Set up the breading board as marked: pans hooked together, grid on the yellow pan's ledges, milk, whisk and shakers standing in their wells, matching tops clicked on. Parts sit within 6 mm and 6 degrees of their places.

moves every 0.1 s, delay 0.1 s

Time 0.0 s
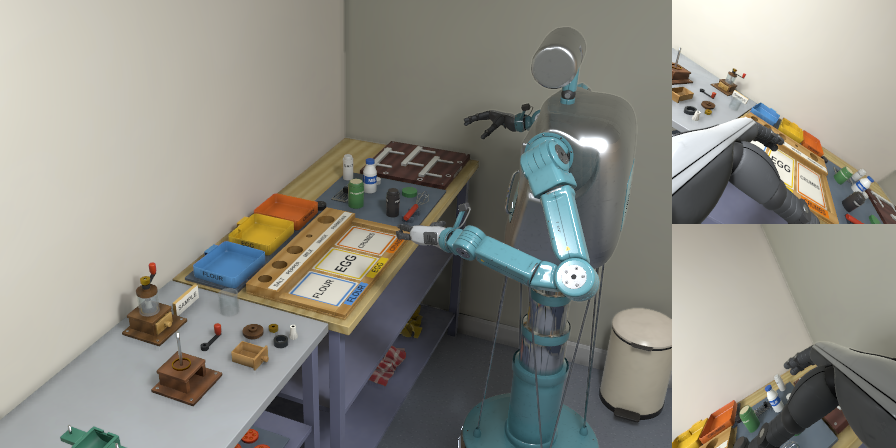C528 R625746885410533472467489594096t515488623i521606624m504606625e721762826 L563759736503529596599488501096t515512623i521394624m504394625e645749648

hold
B500501498
B500504491
B500509481
B500514472
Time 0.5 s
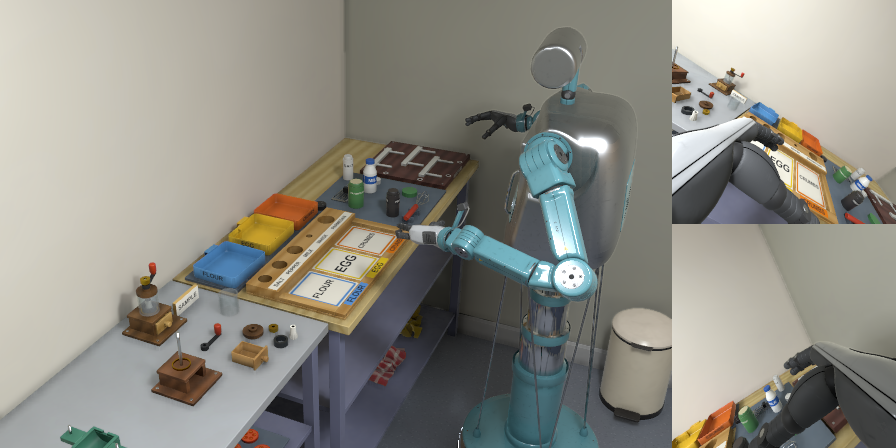C528 R627746885409533474469489594096t515488623i521606624m504606625e722762825 L563759738505529596599488499096t515512623i521394624m504394625e644749648

B500518464
B501521456
B501524448
B501528441
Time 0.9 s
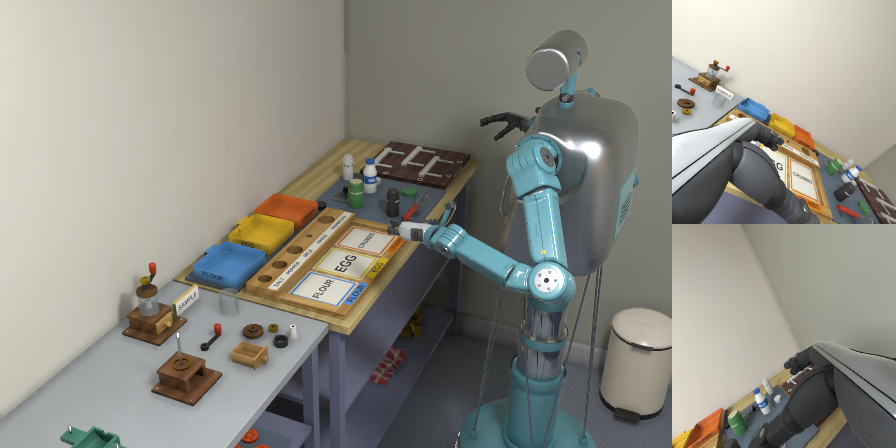C528 R639746881407533485480489597096t515488623i521606624m504606625e726762812 L558759742516529594598488487096t515512623i521394624m504394625e629749644

B501531435
B502533430
B502535426
B502537423
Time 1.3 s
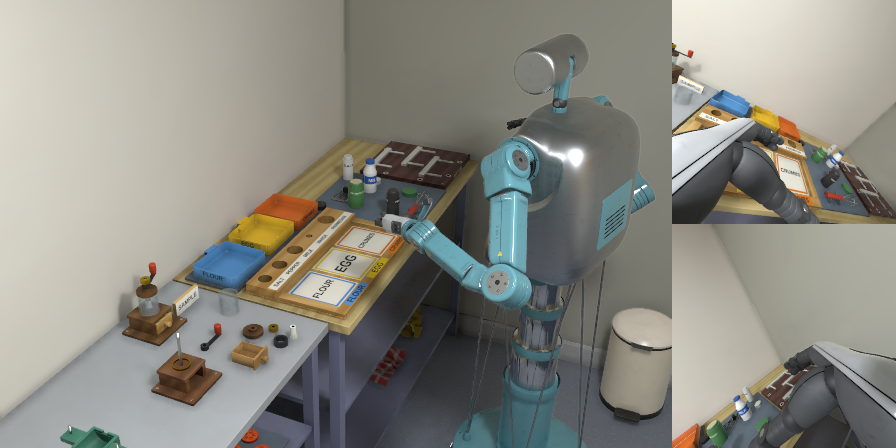C528 R658746872406533504500489599096t515488623i521606624m504606625e729762788 L551759752535529589594488467096t515512623i521394624m504394625e602749642

B503537421
B503538420
B502538419
B502538420
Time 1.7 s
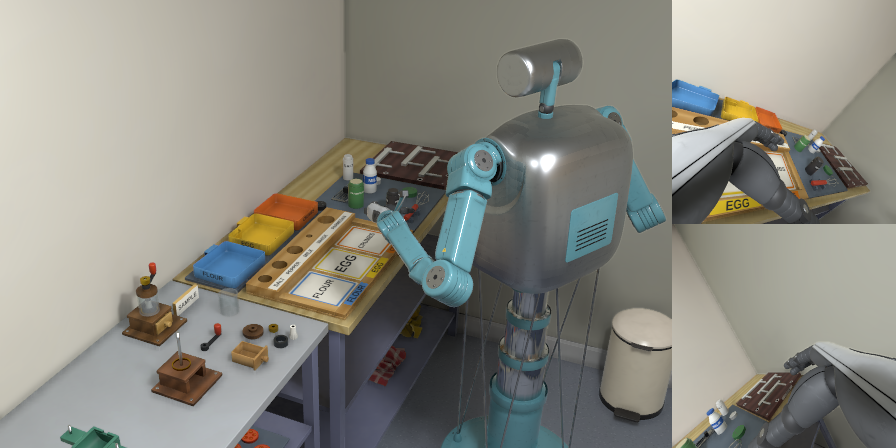C528 R678746856409533527524489596096t515488623i521606624m504606625e727762758 L545760766555529578583488446096t515512623i521394624m504394625e568749647

B502537423
B502535426
B502533430
B502531435
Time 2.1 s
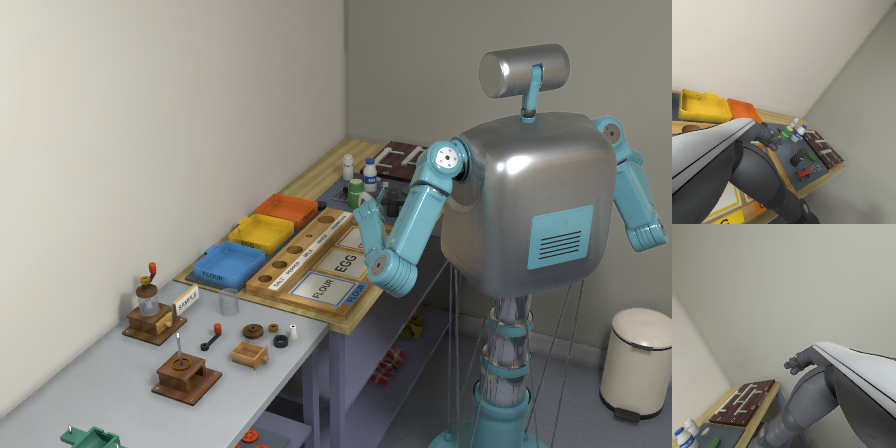C528 R693746837418533547546489588096t515488623i521606624m504606625e717762729 L543760780572529563568488428096t515512623i521394624m504394625e537749659

B502528441
B501524448
B500521455
B500517463
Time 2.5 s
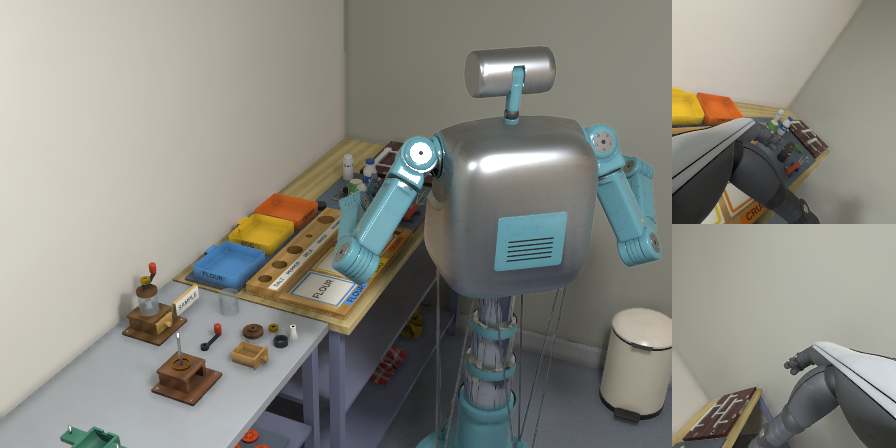C528 R701746821428533560561489579096t515488623i521606624m504606625e706762709 L543760791582529550554488417096t515512623i521394624m504394625e516749673

B500513472
B500509481
B500505490
hold
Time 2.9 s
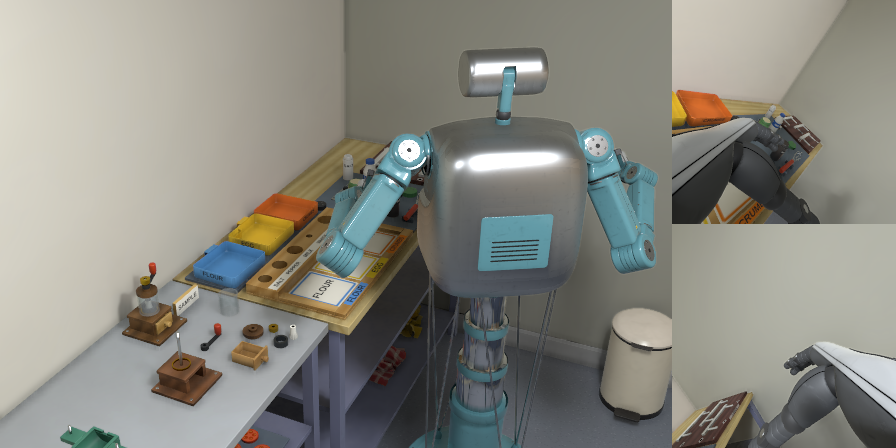C528 R704746813433533566566489574096t515488623i521606624m504606625e699762700 L544760796586529543548488413096t515512623i521394624m504394625e506749682

hold
hold
hold
hold
L494502512499497503500t500495501i500505501m500506500
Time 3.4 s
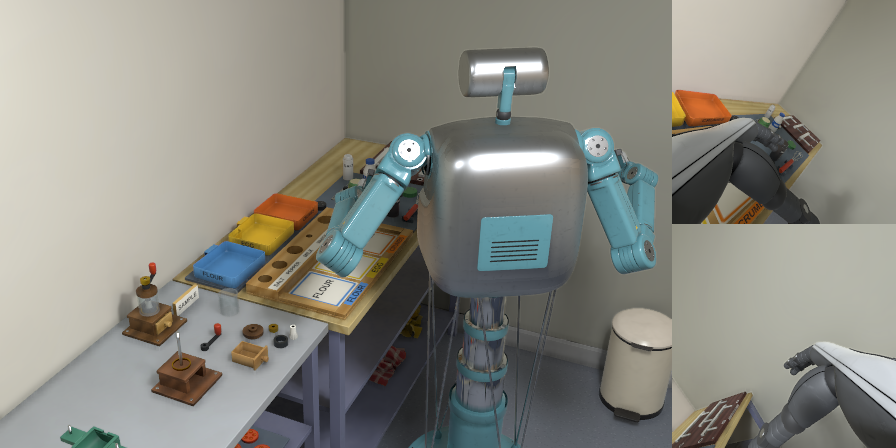C528 R704746813433533566567489574096t515488623i521606624m504606625e698762700 L544760796586529543548488413096t515512623i521394624m504394625e506749682

L487504524497494507500t500489501i500511501m500511500
L480507535495492511500t500489501i500512501m500512500
L475510540494491513500t500487500i500512500m500512500
L472513541494490514500t500488500i500511500m500512500
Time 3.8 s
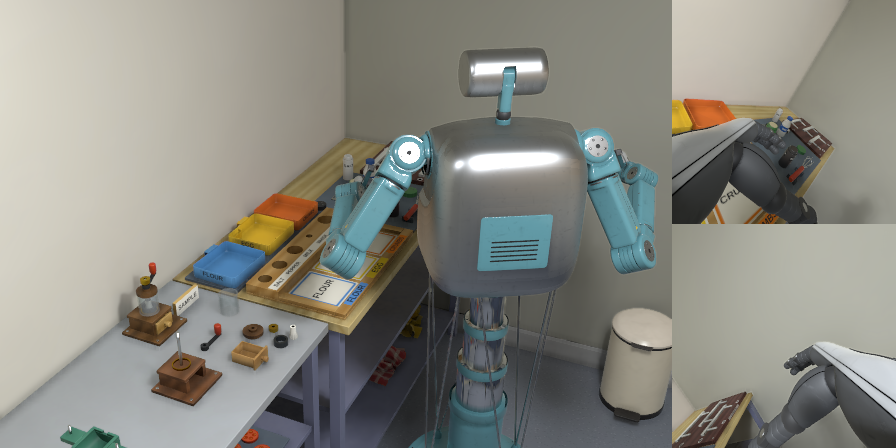C528 R704746813433533566567489574096t515488623i521606624m504606625e698762700 L540762805579538548555490417084t515503624i521405626m504403625e508756690

L471514539493489514500t500488500i500511500m500512500
L470516537493489514500t500487500i500511500m500512500
L469517536493489514500t500488500i500511500m500512500
L469519534492490514500t500490500i500512500m500512500
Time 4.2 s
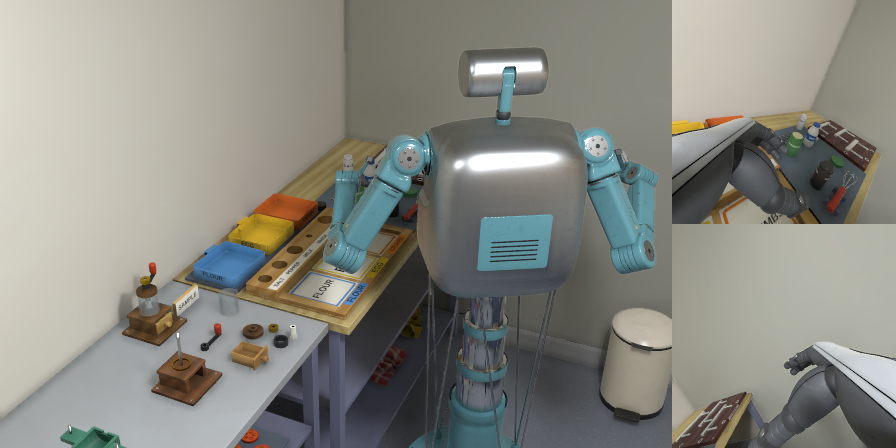C528 R704746813433533566567489574096t515488623i521606624m504606625e698762700 L527768822562557554568495427056t515489624i521418626m504418625e510762709

L469519533492490514500t500491500i500512500m500512500
L468520531491490514500t500491500i500513500m500512500
L467521530491490514500t500490500i500506500m500505500
L467523529491490513500t500495500i500505500m500505500
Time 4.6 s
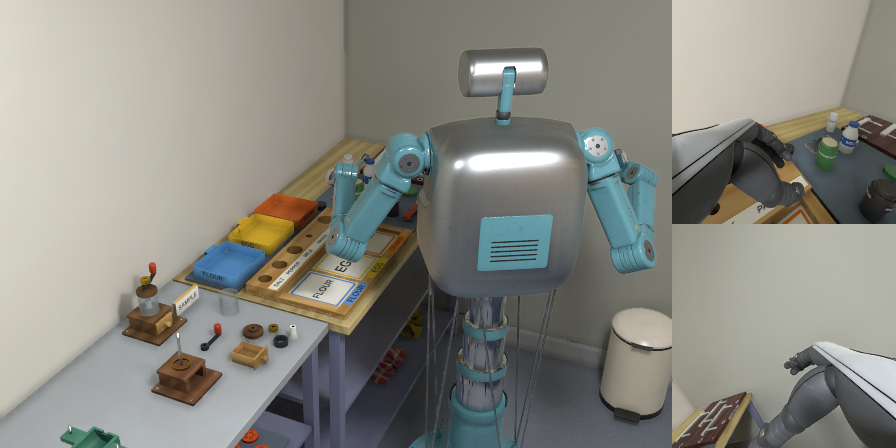C528 R704746813433533566567489574096t515488623i521606624m504606625e698762700 L513777837541574554578502438030t515477625i521432626m504432626e511764725

L466524528491489513500t500494498i500506498m500503499
L465524526491489513500t500499500i500502500m500503500
L465525524490490512500t500496499i500503499m500501499
L465526522490490512500t501489497i500507498m500503499
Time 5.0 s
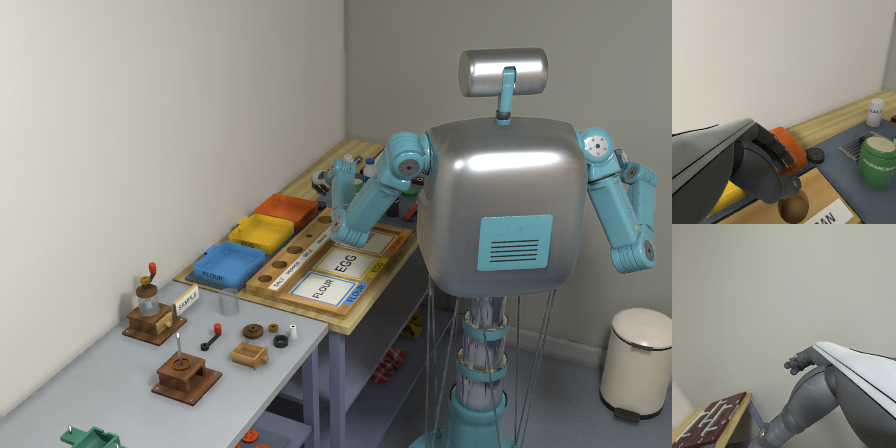C528 R704746813433533566567489574096t515488623i521606624m504606625e698762700 L498788849518586548586510449016t515470624i521439625m504437625e515762741

L466527521490490512500t500501500i500499500m499500500
L471524516492491510500t500496499i500502499m500502500
L479519510494494507500t499505502i500495502m500499501
L489511504497497504500i500497501
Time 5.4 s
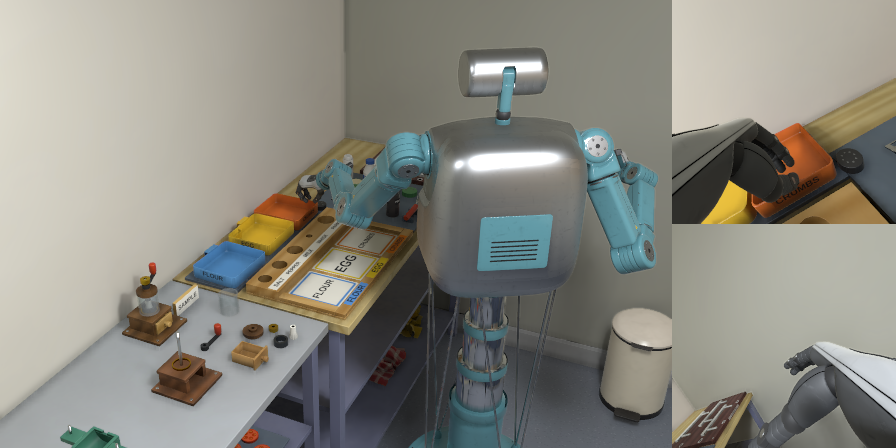C528 R704746813433533566567489574096t515488623i521606624m504606625e698762700 L483798858497593536590518459012t516466623i521441624m504438625e518756757

hold
Lm500499500
hold
hold
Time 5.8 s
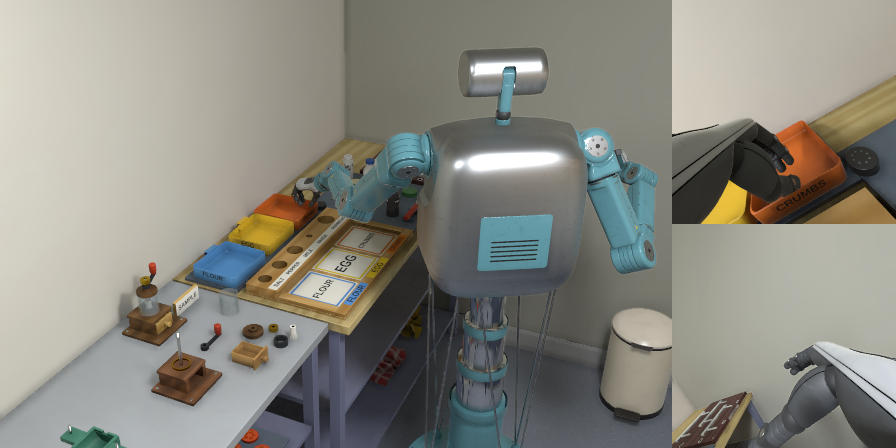C528 R704746813433533566567489574096t515488623i521606624m504606625e698762700 L481801859493594534590520461016t515469624i521438625m504438625e519754761

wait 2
L500510499
L500520499t500497500i500503500m500503500
L500524500t500495500i500505500m500505500
L500521500t500495500i500505500
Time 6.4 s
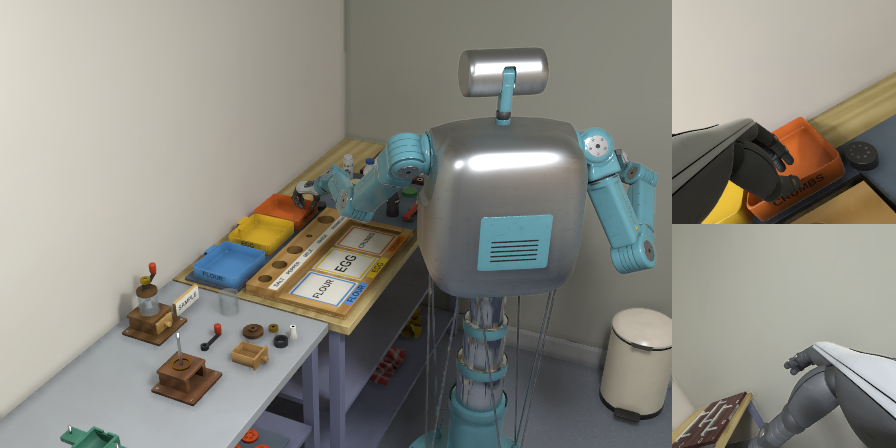C528 R704746813433533566567489574096t515488623i521606624m504606625e698762700 L481805858493594533590520461016t515469624i521438625m504438625e520754761

L502513499t500501500i500505500m500505500
L503505499i500505500m500505500
L502501499i500505500m500505500
Li500505500m500505500
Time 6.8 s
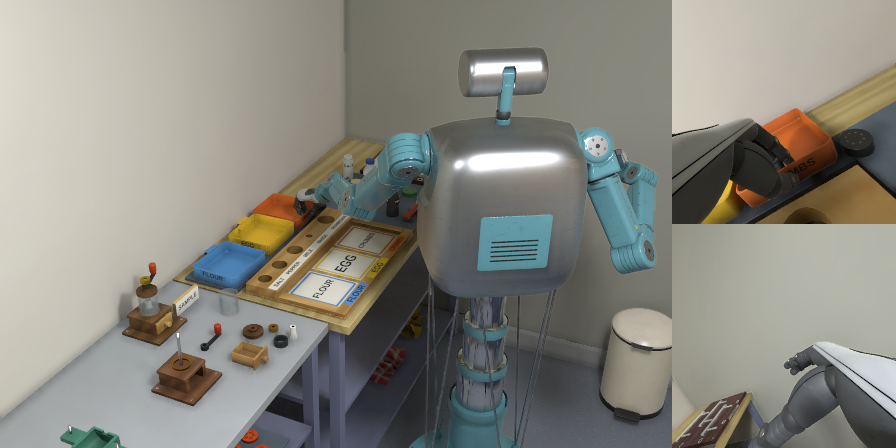C528 R704746813433533566567489574096t515488623i521606624m504606625e698762700 L481811858493594534590520461007t515466624i521444626m504444625e522754762

Lt500496499i500502499m500500499
Lt501489497i499505497m500501498
Lt502482494i499509495m500503497
Lt502481493i499511495m500505498
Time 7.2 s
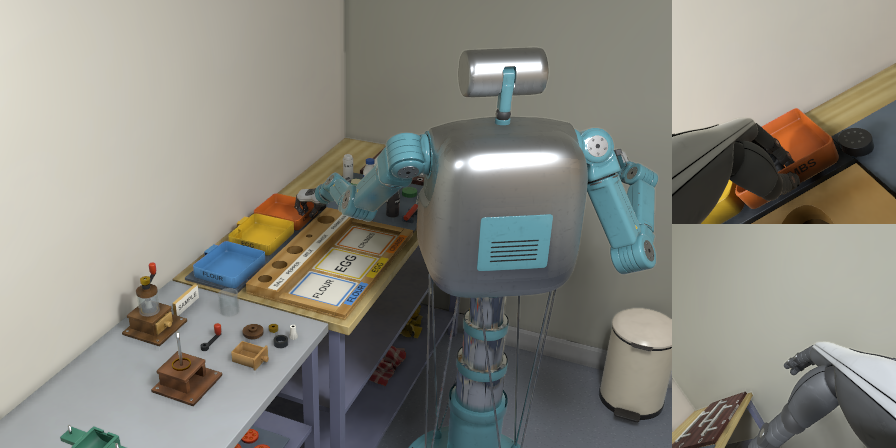C528 R704746813433533566567489574096t515488623i521606624m504606625e698762700 L481811858493594534590520461002t515465624i521449625m504447624e522754762

L500498500t502484494i499511495
L501493500502498504500t502484494i499512495m501505498
L501488499504497509500
L503484499506496513500m501506497
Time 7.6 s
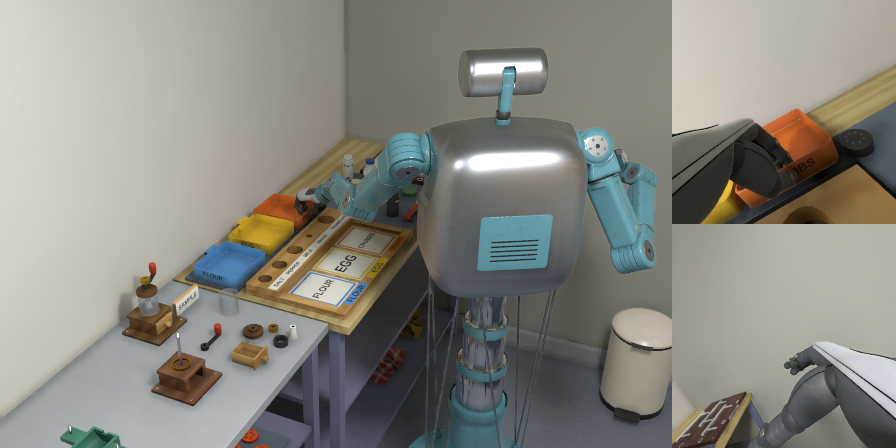C528 R704746813433533566567489574096t515488623i521606624m504606625e698762700 L481810858491593534590523463000t515462623i520449624m504448624e522755762

L503480499507495514500t502484494i499513494
L505478499505497509500e500505492
L508477497502499504500
L520475492
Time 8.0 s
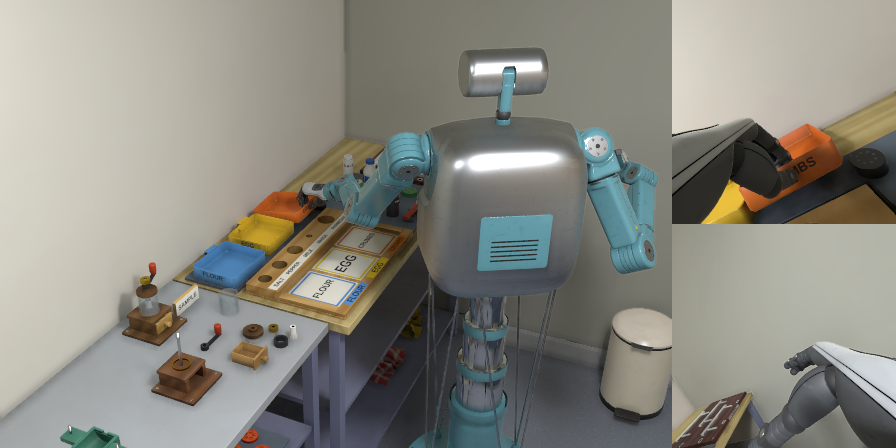C528 R704746813433533566567489574096t515488623i521606624m504606625e698762700 L482802858474587541587540470000t516461623i521448625m505448624e524758758

L533475486
L543476481
L546478477
L547482473
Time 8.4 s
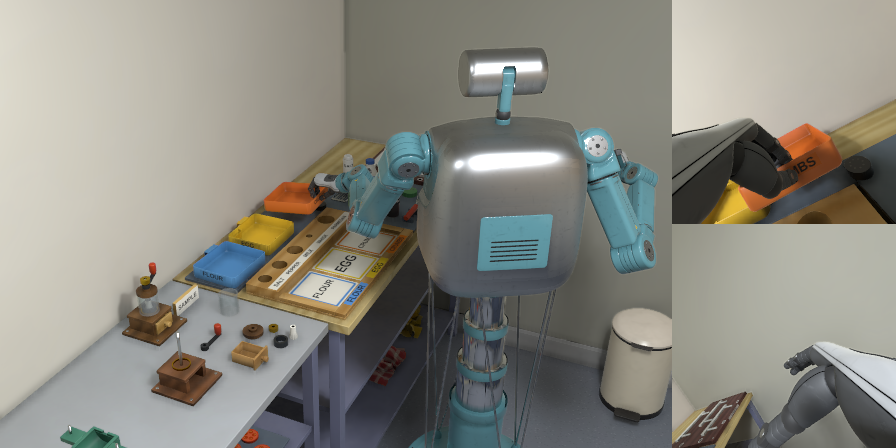C528 R704746813433533566567489574096t515488623i521606624m504606625e698762700 L494792852474587542586541470000t516461623i521448625m505448624e526763751

L548485472e516513479
L548489470e515511480
L548492469e508508482
L548498468e509508482
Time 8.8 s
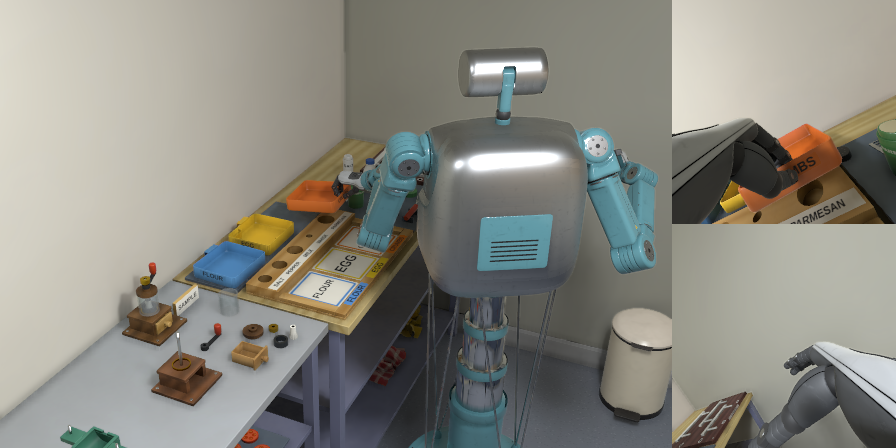C528 R704746813433533566567489574096t515488623i521606624m504606625e698762700 L514785840474587542586541470000t516461623i521448625m505448624e532768742

L547503467e508506483
L546508467e508505483
L545513467e512506482
L543520469e518507480
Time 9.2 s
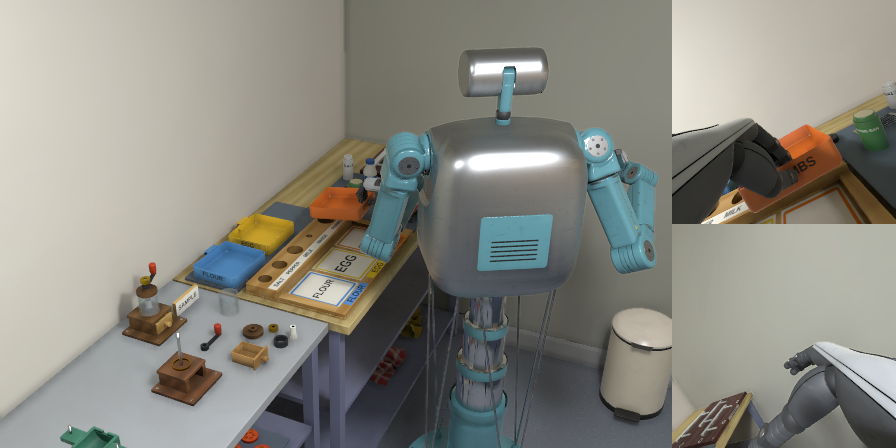C528 R704746813433533566567489574096t515488623i521606624m504606625e698762700 L533786825473587542586541470000t516461623i521448625m505448624e535771734

L539525472t500485495e520505480
L530526479e516503484
L520523486
L510514493
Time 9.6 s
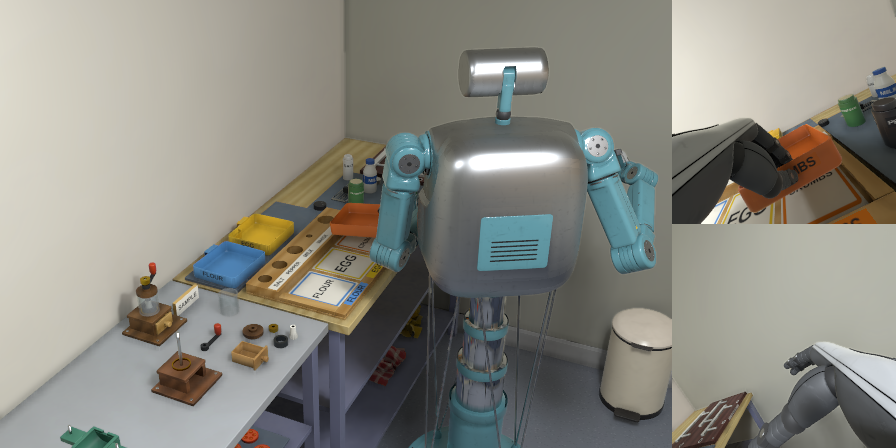C528 R704746813433533566567489574096t515488623i521606624m504606625e698762700 L549795813473587542586541470000t516462623i521447625m505448624e542773726

hold
hold
hold
hold
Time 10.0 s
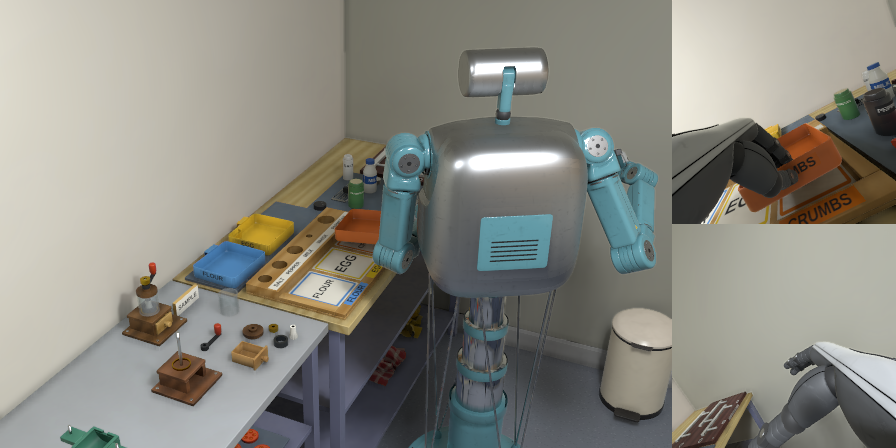C528 R704746813433533566567489574096t515488623i521606624m504606625e698762700 L551799811473587541586541470000t516461623i521447625m505448624e544774724

hold
hold
L501507499501500505500
L502514498502501509500
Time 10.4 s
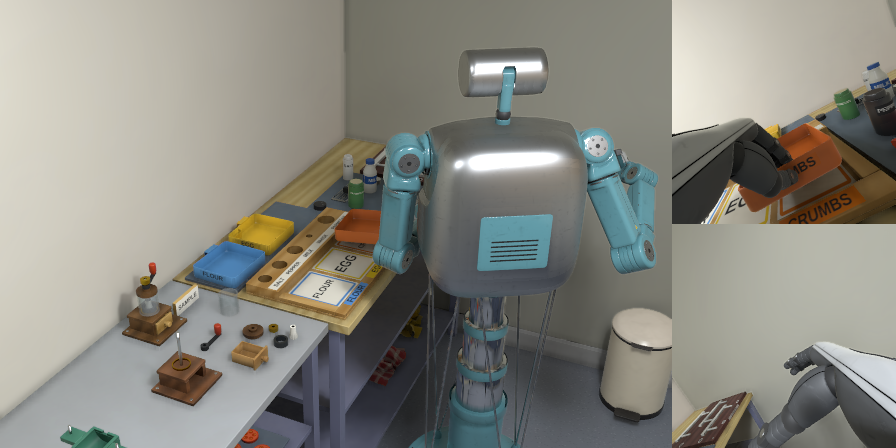C528 R704746813433533566567489574096t515488623i521606624m504606625e698762700 L551799811474587541586540470000t516461623i521447625m505448624e544774724

L503518498503501509500
L502518500502501507500
L500513505
L497506509
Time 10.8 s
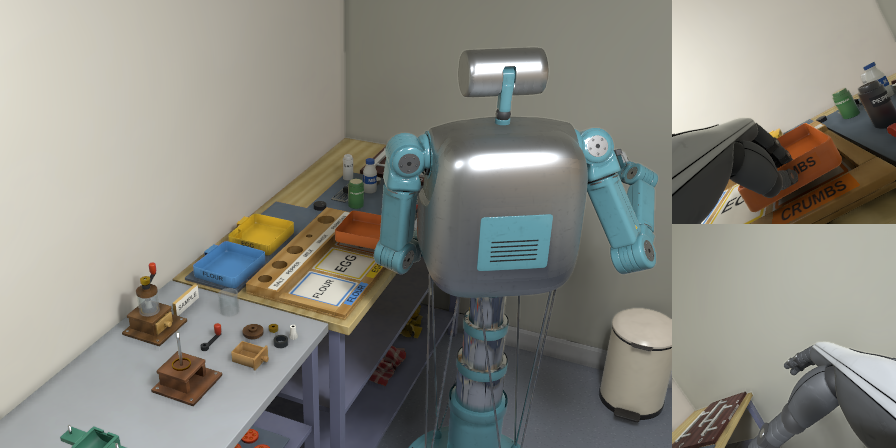C528 R704746813433533566567489574096t515488623i521606624m504606625e698762700 L551806811465582544581551471000t516461623i521447625m505448624e545774724

L495502509501501500500
L494502507
L495503503500501501500m500507496
L498504501
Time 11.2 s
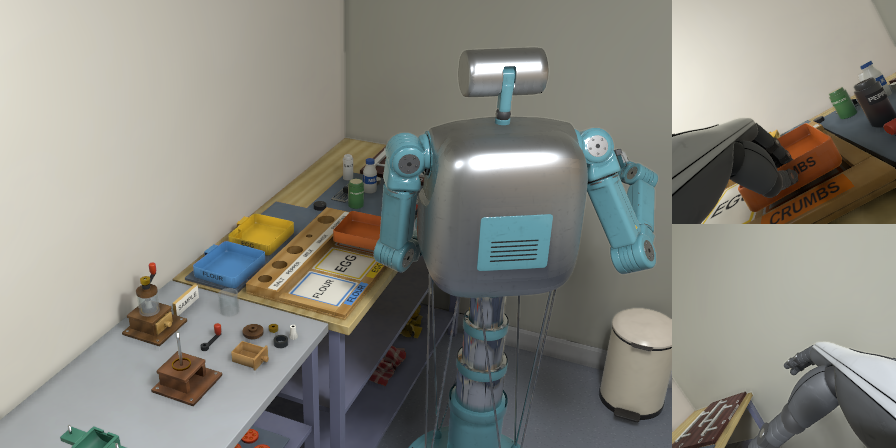C528 R704746813433533566567489574096t515488623i521606624m504606625e698762700 L550808815465582545581551470000t516461623i521447625m505448625e544774726

L500506500
L501508500
L501507501
L501506501500500500500t500489496i499511495m501505497
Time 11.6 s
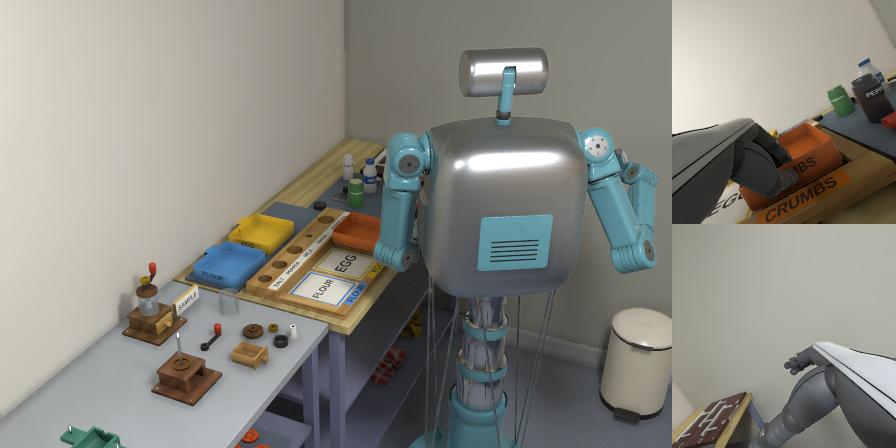C528 R704746813433533566567489574096t515488623i521606624m504606625e698762700 L550810815464582545580552469000t515462623i521448625m504448624e544773727

L501503500t500496499i500504499m500502499
L501501500t500501500i500499500m500499500
Lt500502500i500499500
Lt500503500i500499499m500499499
Lt500503500i500499499m500498499
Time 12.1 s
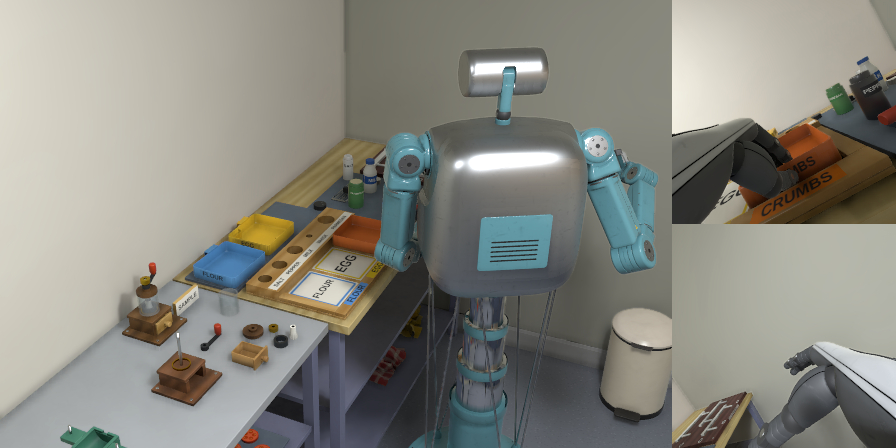C528 R704746813433533566567489574096t515488623i521606624m504606625e698762700 L550812815465582545580551469002t516462623i521445626m504446625e545773727

Lt500506501i500494500m500493500
Lt500507501i500493500m500492501
Lt500504501m500494501
hold
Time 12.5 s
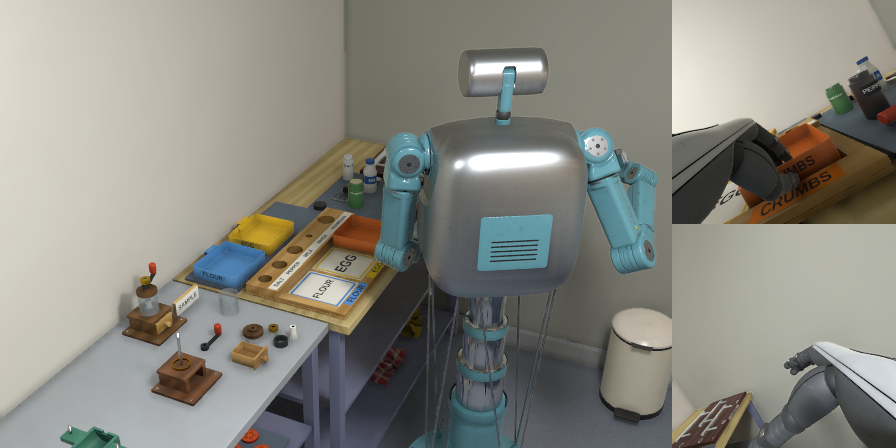C528 R704746813433533566567489574096t515488623i521606624m504606625e698762700 L550812815464582545580552469011t516466624i521440625m504440625e545773727

Lt499503501
hold
Lt499504501i500501500
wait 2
L500488500t499504501
L499475499t499506501i500498500m500499500e494500499
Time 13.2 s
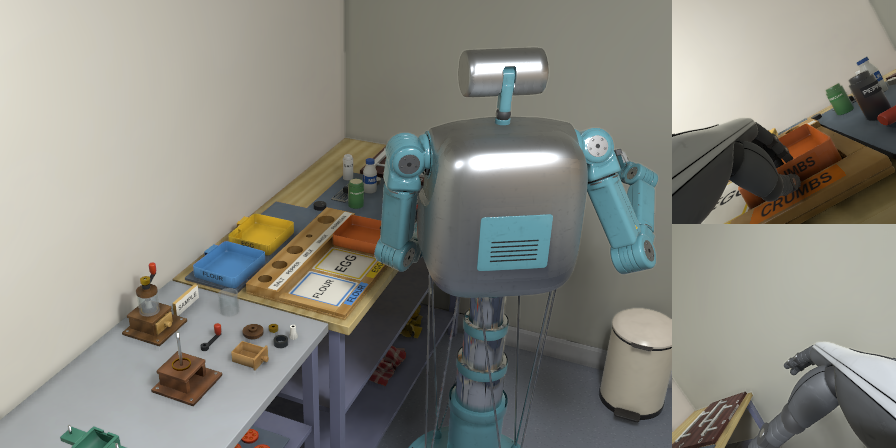C528 R704746813433533566567489574096t515488623i521606624m504606625e698762700 L550812815464582545580552469015t515468624i521438625m504438625e545773727

L497470499500499500500t500501500e493500500
L493473498499498500500e494500501
L482476496498496500500t501498499e490499499
L470480495498495500500
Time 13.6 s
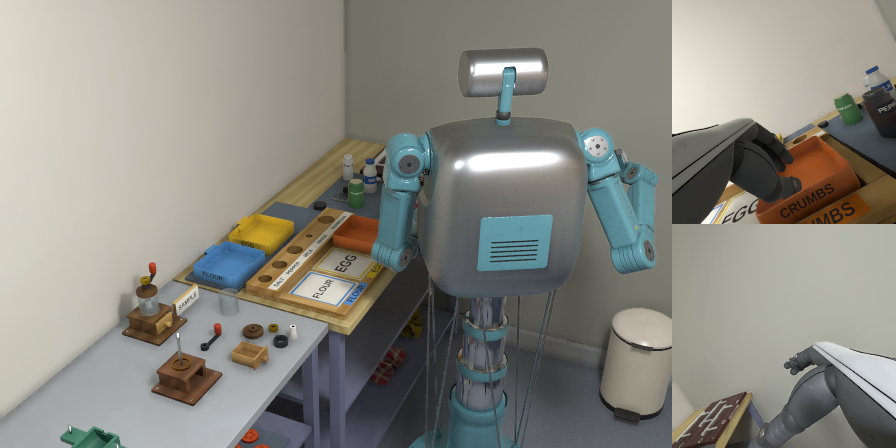C528 R704746813433533566567489574096t515488623i521606624m504606625e698763700 L548800814464582543581551470020t515471625i521437625m504437625e543774727

L458484495498495500500t500499500
L451487497498496500500
L448490500497497500500
L447492503497497500500e469492499
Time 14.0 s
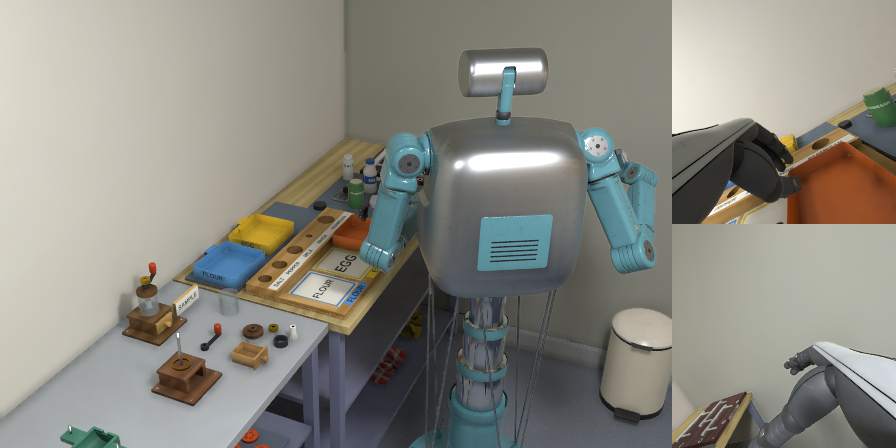C528 R704746813433533566567489574096t515488623i521606624m504606625e698762700 L529793813461584538583550474018t515470625i521436625m504437625e534772725

L447494505498498500500e469490500
L447496506498499500500e470490499
L447498507498500499500e472489499
L447499508498500499500e472488500
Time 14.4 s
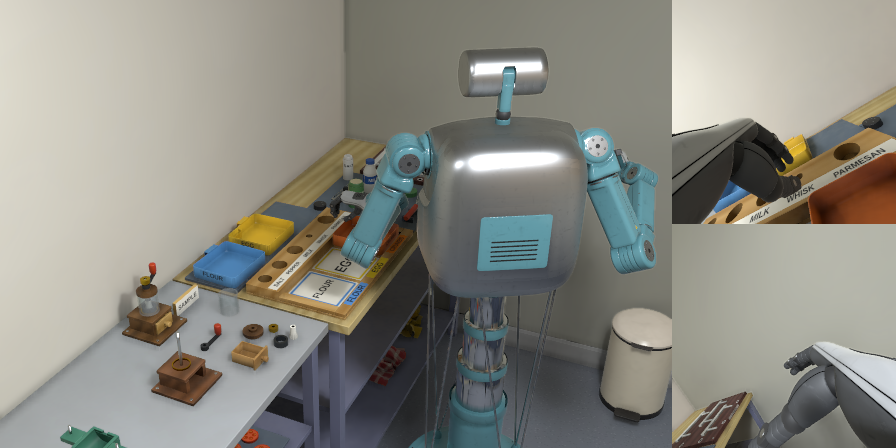C528 R704746813433533566567489574096t515488623i521606624m504606625e698762700 L507791816461585534583549474018t515470625i521436625m504437625e521769724

L447501507498500500500e474486500
L447504507498501500500e475486499
L447506506498502499500e476486498
L448509504498502499500e478486499
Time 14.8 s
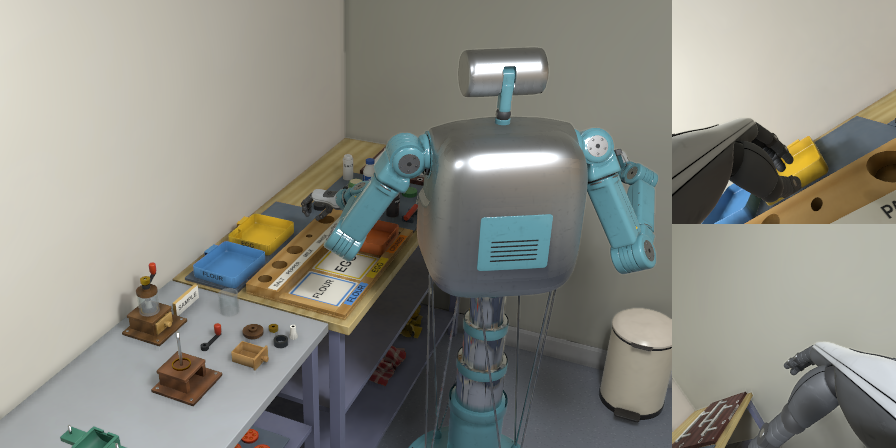C528 R704746813433533566567489574096t515488623i521606624m504606625e698762700 L484792819462587532584547472018t515470625i521436625m504437625e510763725

L450513502499502500500e481486498
L453517500499503500500
L464518497
L478516496499501499500
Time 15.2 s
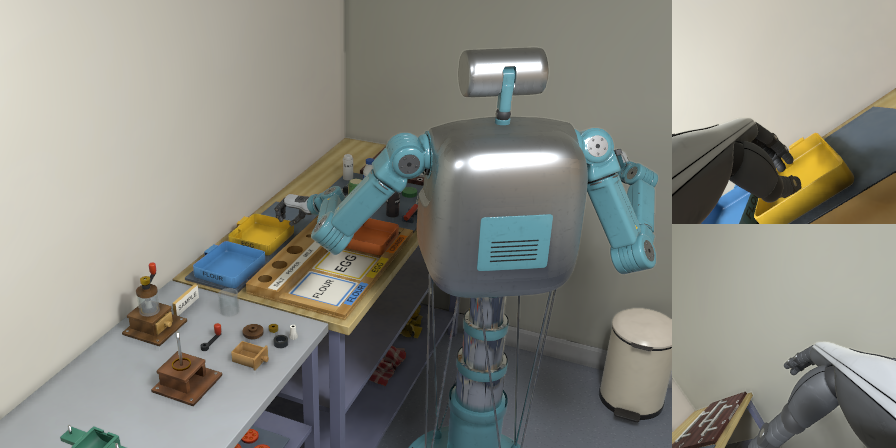C528 R704746813433533566567489574096t515488623i521606624m504606625e698762700 L464798821464588531583546468018t515470625i521436625m504437625e502757725

L490510497
L497503499500501500500
hold
hold
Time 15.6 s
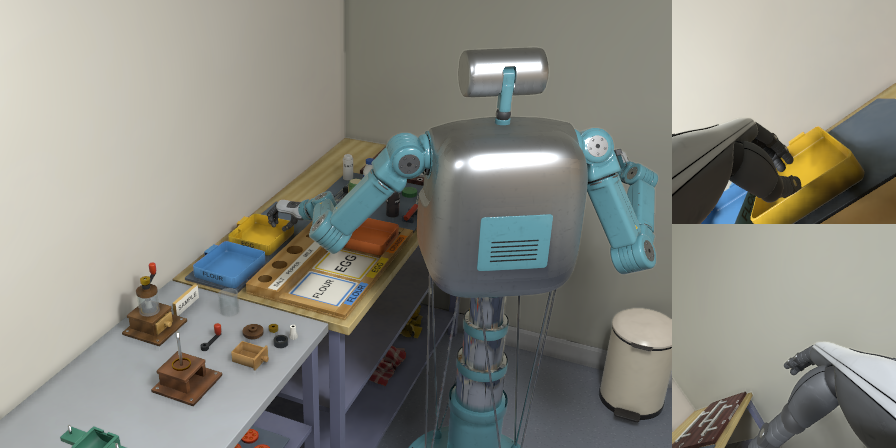C528 R704746813433533566567489574096t515488623i521606624m504606625e698762700 L460802820465588531583545466018t515470625i521436625m504437625e501756724

L500500500
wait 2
L500510500
L501520500t500497500i500502500m500503500
L501524500t500494500i500504500m500505500
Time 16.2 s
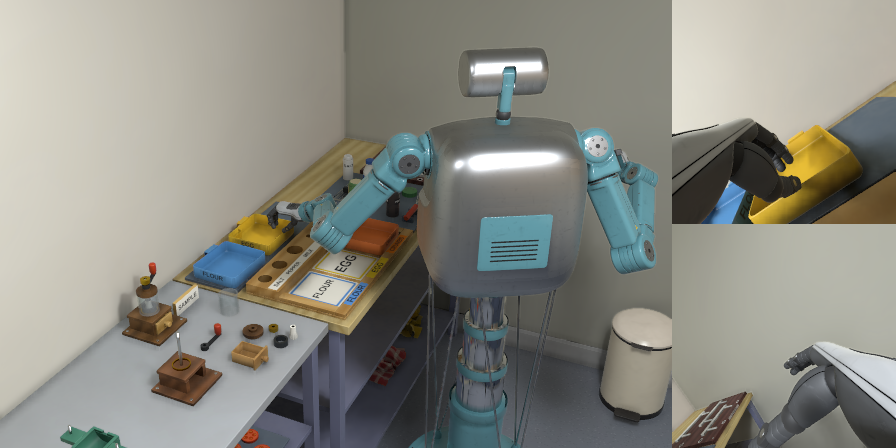C528 R704746813433533566567489574096t515488623i521606624m504606625e698762700 L460805820465588531583545466018t515470625i521436625m504437625e501757725

L501521500t500499500i500504500m500505500
L502513499t500501500i500504500m500505500
L503505499i500504500m500505500
L502501499i500504500m500505500
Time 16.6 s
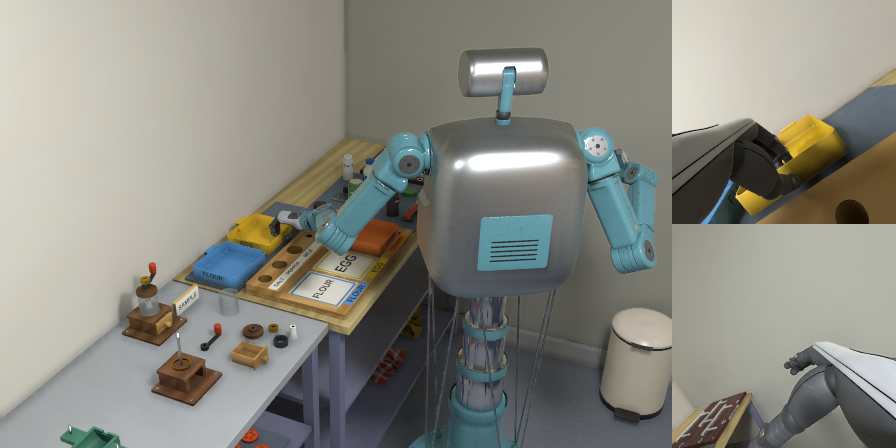C528 R704746813433533566567489574096t515488623i521606624m504606625e698762700 L461812820465588531583545466011t515468625i521441625m504443625e505759726

Li500505500m500506500
Li500505500m500500499
Li500505500
Lt500496499i500501499m500502499
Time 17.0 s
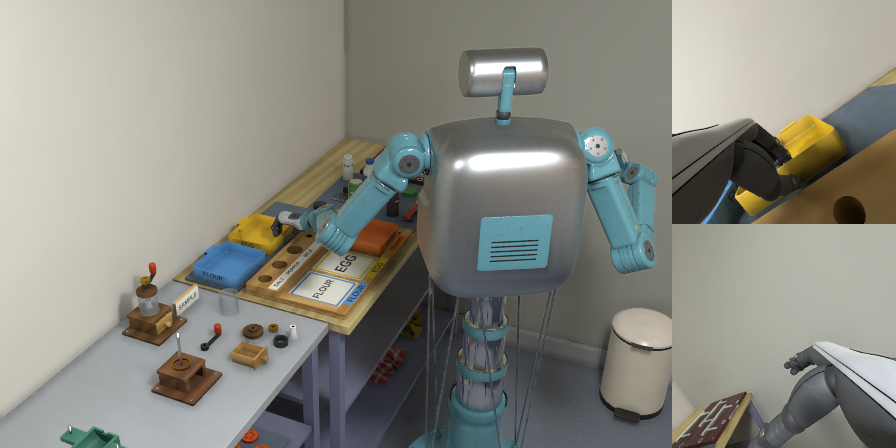C528 R704746813433533566567489574096t515488623i521606624m504606625e698762700 L461812819465588531583545466007t515469625i521446626m504447625e505759726

Lt501489497i499504498m500505499
Lt502482495i499508496m501508498
L500497500t502480493i499511495m501507497
L500485500501499502500
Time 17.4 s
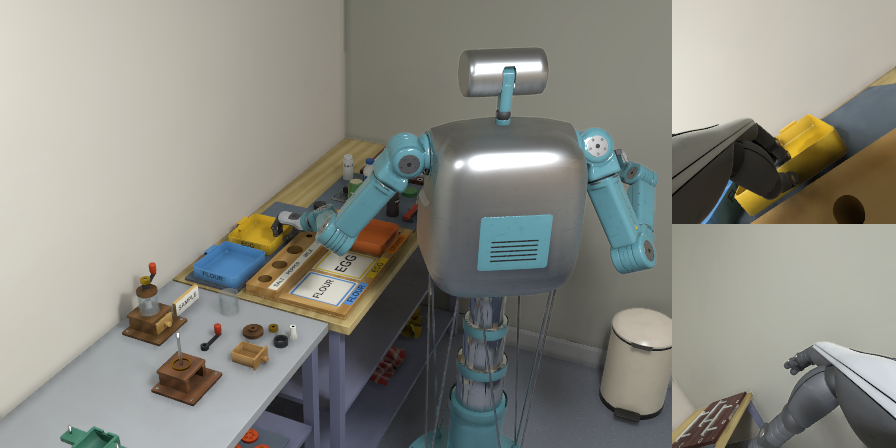C528 R704746813433533566567489574096t515488623i521606624m504606625e698762700 L461812819465588531583545466000t515463624i521449624m504449625e505759726

L501472499502500503500i499512495m500508496e491494492
L502468498501503503500e486490487
L504469495500507502500e483487482
L510475487500512501500e481482471
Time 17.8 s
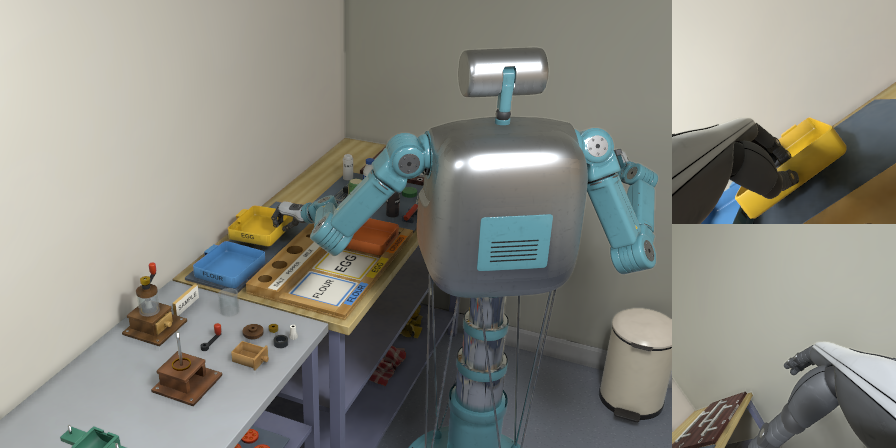C528 R704746813433533566567489574096t515488623i521606624m504606625e698762700 L462801819463587533580548465000t516463623i522448625m504449625e501757723

L515480479501516500500e478476461
L516485472501518500500e478470456
L515489468500519500500e480465456
L514493467500520501500e485463458
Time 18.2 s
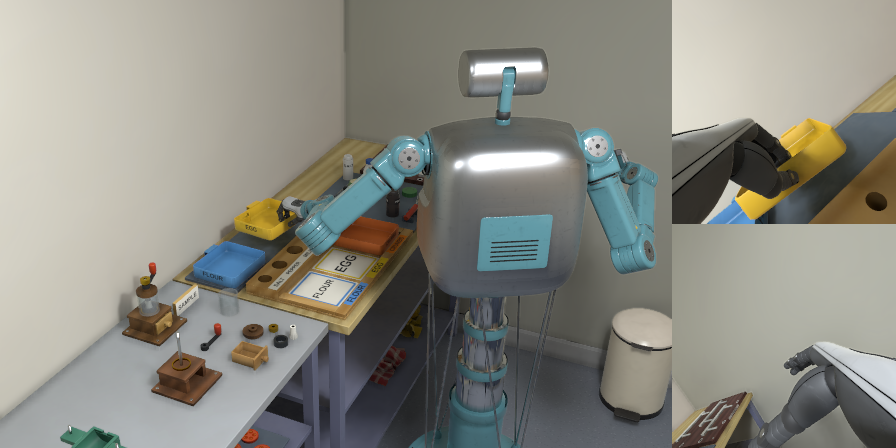C528 R704746813433533566567489574096t515488623i521606624m504606625e698763700 L467793809472587541570548447000t516463624i522448625m504449625e492747708

L513495467500520501500
L513496467500520500500
L512498467500520500500
L512500468501519500500
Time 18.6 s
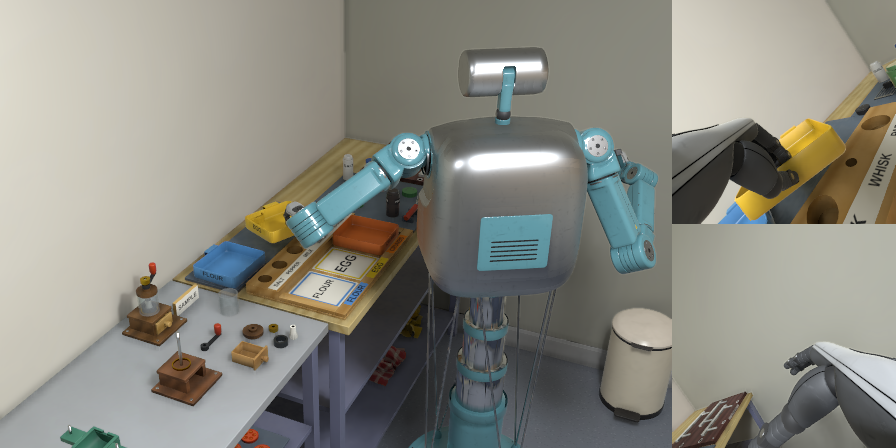C528 R704746813433533566567489574096t515488623i521606624m504606625e698762700 L473791796485587547552548429000t516463624i522448625m504450625e487733691

L512500468501519500500
L513500469500519500500
L514501470500520501500
L516502472500520501500
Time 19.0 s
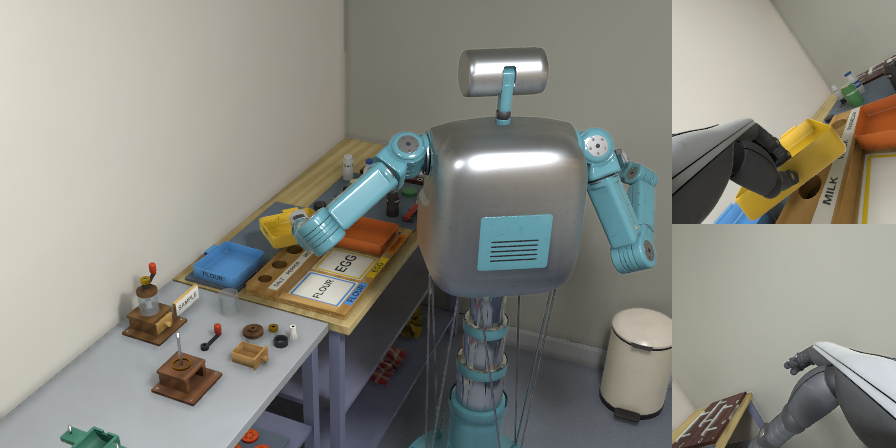C528 R704746813433533566567489574096t515488623i521606624m504606625e698762700 L479791782499587550530548417000t516463624i522448625m504450625e494729676

L518503474500520500500
L521503477501520499500
L523503481501520499500e515509493
L525503486501519500500
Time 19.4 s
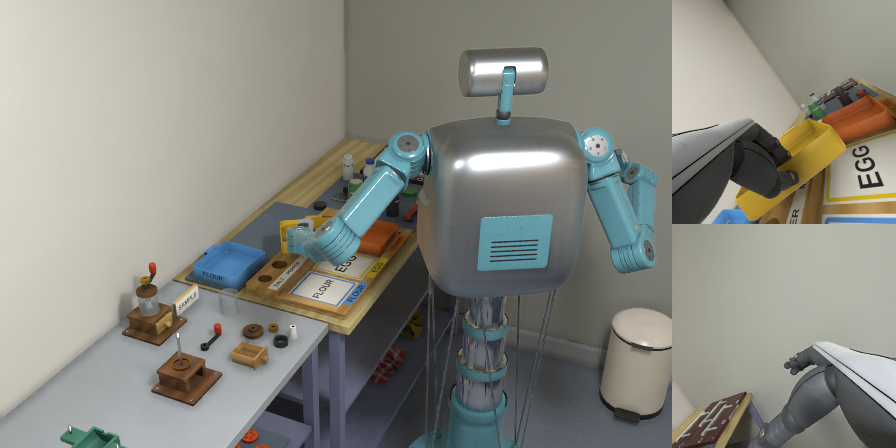C528 R704746813433533566567489574096t515488623i521606624m504606625e698762700 L487793771513587548505548412000t516463624i522448625m504450625e503732668

L527504490500519500500t500483494m501508496
L528505495500520500500
L528505499500520500500
L523506502500517500500
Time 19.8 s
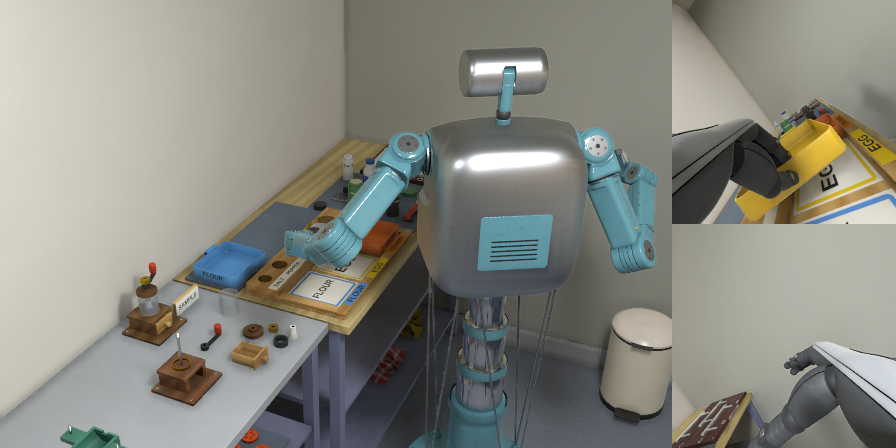C528 R704746813433533566567489574096t515488623i521606624m504606625e698762700 L499795767526587542480548414000t516463624i522448625m504450625e504733669

L516506503500512499500
L508504502501507499500
hold
hold
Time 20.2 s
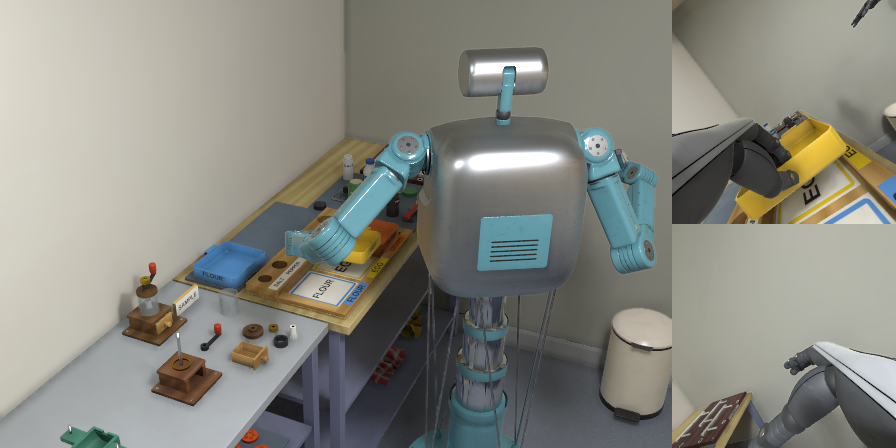C528 R704746813433533566567489574096t515488623i521606624m504606625e698762700 L505797768533587538467548419000t516463624i522448625m504450625e501735673

hold
hold
hold
hold
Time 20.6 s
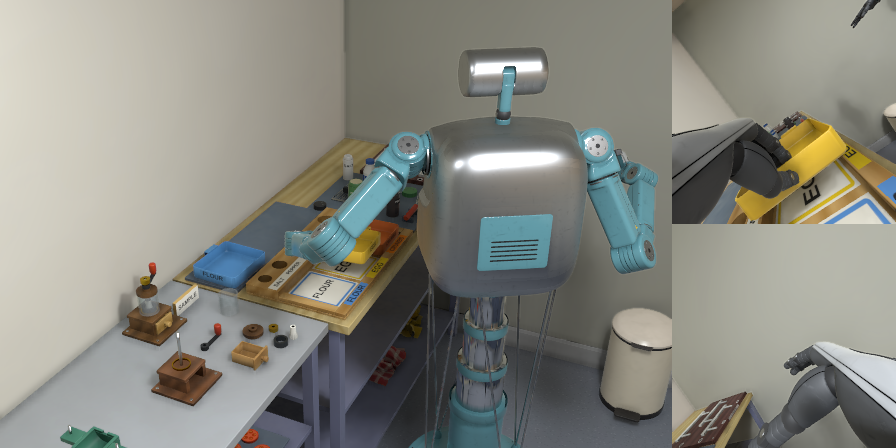C528 R704746813433533566567489574096t515488623i521606624m504606625e698762700 L505797768533587538467548419000t516463624i522448625m504450625e501735673

L501504500502502500500
L502510501504505501500
L502515501505505501500
L501517501504504500500
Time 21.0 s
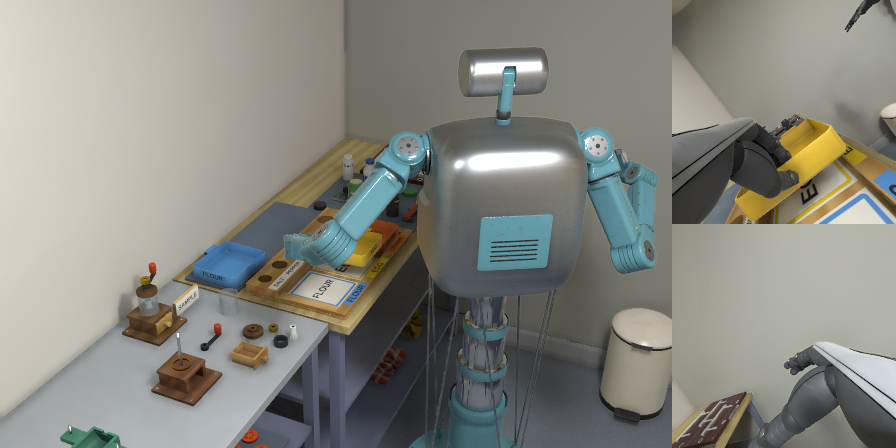C528 R704746813433533566567489574096t515488623i521606624m504606625e698762700 L505800768534586539463551422000t516463624i522448625m504450625e501737674

L501518500
L500516501
L499511504500499500500
L497506508500497500500
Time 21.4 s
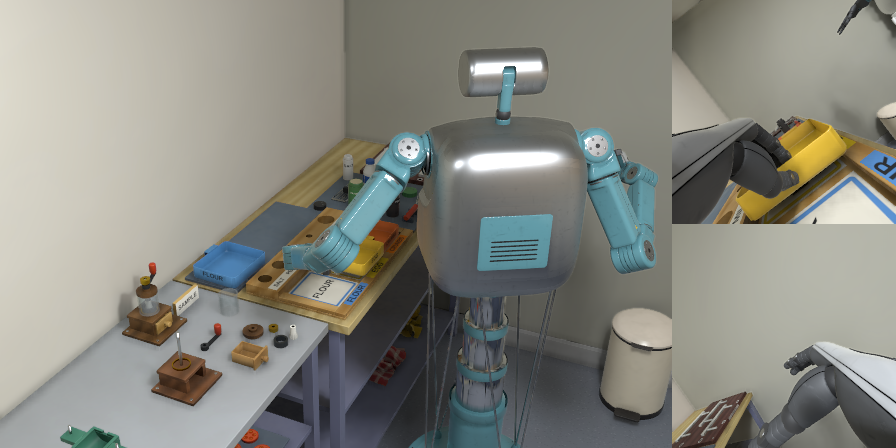C528 R704746813433533566567489574096t515488623i521606624m504606625e698762700 L506807768535584541461552424000t516463624i522448625m504450625e503743678

L495503509500496500500
L494501507500496500500
L496502504
L499504501
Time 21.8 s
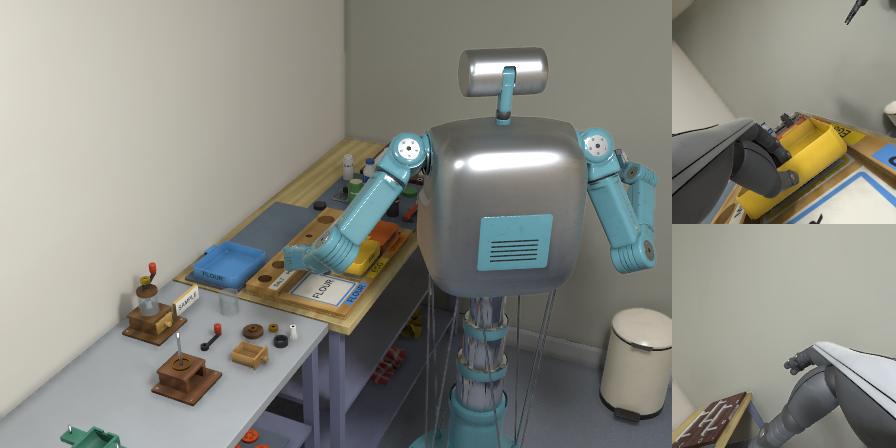C528 R704746813433533566567489574096t515488623i521606624m504606625e698762700 L504808772533585542465552422000t516463624i522449625m504450625e503745680

L500507500
L500508499501501500500
L500507499
L500506500500501500500t500487495i499509496m500507496
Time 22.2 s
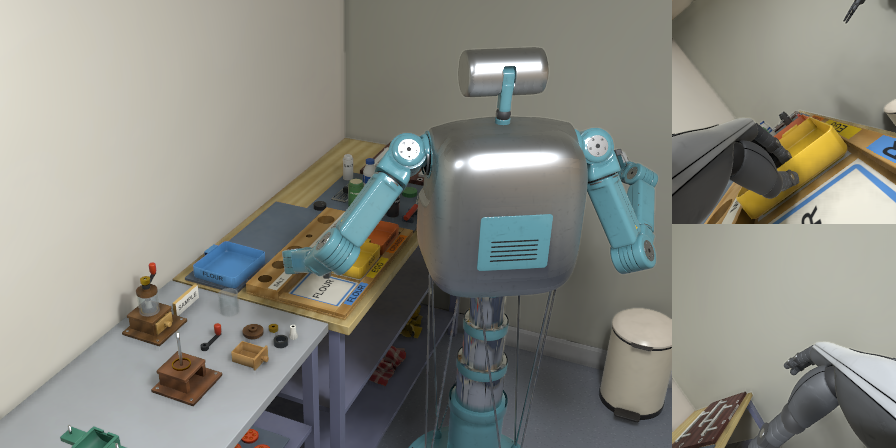C528 R704746813433533566567489574096t515488623i521606624m504606625e698762700 L504811772533585542465552423000t516463624i522449625m504450625e504746681

Lt500496499i499503499m500502499
Lt500501500i500499500m500499500
Lt500501500i500499500m500499500
Lt500502500i500499500m500498500
L501501500t500503500i500498500m500498500
Lt500507500i500493500m500492500
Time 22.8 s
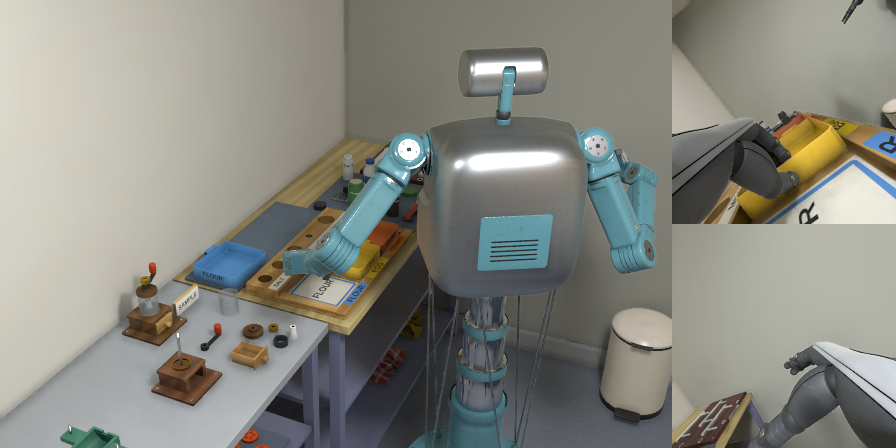C528 R704746813433533566567489574096t515488623i521606624m504606625e698762700 L504812772533585541464552423003t516465624i522446625m504447626e504747682

Lt499508501i500491500m500490500
Lt499505500
Lt499500500
Lt500497500
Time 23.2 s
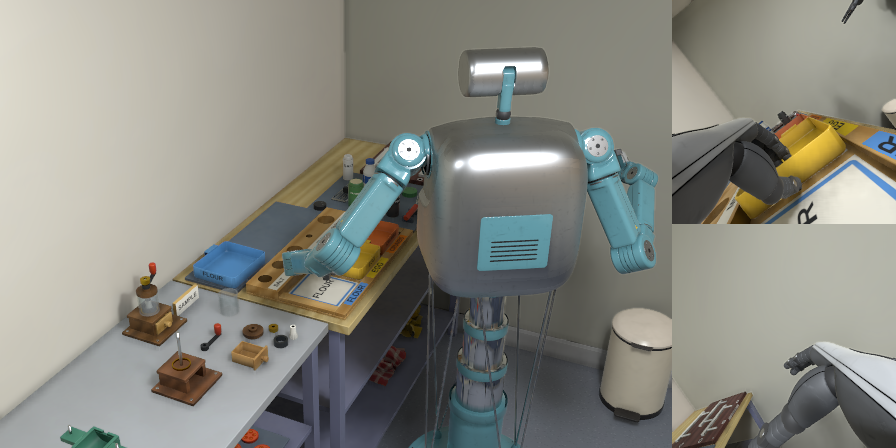C528 R704746813433533566567489574096t515488623i521606624m504606625e698762700 L504813772533585542464552423018t515472624i522438625m504438626e504747682

hold
hold
L500486500
L500473499
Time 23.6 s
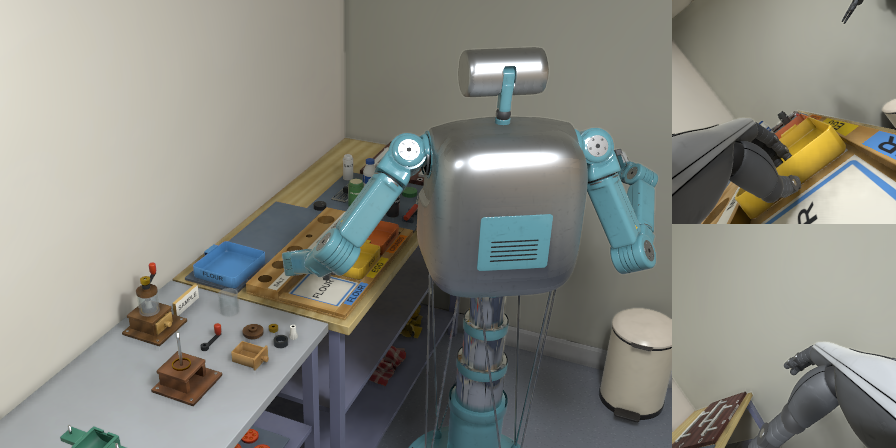C528 R704746813433533566567489574096t515488623i521606624m504606625e698762700 L504813772533585542464552423017t515469624i522437625m504437626e504747682

L497472499500497500500e498485485
L494480499499493500500i499501500m500501499e502490487
L486486499499488500500
L479490499498484500500
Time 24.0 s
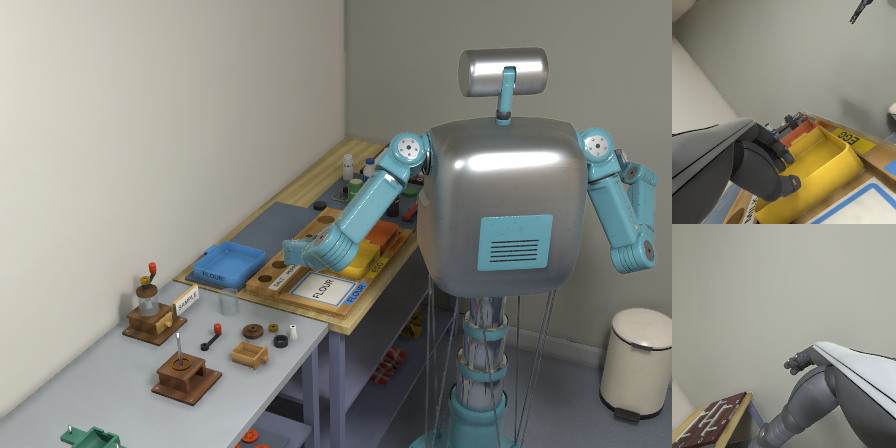C528 R704746813433533566567489574096t515488623i521606624m504606625e698762700 L503803771531585542468551421017t515469624i521437625m504437626e503741677

L475493499498481500500
L474493499498480500500
L473493499497480500500
L473493499497481499500
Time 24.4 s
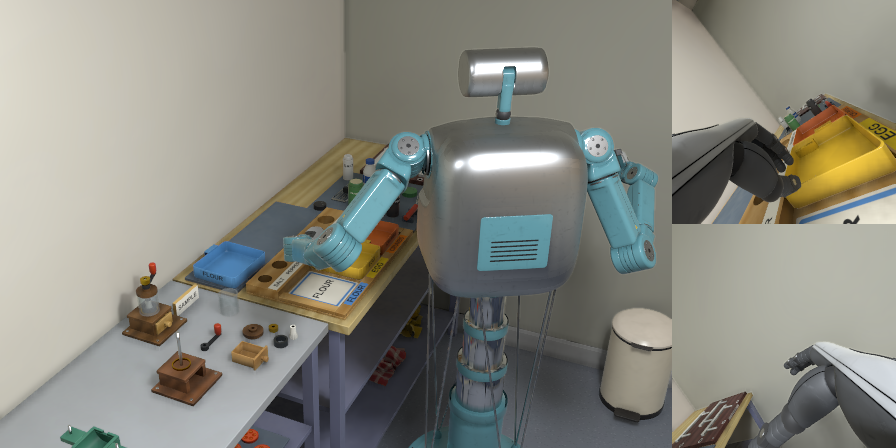C528 R704746813433533566567489574096t515488623i521606624m504606625e698762700 L492799771520586546489549413016t515469624i521438625m504438625e504738672

L473493500497481499500
L472493499497480499500
L472492499496480498500
L472493499496481498500
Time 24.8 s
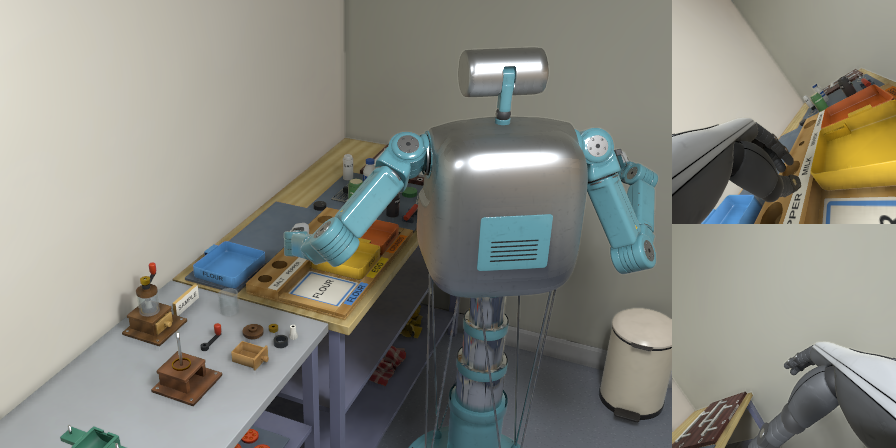C528 R704746813433533566567489574096t515488623i521606624m504606625e698762700 L480796771508589546515544412016t515469624i521438625m504438625e502732670

L476495500497484498500
L480496500498487499500
L482495501498489499500
L478495500497487499500e491492506
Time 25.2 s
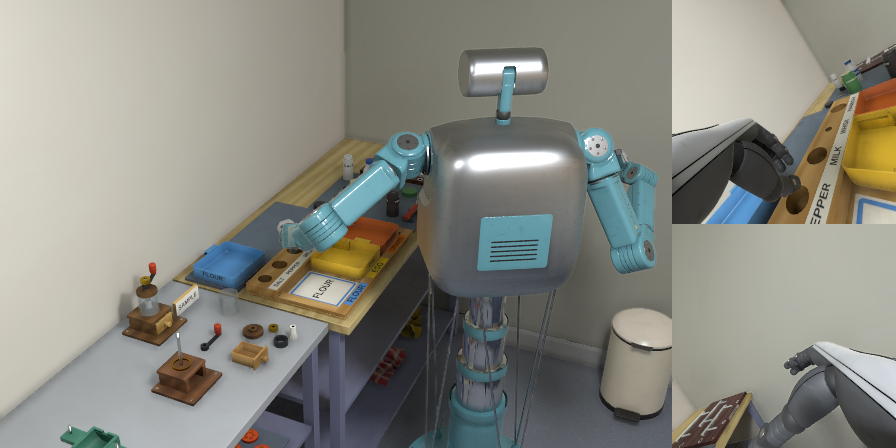C528 R704746813433533566567489574096t515488623i521606624m504606625e698762700 L469794771500591543537540416016t515469624i521438625m504438625e495723671

L473496500496484498500e493496506
L469497499495481497500e491496509
L468498499495481496500e489496512
L467500500496481496500e491502513
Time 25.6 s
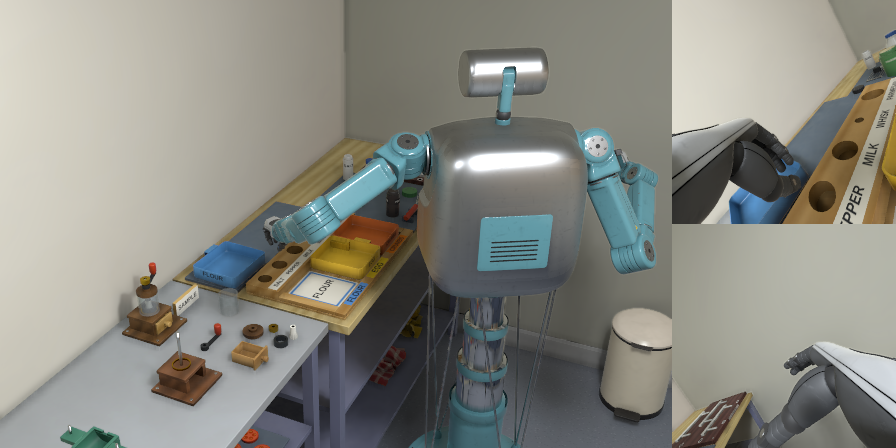C528 R704746813433533566567489574096t515488623i521606624m504606625e698762700 L458792771493593537556534425016t515469624i521438625m504438625e491720675

L466503500496481497500e492507515
L468509500496481497500e496516515
L472514500496482497500e498521516
L481518500497485497500e499520516
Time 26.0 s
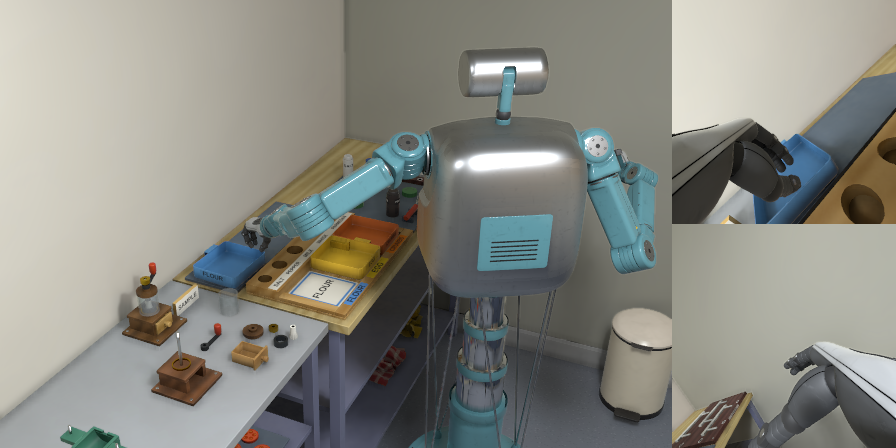C528 R704746813433533566567489574096t515488623i521606624m504606625e698762700 L444794771489595528577526441016t515469624i521438625m504438625e488723681

L489519501497488498500e500517514
L495514501498492499500
L499506500
hold
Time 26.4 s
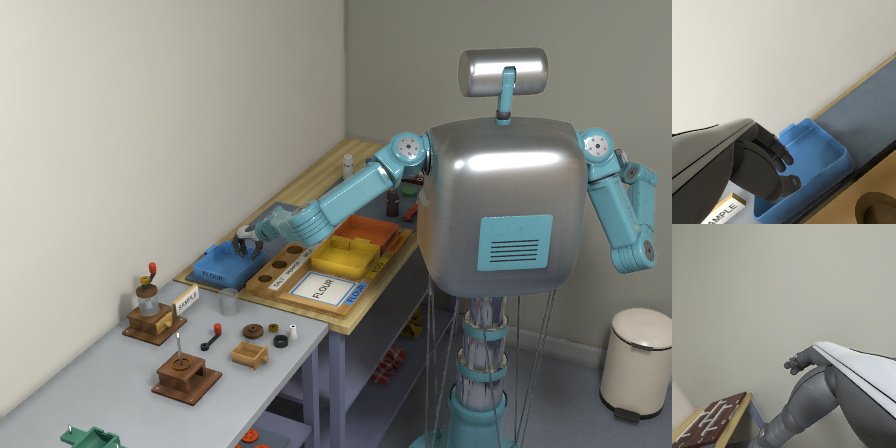C528 R704746813433533566567489574096t515488623i521606624m504606625e698762700 L438801772488597522587521455016t515469624i521438625m504438625e488730687

L500499500500500500500
L500500500
hold
hold
L500501500
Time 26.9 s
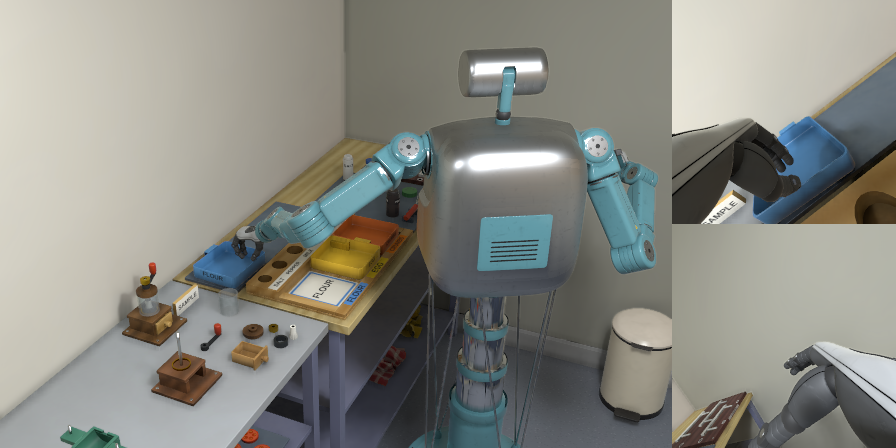C528 R704746813433533566567489574096t515488623i521606624m504606625e698762700 L438801771488597522587521456016t515469624i521438625m504438625e488730687

L500510500
L500519500t500497500i500502500m500502500
L500524501t500495500i500505500m500504500
L500522501
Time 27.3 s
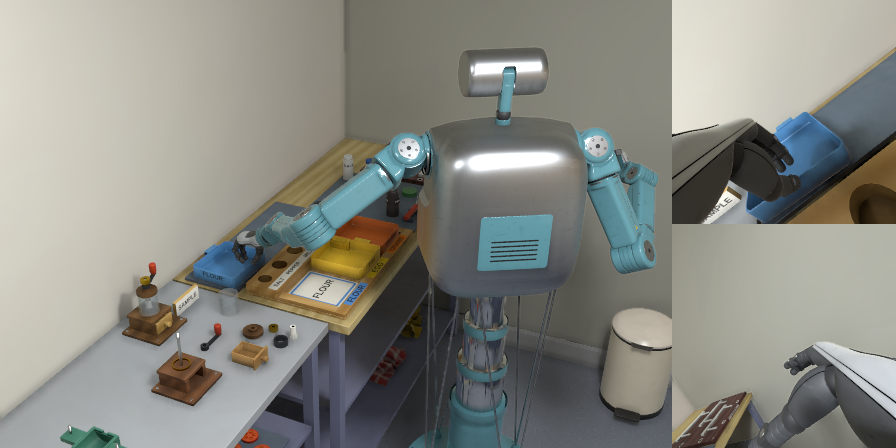C528 R704746813433533566567489574096t515488623i521606624m504606625e698762700 L438806771488597522587521456014t515468624i521439625m504439625e489733688

L502514499t500501500i500505500m500504500
L503505498i500505500m500504500
Li500505500m500504500
Li500505500m500504500
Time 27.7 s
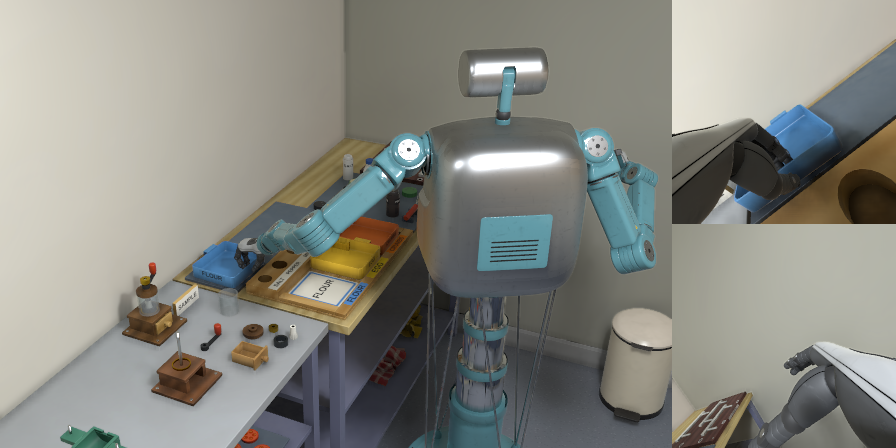C528 R704746813433533566567489574096t515488623i521606624m504606625e698762700 L439811771488597522587521456008t515467624i521445626m504444625e491737689

Li500501500m500504500
Lt500499500i500502499m500499500
Lt500493498i500504498m500500499
Lt501486496i500509496m500503498
Lt502480493i499513495m500506498
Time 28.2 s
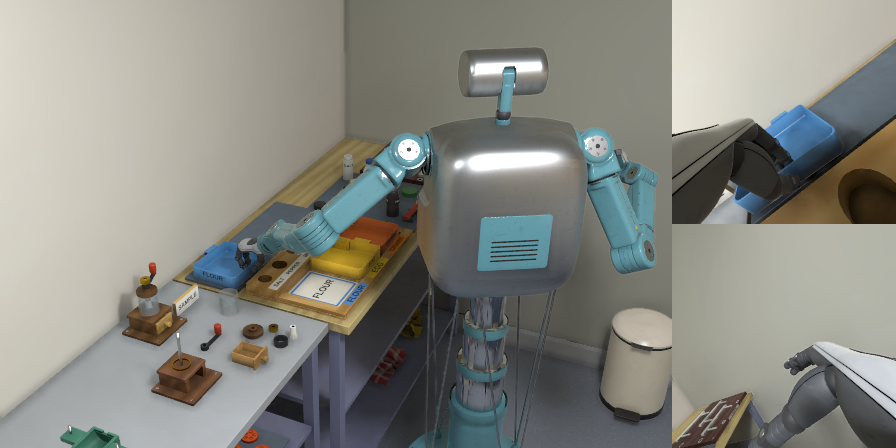C528 R704746813433533566567489574096t515488623i521606624m504606625e698762700 L439811771488597522587521456004t515466624i521448625m504446625e491737689

L500499500t502482494i499513495m501506498
L501494500502499504500
L502488500505499509500t502482494i498514494
L503481500507498513500t502482493m500505498
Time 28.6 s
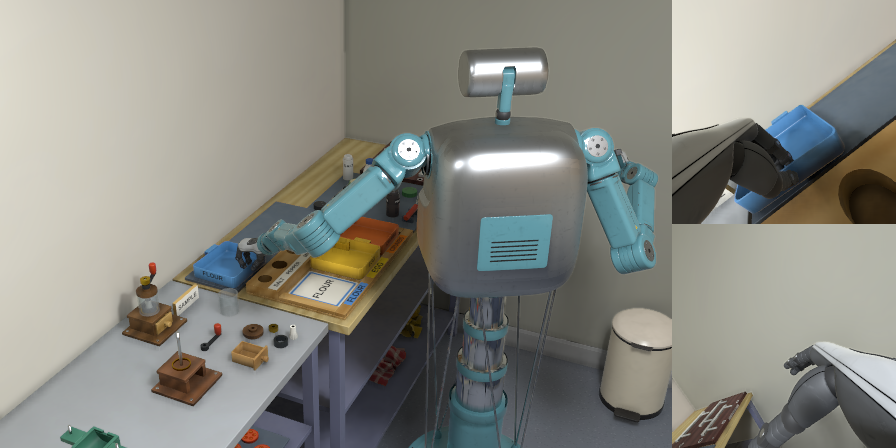C528 R704746813433533566567489574096t515488623i521606624m504606625e698762700 L439810771486596523587523456000t516462623i522450625m505448624e492738688

L503475499508499515500e527519486
L503470497506505511500
L504468495504512505500
L508473489502517502500i503516493m500505497
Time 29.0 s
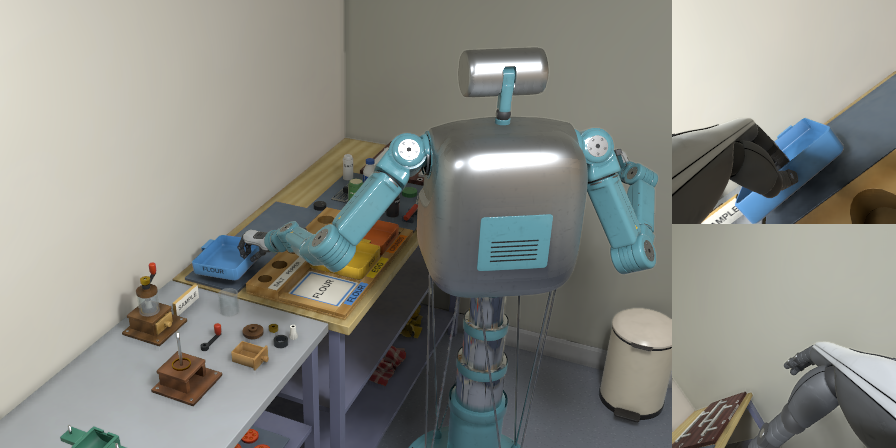C528 R704746813433533566567489574096t515488623i521606624m504606625e698762700 L440800771470590533581542459000t515462623i517449625m504449625e501744681

L513481482502518501500
L517487476502519501500t500483494i503517493m500503498
L517491472502519502500
L517493469502520502500
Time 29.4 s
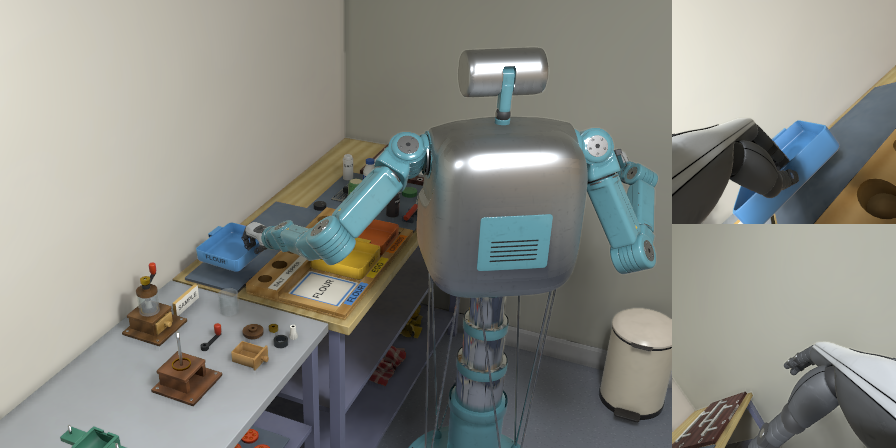C528 R704746813433533566567489574096t515488623i521606624m504606625e698762700 L445792764479588542567544441000t516462623i517448625m504450624e501732670

L516493469502520502500
L517491470501520502500e517491483
L518490470501520502500e520499486
L520490469500520501500e521502488
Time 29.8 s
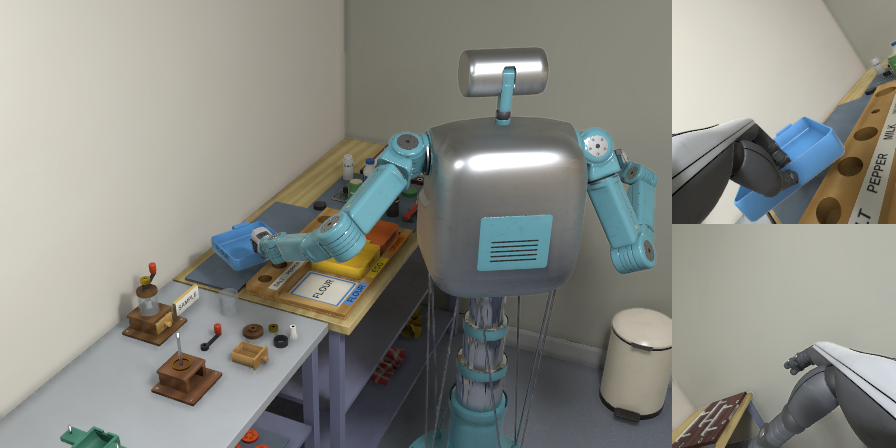C528 R704746813433533566567489574096t515488623i521606624m504606625e698762700 L452788751489587548546547425000t515462624i518449625m504449624e507725661

L521488470500520501500e520503490
L523486472500520501500e518503492
L526485474500520500500e516503493
L531485478499520500500e516501493
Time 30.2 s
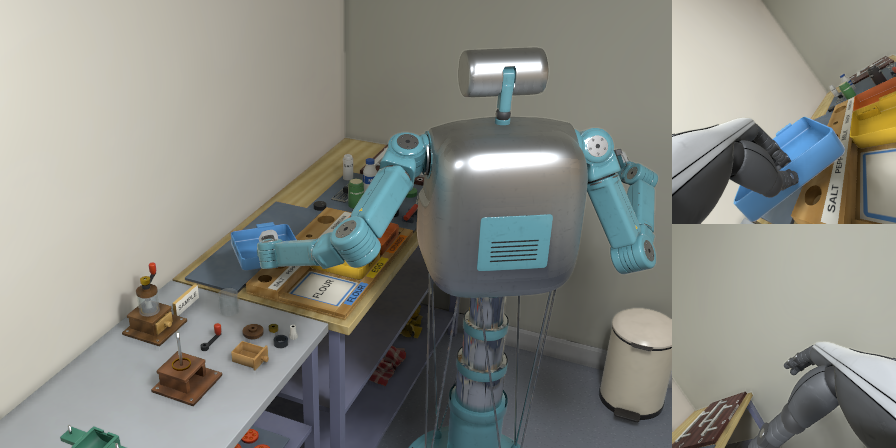C528 R704746813433533566567489574096t515488623i521606624m504606625e698762700 L461783738502587549522547415000t515462624i518449625m504449624e516726656

L534487483499520500500e515503495
L536492491500519500500t500483493e514508498
L535500498500517500500e513516502
L530510504499516500500e509523508
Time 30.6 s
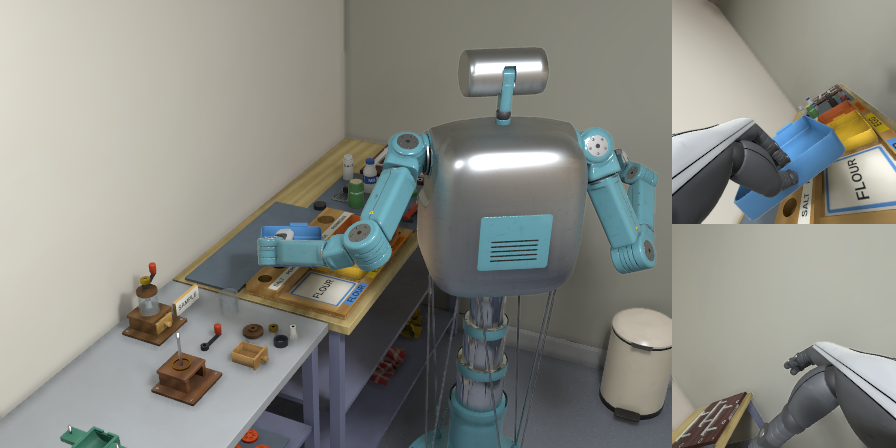C528 R704746813433533566567489574096t515488623i521606624m504606625e698762700 L475779730514588544497545411000t515462624i518449625m504449624e522727654

L524519507499515499500e503528514
L517526508499514499500e498530519
L511530507499514499500e491524519
L506528505499513499500e485516517
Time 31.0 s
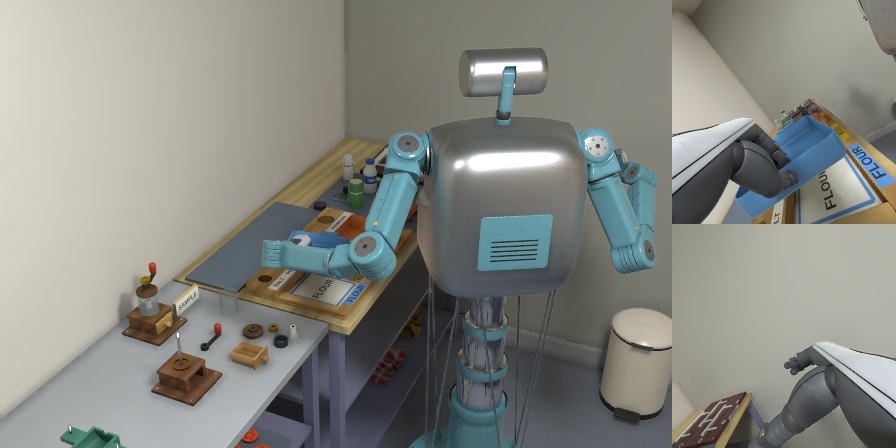C528 R704746813433533566567489574096t515488623i521606624m504606625e698762700 L486786731524589538478543413000t515462624i518449625m504449624e525738659

L502525503499510499500
L500514501499506500500
L500505500
hold
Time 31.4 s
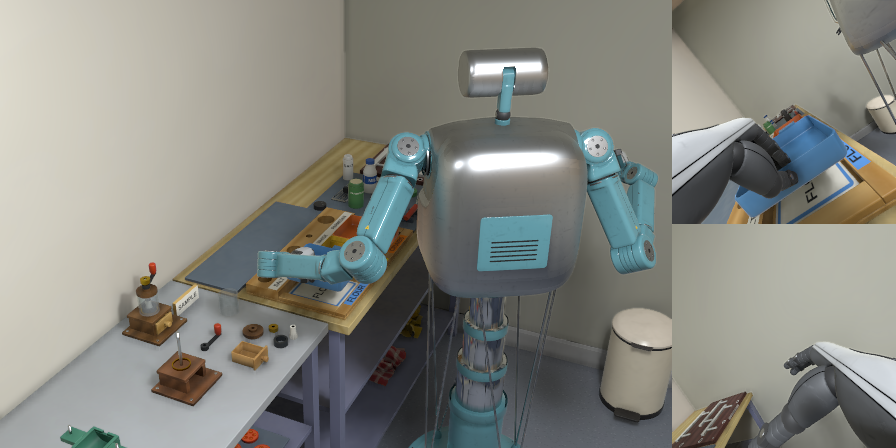C528 R704746813433533566567489574096t515488623i521606624m504606625e698763700 L487796732530590532465542416000t515462624i518449625m504449624e519743665

hold
Lt499483493i501517492
L500499500
hold
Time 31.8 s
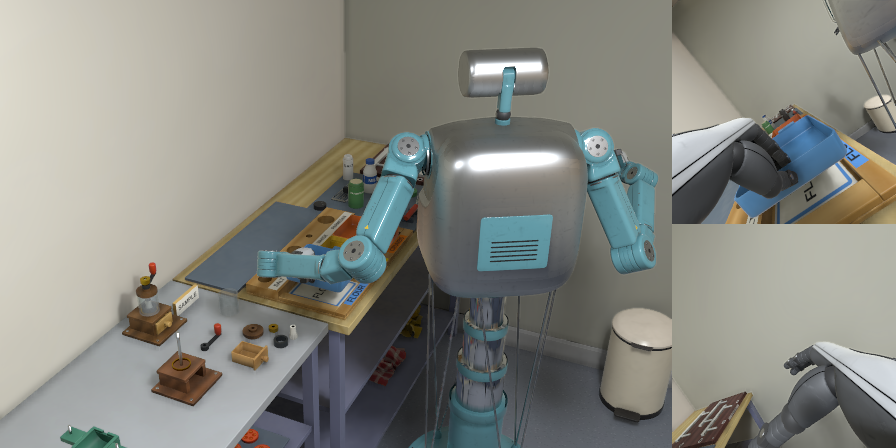C528 R704746813433533566567489574096t515488623i521606624m504606625e698763700 L488796732530590532465541416000t515462624i519449625m504449624e519742665

Li500514493m501505497
hold
L500499500501500499500
Lt502484494i502516493m500508496
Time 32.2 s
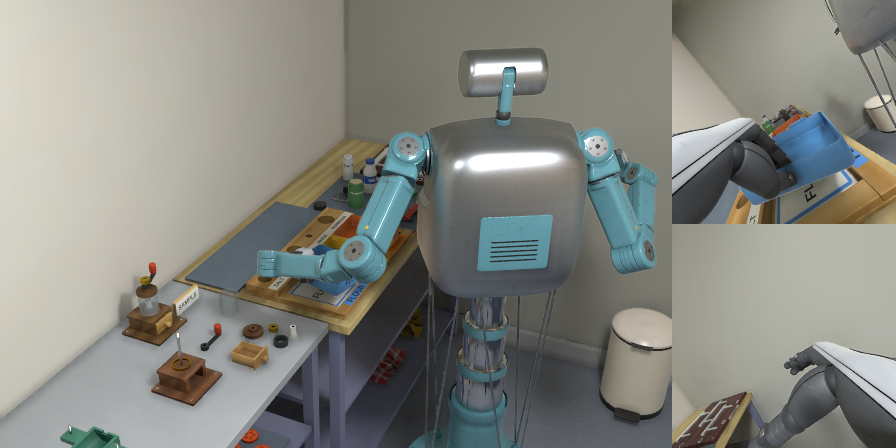C528 R704746813433533566567489574096t515488623i521606624m504606625e698763700 L488796732530590532465541416000t513463623i517450625m505447625e519742664

hold
L500500500
L501504500501497498500i500514493m500507496
L502509500501494496500
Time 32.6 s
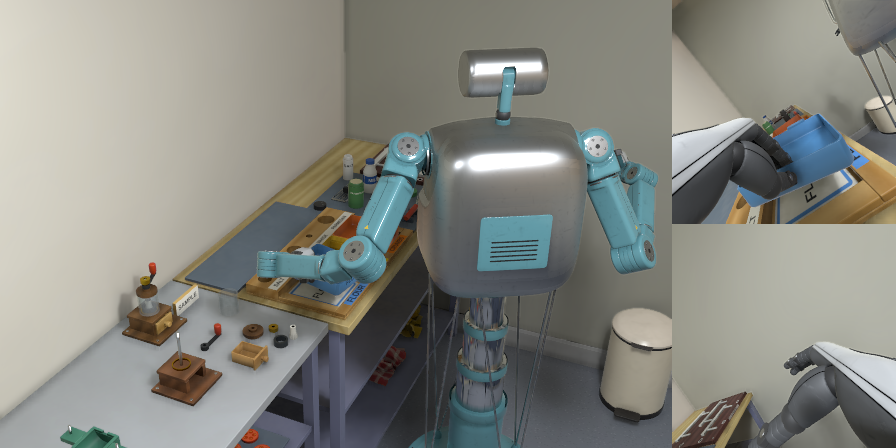C528 R704746813433533566567489574096t515488623i521606624m504606625e698763700 L488796732530590532465542416000t514463623i520450625m504448625e519743665

L502513500501493496500
L502516500500494497500
L501518500500496498500
L500518501
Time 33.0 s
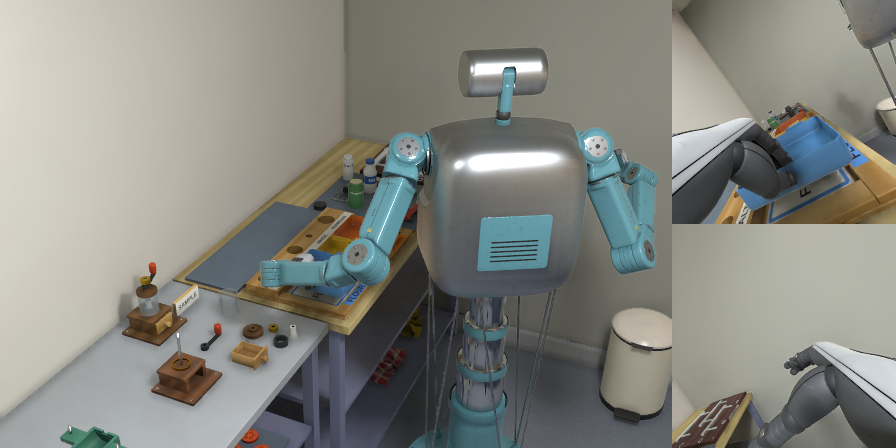C528 R704746813433533566567489574096t515488623i521606624m504606625e698763700 L488801732532588535475544414000t514463623i520450625m503448625e522745666

L499512505501499500500
L497506509501498500500
L495502509500496500500
L494501507500496500500
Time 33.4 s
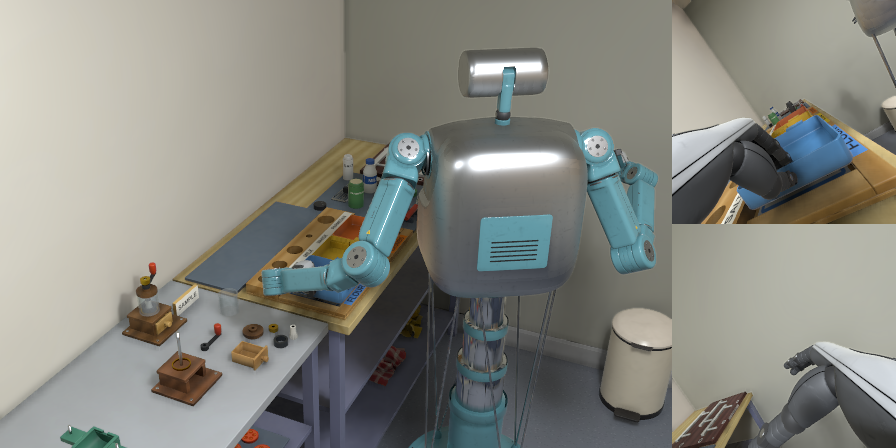C528 R704746813433533566567489574096t515488623i521606624m504606625e698763700 L488807734531588537477544413000t514463623i520450625m503448625e521748668

L496502504500497500500t502484494i499513494
L498504501
L500507499501500500500
L500508499501502500500t503484494i501515493
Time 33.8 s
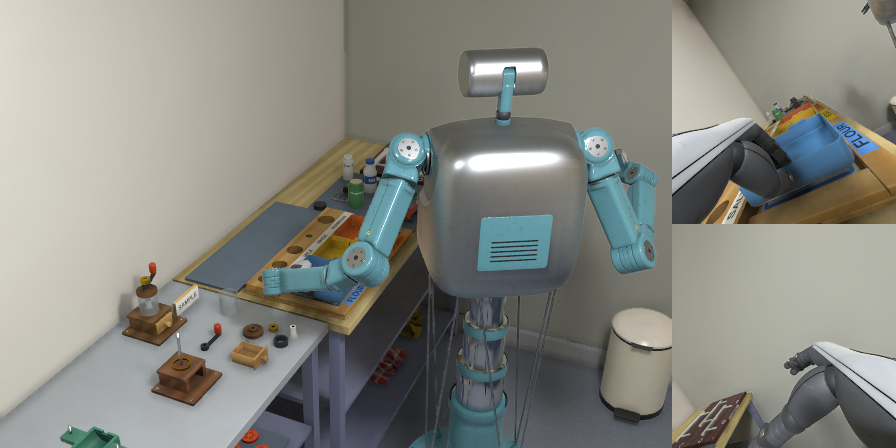C528 R704746813433533566567489574096t515488623i521606624m504606625e698763700 L486808736530588537481544412000t513463623i518450625m503447625e521749669

L500507499
L500506498t503488496i501513494m501506497
L500504498500500500500t500496499i498505498m500502499
Lt499500500i496499500m500499500
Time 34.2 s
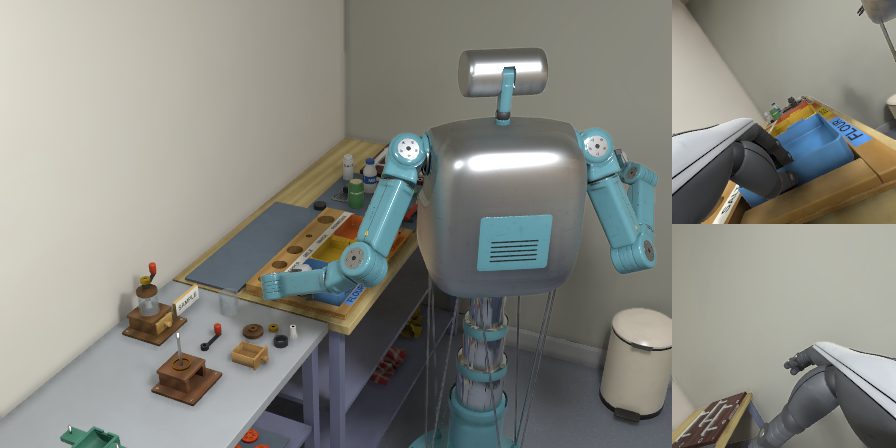C528 R704746813433533566567489574096t515488623i521606624m504606625e698763700 L486812736530588537479544413000t514463623i521450625m503447625e520750671

Lt499501500i498499500m500498500
Lt499502500i499499500m500498500
Lt499503500i499498500m500498500
Lt500506500i499494499m500494499
Lt501507501i501490499m500494500
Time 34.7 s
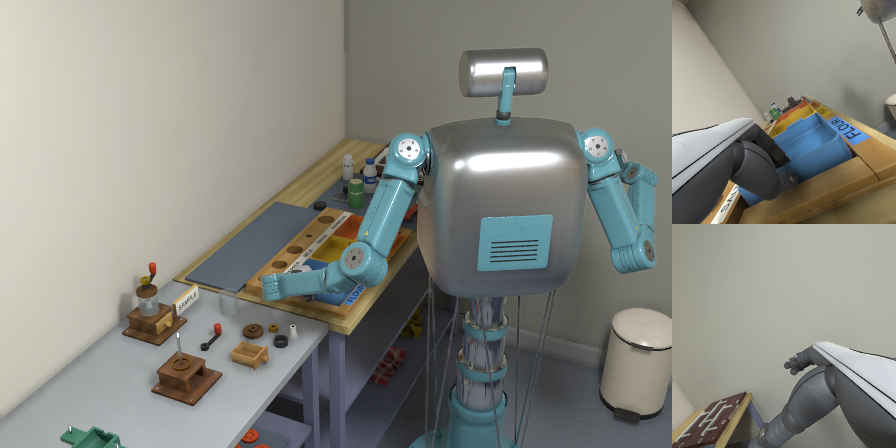C528 R704746813433533566567489574096t515488623i521606624m504606625e698763700 L487812735530588537479544413004t513465623i518447625m503444625e520750671

Lt502504501i502492500
Lt502501501i503495501
Lm501499500
Li502500500
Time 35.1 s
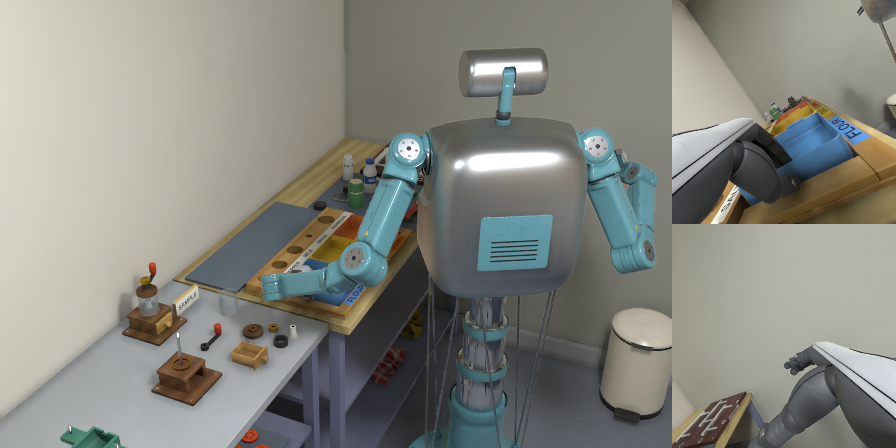C528 R704746813433533566567489574096t515488623i521606624m504606625e698763700 L486812735530588537479544413016t514469624i519438625m503439625e520750671

Lt501500501
Lt501501501
hold
R499499501 L500498500
R492497504500497496500 L500486500t501502500e504497495
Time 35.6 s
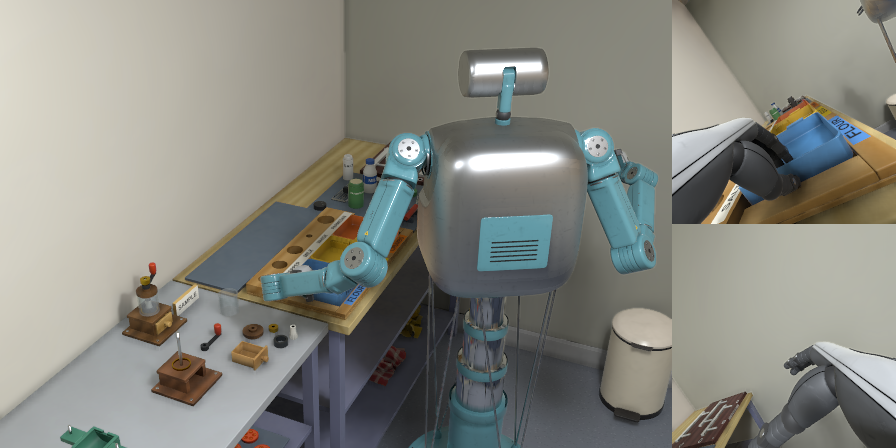C528 R704746813433533566567489574096t515488623i521606624m504606625e698763700 L486812735530588537479544413015t515468625i521438625m504438625e520750671

R484494508500494492500 L500474501501499500500t500500499
R477492513500492488500 L502472501504494502500
R472492517500491485500 L503476502508489503500
R469494518501491484500 L503480505511487504500
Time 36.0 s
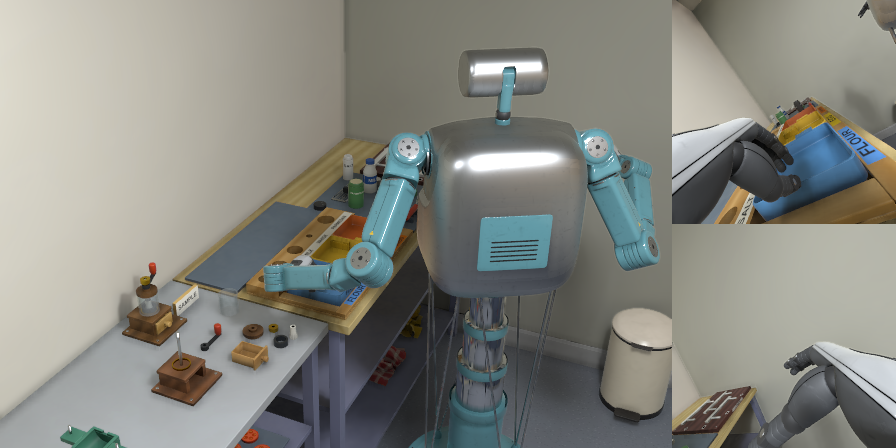C528 R696744817432542560558481579096t515488623i521606624m504606625e702762704 L487802736527587542483547413016t516469624i521438625m504438625e524748667

R468496518501491484500 L504482508512486505500
R468497519501491484500 L505483512512486506500
R469498519501490484500 L506484515512486506500
R469499519501491483500 L506484518512486505500
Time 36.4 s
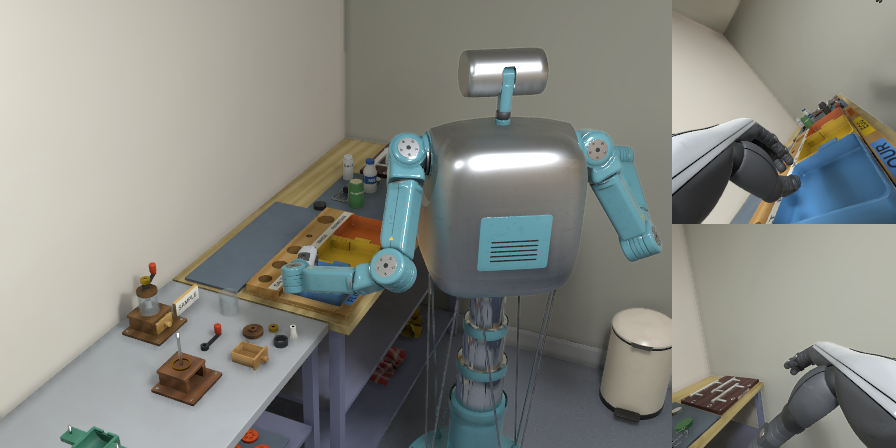C528 R683743825437558551540468586096t515488623i521606624m504606625e708762716 L488794740510579560496560420016t516469624i521438625m504438625e538751665

R469500519501491483500 L507484520512485505500e533506506
R468500519502491484500 L508484524511485506500e529501503
R468501519502491484500 L509483528511486506500e526501503
R468502520502491484500 L510480535510486506500e522502505
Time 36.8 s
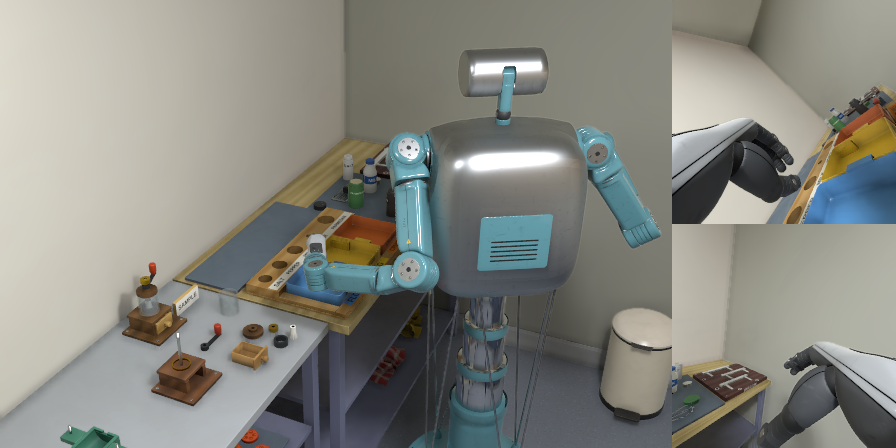C528 R670743833446572544520459589096t515488623i521606624m504606625e713760731 L491787750490568572507573432016t516469624i521438625m504438625e552753666

R468503520502491483500 L511479541509487506500e516503506
R468503520502492484500 L512478546507490506500e503502503
R467503520502492484500 L512479549503494504500e484502500
R466503520503491484500 L511481550499499503500e460500496
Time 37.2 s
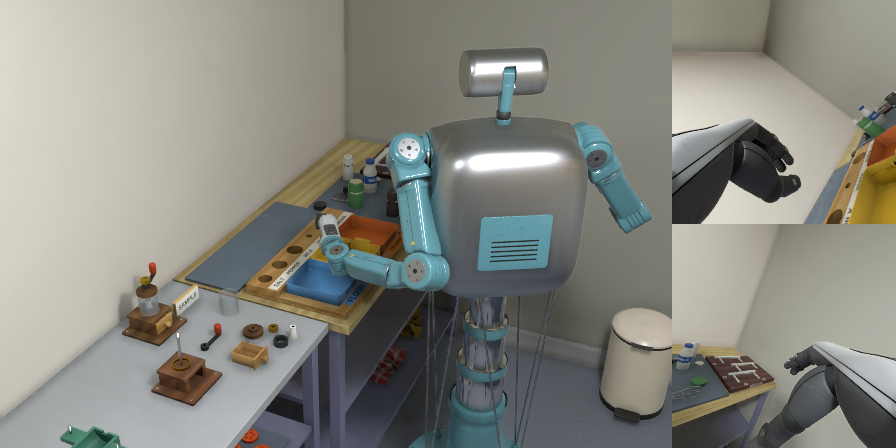C528 R658745842460582540498456590096t515488623i521606624m504606625e712757748 L495777768472558577511581443016t515469624i521438625m504438625e558754668

R466503520503490484500 L510483551495504502500e435496496
R468502519503491485500 L509487548492508500500e410486499
R469502518503491486500 L508489544491511499500e396475510
R473502516502492488500 L507494540489513499500e397466524
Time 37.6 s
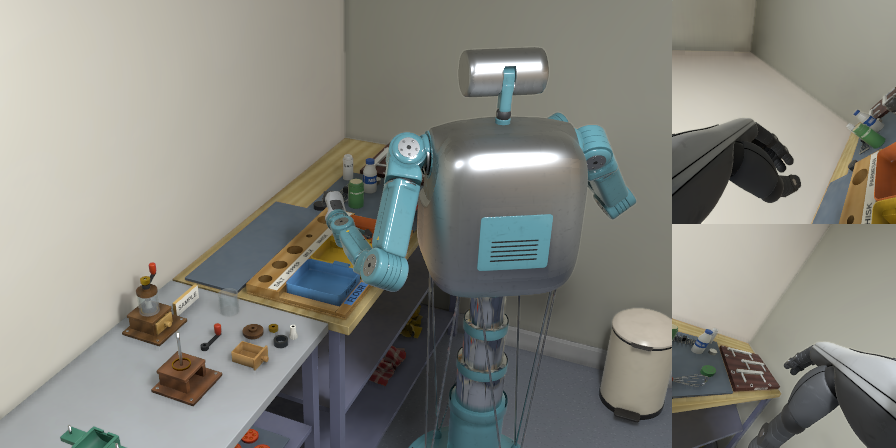C528 R645746850475589539476456586096t515488623i521606624m504606625e705754764 L500771789476564573506576436016t515469624i521438625m504438625e533752668

R477500514502493491500 L506497537488514499500
R486499509501496494500 L505500534487515498500
L504501531488515498500
R499500500 L504504528488515498500
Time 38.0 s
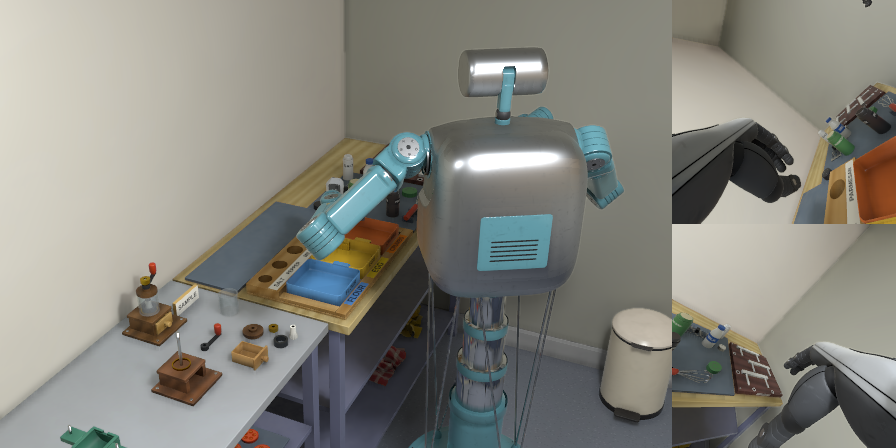C528 R637747856483591538463458583096t515488623i521606624m504606625e699750773 L503771803492576564493564423016t516469624i521438625m504438625e494736682

L504507525488515497500
L503510521488515497500
L501513518489515497500
L500514512490513498500
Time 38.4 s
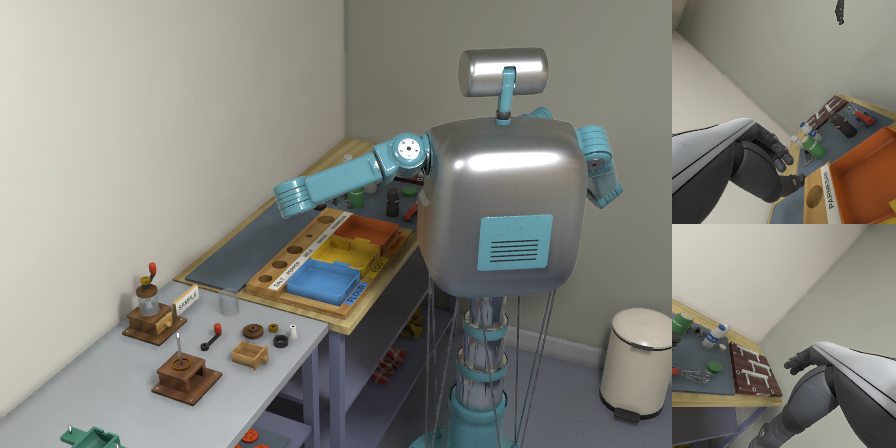C528 R637747856483591538463458583096t515488623i521606624m504606625e699750773 L506775813508586550477550417016t515469624i521438625m504438625e478719703

L499512507492510498500
L499507502495506499500
hold
L500501499499501500500
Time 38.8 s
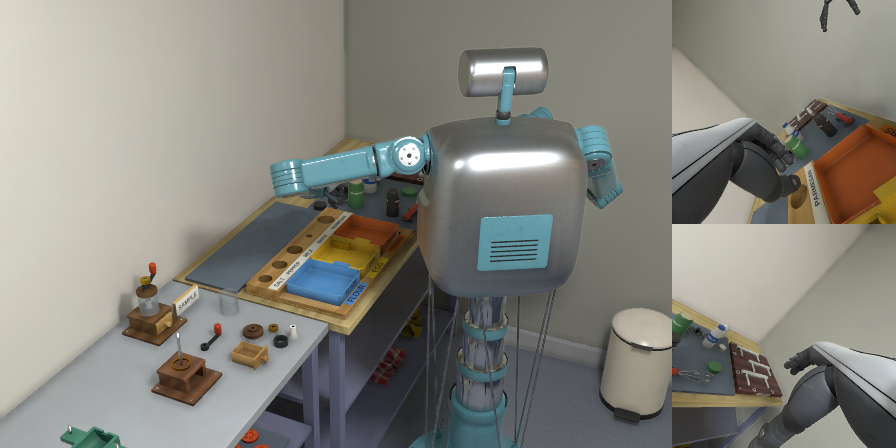C528 R637747856483591538464458583096t515488623i521606624m504606625e699750773 L506779815515590540468543416016t515469624i521438625m504438625e474712715

hold
hold
hold
B503498502
B509494505
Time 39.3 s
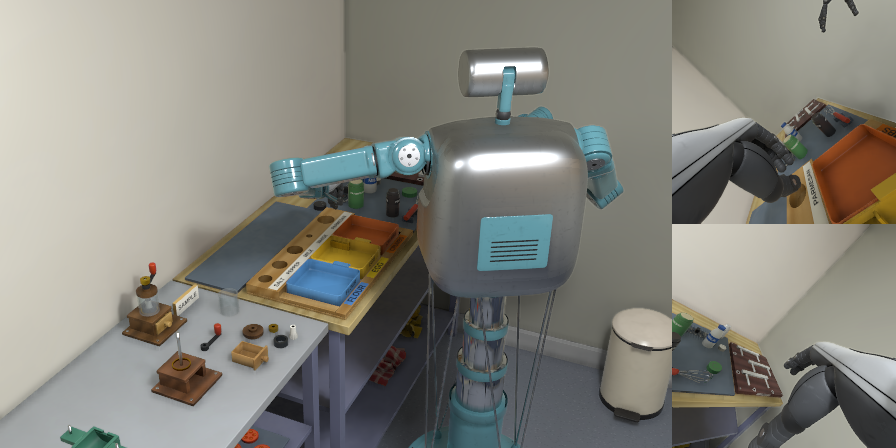C528 R637747856483591538464458583096t515488623i521606624m504606625e699750773 L506779815515591539467542415016t515469624i521438625m504438625e474711716

B517490509
B525485513
B533480518
B540477522
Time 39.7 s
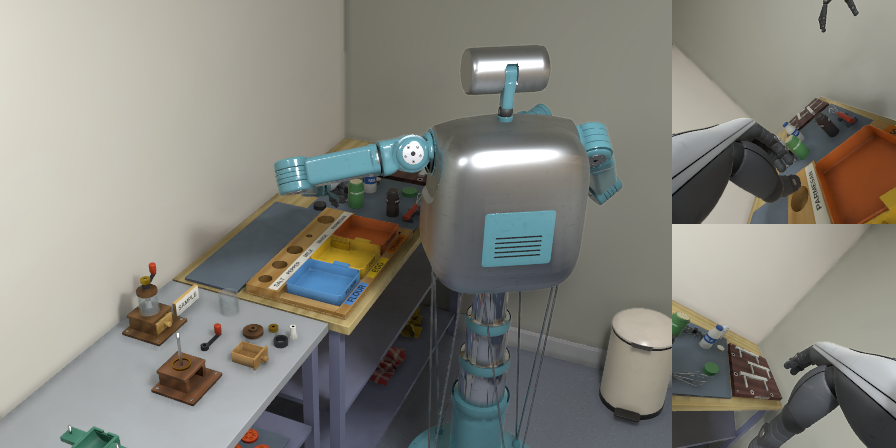C528 R637747863482591538461458582096t515488623i521606624m504606625e701750782 L507779819514591540470542415016t515469624i521438625m504438625e478711719

B545474525
B550471527
B554468529
B557467530
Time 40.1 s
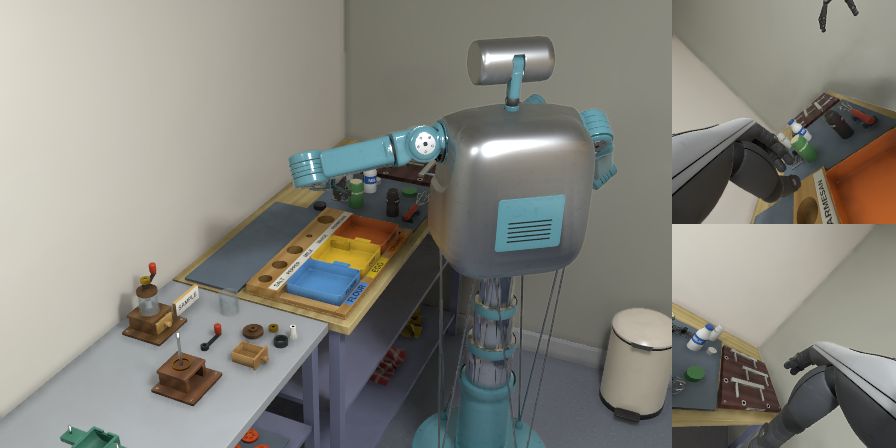C528 R635747885479591537455458579096t515488623i521606624m504606625e705750809 L509779831511591541476542413016t515469624i521438625m504438625e487711730

B559466531
B559466532
B558466532
L500500500 B557467531
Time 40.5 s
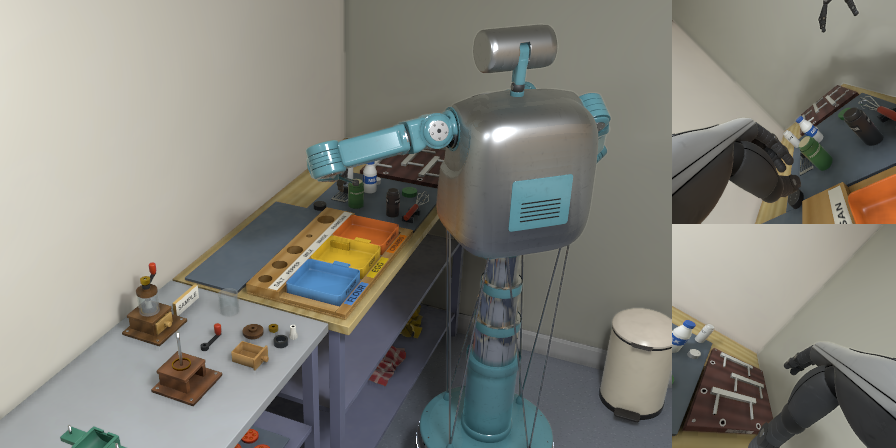C528 R631747914476591534448458575096t515488623i521606624m504606625e708750845 L511779848507591542484542411016t515469624i521438625m504438625e499711745

B554469529
B550472527
B545474524
B539477521
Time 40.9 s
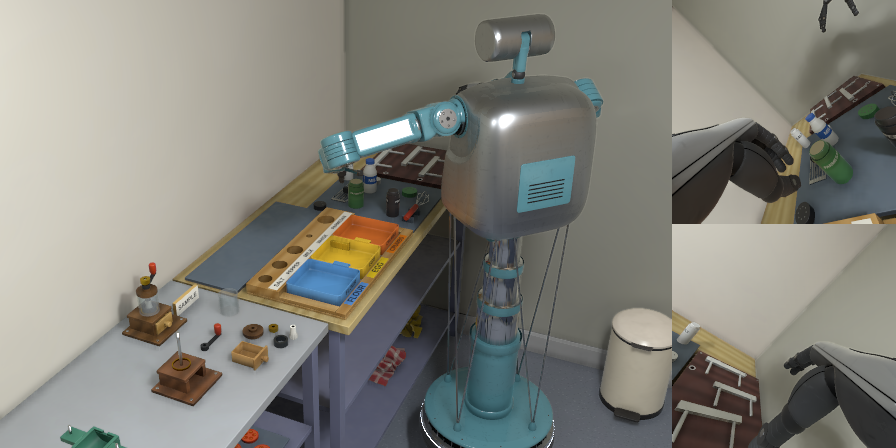C528 R625747940473591532442458570096t515488623i521606624m504606625e708750878 L511779864503591542492542410016t515469624i521438625m504438625e508711760

B532481518
B524485514
B516490509
B509495505
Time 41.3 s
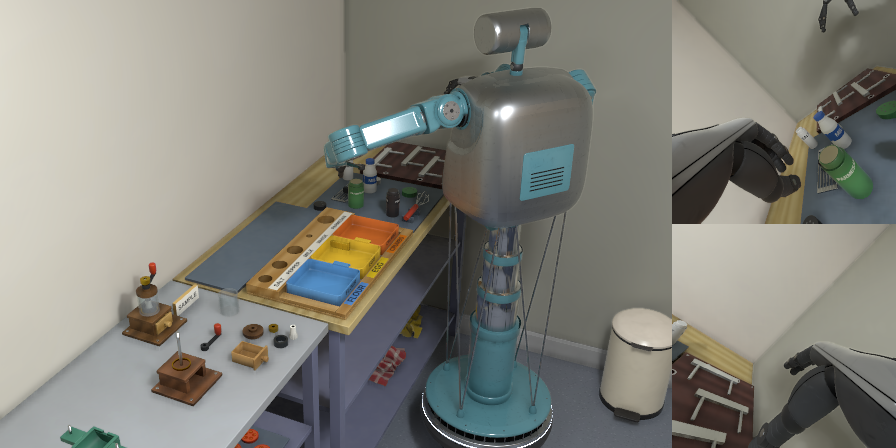C528 R620747956471591530438458566096t515488623i521606624m504606625e706750899 L510779874501591542498542409016t515469624i521438625m504438625e513711769

hold
hold
hold
hold
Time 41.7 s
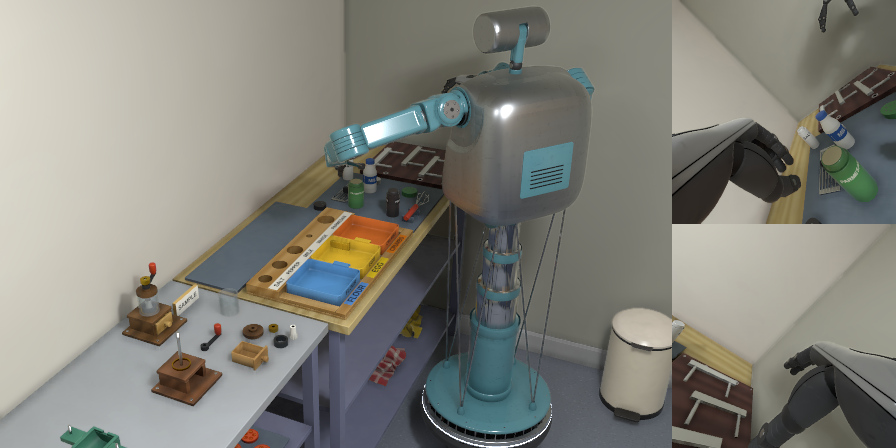C528 R619747958471591530437458566096t515488623i521606624m504606625e705750902 L509779875501591542498542409016t515469624i521438625m504438625e514711771

hold
hold
hold
L499497507502503502500t500504500i500496500m500496500
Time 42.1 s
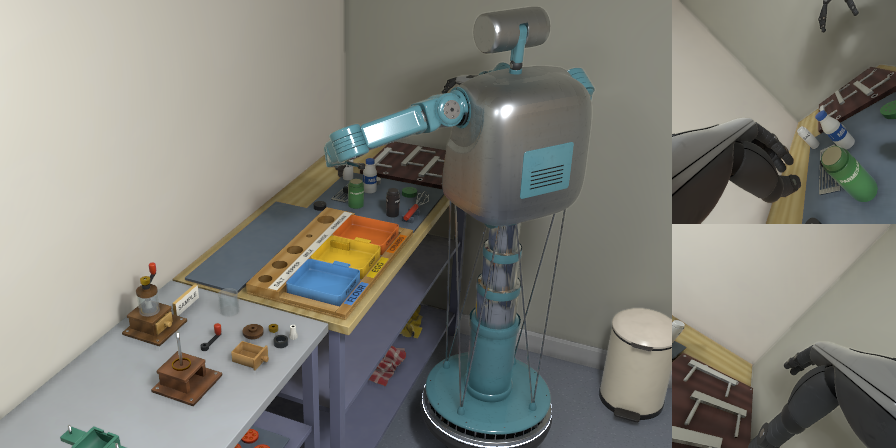C528 R619747958471591530437458566096t515488623i521606624m504606625e705750902 L510779875501591542498542409016t515469624i521438625m504438625e514711771

L498494516503505504500t500506500i500494500m500494500
L499496523503506505500
L502499525503507506500
L506505530503508508500
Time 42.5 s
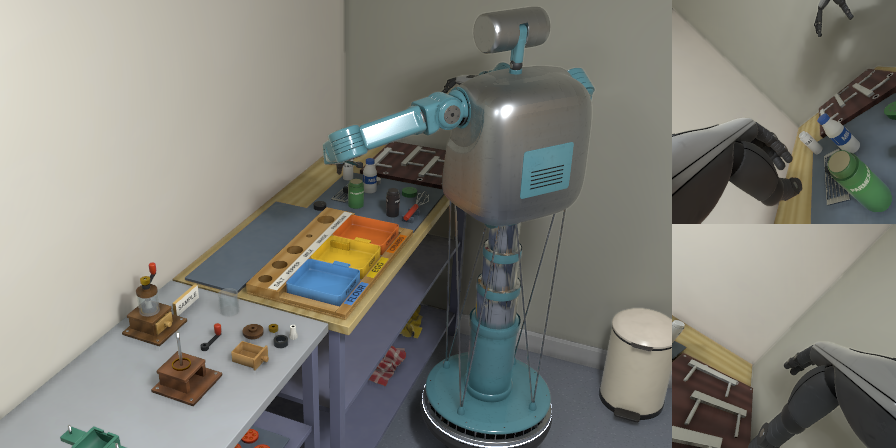C528 R619747958471591530437458566096t515488623i521606624m504606625e705750902 L509778881499589545491545411025t515473624i521433625m504433625e513713775

L510512536502510510500
L513520540500510512500
L513526540496509512500
L512529536493508511500
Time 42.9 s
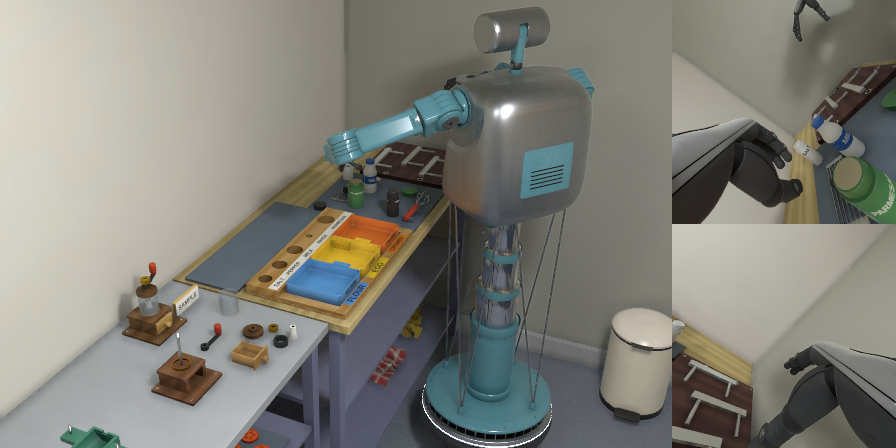C528 R619747958471591530437458566096t515488623i521606624m504606625e705750902 L513783895493587548473545415027t515474624i521432625m504432625e512721787

L509530530490507511500
L507531525488505510500
L502531520486504509500
L499529514486503507500
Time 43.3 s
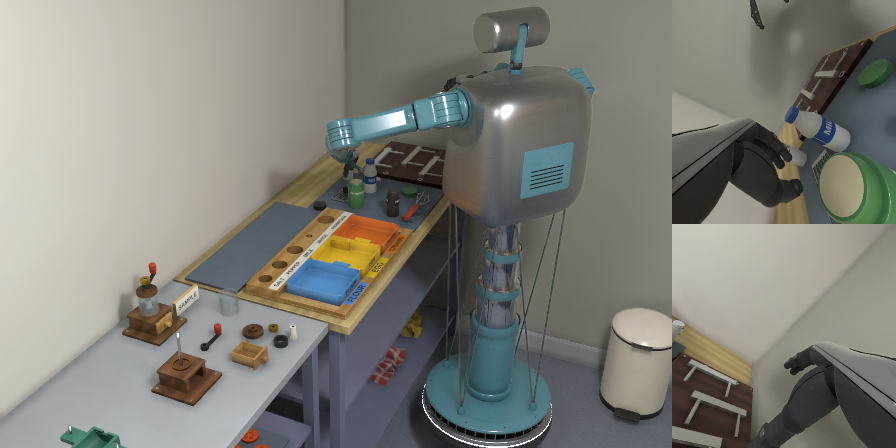C528 R619747958471591530437458566096t515488623i521606624m504606625e705750902 L518796908484591538458529414027t515474624i521432625m504432625e511719810

L498522508488502505500
L499515503491502503500e507495525
L500508501495501502500e504498512
hold
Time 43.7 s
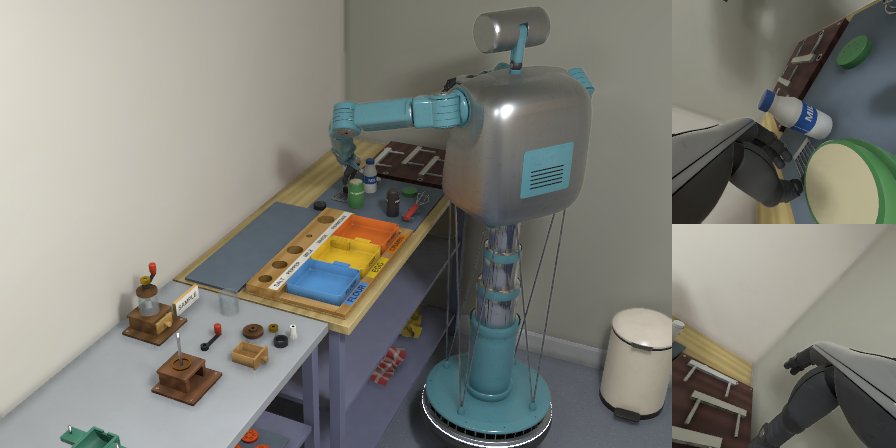C528 R619747958471591530437458566096t515488623i521606624m504606625e705750902 L517805912477595523453511412027t515474624i521432625m504432625e515714827

hold
hold
hold
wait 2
L500508500
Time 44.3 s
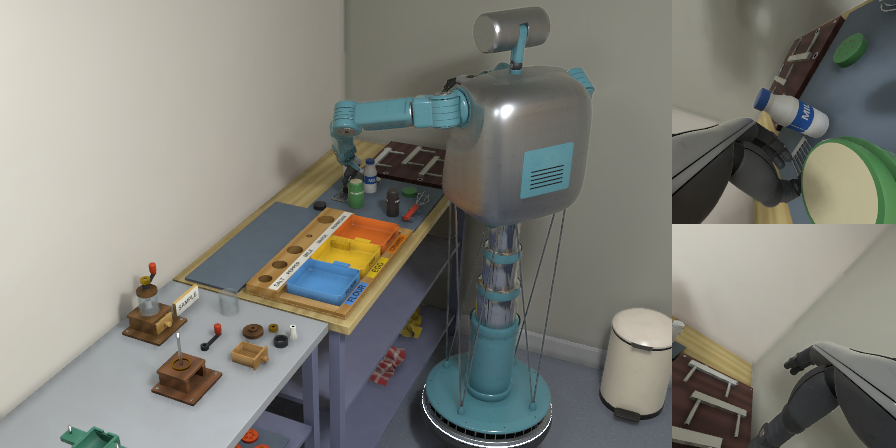C528 R619747958471591530437458566096t515488623i521606624m504606625e705750902 L517806912477595522453509412027t515474624i521432625m504432625e515714828

L500516501t500498500i500501500m500502500
L500520501500499500500t500496500i500504500m500504500
L499518500m500504500
L500510500t500497500i500504500m500504500
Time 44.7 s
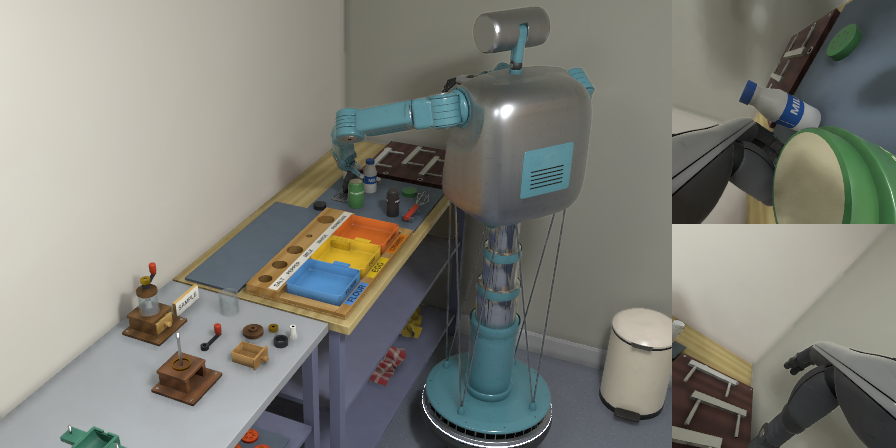C528 R619747958471591530437458566096t515488623i521606624m504606625e705750902 L517813912477595522454509412023t515472624i521434625m504435625e517720828

L500503500t500497500i500504500m500504500
Li500504500m500504500
Lt500497500i500504500m500504500
Lt499497500i500504500m500504500
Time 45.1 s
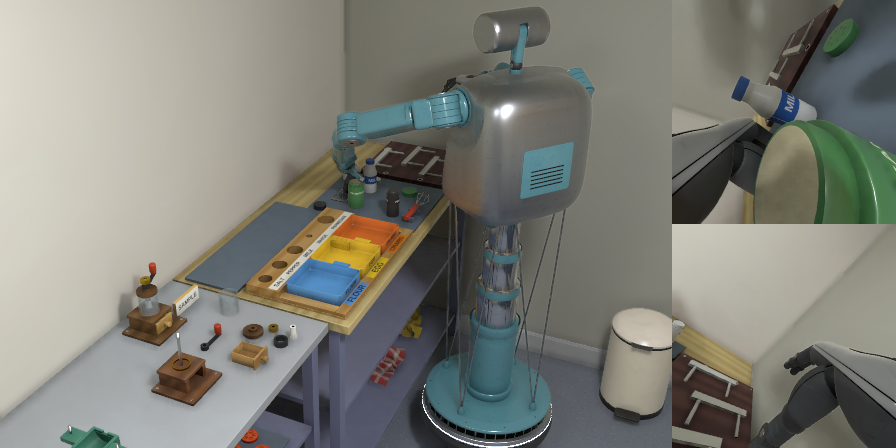C528 R619747958471591530437458566096t515488623i521606624m504606625e705750902 L517814912476595522454509412015t516469624i521439625m504439625e518723827

Lt499497500i500504500m500505500
Lt500502500i500504500m500499500
Lt500498499i500501499m500501499
L500499500t501491498i500503499m500502499
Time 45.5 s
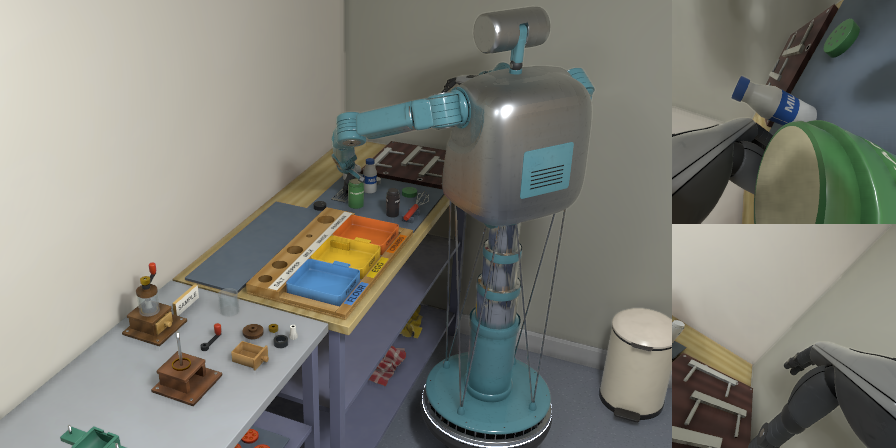C528 R619747958471591530437458566096t515488623i521606624m504606625e705750902 L517814912476595522454509412013t515470624i521442626m504441626e517723827

L499492500t501485496i500506497m500505498
L497484499t501485495i499508497
L490481493t501486496i499510497m500506498
L481482486i499509497
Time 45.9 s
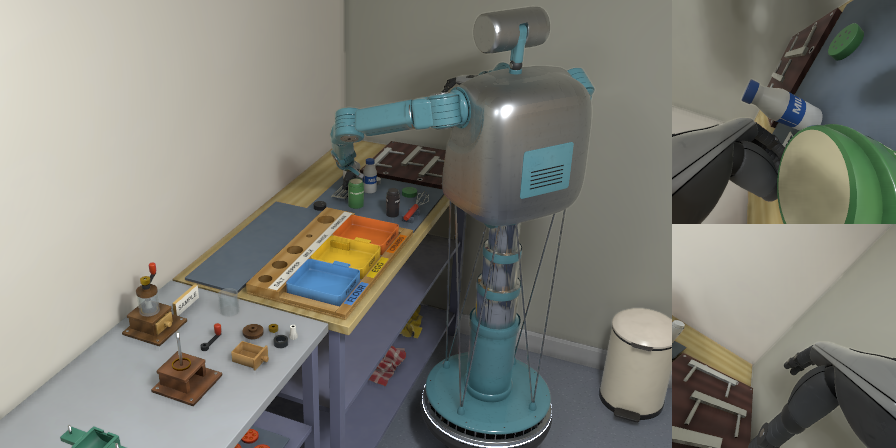C528 R619747958471591530437458566096t515488623i521606624m504606625e705750902 L516810912476595522454509412010t516466624i521442625m504441625e516720828

L471484477
L465485469
L462486463
L464488460
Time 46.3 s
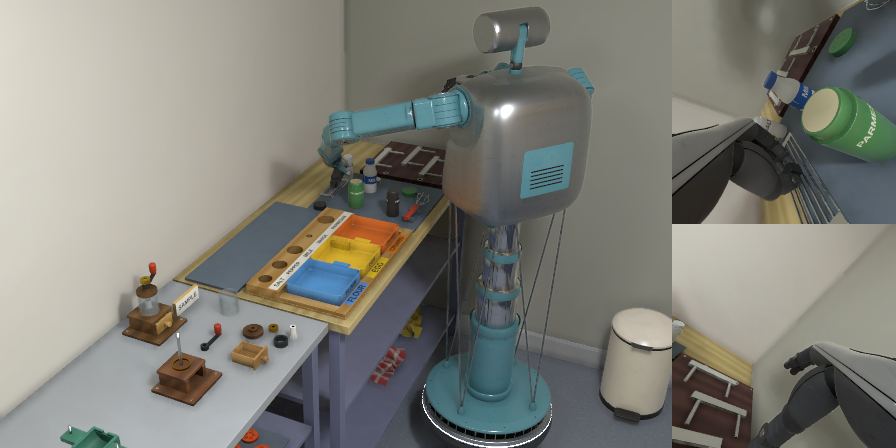C528 R619747958471591530437458566096t515488623i521606624m504606625e705750902 L503803901476595522454509412010t516467624i521442625m504442625e512717816

L467491458
L470492456
L474493454500499500500
L477495452
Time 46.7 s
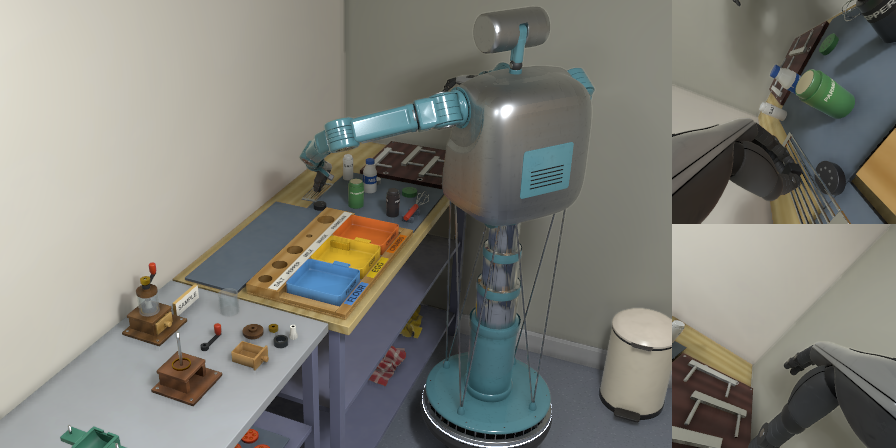C528 R619747958471591530437458566096t515488623i521606624m504606625e705750902 L489799884476595522454509412010t516467624i521442625m504442625e510717800

L481496450
L484497449
L489498448
L493499447
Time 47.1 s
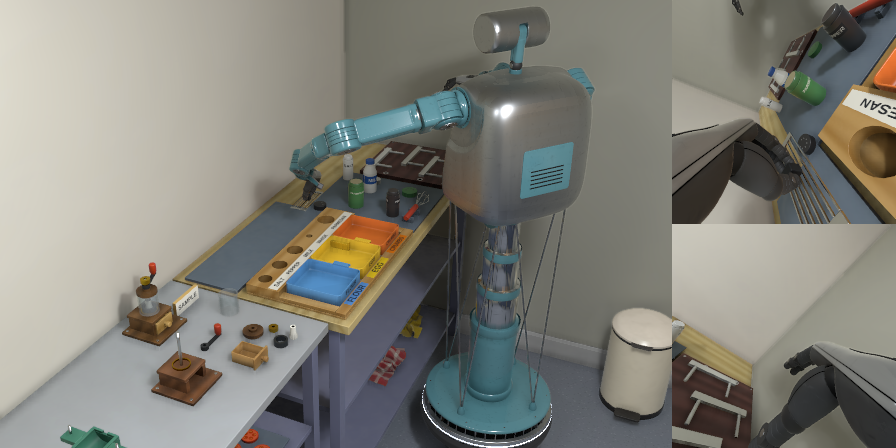C528 R619747958471591530437458566096t515488623i521606624m504606625e705750902 L481797863476595522454509411010t516467624i521442625m504442625e510713786

L497499446
L501500446
L507500447
L511501447
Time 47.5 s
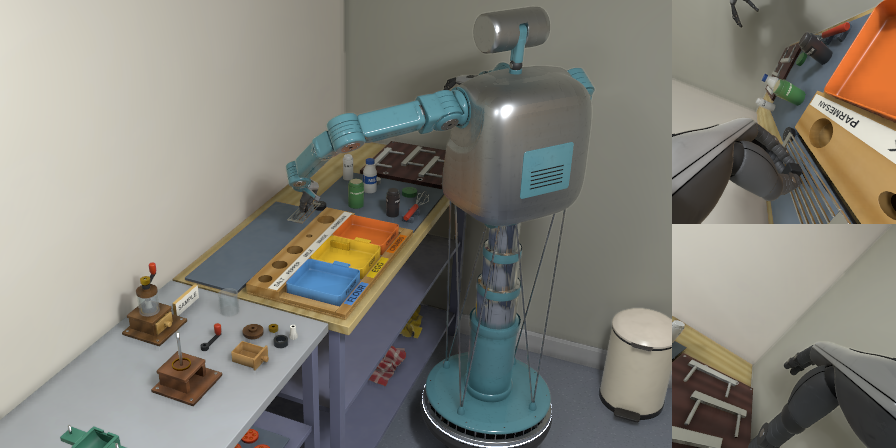C528 R619747958471591530437458566096t515488623i521606624m504606625e705750902 L479797840476595522454509411010t516467624i521442625m504442625e512705774

L515502448
L518502450500499500500
L522502451
L525502453t500486495m500506497
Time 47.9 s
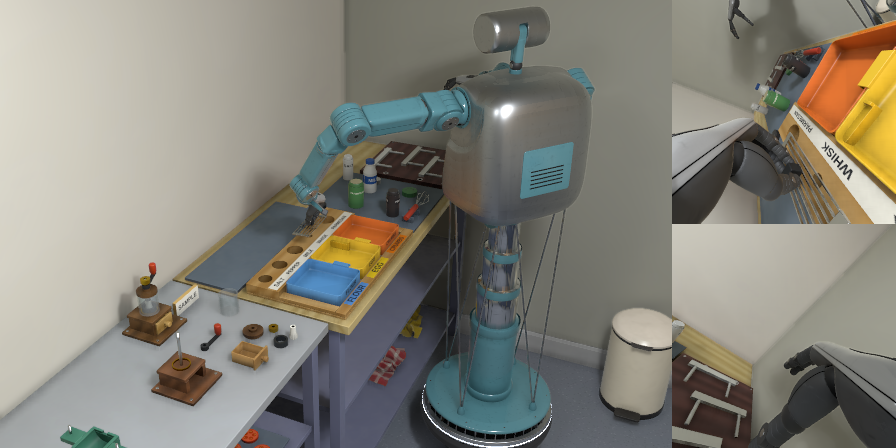C528 R619747958471591530437458566096t515488623i521606624m504606625e705750902 L486798818476595522455509411010t516467624i521442625m504442625e515695767

L529502456
L531503459
L526505468e507495490
L519506479
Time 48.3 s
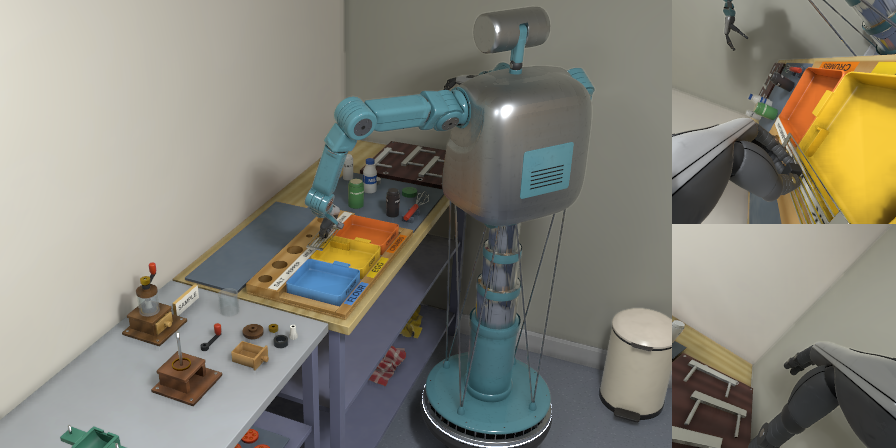C528 R619747958471591530437458566096t515488623i521606624m504606625e705750902 L497799799476595522456509411010t515467624i521442625m504442625e518689762

L510505491
L504502497499500499500
hold
hold
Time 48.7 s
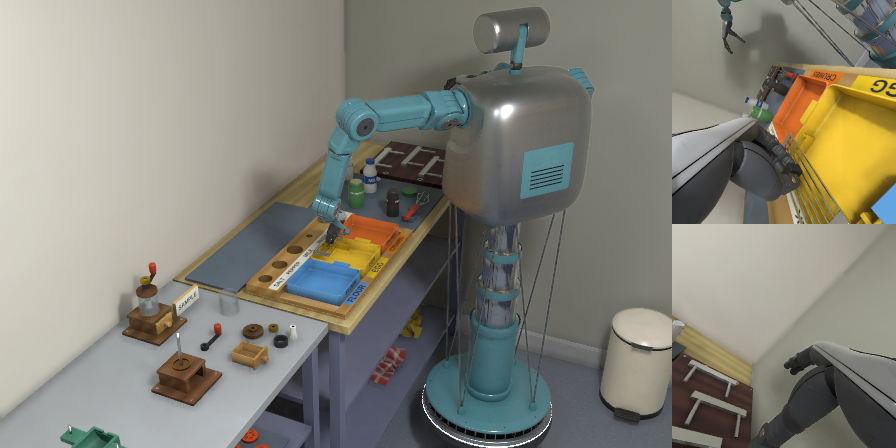C528 R619747958471591530437458566096t515488623i521606624m504606625e705750902 L501800795476595521456509411010t515467624i521442625m504442625e519689760

hold
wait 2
L500503499499502502500
L500506498498504503500
L500508499498503502500
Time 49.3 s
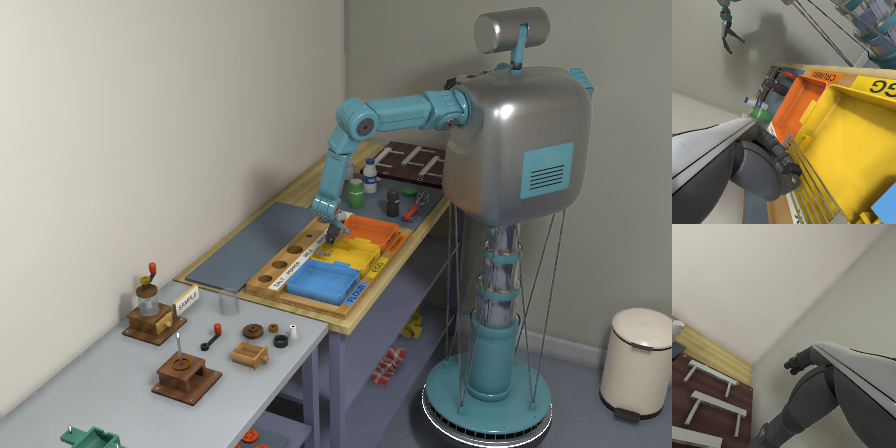C528 R619747958471591530437458566096t515488623i521606624m504606625e705750902 L501801795476595521454508411010t515467624i521442625m504442625e519689760

L500510500
L500513500t499486496
L500515500t499490497i500506498m501504498
L500510500t500496499i500502499m500501499
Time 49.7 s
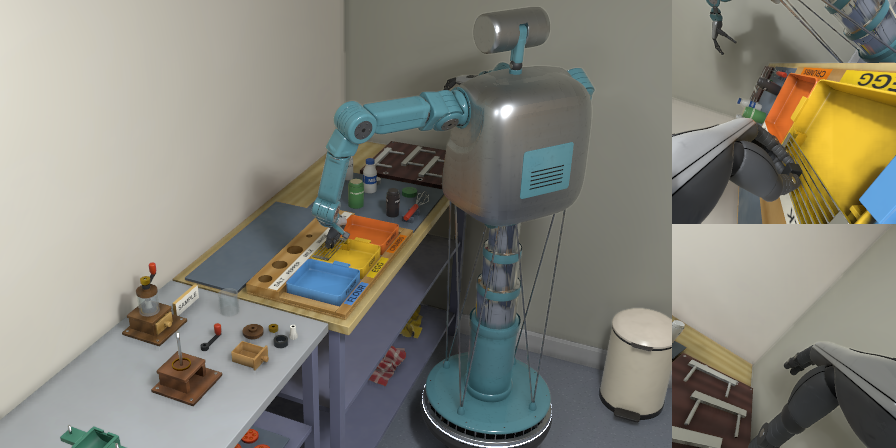C528 R619747958471591530437458566096t515488623i521606624m504606625e705750902 L501805795474595520452506412010t515467624i521442625m504442625e518693762

Lt501500500i500499500m500499500
Lt500501500i500498500
Lt500502500i500498500m500498500
Lt500502500i500498500m500498500
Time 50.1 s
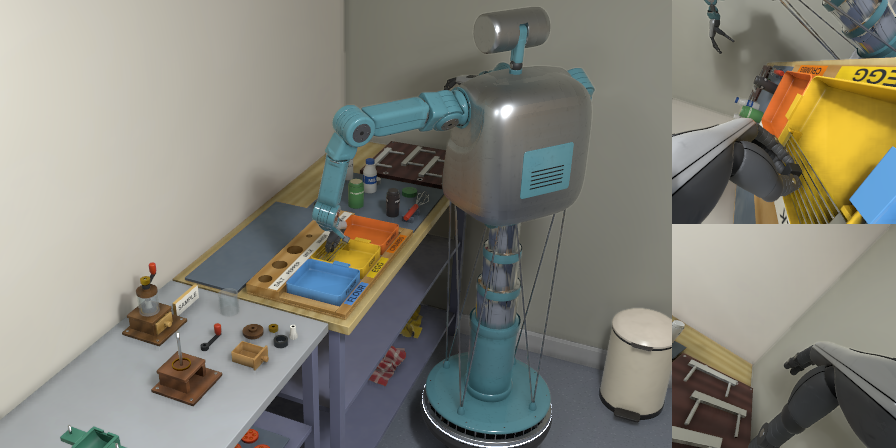C528 R619747958471591530437458566096t515488623i521606624m504606625e705750902 L501808795474595520452506412013t515469624i521440625m504441625e517695763

Lt500506500i500494500m500492500
Lt500505500i500494500
Lt500503500i500495500
hold
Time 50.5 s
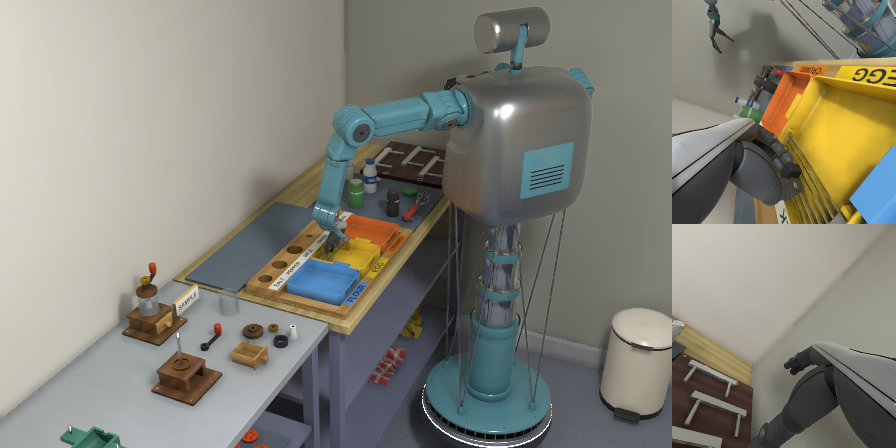C528 R619747958471591530437458566096t515488623i521606624m504606625e705750902 L501808795474595520452505412024t515474624i521435625m504434625e517695763

hold
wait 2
L500489500
L501478501t500503500i500497500m500497500
L504474506t500508500i500491500m500492500
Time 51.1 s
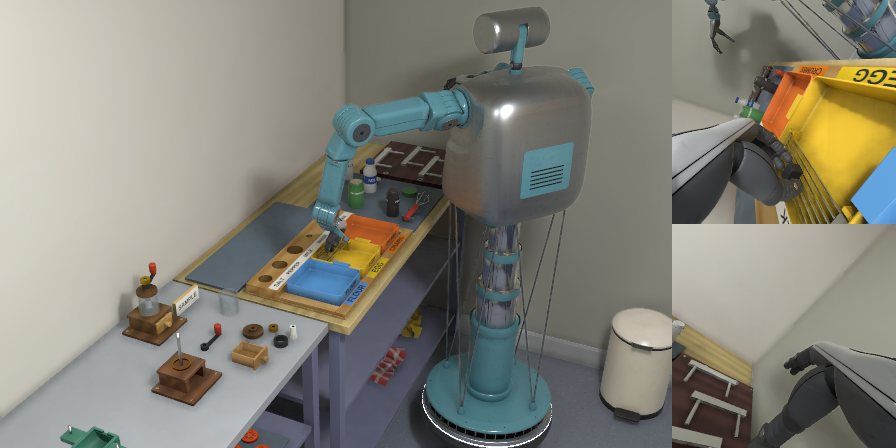C528 R619747958471591530437458566096t515488623i521606624m504606625e705750902 L501806795474595520452506412026t515474624i521433625m504433625e517693762

L508476514t500514500i500486500m500487500
L513476526501500501500t500517500i500483500m501484500
L518475537
L521476543502500501500
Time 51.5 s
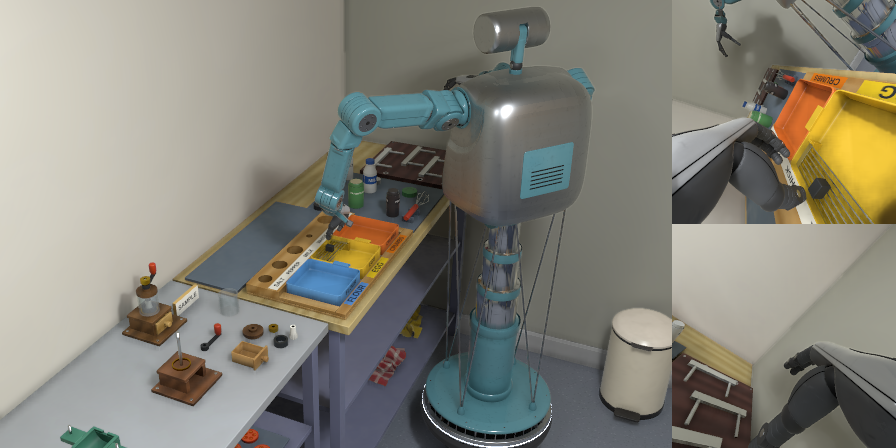C528 R619747958471591530437458566096t515488623i521606624m504606625e705750902 L504796801474594520452505412050t515486624i521420625m504420625e521684758

L522478545m500497500
L522480546502499501500
L521483546
L521484547502500500500
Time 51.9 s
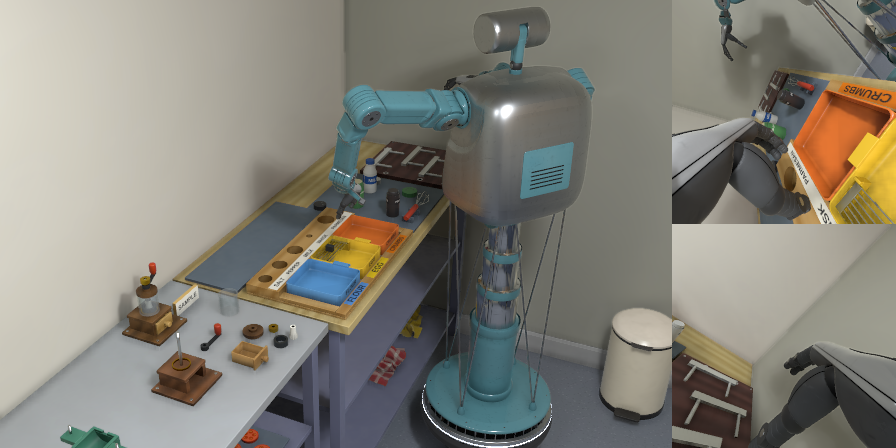C528 R619747958471591530437458566096t515488623i521606624m504606625e705750902 L513786819472594522453506412064t515493624i521414625m504414625e524680756

L521486548502500500500
L520487550503499500500
L519489550
L518491550502499500500
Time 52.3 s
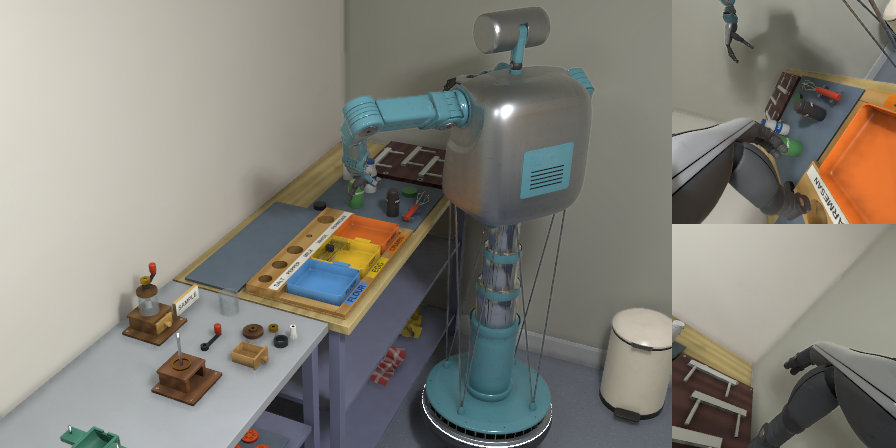C528 R619747958471591530437458566096t515488623i521606624m504606625e705750902 L523780840472593524454508412065t515493624i521414625m504413625e522688755

L517492551502499500500
L516493552503499500500
L515494552
L513496552503499499500
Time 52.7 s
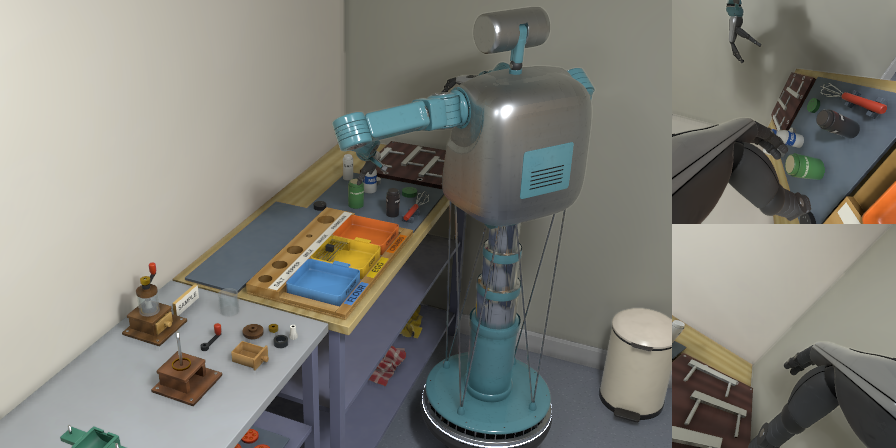C528 R619747958471591530437458566096t515488623i521606624m504606625e705750902 L531777861472592526455511411065t515493624i521414625m504413625e515701767

L512498553503499499500
L511500553503499499500
L510502553503499499500
L507506553503499499500
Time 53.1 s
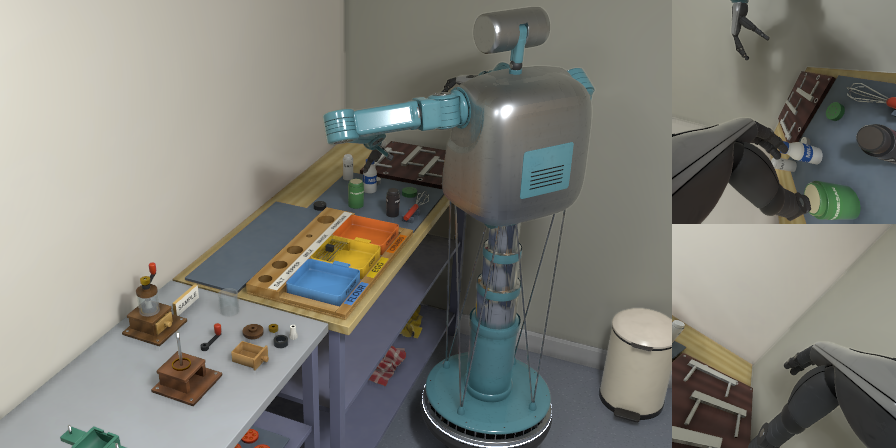C528 R619747958471591530437458566096t515488623i521606624m504606625e705750902 L537776883472592529456514411065t515493624i521414625m504413625e508705790

L504508553503499499500
L501511551503498499500
L498515547
L497516536502499499500e508511532
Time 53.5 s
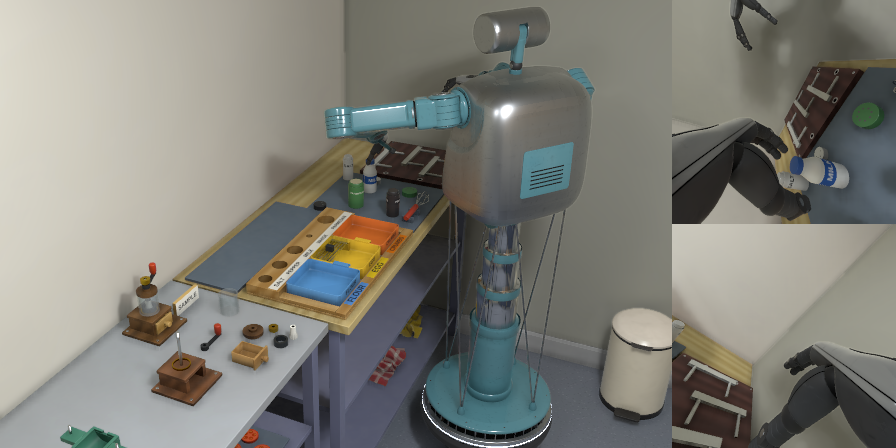C528 R619747958471591530437458566096t515488623i521606624m504606625e705750902 L540779906473591531458518411065t515493624i521414625m504413625e509711811

L496515523
L497510510502500500500
L498503502501500500500
hold
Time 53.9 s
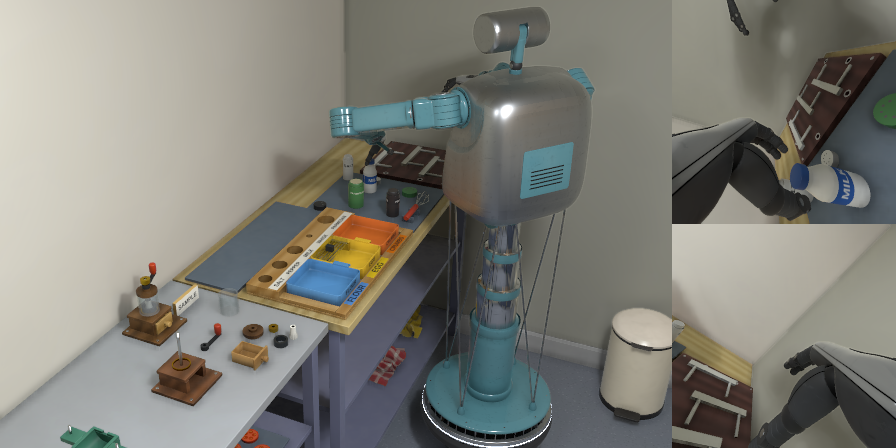C528 R619747958471591530437458566096t515488623i521606624m504606625e705750902 L539785917474591533459520411065t515493624i521414625m504413625e512715821

L500500500
hold
L500500500
hold
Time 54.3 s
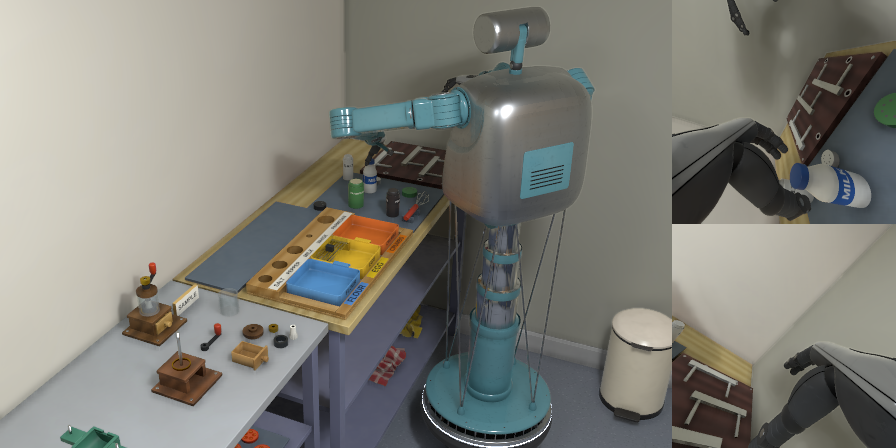C528 R619747958471591530437458566096t515488623i521606624m504606625e705750902 L539785917474591533459521411065t515493624i521414625m504413625e512715821

hold
L500511500
L500522500
L500528500
L500528500t500496500i500503500m500503500
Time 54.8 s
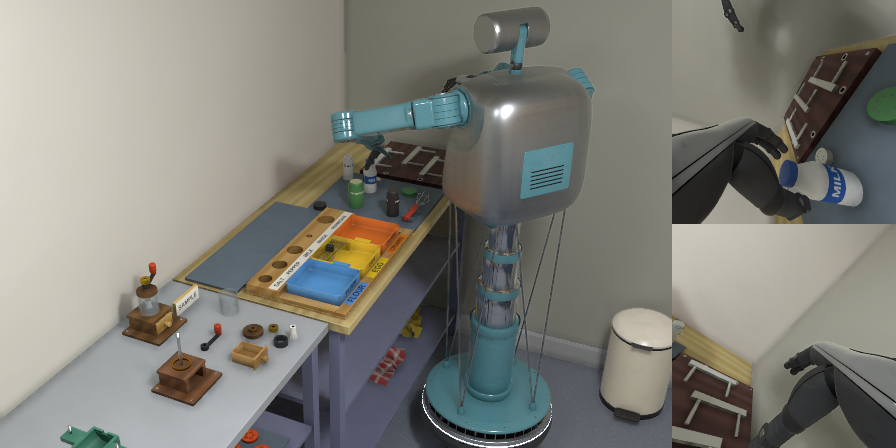C528 R619747958471591530437458566096t515488623i521606624m504606625e705750902 L539791917474591533459521411065t515493624i521414625m504413625e513718821

L500527500t500494500i500505500m500505500
L500524500i500505500m500505500
L500515500t500495500i500505500m500505500
Lt500496500i500505500m500505500
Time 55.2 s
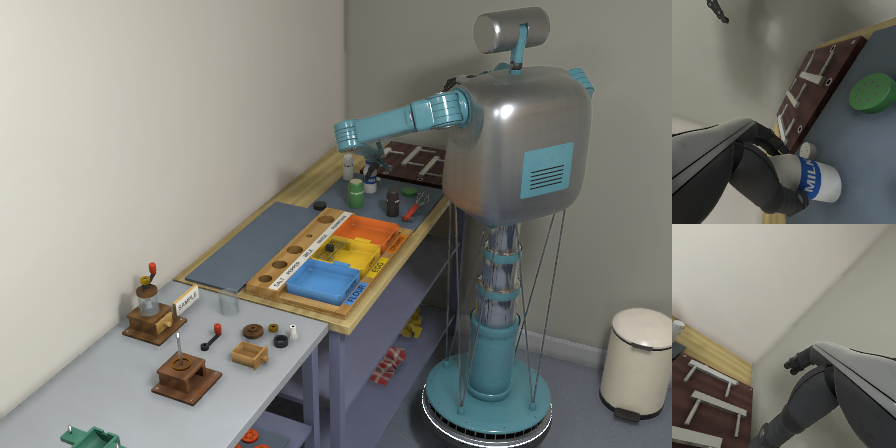C528 R619747958471591530437458566096t515488623i521606624m504606625e705750902 L539802917474591533459521411055t515488624i521418625m504418625e516726822

Lt500496500i500505500m500505500
Lt500501500i500505500m500505500
Li500505500m500505500
Li500505500m499500500
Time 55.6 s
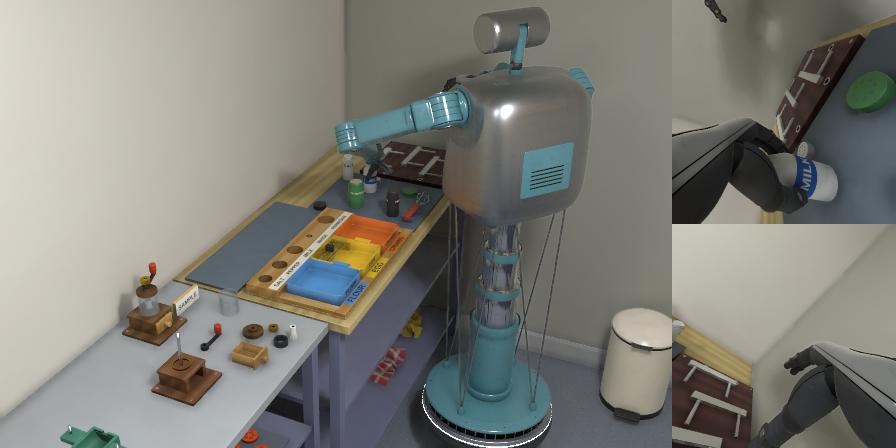C528 R619747958471591530437458566096t515488623i521606624m504606625e705750902 L539802917474591533459521411048t515487624i521424625m504423626e517727822

L499500500t500494500i500501500m500500499
Lt501486499i500503499m500502499
L499498500t501479497i500508498m500506498
L500488500i500510498m500506499
L500475499500499500500t501482497i500512498m500508499
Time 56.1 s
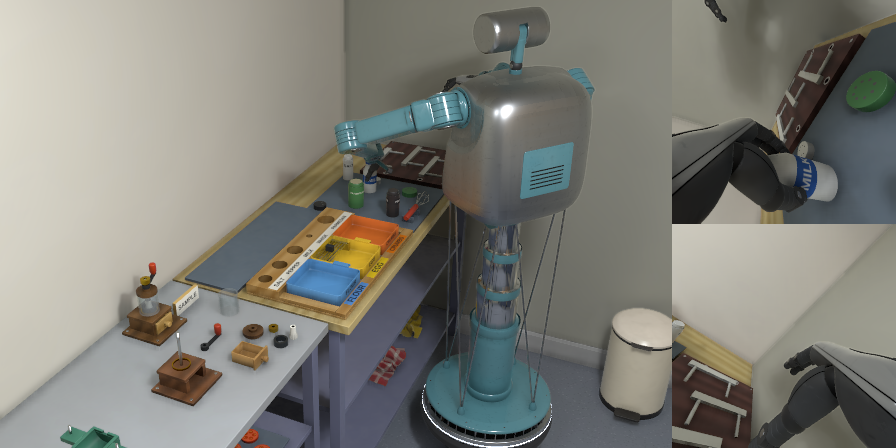C528 R619747958471591530437458566096t515488623i521606624m504606625e705750902 L538802917474591533459521411045t515484624i521425625m504423625e517727822

L500466496500498500500i500512498m500508499
L498463490500497500500e489475489
L495459481500496500500t501482497e488473480
L492457473500495500500e488473470
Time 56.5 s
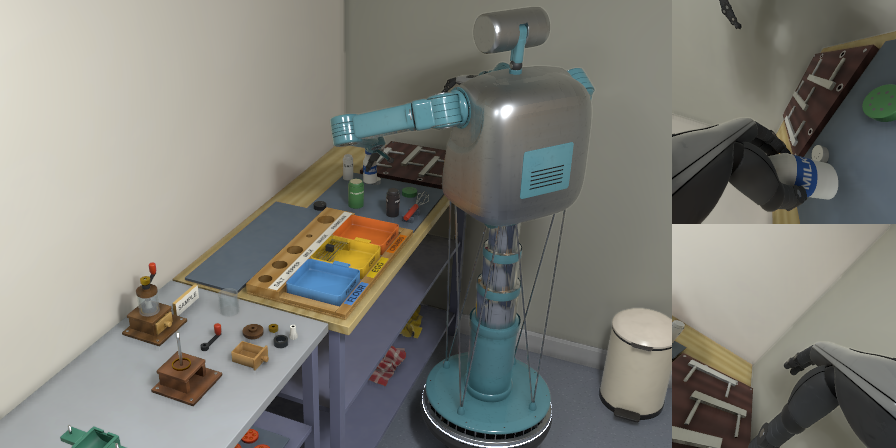C528 R619747958471591530437458566096t515488623i521606624m504606625e705750902 L538789915473591532462521410042t516483624i521427625m504425625e513719819

L489460466500495500500e490475463
L486464462500496500500
L484469458500496500500
L482473455500495500500
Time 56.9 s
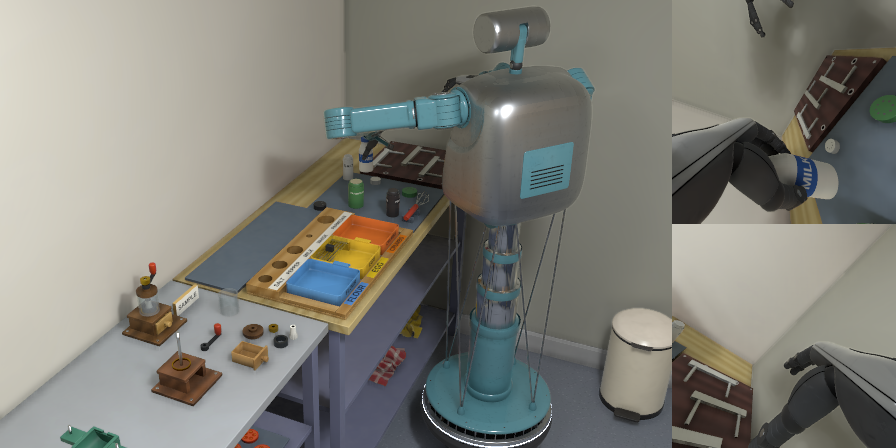C528 R619747958471591530437458566096t515488623i521606624m504606625e705750902 L533773902471591530468521408042t516483624i521427625m504425625e508709804

L480478454500495500500
L478482453500495500500
L476485452500496500500
L475488452499496500500t499481496
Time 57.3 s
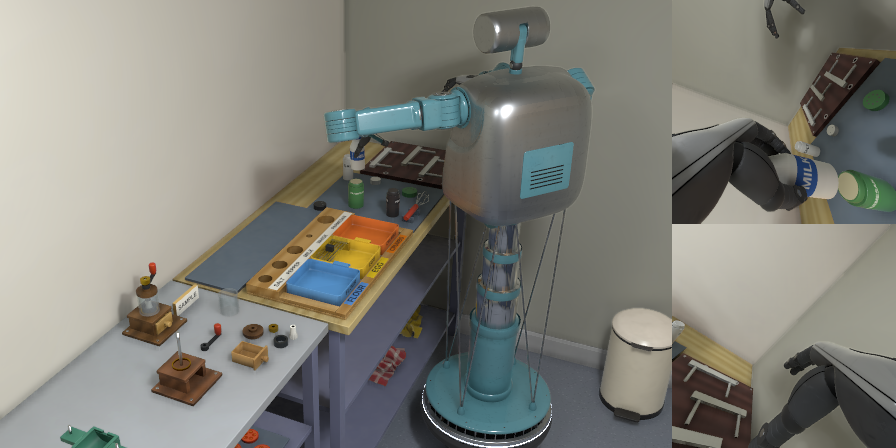C528 R619747958471591530437458566096t515488623i521606624m504606625e705750902 L524763883469591529475521406042t516483624i521427625m504425625e510702781

L475492452499495500500
L475495452500495500500
L474498452500495500500e529486459
L473500452500495500500
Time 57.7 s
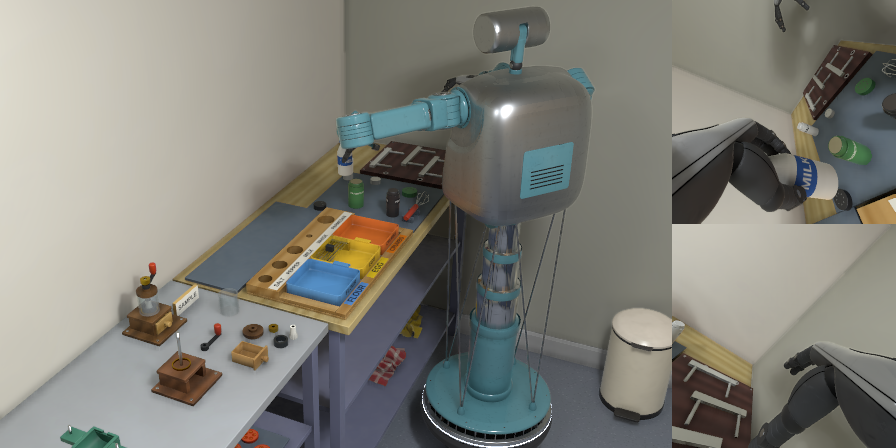C528 R619747958471591530437458566096t515488623i521606624m504606625e705750902 L513759862467591526481521404042t515483624i521427625m504425625e519697758

L473503453500495500500
L473506453499495500500
L472508454499495500500
L472510454500496500500
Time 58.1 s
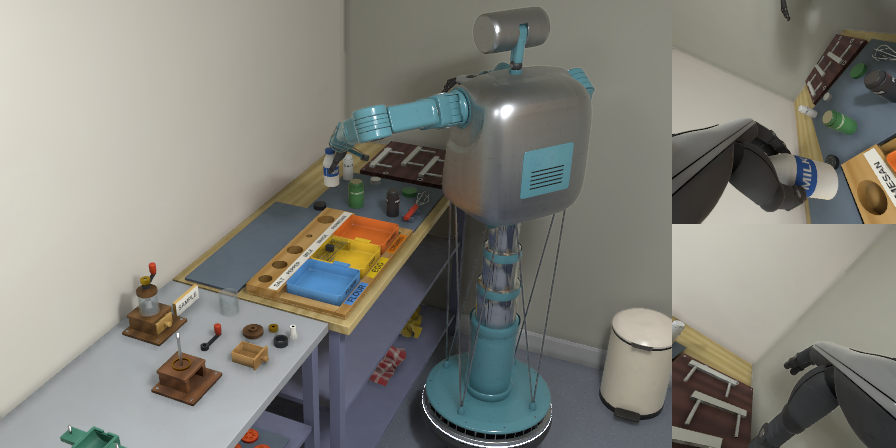C528 R619747958471591530437458566096t515488623i521606624m504606625e705750902 L501760842466591524488521403042t515483624i521427625m504425625e529686748

L472513455500496500500
L473516455499495500500
L474520456500495500500
L474523457500495500500
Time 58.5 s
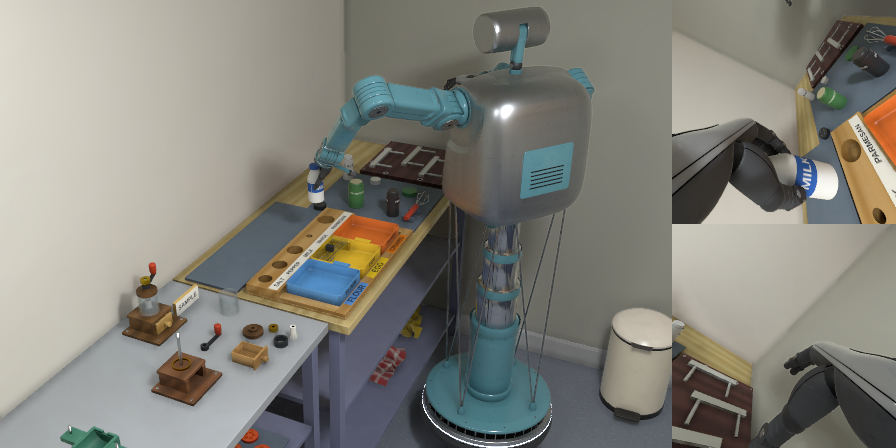C528 R619747958471591530437458566096t515488623i521606624m504606625e705750902 L488766823464591522494521402042t515483624i521427625m504425625e529671753

L476527459499495500500
L478531463499495500500
L482534469500496500500
L486534475500496501500
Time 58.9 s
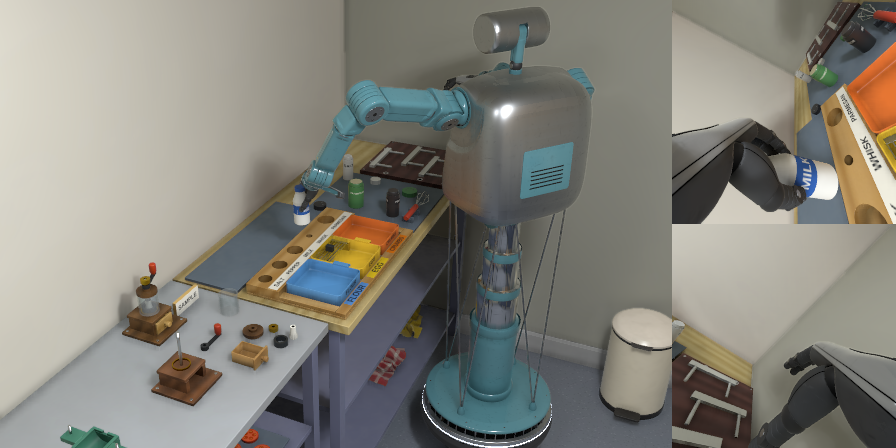C528 R619747958471591530437458566096t515488623i521606624m504606625e705750902 L478777806463591519501521402042t515483624i521427625m504425625e525677755

L491532484499496501500
L495527492499497500500
L498515498
L500505499
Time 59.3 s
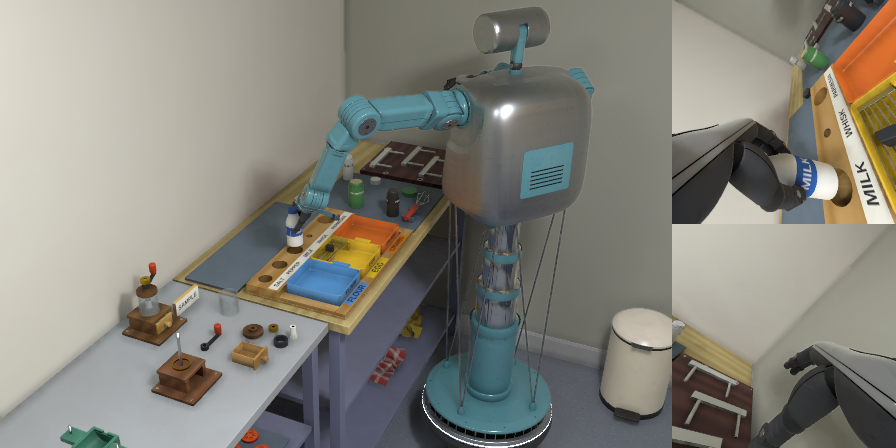C528 R619747958471591530437458566096t515488623i521606624m504606625e705750902 L473791799462591517506521402042t515483624i521427625m504425625e520688759

hold
Lt501482497i499510498m501507498
hold
hold
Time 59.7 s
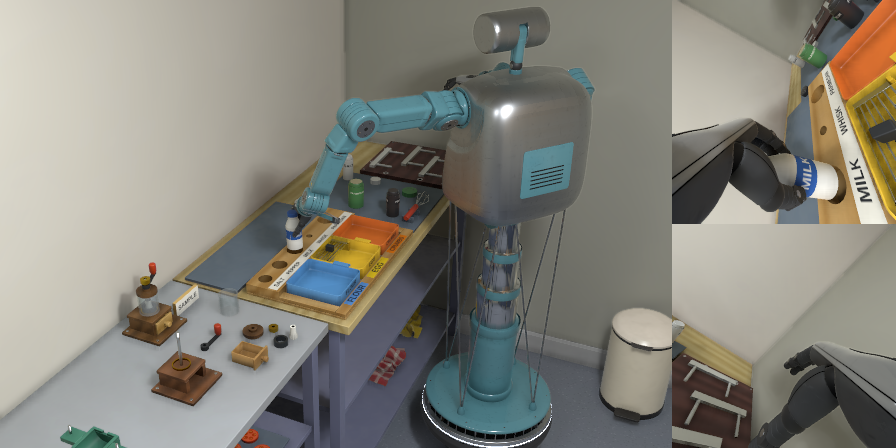C528 R619747958471591530437458566096t515488623i521606624m504606625e705750902 L473792799462591517506521402042t515483624i521427625m504425625e520689759

hold
L502502500499500502500
L502505499498500503500
L502508499498500503500
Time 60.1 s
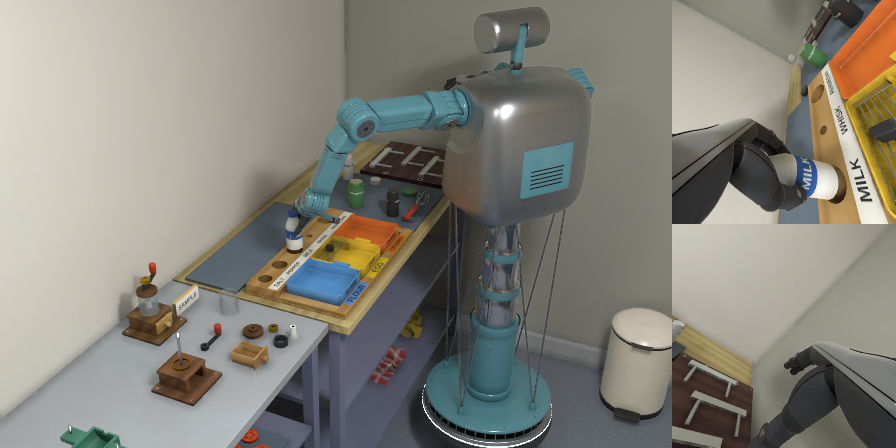C528 R619747958471591530437458566096t515488623i521606624m504606625e705750902 L473793799461590517506520402042t515483624i521427625m504425625e520689759

L501509500
L500511500
L500513500
L500515500
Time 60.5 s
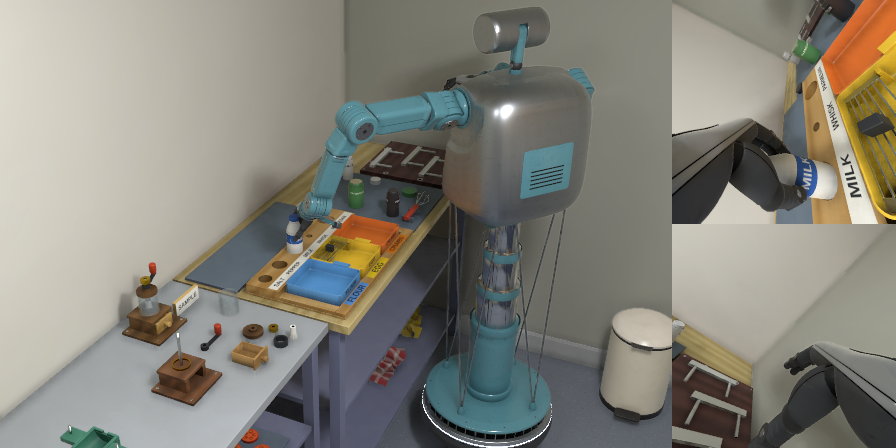C528 R619747958471591530437458566096t515488623i521606624m504606625e705750902 L473797798458590515505519402042t515483624i521427625m504425625e519692760

L501515500t500486498i500508499m500505499
L500509500t500495500i500503500m500502500
L500503500t500501500i500499500m500499500
Lt500501500m500499500
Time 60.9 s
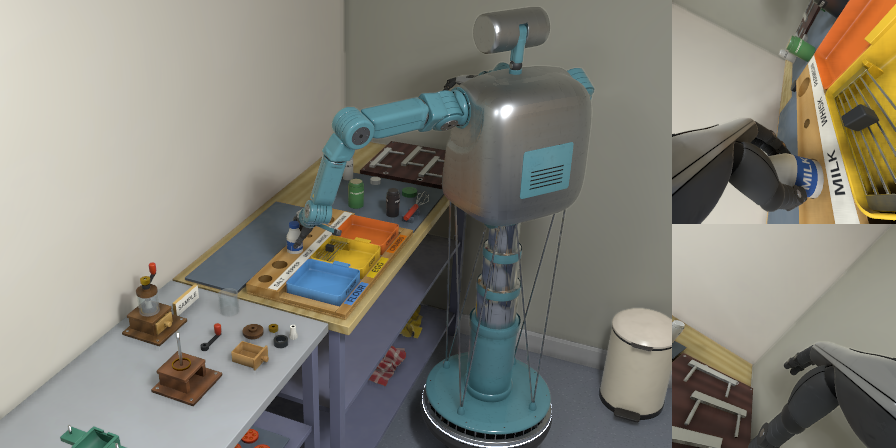C528 R619747958471591530437458566096t515488623i521606624m504606625e705750902 L473802798458590515505519402043t515484625i521427625m504425626e517697763

Lt500501500i500498500m500498500
Lt500501500i500498500m500498500
Lt500503500i500496500m500496500
hold
hold
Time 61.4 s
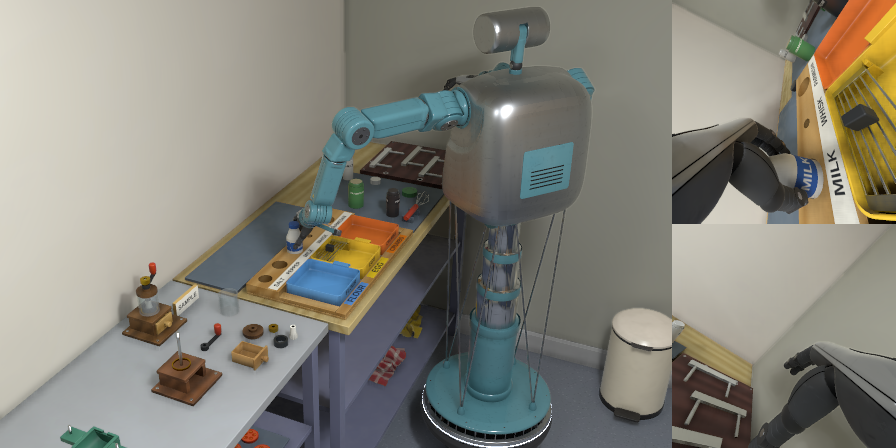C528 R619747958471591530437458566096t515488623i521606624m504606625e705750902 L473802798458590515505519402049t515487625i521423625m504422626e517697763

Lt500499500
Li500499500
hold
Li500499500
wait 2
L500499500t500505500i500494501m500495500
L500496500i500494501
L500484500i500495500
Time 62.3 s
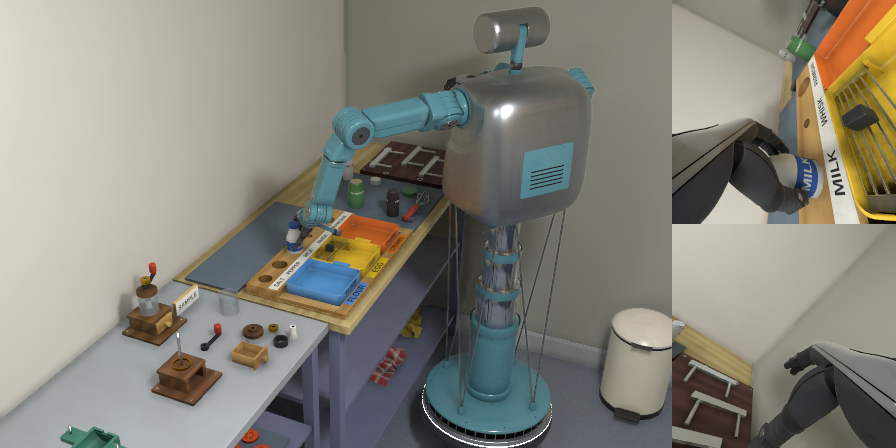C528 R619747958471591530437458566096t515488623i521606624m504606625e705750902 L473802798458590515505519402054t515488625i521419625m504419626e517697763

L500471500
L500458499
L501451501500502502500t500497500i500501500m500503500
L503451505500504504500t500492500i500507500m500509500
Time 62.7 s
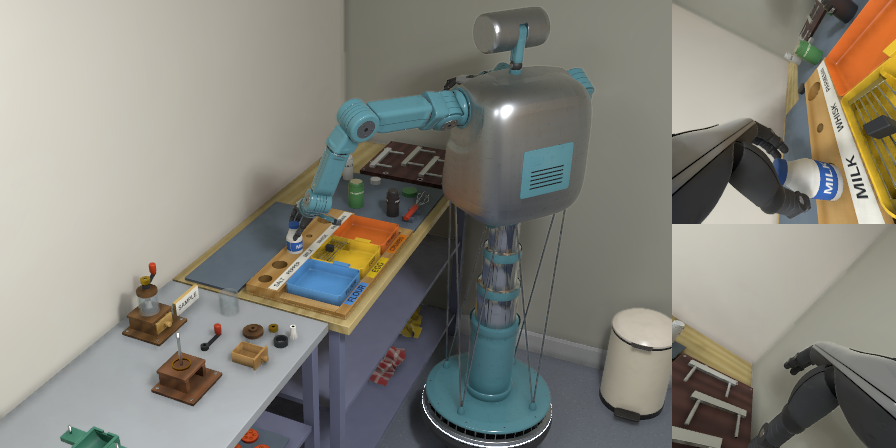C528 R619747958471591530437458566096t515488623i521606624m504606625e705750902 L473791798458590515505519402062t515492625i521414625m504415626e521687758

L506456511499506506500t500488500i500512500m500512500
L511463520497508506500t500489500i500511500m500512500
L517468528495509506500t500491500i500505500m500506500
L524476535493510505500t500497500i500506500m500504500
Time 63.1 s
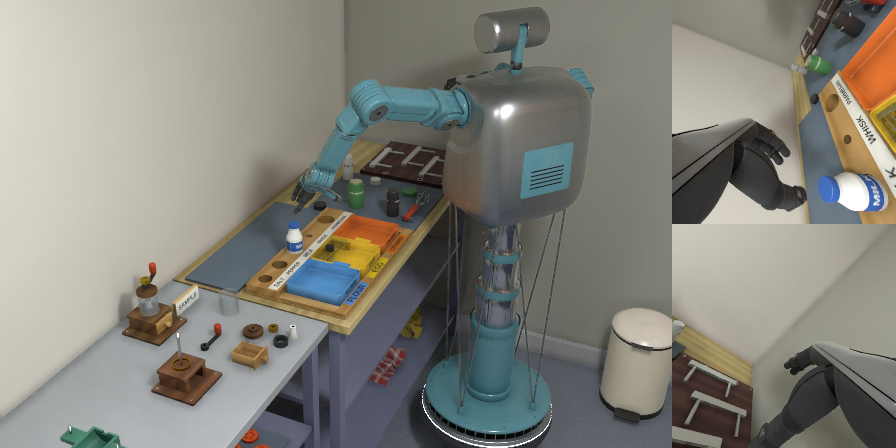C528 R619747958471591530437458566096t515488623i521606624m504606625e705750902 L476772803453586516496517401042t515482625i521424626m504426626e529673753

L531482539492511504500t500500499i500501500
L536490540490511502500t500497499i500505499m500503499
L539496539488511501500t500498500i500502500m500500499
L541501537486511500500t500496499i500504499m500501499
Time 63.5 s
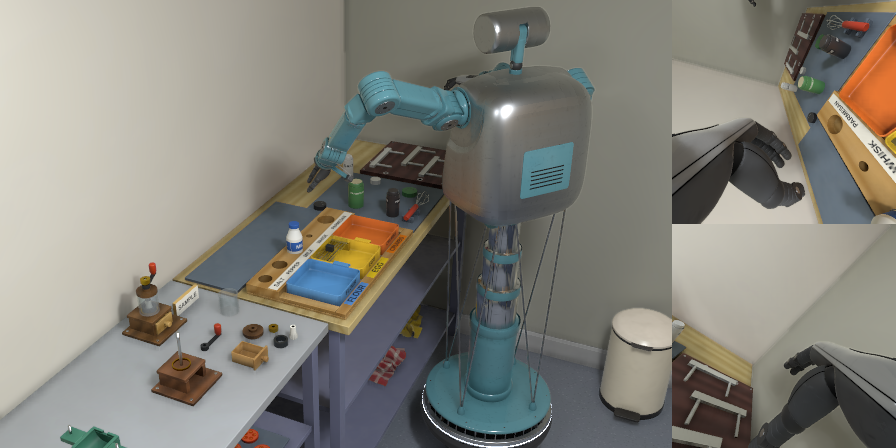C528 R619747958471591530437458566096t515488623i521606624m504606625e705750902 L488764818449585513481504402034t515478624i521428625m504430626e533669751

L542503534485512499500t500492498i500505499m500502499
L541505530485512497500t499500500i500499500m500499500
L539508527485511496500t500502501m500499501
L537510525484510496500i500497501
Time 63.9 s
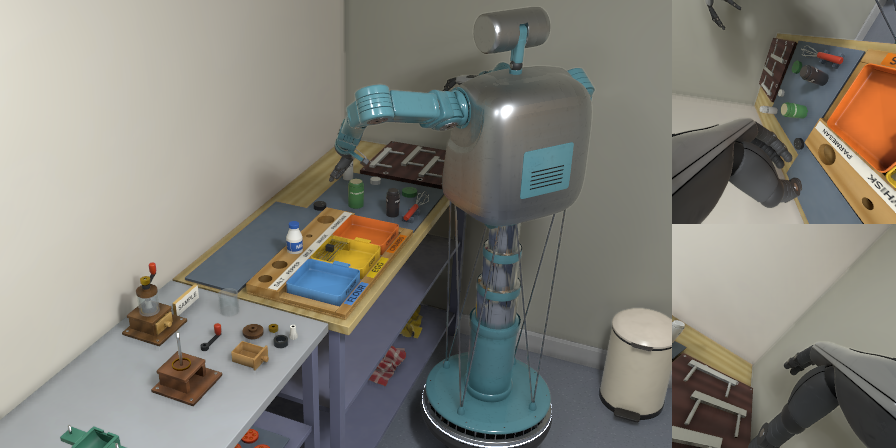C528 R619747958471591530437458566096t515488623i521606624m504606625e705750902 L506765832451587504464484408025t515472623i521433624m504431624e529676751

L536510523484510496500
L535510521485511495500t500501500
L534510520485511494500
L532510518485511494500
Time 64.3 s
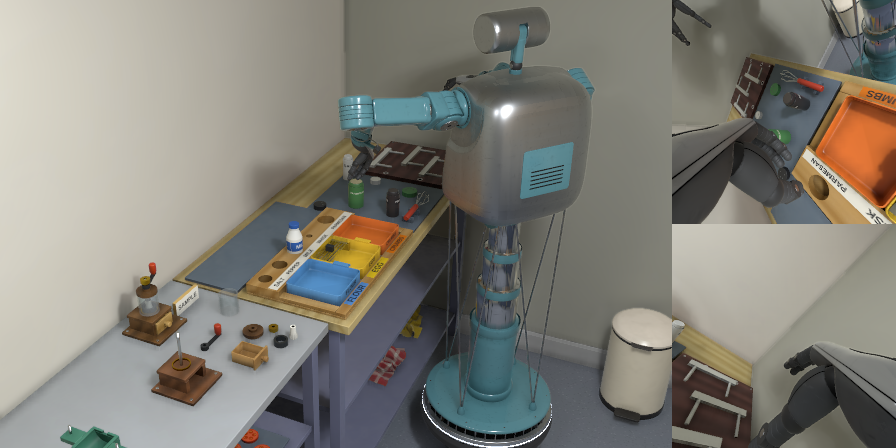C528 R619747958471591530437458566096t515488623i521606624m504606625e705750902 L522769841455589491449466421031t515476624i521430625m504430626e517688764

L531511517486511494500
L530511516486511495500
L529512515486512495500
L528512515486512494500e498538547
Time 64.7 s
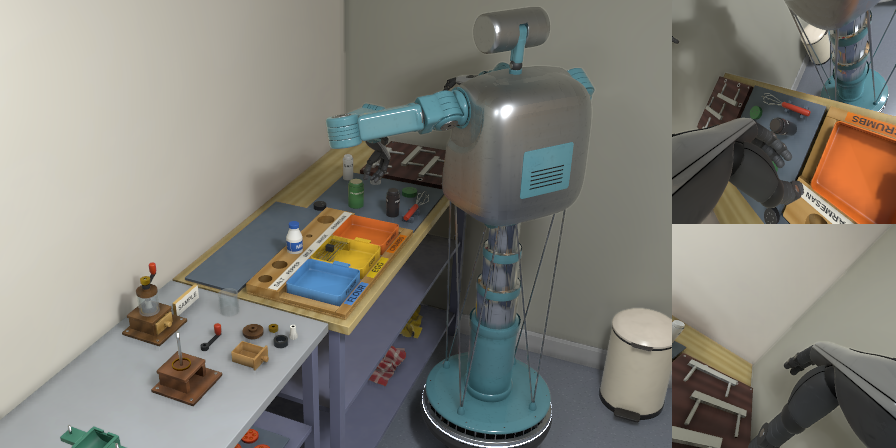C528 R619747958471591530437458566096t515488623i521606624m504606625e705750902 L536773847460589478435456439032t515477624i521430625m504430626e510707781

L528513514486512494500e502533547
L527513513487513494500
L526514512487513494500
L525515512488513494500
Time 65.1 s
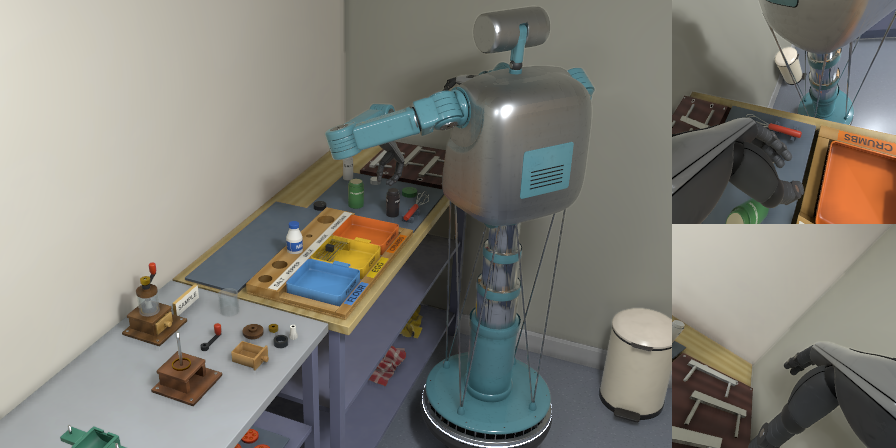C528 R619747958471591530437458566096t515488623i521606624m504606625e705750902 L548779853462587468422451462032t515477624i521430625m504430626e511722800

L524515512488513494500
L523515511489514494500
L522516511490515494500
L521518510490515494500
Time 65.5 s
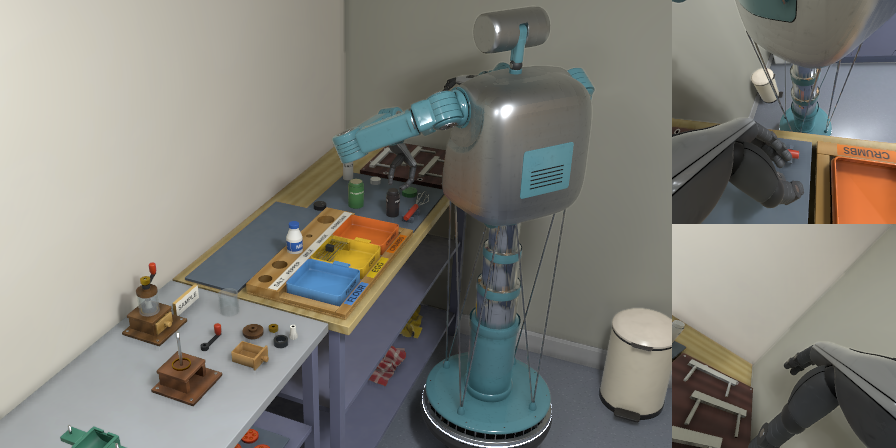C528 R619747958471591530437458566096t515488623i521606624m504606625e705750902 L558785857462583460412454487032t515477624i521430625m504430626e518732816

L520519509490515494500
L518519509491515494500
L516520508492516494500
L513522507493516494500
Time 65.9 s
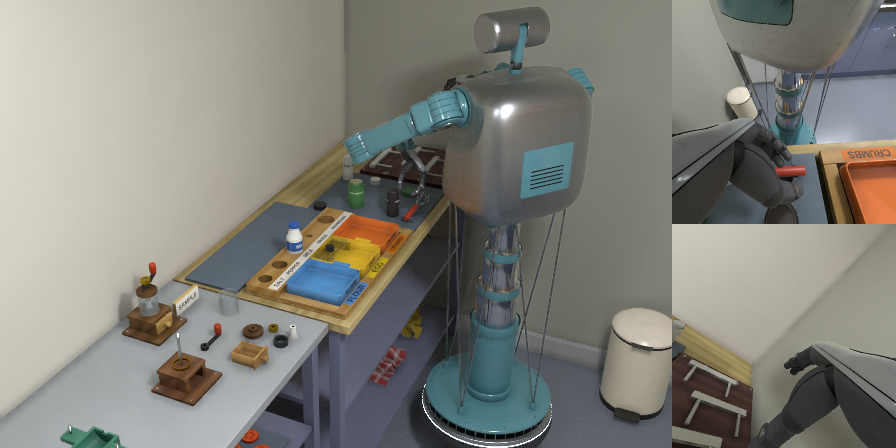C528 R619747958471591530437458566096t515488623i521606624m504606625e705750902 L567792861459580456409461514032t515477624i521430625m504430626e527739829

L510523505493516494500e518505522
L506520503494514495500e513499520
L503515502496511496500
L501508501
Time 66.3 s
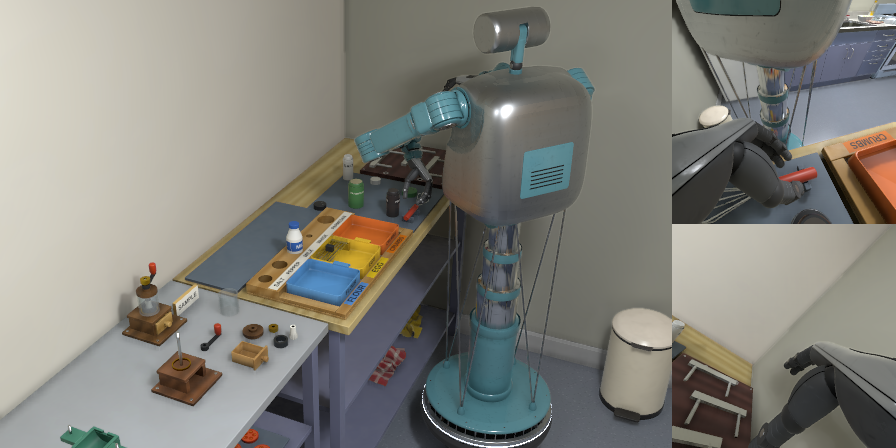C528 R619747958471591530437458566096t515488623i521606624m504606625e705750902 L571802863456579457412472538032t515477624i521430625m504430626e535741839

L500503500
hold
hold
hold
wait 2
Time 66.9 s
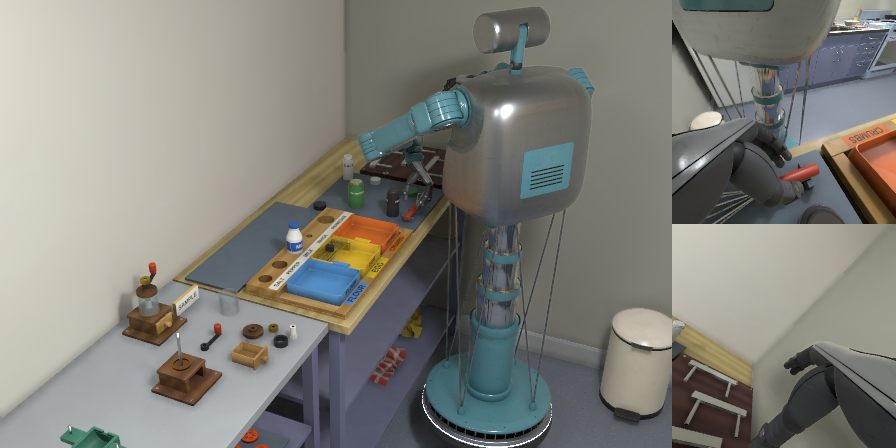C528 R619747958471591530437458566096t515488623i521606624m504606625e705750902 L571804863455579458413474543032t515477624i521430625m504430626e536742840

L500509499
L500518499t500497500i500503500m500503500
L500522500t500495500i500505500m500506500
L501519500i500505500
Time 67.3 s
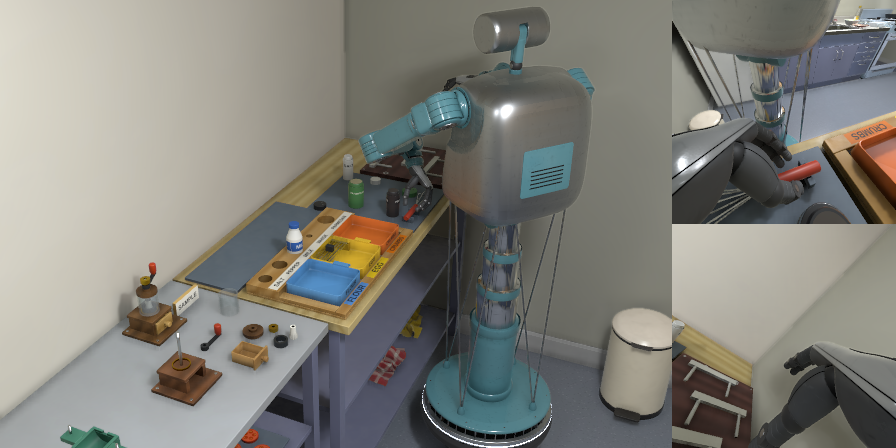C528 R619747958471591530437458566096t515488623i521606624m504606625e705750902 L571808863455579458413474543029t515475624i521431625m504431626e538743840

L500512499t500496500i500505500m500506500
L500504500t500496500i500505500m500506500
Lt500496500i500505500m500506500
Lt500496500i500506500m500506500
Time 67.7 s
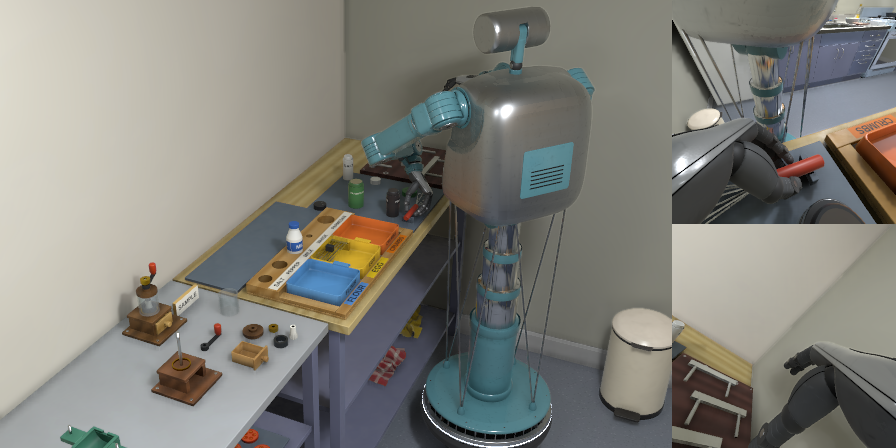C528 R619747958471591530437458566096t515488623i521606624m504606625e705750902 L571813863455579458413474543017t515470624i521438626m504439626e540745840

Lt500501500i500506500m500501500
L500500500t500496499i500503499m500502499
Lt501489497i499505498m500503498
Lt501483495i499507497m500505498
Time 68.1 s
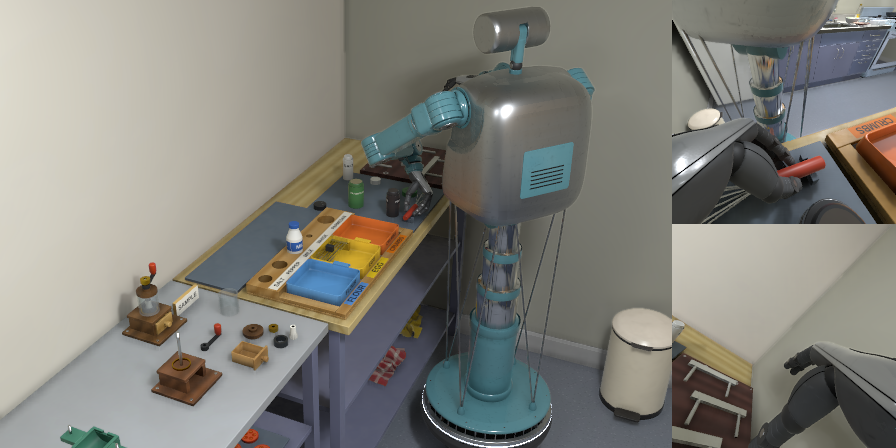C528 R619747958471591530437458566096t515488623i521606624m504606625e705750902 L571813863455579458413474543015t515471625i521441626m504441626e540745840

L500498500i499508497m500505498
L500485500t501484495i500510496m500506497
L500471500
L499462500503496499500
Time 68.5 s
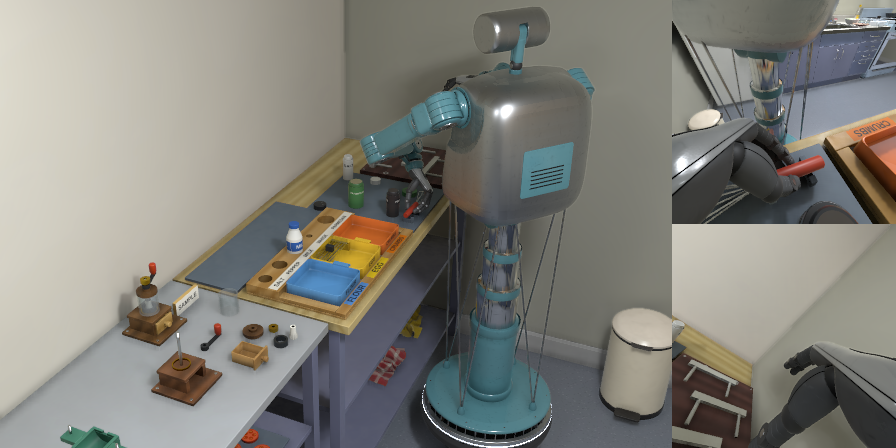C528 R619747958471591530437458566096t515488623i521606624m504606625e705750902 L571808863455579458413474543013t515469624i521441625m504441626e539744840

L497461498507491497500i499509497
L493463496510487497500
L489467494511485497500e470481470
L485470493512485498500
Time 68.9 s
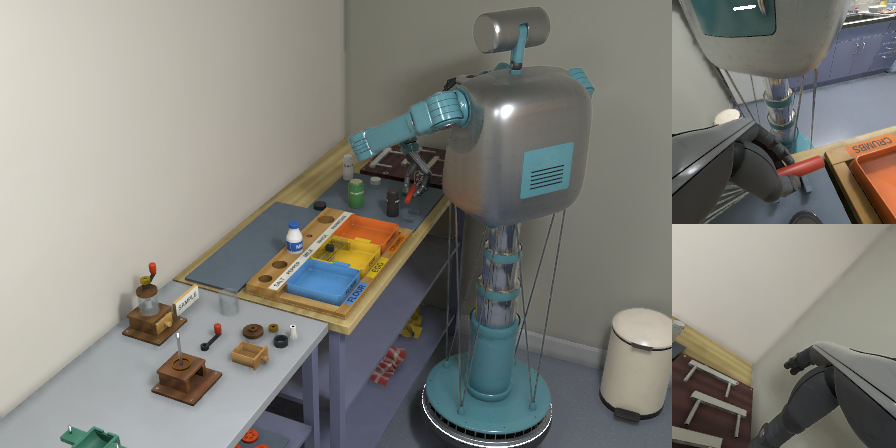C528 R619747958471591530437458566096t515488623i521606624m504606625e705750902 L570793862464585462408473527013t515469624i521441625m504441625e529738834

L483472491512485498500
L480475489512485498500
L478476487512485499500
L476477486513485500500
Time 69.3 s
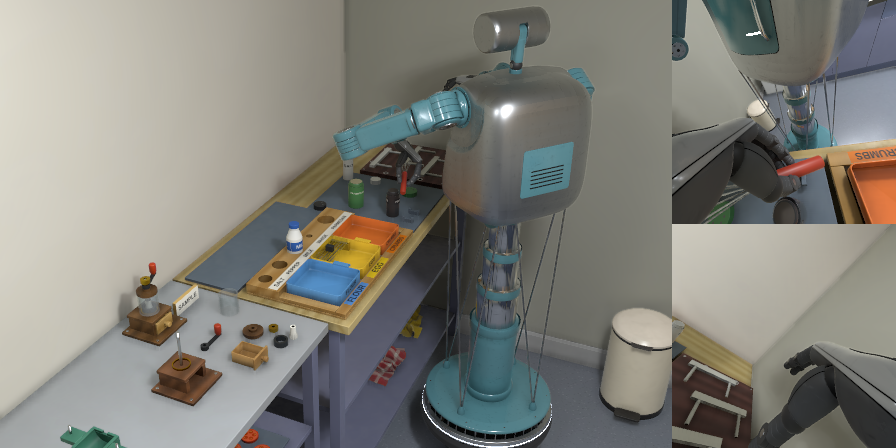C528 R619747958471591530437458566096t515488623i521606624m504606625e705750902 L562782859474592471404473501013t515469624i521441625m504441625e517730818

L475478486513486501500
L473480485513486502500
L472481484513486502500
L471482483513486502500
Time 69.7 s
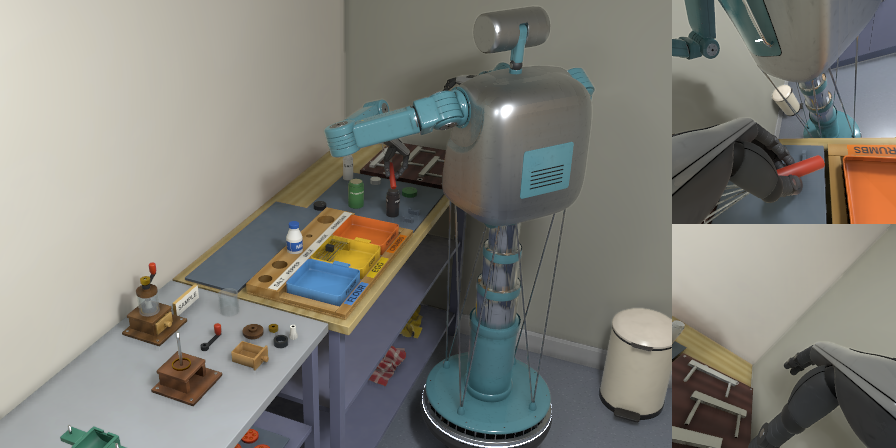C528 R619747958471591530437458566096t515488623i521606624m504606625e705750902 L551773853478596485406474476013t515469624i521441625m504441625e510718796

L470484483513486503500
L469485482513486504500
L468486482513486505500
L467488481513486506500
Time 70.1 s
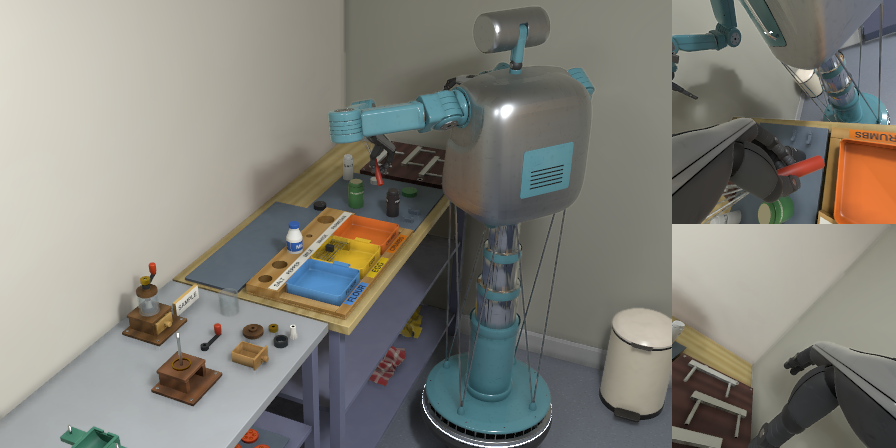C528 R619747958471591530437458566096t515488623i521606624m504606625e705750902 L538766847475597499415478452013t515469624i521441625m504441625e512699774

L466490481513487506500e527459463
L465492480513487506500e529468466
L463494480513487507500
L462497479512486508500
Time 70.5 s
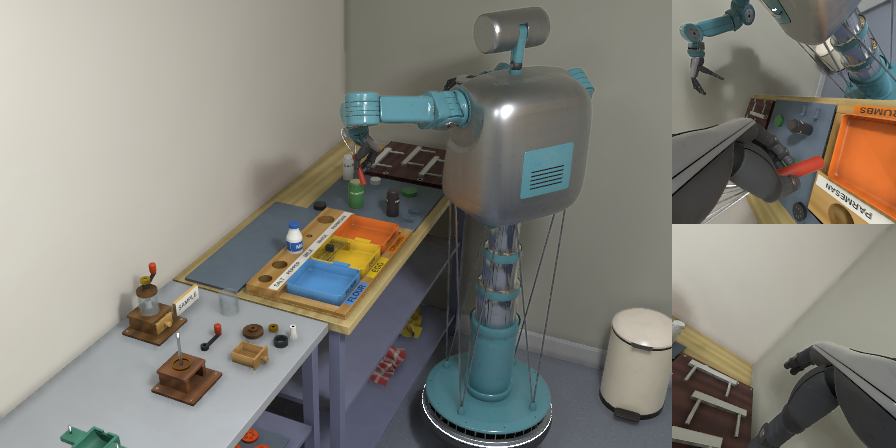C528 R619747958471591530437458566096t515488623i521606624m504606625e705751902 L523762840466593512428482433013t515469624i521441625m504441625e522681758

L461501479512486509500
L461507479511487510500
L461513479511487510500
L463520479511487510500
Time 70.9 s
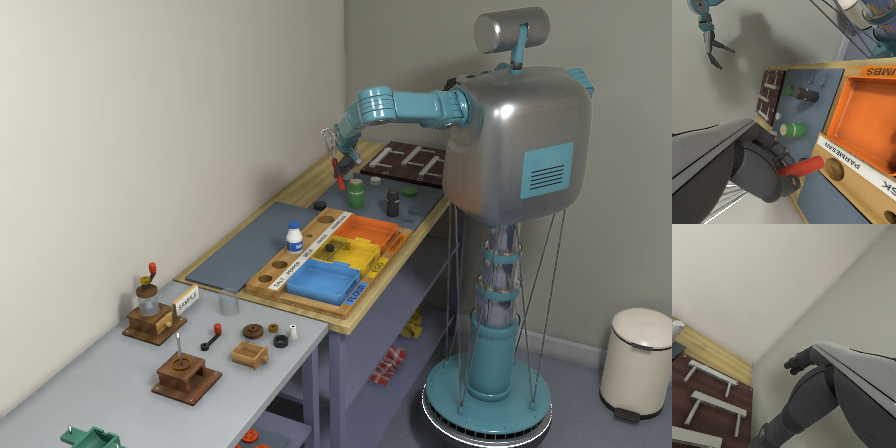C528 R619747958471591530437458566096t515488623i521606624m504606625e705750902 L506763831451585520445487418013t515469624i521441625m504441625e531676749

L465526480510487511500
L468534483509488512500e483508513
L472541485509488512500e476519519
L478546488508488512500e473529522
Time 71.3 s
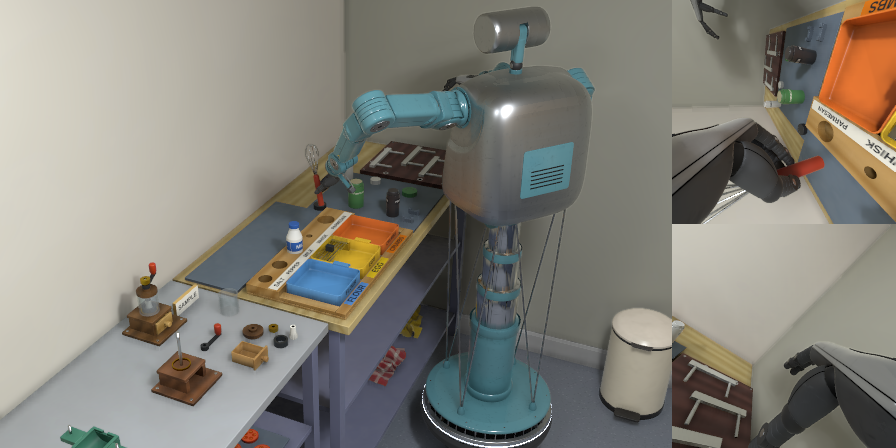C528 R619747958471591530437458566096t515488623i521606624m504606625e705750902 L491775824435573521463494407013t515469624i521441625m504441625e529680749

L485548490507488512500
L492543495506490511500
L497536498504493508500
L500521500502496504500
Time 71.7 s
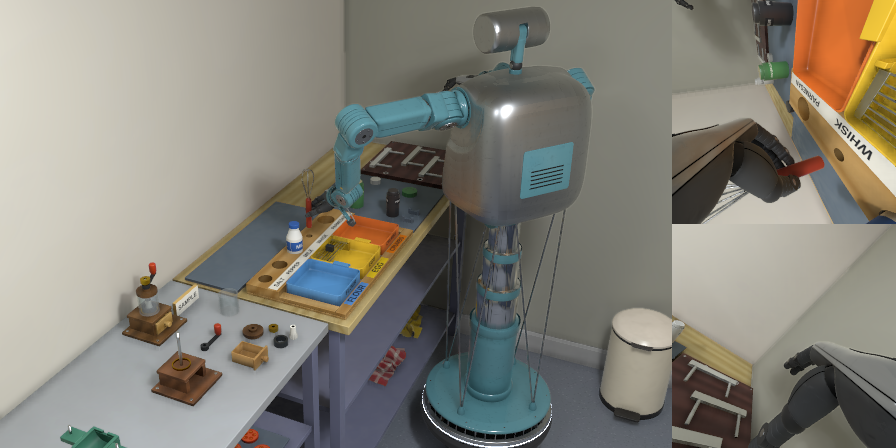C528 R619747958471591530437458566096t515488623i521606624m504606625e705750902 L484793821422559518478499403013t515469624i521441625m504441625e519694760

hold
hold
hold
hold
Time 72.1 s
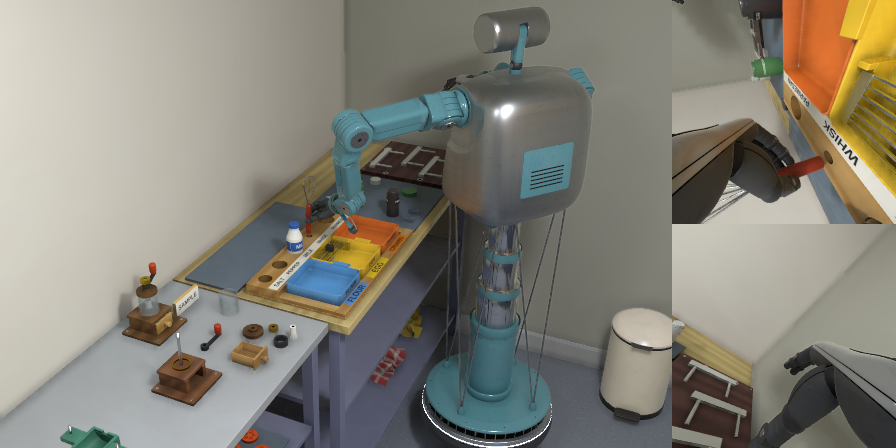C528 R619747958471591530437458566096t515488623i521606624m504606625e705750902 L484796820420558516480500402013t515469624i521441625m504441625e516699764

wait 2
L500503500500500498500
L500507500499500496500
L500509500
L500510500500500499500
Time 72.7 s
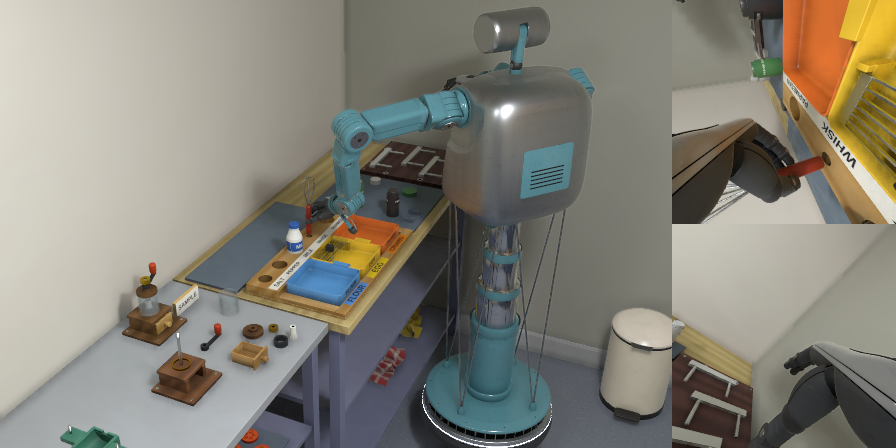C528 R619747958471591530437458566096t515488623i521606624m504606625e705750902 L484798821421560516480500402013t515469624i521441625m504441625e516699765

L501512500
L500514500
L500515500
L500515500
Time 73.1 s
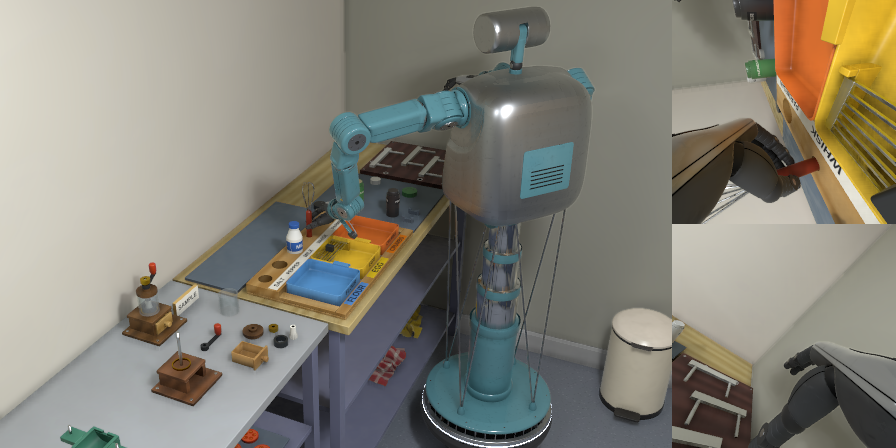C528 R619747958471591530437458566096t515488623i521606624m504606625e705750902 L484803821422561516480500402013t515469624i521441625m504441625e514703768

L501510500
hold
hold
hold
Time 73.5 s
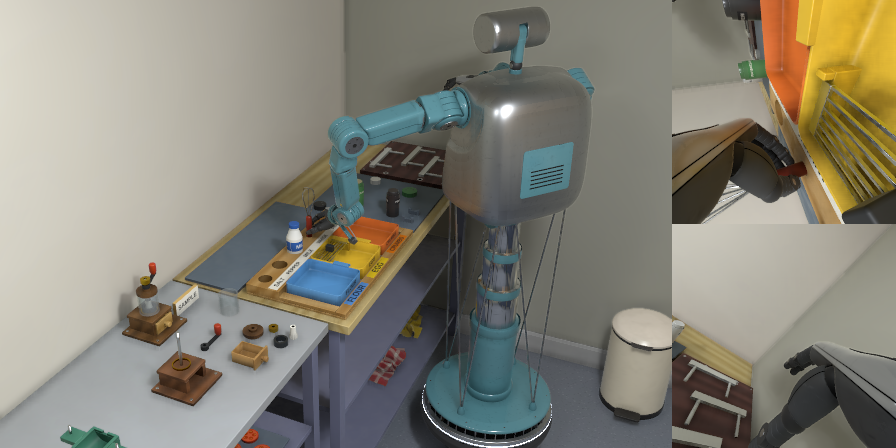C528 R619747958471591530437458566096t515488623i521606624m504606625e705750902 L485807821422560516480500402013t515469624i521441625m504441625e513706771

Lt503484495m501505498
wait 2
Lt501492498i500505498m500503499
Lt499500500i500501500m499500500
Lt500501500i500499500m499499500
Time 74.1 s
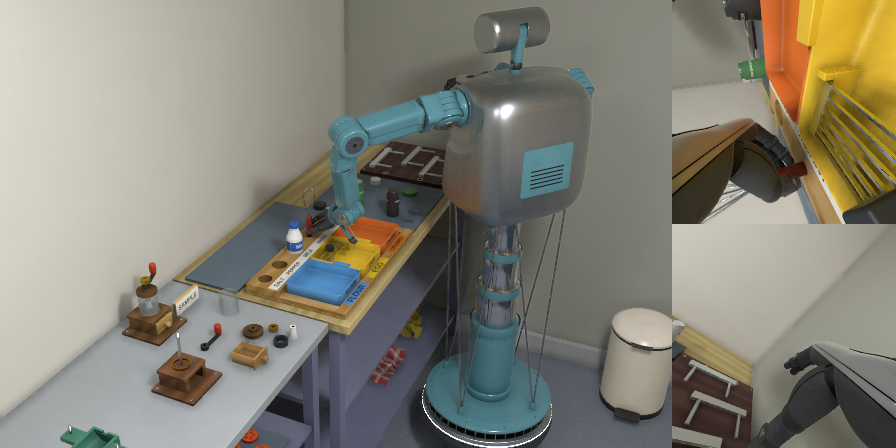C528 R619747958471591530437458566096t515488623i521606624m504606625e705750902 L485807821422560516480500402013t515469624i521441625m504441625e513706771

Lt500501500i500498500m500498500
Lt500502500i500498500m500498500
Lt500502500i500497500m500497500
Lt500506500i500492500m500492500
Lt500504500i500493500
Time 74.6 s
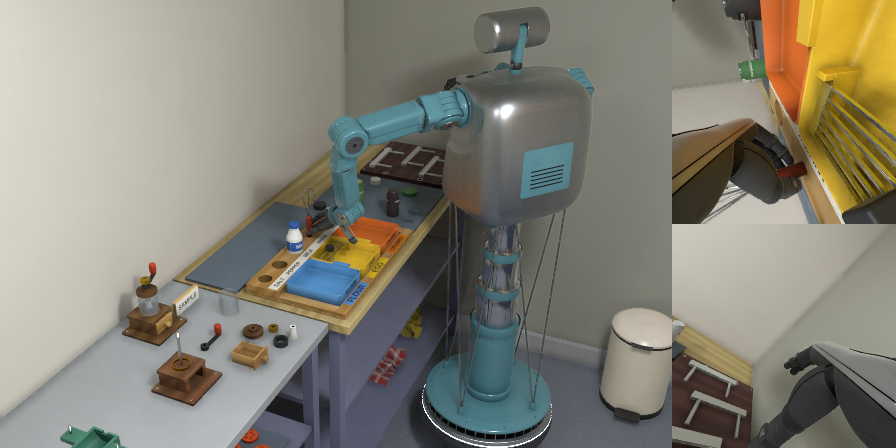C528 R619747958471591530437458566096t515488623i521606624m504606625e705750902 L485807821422561516480500402019t515472624i521438625m504439626e513706771

hold
hold
hold
hold
L507498499
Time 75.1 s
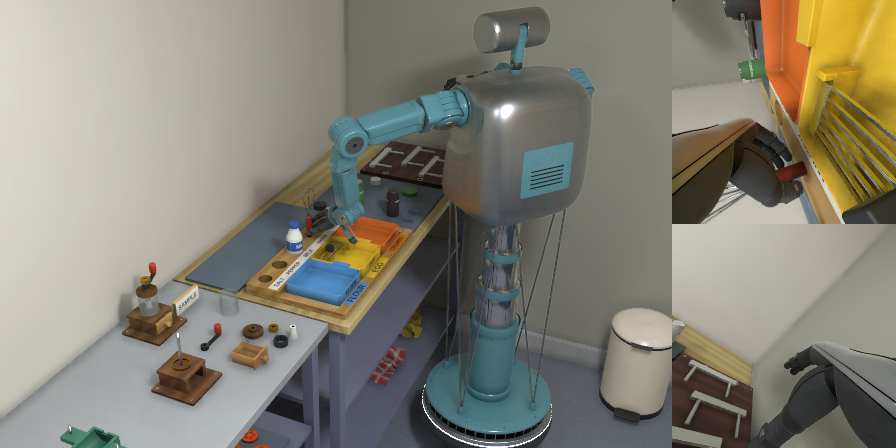C528 R619747958471591530437458566096t515488623i521606624m504606625e705750902 L485807821422561516480500402029t515476624i521431626m504431626e513706771

L521495496
L530493495
L529492496500501499500
L522492504501504497500t500505500i500495500m500495500
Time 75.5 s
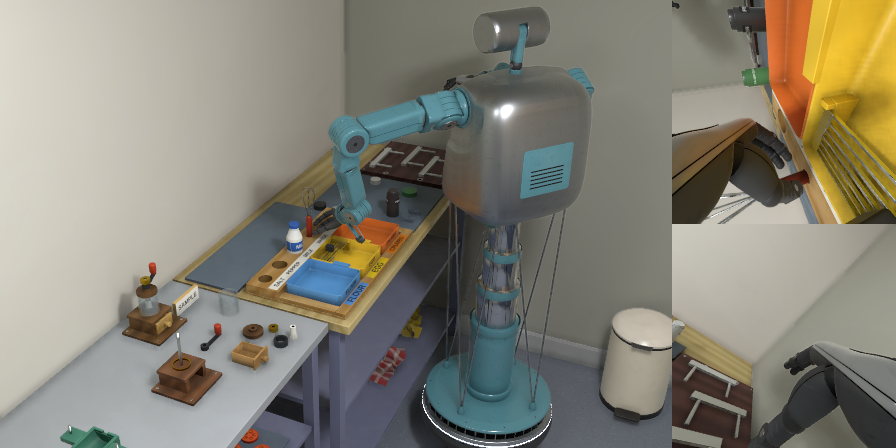C528 R619747958471591530437458566096t515488623i521606624m504606625e705750902 L492805819422561516480500402030t515476624i521431626m504431626e514705769

L513491515502507494500t500510500i500489500m500489500
L506489528503511490500t500512500i500488500m500488500
L501487539503513488500
L499485546502513487500
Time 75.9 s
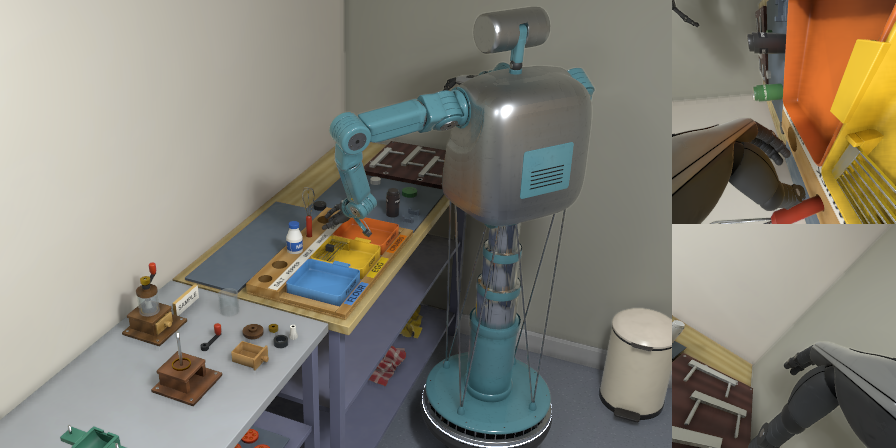C528 R619747958471591530437458566096t515488623i521606624m504606625e705750902 L499801825429566525471504404046t515484624i521422626m504422626e515701767

L498483551502512486500
L498483553501510487500
L498484554501508488500
L498484555500505489500
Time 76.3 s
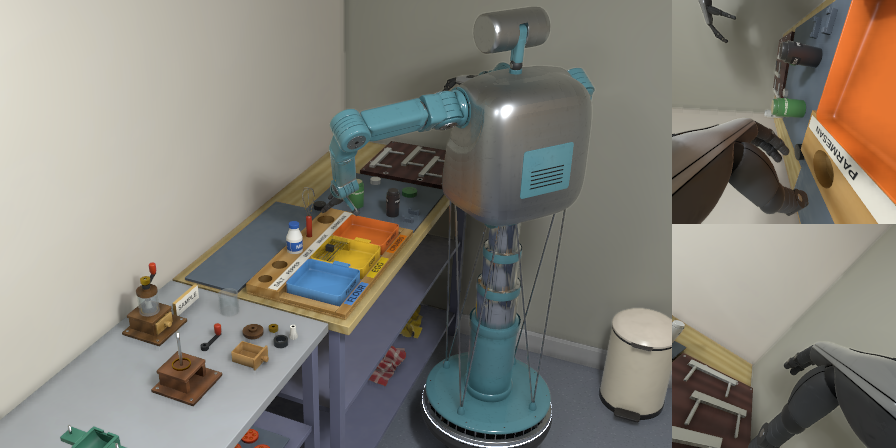C528 R619747958471591530437458566096t515488623i521606624m504606625e705750902 L500795846449578537457513411055t515488624i521418626m504419626e514700767

L498485556500503490500
L500486556500501491500
L500487556500499492500
L501488552500498493500
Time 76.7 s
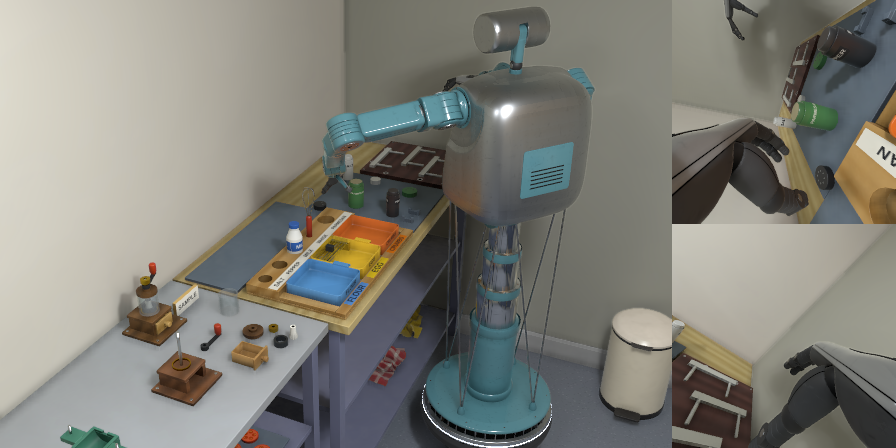C528 R619747958471591530437458566096t515488623i521606624m504606625e705750902 L500789870462584539454519413055t515488624i521418626m504419626e511706777

L502492542500498495500
L502494533500497496500
L502495531500497497500
L503495540500495497500
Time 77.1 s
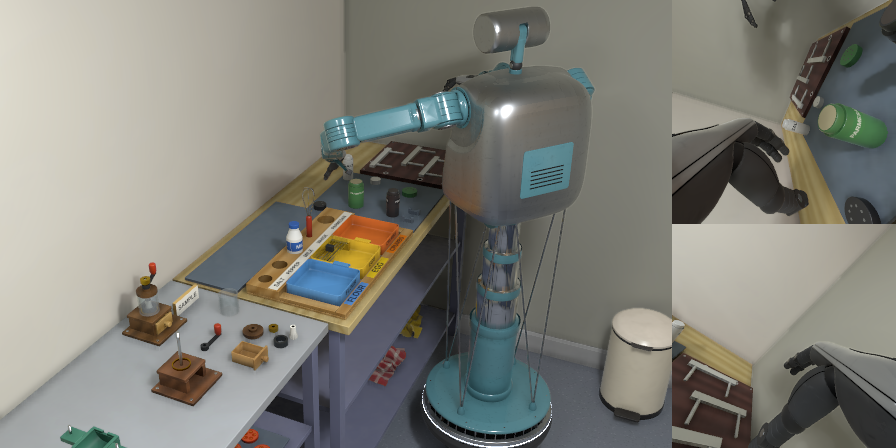C528 R619747958471591530437458566096t515488623i521606624m504606625e705750902 L501785889469587537458523412055t515488624i521418626m504419626e509712789

L505495551500494496500
L507496557500494496500
L509497558500493497500
L512500556500493498500
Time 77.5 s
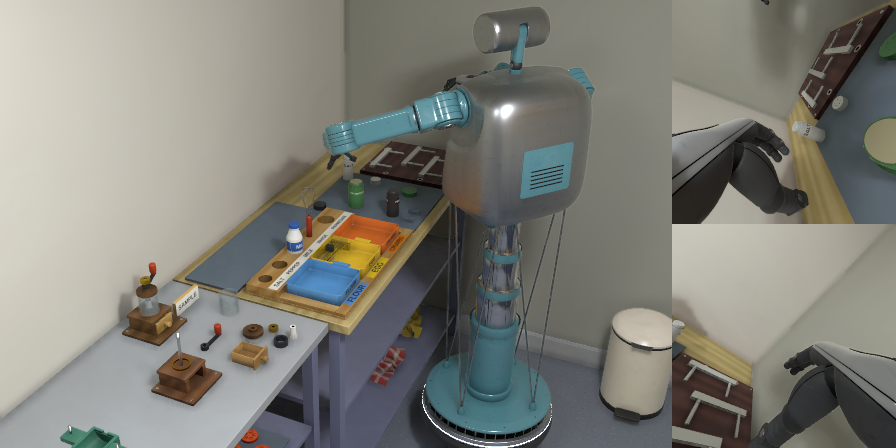C528 R619747958471591530437458566096t515488623i521606624m504606625e705750902 L504783909471589534466524409055t515488624i521418626m504419626e511720804

L515503555501493498500
L518507554501493498500
L521512550500493498500
L522514541500494499500
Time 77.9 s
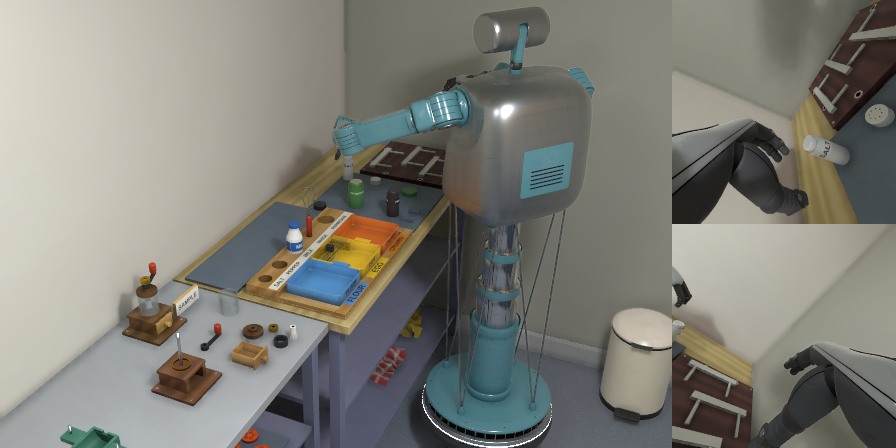C528 R619747958471591530437458566096t515488623i521606624m504606625e705750902 L511785932471591531477525406055t515488624i521418626m504419626e519729824

L520513530501495500500
L512509516
L504504506
hold
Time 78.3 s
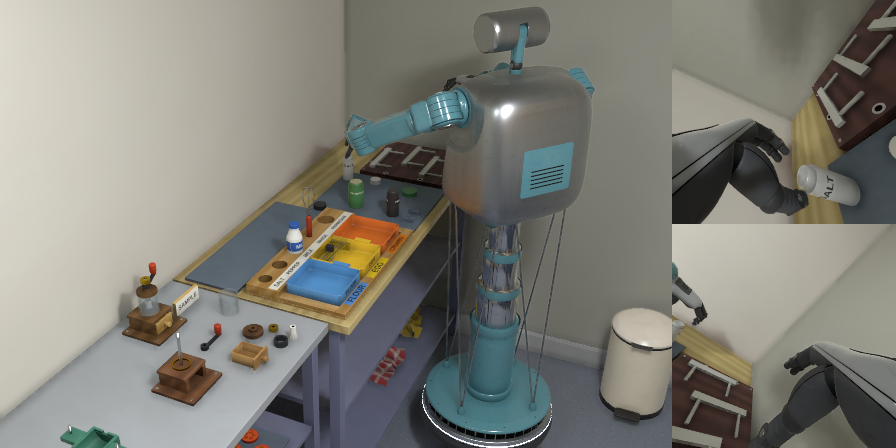C528 R619747958471591530437458566096t515488623i521606624m504606625e705750902 L519790945470591529484526405055t515488624i521418626m504419626e529735838

hold
hold
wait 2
L500507500
L500516500
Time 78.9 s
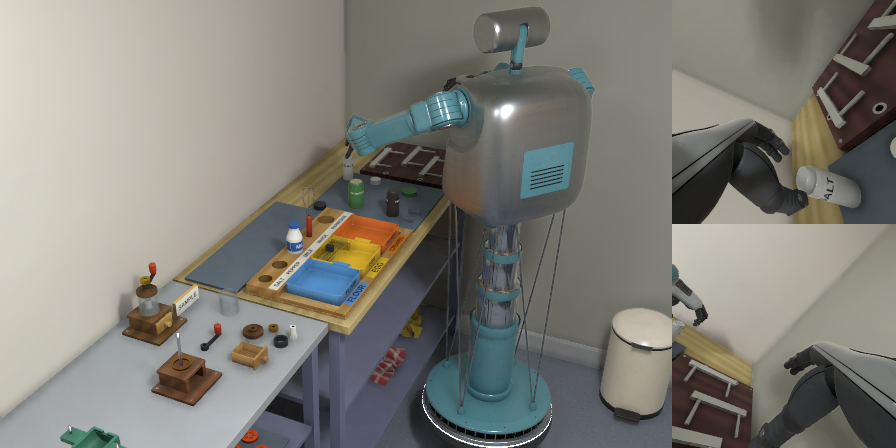C528 R619747958471591530437458566096t515488623i521606624m504606625e705750902 L519790945470591530484526405055t515488624i521418626m504419626e529735838

L501521500
L501521500t500496500i500503500m501503500
L501520499t500494500i500505500m501506500
L500517499
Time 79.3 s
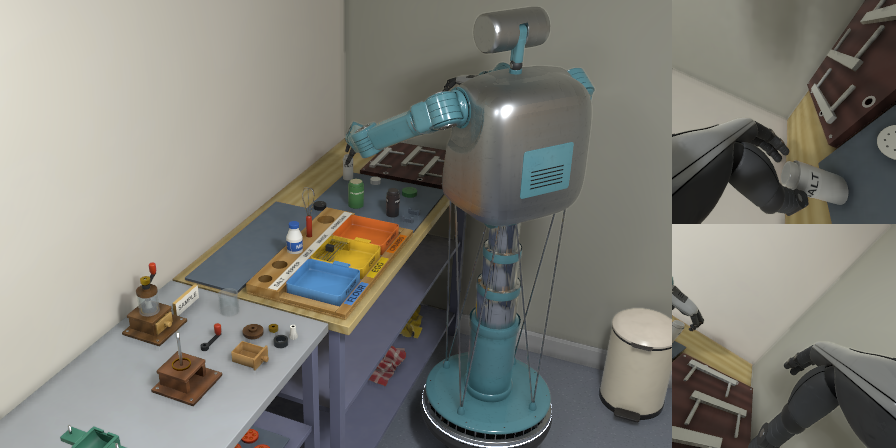C528 R619747958471591530437458566096t515488623i521606624m504606625e705750902 L519797945470591530484526405054t515488624i521419626m504419626e532737839

L500510500t500495500i500505500m500506500
Lt500496500i500505500m500506500
Lt500496500i500506500m500506500
Lt500496500i500506500m500506500
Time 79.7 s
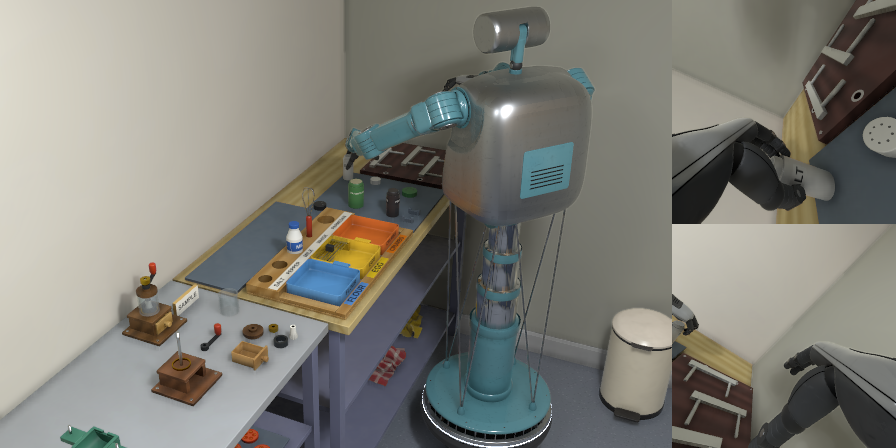C528 R619747958471591530437458566096t515488623i521606624m504606625e705750902 L519802945470591530484526405041t515482624i521425626m504426626e534739841

Lt500501500i500506500m500500499
Li500506500
Lt501495499i500502499m500503499
Lt501487498i500505499m500506499
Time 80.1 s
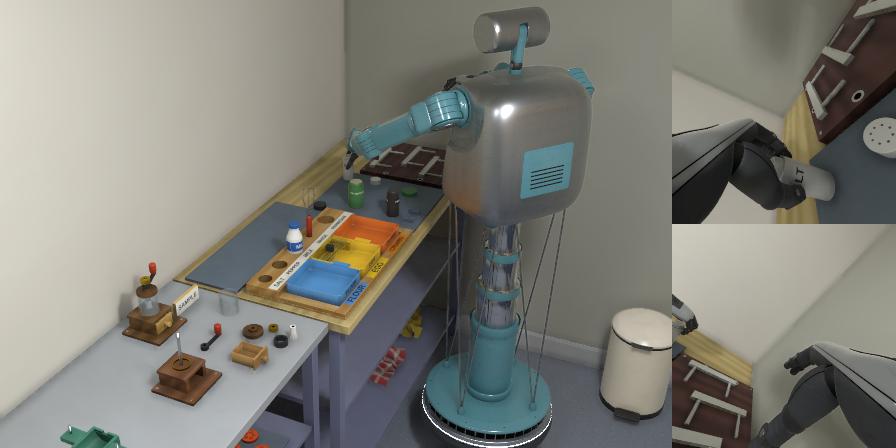C528 R619747958471591530437458566096t515488623i521606624m504606625e705750902 L519802945470591530484526405038t515482625i521431626m504428625e534739841

L499499500t501488498i500503498m500505499
L499489499500499500500t501489498i500505499
L498477498500498500500t501488498i499506499m500505499
L494468493500497500500t500487498i499506499
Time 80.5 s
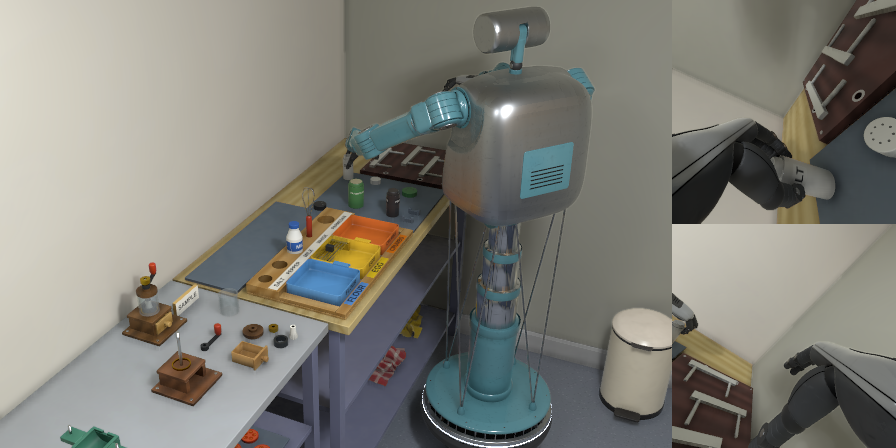C528 R619747958471591530437458566096t515488623i521606624m504606625e705750902 L519801945470591529484526405035t515480624i521431625m504429625e534739840

L488466486500496500500i499507498m500506498
L481467476500494500500t500485497i500508498
L476469467500493500500t500483497i500509498m500507498
L473471460500493500500t500482496i500509498
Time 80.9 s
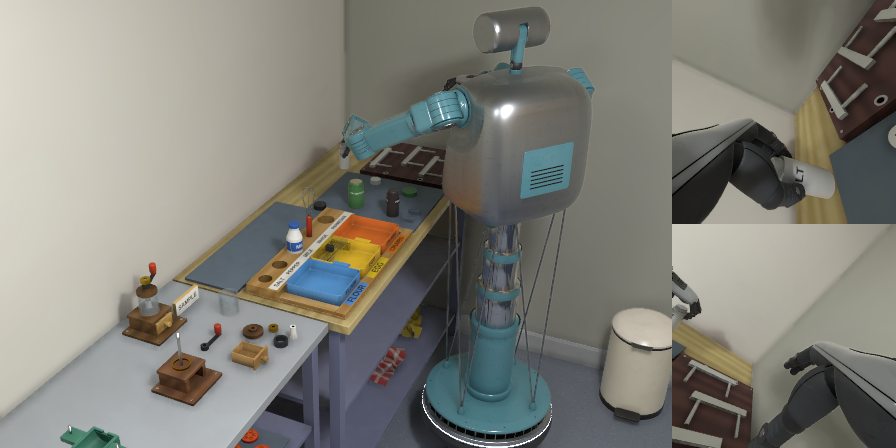C528 R619747958471591530437458566096t515488623i521606624m504606625e705750902 L514787939468591527490526404035t515480624i521431625m504430625e526736831

L473474457500493500500
L474478455500493500500
L474481453500492500500e483481457
L474484452500492500500
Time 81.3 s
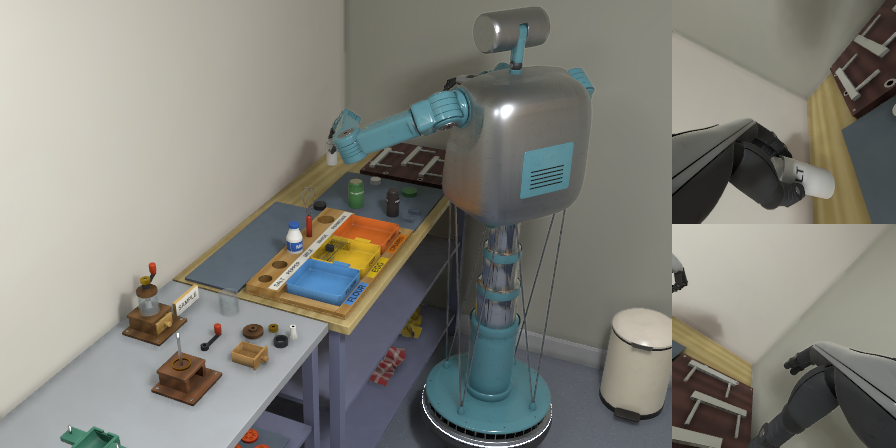C528 R619747958471591530437458566096t515488623i521606624m504606625e705750902 L502776921465591524501526403034t515480624i521431625m504429625e517731814

L475485451500492500500
L477487450500493499500
L478489449499493499500
L478490449499492500500
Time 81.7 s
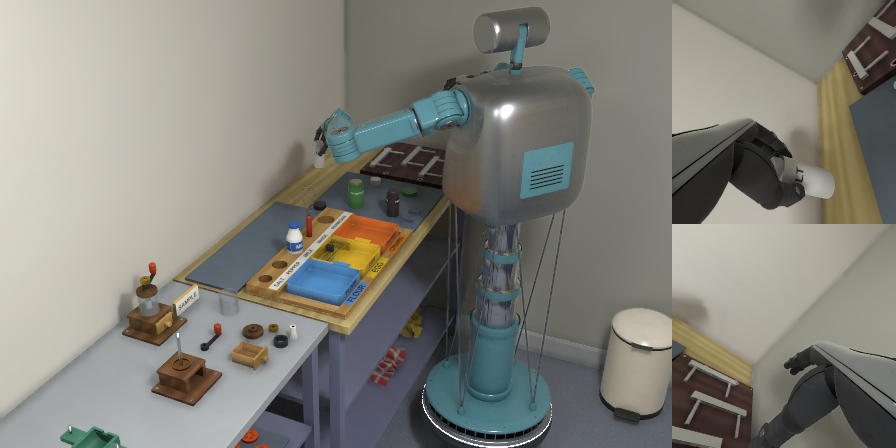C528 R619747958471591530437458566096t515488623i521606624m504606625e705750902 L491770901463591521512526404034t515479624i521431625m504429625e511722795

L479491448500492500500
L480492447500492500500
L481493447500492500500
L482494447500492500500
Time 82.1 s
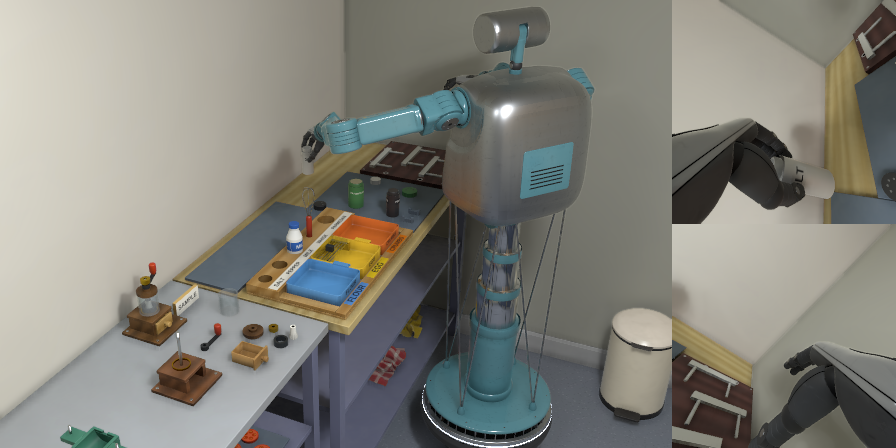C528 R619747958471591530437458566096t515488623i521606624m504606625e705750902 L482766878461591516522526406034t515479624i521431625m504429625e511707778

L482496446499493500500
L483497445499492500500
L484498445500492500500
L485499445500492499500
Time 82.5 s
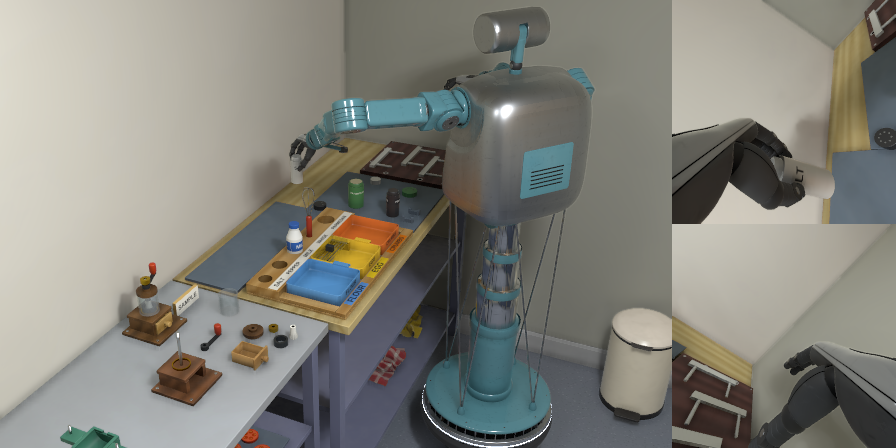C528 R619747958471591530437458566096t515488623i521606624m504606625e705750902 L473764856459591511533526409034t515479624i521431625m504429625e515688768

L485500445500492499500
L486501445500492500500
L486502444500492500500
L487503444500492500500
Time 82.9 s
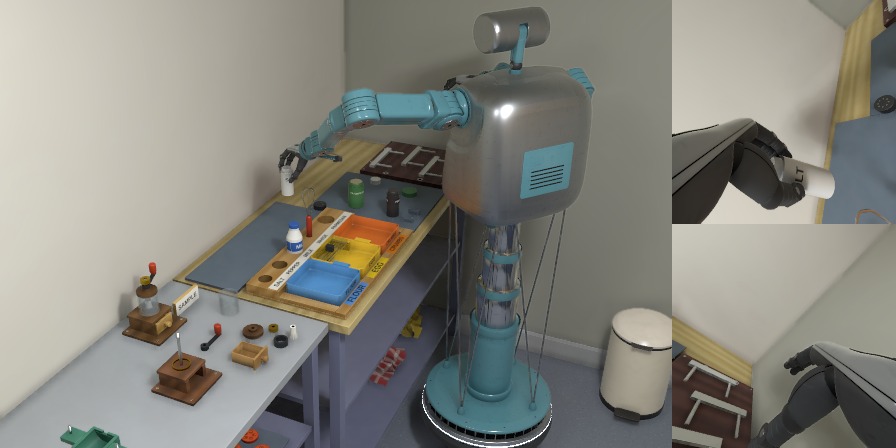C528 R619747958471591530437458566096t515488623i521606624m504606625e705750902 L466764832459591507543526413034t515479624i521431625m504429625e522681758

L488505444499492500500
L489506445499492500500
L489507445500492500500
L490509445500493500500t499483496m501508497
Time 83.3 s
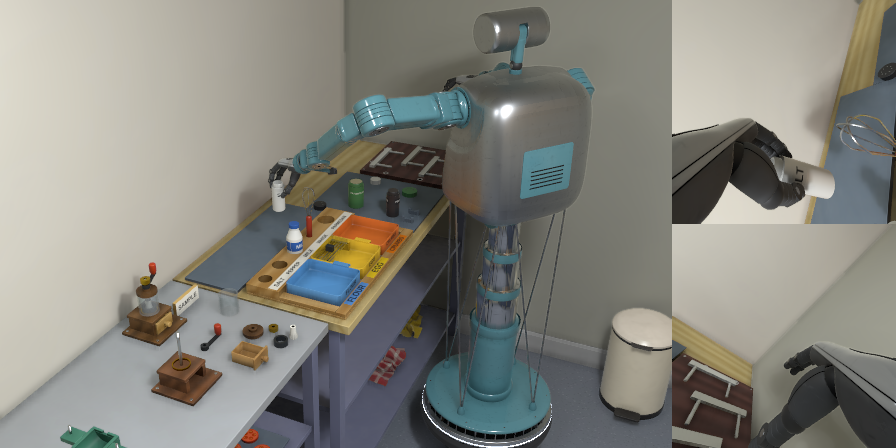C528 R619747958471591530437458566096t515488623i521606624m504606625e705750902 L460766809458591502552526419034t515479624i521431625m504429625e531683747

L491511444499493500500
L492513445499492500500
L492516446500492500500
L493520448500493500500
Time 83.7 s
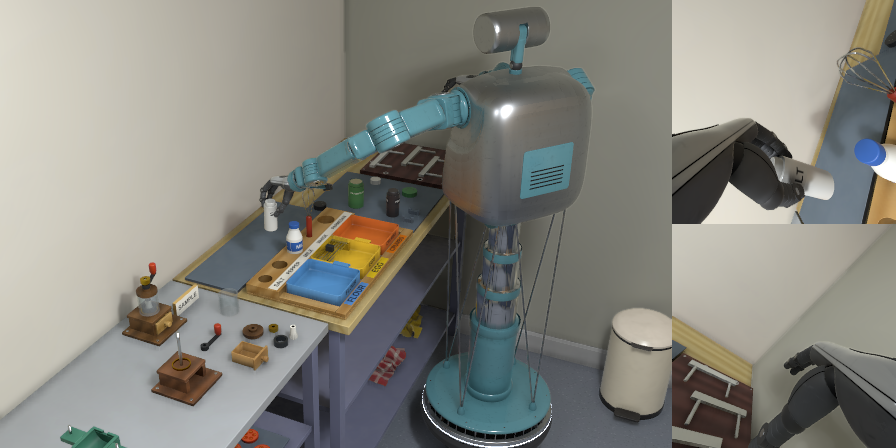C528 R619747958471591530437458566096t515488623i521606624m504606625e705750902 L456771785458591497561526425034t514480624i521432625m504430625e540691738

L494524450499493500500
L495529456499493500500
L496533463500493500500
L498533476500494500500
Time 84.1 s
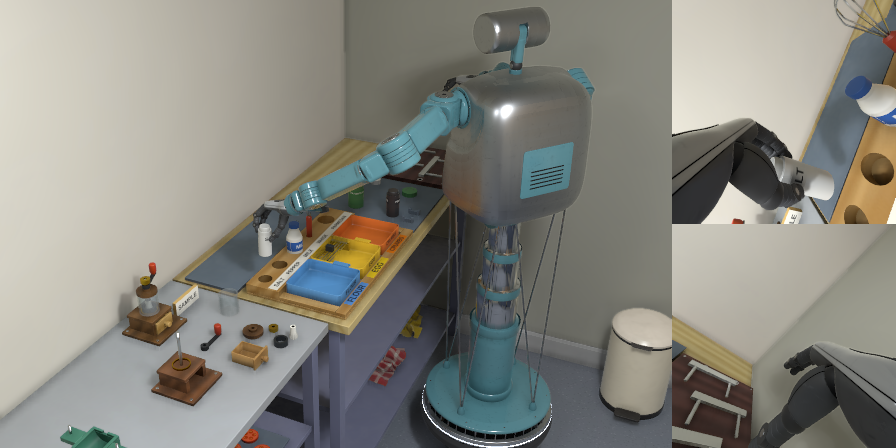C528 R619747958471591530437458566096t515488623i521606624m504606625e705750902 L453781764459591493568526431034t514480624i521432625m505430625e546705734

L499528488500496500500
L500516496
L500505499499499500500
hold
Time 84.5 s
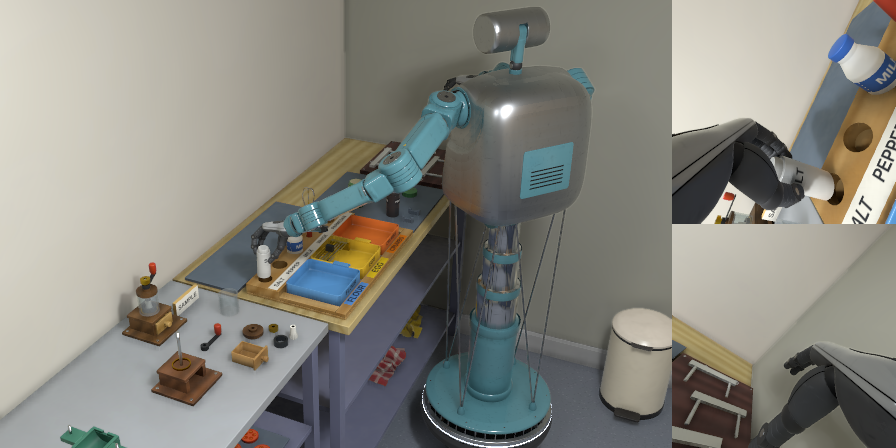C528 R619747958471591530437458566096t515488623i521606624m504606625e705750902 L452793757459591491572526436034t514480624i521432625m505430625e547717735

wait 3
Lt501483496
hold
hold
L500503500500500499500
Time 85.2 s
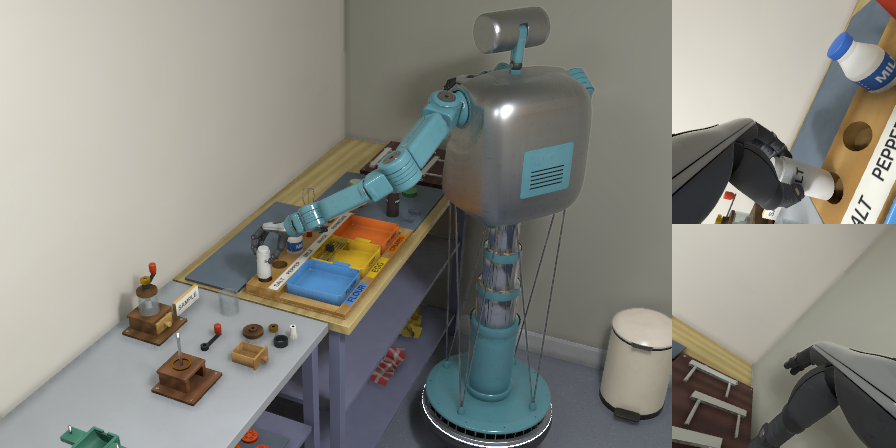C528 R619747958471591530437458566096t515488623i521606624m504606625e705750902 L452793757459591490572525436034t514480624i521432625m505430625e547716735

L500506500500500498500
L500508500500500498500
L500509501
L500511500
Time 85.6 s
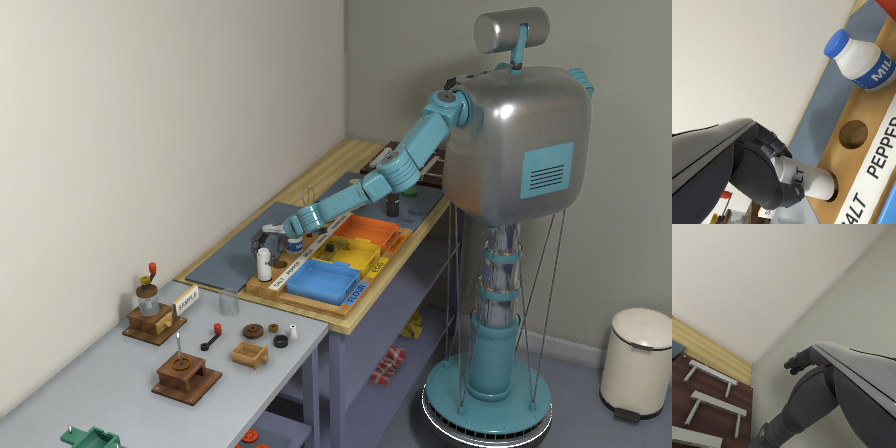C528 R619747958471591530437458566096t515488623i521606624m504606625e705750902 L452795757461592490573524436034t514480624i521432625m505430625e546717736

L501514500
L500515500
L500514500t501487498i499506499m500506499
L500509500t500495500i500502500m500502500
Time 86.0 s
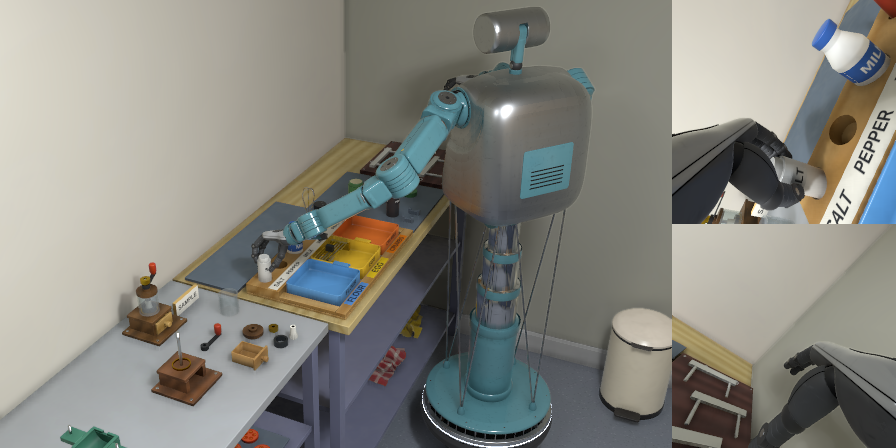C528 R619747958471591530437458566096t515488623i521606624m504606625e705750902 L452801757461592490573524436034t514480624i521432625m505430625e546722738

Lt500501500i500499500m500499500
Lt500501500i500499500
Lt500502500i500498500m500498500
Lt500502500i500498500m500498500
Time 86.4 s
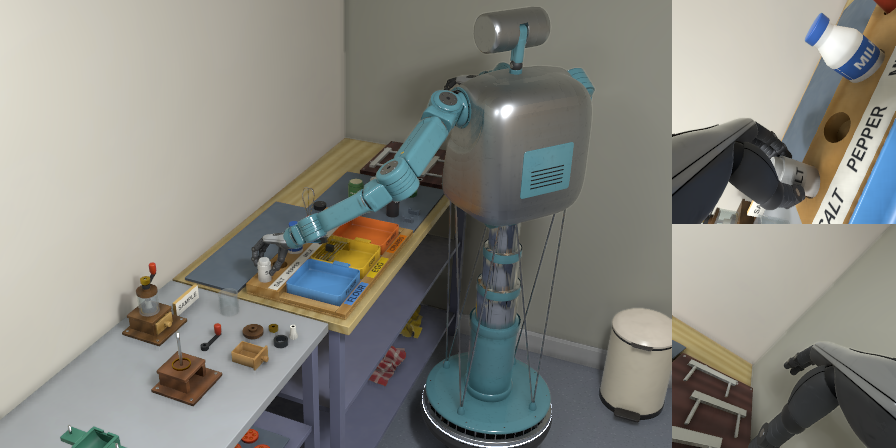C528 R619747958471591530437458566096t515488623i521606624m504606625e705750902 L452803757461592490573524436038t514482625i521430626m504428625e546725739

Lt500503500i500498500m500498500
Lt500502500
Lt500499500i500497500m500499500
Lt501498500m500499500
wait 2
L500499500t500504500i500494500m500495500
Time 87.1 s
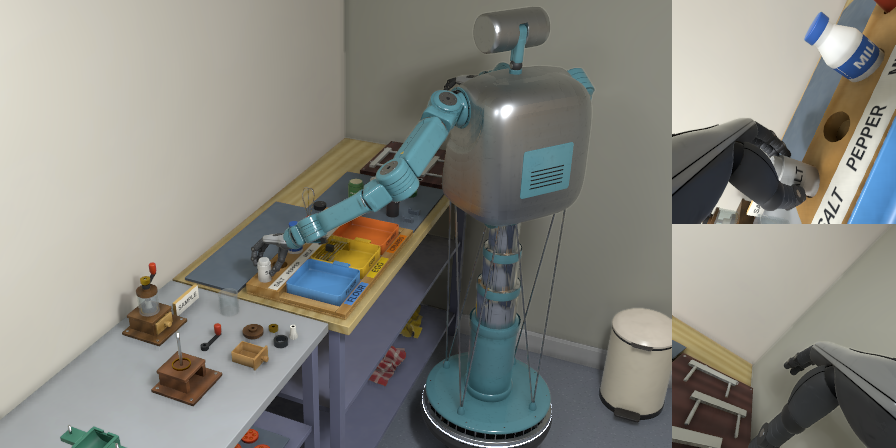C528 R619747958471591530437458566096t515488623i521606624m504606625e705750902 L452803757461592490573524436042t515482625i521425626m504425625e546725739

L500496500t500505500m500494500
L500483500
L500471500
L501467501
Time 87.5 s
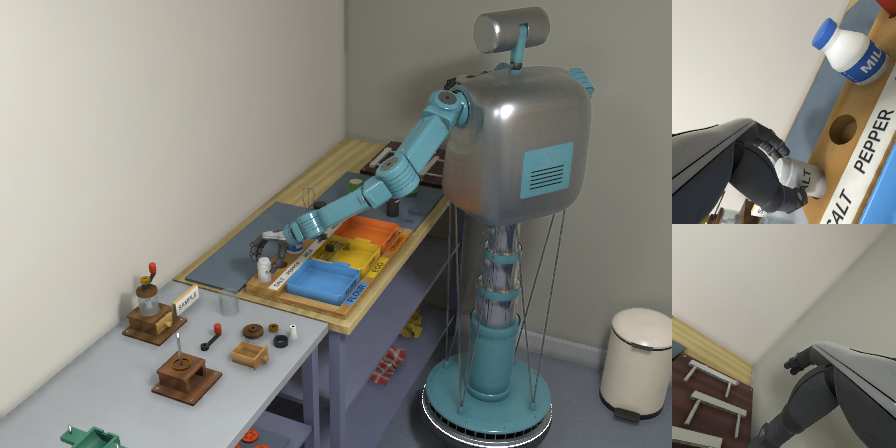C528 R619747958471591530437458566096t515488623i521606624m504606625e705750902 L452798757461592490573524436052t515487625i521420626m504420625e546722738

L503469503500502500500t500502500i500498500m500498500
L510476509499505500500t500504500i500495500m500496500
L520483517499507499500
L530488527499510499500
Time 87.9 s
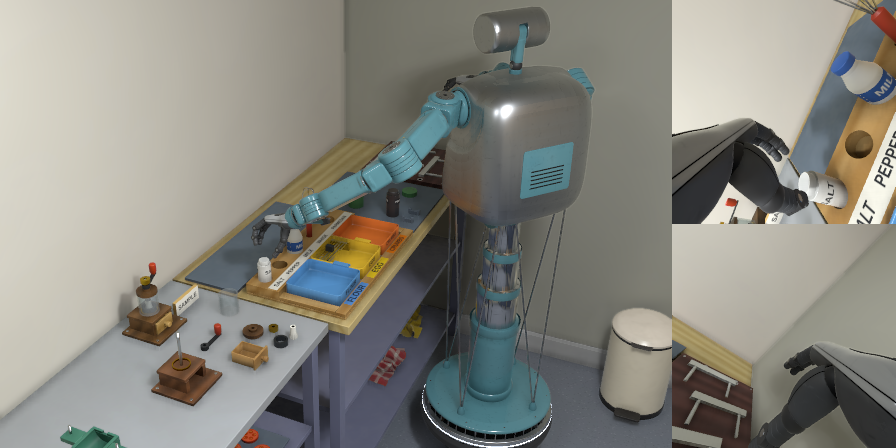C528 R619747958471591530437458566096t515488623i521606624m504606625e705750902 L455786760461592491570523432057t515489625i521417626m504417625e547709734

L537492534499512499500
L540494537500514499500
L541496538500514499500
L541497538500515499500
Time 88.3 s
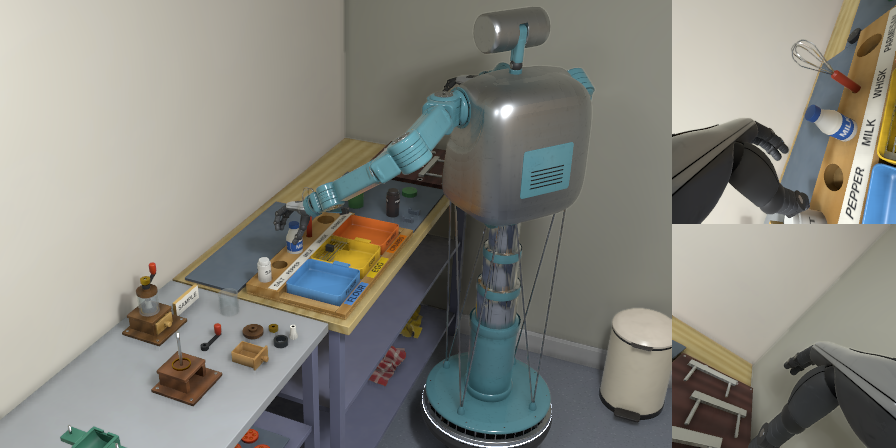C528 R619747958471591530437458566096t515488623i521606624m504606625e705750902 L471783774461592497557521421060t515491625i521415626m504415625e552701730

L540498539500515499500
L540498539500515498500
L539498539500515498500
L539499539500516499500
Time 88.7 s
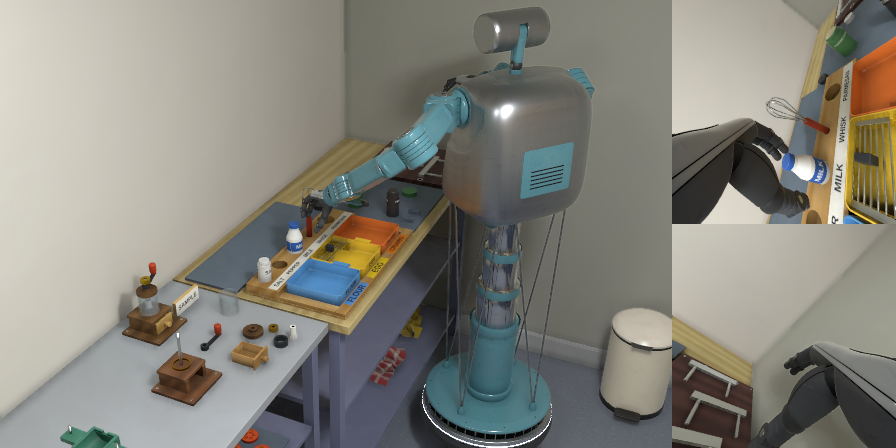C528 R619747958471591530437458566096t515488623i521606624m504606625e705750902 L489782790463593504539520410060t515491625i521415626m504415625e556697729

L539500540501516499500
L538500540501516499500
L538499540501516499500
L538500540501516499500
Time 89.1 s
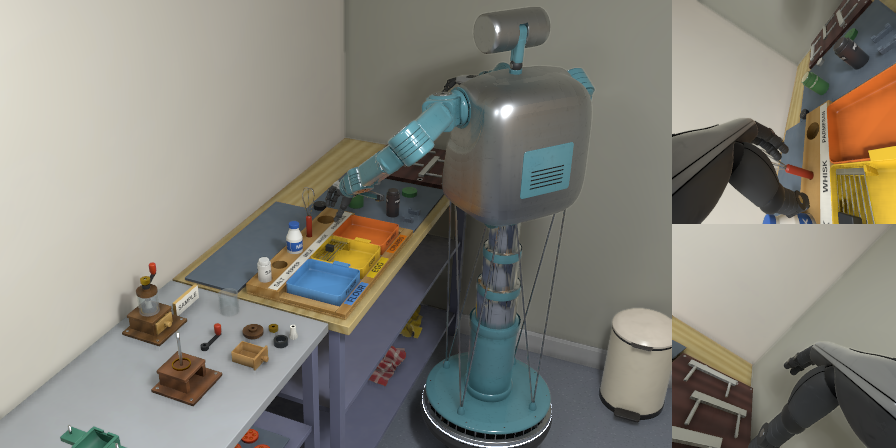C528 R619747958471591530437458566096t515488623i521606624m504606625e705750902 L506782807465593513518520404060t515491625i521415626m504415625e553695730

L537500541501516499500e472497514
L536501541501517499500
L536501542501517499500
L535502542501517500500
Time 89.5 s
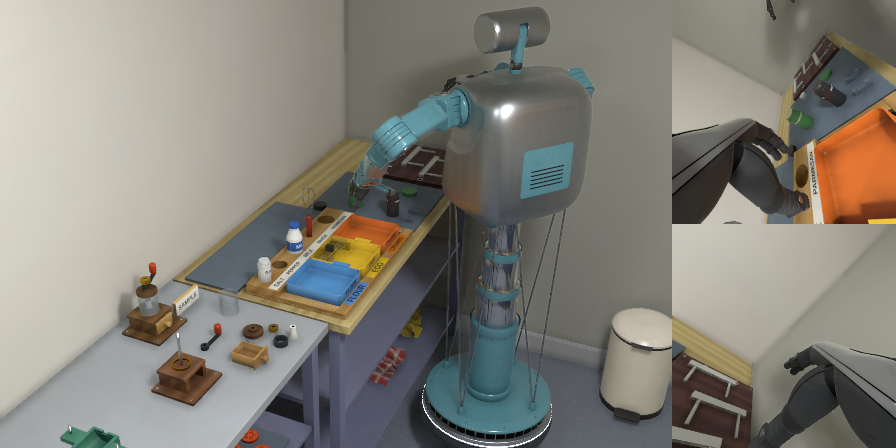C528 R619747958471591530437458566096t515488623i521606624m504606625e705750902 L522782824471593522495521402060t515491625i521415626m504415625e542694736

L535502543502518500500
L534502543502518500500
L533503544502518500500
L533504545502519500500
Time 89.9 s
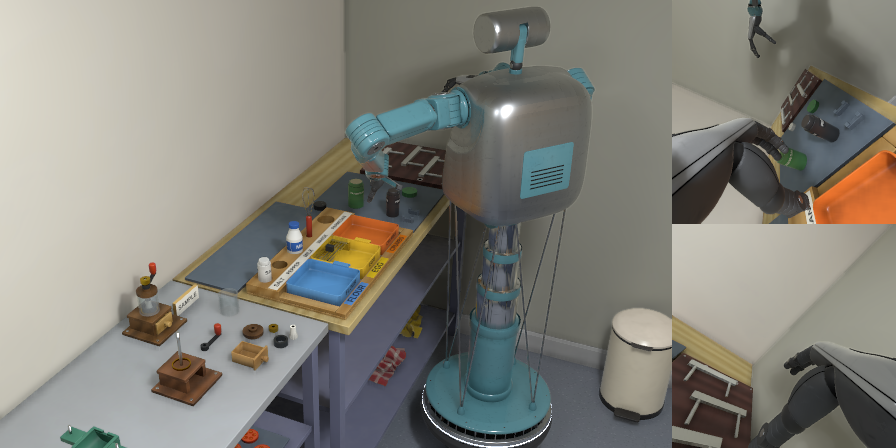C528 R619747958471591530437458566096t515488623i521606624m504606625e705750902 L538783842477592531470523408060t515491625i521415626m504415625e526697750

L531506545502519500500
L529508544502519501500
L525510541502518501500
L518512531502514501500
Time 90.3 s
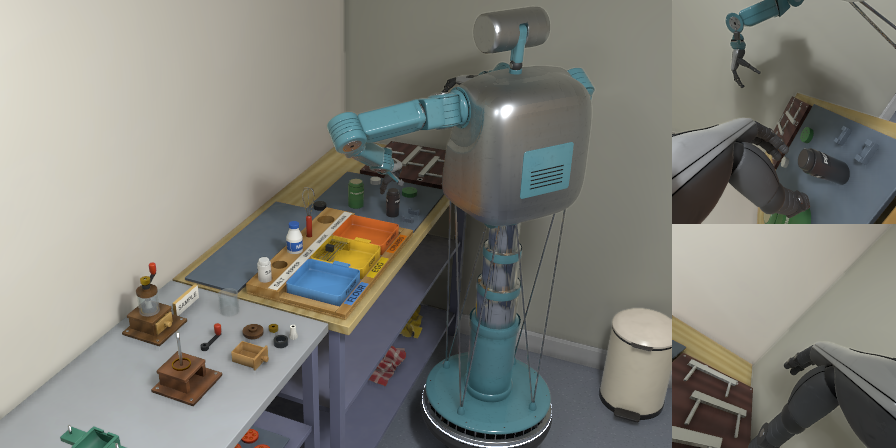C528 R619747958471591530437458566096t515488623i521606624m504606625e705750902 L551786861486591538445525420060t515491625i521415626m504415625e513704772

L511512520501509500500
L505508508500505500500
hold
L500500500
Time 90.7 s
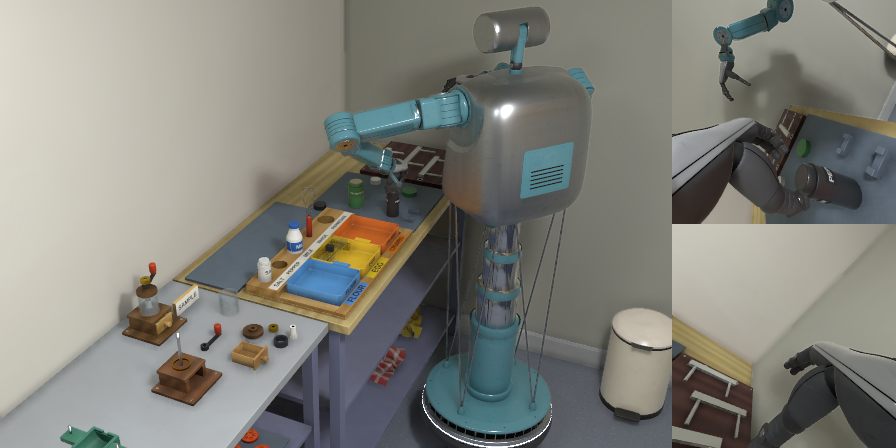C528 R619747958471591530437458566096t515488623i521606624m504606625e705750902 L556790868490591540436525428060t515491625i521415626m504415625e509709786

hold
hold
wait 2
L500508500
L500516500
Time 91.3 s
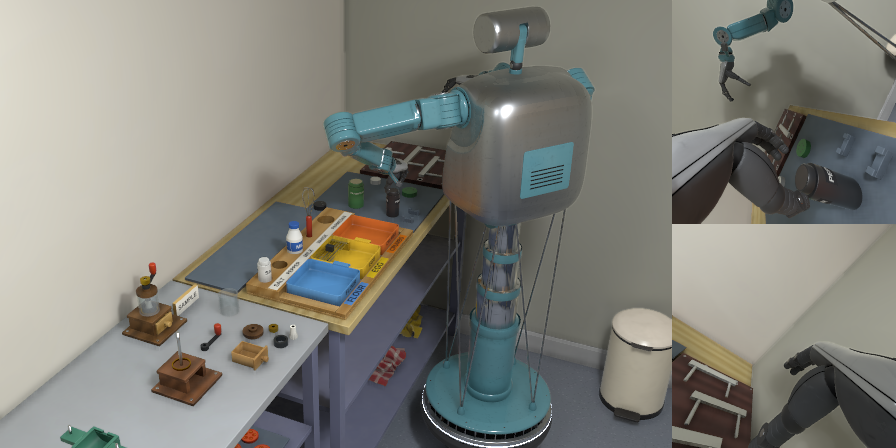C528 R619747958471591530437458566096t515488623i521606624m504606625e705750902 L556790868490591541436526428060t515491625i521415626m504415625e509709786

L500521500
L500521500t500497500i500502500m500503500
L500520499t500494500i500505500m500505500
L500517500m500505500
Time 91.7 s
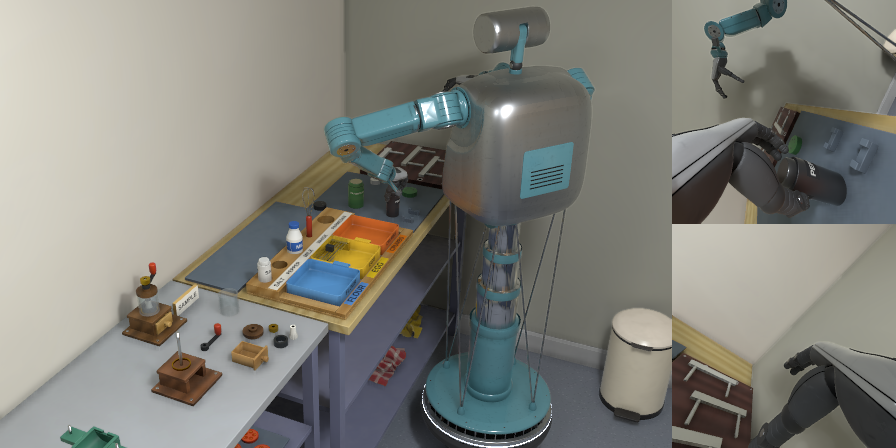C528 R619747958471591530437458566096t515488623i521606624m504606625e705750902 L556799868490591540436526428058t515490625i521416626m504417625e510714788

L500510500i500505500m500505500
Lt500496500i500505500m500505500
Li500505500m500505500
L500500500t500496500i500505500m500505500
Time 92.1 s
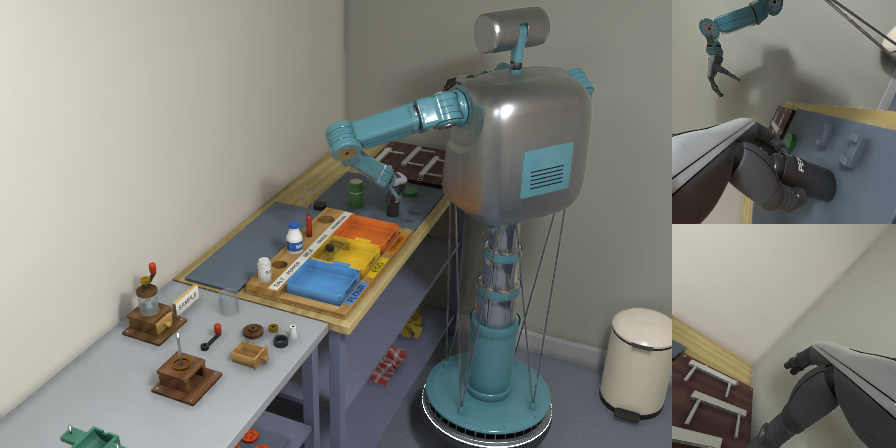C528 R619747958471591530437458566096t515488623i521606624m504606625e705750902 L556802868490591540436525427047t515484625i521422626m504423626e510717789

Lt500501500i500506500m500501500
Li500506500
Lt501497499i500502499m500502499
Lt501488498i499504499m500504499
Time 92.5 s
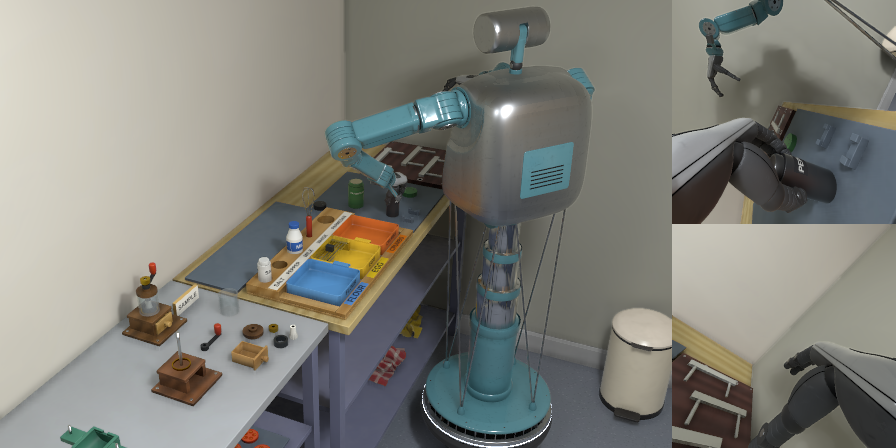C528 R619747958471591530437458566096t515488623i521606624m504606625e705750902 L556802868490591541436526428045t515485625i521427626m504424626e510717789

L500499500t502481497i499507498m500506498
L499490499501499500500t501482497i499510498
L497478497501498500500t501483497i500511498m500507498
L491470490500496500500
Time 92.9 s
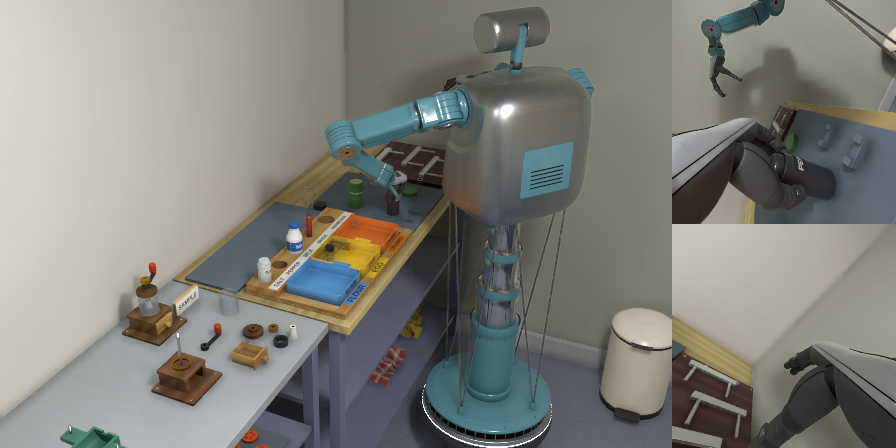C528 R619747958471591530437458566096t515488623i521606624m504606625e705750902 L555800868490591541437526427041t516482624i521427625m504425625e510716789

L484466483500495500500
L478465474500493500500t500483497
L474465468500491500500
L472467464500490500500
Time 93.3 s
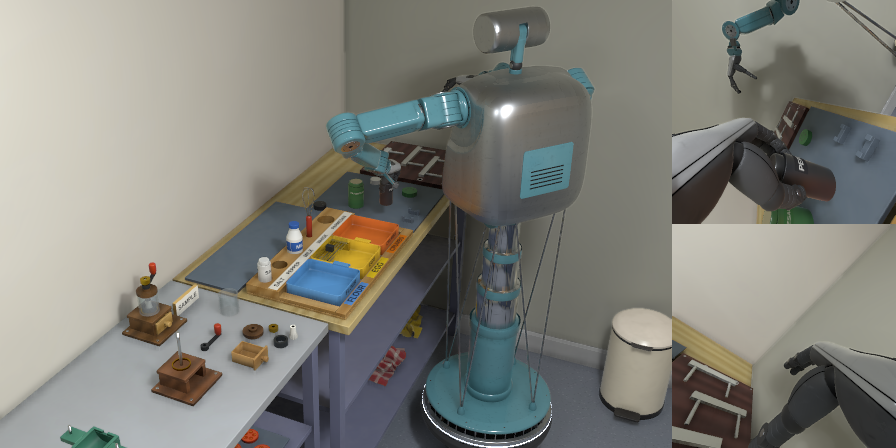C528 R619747958471591530437458566096t515488623i521606624m504606625e705750902 L548786860486591540443526422041t515482624i521427625m504426625e512705775

L471469463500490500500
L470472462500490500500
L470475460500490500500
L469478459500489500500
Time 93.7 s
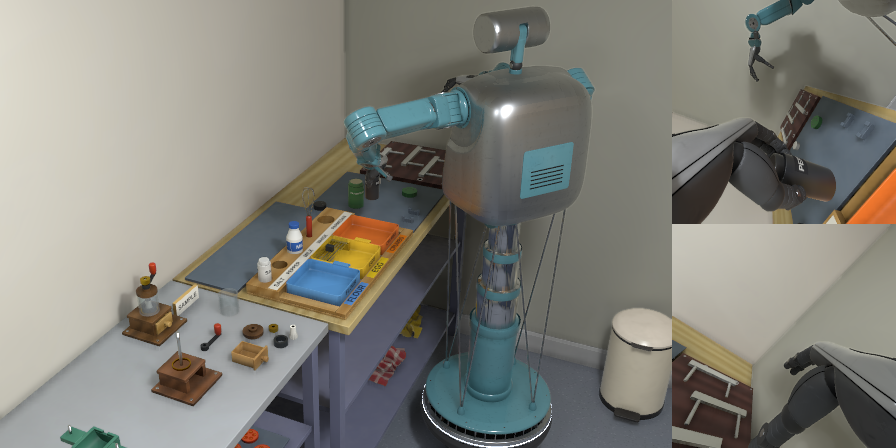C528 R619747958471591530437458566096t515488623i521606624m504606625e705750902 L535773844481591537455526414041t515482624i522427625m504426625e524692752

L469480458500488500500
L467482458500488500500
L467484458500488500500
L466486457500487500500
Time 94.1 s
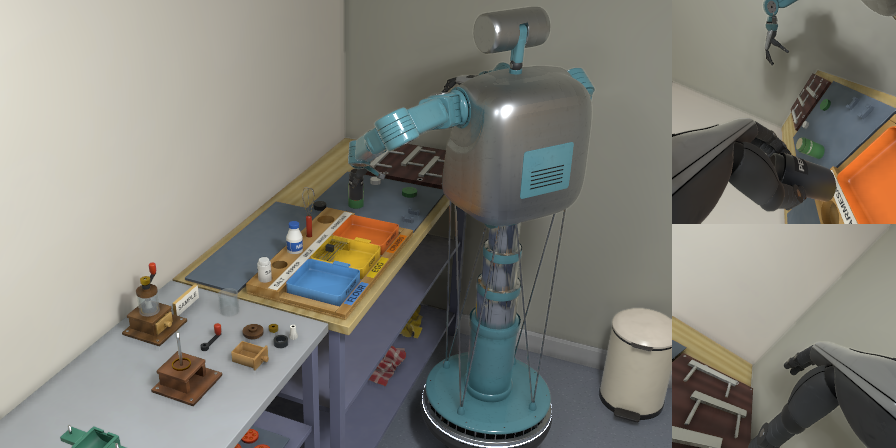C528 R619747958471591530437458566096t515488623i521606624m504606625e705750902 L520764826475591534471526408041t515482624i522427625m504426625e544687735

L465489457500486500500
L464492458500486500500
L464496458499486500500
L463499459499486501500
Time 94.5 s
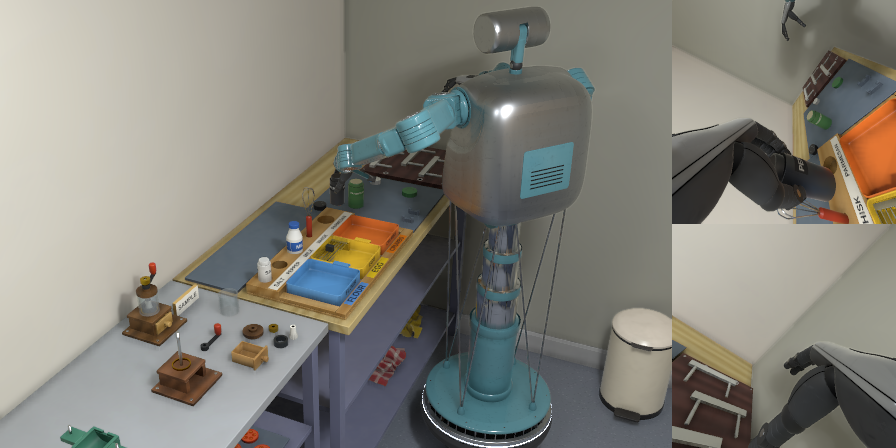C528 R619747958471591530437458566096t515488623i521606624m504606625e705750902 L505760809469591528489526404041t515482624i522427625m504426625e557686729

L461503460500485501500
L460508462500485500500
L460513464500484500500
L460519468499484500500
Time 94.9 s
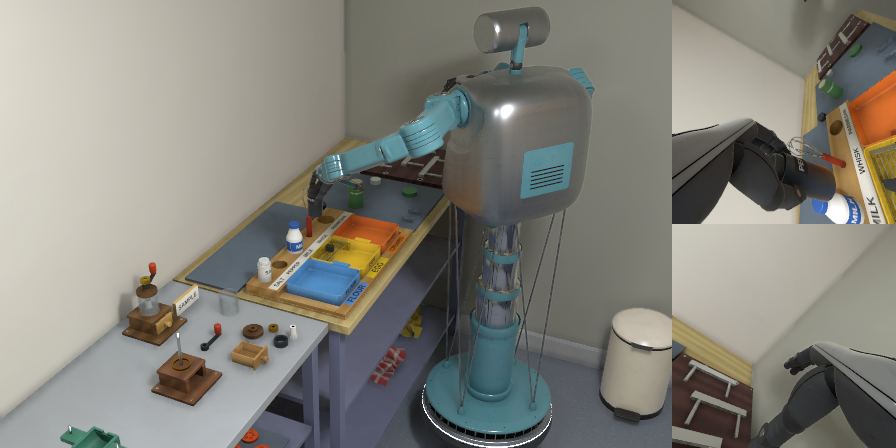C528 R619747958471591530437458566096t515488623i521606624m504606625e705750902 L488763792464591521510526404041t515482624i522427625m504426625e559689728

L461524471499483501500
L462530476500483501500
L465536480500483500500
L471539486499484500500
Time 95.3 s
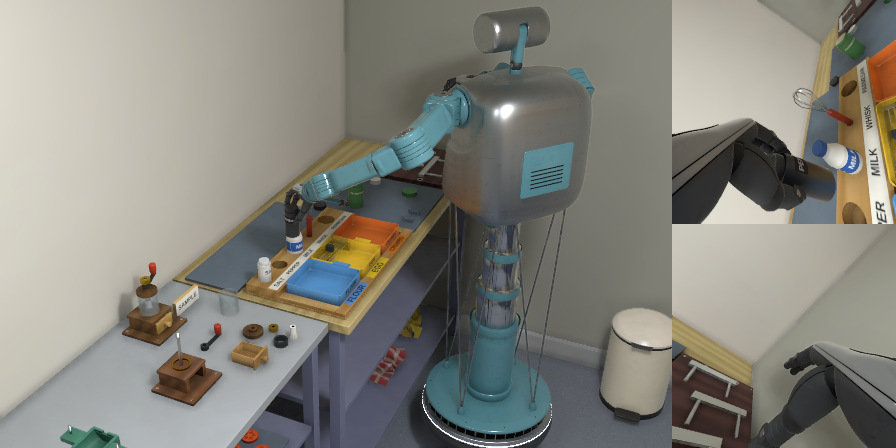C528 R619747958471591530437458566096t515488623i521606624m504606625e705750902 L471774780460591512533527409041t515482624i522427625m504426625e553698730

L478538491499485500500
L486534496499487501500
L492529500499490501500
L497517501500494500500
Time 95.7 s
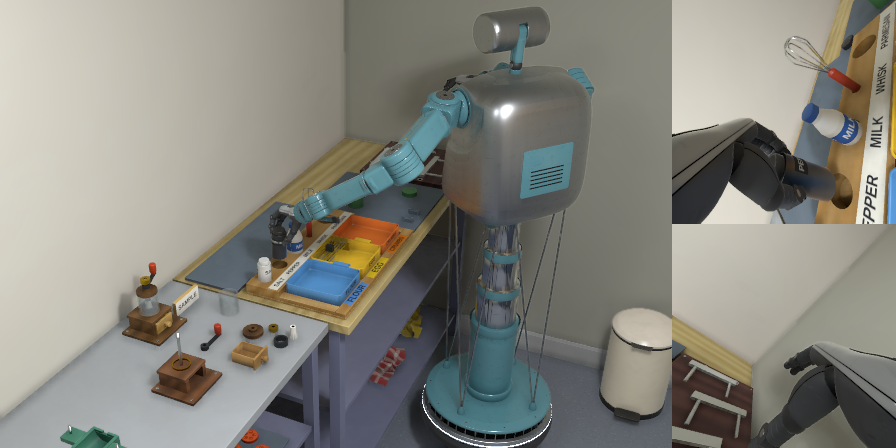C528 R619747958471591530437458566096t515488623i521606624m504606625e705750902 L462790777458591503550526418041t515482624i522427625m504426625e548710733

hold
hold
L501499500t499482497m501506499
hold
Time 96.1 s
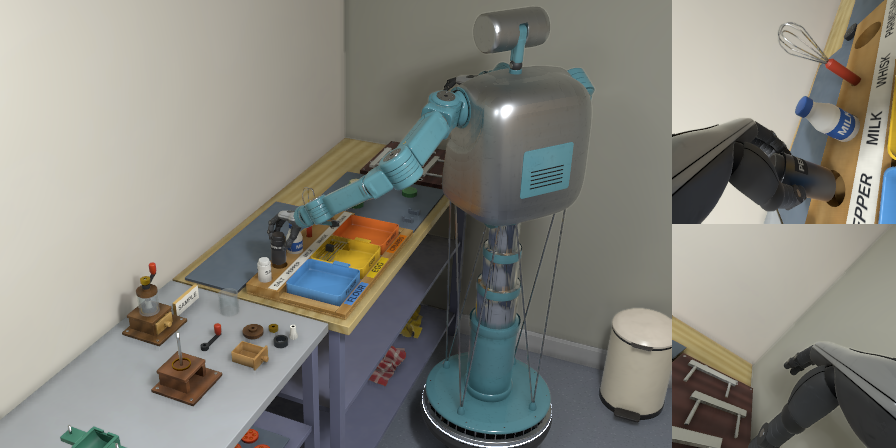C528 R619747958471591530437458566096t515488623i521606624m504606625e705750902 L462792777458591502553526420041t515482624i522427625m504426625e548714734

hold
hold
L501502500499500499500
L501506500498500498500
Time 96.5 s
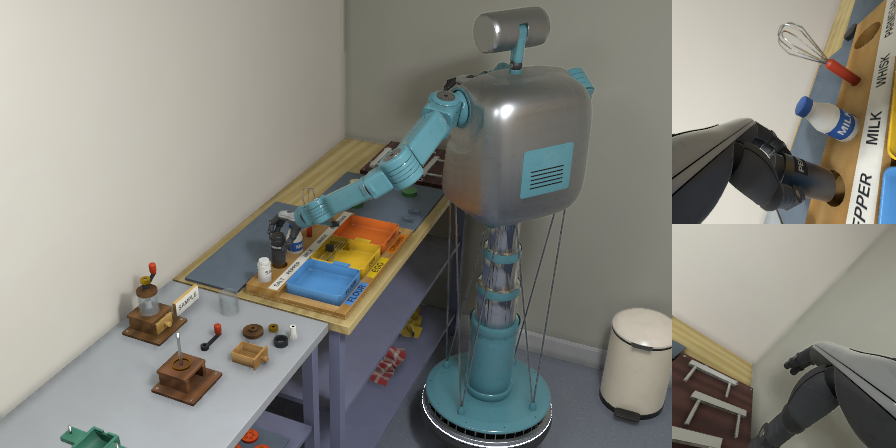C528 R619747958471591530437458566096t515488623i521606624m504606625e705750902 L462793777458591501553526419041t514482624i522427625m505425625e548714734

L500508500
L500509500
L500511500
L501514500t502483496
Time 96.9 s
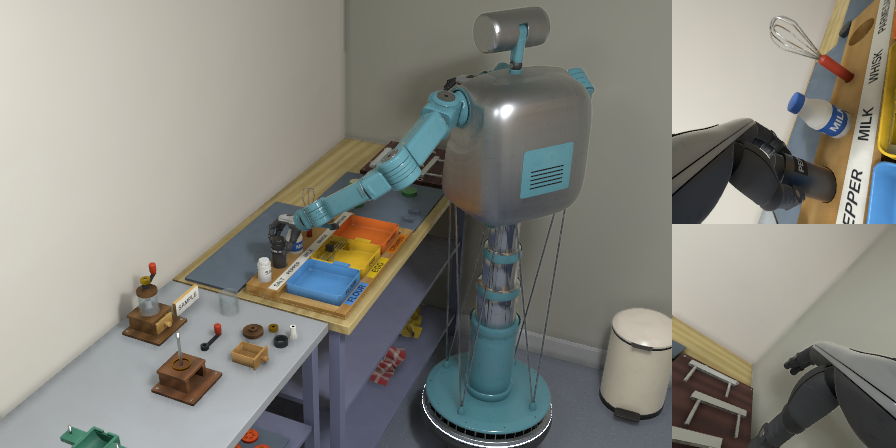C528 R619747958471591530437458566096t515488623i521606624m504606625e705750902 L462796777460592500554524419041t514482624i522427625m505425625e546715735

L500515500
L500514500t501487498i499507499m500505499
L500508500t500496500i500503500m500502500
L501503500t499500500i500499500m500499500
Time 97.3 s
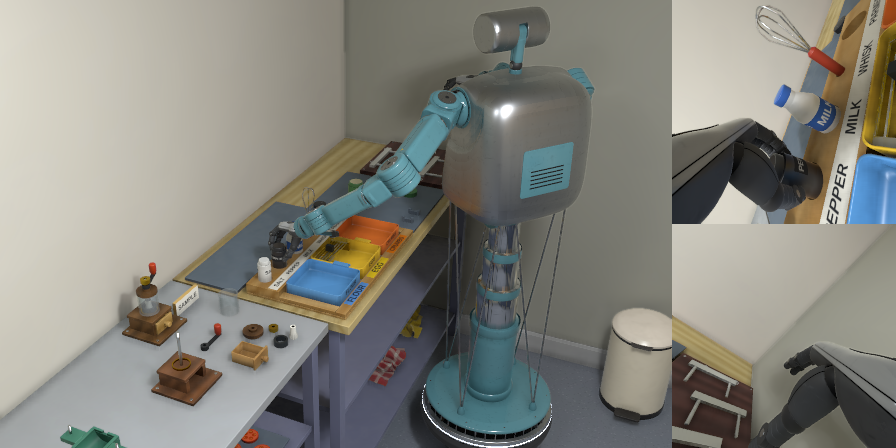C528 R619747958471591530437458566096t515488623i521606624m504606625e705750902 L462803777460592500554524419041t514482624i521427625m505425625e546721737

Lt499501500i500499500m500498500
Lt500501500i500498500m500498500
Lt500502500i500498500m500497500
Lt500503500i500497500
hold
Lt501500500i500498500
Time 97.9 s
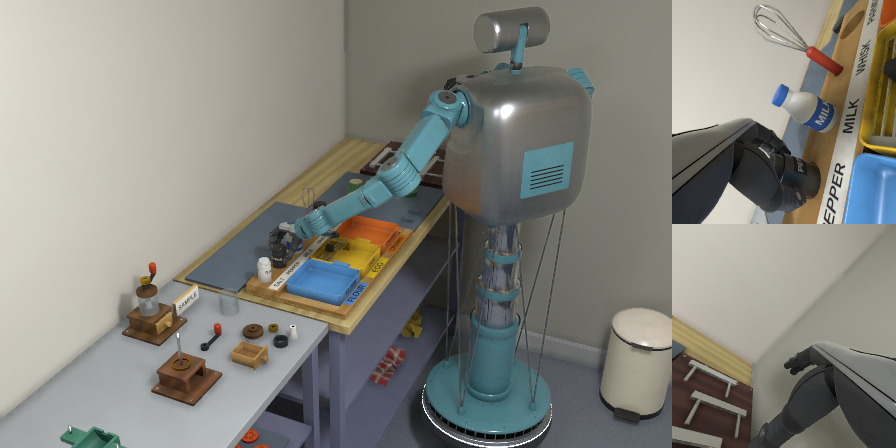C528 R619747958471591530437458566096t515488623i521606624m504606625e705750902 L462803777460592500554524419048t514486624i522424626m505422626e547721737

hold
Lt501498500
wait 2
L500499500t501505500i499494500m500495500
L500496500
L500484500
L500472500t500501500
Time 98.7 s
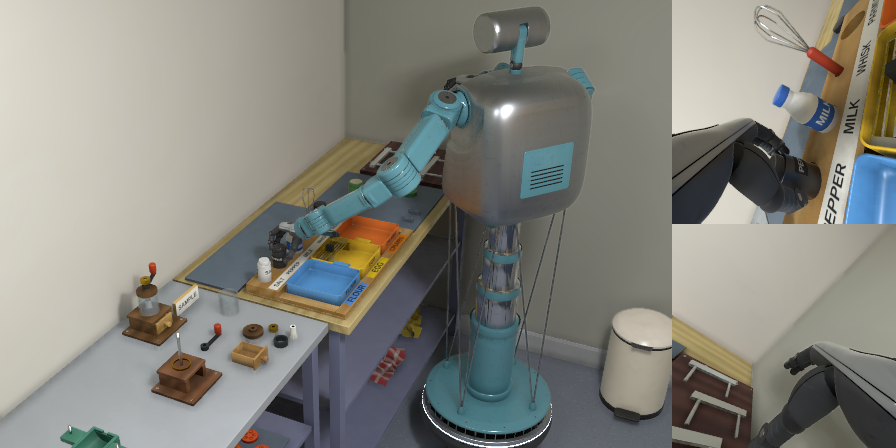C528 R619747958471591530437458566096t515488623i521606624m504606625e705750902 L462802777460592500554524419055t515488624i521418626m505418626e546721737

L501463501500502500500t500506500i500494500m500494500
L502460503500505501500t500507500i500493500m500493500
L508459510500510502500e507472492
L515460518501515503500
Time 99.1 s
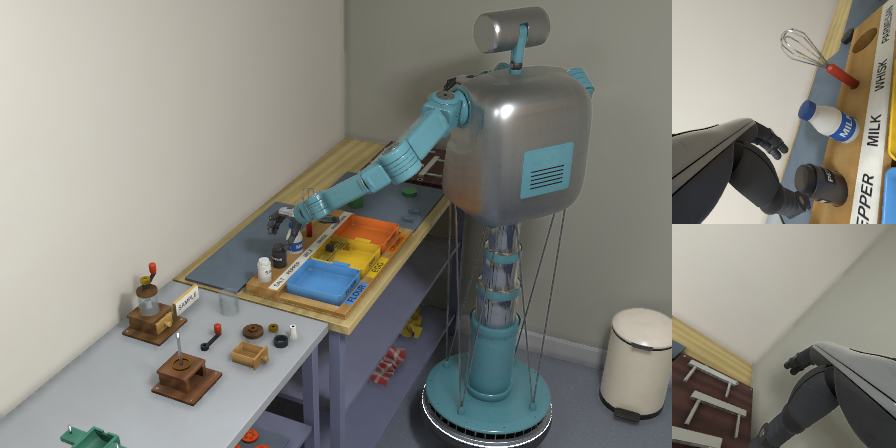C528 R619747958471591530437458566096t515488623i521606624m504606625e705750902 L463788777459591501551524417066t515493625i521412626m504412626e546708734

L520462526501516503500
L523464531501515502500
L524469536500513501500
L524473540500511501500
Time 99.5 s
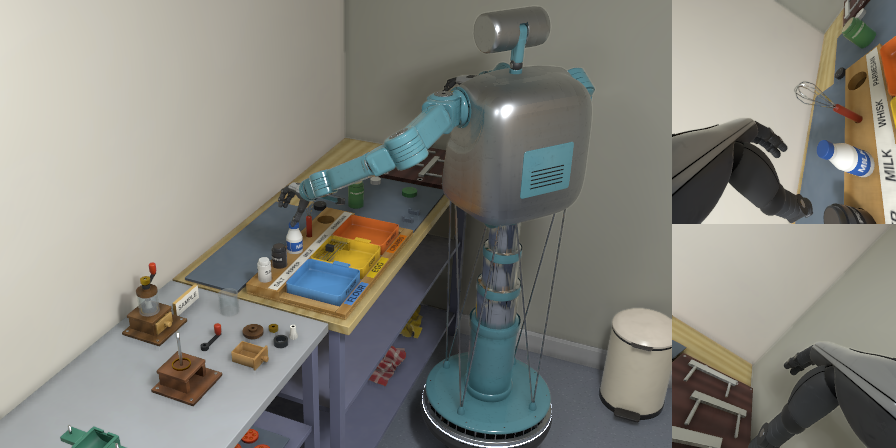C528 R619747958471591530437458566096t515488623i521606624m504606625e705750902 L471771787457590511531526409072t515497624i521410626m504410626e550697731

L525478543501510501500
L526482544501509501500
L526486546501507500500
L525490547501506500500
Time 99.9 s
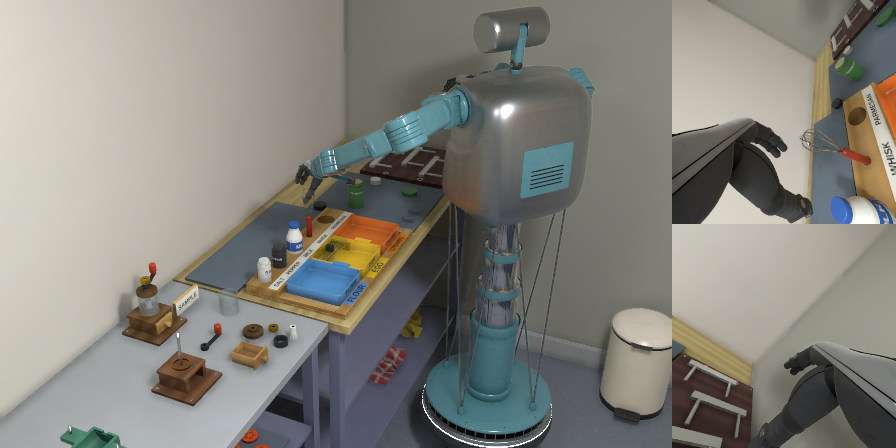C528 R619747958471591530437458566096t515488623i521606624m504606625e705750902 L482761805458589517517526405072t515497624i521410626m504410626e549687733

L525494548500505500500
L525497548500504499500
L524501549
L523505549500502499500
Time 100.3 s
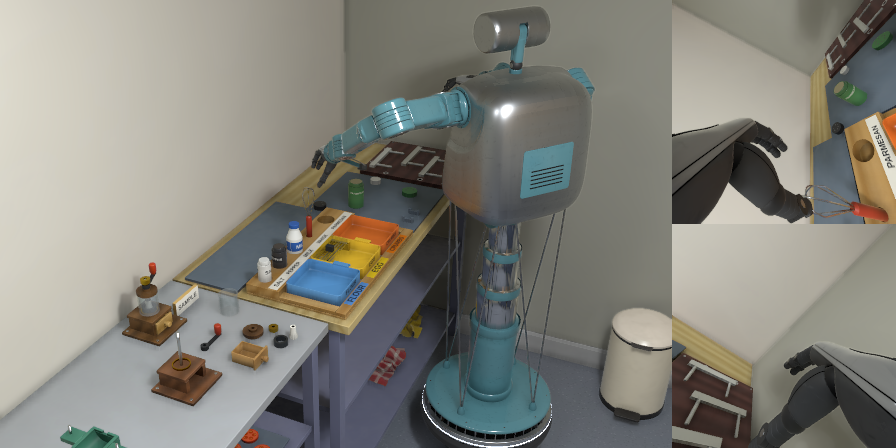C528 R619747958471591530437458566096t515488623i521606624m504606625e705750902 L493758825460589520510526404072t515497624i521410626m504410626e540680740

L523508549
L523511549501501499500
L523514548501501499500
L522517547
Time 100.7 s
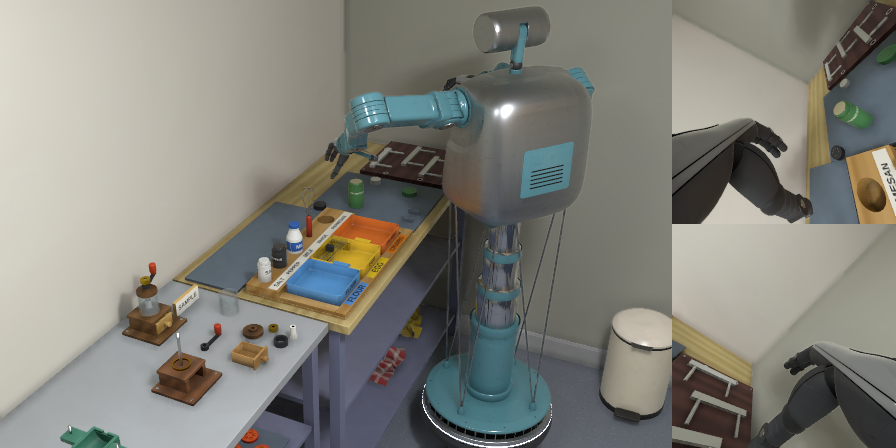C528 R619747958471591530437458566096t515488623i521606624m504606625e705750902 L504762846462590521509526404072t515497624i521410626m504410626e525683753

L521520546
L520522546500500499500
L520525545
L520528543
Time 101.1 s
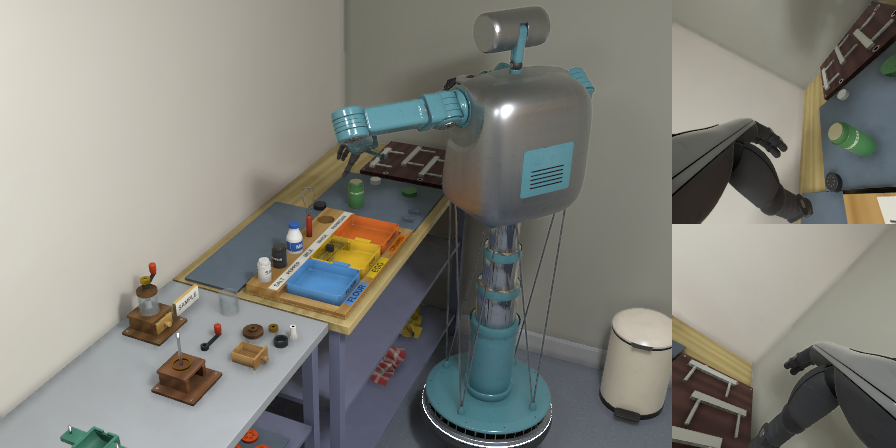C528 R619747958471591530437458566096t515488623i521606624m504606625e705750902 L513770865463590521509526404072t515497624i521410626m504410626e513698770

L519530541500500500500
L518532538
L514530530
L510525520
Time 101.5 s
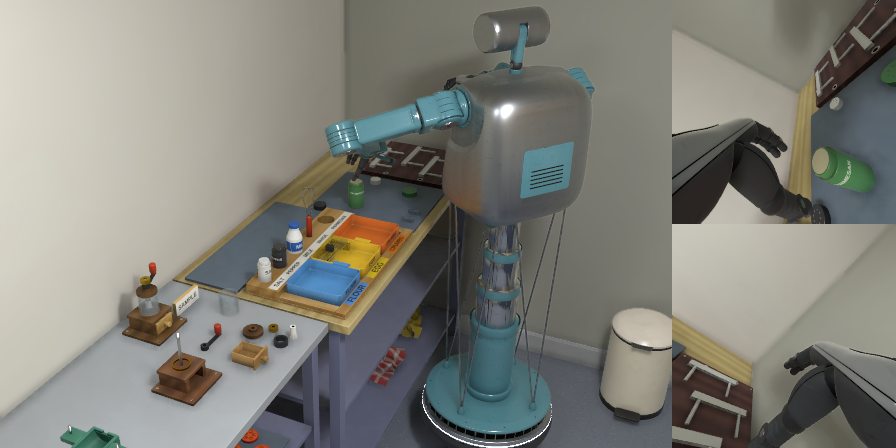C528 R619747958471591530437458566096t515488623i521606624m504606625e705750902 L522783882463591521509526404072t515497624i521410626m504410626e510716789

L505514510
L502505503500500499500
hold
hold
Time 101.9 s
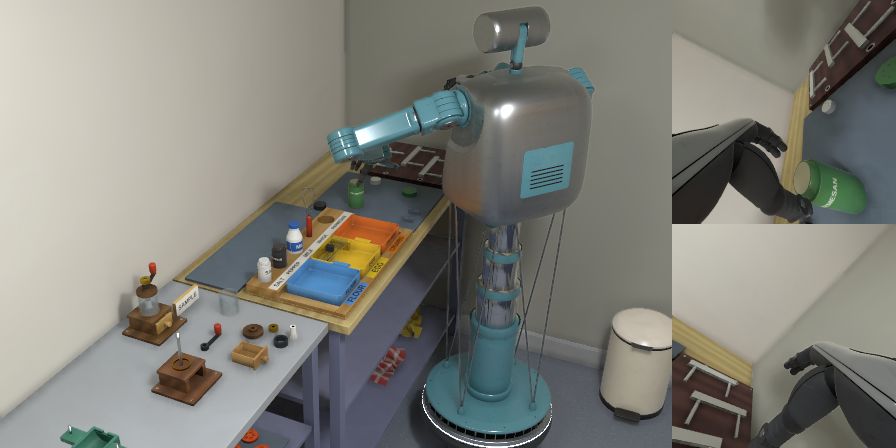C528 R619747958471591530437458566096t515488623i521606624m504606625e705750902 L525790888463591521509525404072t515497624i521410626m504410626e512723795

hold
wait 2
L500508500
L500516500
L500521500
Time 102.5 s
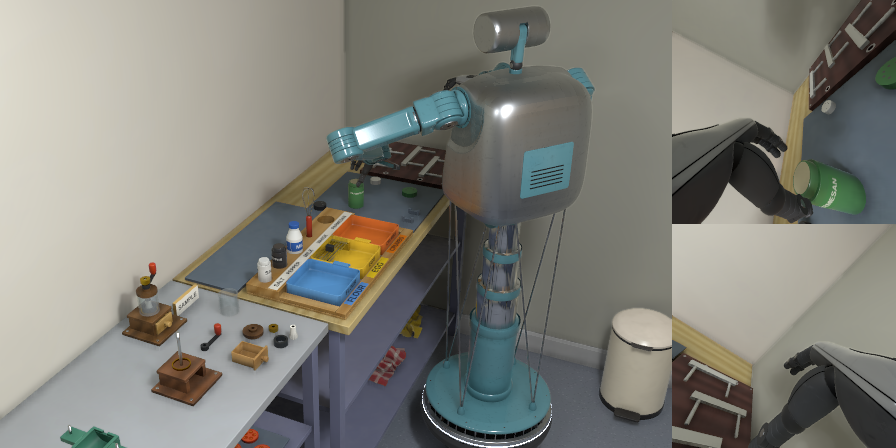C528 R619747958471591530437458566096t515488623i521606624m504606625e705750902 L525791888464591521509526404072t515497624i521410626m504410626e512723795

L500522500t500497500i500502500m500503500
L500520500t500495500i500504500m500505500
L501517500
L500510500t500495500i500504500m500505500
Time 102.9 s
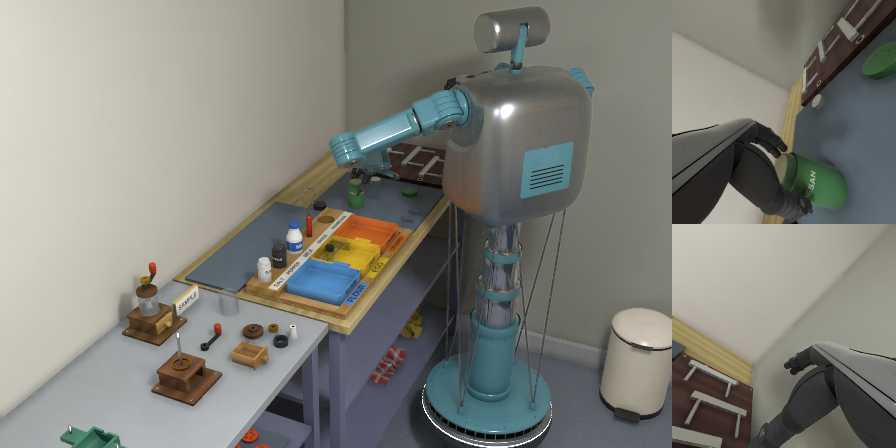C528 R619747958471591530437458566096t515488623i521606624m504606625e705750902 L525800888464591521509526404068t515495624i521412626m504412626e514728797

Lt500496500i500504500m500505500
Lt500496500i500504500m500505500
Lt500496500i500505500m500505500
Lt500501500i500505500m500505500
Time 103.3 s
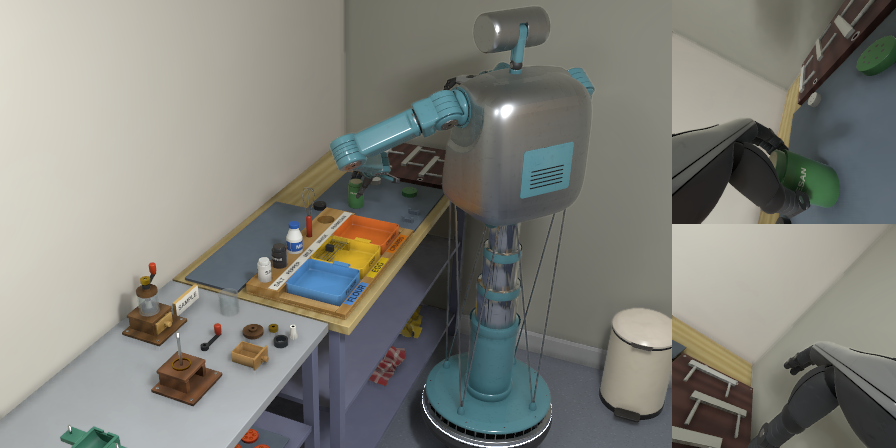C528 R619747958471591530437458566096t515488623i521606624m504606625e705750902 L525802888464591521509526404058t515490624i521417626m505418626e514729797

Li500505500m499500500
Li500505500
Li500505500
L500499500t500493500i500503500m500504499
L500490500500499500500t500486499i500506499m501506499
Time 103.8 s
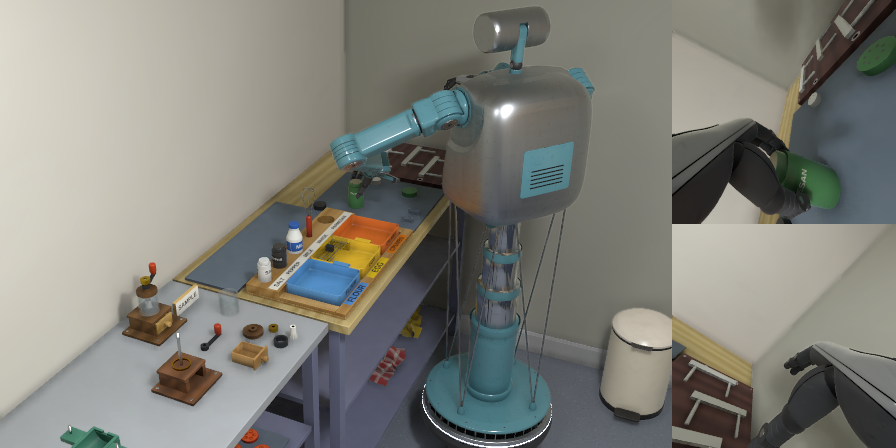C528 R619747958471591530437458566096t515488623i521606624m504606625e705750902 L525802888464591521509526404056t515492624i521423626m504419626e514729797

L499479499500498500500t501480498i500509498m501507498
L496471497501495501500t501482498
L492469493500493500500t500481498i500511498m500507499
L486471487500492500500m500507499
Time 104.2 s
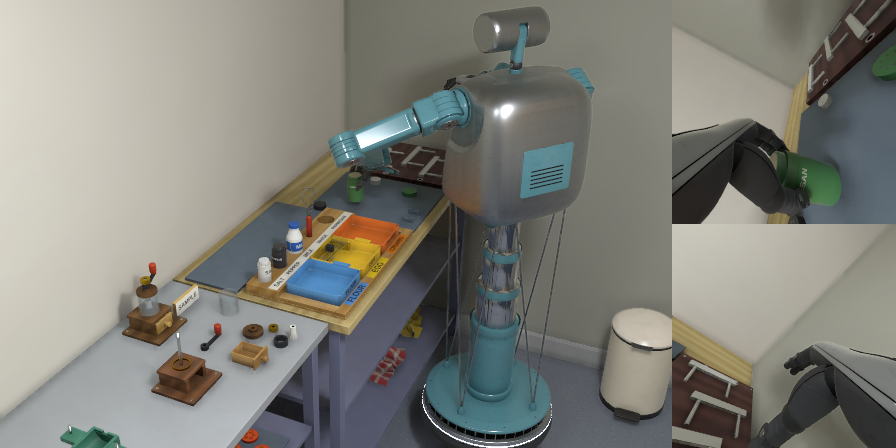C528 R619747958471591530437458566096t515488623i521606624m504606625e705750902 L524794887463591519514526404052t516489624i521423625m504421625e513726796

L479476481500491500500
L473484472500489500500
L469490465500488500500
L468498459500487500500
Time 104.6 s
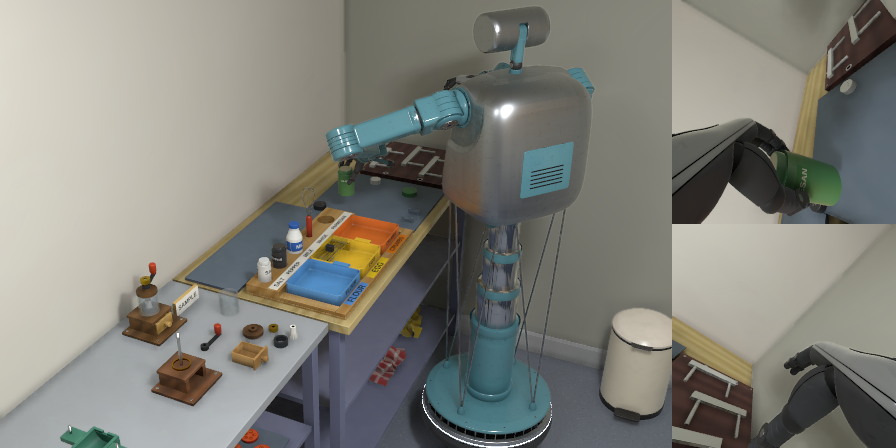C528 R619747958471591530437458566096t515488623i521606624m504606625e705750902 L514785877461591513528526407052t516489625i522423625m504422625e511718789

L470505457500486501500
L474512455500486500500
L479515455500487500500
L486515463500489500500
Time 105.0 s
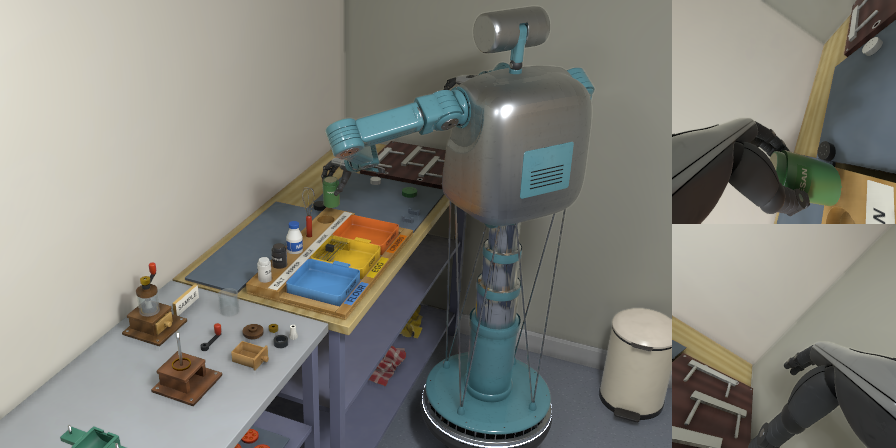C528 R619747958471591530437458566096t515488623i521606624m504606625e705750902 L501788859459591506546526415052t516489625i522423625m504422625e511710778

L493513474500492501500
L497507486499495501500
L499502495499498500500
L500499500
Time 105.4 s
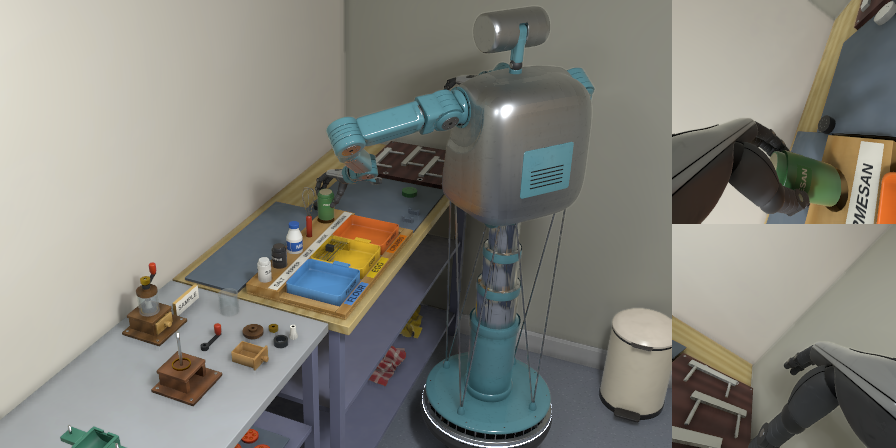C528 R619747958471591530437458566096t515488623i521606624m504606625e705750902 L498792849458591501554526420052t516489625i522423625m504422625e512708775

hold
hold
hold
hold
L501502501497500501500
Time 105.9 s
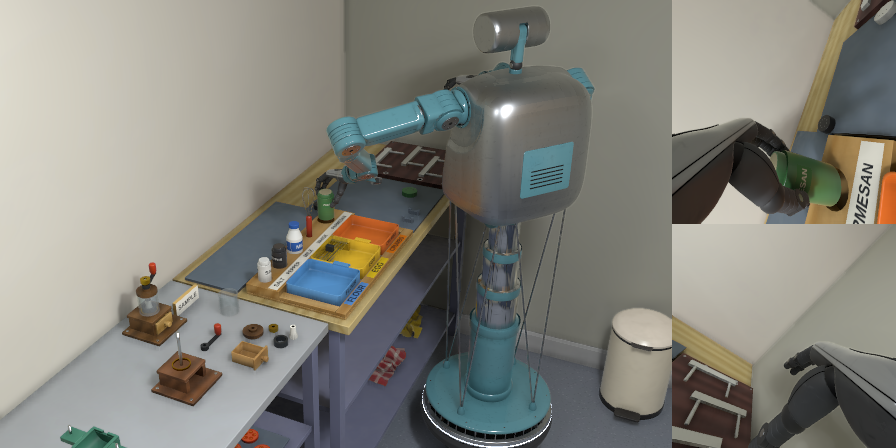C528 R619747958471591530437458566096t515488623i521606624m504606625e705750902 L498792849458591501554526420052t516489625i522423625m504422625e512708775

L501504502495500501500
L500507501496500501500
L500509500
L500512500
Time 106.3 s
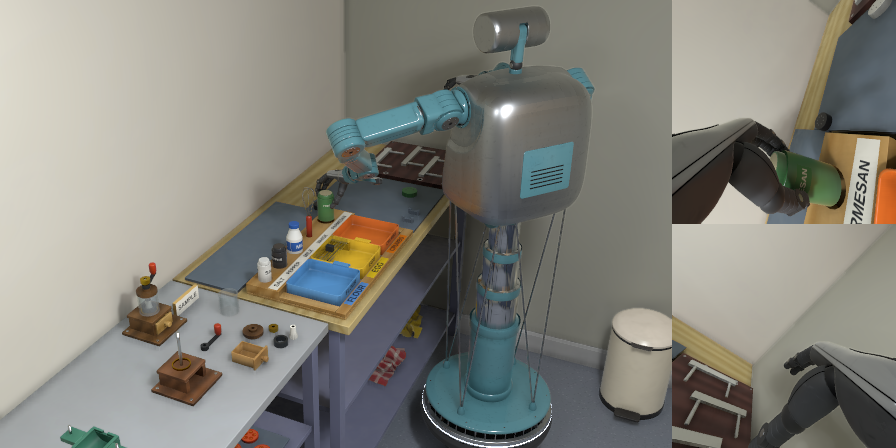C528 R619747958471591530437458566096t515488623i521606624m504606625e705750902 L498794850457590497553523419052t516489625i522423625m504422625e512710777

L500513500
L500515500t501481498
L500515500t501486499i499508499m500505499
L501510500t500495500i500503500m500502500
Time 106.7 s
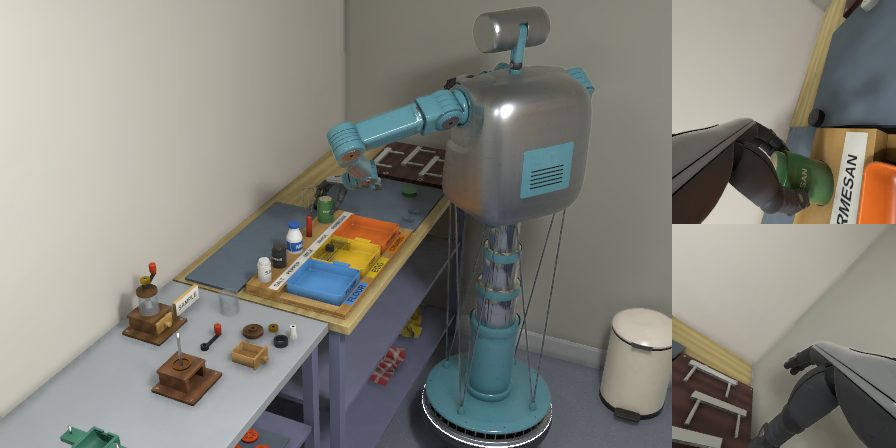C528 R619747958471591530437458566096t515488623i521606624m504606625e705750902 L497800850457590497553523419052t516489625i522423625m504422625e512714779

Lt499500500i500499500m500499500
Lt499501500i500499500m500499500
Lt500502500i500498500m500498500
Lt500503500i500498500m500498500
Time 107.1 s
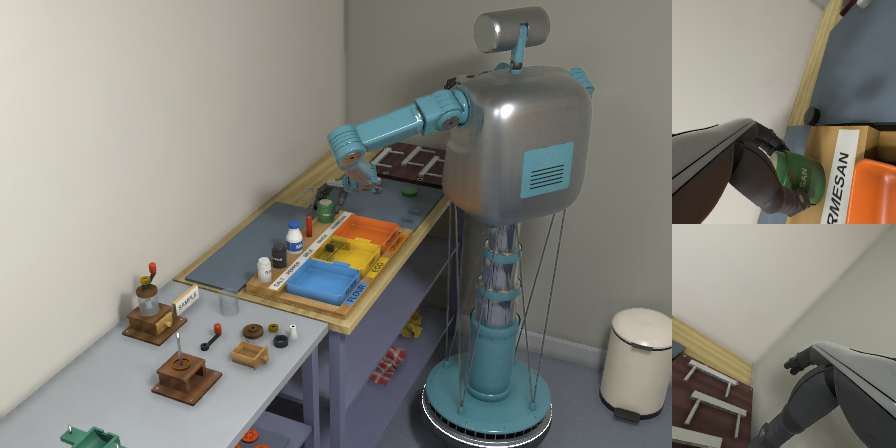C528 R619747958471591530437458566096t515488623i521606624m504606625e705750902 L498802850457590497553523419055t516491625i522421625m504420625e512716779

Li500498500m500498500
Lt500501500
Lt500498500i500497500m500498500
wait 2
L500499500t499504500i499493500m500494500
L500496500m500494500
L500484500
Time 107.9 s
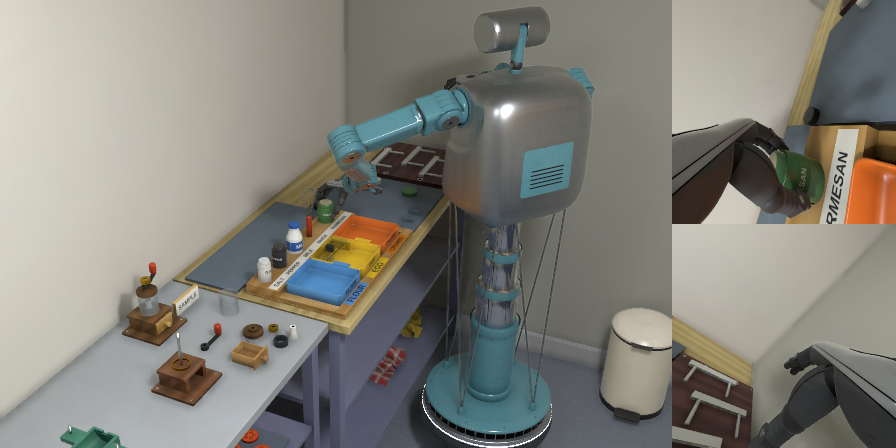C528 R619747958471591530437458566096t515488623i521606624m504606625e705750902 L498803850457590497553523418061t516492625i522416625m504416625e512716779

L500472500i500498500
L500465501500499500500
L502464502501498499500t500498500i500503500m500503500
L506471507501496497500t500496500i500505500m500505500
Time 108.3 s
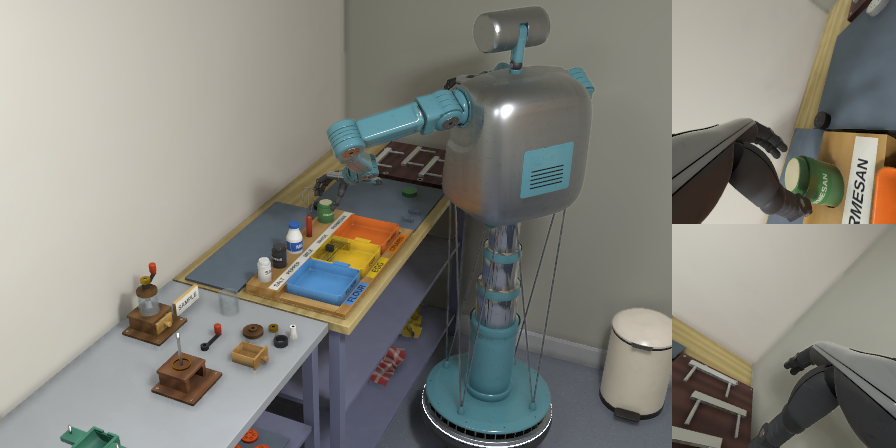C528 R619747958471591530437458566096t515488623i521606624m504606625e705750902 L498793850457590496554523419070t515496625i521411625m504411625e512710776

L513481513501494495500
L521492524503492494500t500497500i500505500m500505500
L528500533504491493500t500497500i500504500m500504500e495527529
L531507538504490491500t500497500
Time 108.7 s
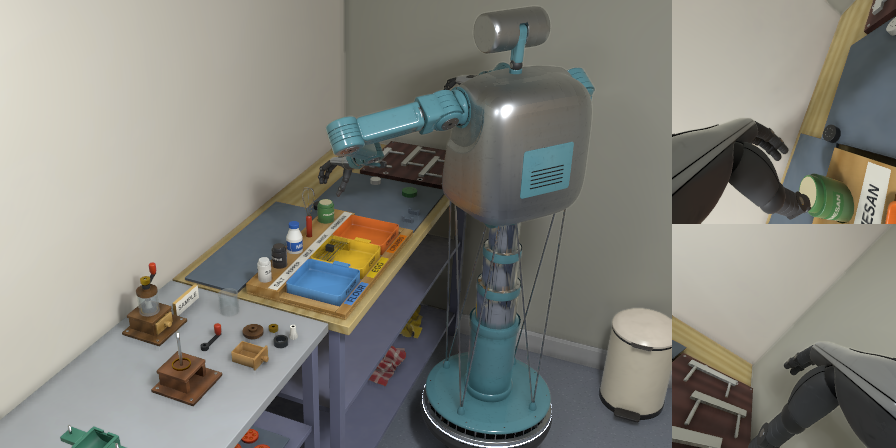C528 R619747958471591530437458566096t515488623i521606624m504606625e705750902 L503784855463593496562521424061t515492625i521416625m504416625e511710778

L531510541504490491500t500497500
L530515542505490491500t500501500
L529516543506490492500t500496500i500504500m500502500
L527517543506491492500t500499500i500501500m500501500
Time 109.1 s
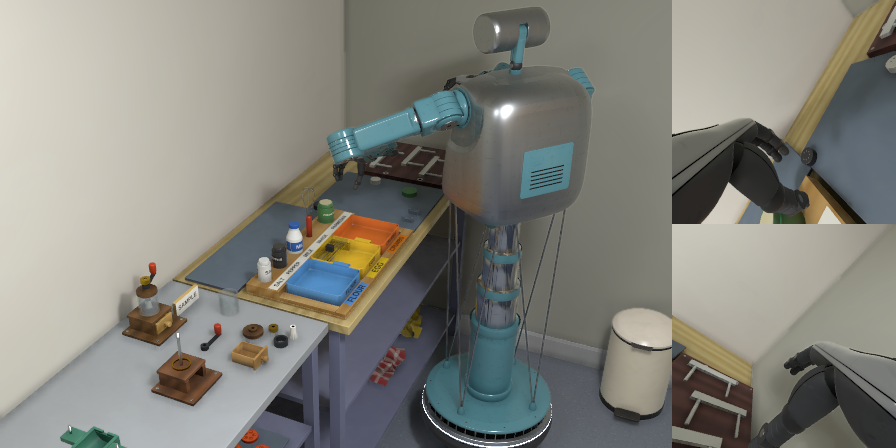C528 R619747958471591530437458566096t515488623i521606624m504606625e705750902 L517788872476597497574516435056t515489625i521419625m504419625e512724796

L525518544506492492500t500496500i500502500m500502500e516526541
L524518544506493492500t500499500i500499500m500499500e518523540
L522517545506493493500e520521538
L521518546507494493500e522520536
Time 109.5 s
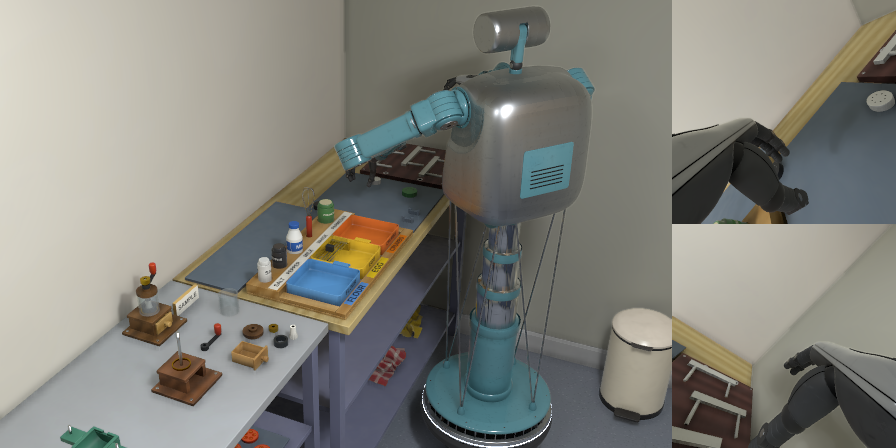C528 R619747958471591530437458566096t515488623i521606624m504606625e705750902 L529796890488599502584511446051t515487625i521421625m504420625e519736813

L519517547508495493500e524516535
L517515548507495493500
L515513549507496493500
L512512550508496494500
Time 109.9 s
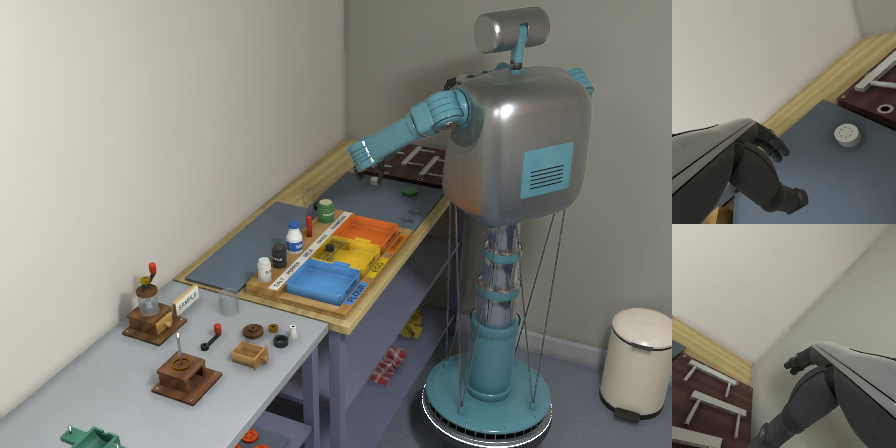C528 R619747958471591530437458566096t515488623i521606624m504606625e705750902 L538803910498599511589506455052t515487625i521420625m504419625e530744828

L509511549508497494500
L505508541507498495500
L502505531505499497500
L500502516503500499500
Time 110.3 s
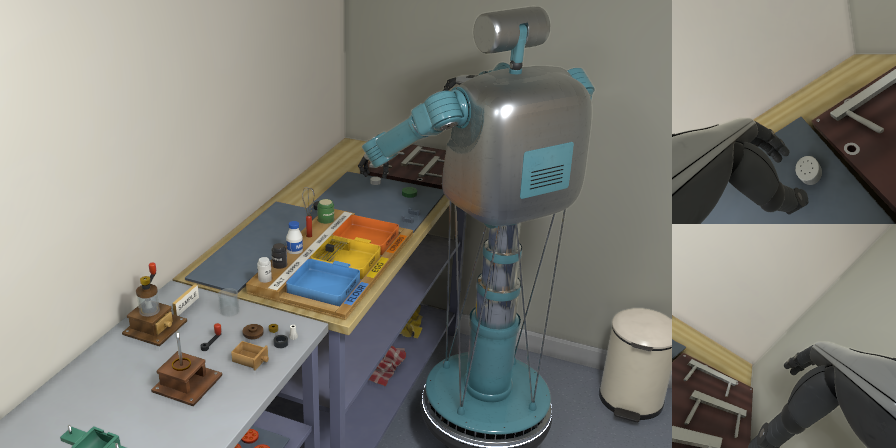C528 R619747958471591530437458566096t515488623i521606624m504606625e705750902 L544807930507598520591502459052t515487625i521420625m504419625e542746841

hold
L499500500501500500500
hold
hold
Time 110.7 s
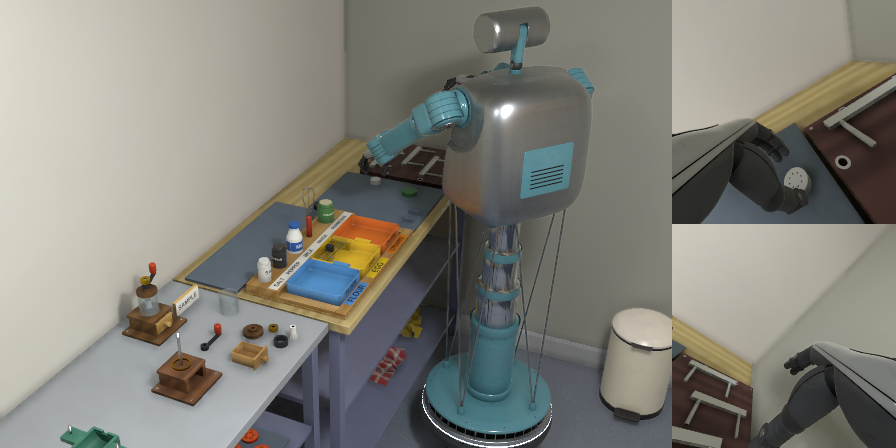C528 R619747958471591530437458566096t515488623i521606624m504606625e705750902 L544808935508597523591502460052t515487625i521420625m504419625e545746844

hold
hold
L500508500
L500515500t500498500i500503500m500503500
L500518500t500495500i500505500m500505500
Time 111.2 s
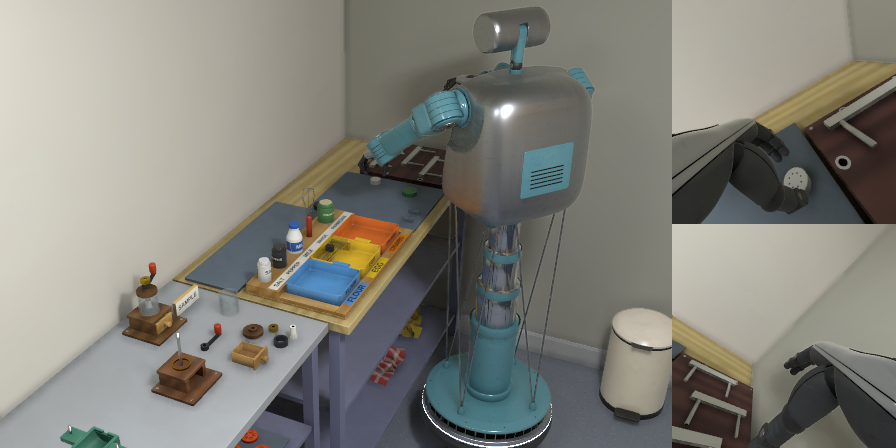C528 R619747958471591530437458566096t515488623i521606624m504606625e705750902 L544809935508597523592502460052t515487625i521420625m504419625e545746844

L500516500m500505500e506501504
L500510500t500495500i500505500m500505500
Lt500495500i500505500m500505500
L500501500i500505500m500505500
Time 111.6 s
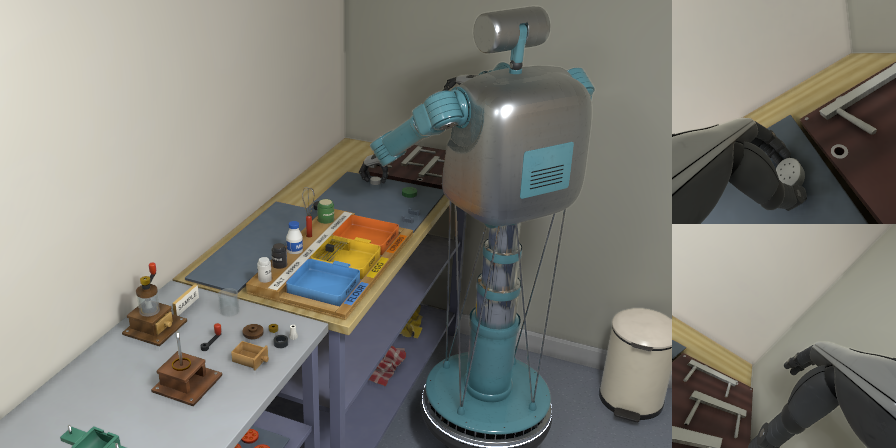C528 R619747958471591530437458566096t515488623i521606624m504606625e705750902 L544815935508597523592502460043t515482625i521425625m504424625e548747845

Lt500495500i500505500m500505500
Lt500495500i500505500m500505500
Lt500500499i501500500m500505500
Lt501489498i500507499m500503499
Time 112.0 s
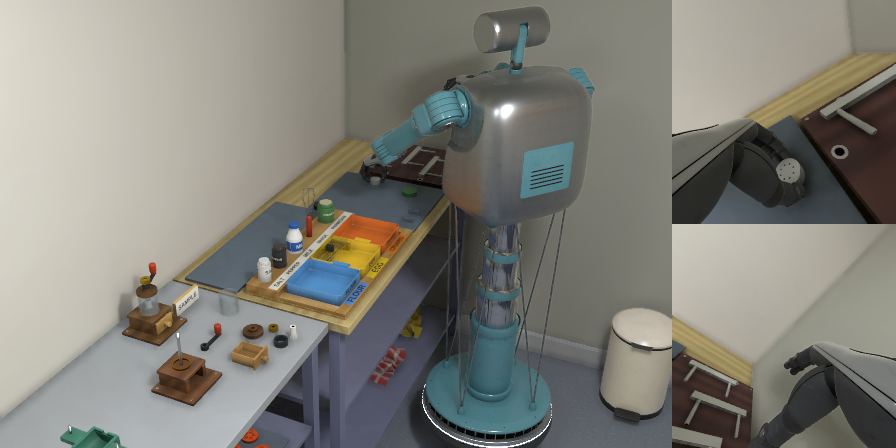C528 R619747958471591530437458566096t515488623i521606624m504606625e705750902 L544815935508597523591502460035t515479625i521430626m504429626e548747845

Lt502477494i500513496m500506498
L500499500t502469490i499519494m500508496
L499490499500498500500m500509497
L497478498500496500500t502471491i499519494m501510497
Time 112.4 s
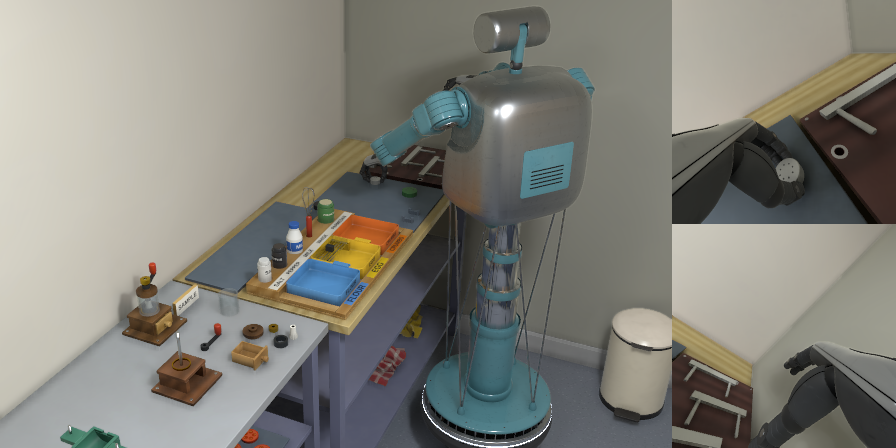C528 R619747958471591530437458566096t515488623i521606624m504606625e705750902 L544815935508597523591502460032t516477624i522431625m504430625e548747845

L492471493500492500500m501511497
L484469487500488500500
L475470478500484500500
L469471470500482500500e477493483
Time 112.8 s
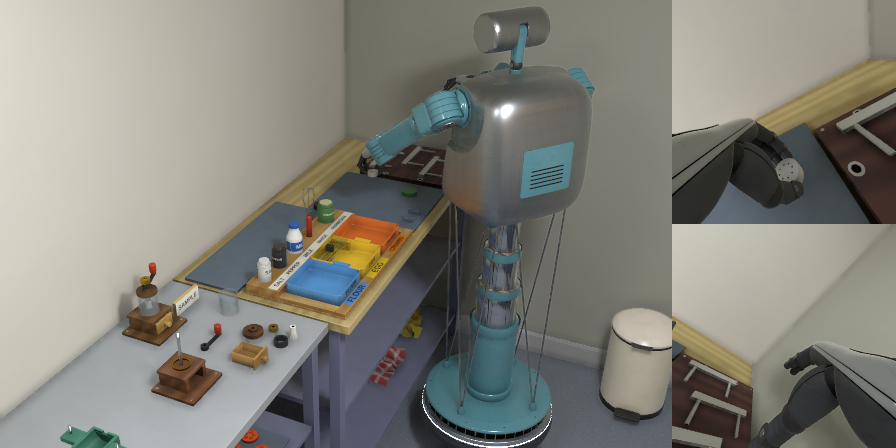C528 R619747958471591530437458566096t515488623i521606624m504606625e705750902 L540805932505597524595502470031t515477624i522431625m504430625e543745843

L466475465500481499500e476493480
L464478463500481500500e478493479
L465481461499481500500e480494477
L465483460499482500500
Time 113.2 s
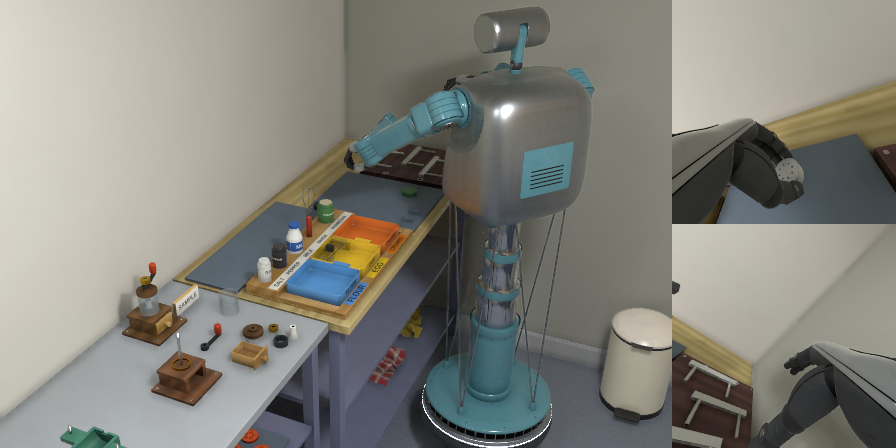C528 R619747958471591530437458566096t515488623i521606624m504606625e705750902 L526794918499597525600502497031t515477624i522431625m504430625e533742835

L466486458499482500500
L466487457499482500500
L467488457500482500500
L468489456500483500500e484490472
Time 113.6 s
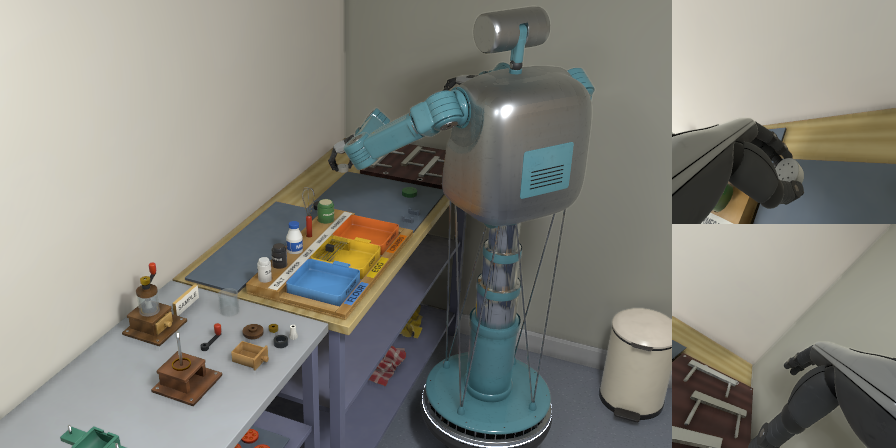C528 R619747958471591530437458566096t515488623i521606624m504606625e705750902 L510787901493597523597502523031t515477624i522431625m504430625e525740824

L469490455499483500500
L470490454499483500500
L471492453500484500500t504471491
L471493453500484500500
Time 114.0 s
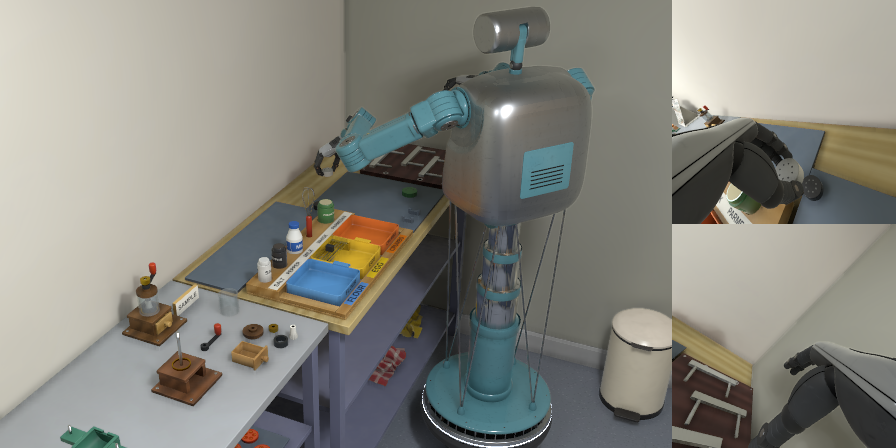C528 R619747958471591530437458566096t515488623i521606624m504606625e705750902 L496782882487597521588502547031t515477624i522431625m504430625e519736812

L472494452499484500500
L473494452499485500500e491482469
L474495451500485500500
L475495451500485500500
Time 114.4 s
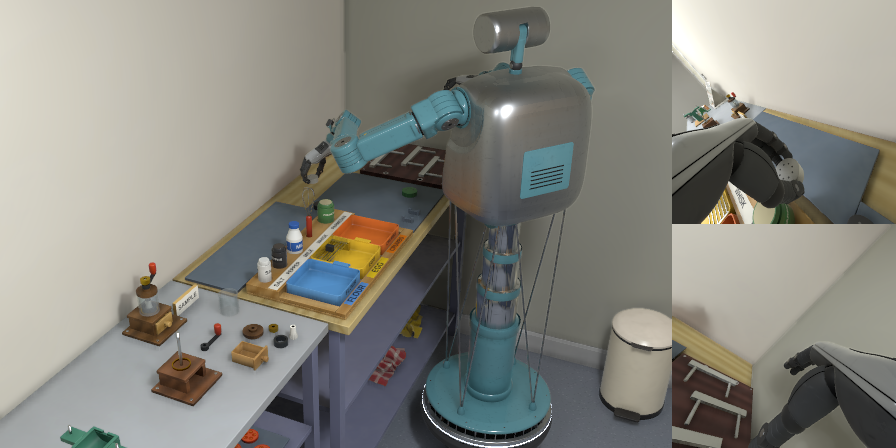C528 R619747958471591530437458566096t515488623i521606624m504606625e705750902 L484780862483597517576502566031t516477624i522431625m504430625e515730798

L477496450500485500500
L477497450500485500500
L478498449499486500500
L479499448499486500500
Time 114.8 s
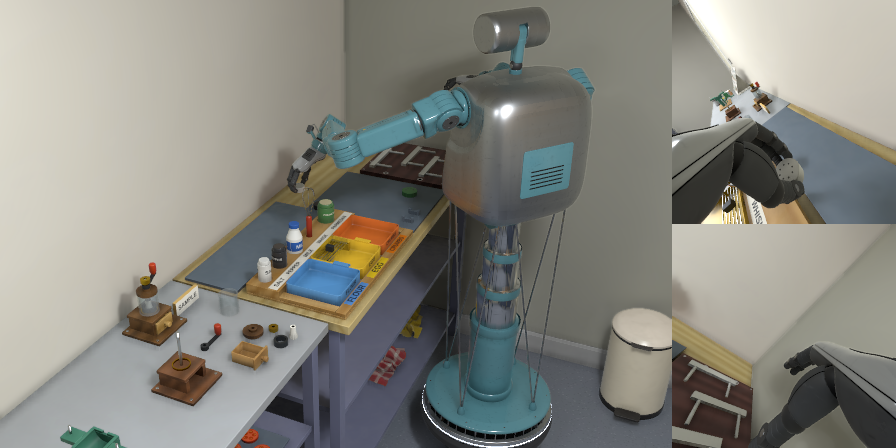C528 R619747958471591530437458566096t515488623i521606624m504606625e705750902 L473778841479597514559501581031t516477624i522431625m504430625e512721785

L480500448500486500500
L481500448500486500500
L483501447500487500500
L484502447500487500500
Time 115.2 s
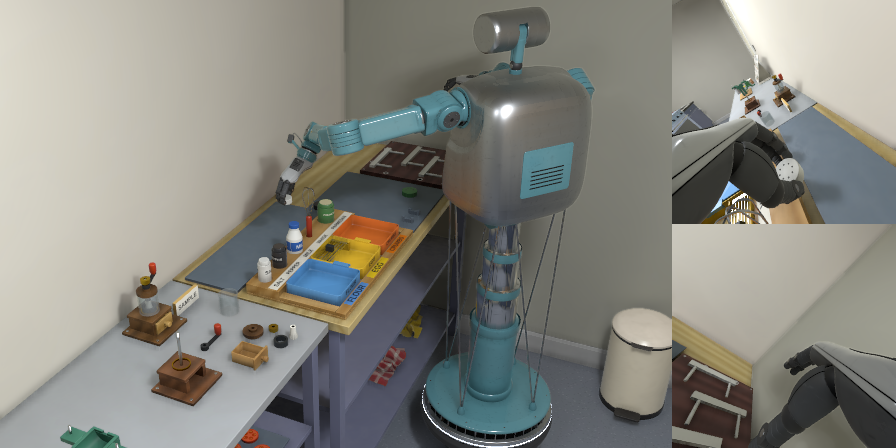C528 R619747958471591530437458566096t515488623i521606624m504606625e705750902 L464778819477597509542501591031t516477624i522431625m504430625e512707776

L485503446499487500500
L486504446499487500500
L488505446500488500500
L490506445500488500500
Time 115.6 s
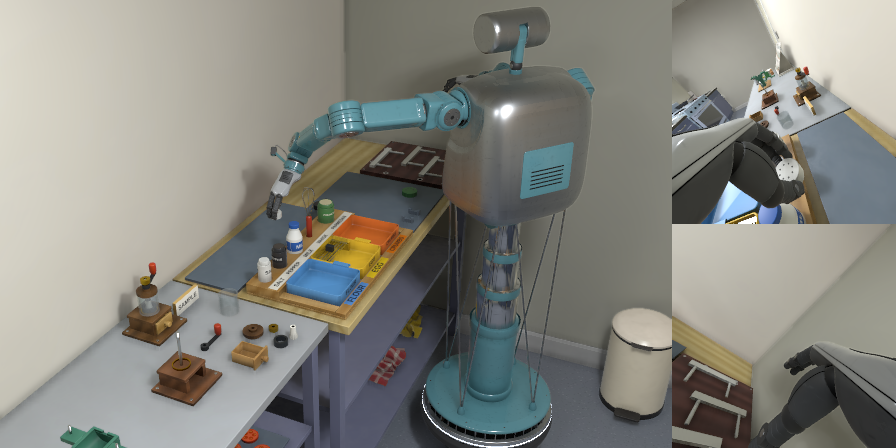C528 R619747958471591530437458566096t515488623i521606624m504606625e705751902 L456779796476597504524502597031t516477624i522431625m504430625e512693773

L492508445500488500500
L493510446499489499500
L495513448499489499500
L498515452500490500500
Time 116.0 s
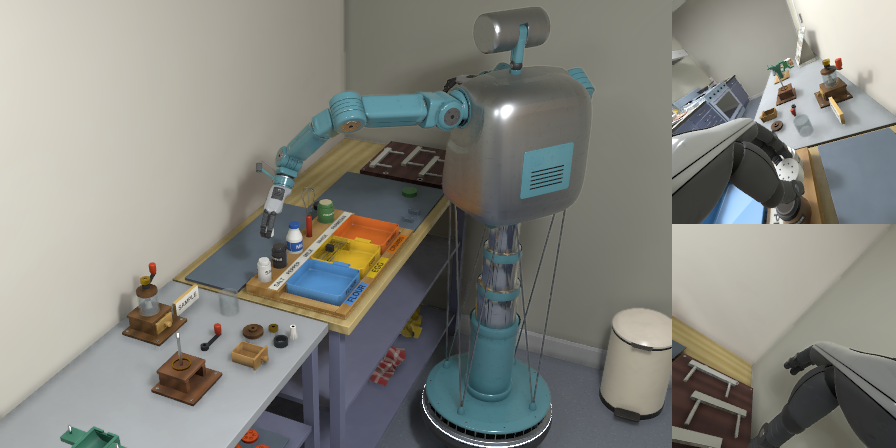C528 R619747958471591530437458566096t515488623i521606624m504606625e705750902 L452783773476597500507501600031t516477624i522431625m504430625e513689772

L500516464500492500500
L501515477499494500500
L501510489
hold
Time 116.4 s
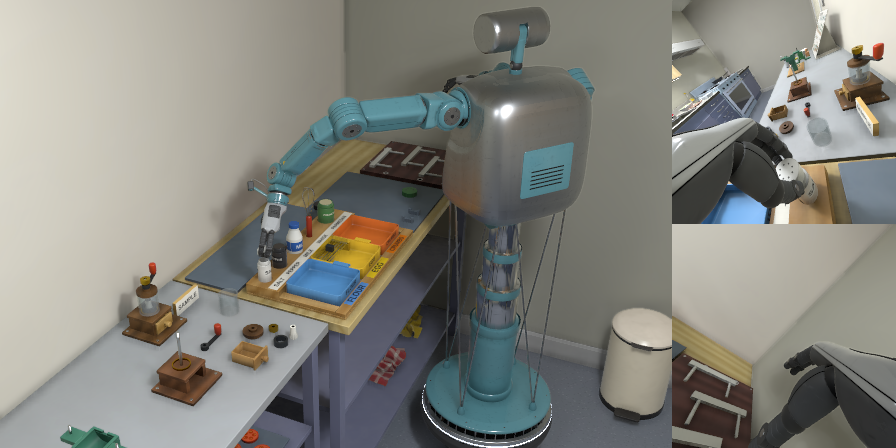C528 R619747958471591530437458566096t515488623i521606624m504606625e705750902 L451789757476597497494501600031t516477624i522431625m504430625e513694772

hold
hold
L500500500
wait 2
L499503501499500499500
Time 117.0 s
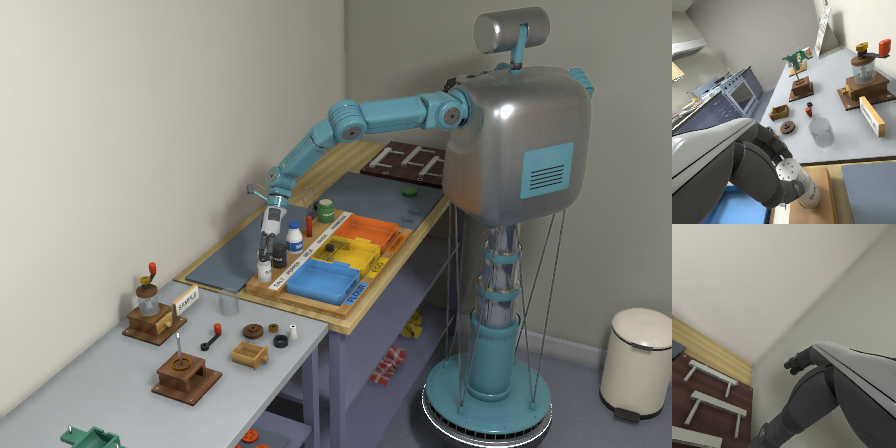C528 R619747958471591530437458566096t515488623i521606624m504606625e705750902 L451790756476597497494502600031t516477624i522431625m504430625e513695772

L498505501497500498500
L498507501
L499508500
L500508500
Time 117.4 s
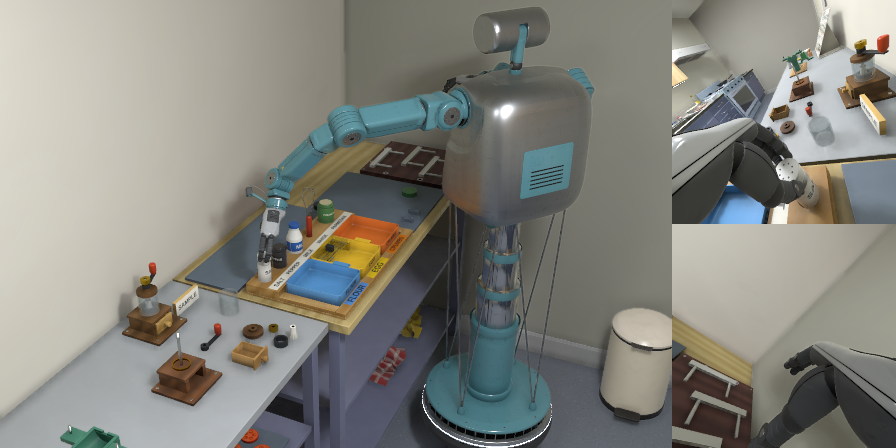C528 R619747958471591530437458566096t515488623i521606624m504606625e705750902 L450792756478597494494505600031t516477624i522431625m504430625e513699772

L501507500
L500504500
hold
hold
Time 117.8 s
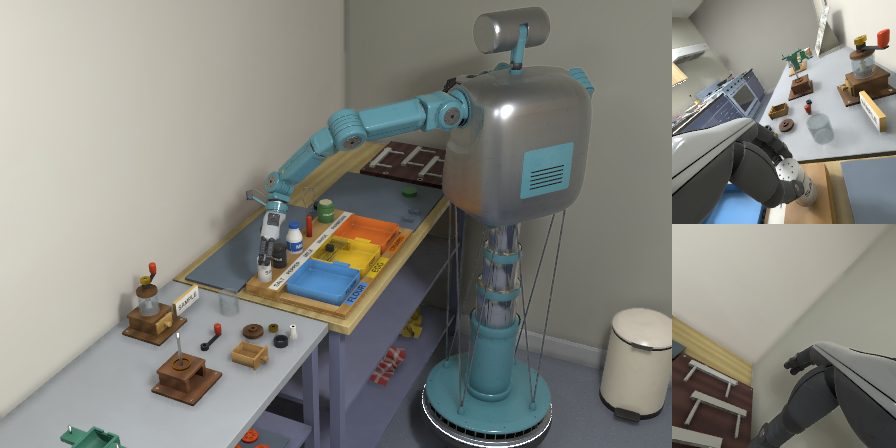C528 R619747958471591530437458566096t515488623i521606624m504606625e705750902 L451795756478597494494505600031t516477624i522431625m504430625e513701772

hold
hold
Lt502472491i498519494m501511496
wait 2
L500503500
L500506500
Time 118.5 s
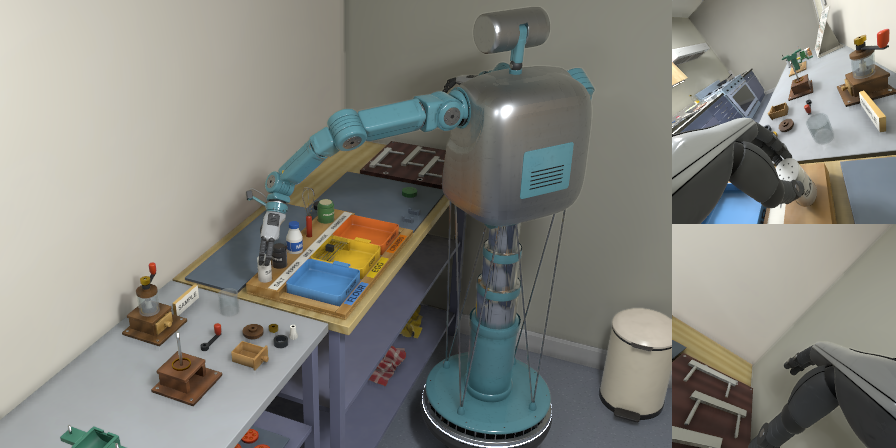C528 R619747958471591530437458566096t515488623i521606624m504606625e705750902 L451795756478597494494505600031t516477624i521431625m504430625e513702772

L500509500
L501513500
L500514500
L501515501t502471490m500509497
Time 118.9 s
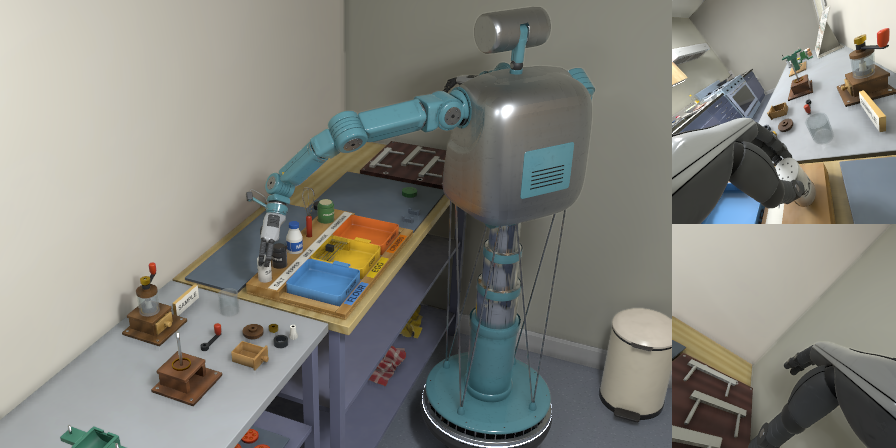C528 R619747958471591530437458566096t515488623i521606624m504606625e705750902 L450796756477597493494505600031t516477624i521432625m504431625e513703772

hold
L501513501
L501507500
L501501500
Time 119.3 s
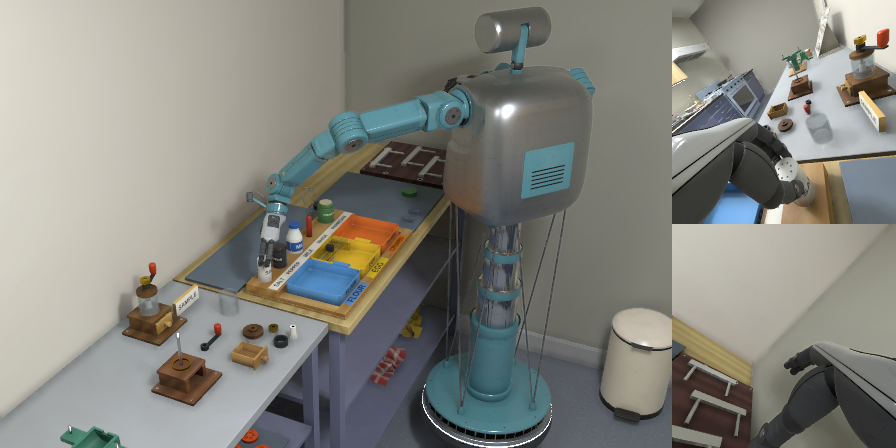C528 R619747958471591530437458566096t515488623i521606624m504606625e705751902 L450796756477597493494505600030t516477624i521432625m504430624e513704772

L501497500
L501494500
L501493500
L500496500
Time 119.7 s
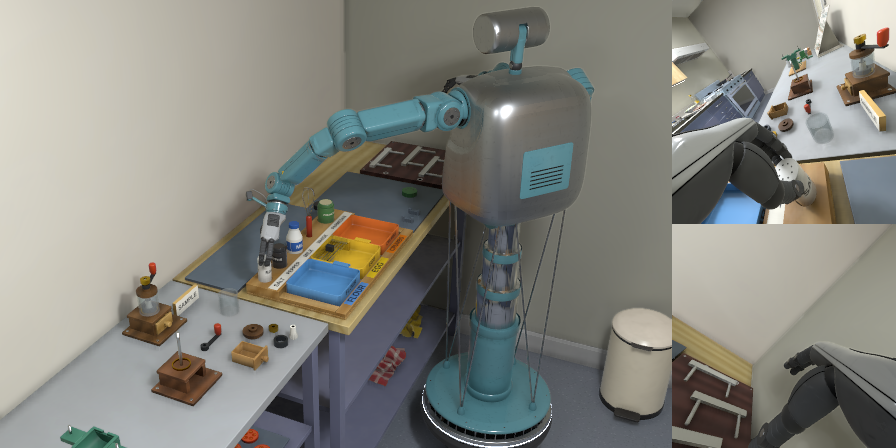C528 R619747958471591530437458566096t515488623i521606624m504606625e705751902 L451795756478597494494505600031t516477624i521432625m504430624e513701772

hold
hold
hold
hold
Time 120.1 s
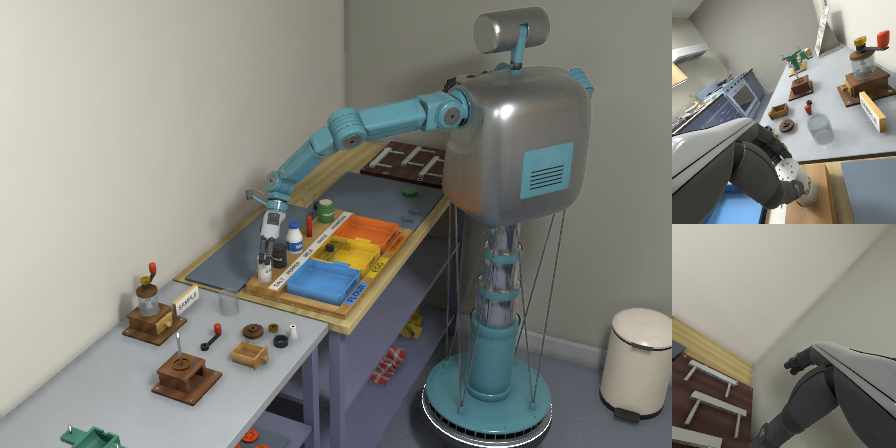C528 R619747958471591530437458566096t515488623i521606624m504606625e705750902 L451794756478597494494505600031t516477624i521432625m504430625e513701772

hold
L500502500
L500505500t501478494i500514496m501507498
Lt500492499i500505499m500503500
Lt500501500i500499500m500499500
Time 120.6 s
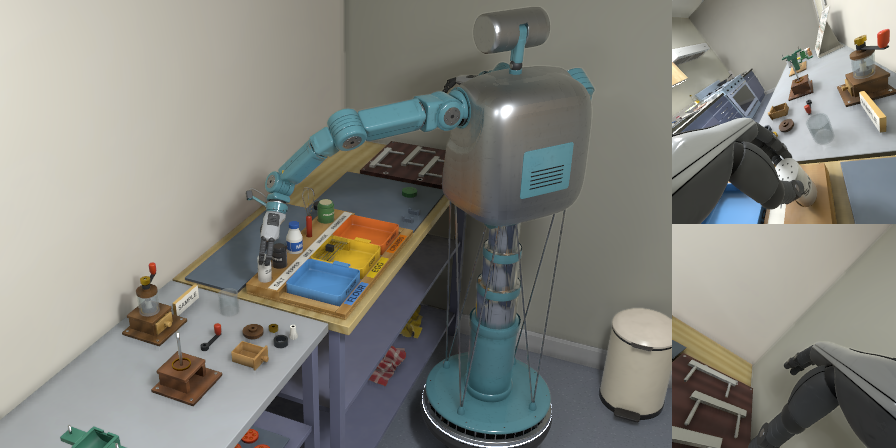C528 R619747958471591530437458566096t515488623i521606624m504606625e705750902 L451795756478597494494505600031t516477624i521432625m504430625e513702772

Lt500501500i499499500m500499500
Lt500501500i499498500m500498500
Lt500501500i500498500m500498500
Lt500505500i500494500m500494500
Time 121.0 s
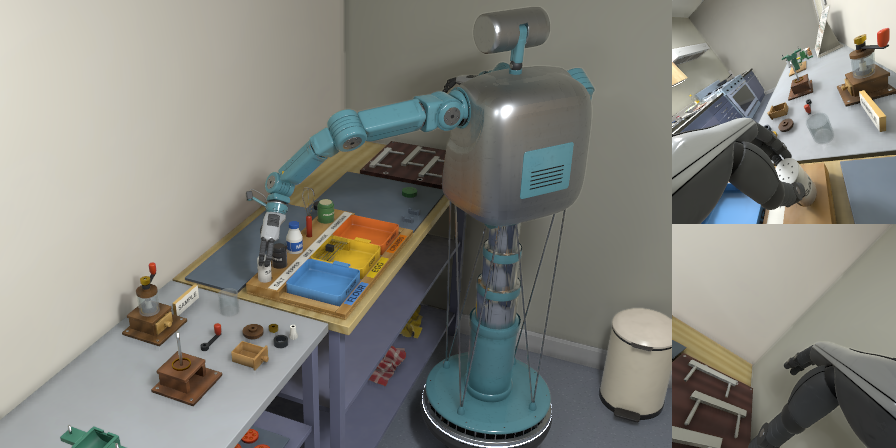C528 R619747958471591530437458566096t515488623i521606624m504606625e705750902 L451795756478597494494505600036t516480624i521429625m504428625e513702772

Lt500507500i500490500m500491500
Li500492500m500494500
Lt499503500i500496500
hold
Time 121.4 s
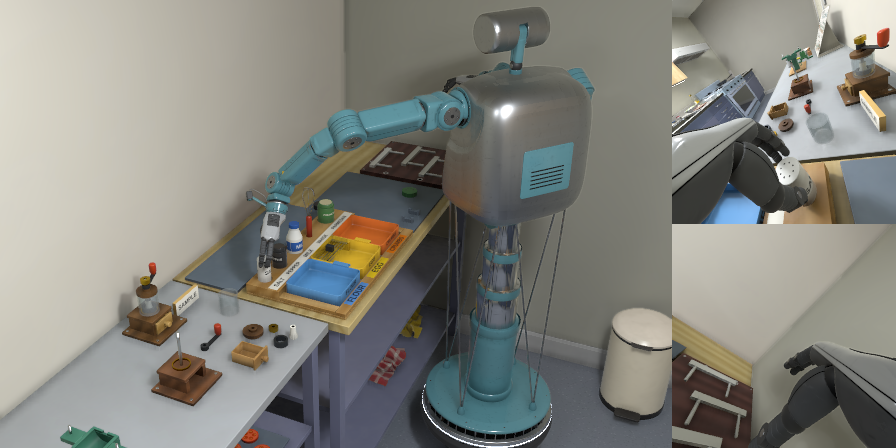C528 R619747958471591530437458566096t515488623i521606624m504606625e705750902 L451795756478597494494505600051t516486624i521420626m504420625e513702772

hold
L500499500
L500489500
L500478501500501500500t500502500i500498500m501497500
L500473505500503500500t500504500i500496500m501496500
L500475511500505500500
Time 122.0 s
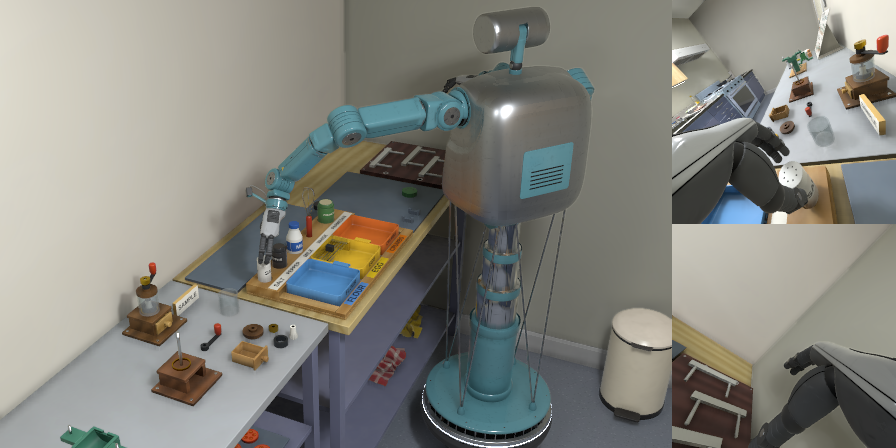C528 R619747958471591530437458566096t515488623i521606624m504606625e705750902 L450791757478597494494505600051t515486624i521420626m504420625e513697772

L498478521500507500500m500498500
L497481532500508500500
L498486542500510500500
L499491550500512500500
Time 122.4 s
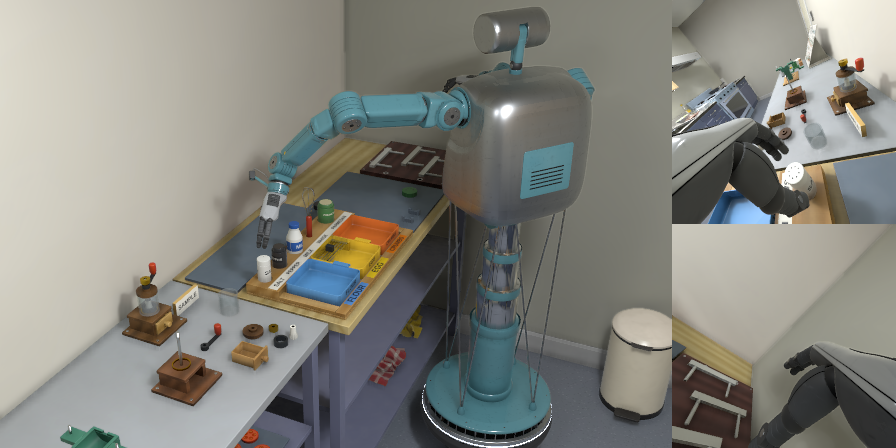C528 R619747958471591530437458566096t515488623i521606624m504606625e705750902 L450781765477597496504505600058t515490624i521416626m504417625e513688772

L500496554501512499500
L501500554501513499500
L503504553500513500500
L504507554500513500500
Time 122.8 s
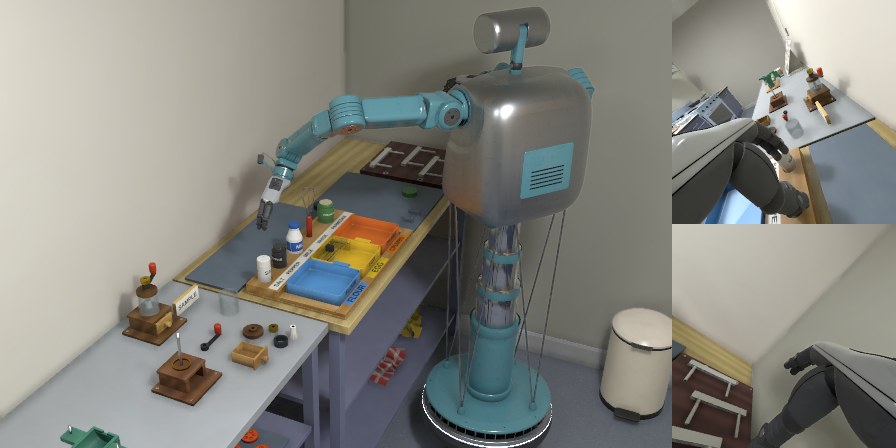C528 R619747958471591530437458566096t515488623i521606624m504606625e705750902 L451779787478597500521505598059t515490624i521416626m504416625e512692773

L505509554501514500500
L506510553501514500500
L507511552501514500500
L509512552501515500500e501534517
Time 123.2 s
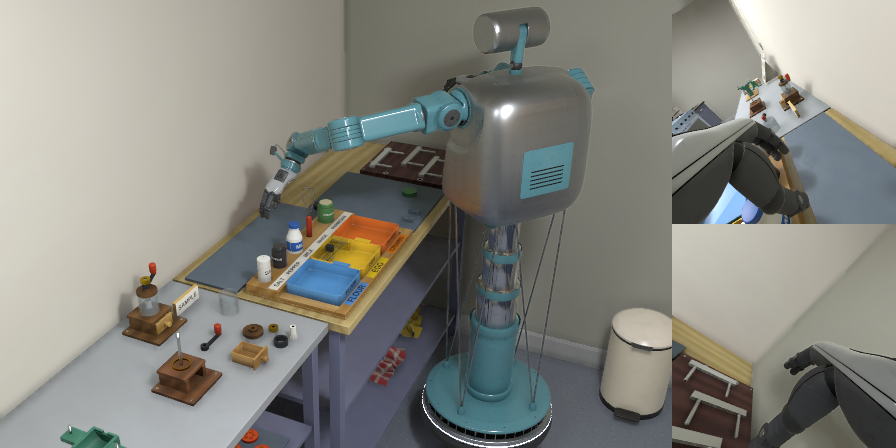C528 R619747958471591530437458566096t515488623i521606624m504606625e705750902 L454782810478597505540504591059t515490624i521416626m504416625e512708775

L510514551501515500500e501529520
L512515551501515500500
L514516550501515500500
L515515549501516501500
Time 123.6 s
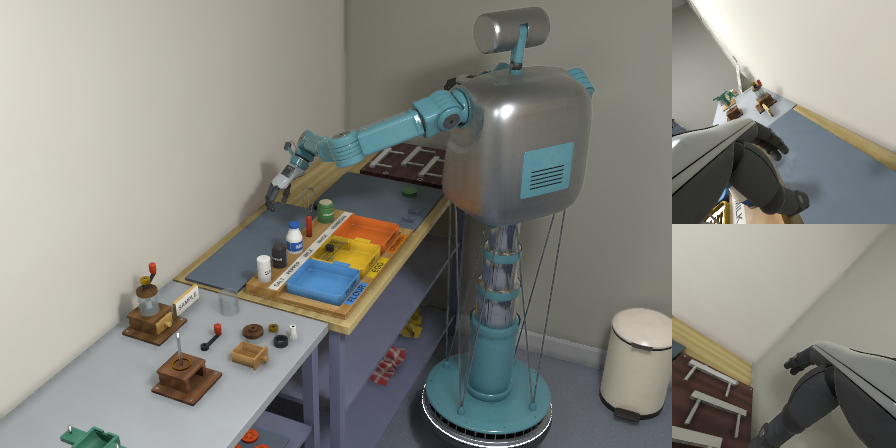C528 R619747958471591530437458566096t515488623i521606624m504606625e705751902 L459787832480598510559503581059t515490624i521416626m504416625e513722784

L517516548501516500500
L519517547501516500500
L522517547501516500500
L524517546501517500500
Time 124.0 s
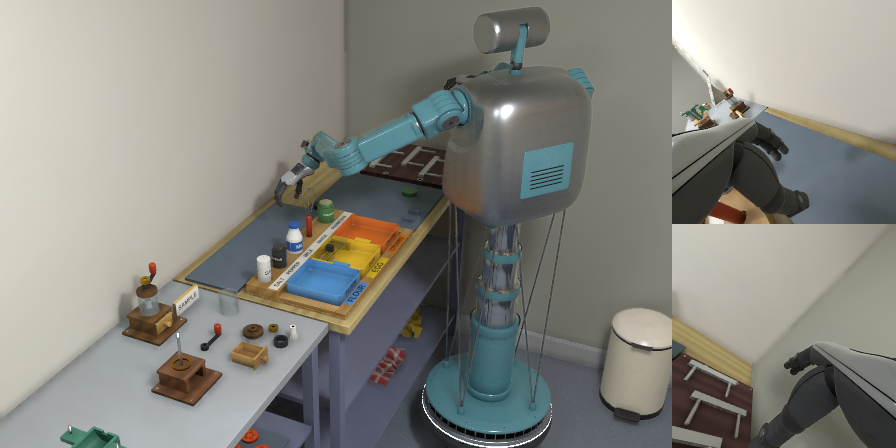C528 R619747958471591530437458566096t515488623i521606624m504606625e705750902 L466794852483597515576503565059t515490624i521416626m504416625e515732794

L526517544501517500500
L528518542501517500500
L531518540501517500500e508512518
L531516536501516500500e508510516
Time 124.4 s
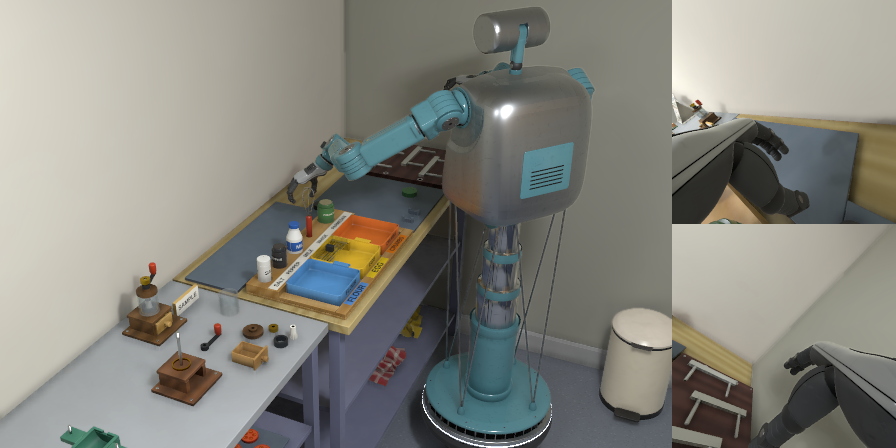C528 R619747958471591530437458566096t515488623i521606624m504606625e705750902 L478801871488597520590502544059t515490624i521416626m504416625e519739803

L528514528501513500500e508509512
L522511518501510500500
L512506509
L504502503500502499500
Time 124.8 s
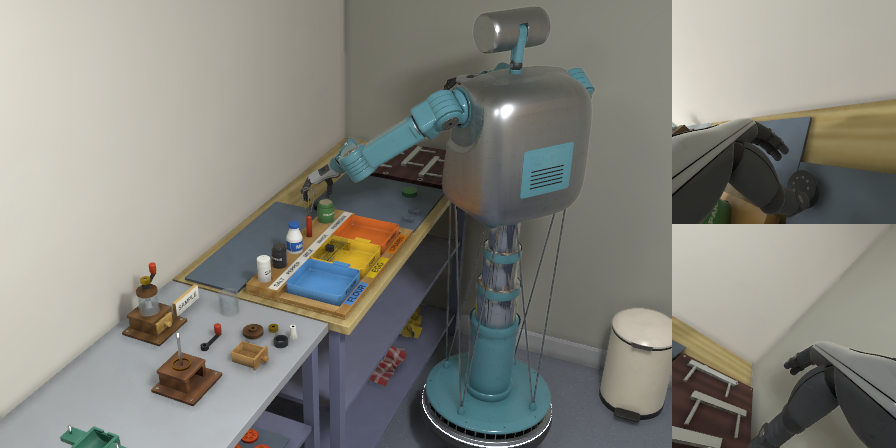C528 R619747958471591530437458566096t515488623i521606624m504606625e705750902 L490807883492597523597502526059t515490624i521416626m504416625e523743808

hold
L499500499500500500500
hold
hold
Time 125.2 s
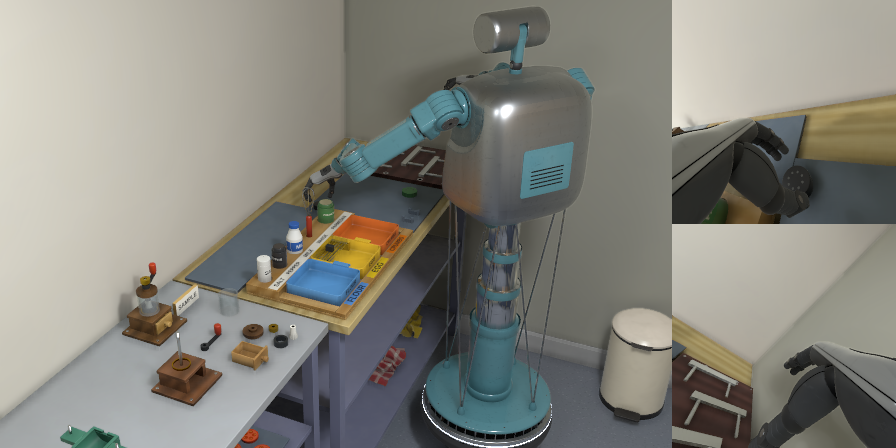C528 R619747958471591530437458566096t515488623i521606624m504606625e705750902 L491808884493597523597502524059t515490624i521416626m504416625e523743808

L500500500
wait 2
L500508500
L500515500t500496500i500503500m500502500
L501518500t500494500i500505500m500505500
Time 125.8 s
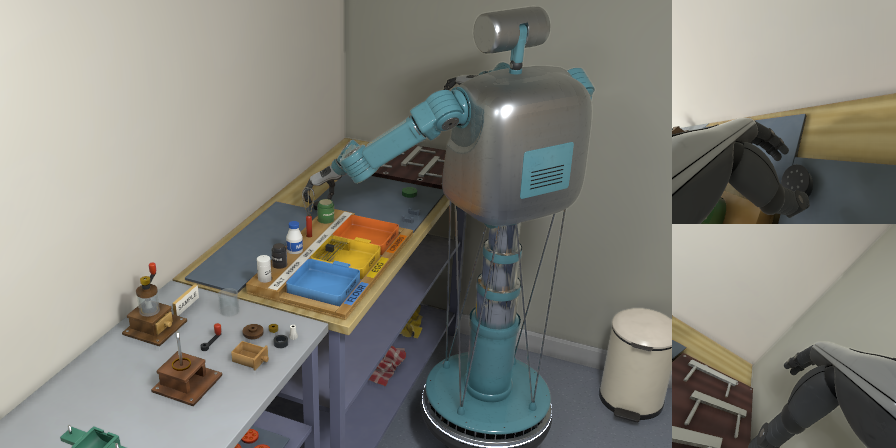C528 R619747958471591530437458566096t515488623i521606624m504606625e705750902 L491810884493597523597502524059t515490624i521416626m504417625e523744808

L500516500
L500510500t500495500i500505500m500505500
L500504500t500496500i500505500m500505500
Lt500496500i500505500m500505500
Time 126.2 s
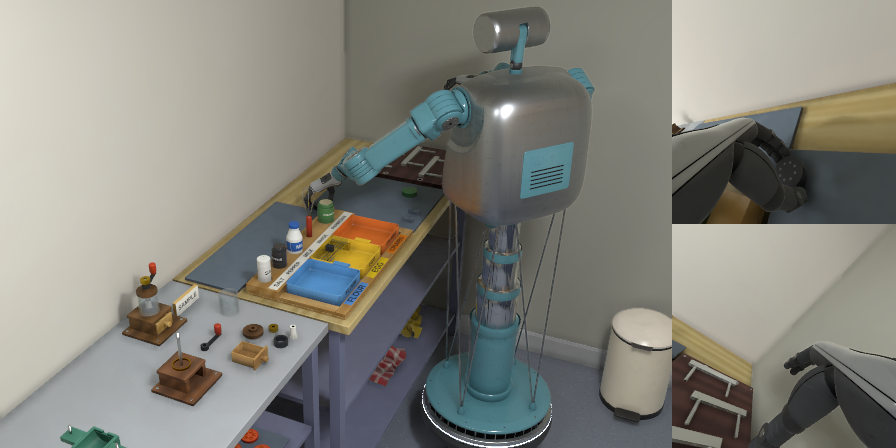C528 R619747958471591530437458566096t515488623i521606624m504606625e705750902 L491815884493597523597502524047t515484624i521422626m504422625e525746810

Lt500496500i500505500m500504500
Lt500501500i500506500m500504500
Lt500496499i500503499m500501500
Lt501484497i500509498m500504499
Lt502472493i500514496m500506498
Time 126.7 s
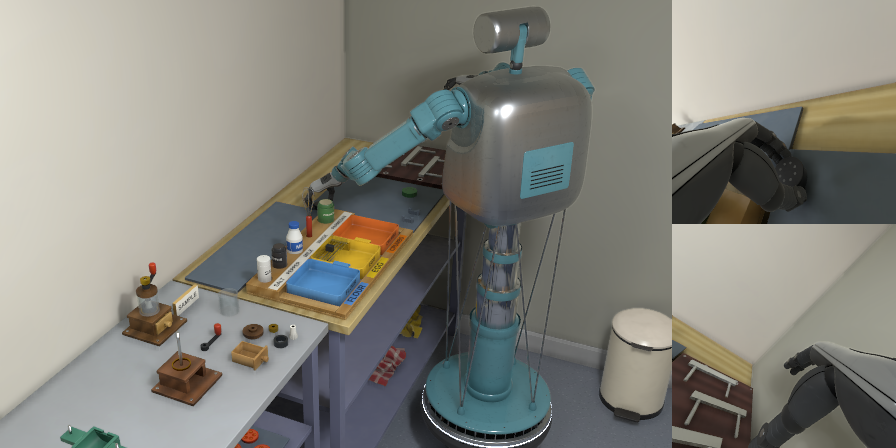C528 R619747958471591530437458566096t515488623i521606624m504606625e705750902 L491816884492597523597502524041t515483624i521427625m504426625e526746810

L500498500t503471493i499517496m500508498
L499489499t503471492i499519495m500510497
L497479498
L493471493500501500500
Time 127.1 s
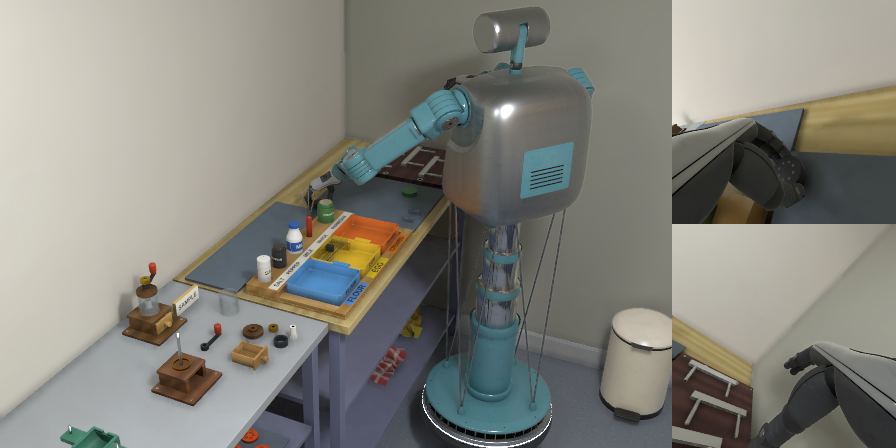C528 R619747958471591530437458566096t515488623i521606624m504606625e705750902 L491813884492597523597502524038t515480624i521427625m504426625e525746809

L487467487500502500500
L479464479500502500500e481474475
L475464473500502500500e481468470
L473465468500502500500
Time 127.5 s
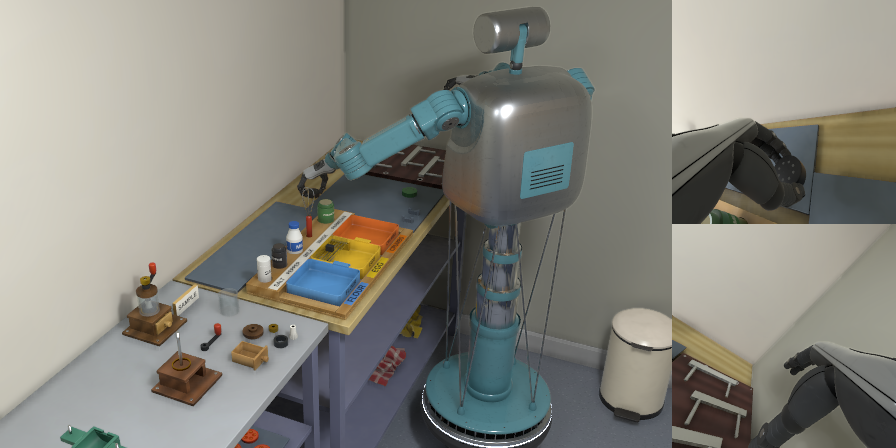C528 R619747958471591530437458566096t515488623i521606624m504606625e705750902 L484798877493597523598502522038t515479624i521427625m504426625e519738802

L472468464500502499500
L472472460500502499500
L473476458500502500500
L475479456500502500500
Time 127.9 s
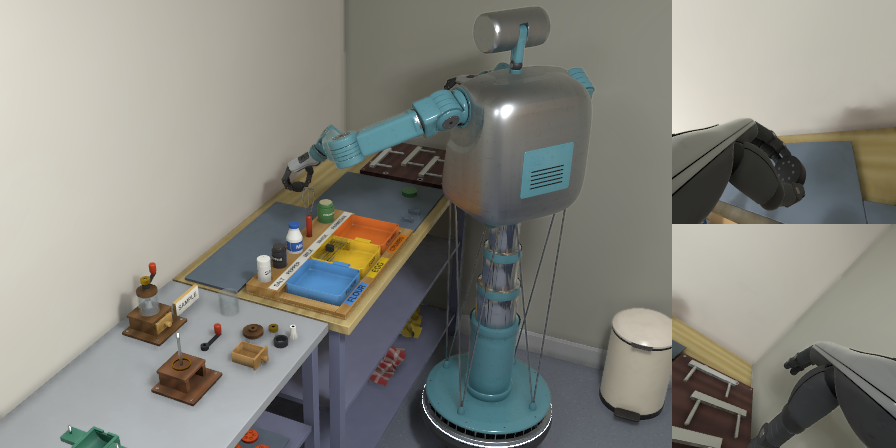C528 R619747958471591530437458566096t515488623i521606624m504606625e705750902 L472785862494597524598502519038t515479624i521427625m504426625e513723787

L476482454500502500500
L477485452500502500500
L479489450500502500500
L482492448500502500500
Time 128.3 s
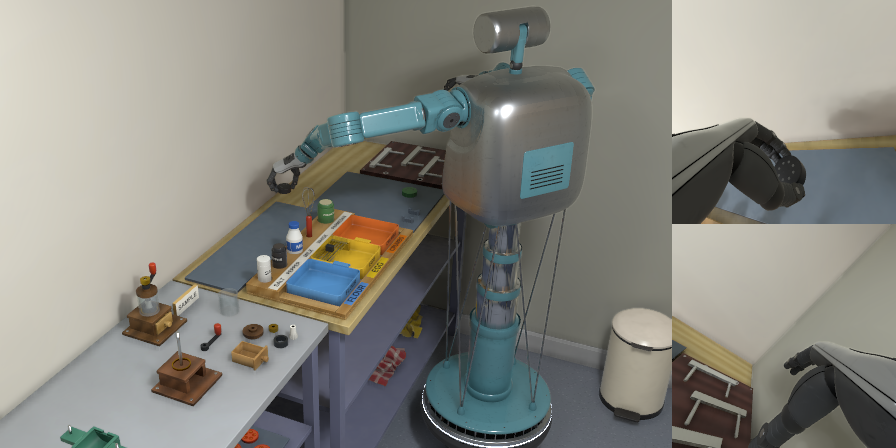C528 R619747958471591530437458566096t515488623i521606624m504606625e705750902 L462778842494597524599502516038t515479624i521427625m504426625e512702774

L485496446500502500500
L488499445500502500500
L492502445499502500500
L495506446499502500500
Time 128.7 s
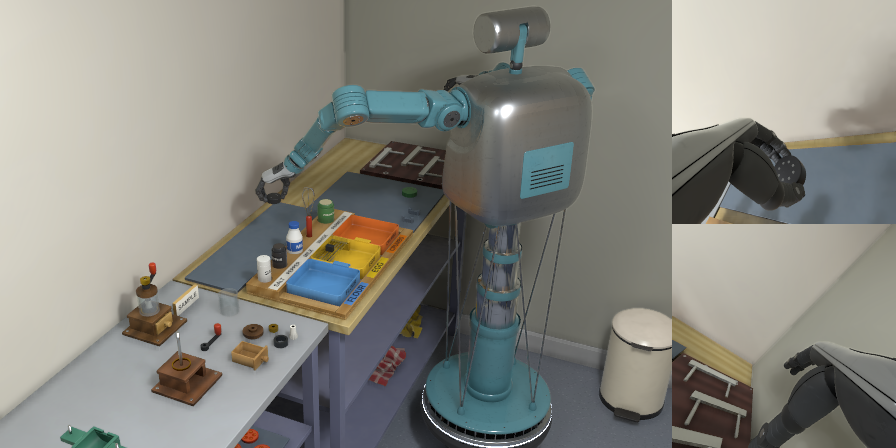C528 R619747958471591530437458566096t515488623i521606624m504606625e705750902 L455777820495597524599502513038t515479624i521427625m504426625e515683770

L498509446500502500500
L503512446
L507514447500502500500
L511517448
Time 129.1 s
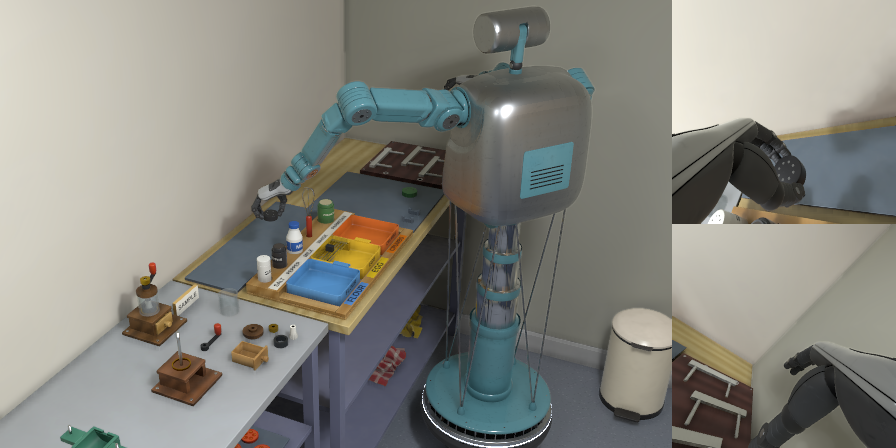C528 R619747958471591530437458566096t515488623i521606624m504606625e705750902 L455781797495597524599502510038t515479624i521427625m504426625e519679764

L515519451499502500500
L515519462499502499500
L513516474e516516478
L507510486500501500500e510513486
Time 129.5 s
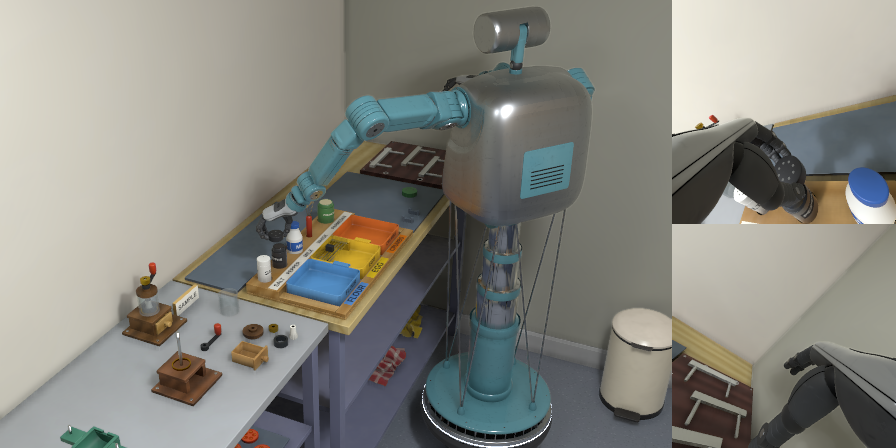C528 R619747958471591530437458566096t515488623i521606624m504606625e705750902 L460788779497597524600502507038t515479624i521427625m504426625e525685752

L503504496e504505495
hold
hold
L500500500
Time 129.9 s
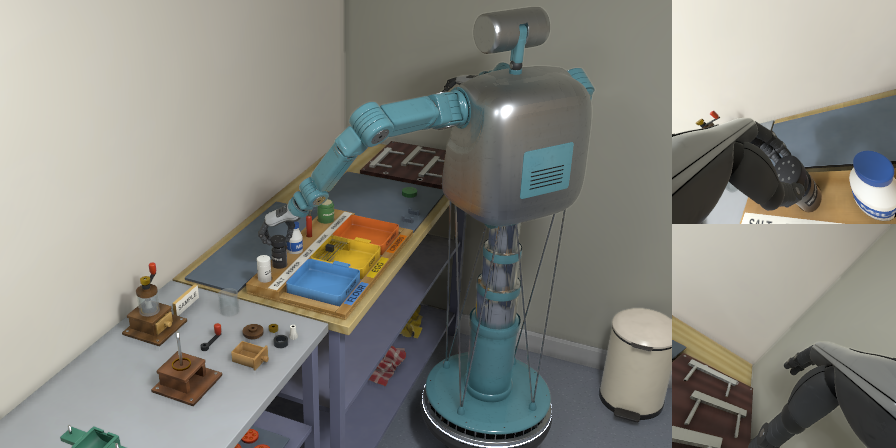C528 R619747958471591530437458566096t515488623i521606624m504606625e705750902 L461790776497597524600502507038t515479624i521427625m504426625e528688748

hold
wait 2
L500501501497500499500
L501504502494500499500
L501507502495500499500
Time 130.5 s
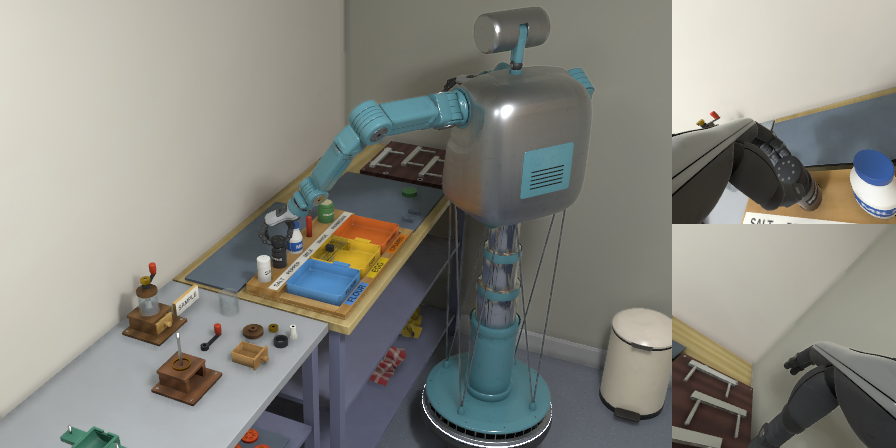C528 R619747958471591530437458566096t515488623i521606624m504606625e705750902 L461790776497598522600501506038t515479624i521427625m504426625e527688749

L500508501
L499508500
L500509500
hold
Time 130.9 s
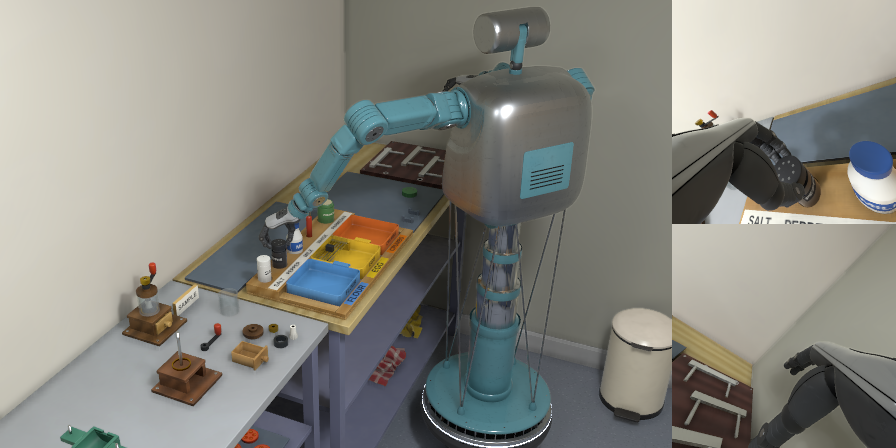C528 R619747958471591530437458566096t515488623i521606624m504606625e705750902 L461794777498598519600501506038t515479624i521427625m504426625e525688752

hold
L500500500499500500500
hold
hold
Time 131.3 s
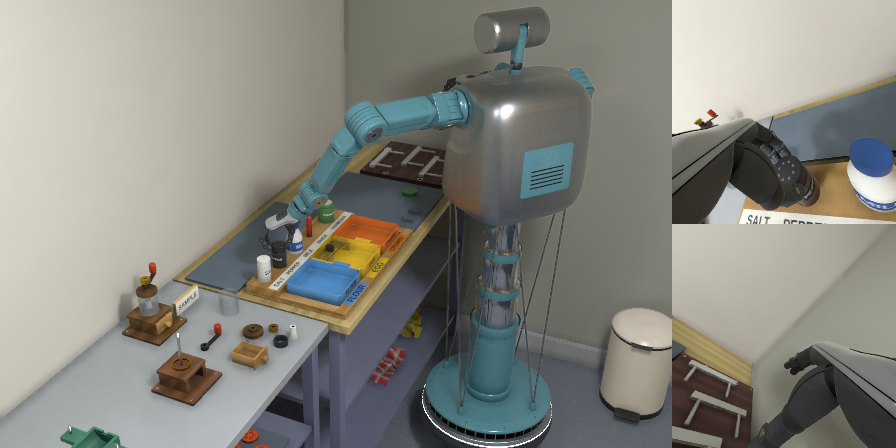C528 R619747958471591530437458566096t515488623i521606624m504606625e705750902 L461795777498598518600501506038t515479624i521427625m504426625e524689752

hold
hold
L501503500
L500506500
L500509500
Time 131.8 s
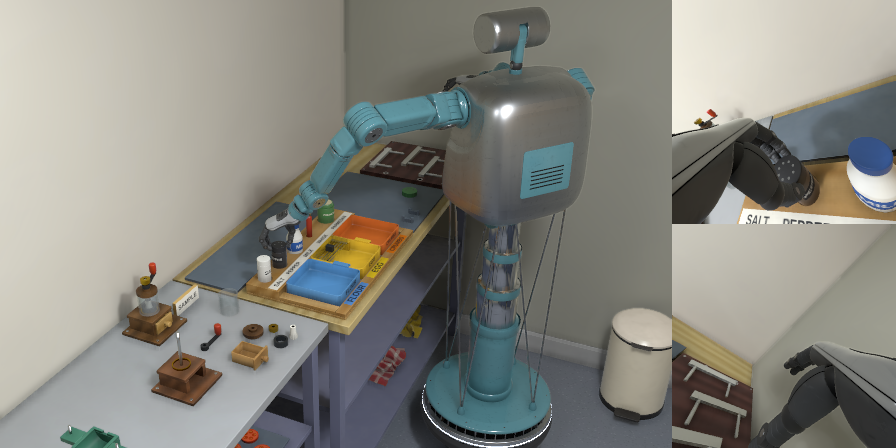C528 R619747958471591530437458566096t515488623i521606624m504606625e705750902 L461795777497598518600501507038t515479624i521427625m504426625e524690752

L500512500
L501514500
L501515501500500499500
hold
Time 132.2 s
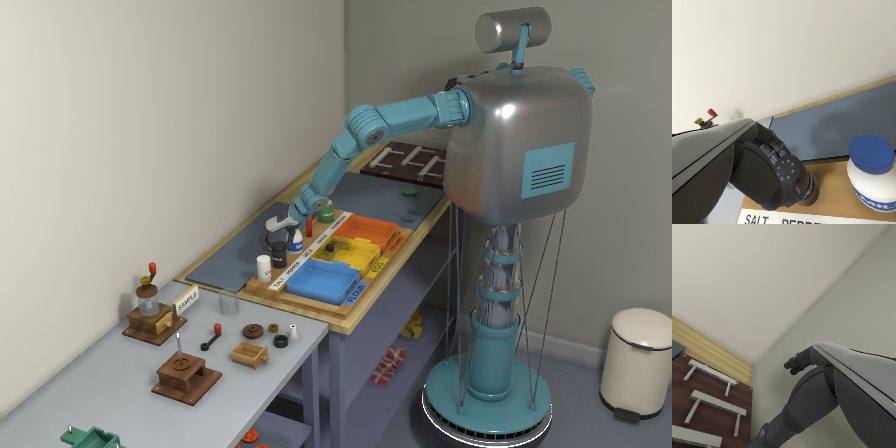C528 R620747958471591530437458566096t515488623i521606624m504606625e705750902 L461796776496598518600503507037t516480624i521428625m504427624e524692752

L501512501
L501507501
L501501501
L501497501
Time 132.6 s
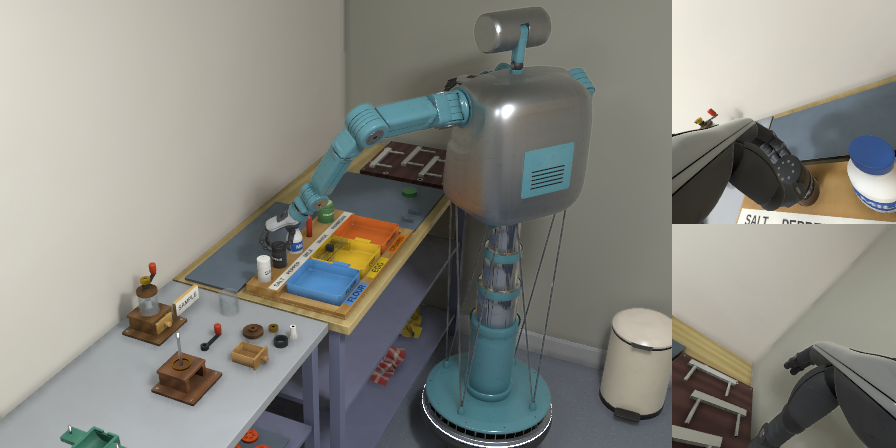C528 R619747958471591530437458566096t515488623i521606624m504606625e705751902 L461796776497598518600502507038t516480624i521428625m504427624e524691752

L501494501
L500494500
hold
hold
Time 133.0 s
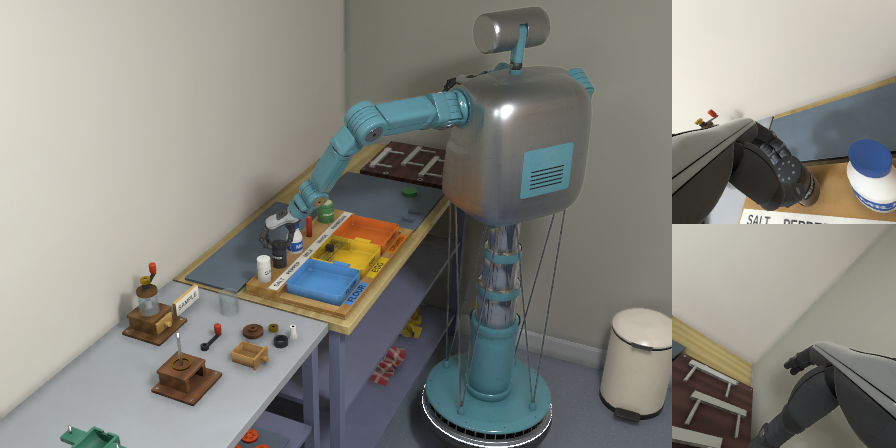C528 R619747958471591530437458566096t515488623i521606624m504606625e705750902 L461794777498598518600501507038t516480624i521428625m504427624e525689752

L500499500
hold
hold
hold
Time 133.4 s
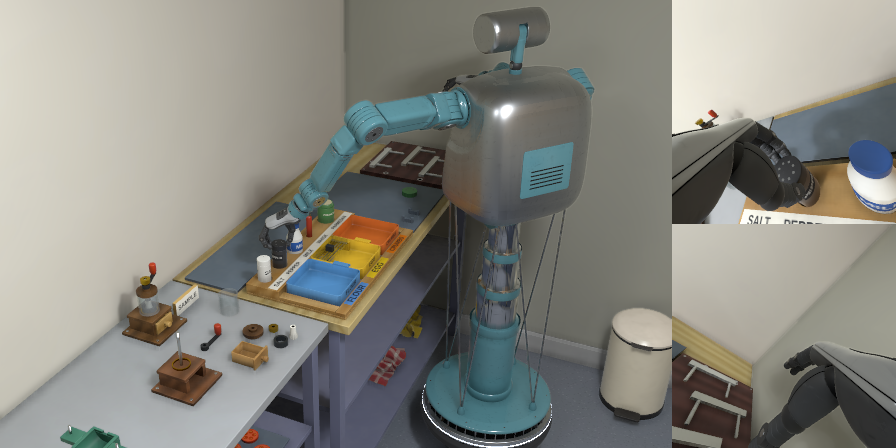C528 R619747958471591530437458566096t515488623i521606624m504606625e705750902 L461794777498598518600501507038t516480624i521428625m504427624e525689752

hold
L500503500
L500506500t502478495i499514497m500507498
Lt501493499i500505499m500502499
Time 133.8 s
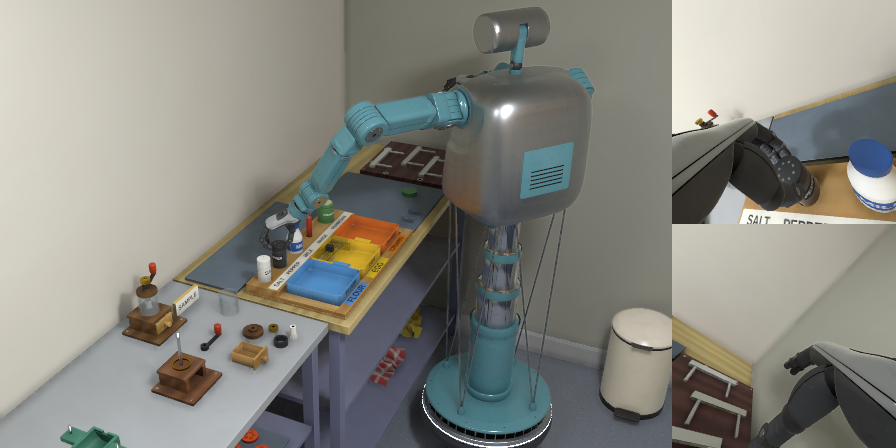C528 R619747958471591530437458566096t515488623i521606624m504606625e705750902 L461795777498598518600501507038t516480624i521428625m504427624e525689752

Lt500501500i500499500m500499500
Lt500501500i500499500
Lt500501500i500498500m500498500
Lt500502500i500498500m500498500
Lt500506500i500494500m500494500
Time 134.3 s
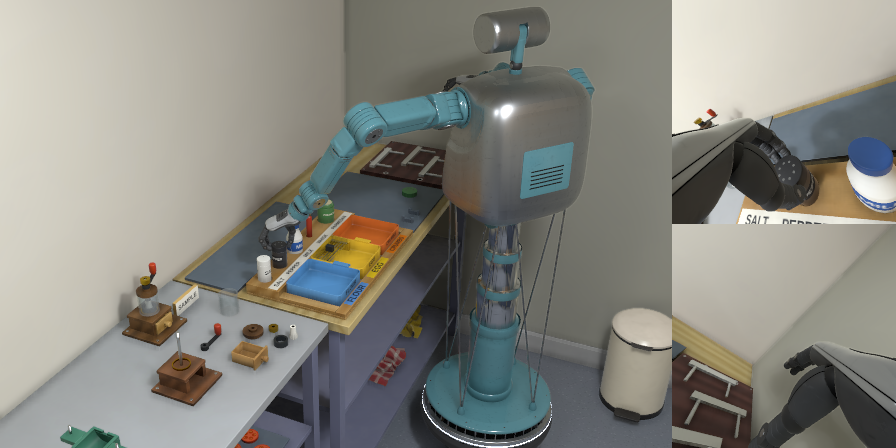C528 R619747958471591530437458566096t515488623i521606624m504606625e705750902 L461795777498598518600501507043t516483624i521425625m504425625e524690752

Lt499508500i500492500m500493500
Lt499506500i500494500
Lt499503500
L500498500m500499501
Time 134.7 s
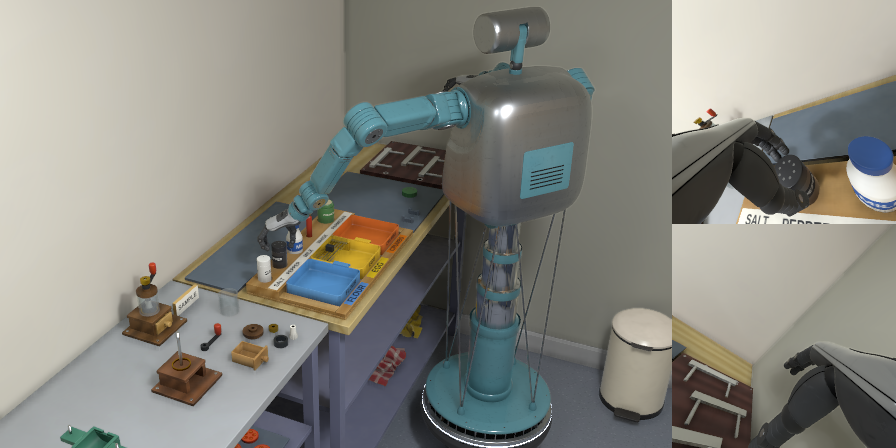C528 R619747958471591530437458566096t515488623i521606624m504606625e705750902 L461795777498598518600501507057t515489624i522418625m504418625e524690752

L500488500
L501477501500501500500t500502500i500497500m500498500
L503469505499503501500t500505500i500493500m500494500
L506465512498505503500t500505500
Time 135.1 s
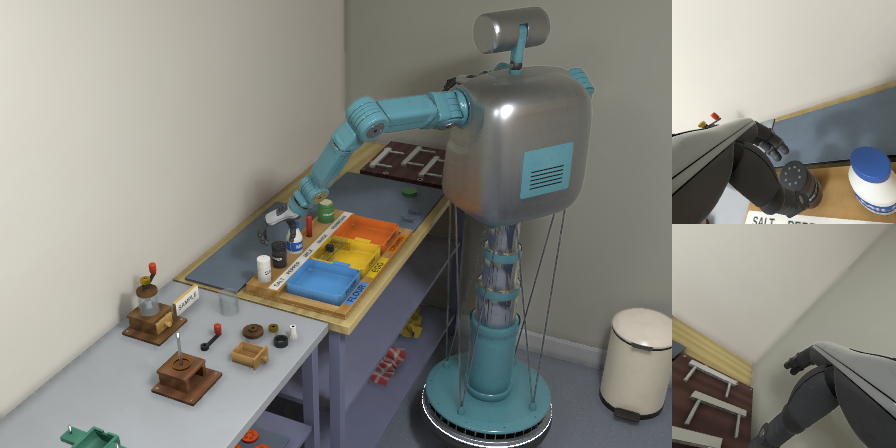C528 R619747958471591530437458566096t515488623i521606624m504606625e705750902 L461789777498598518600501506059t515491624i522416625m504416625e525686752

L510462521498506503500
L514460529498507503500
L518463536498507503500
L520468541498507503500
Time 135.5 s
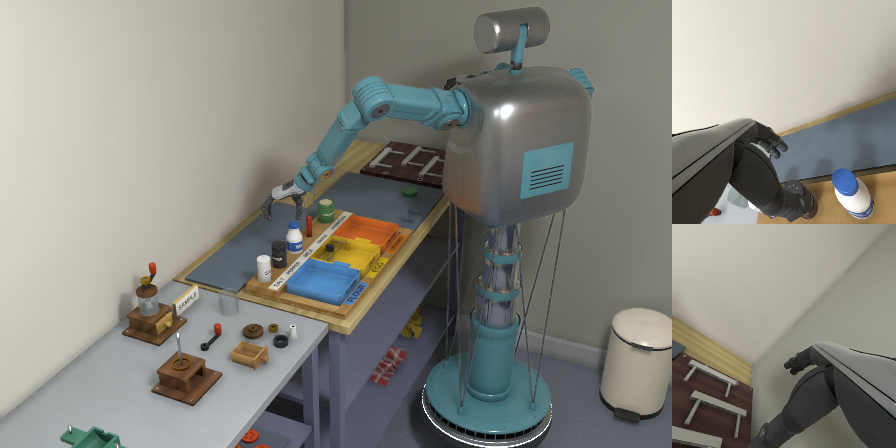C528 R619747958471591530437458566096t515488623i521606624m504606625e705750902 L466773787494599515600506497069t515495624i522411625m504411625e530672753

L521474544498507502500
L522479546498507501500e499479518
L524485547498507501500e496485518
L525489548499507501500e493492516
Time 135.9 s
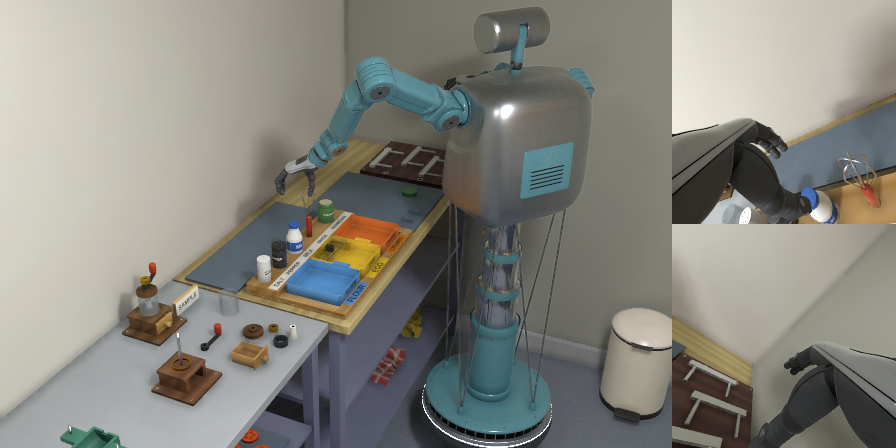C528 R619747958471591530437458566096t515488623i521606624m504606625e705750902 L476762805492599512599509487069t515495624i522411625m504411625e531661759

L526493548499507501500e490499515
L526497548499507500500e486505515
L527501548500507500500e483513514
L527504548500507500500e479521514
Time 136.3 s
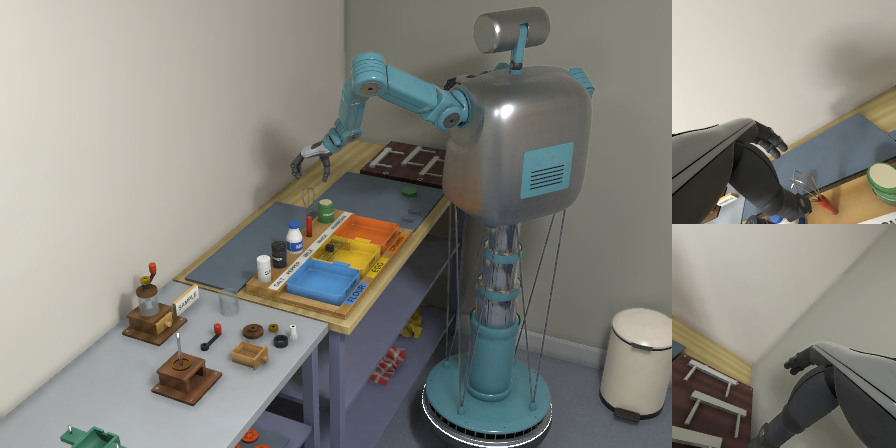C528 R619747958471591530437458566096t515488623i521606624m504606625e705750902 L488760825492599511597510477069t515495624i522411625m504411625e527660766

L528507548500507500500e476530514
L529509547500506500500
L529512546500506499500
L529513545500506499500
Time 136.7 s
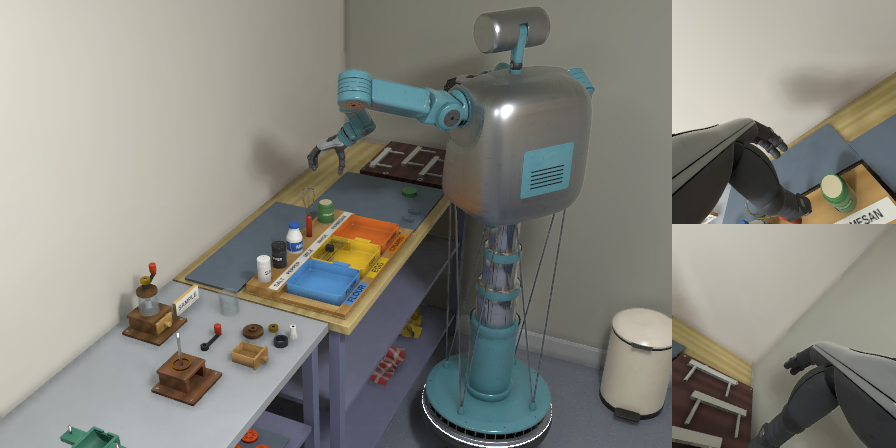C528 R619747958471591530437458566096t515488623i521606624m504606625e705750902 L501763845493599511594510468069t515495624i522411625m504411625e517672772

L528514542501506499500
L527515539501505499500e499602511
L529517539501505499500
L532519541501506498500
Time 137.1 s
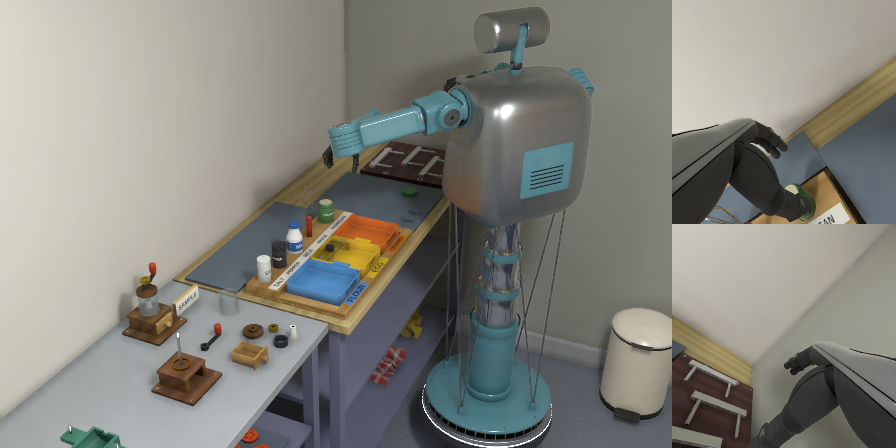C528 R619747958471591530437458566096t515488623i521606624m504606625e705750902 L513769862496599512591508460069t515495624i522411625m504411625e512710776

L534521541501506498500
L534521540501506498500
L535522538502506498500
L535523536502506498500
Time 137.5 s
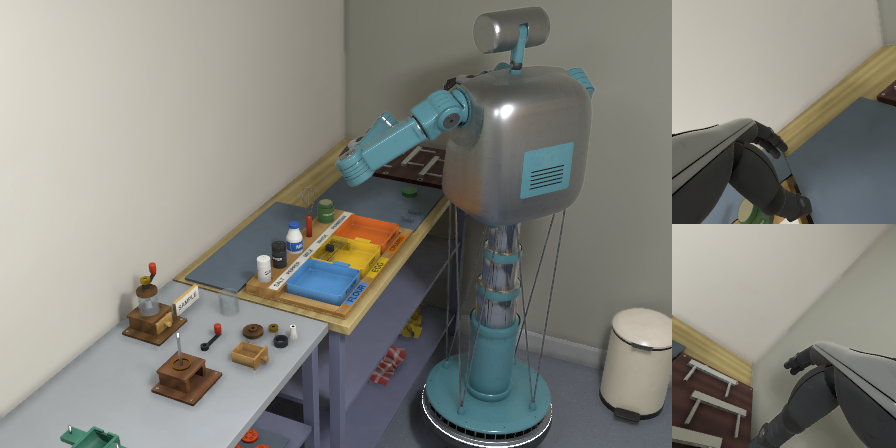C528 R619747958471591530437458566096t515488623i521606624m504606625e705750902 L527778878500599512588506452069t515495624i522411625m504411625e519738791

L536523535502506498500
L537524534502505497500e521523530
L538524532503505497500e521519528
L539524530503505497500
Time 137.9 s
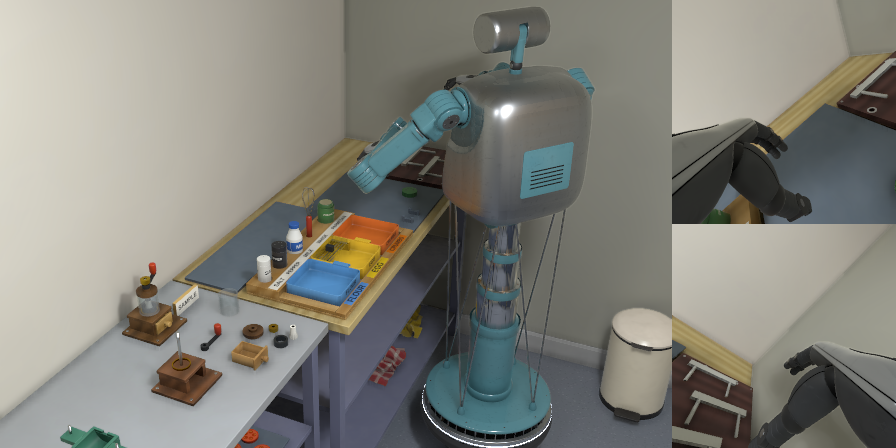C528 R619747958471591530437458566096t515488623i521606624m504606625e705750902 L543788893505599515584504446069t515495624i522411625m504411625e529751805

L540524528503505497500
L541524526503505497500
L541525523503505497500
L540526519502505497500
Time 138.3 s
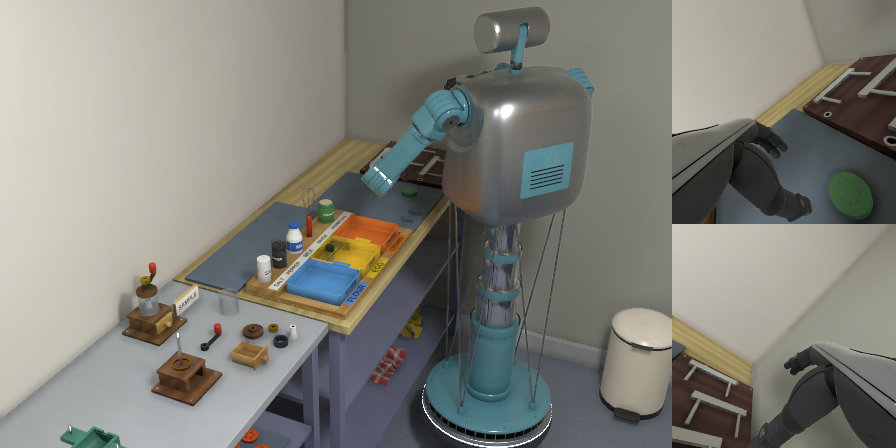C528 R619747958471591530437458566096t515488623i521606624m504606625e705750902 L561798904510598518580503440069t515495624i522411625m504411625e540758815

L532524513502504498500e518508510
L521520507502503498500
L510512503
L504505501
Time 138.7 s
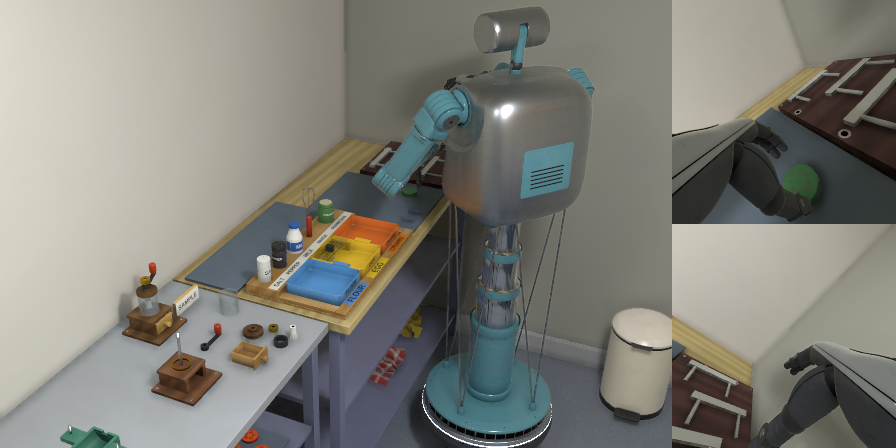C528 R619747958471591530437458566096t515488623i521606624m504606625e705750902 L573807909514597519576502436069t515495624i522411625m504411625e548762819

hold
hold
hold
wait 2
L500508500
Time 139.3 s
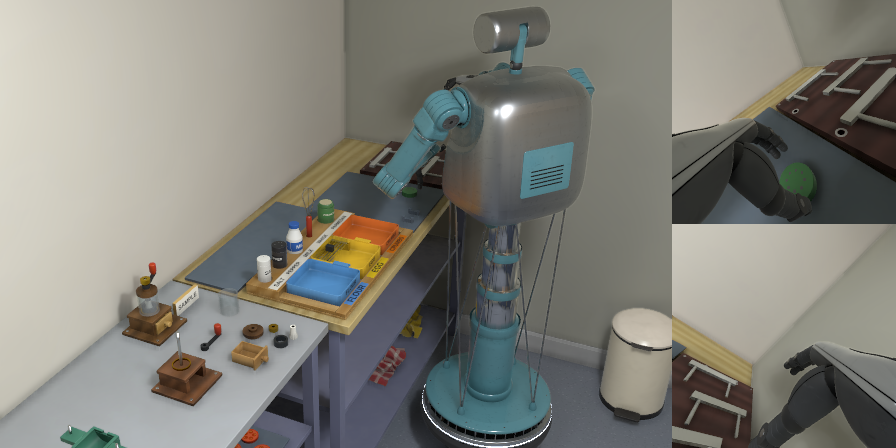C528 R619747958471591530437458566096t515488623i521606624m504606625e705750902 L574808909514597519576502436069t515495624i522411625m504411625e549763819

L500516500t500496500i500504500m500503500
L500518499t500494500i500506500m500505500
L500515500
L500510500t500495500i500506500m500505500
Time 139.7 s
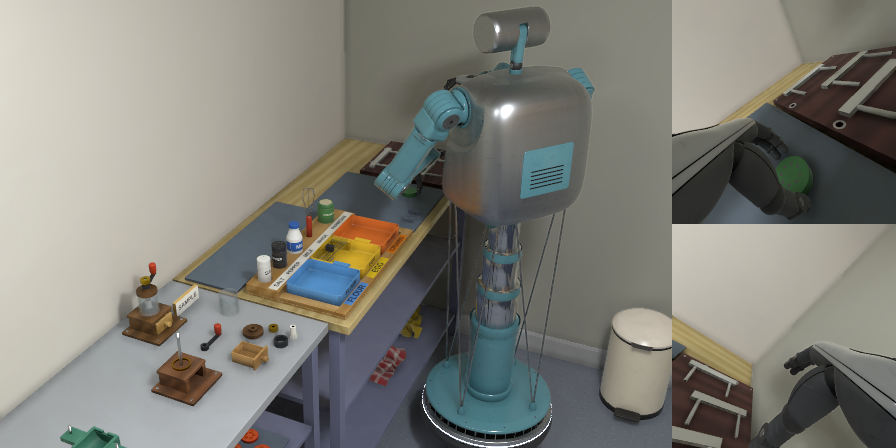C528 R619747958471591530437458566096t515488623i521606624m504606625e705750902 L574814909514597519577502436061t515491624i522415625m504415625e550764819

Lt500496500i500505500m500505500
Lt500496500i500505500m500505500
Lt500496500i500505500m500505500
Lt500501500i499500500m500505500
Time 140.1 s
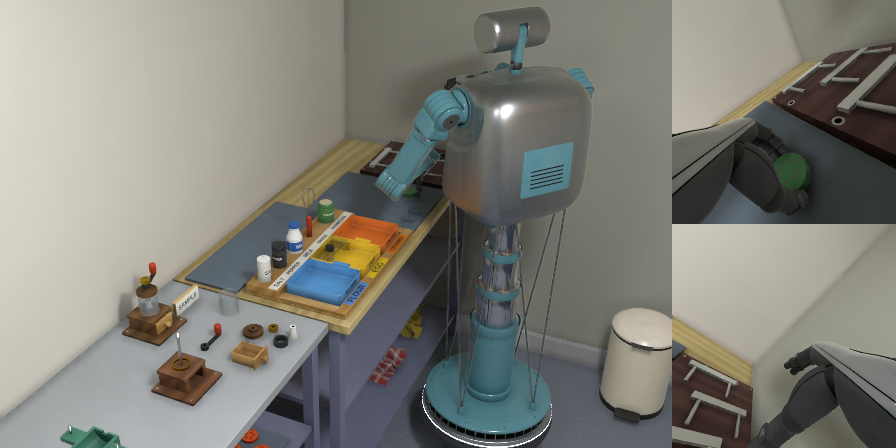C528 R619747958471591530437458566096t515488623i521606624m504606625e705750902 L574815909514597520576502436052t515488624i522421625m504420625e551764818

Lt500494500i499503500m500501500
Lt501482498i499509499m500504499
Lt502471494i500517497m500507498
L500499500t502471494i500518497m500509498
L500492500t502471493i500521496m501512497
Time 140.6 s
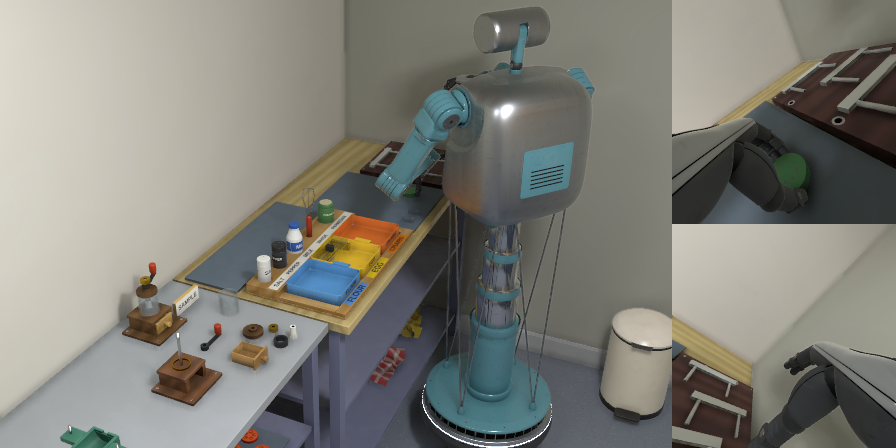C528 R619747958471591530437458566096t515488623i521606624m504606625e705750902 L574815909514597519576502436049t515485624i521421625m504421625e551764818

L498483498500498500500i499521496
L494477490500493500500t502471493
L488475481500488500500e493499491
L481472473500485500500e490498486
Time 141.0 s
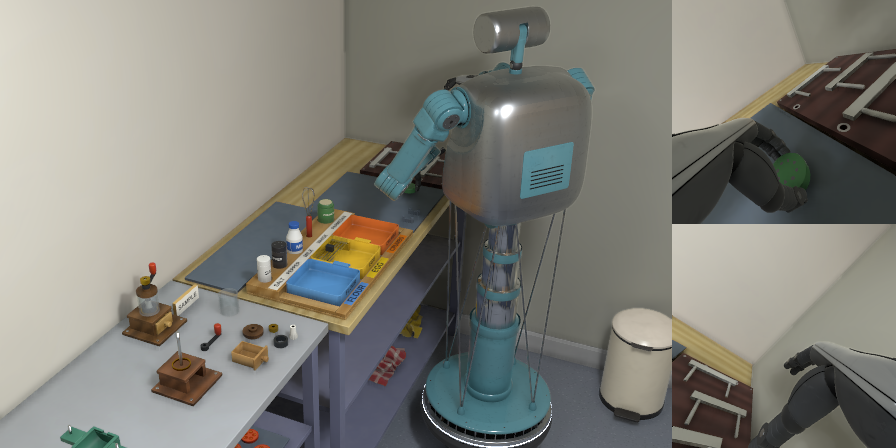C528 R619747958471591530437458566096t515488623i521606624m504606625e705750902 L573809907513597520579502439048t515485624i522422625m504421625e550764818

L475470469500483500500e489497482
L471471466500483500500e487496480
L468474466500484500500
L464477466499485500500
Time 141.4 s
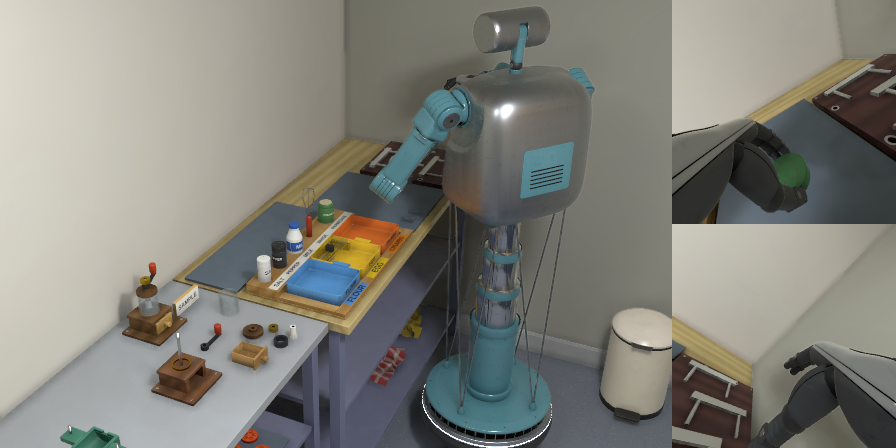C528 R619747958471591530437458565096t515488623i521606624m504606625e705750902 L563797895509597523591502459048t515485624i521422625m504421625e545763810

L462479467499486500500
L461482468500487501500e481487474
L460485468500488501500e479483472
L458487468499490500500
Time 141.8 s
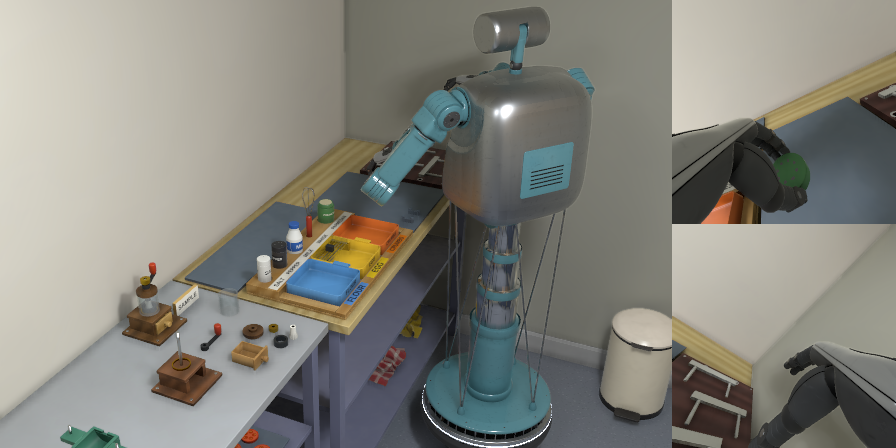C528 R619747958471591530437458566096t515488623i521606624m504606625e705750902 L546788881504597525598502478048t515485624i521422625m504421625e538759800

L457490469499491500500
L456494470500491500500
L455497470500492500500
L455500470500493501500e484468467
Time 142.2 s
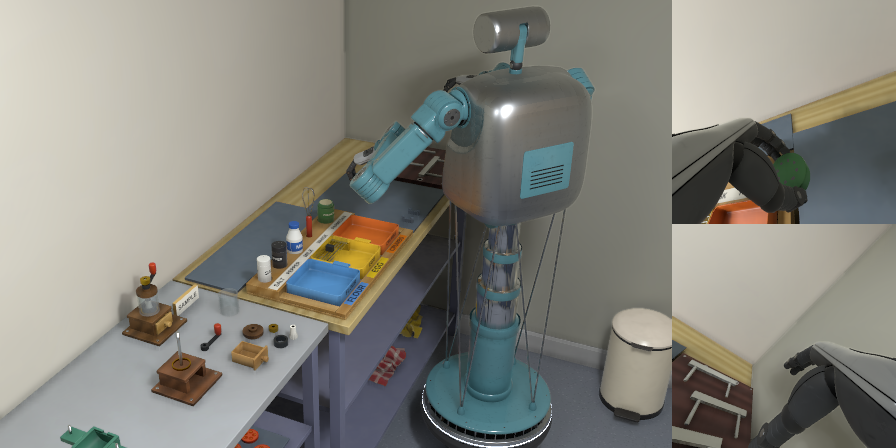C528 R619747958471591530437458566096t515488623i521606624m504606625e705750902 L528784869501597525600501492048t515485624i521422625m504421625e529750786

L455503471500493501500e485465469
L456507472500494500500
L457511472499495500500
L465513476499496501500
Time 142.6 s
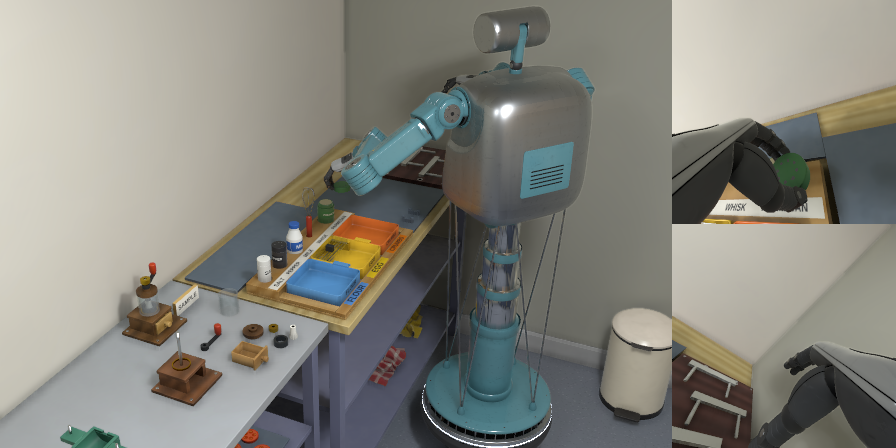C528 R619747958471591530437458565096t515488623i521606624m504606625e705750902 L508785857498597525600501502048t515485624i521422625m504421625e523736773

L474512482500497501500
L486508490
L495503496500499500500
hold
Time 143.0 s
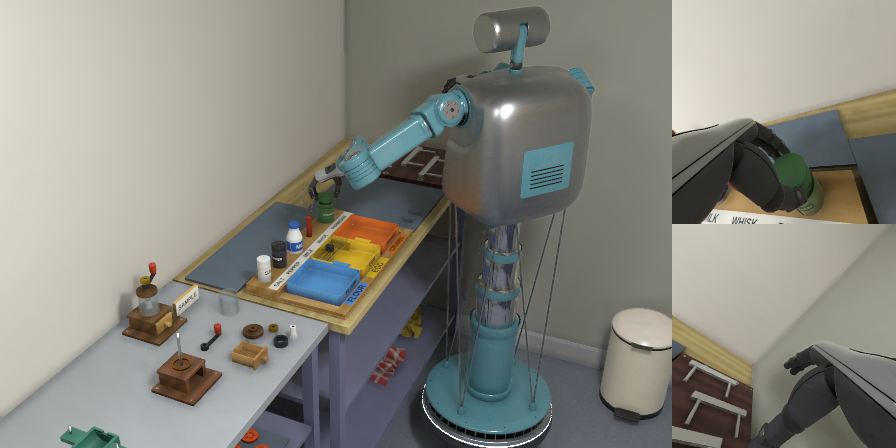C528 R619747958471591530437458566096t515488623i521606624m504606625e705750902 L497790849497597524600502506048t515485624i521422625m504421625e522729767

hold
hold
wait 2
L501505501500500501500
L501509501
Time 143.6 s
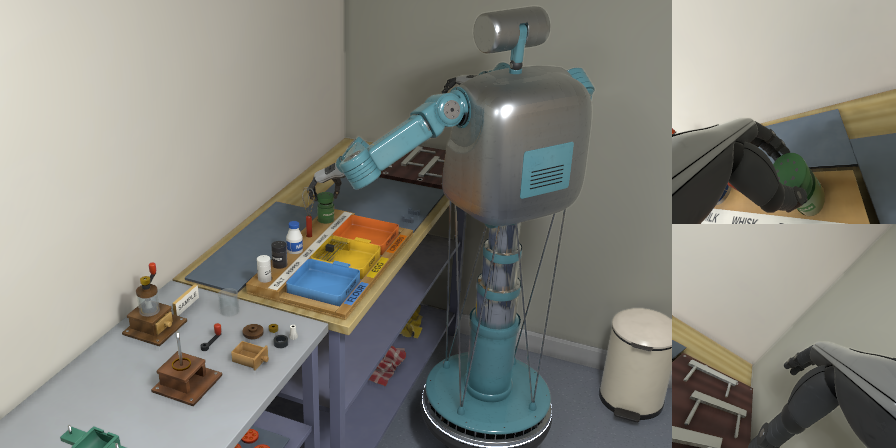C528 R619747958471591530437458566096t515488623i521606624m504606625e705750902 L497790849497597524600502507048t515485624i521422625m504421625e522729767

L501511501
L501510501e501504502
L500506500
hold
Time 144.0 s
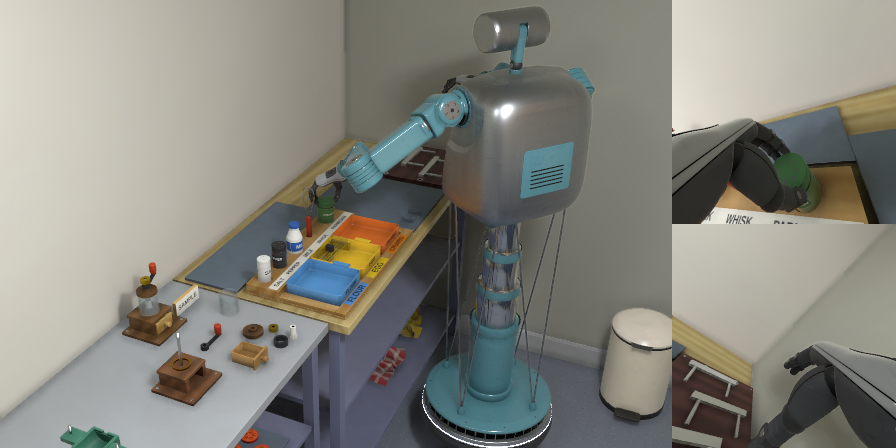C528 R619747958471591530437458566096t515488623i521606624m504606625e705750902 L497794849496597524600502507048t515485624i521422625m504421625e523732768

hold
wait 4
L500503500
L500506500t503471493m500511498
L500509500
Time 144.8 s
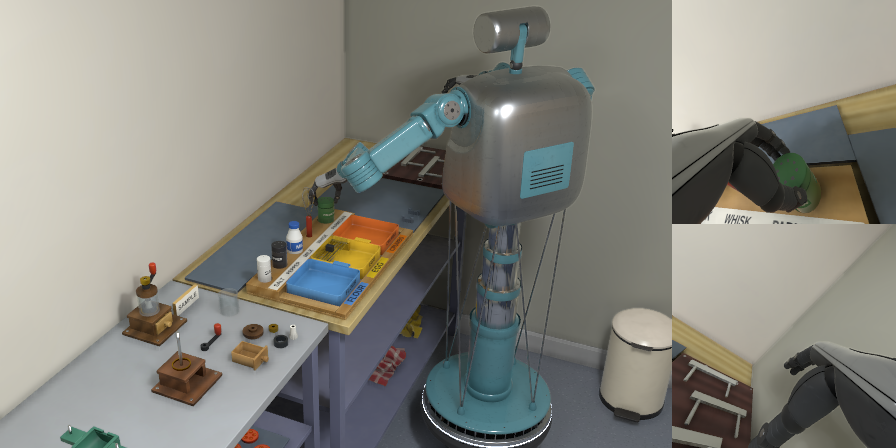C528 R619747958471591530437458566096t515488623i521606624m504606625e705750902 L497795849496597524600503507048t515485624i521422625m504421625e523732768

L501512500
L500514500
L500515499
hold
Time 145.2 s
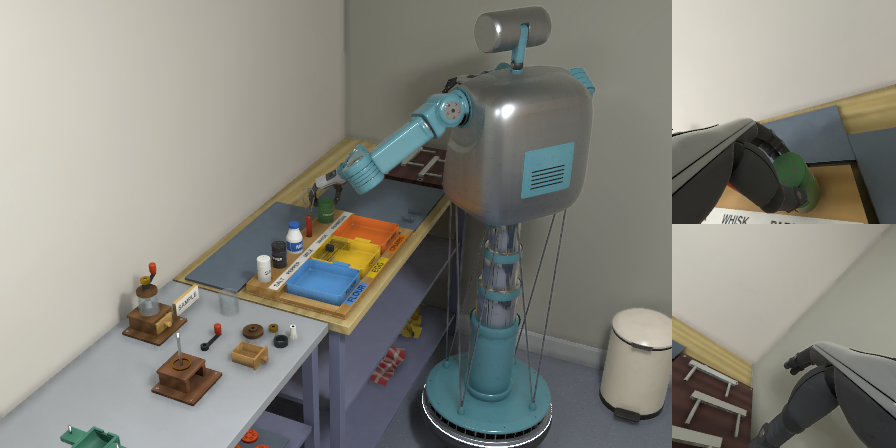C528 R619746958471591530437458565096t515488623i521606624m504606625e705750902 L497796850495597525600503506048t515485624i521423625m504422625e524733768

L501512499
L501507499
L501501500
L501497500
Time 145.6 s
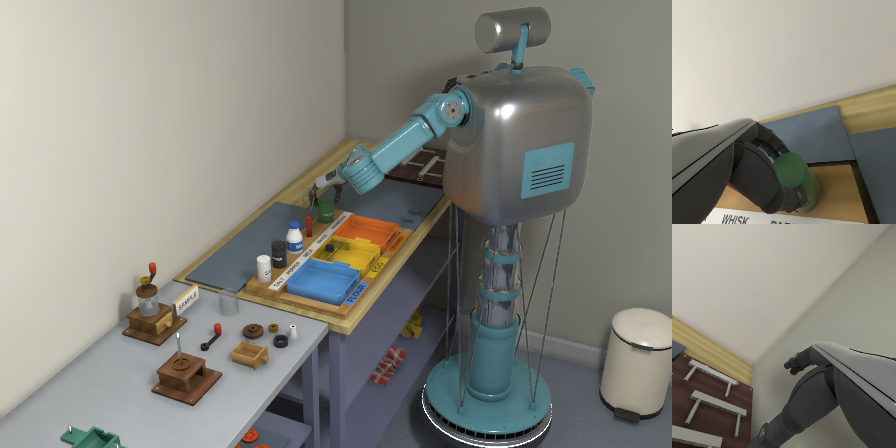C528 R619747958471591530437458566096t515488623i521606624m504606625e705750902 L497796850495597525600503506048t516485624i521423625m504422625e524733768

L501494500
L500494500
hold
L500498500
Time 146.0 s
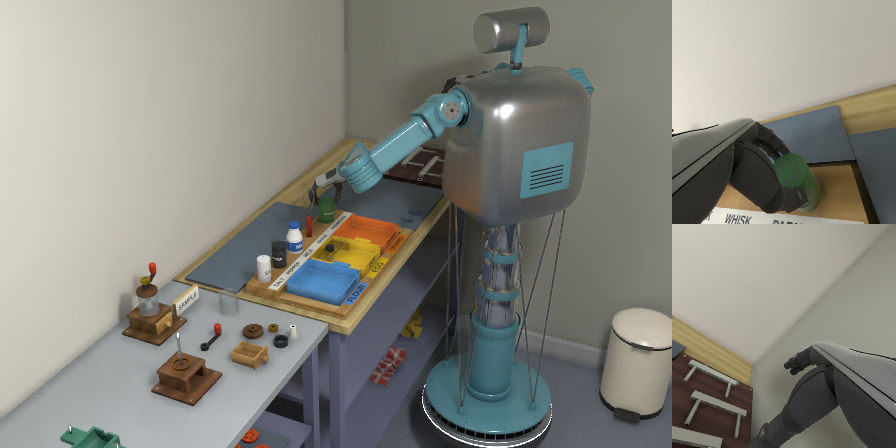C528 R619747958471591530437458566096t515488623i521606624m504606625e705750902 L497794849496597524600503507048t516486624i521423625m504422625e523732768

hold
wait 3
L500502500
L500504500t501477496i499514497m500508498
Lt500492499i500505499m500503499
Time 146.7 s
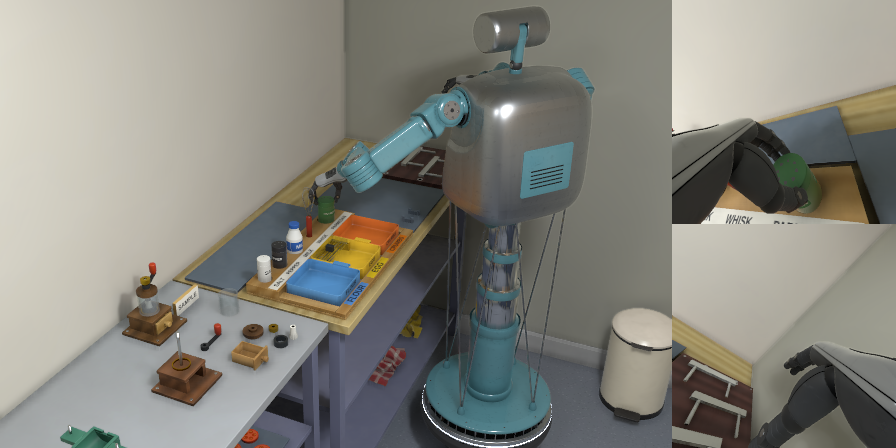C528 R619747958471591530437458566096t515488623i521606624m504606625e705750902 L497794849496597524600503507048t516486624i521423625m504422625e523732768

Lt500501500i500499500m500499500
Lt500501500i500499500
Lt500501500i500498500m500498500
Lt500501500i500498500m500497500
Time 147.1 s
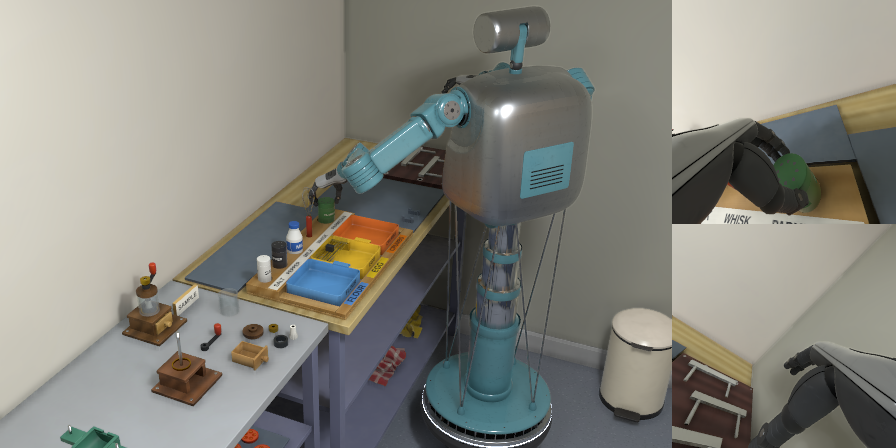C528 R619747958471591530437458566096t515488623i521606624m504606625e705750902 L497795849496597524600503507053t515489624i521421625m504420625e524733768

Lt500505500i500494500m500494500
Lt500509500i500492500m500492500
Lt500507500
Lt500503500m501497500
L500499500t500499500
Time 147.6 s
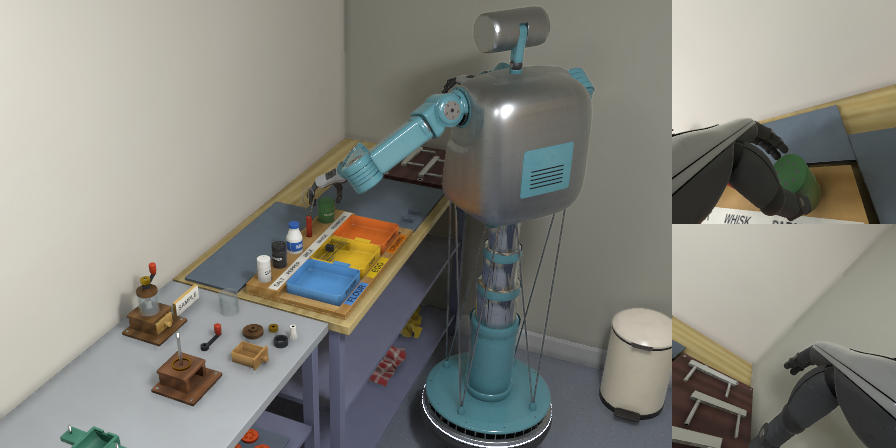C528 R619747958471591530437458566096t515488623i521606624m504606625e705750902 L497795849496597524600503507068t515495624i521413625m503413625e524733768

L500489500501500500500
L500478500502500499500t500502500i500497500m500497500e492482496
L500466499504499499500t500508500i500491500m500492500e490472493
L500460499504499499500m500492500
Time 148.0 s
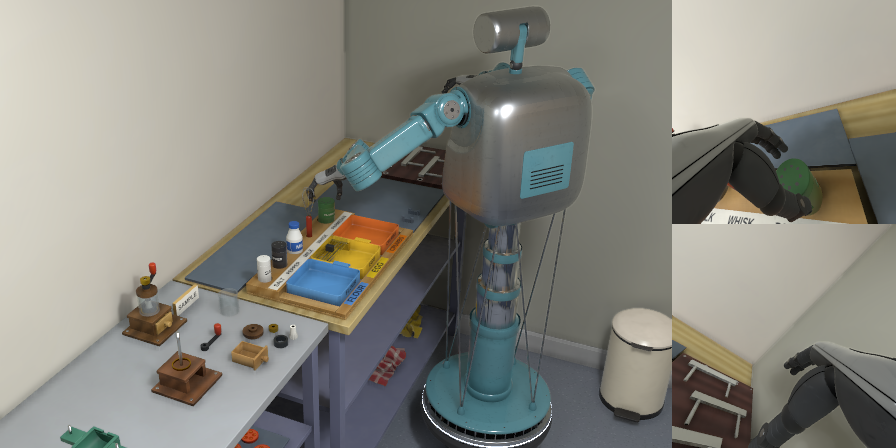C528 R619747958471591530437458566096t515488623i521606624m504606625e705750902 L497790849496597526600502507068t515495624i521412625m504412625e522729767

L500465500500500500500m500494500
L501476500495501501500
L500487501e492488507
hold
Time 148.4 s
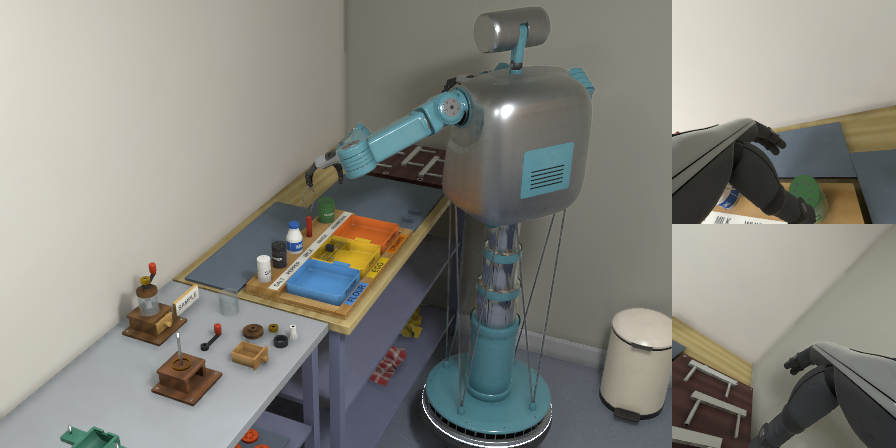C528 R619747958471591530437458566096t515488623i521606624m504606625e705750902 L497776849496596526600502507084t515503624i521404625m504404625e519720766

L500500500499500500500
L500500499
hold
hold
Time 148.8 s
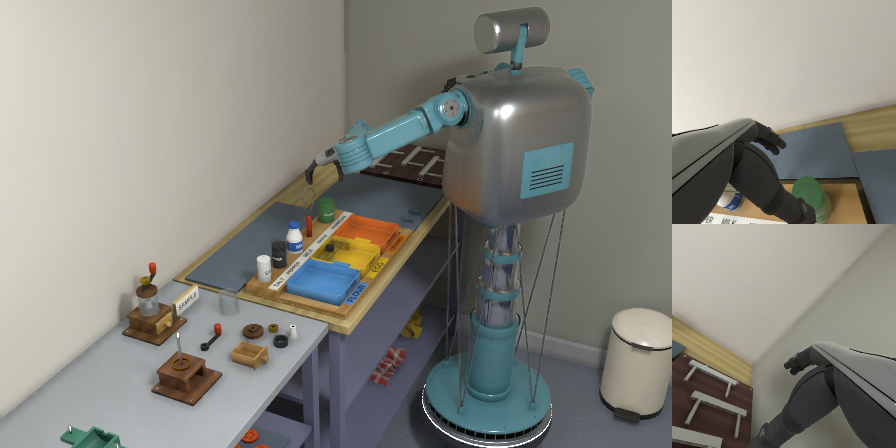C528 R619747958471591530437458566096t515488623i521606624m504606625e705751902 L497775849496597524600503507085t515503624i521404625m504403625e517718767

hold
L500500500
hold
hold
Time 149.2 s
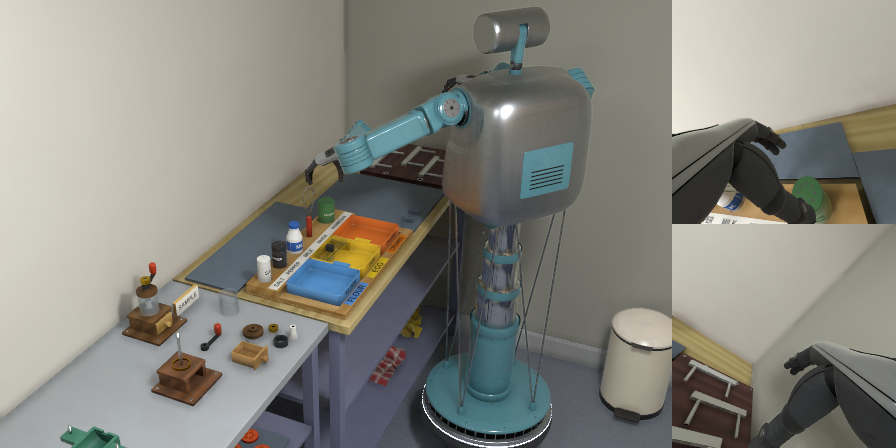C528 R619747958471591530437458566096t515488623i521606624m504606625e705751902 L497775849496597524600503507085t515503624i521404625m504403625e517718767

hold
hold
hold
hold
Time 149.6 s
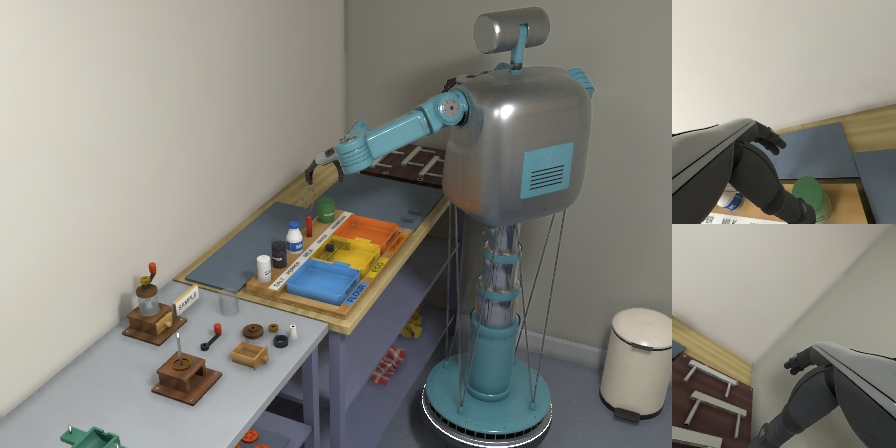C528 R619747958471591530437458566096t515488623i521606624m504606625e705751902 L497775849496597524600503507085t515503624i521404625m504403625e517718767

done
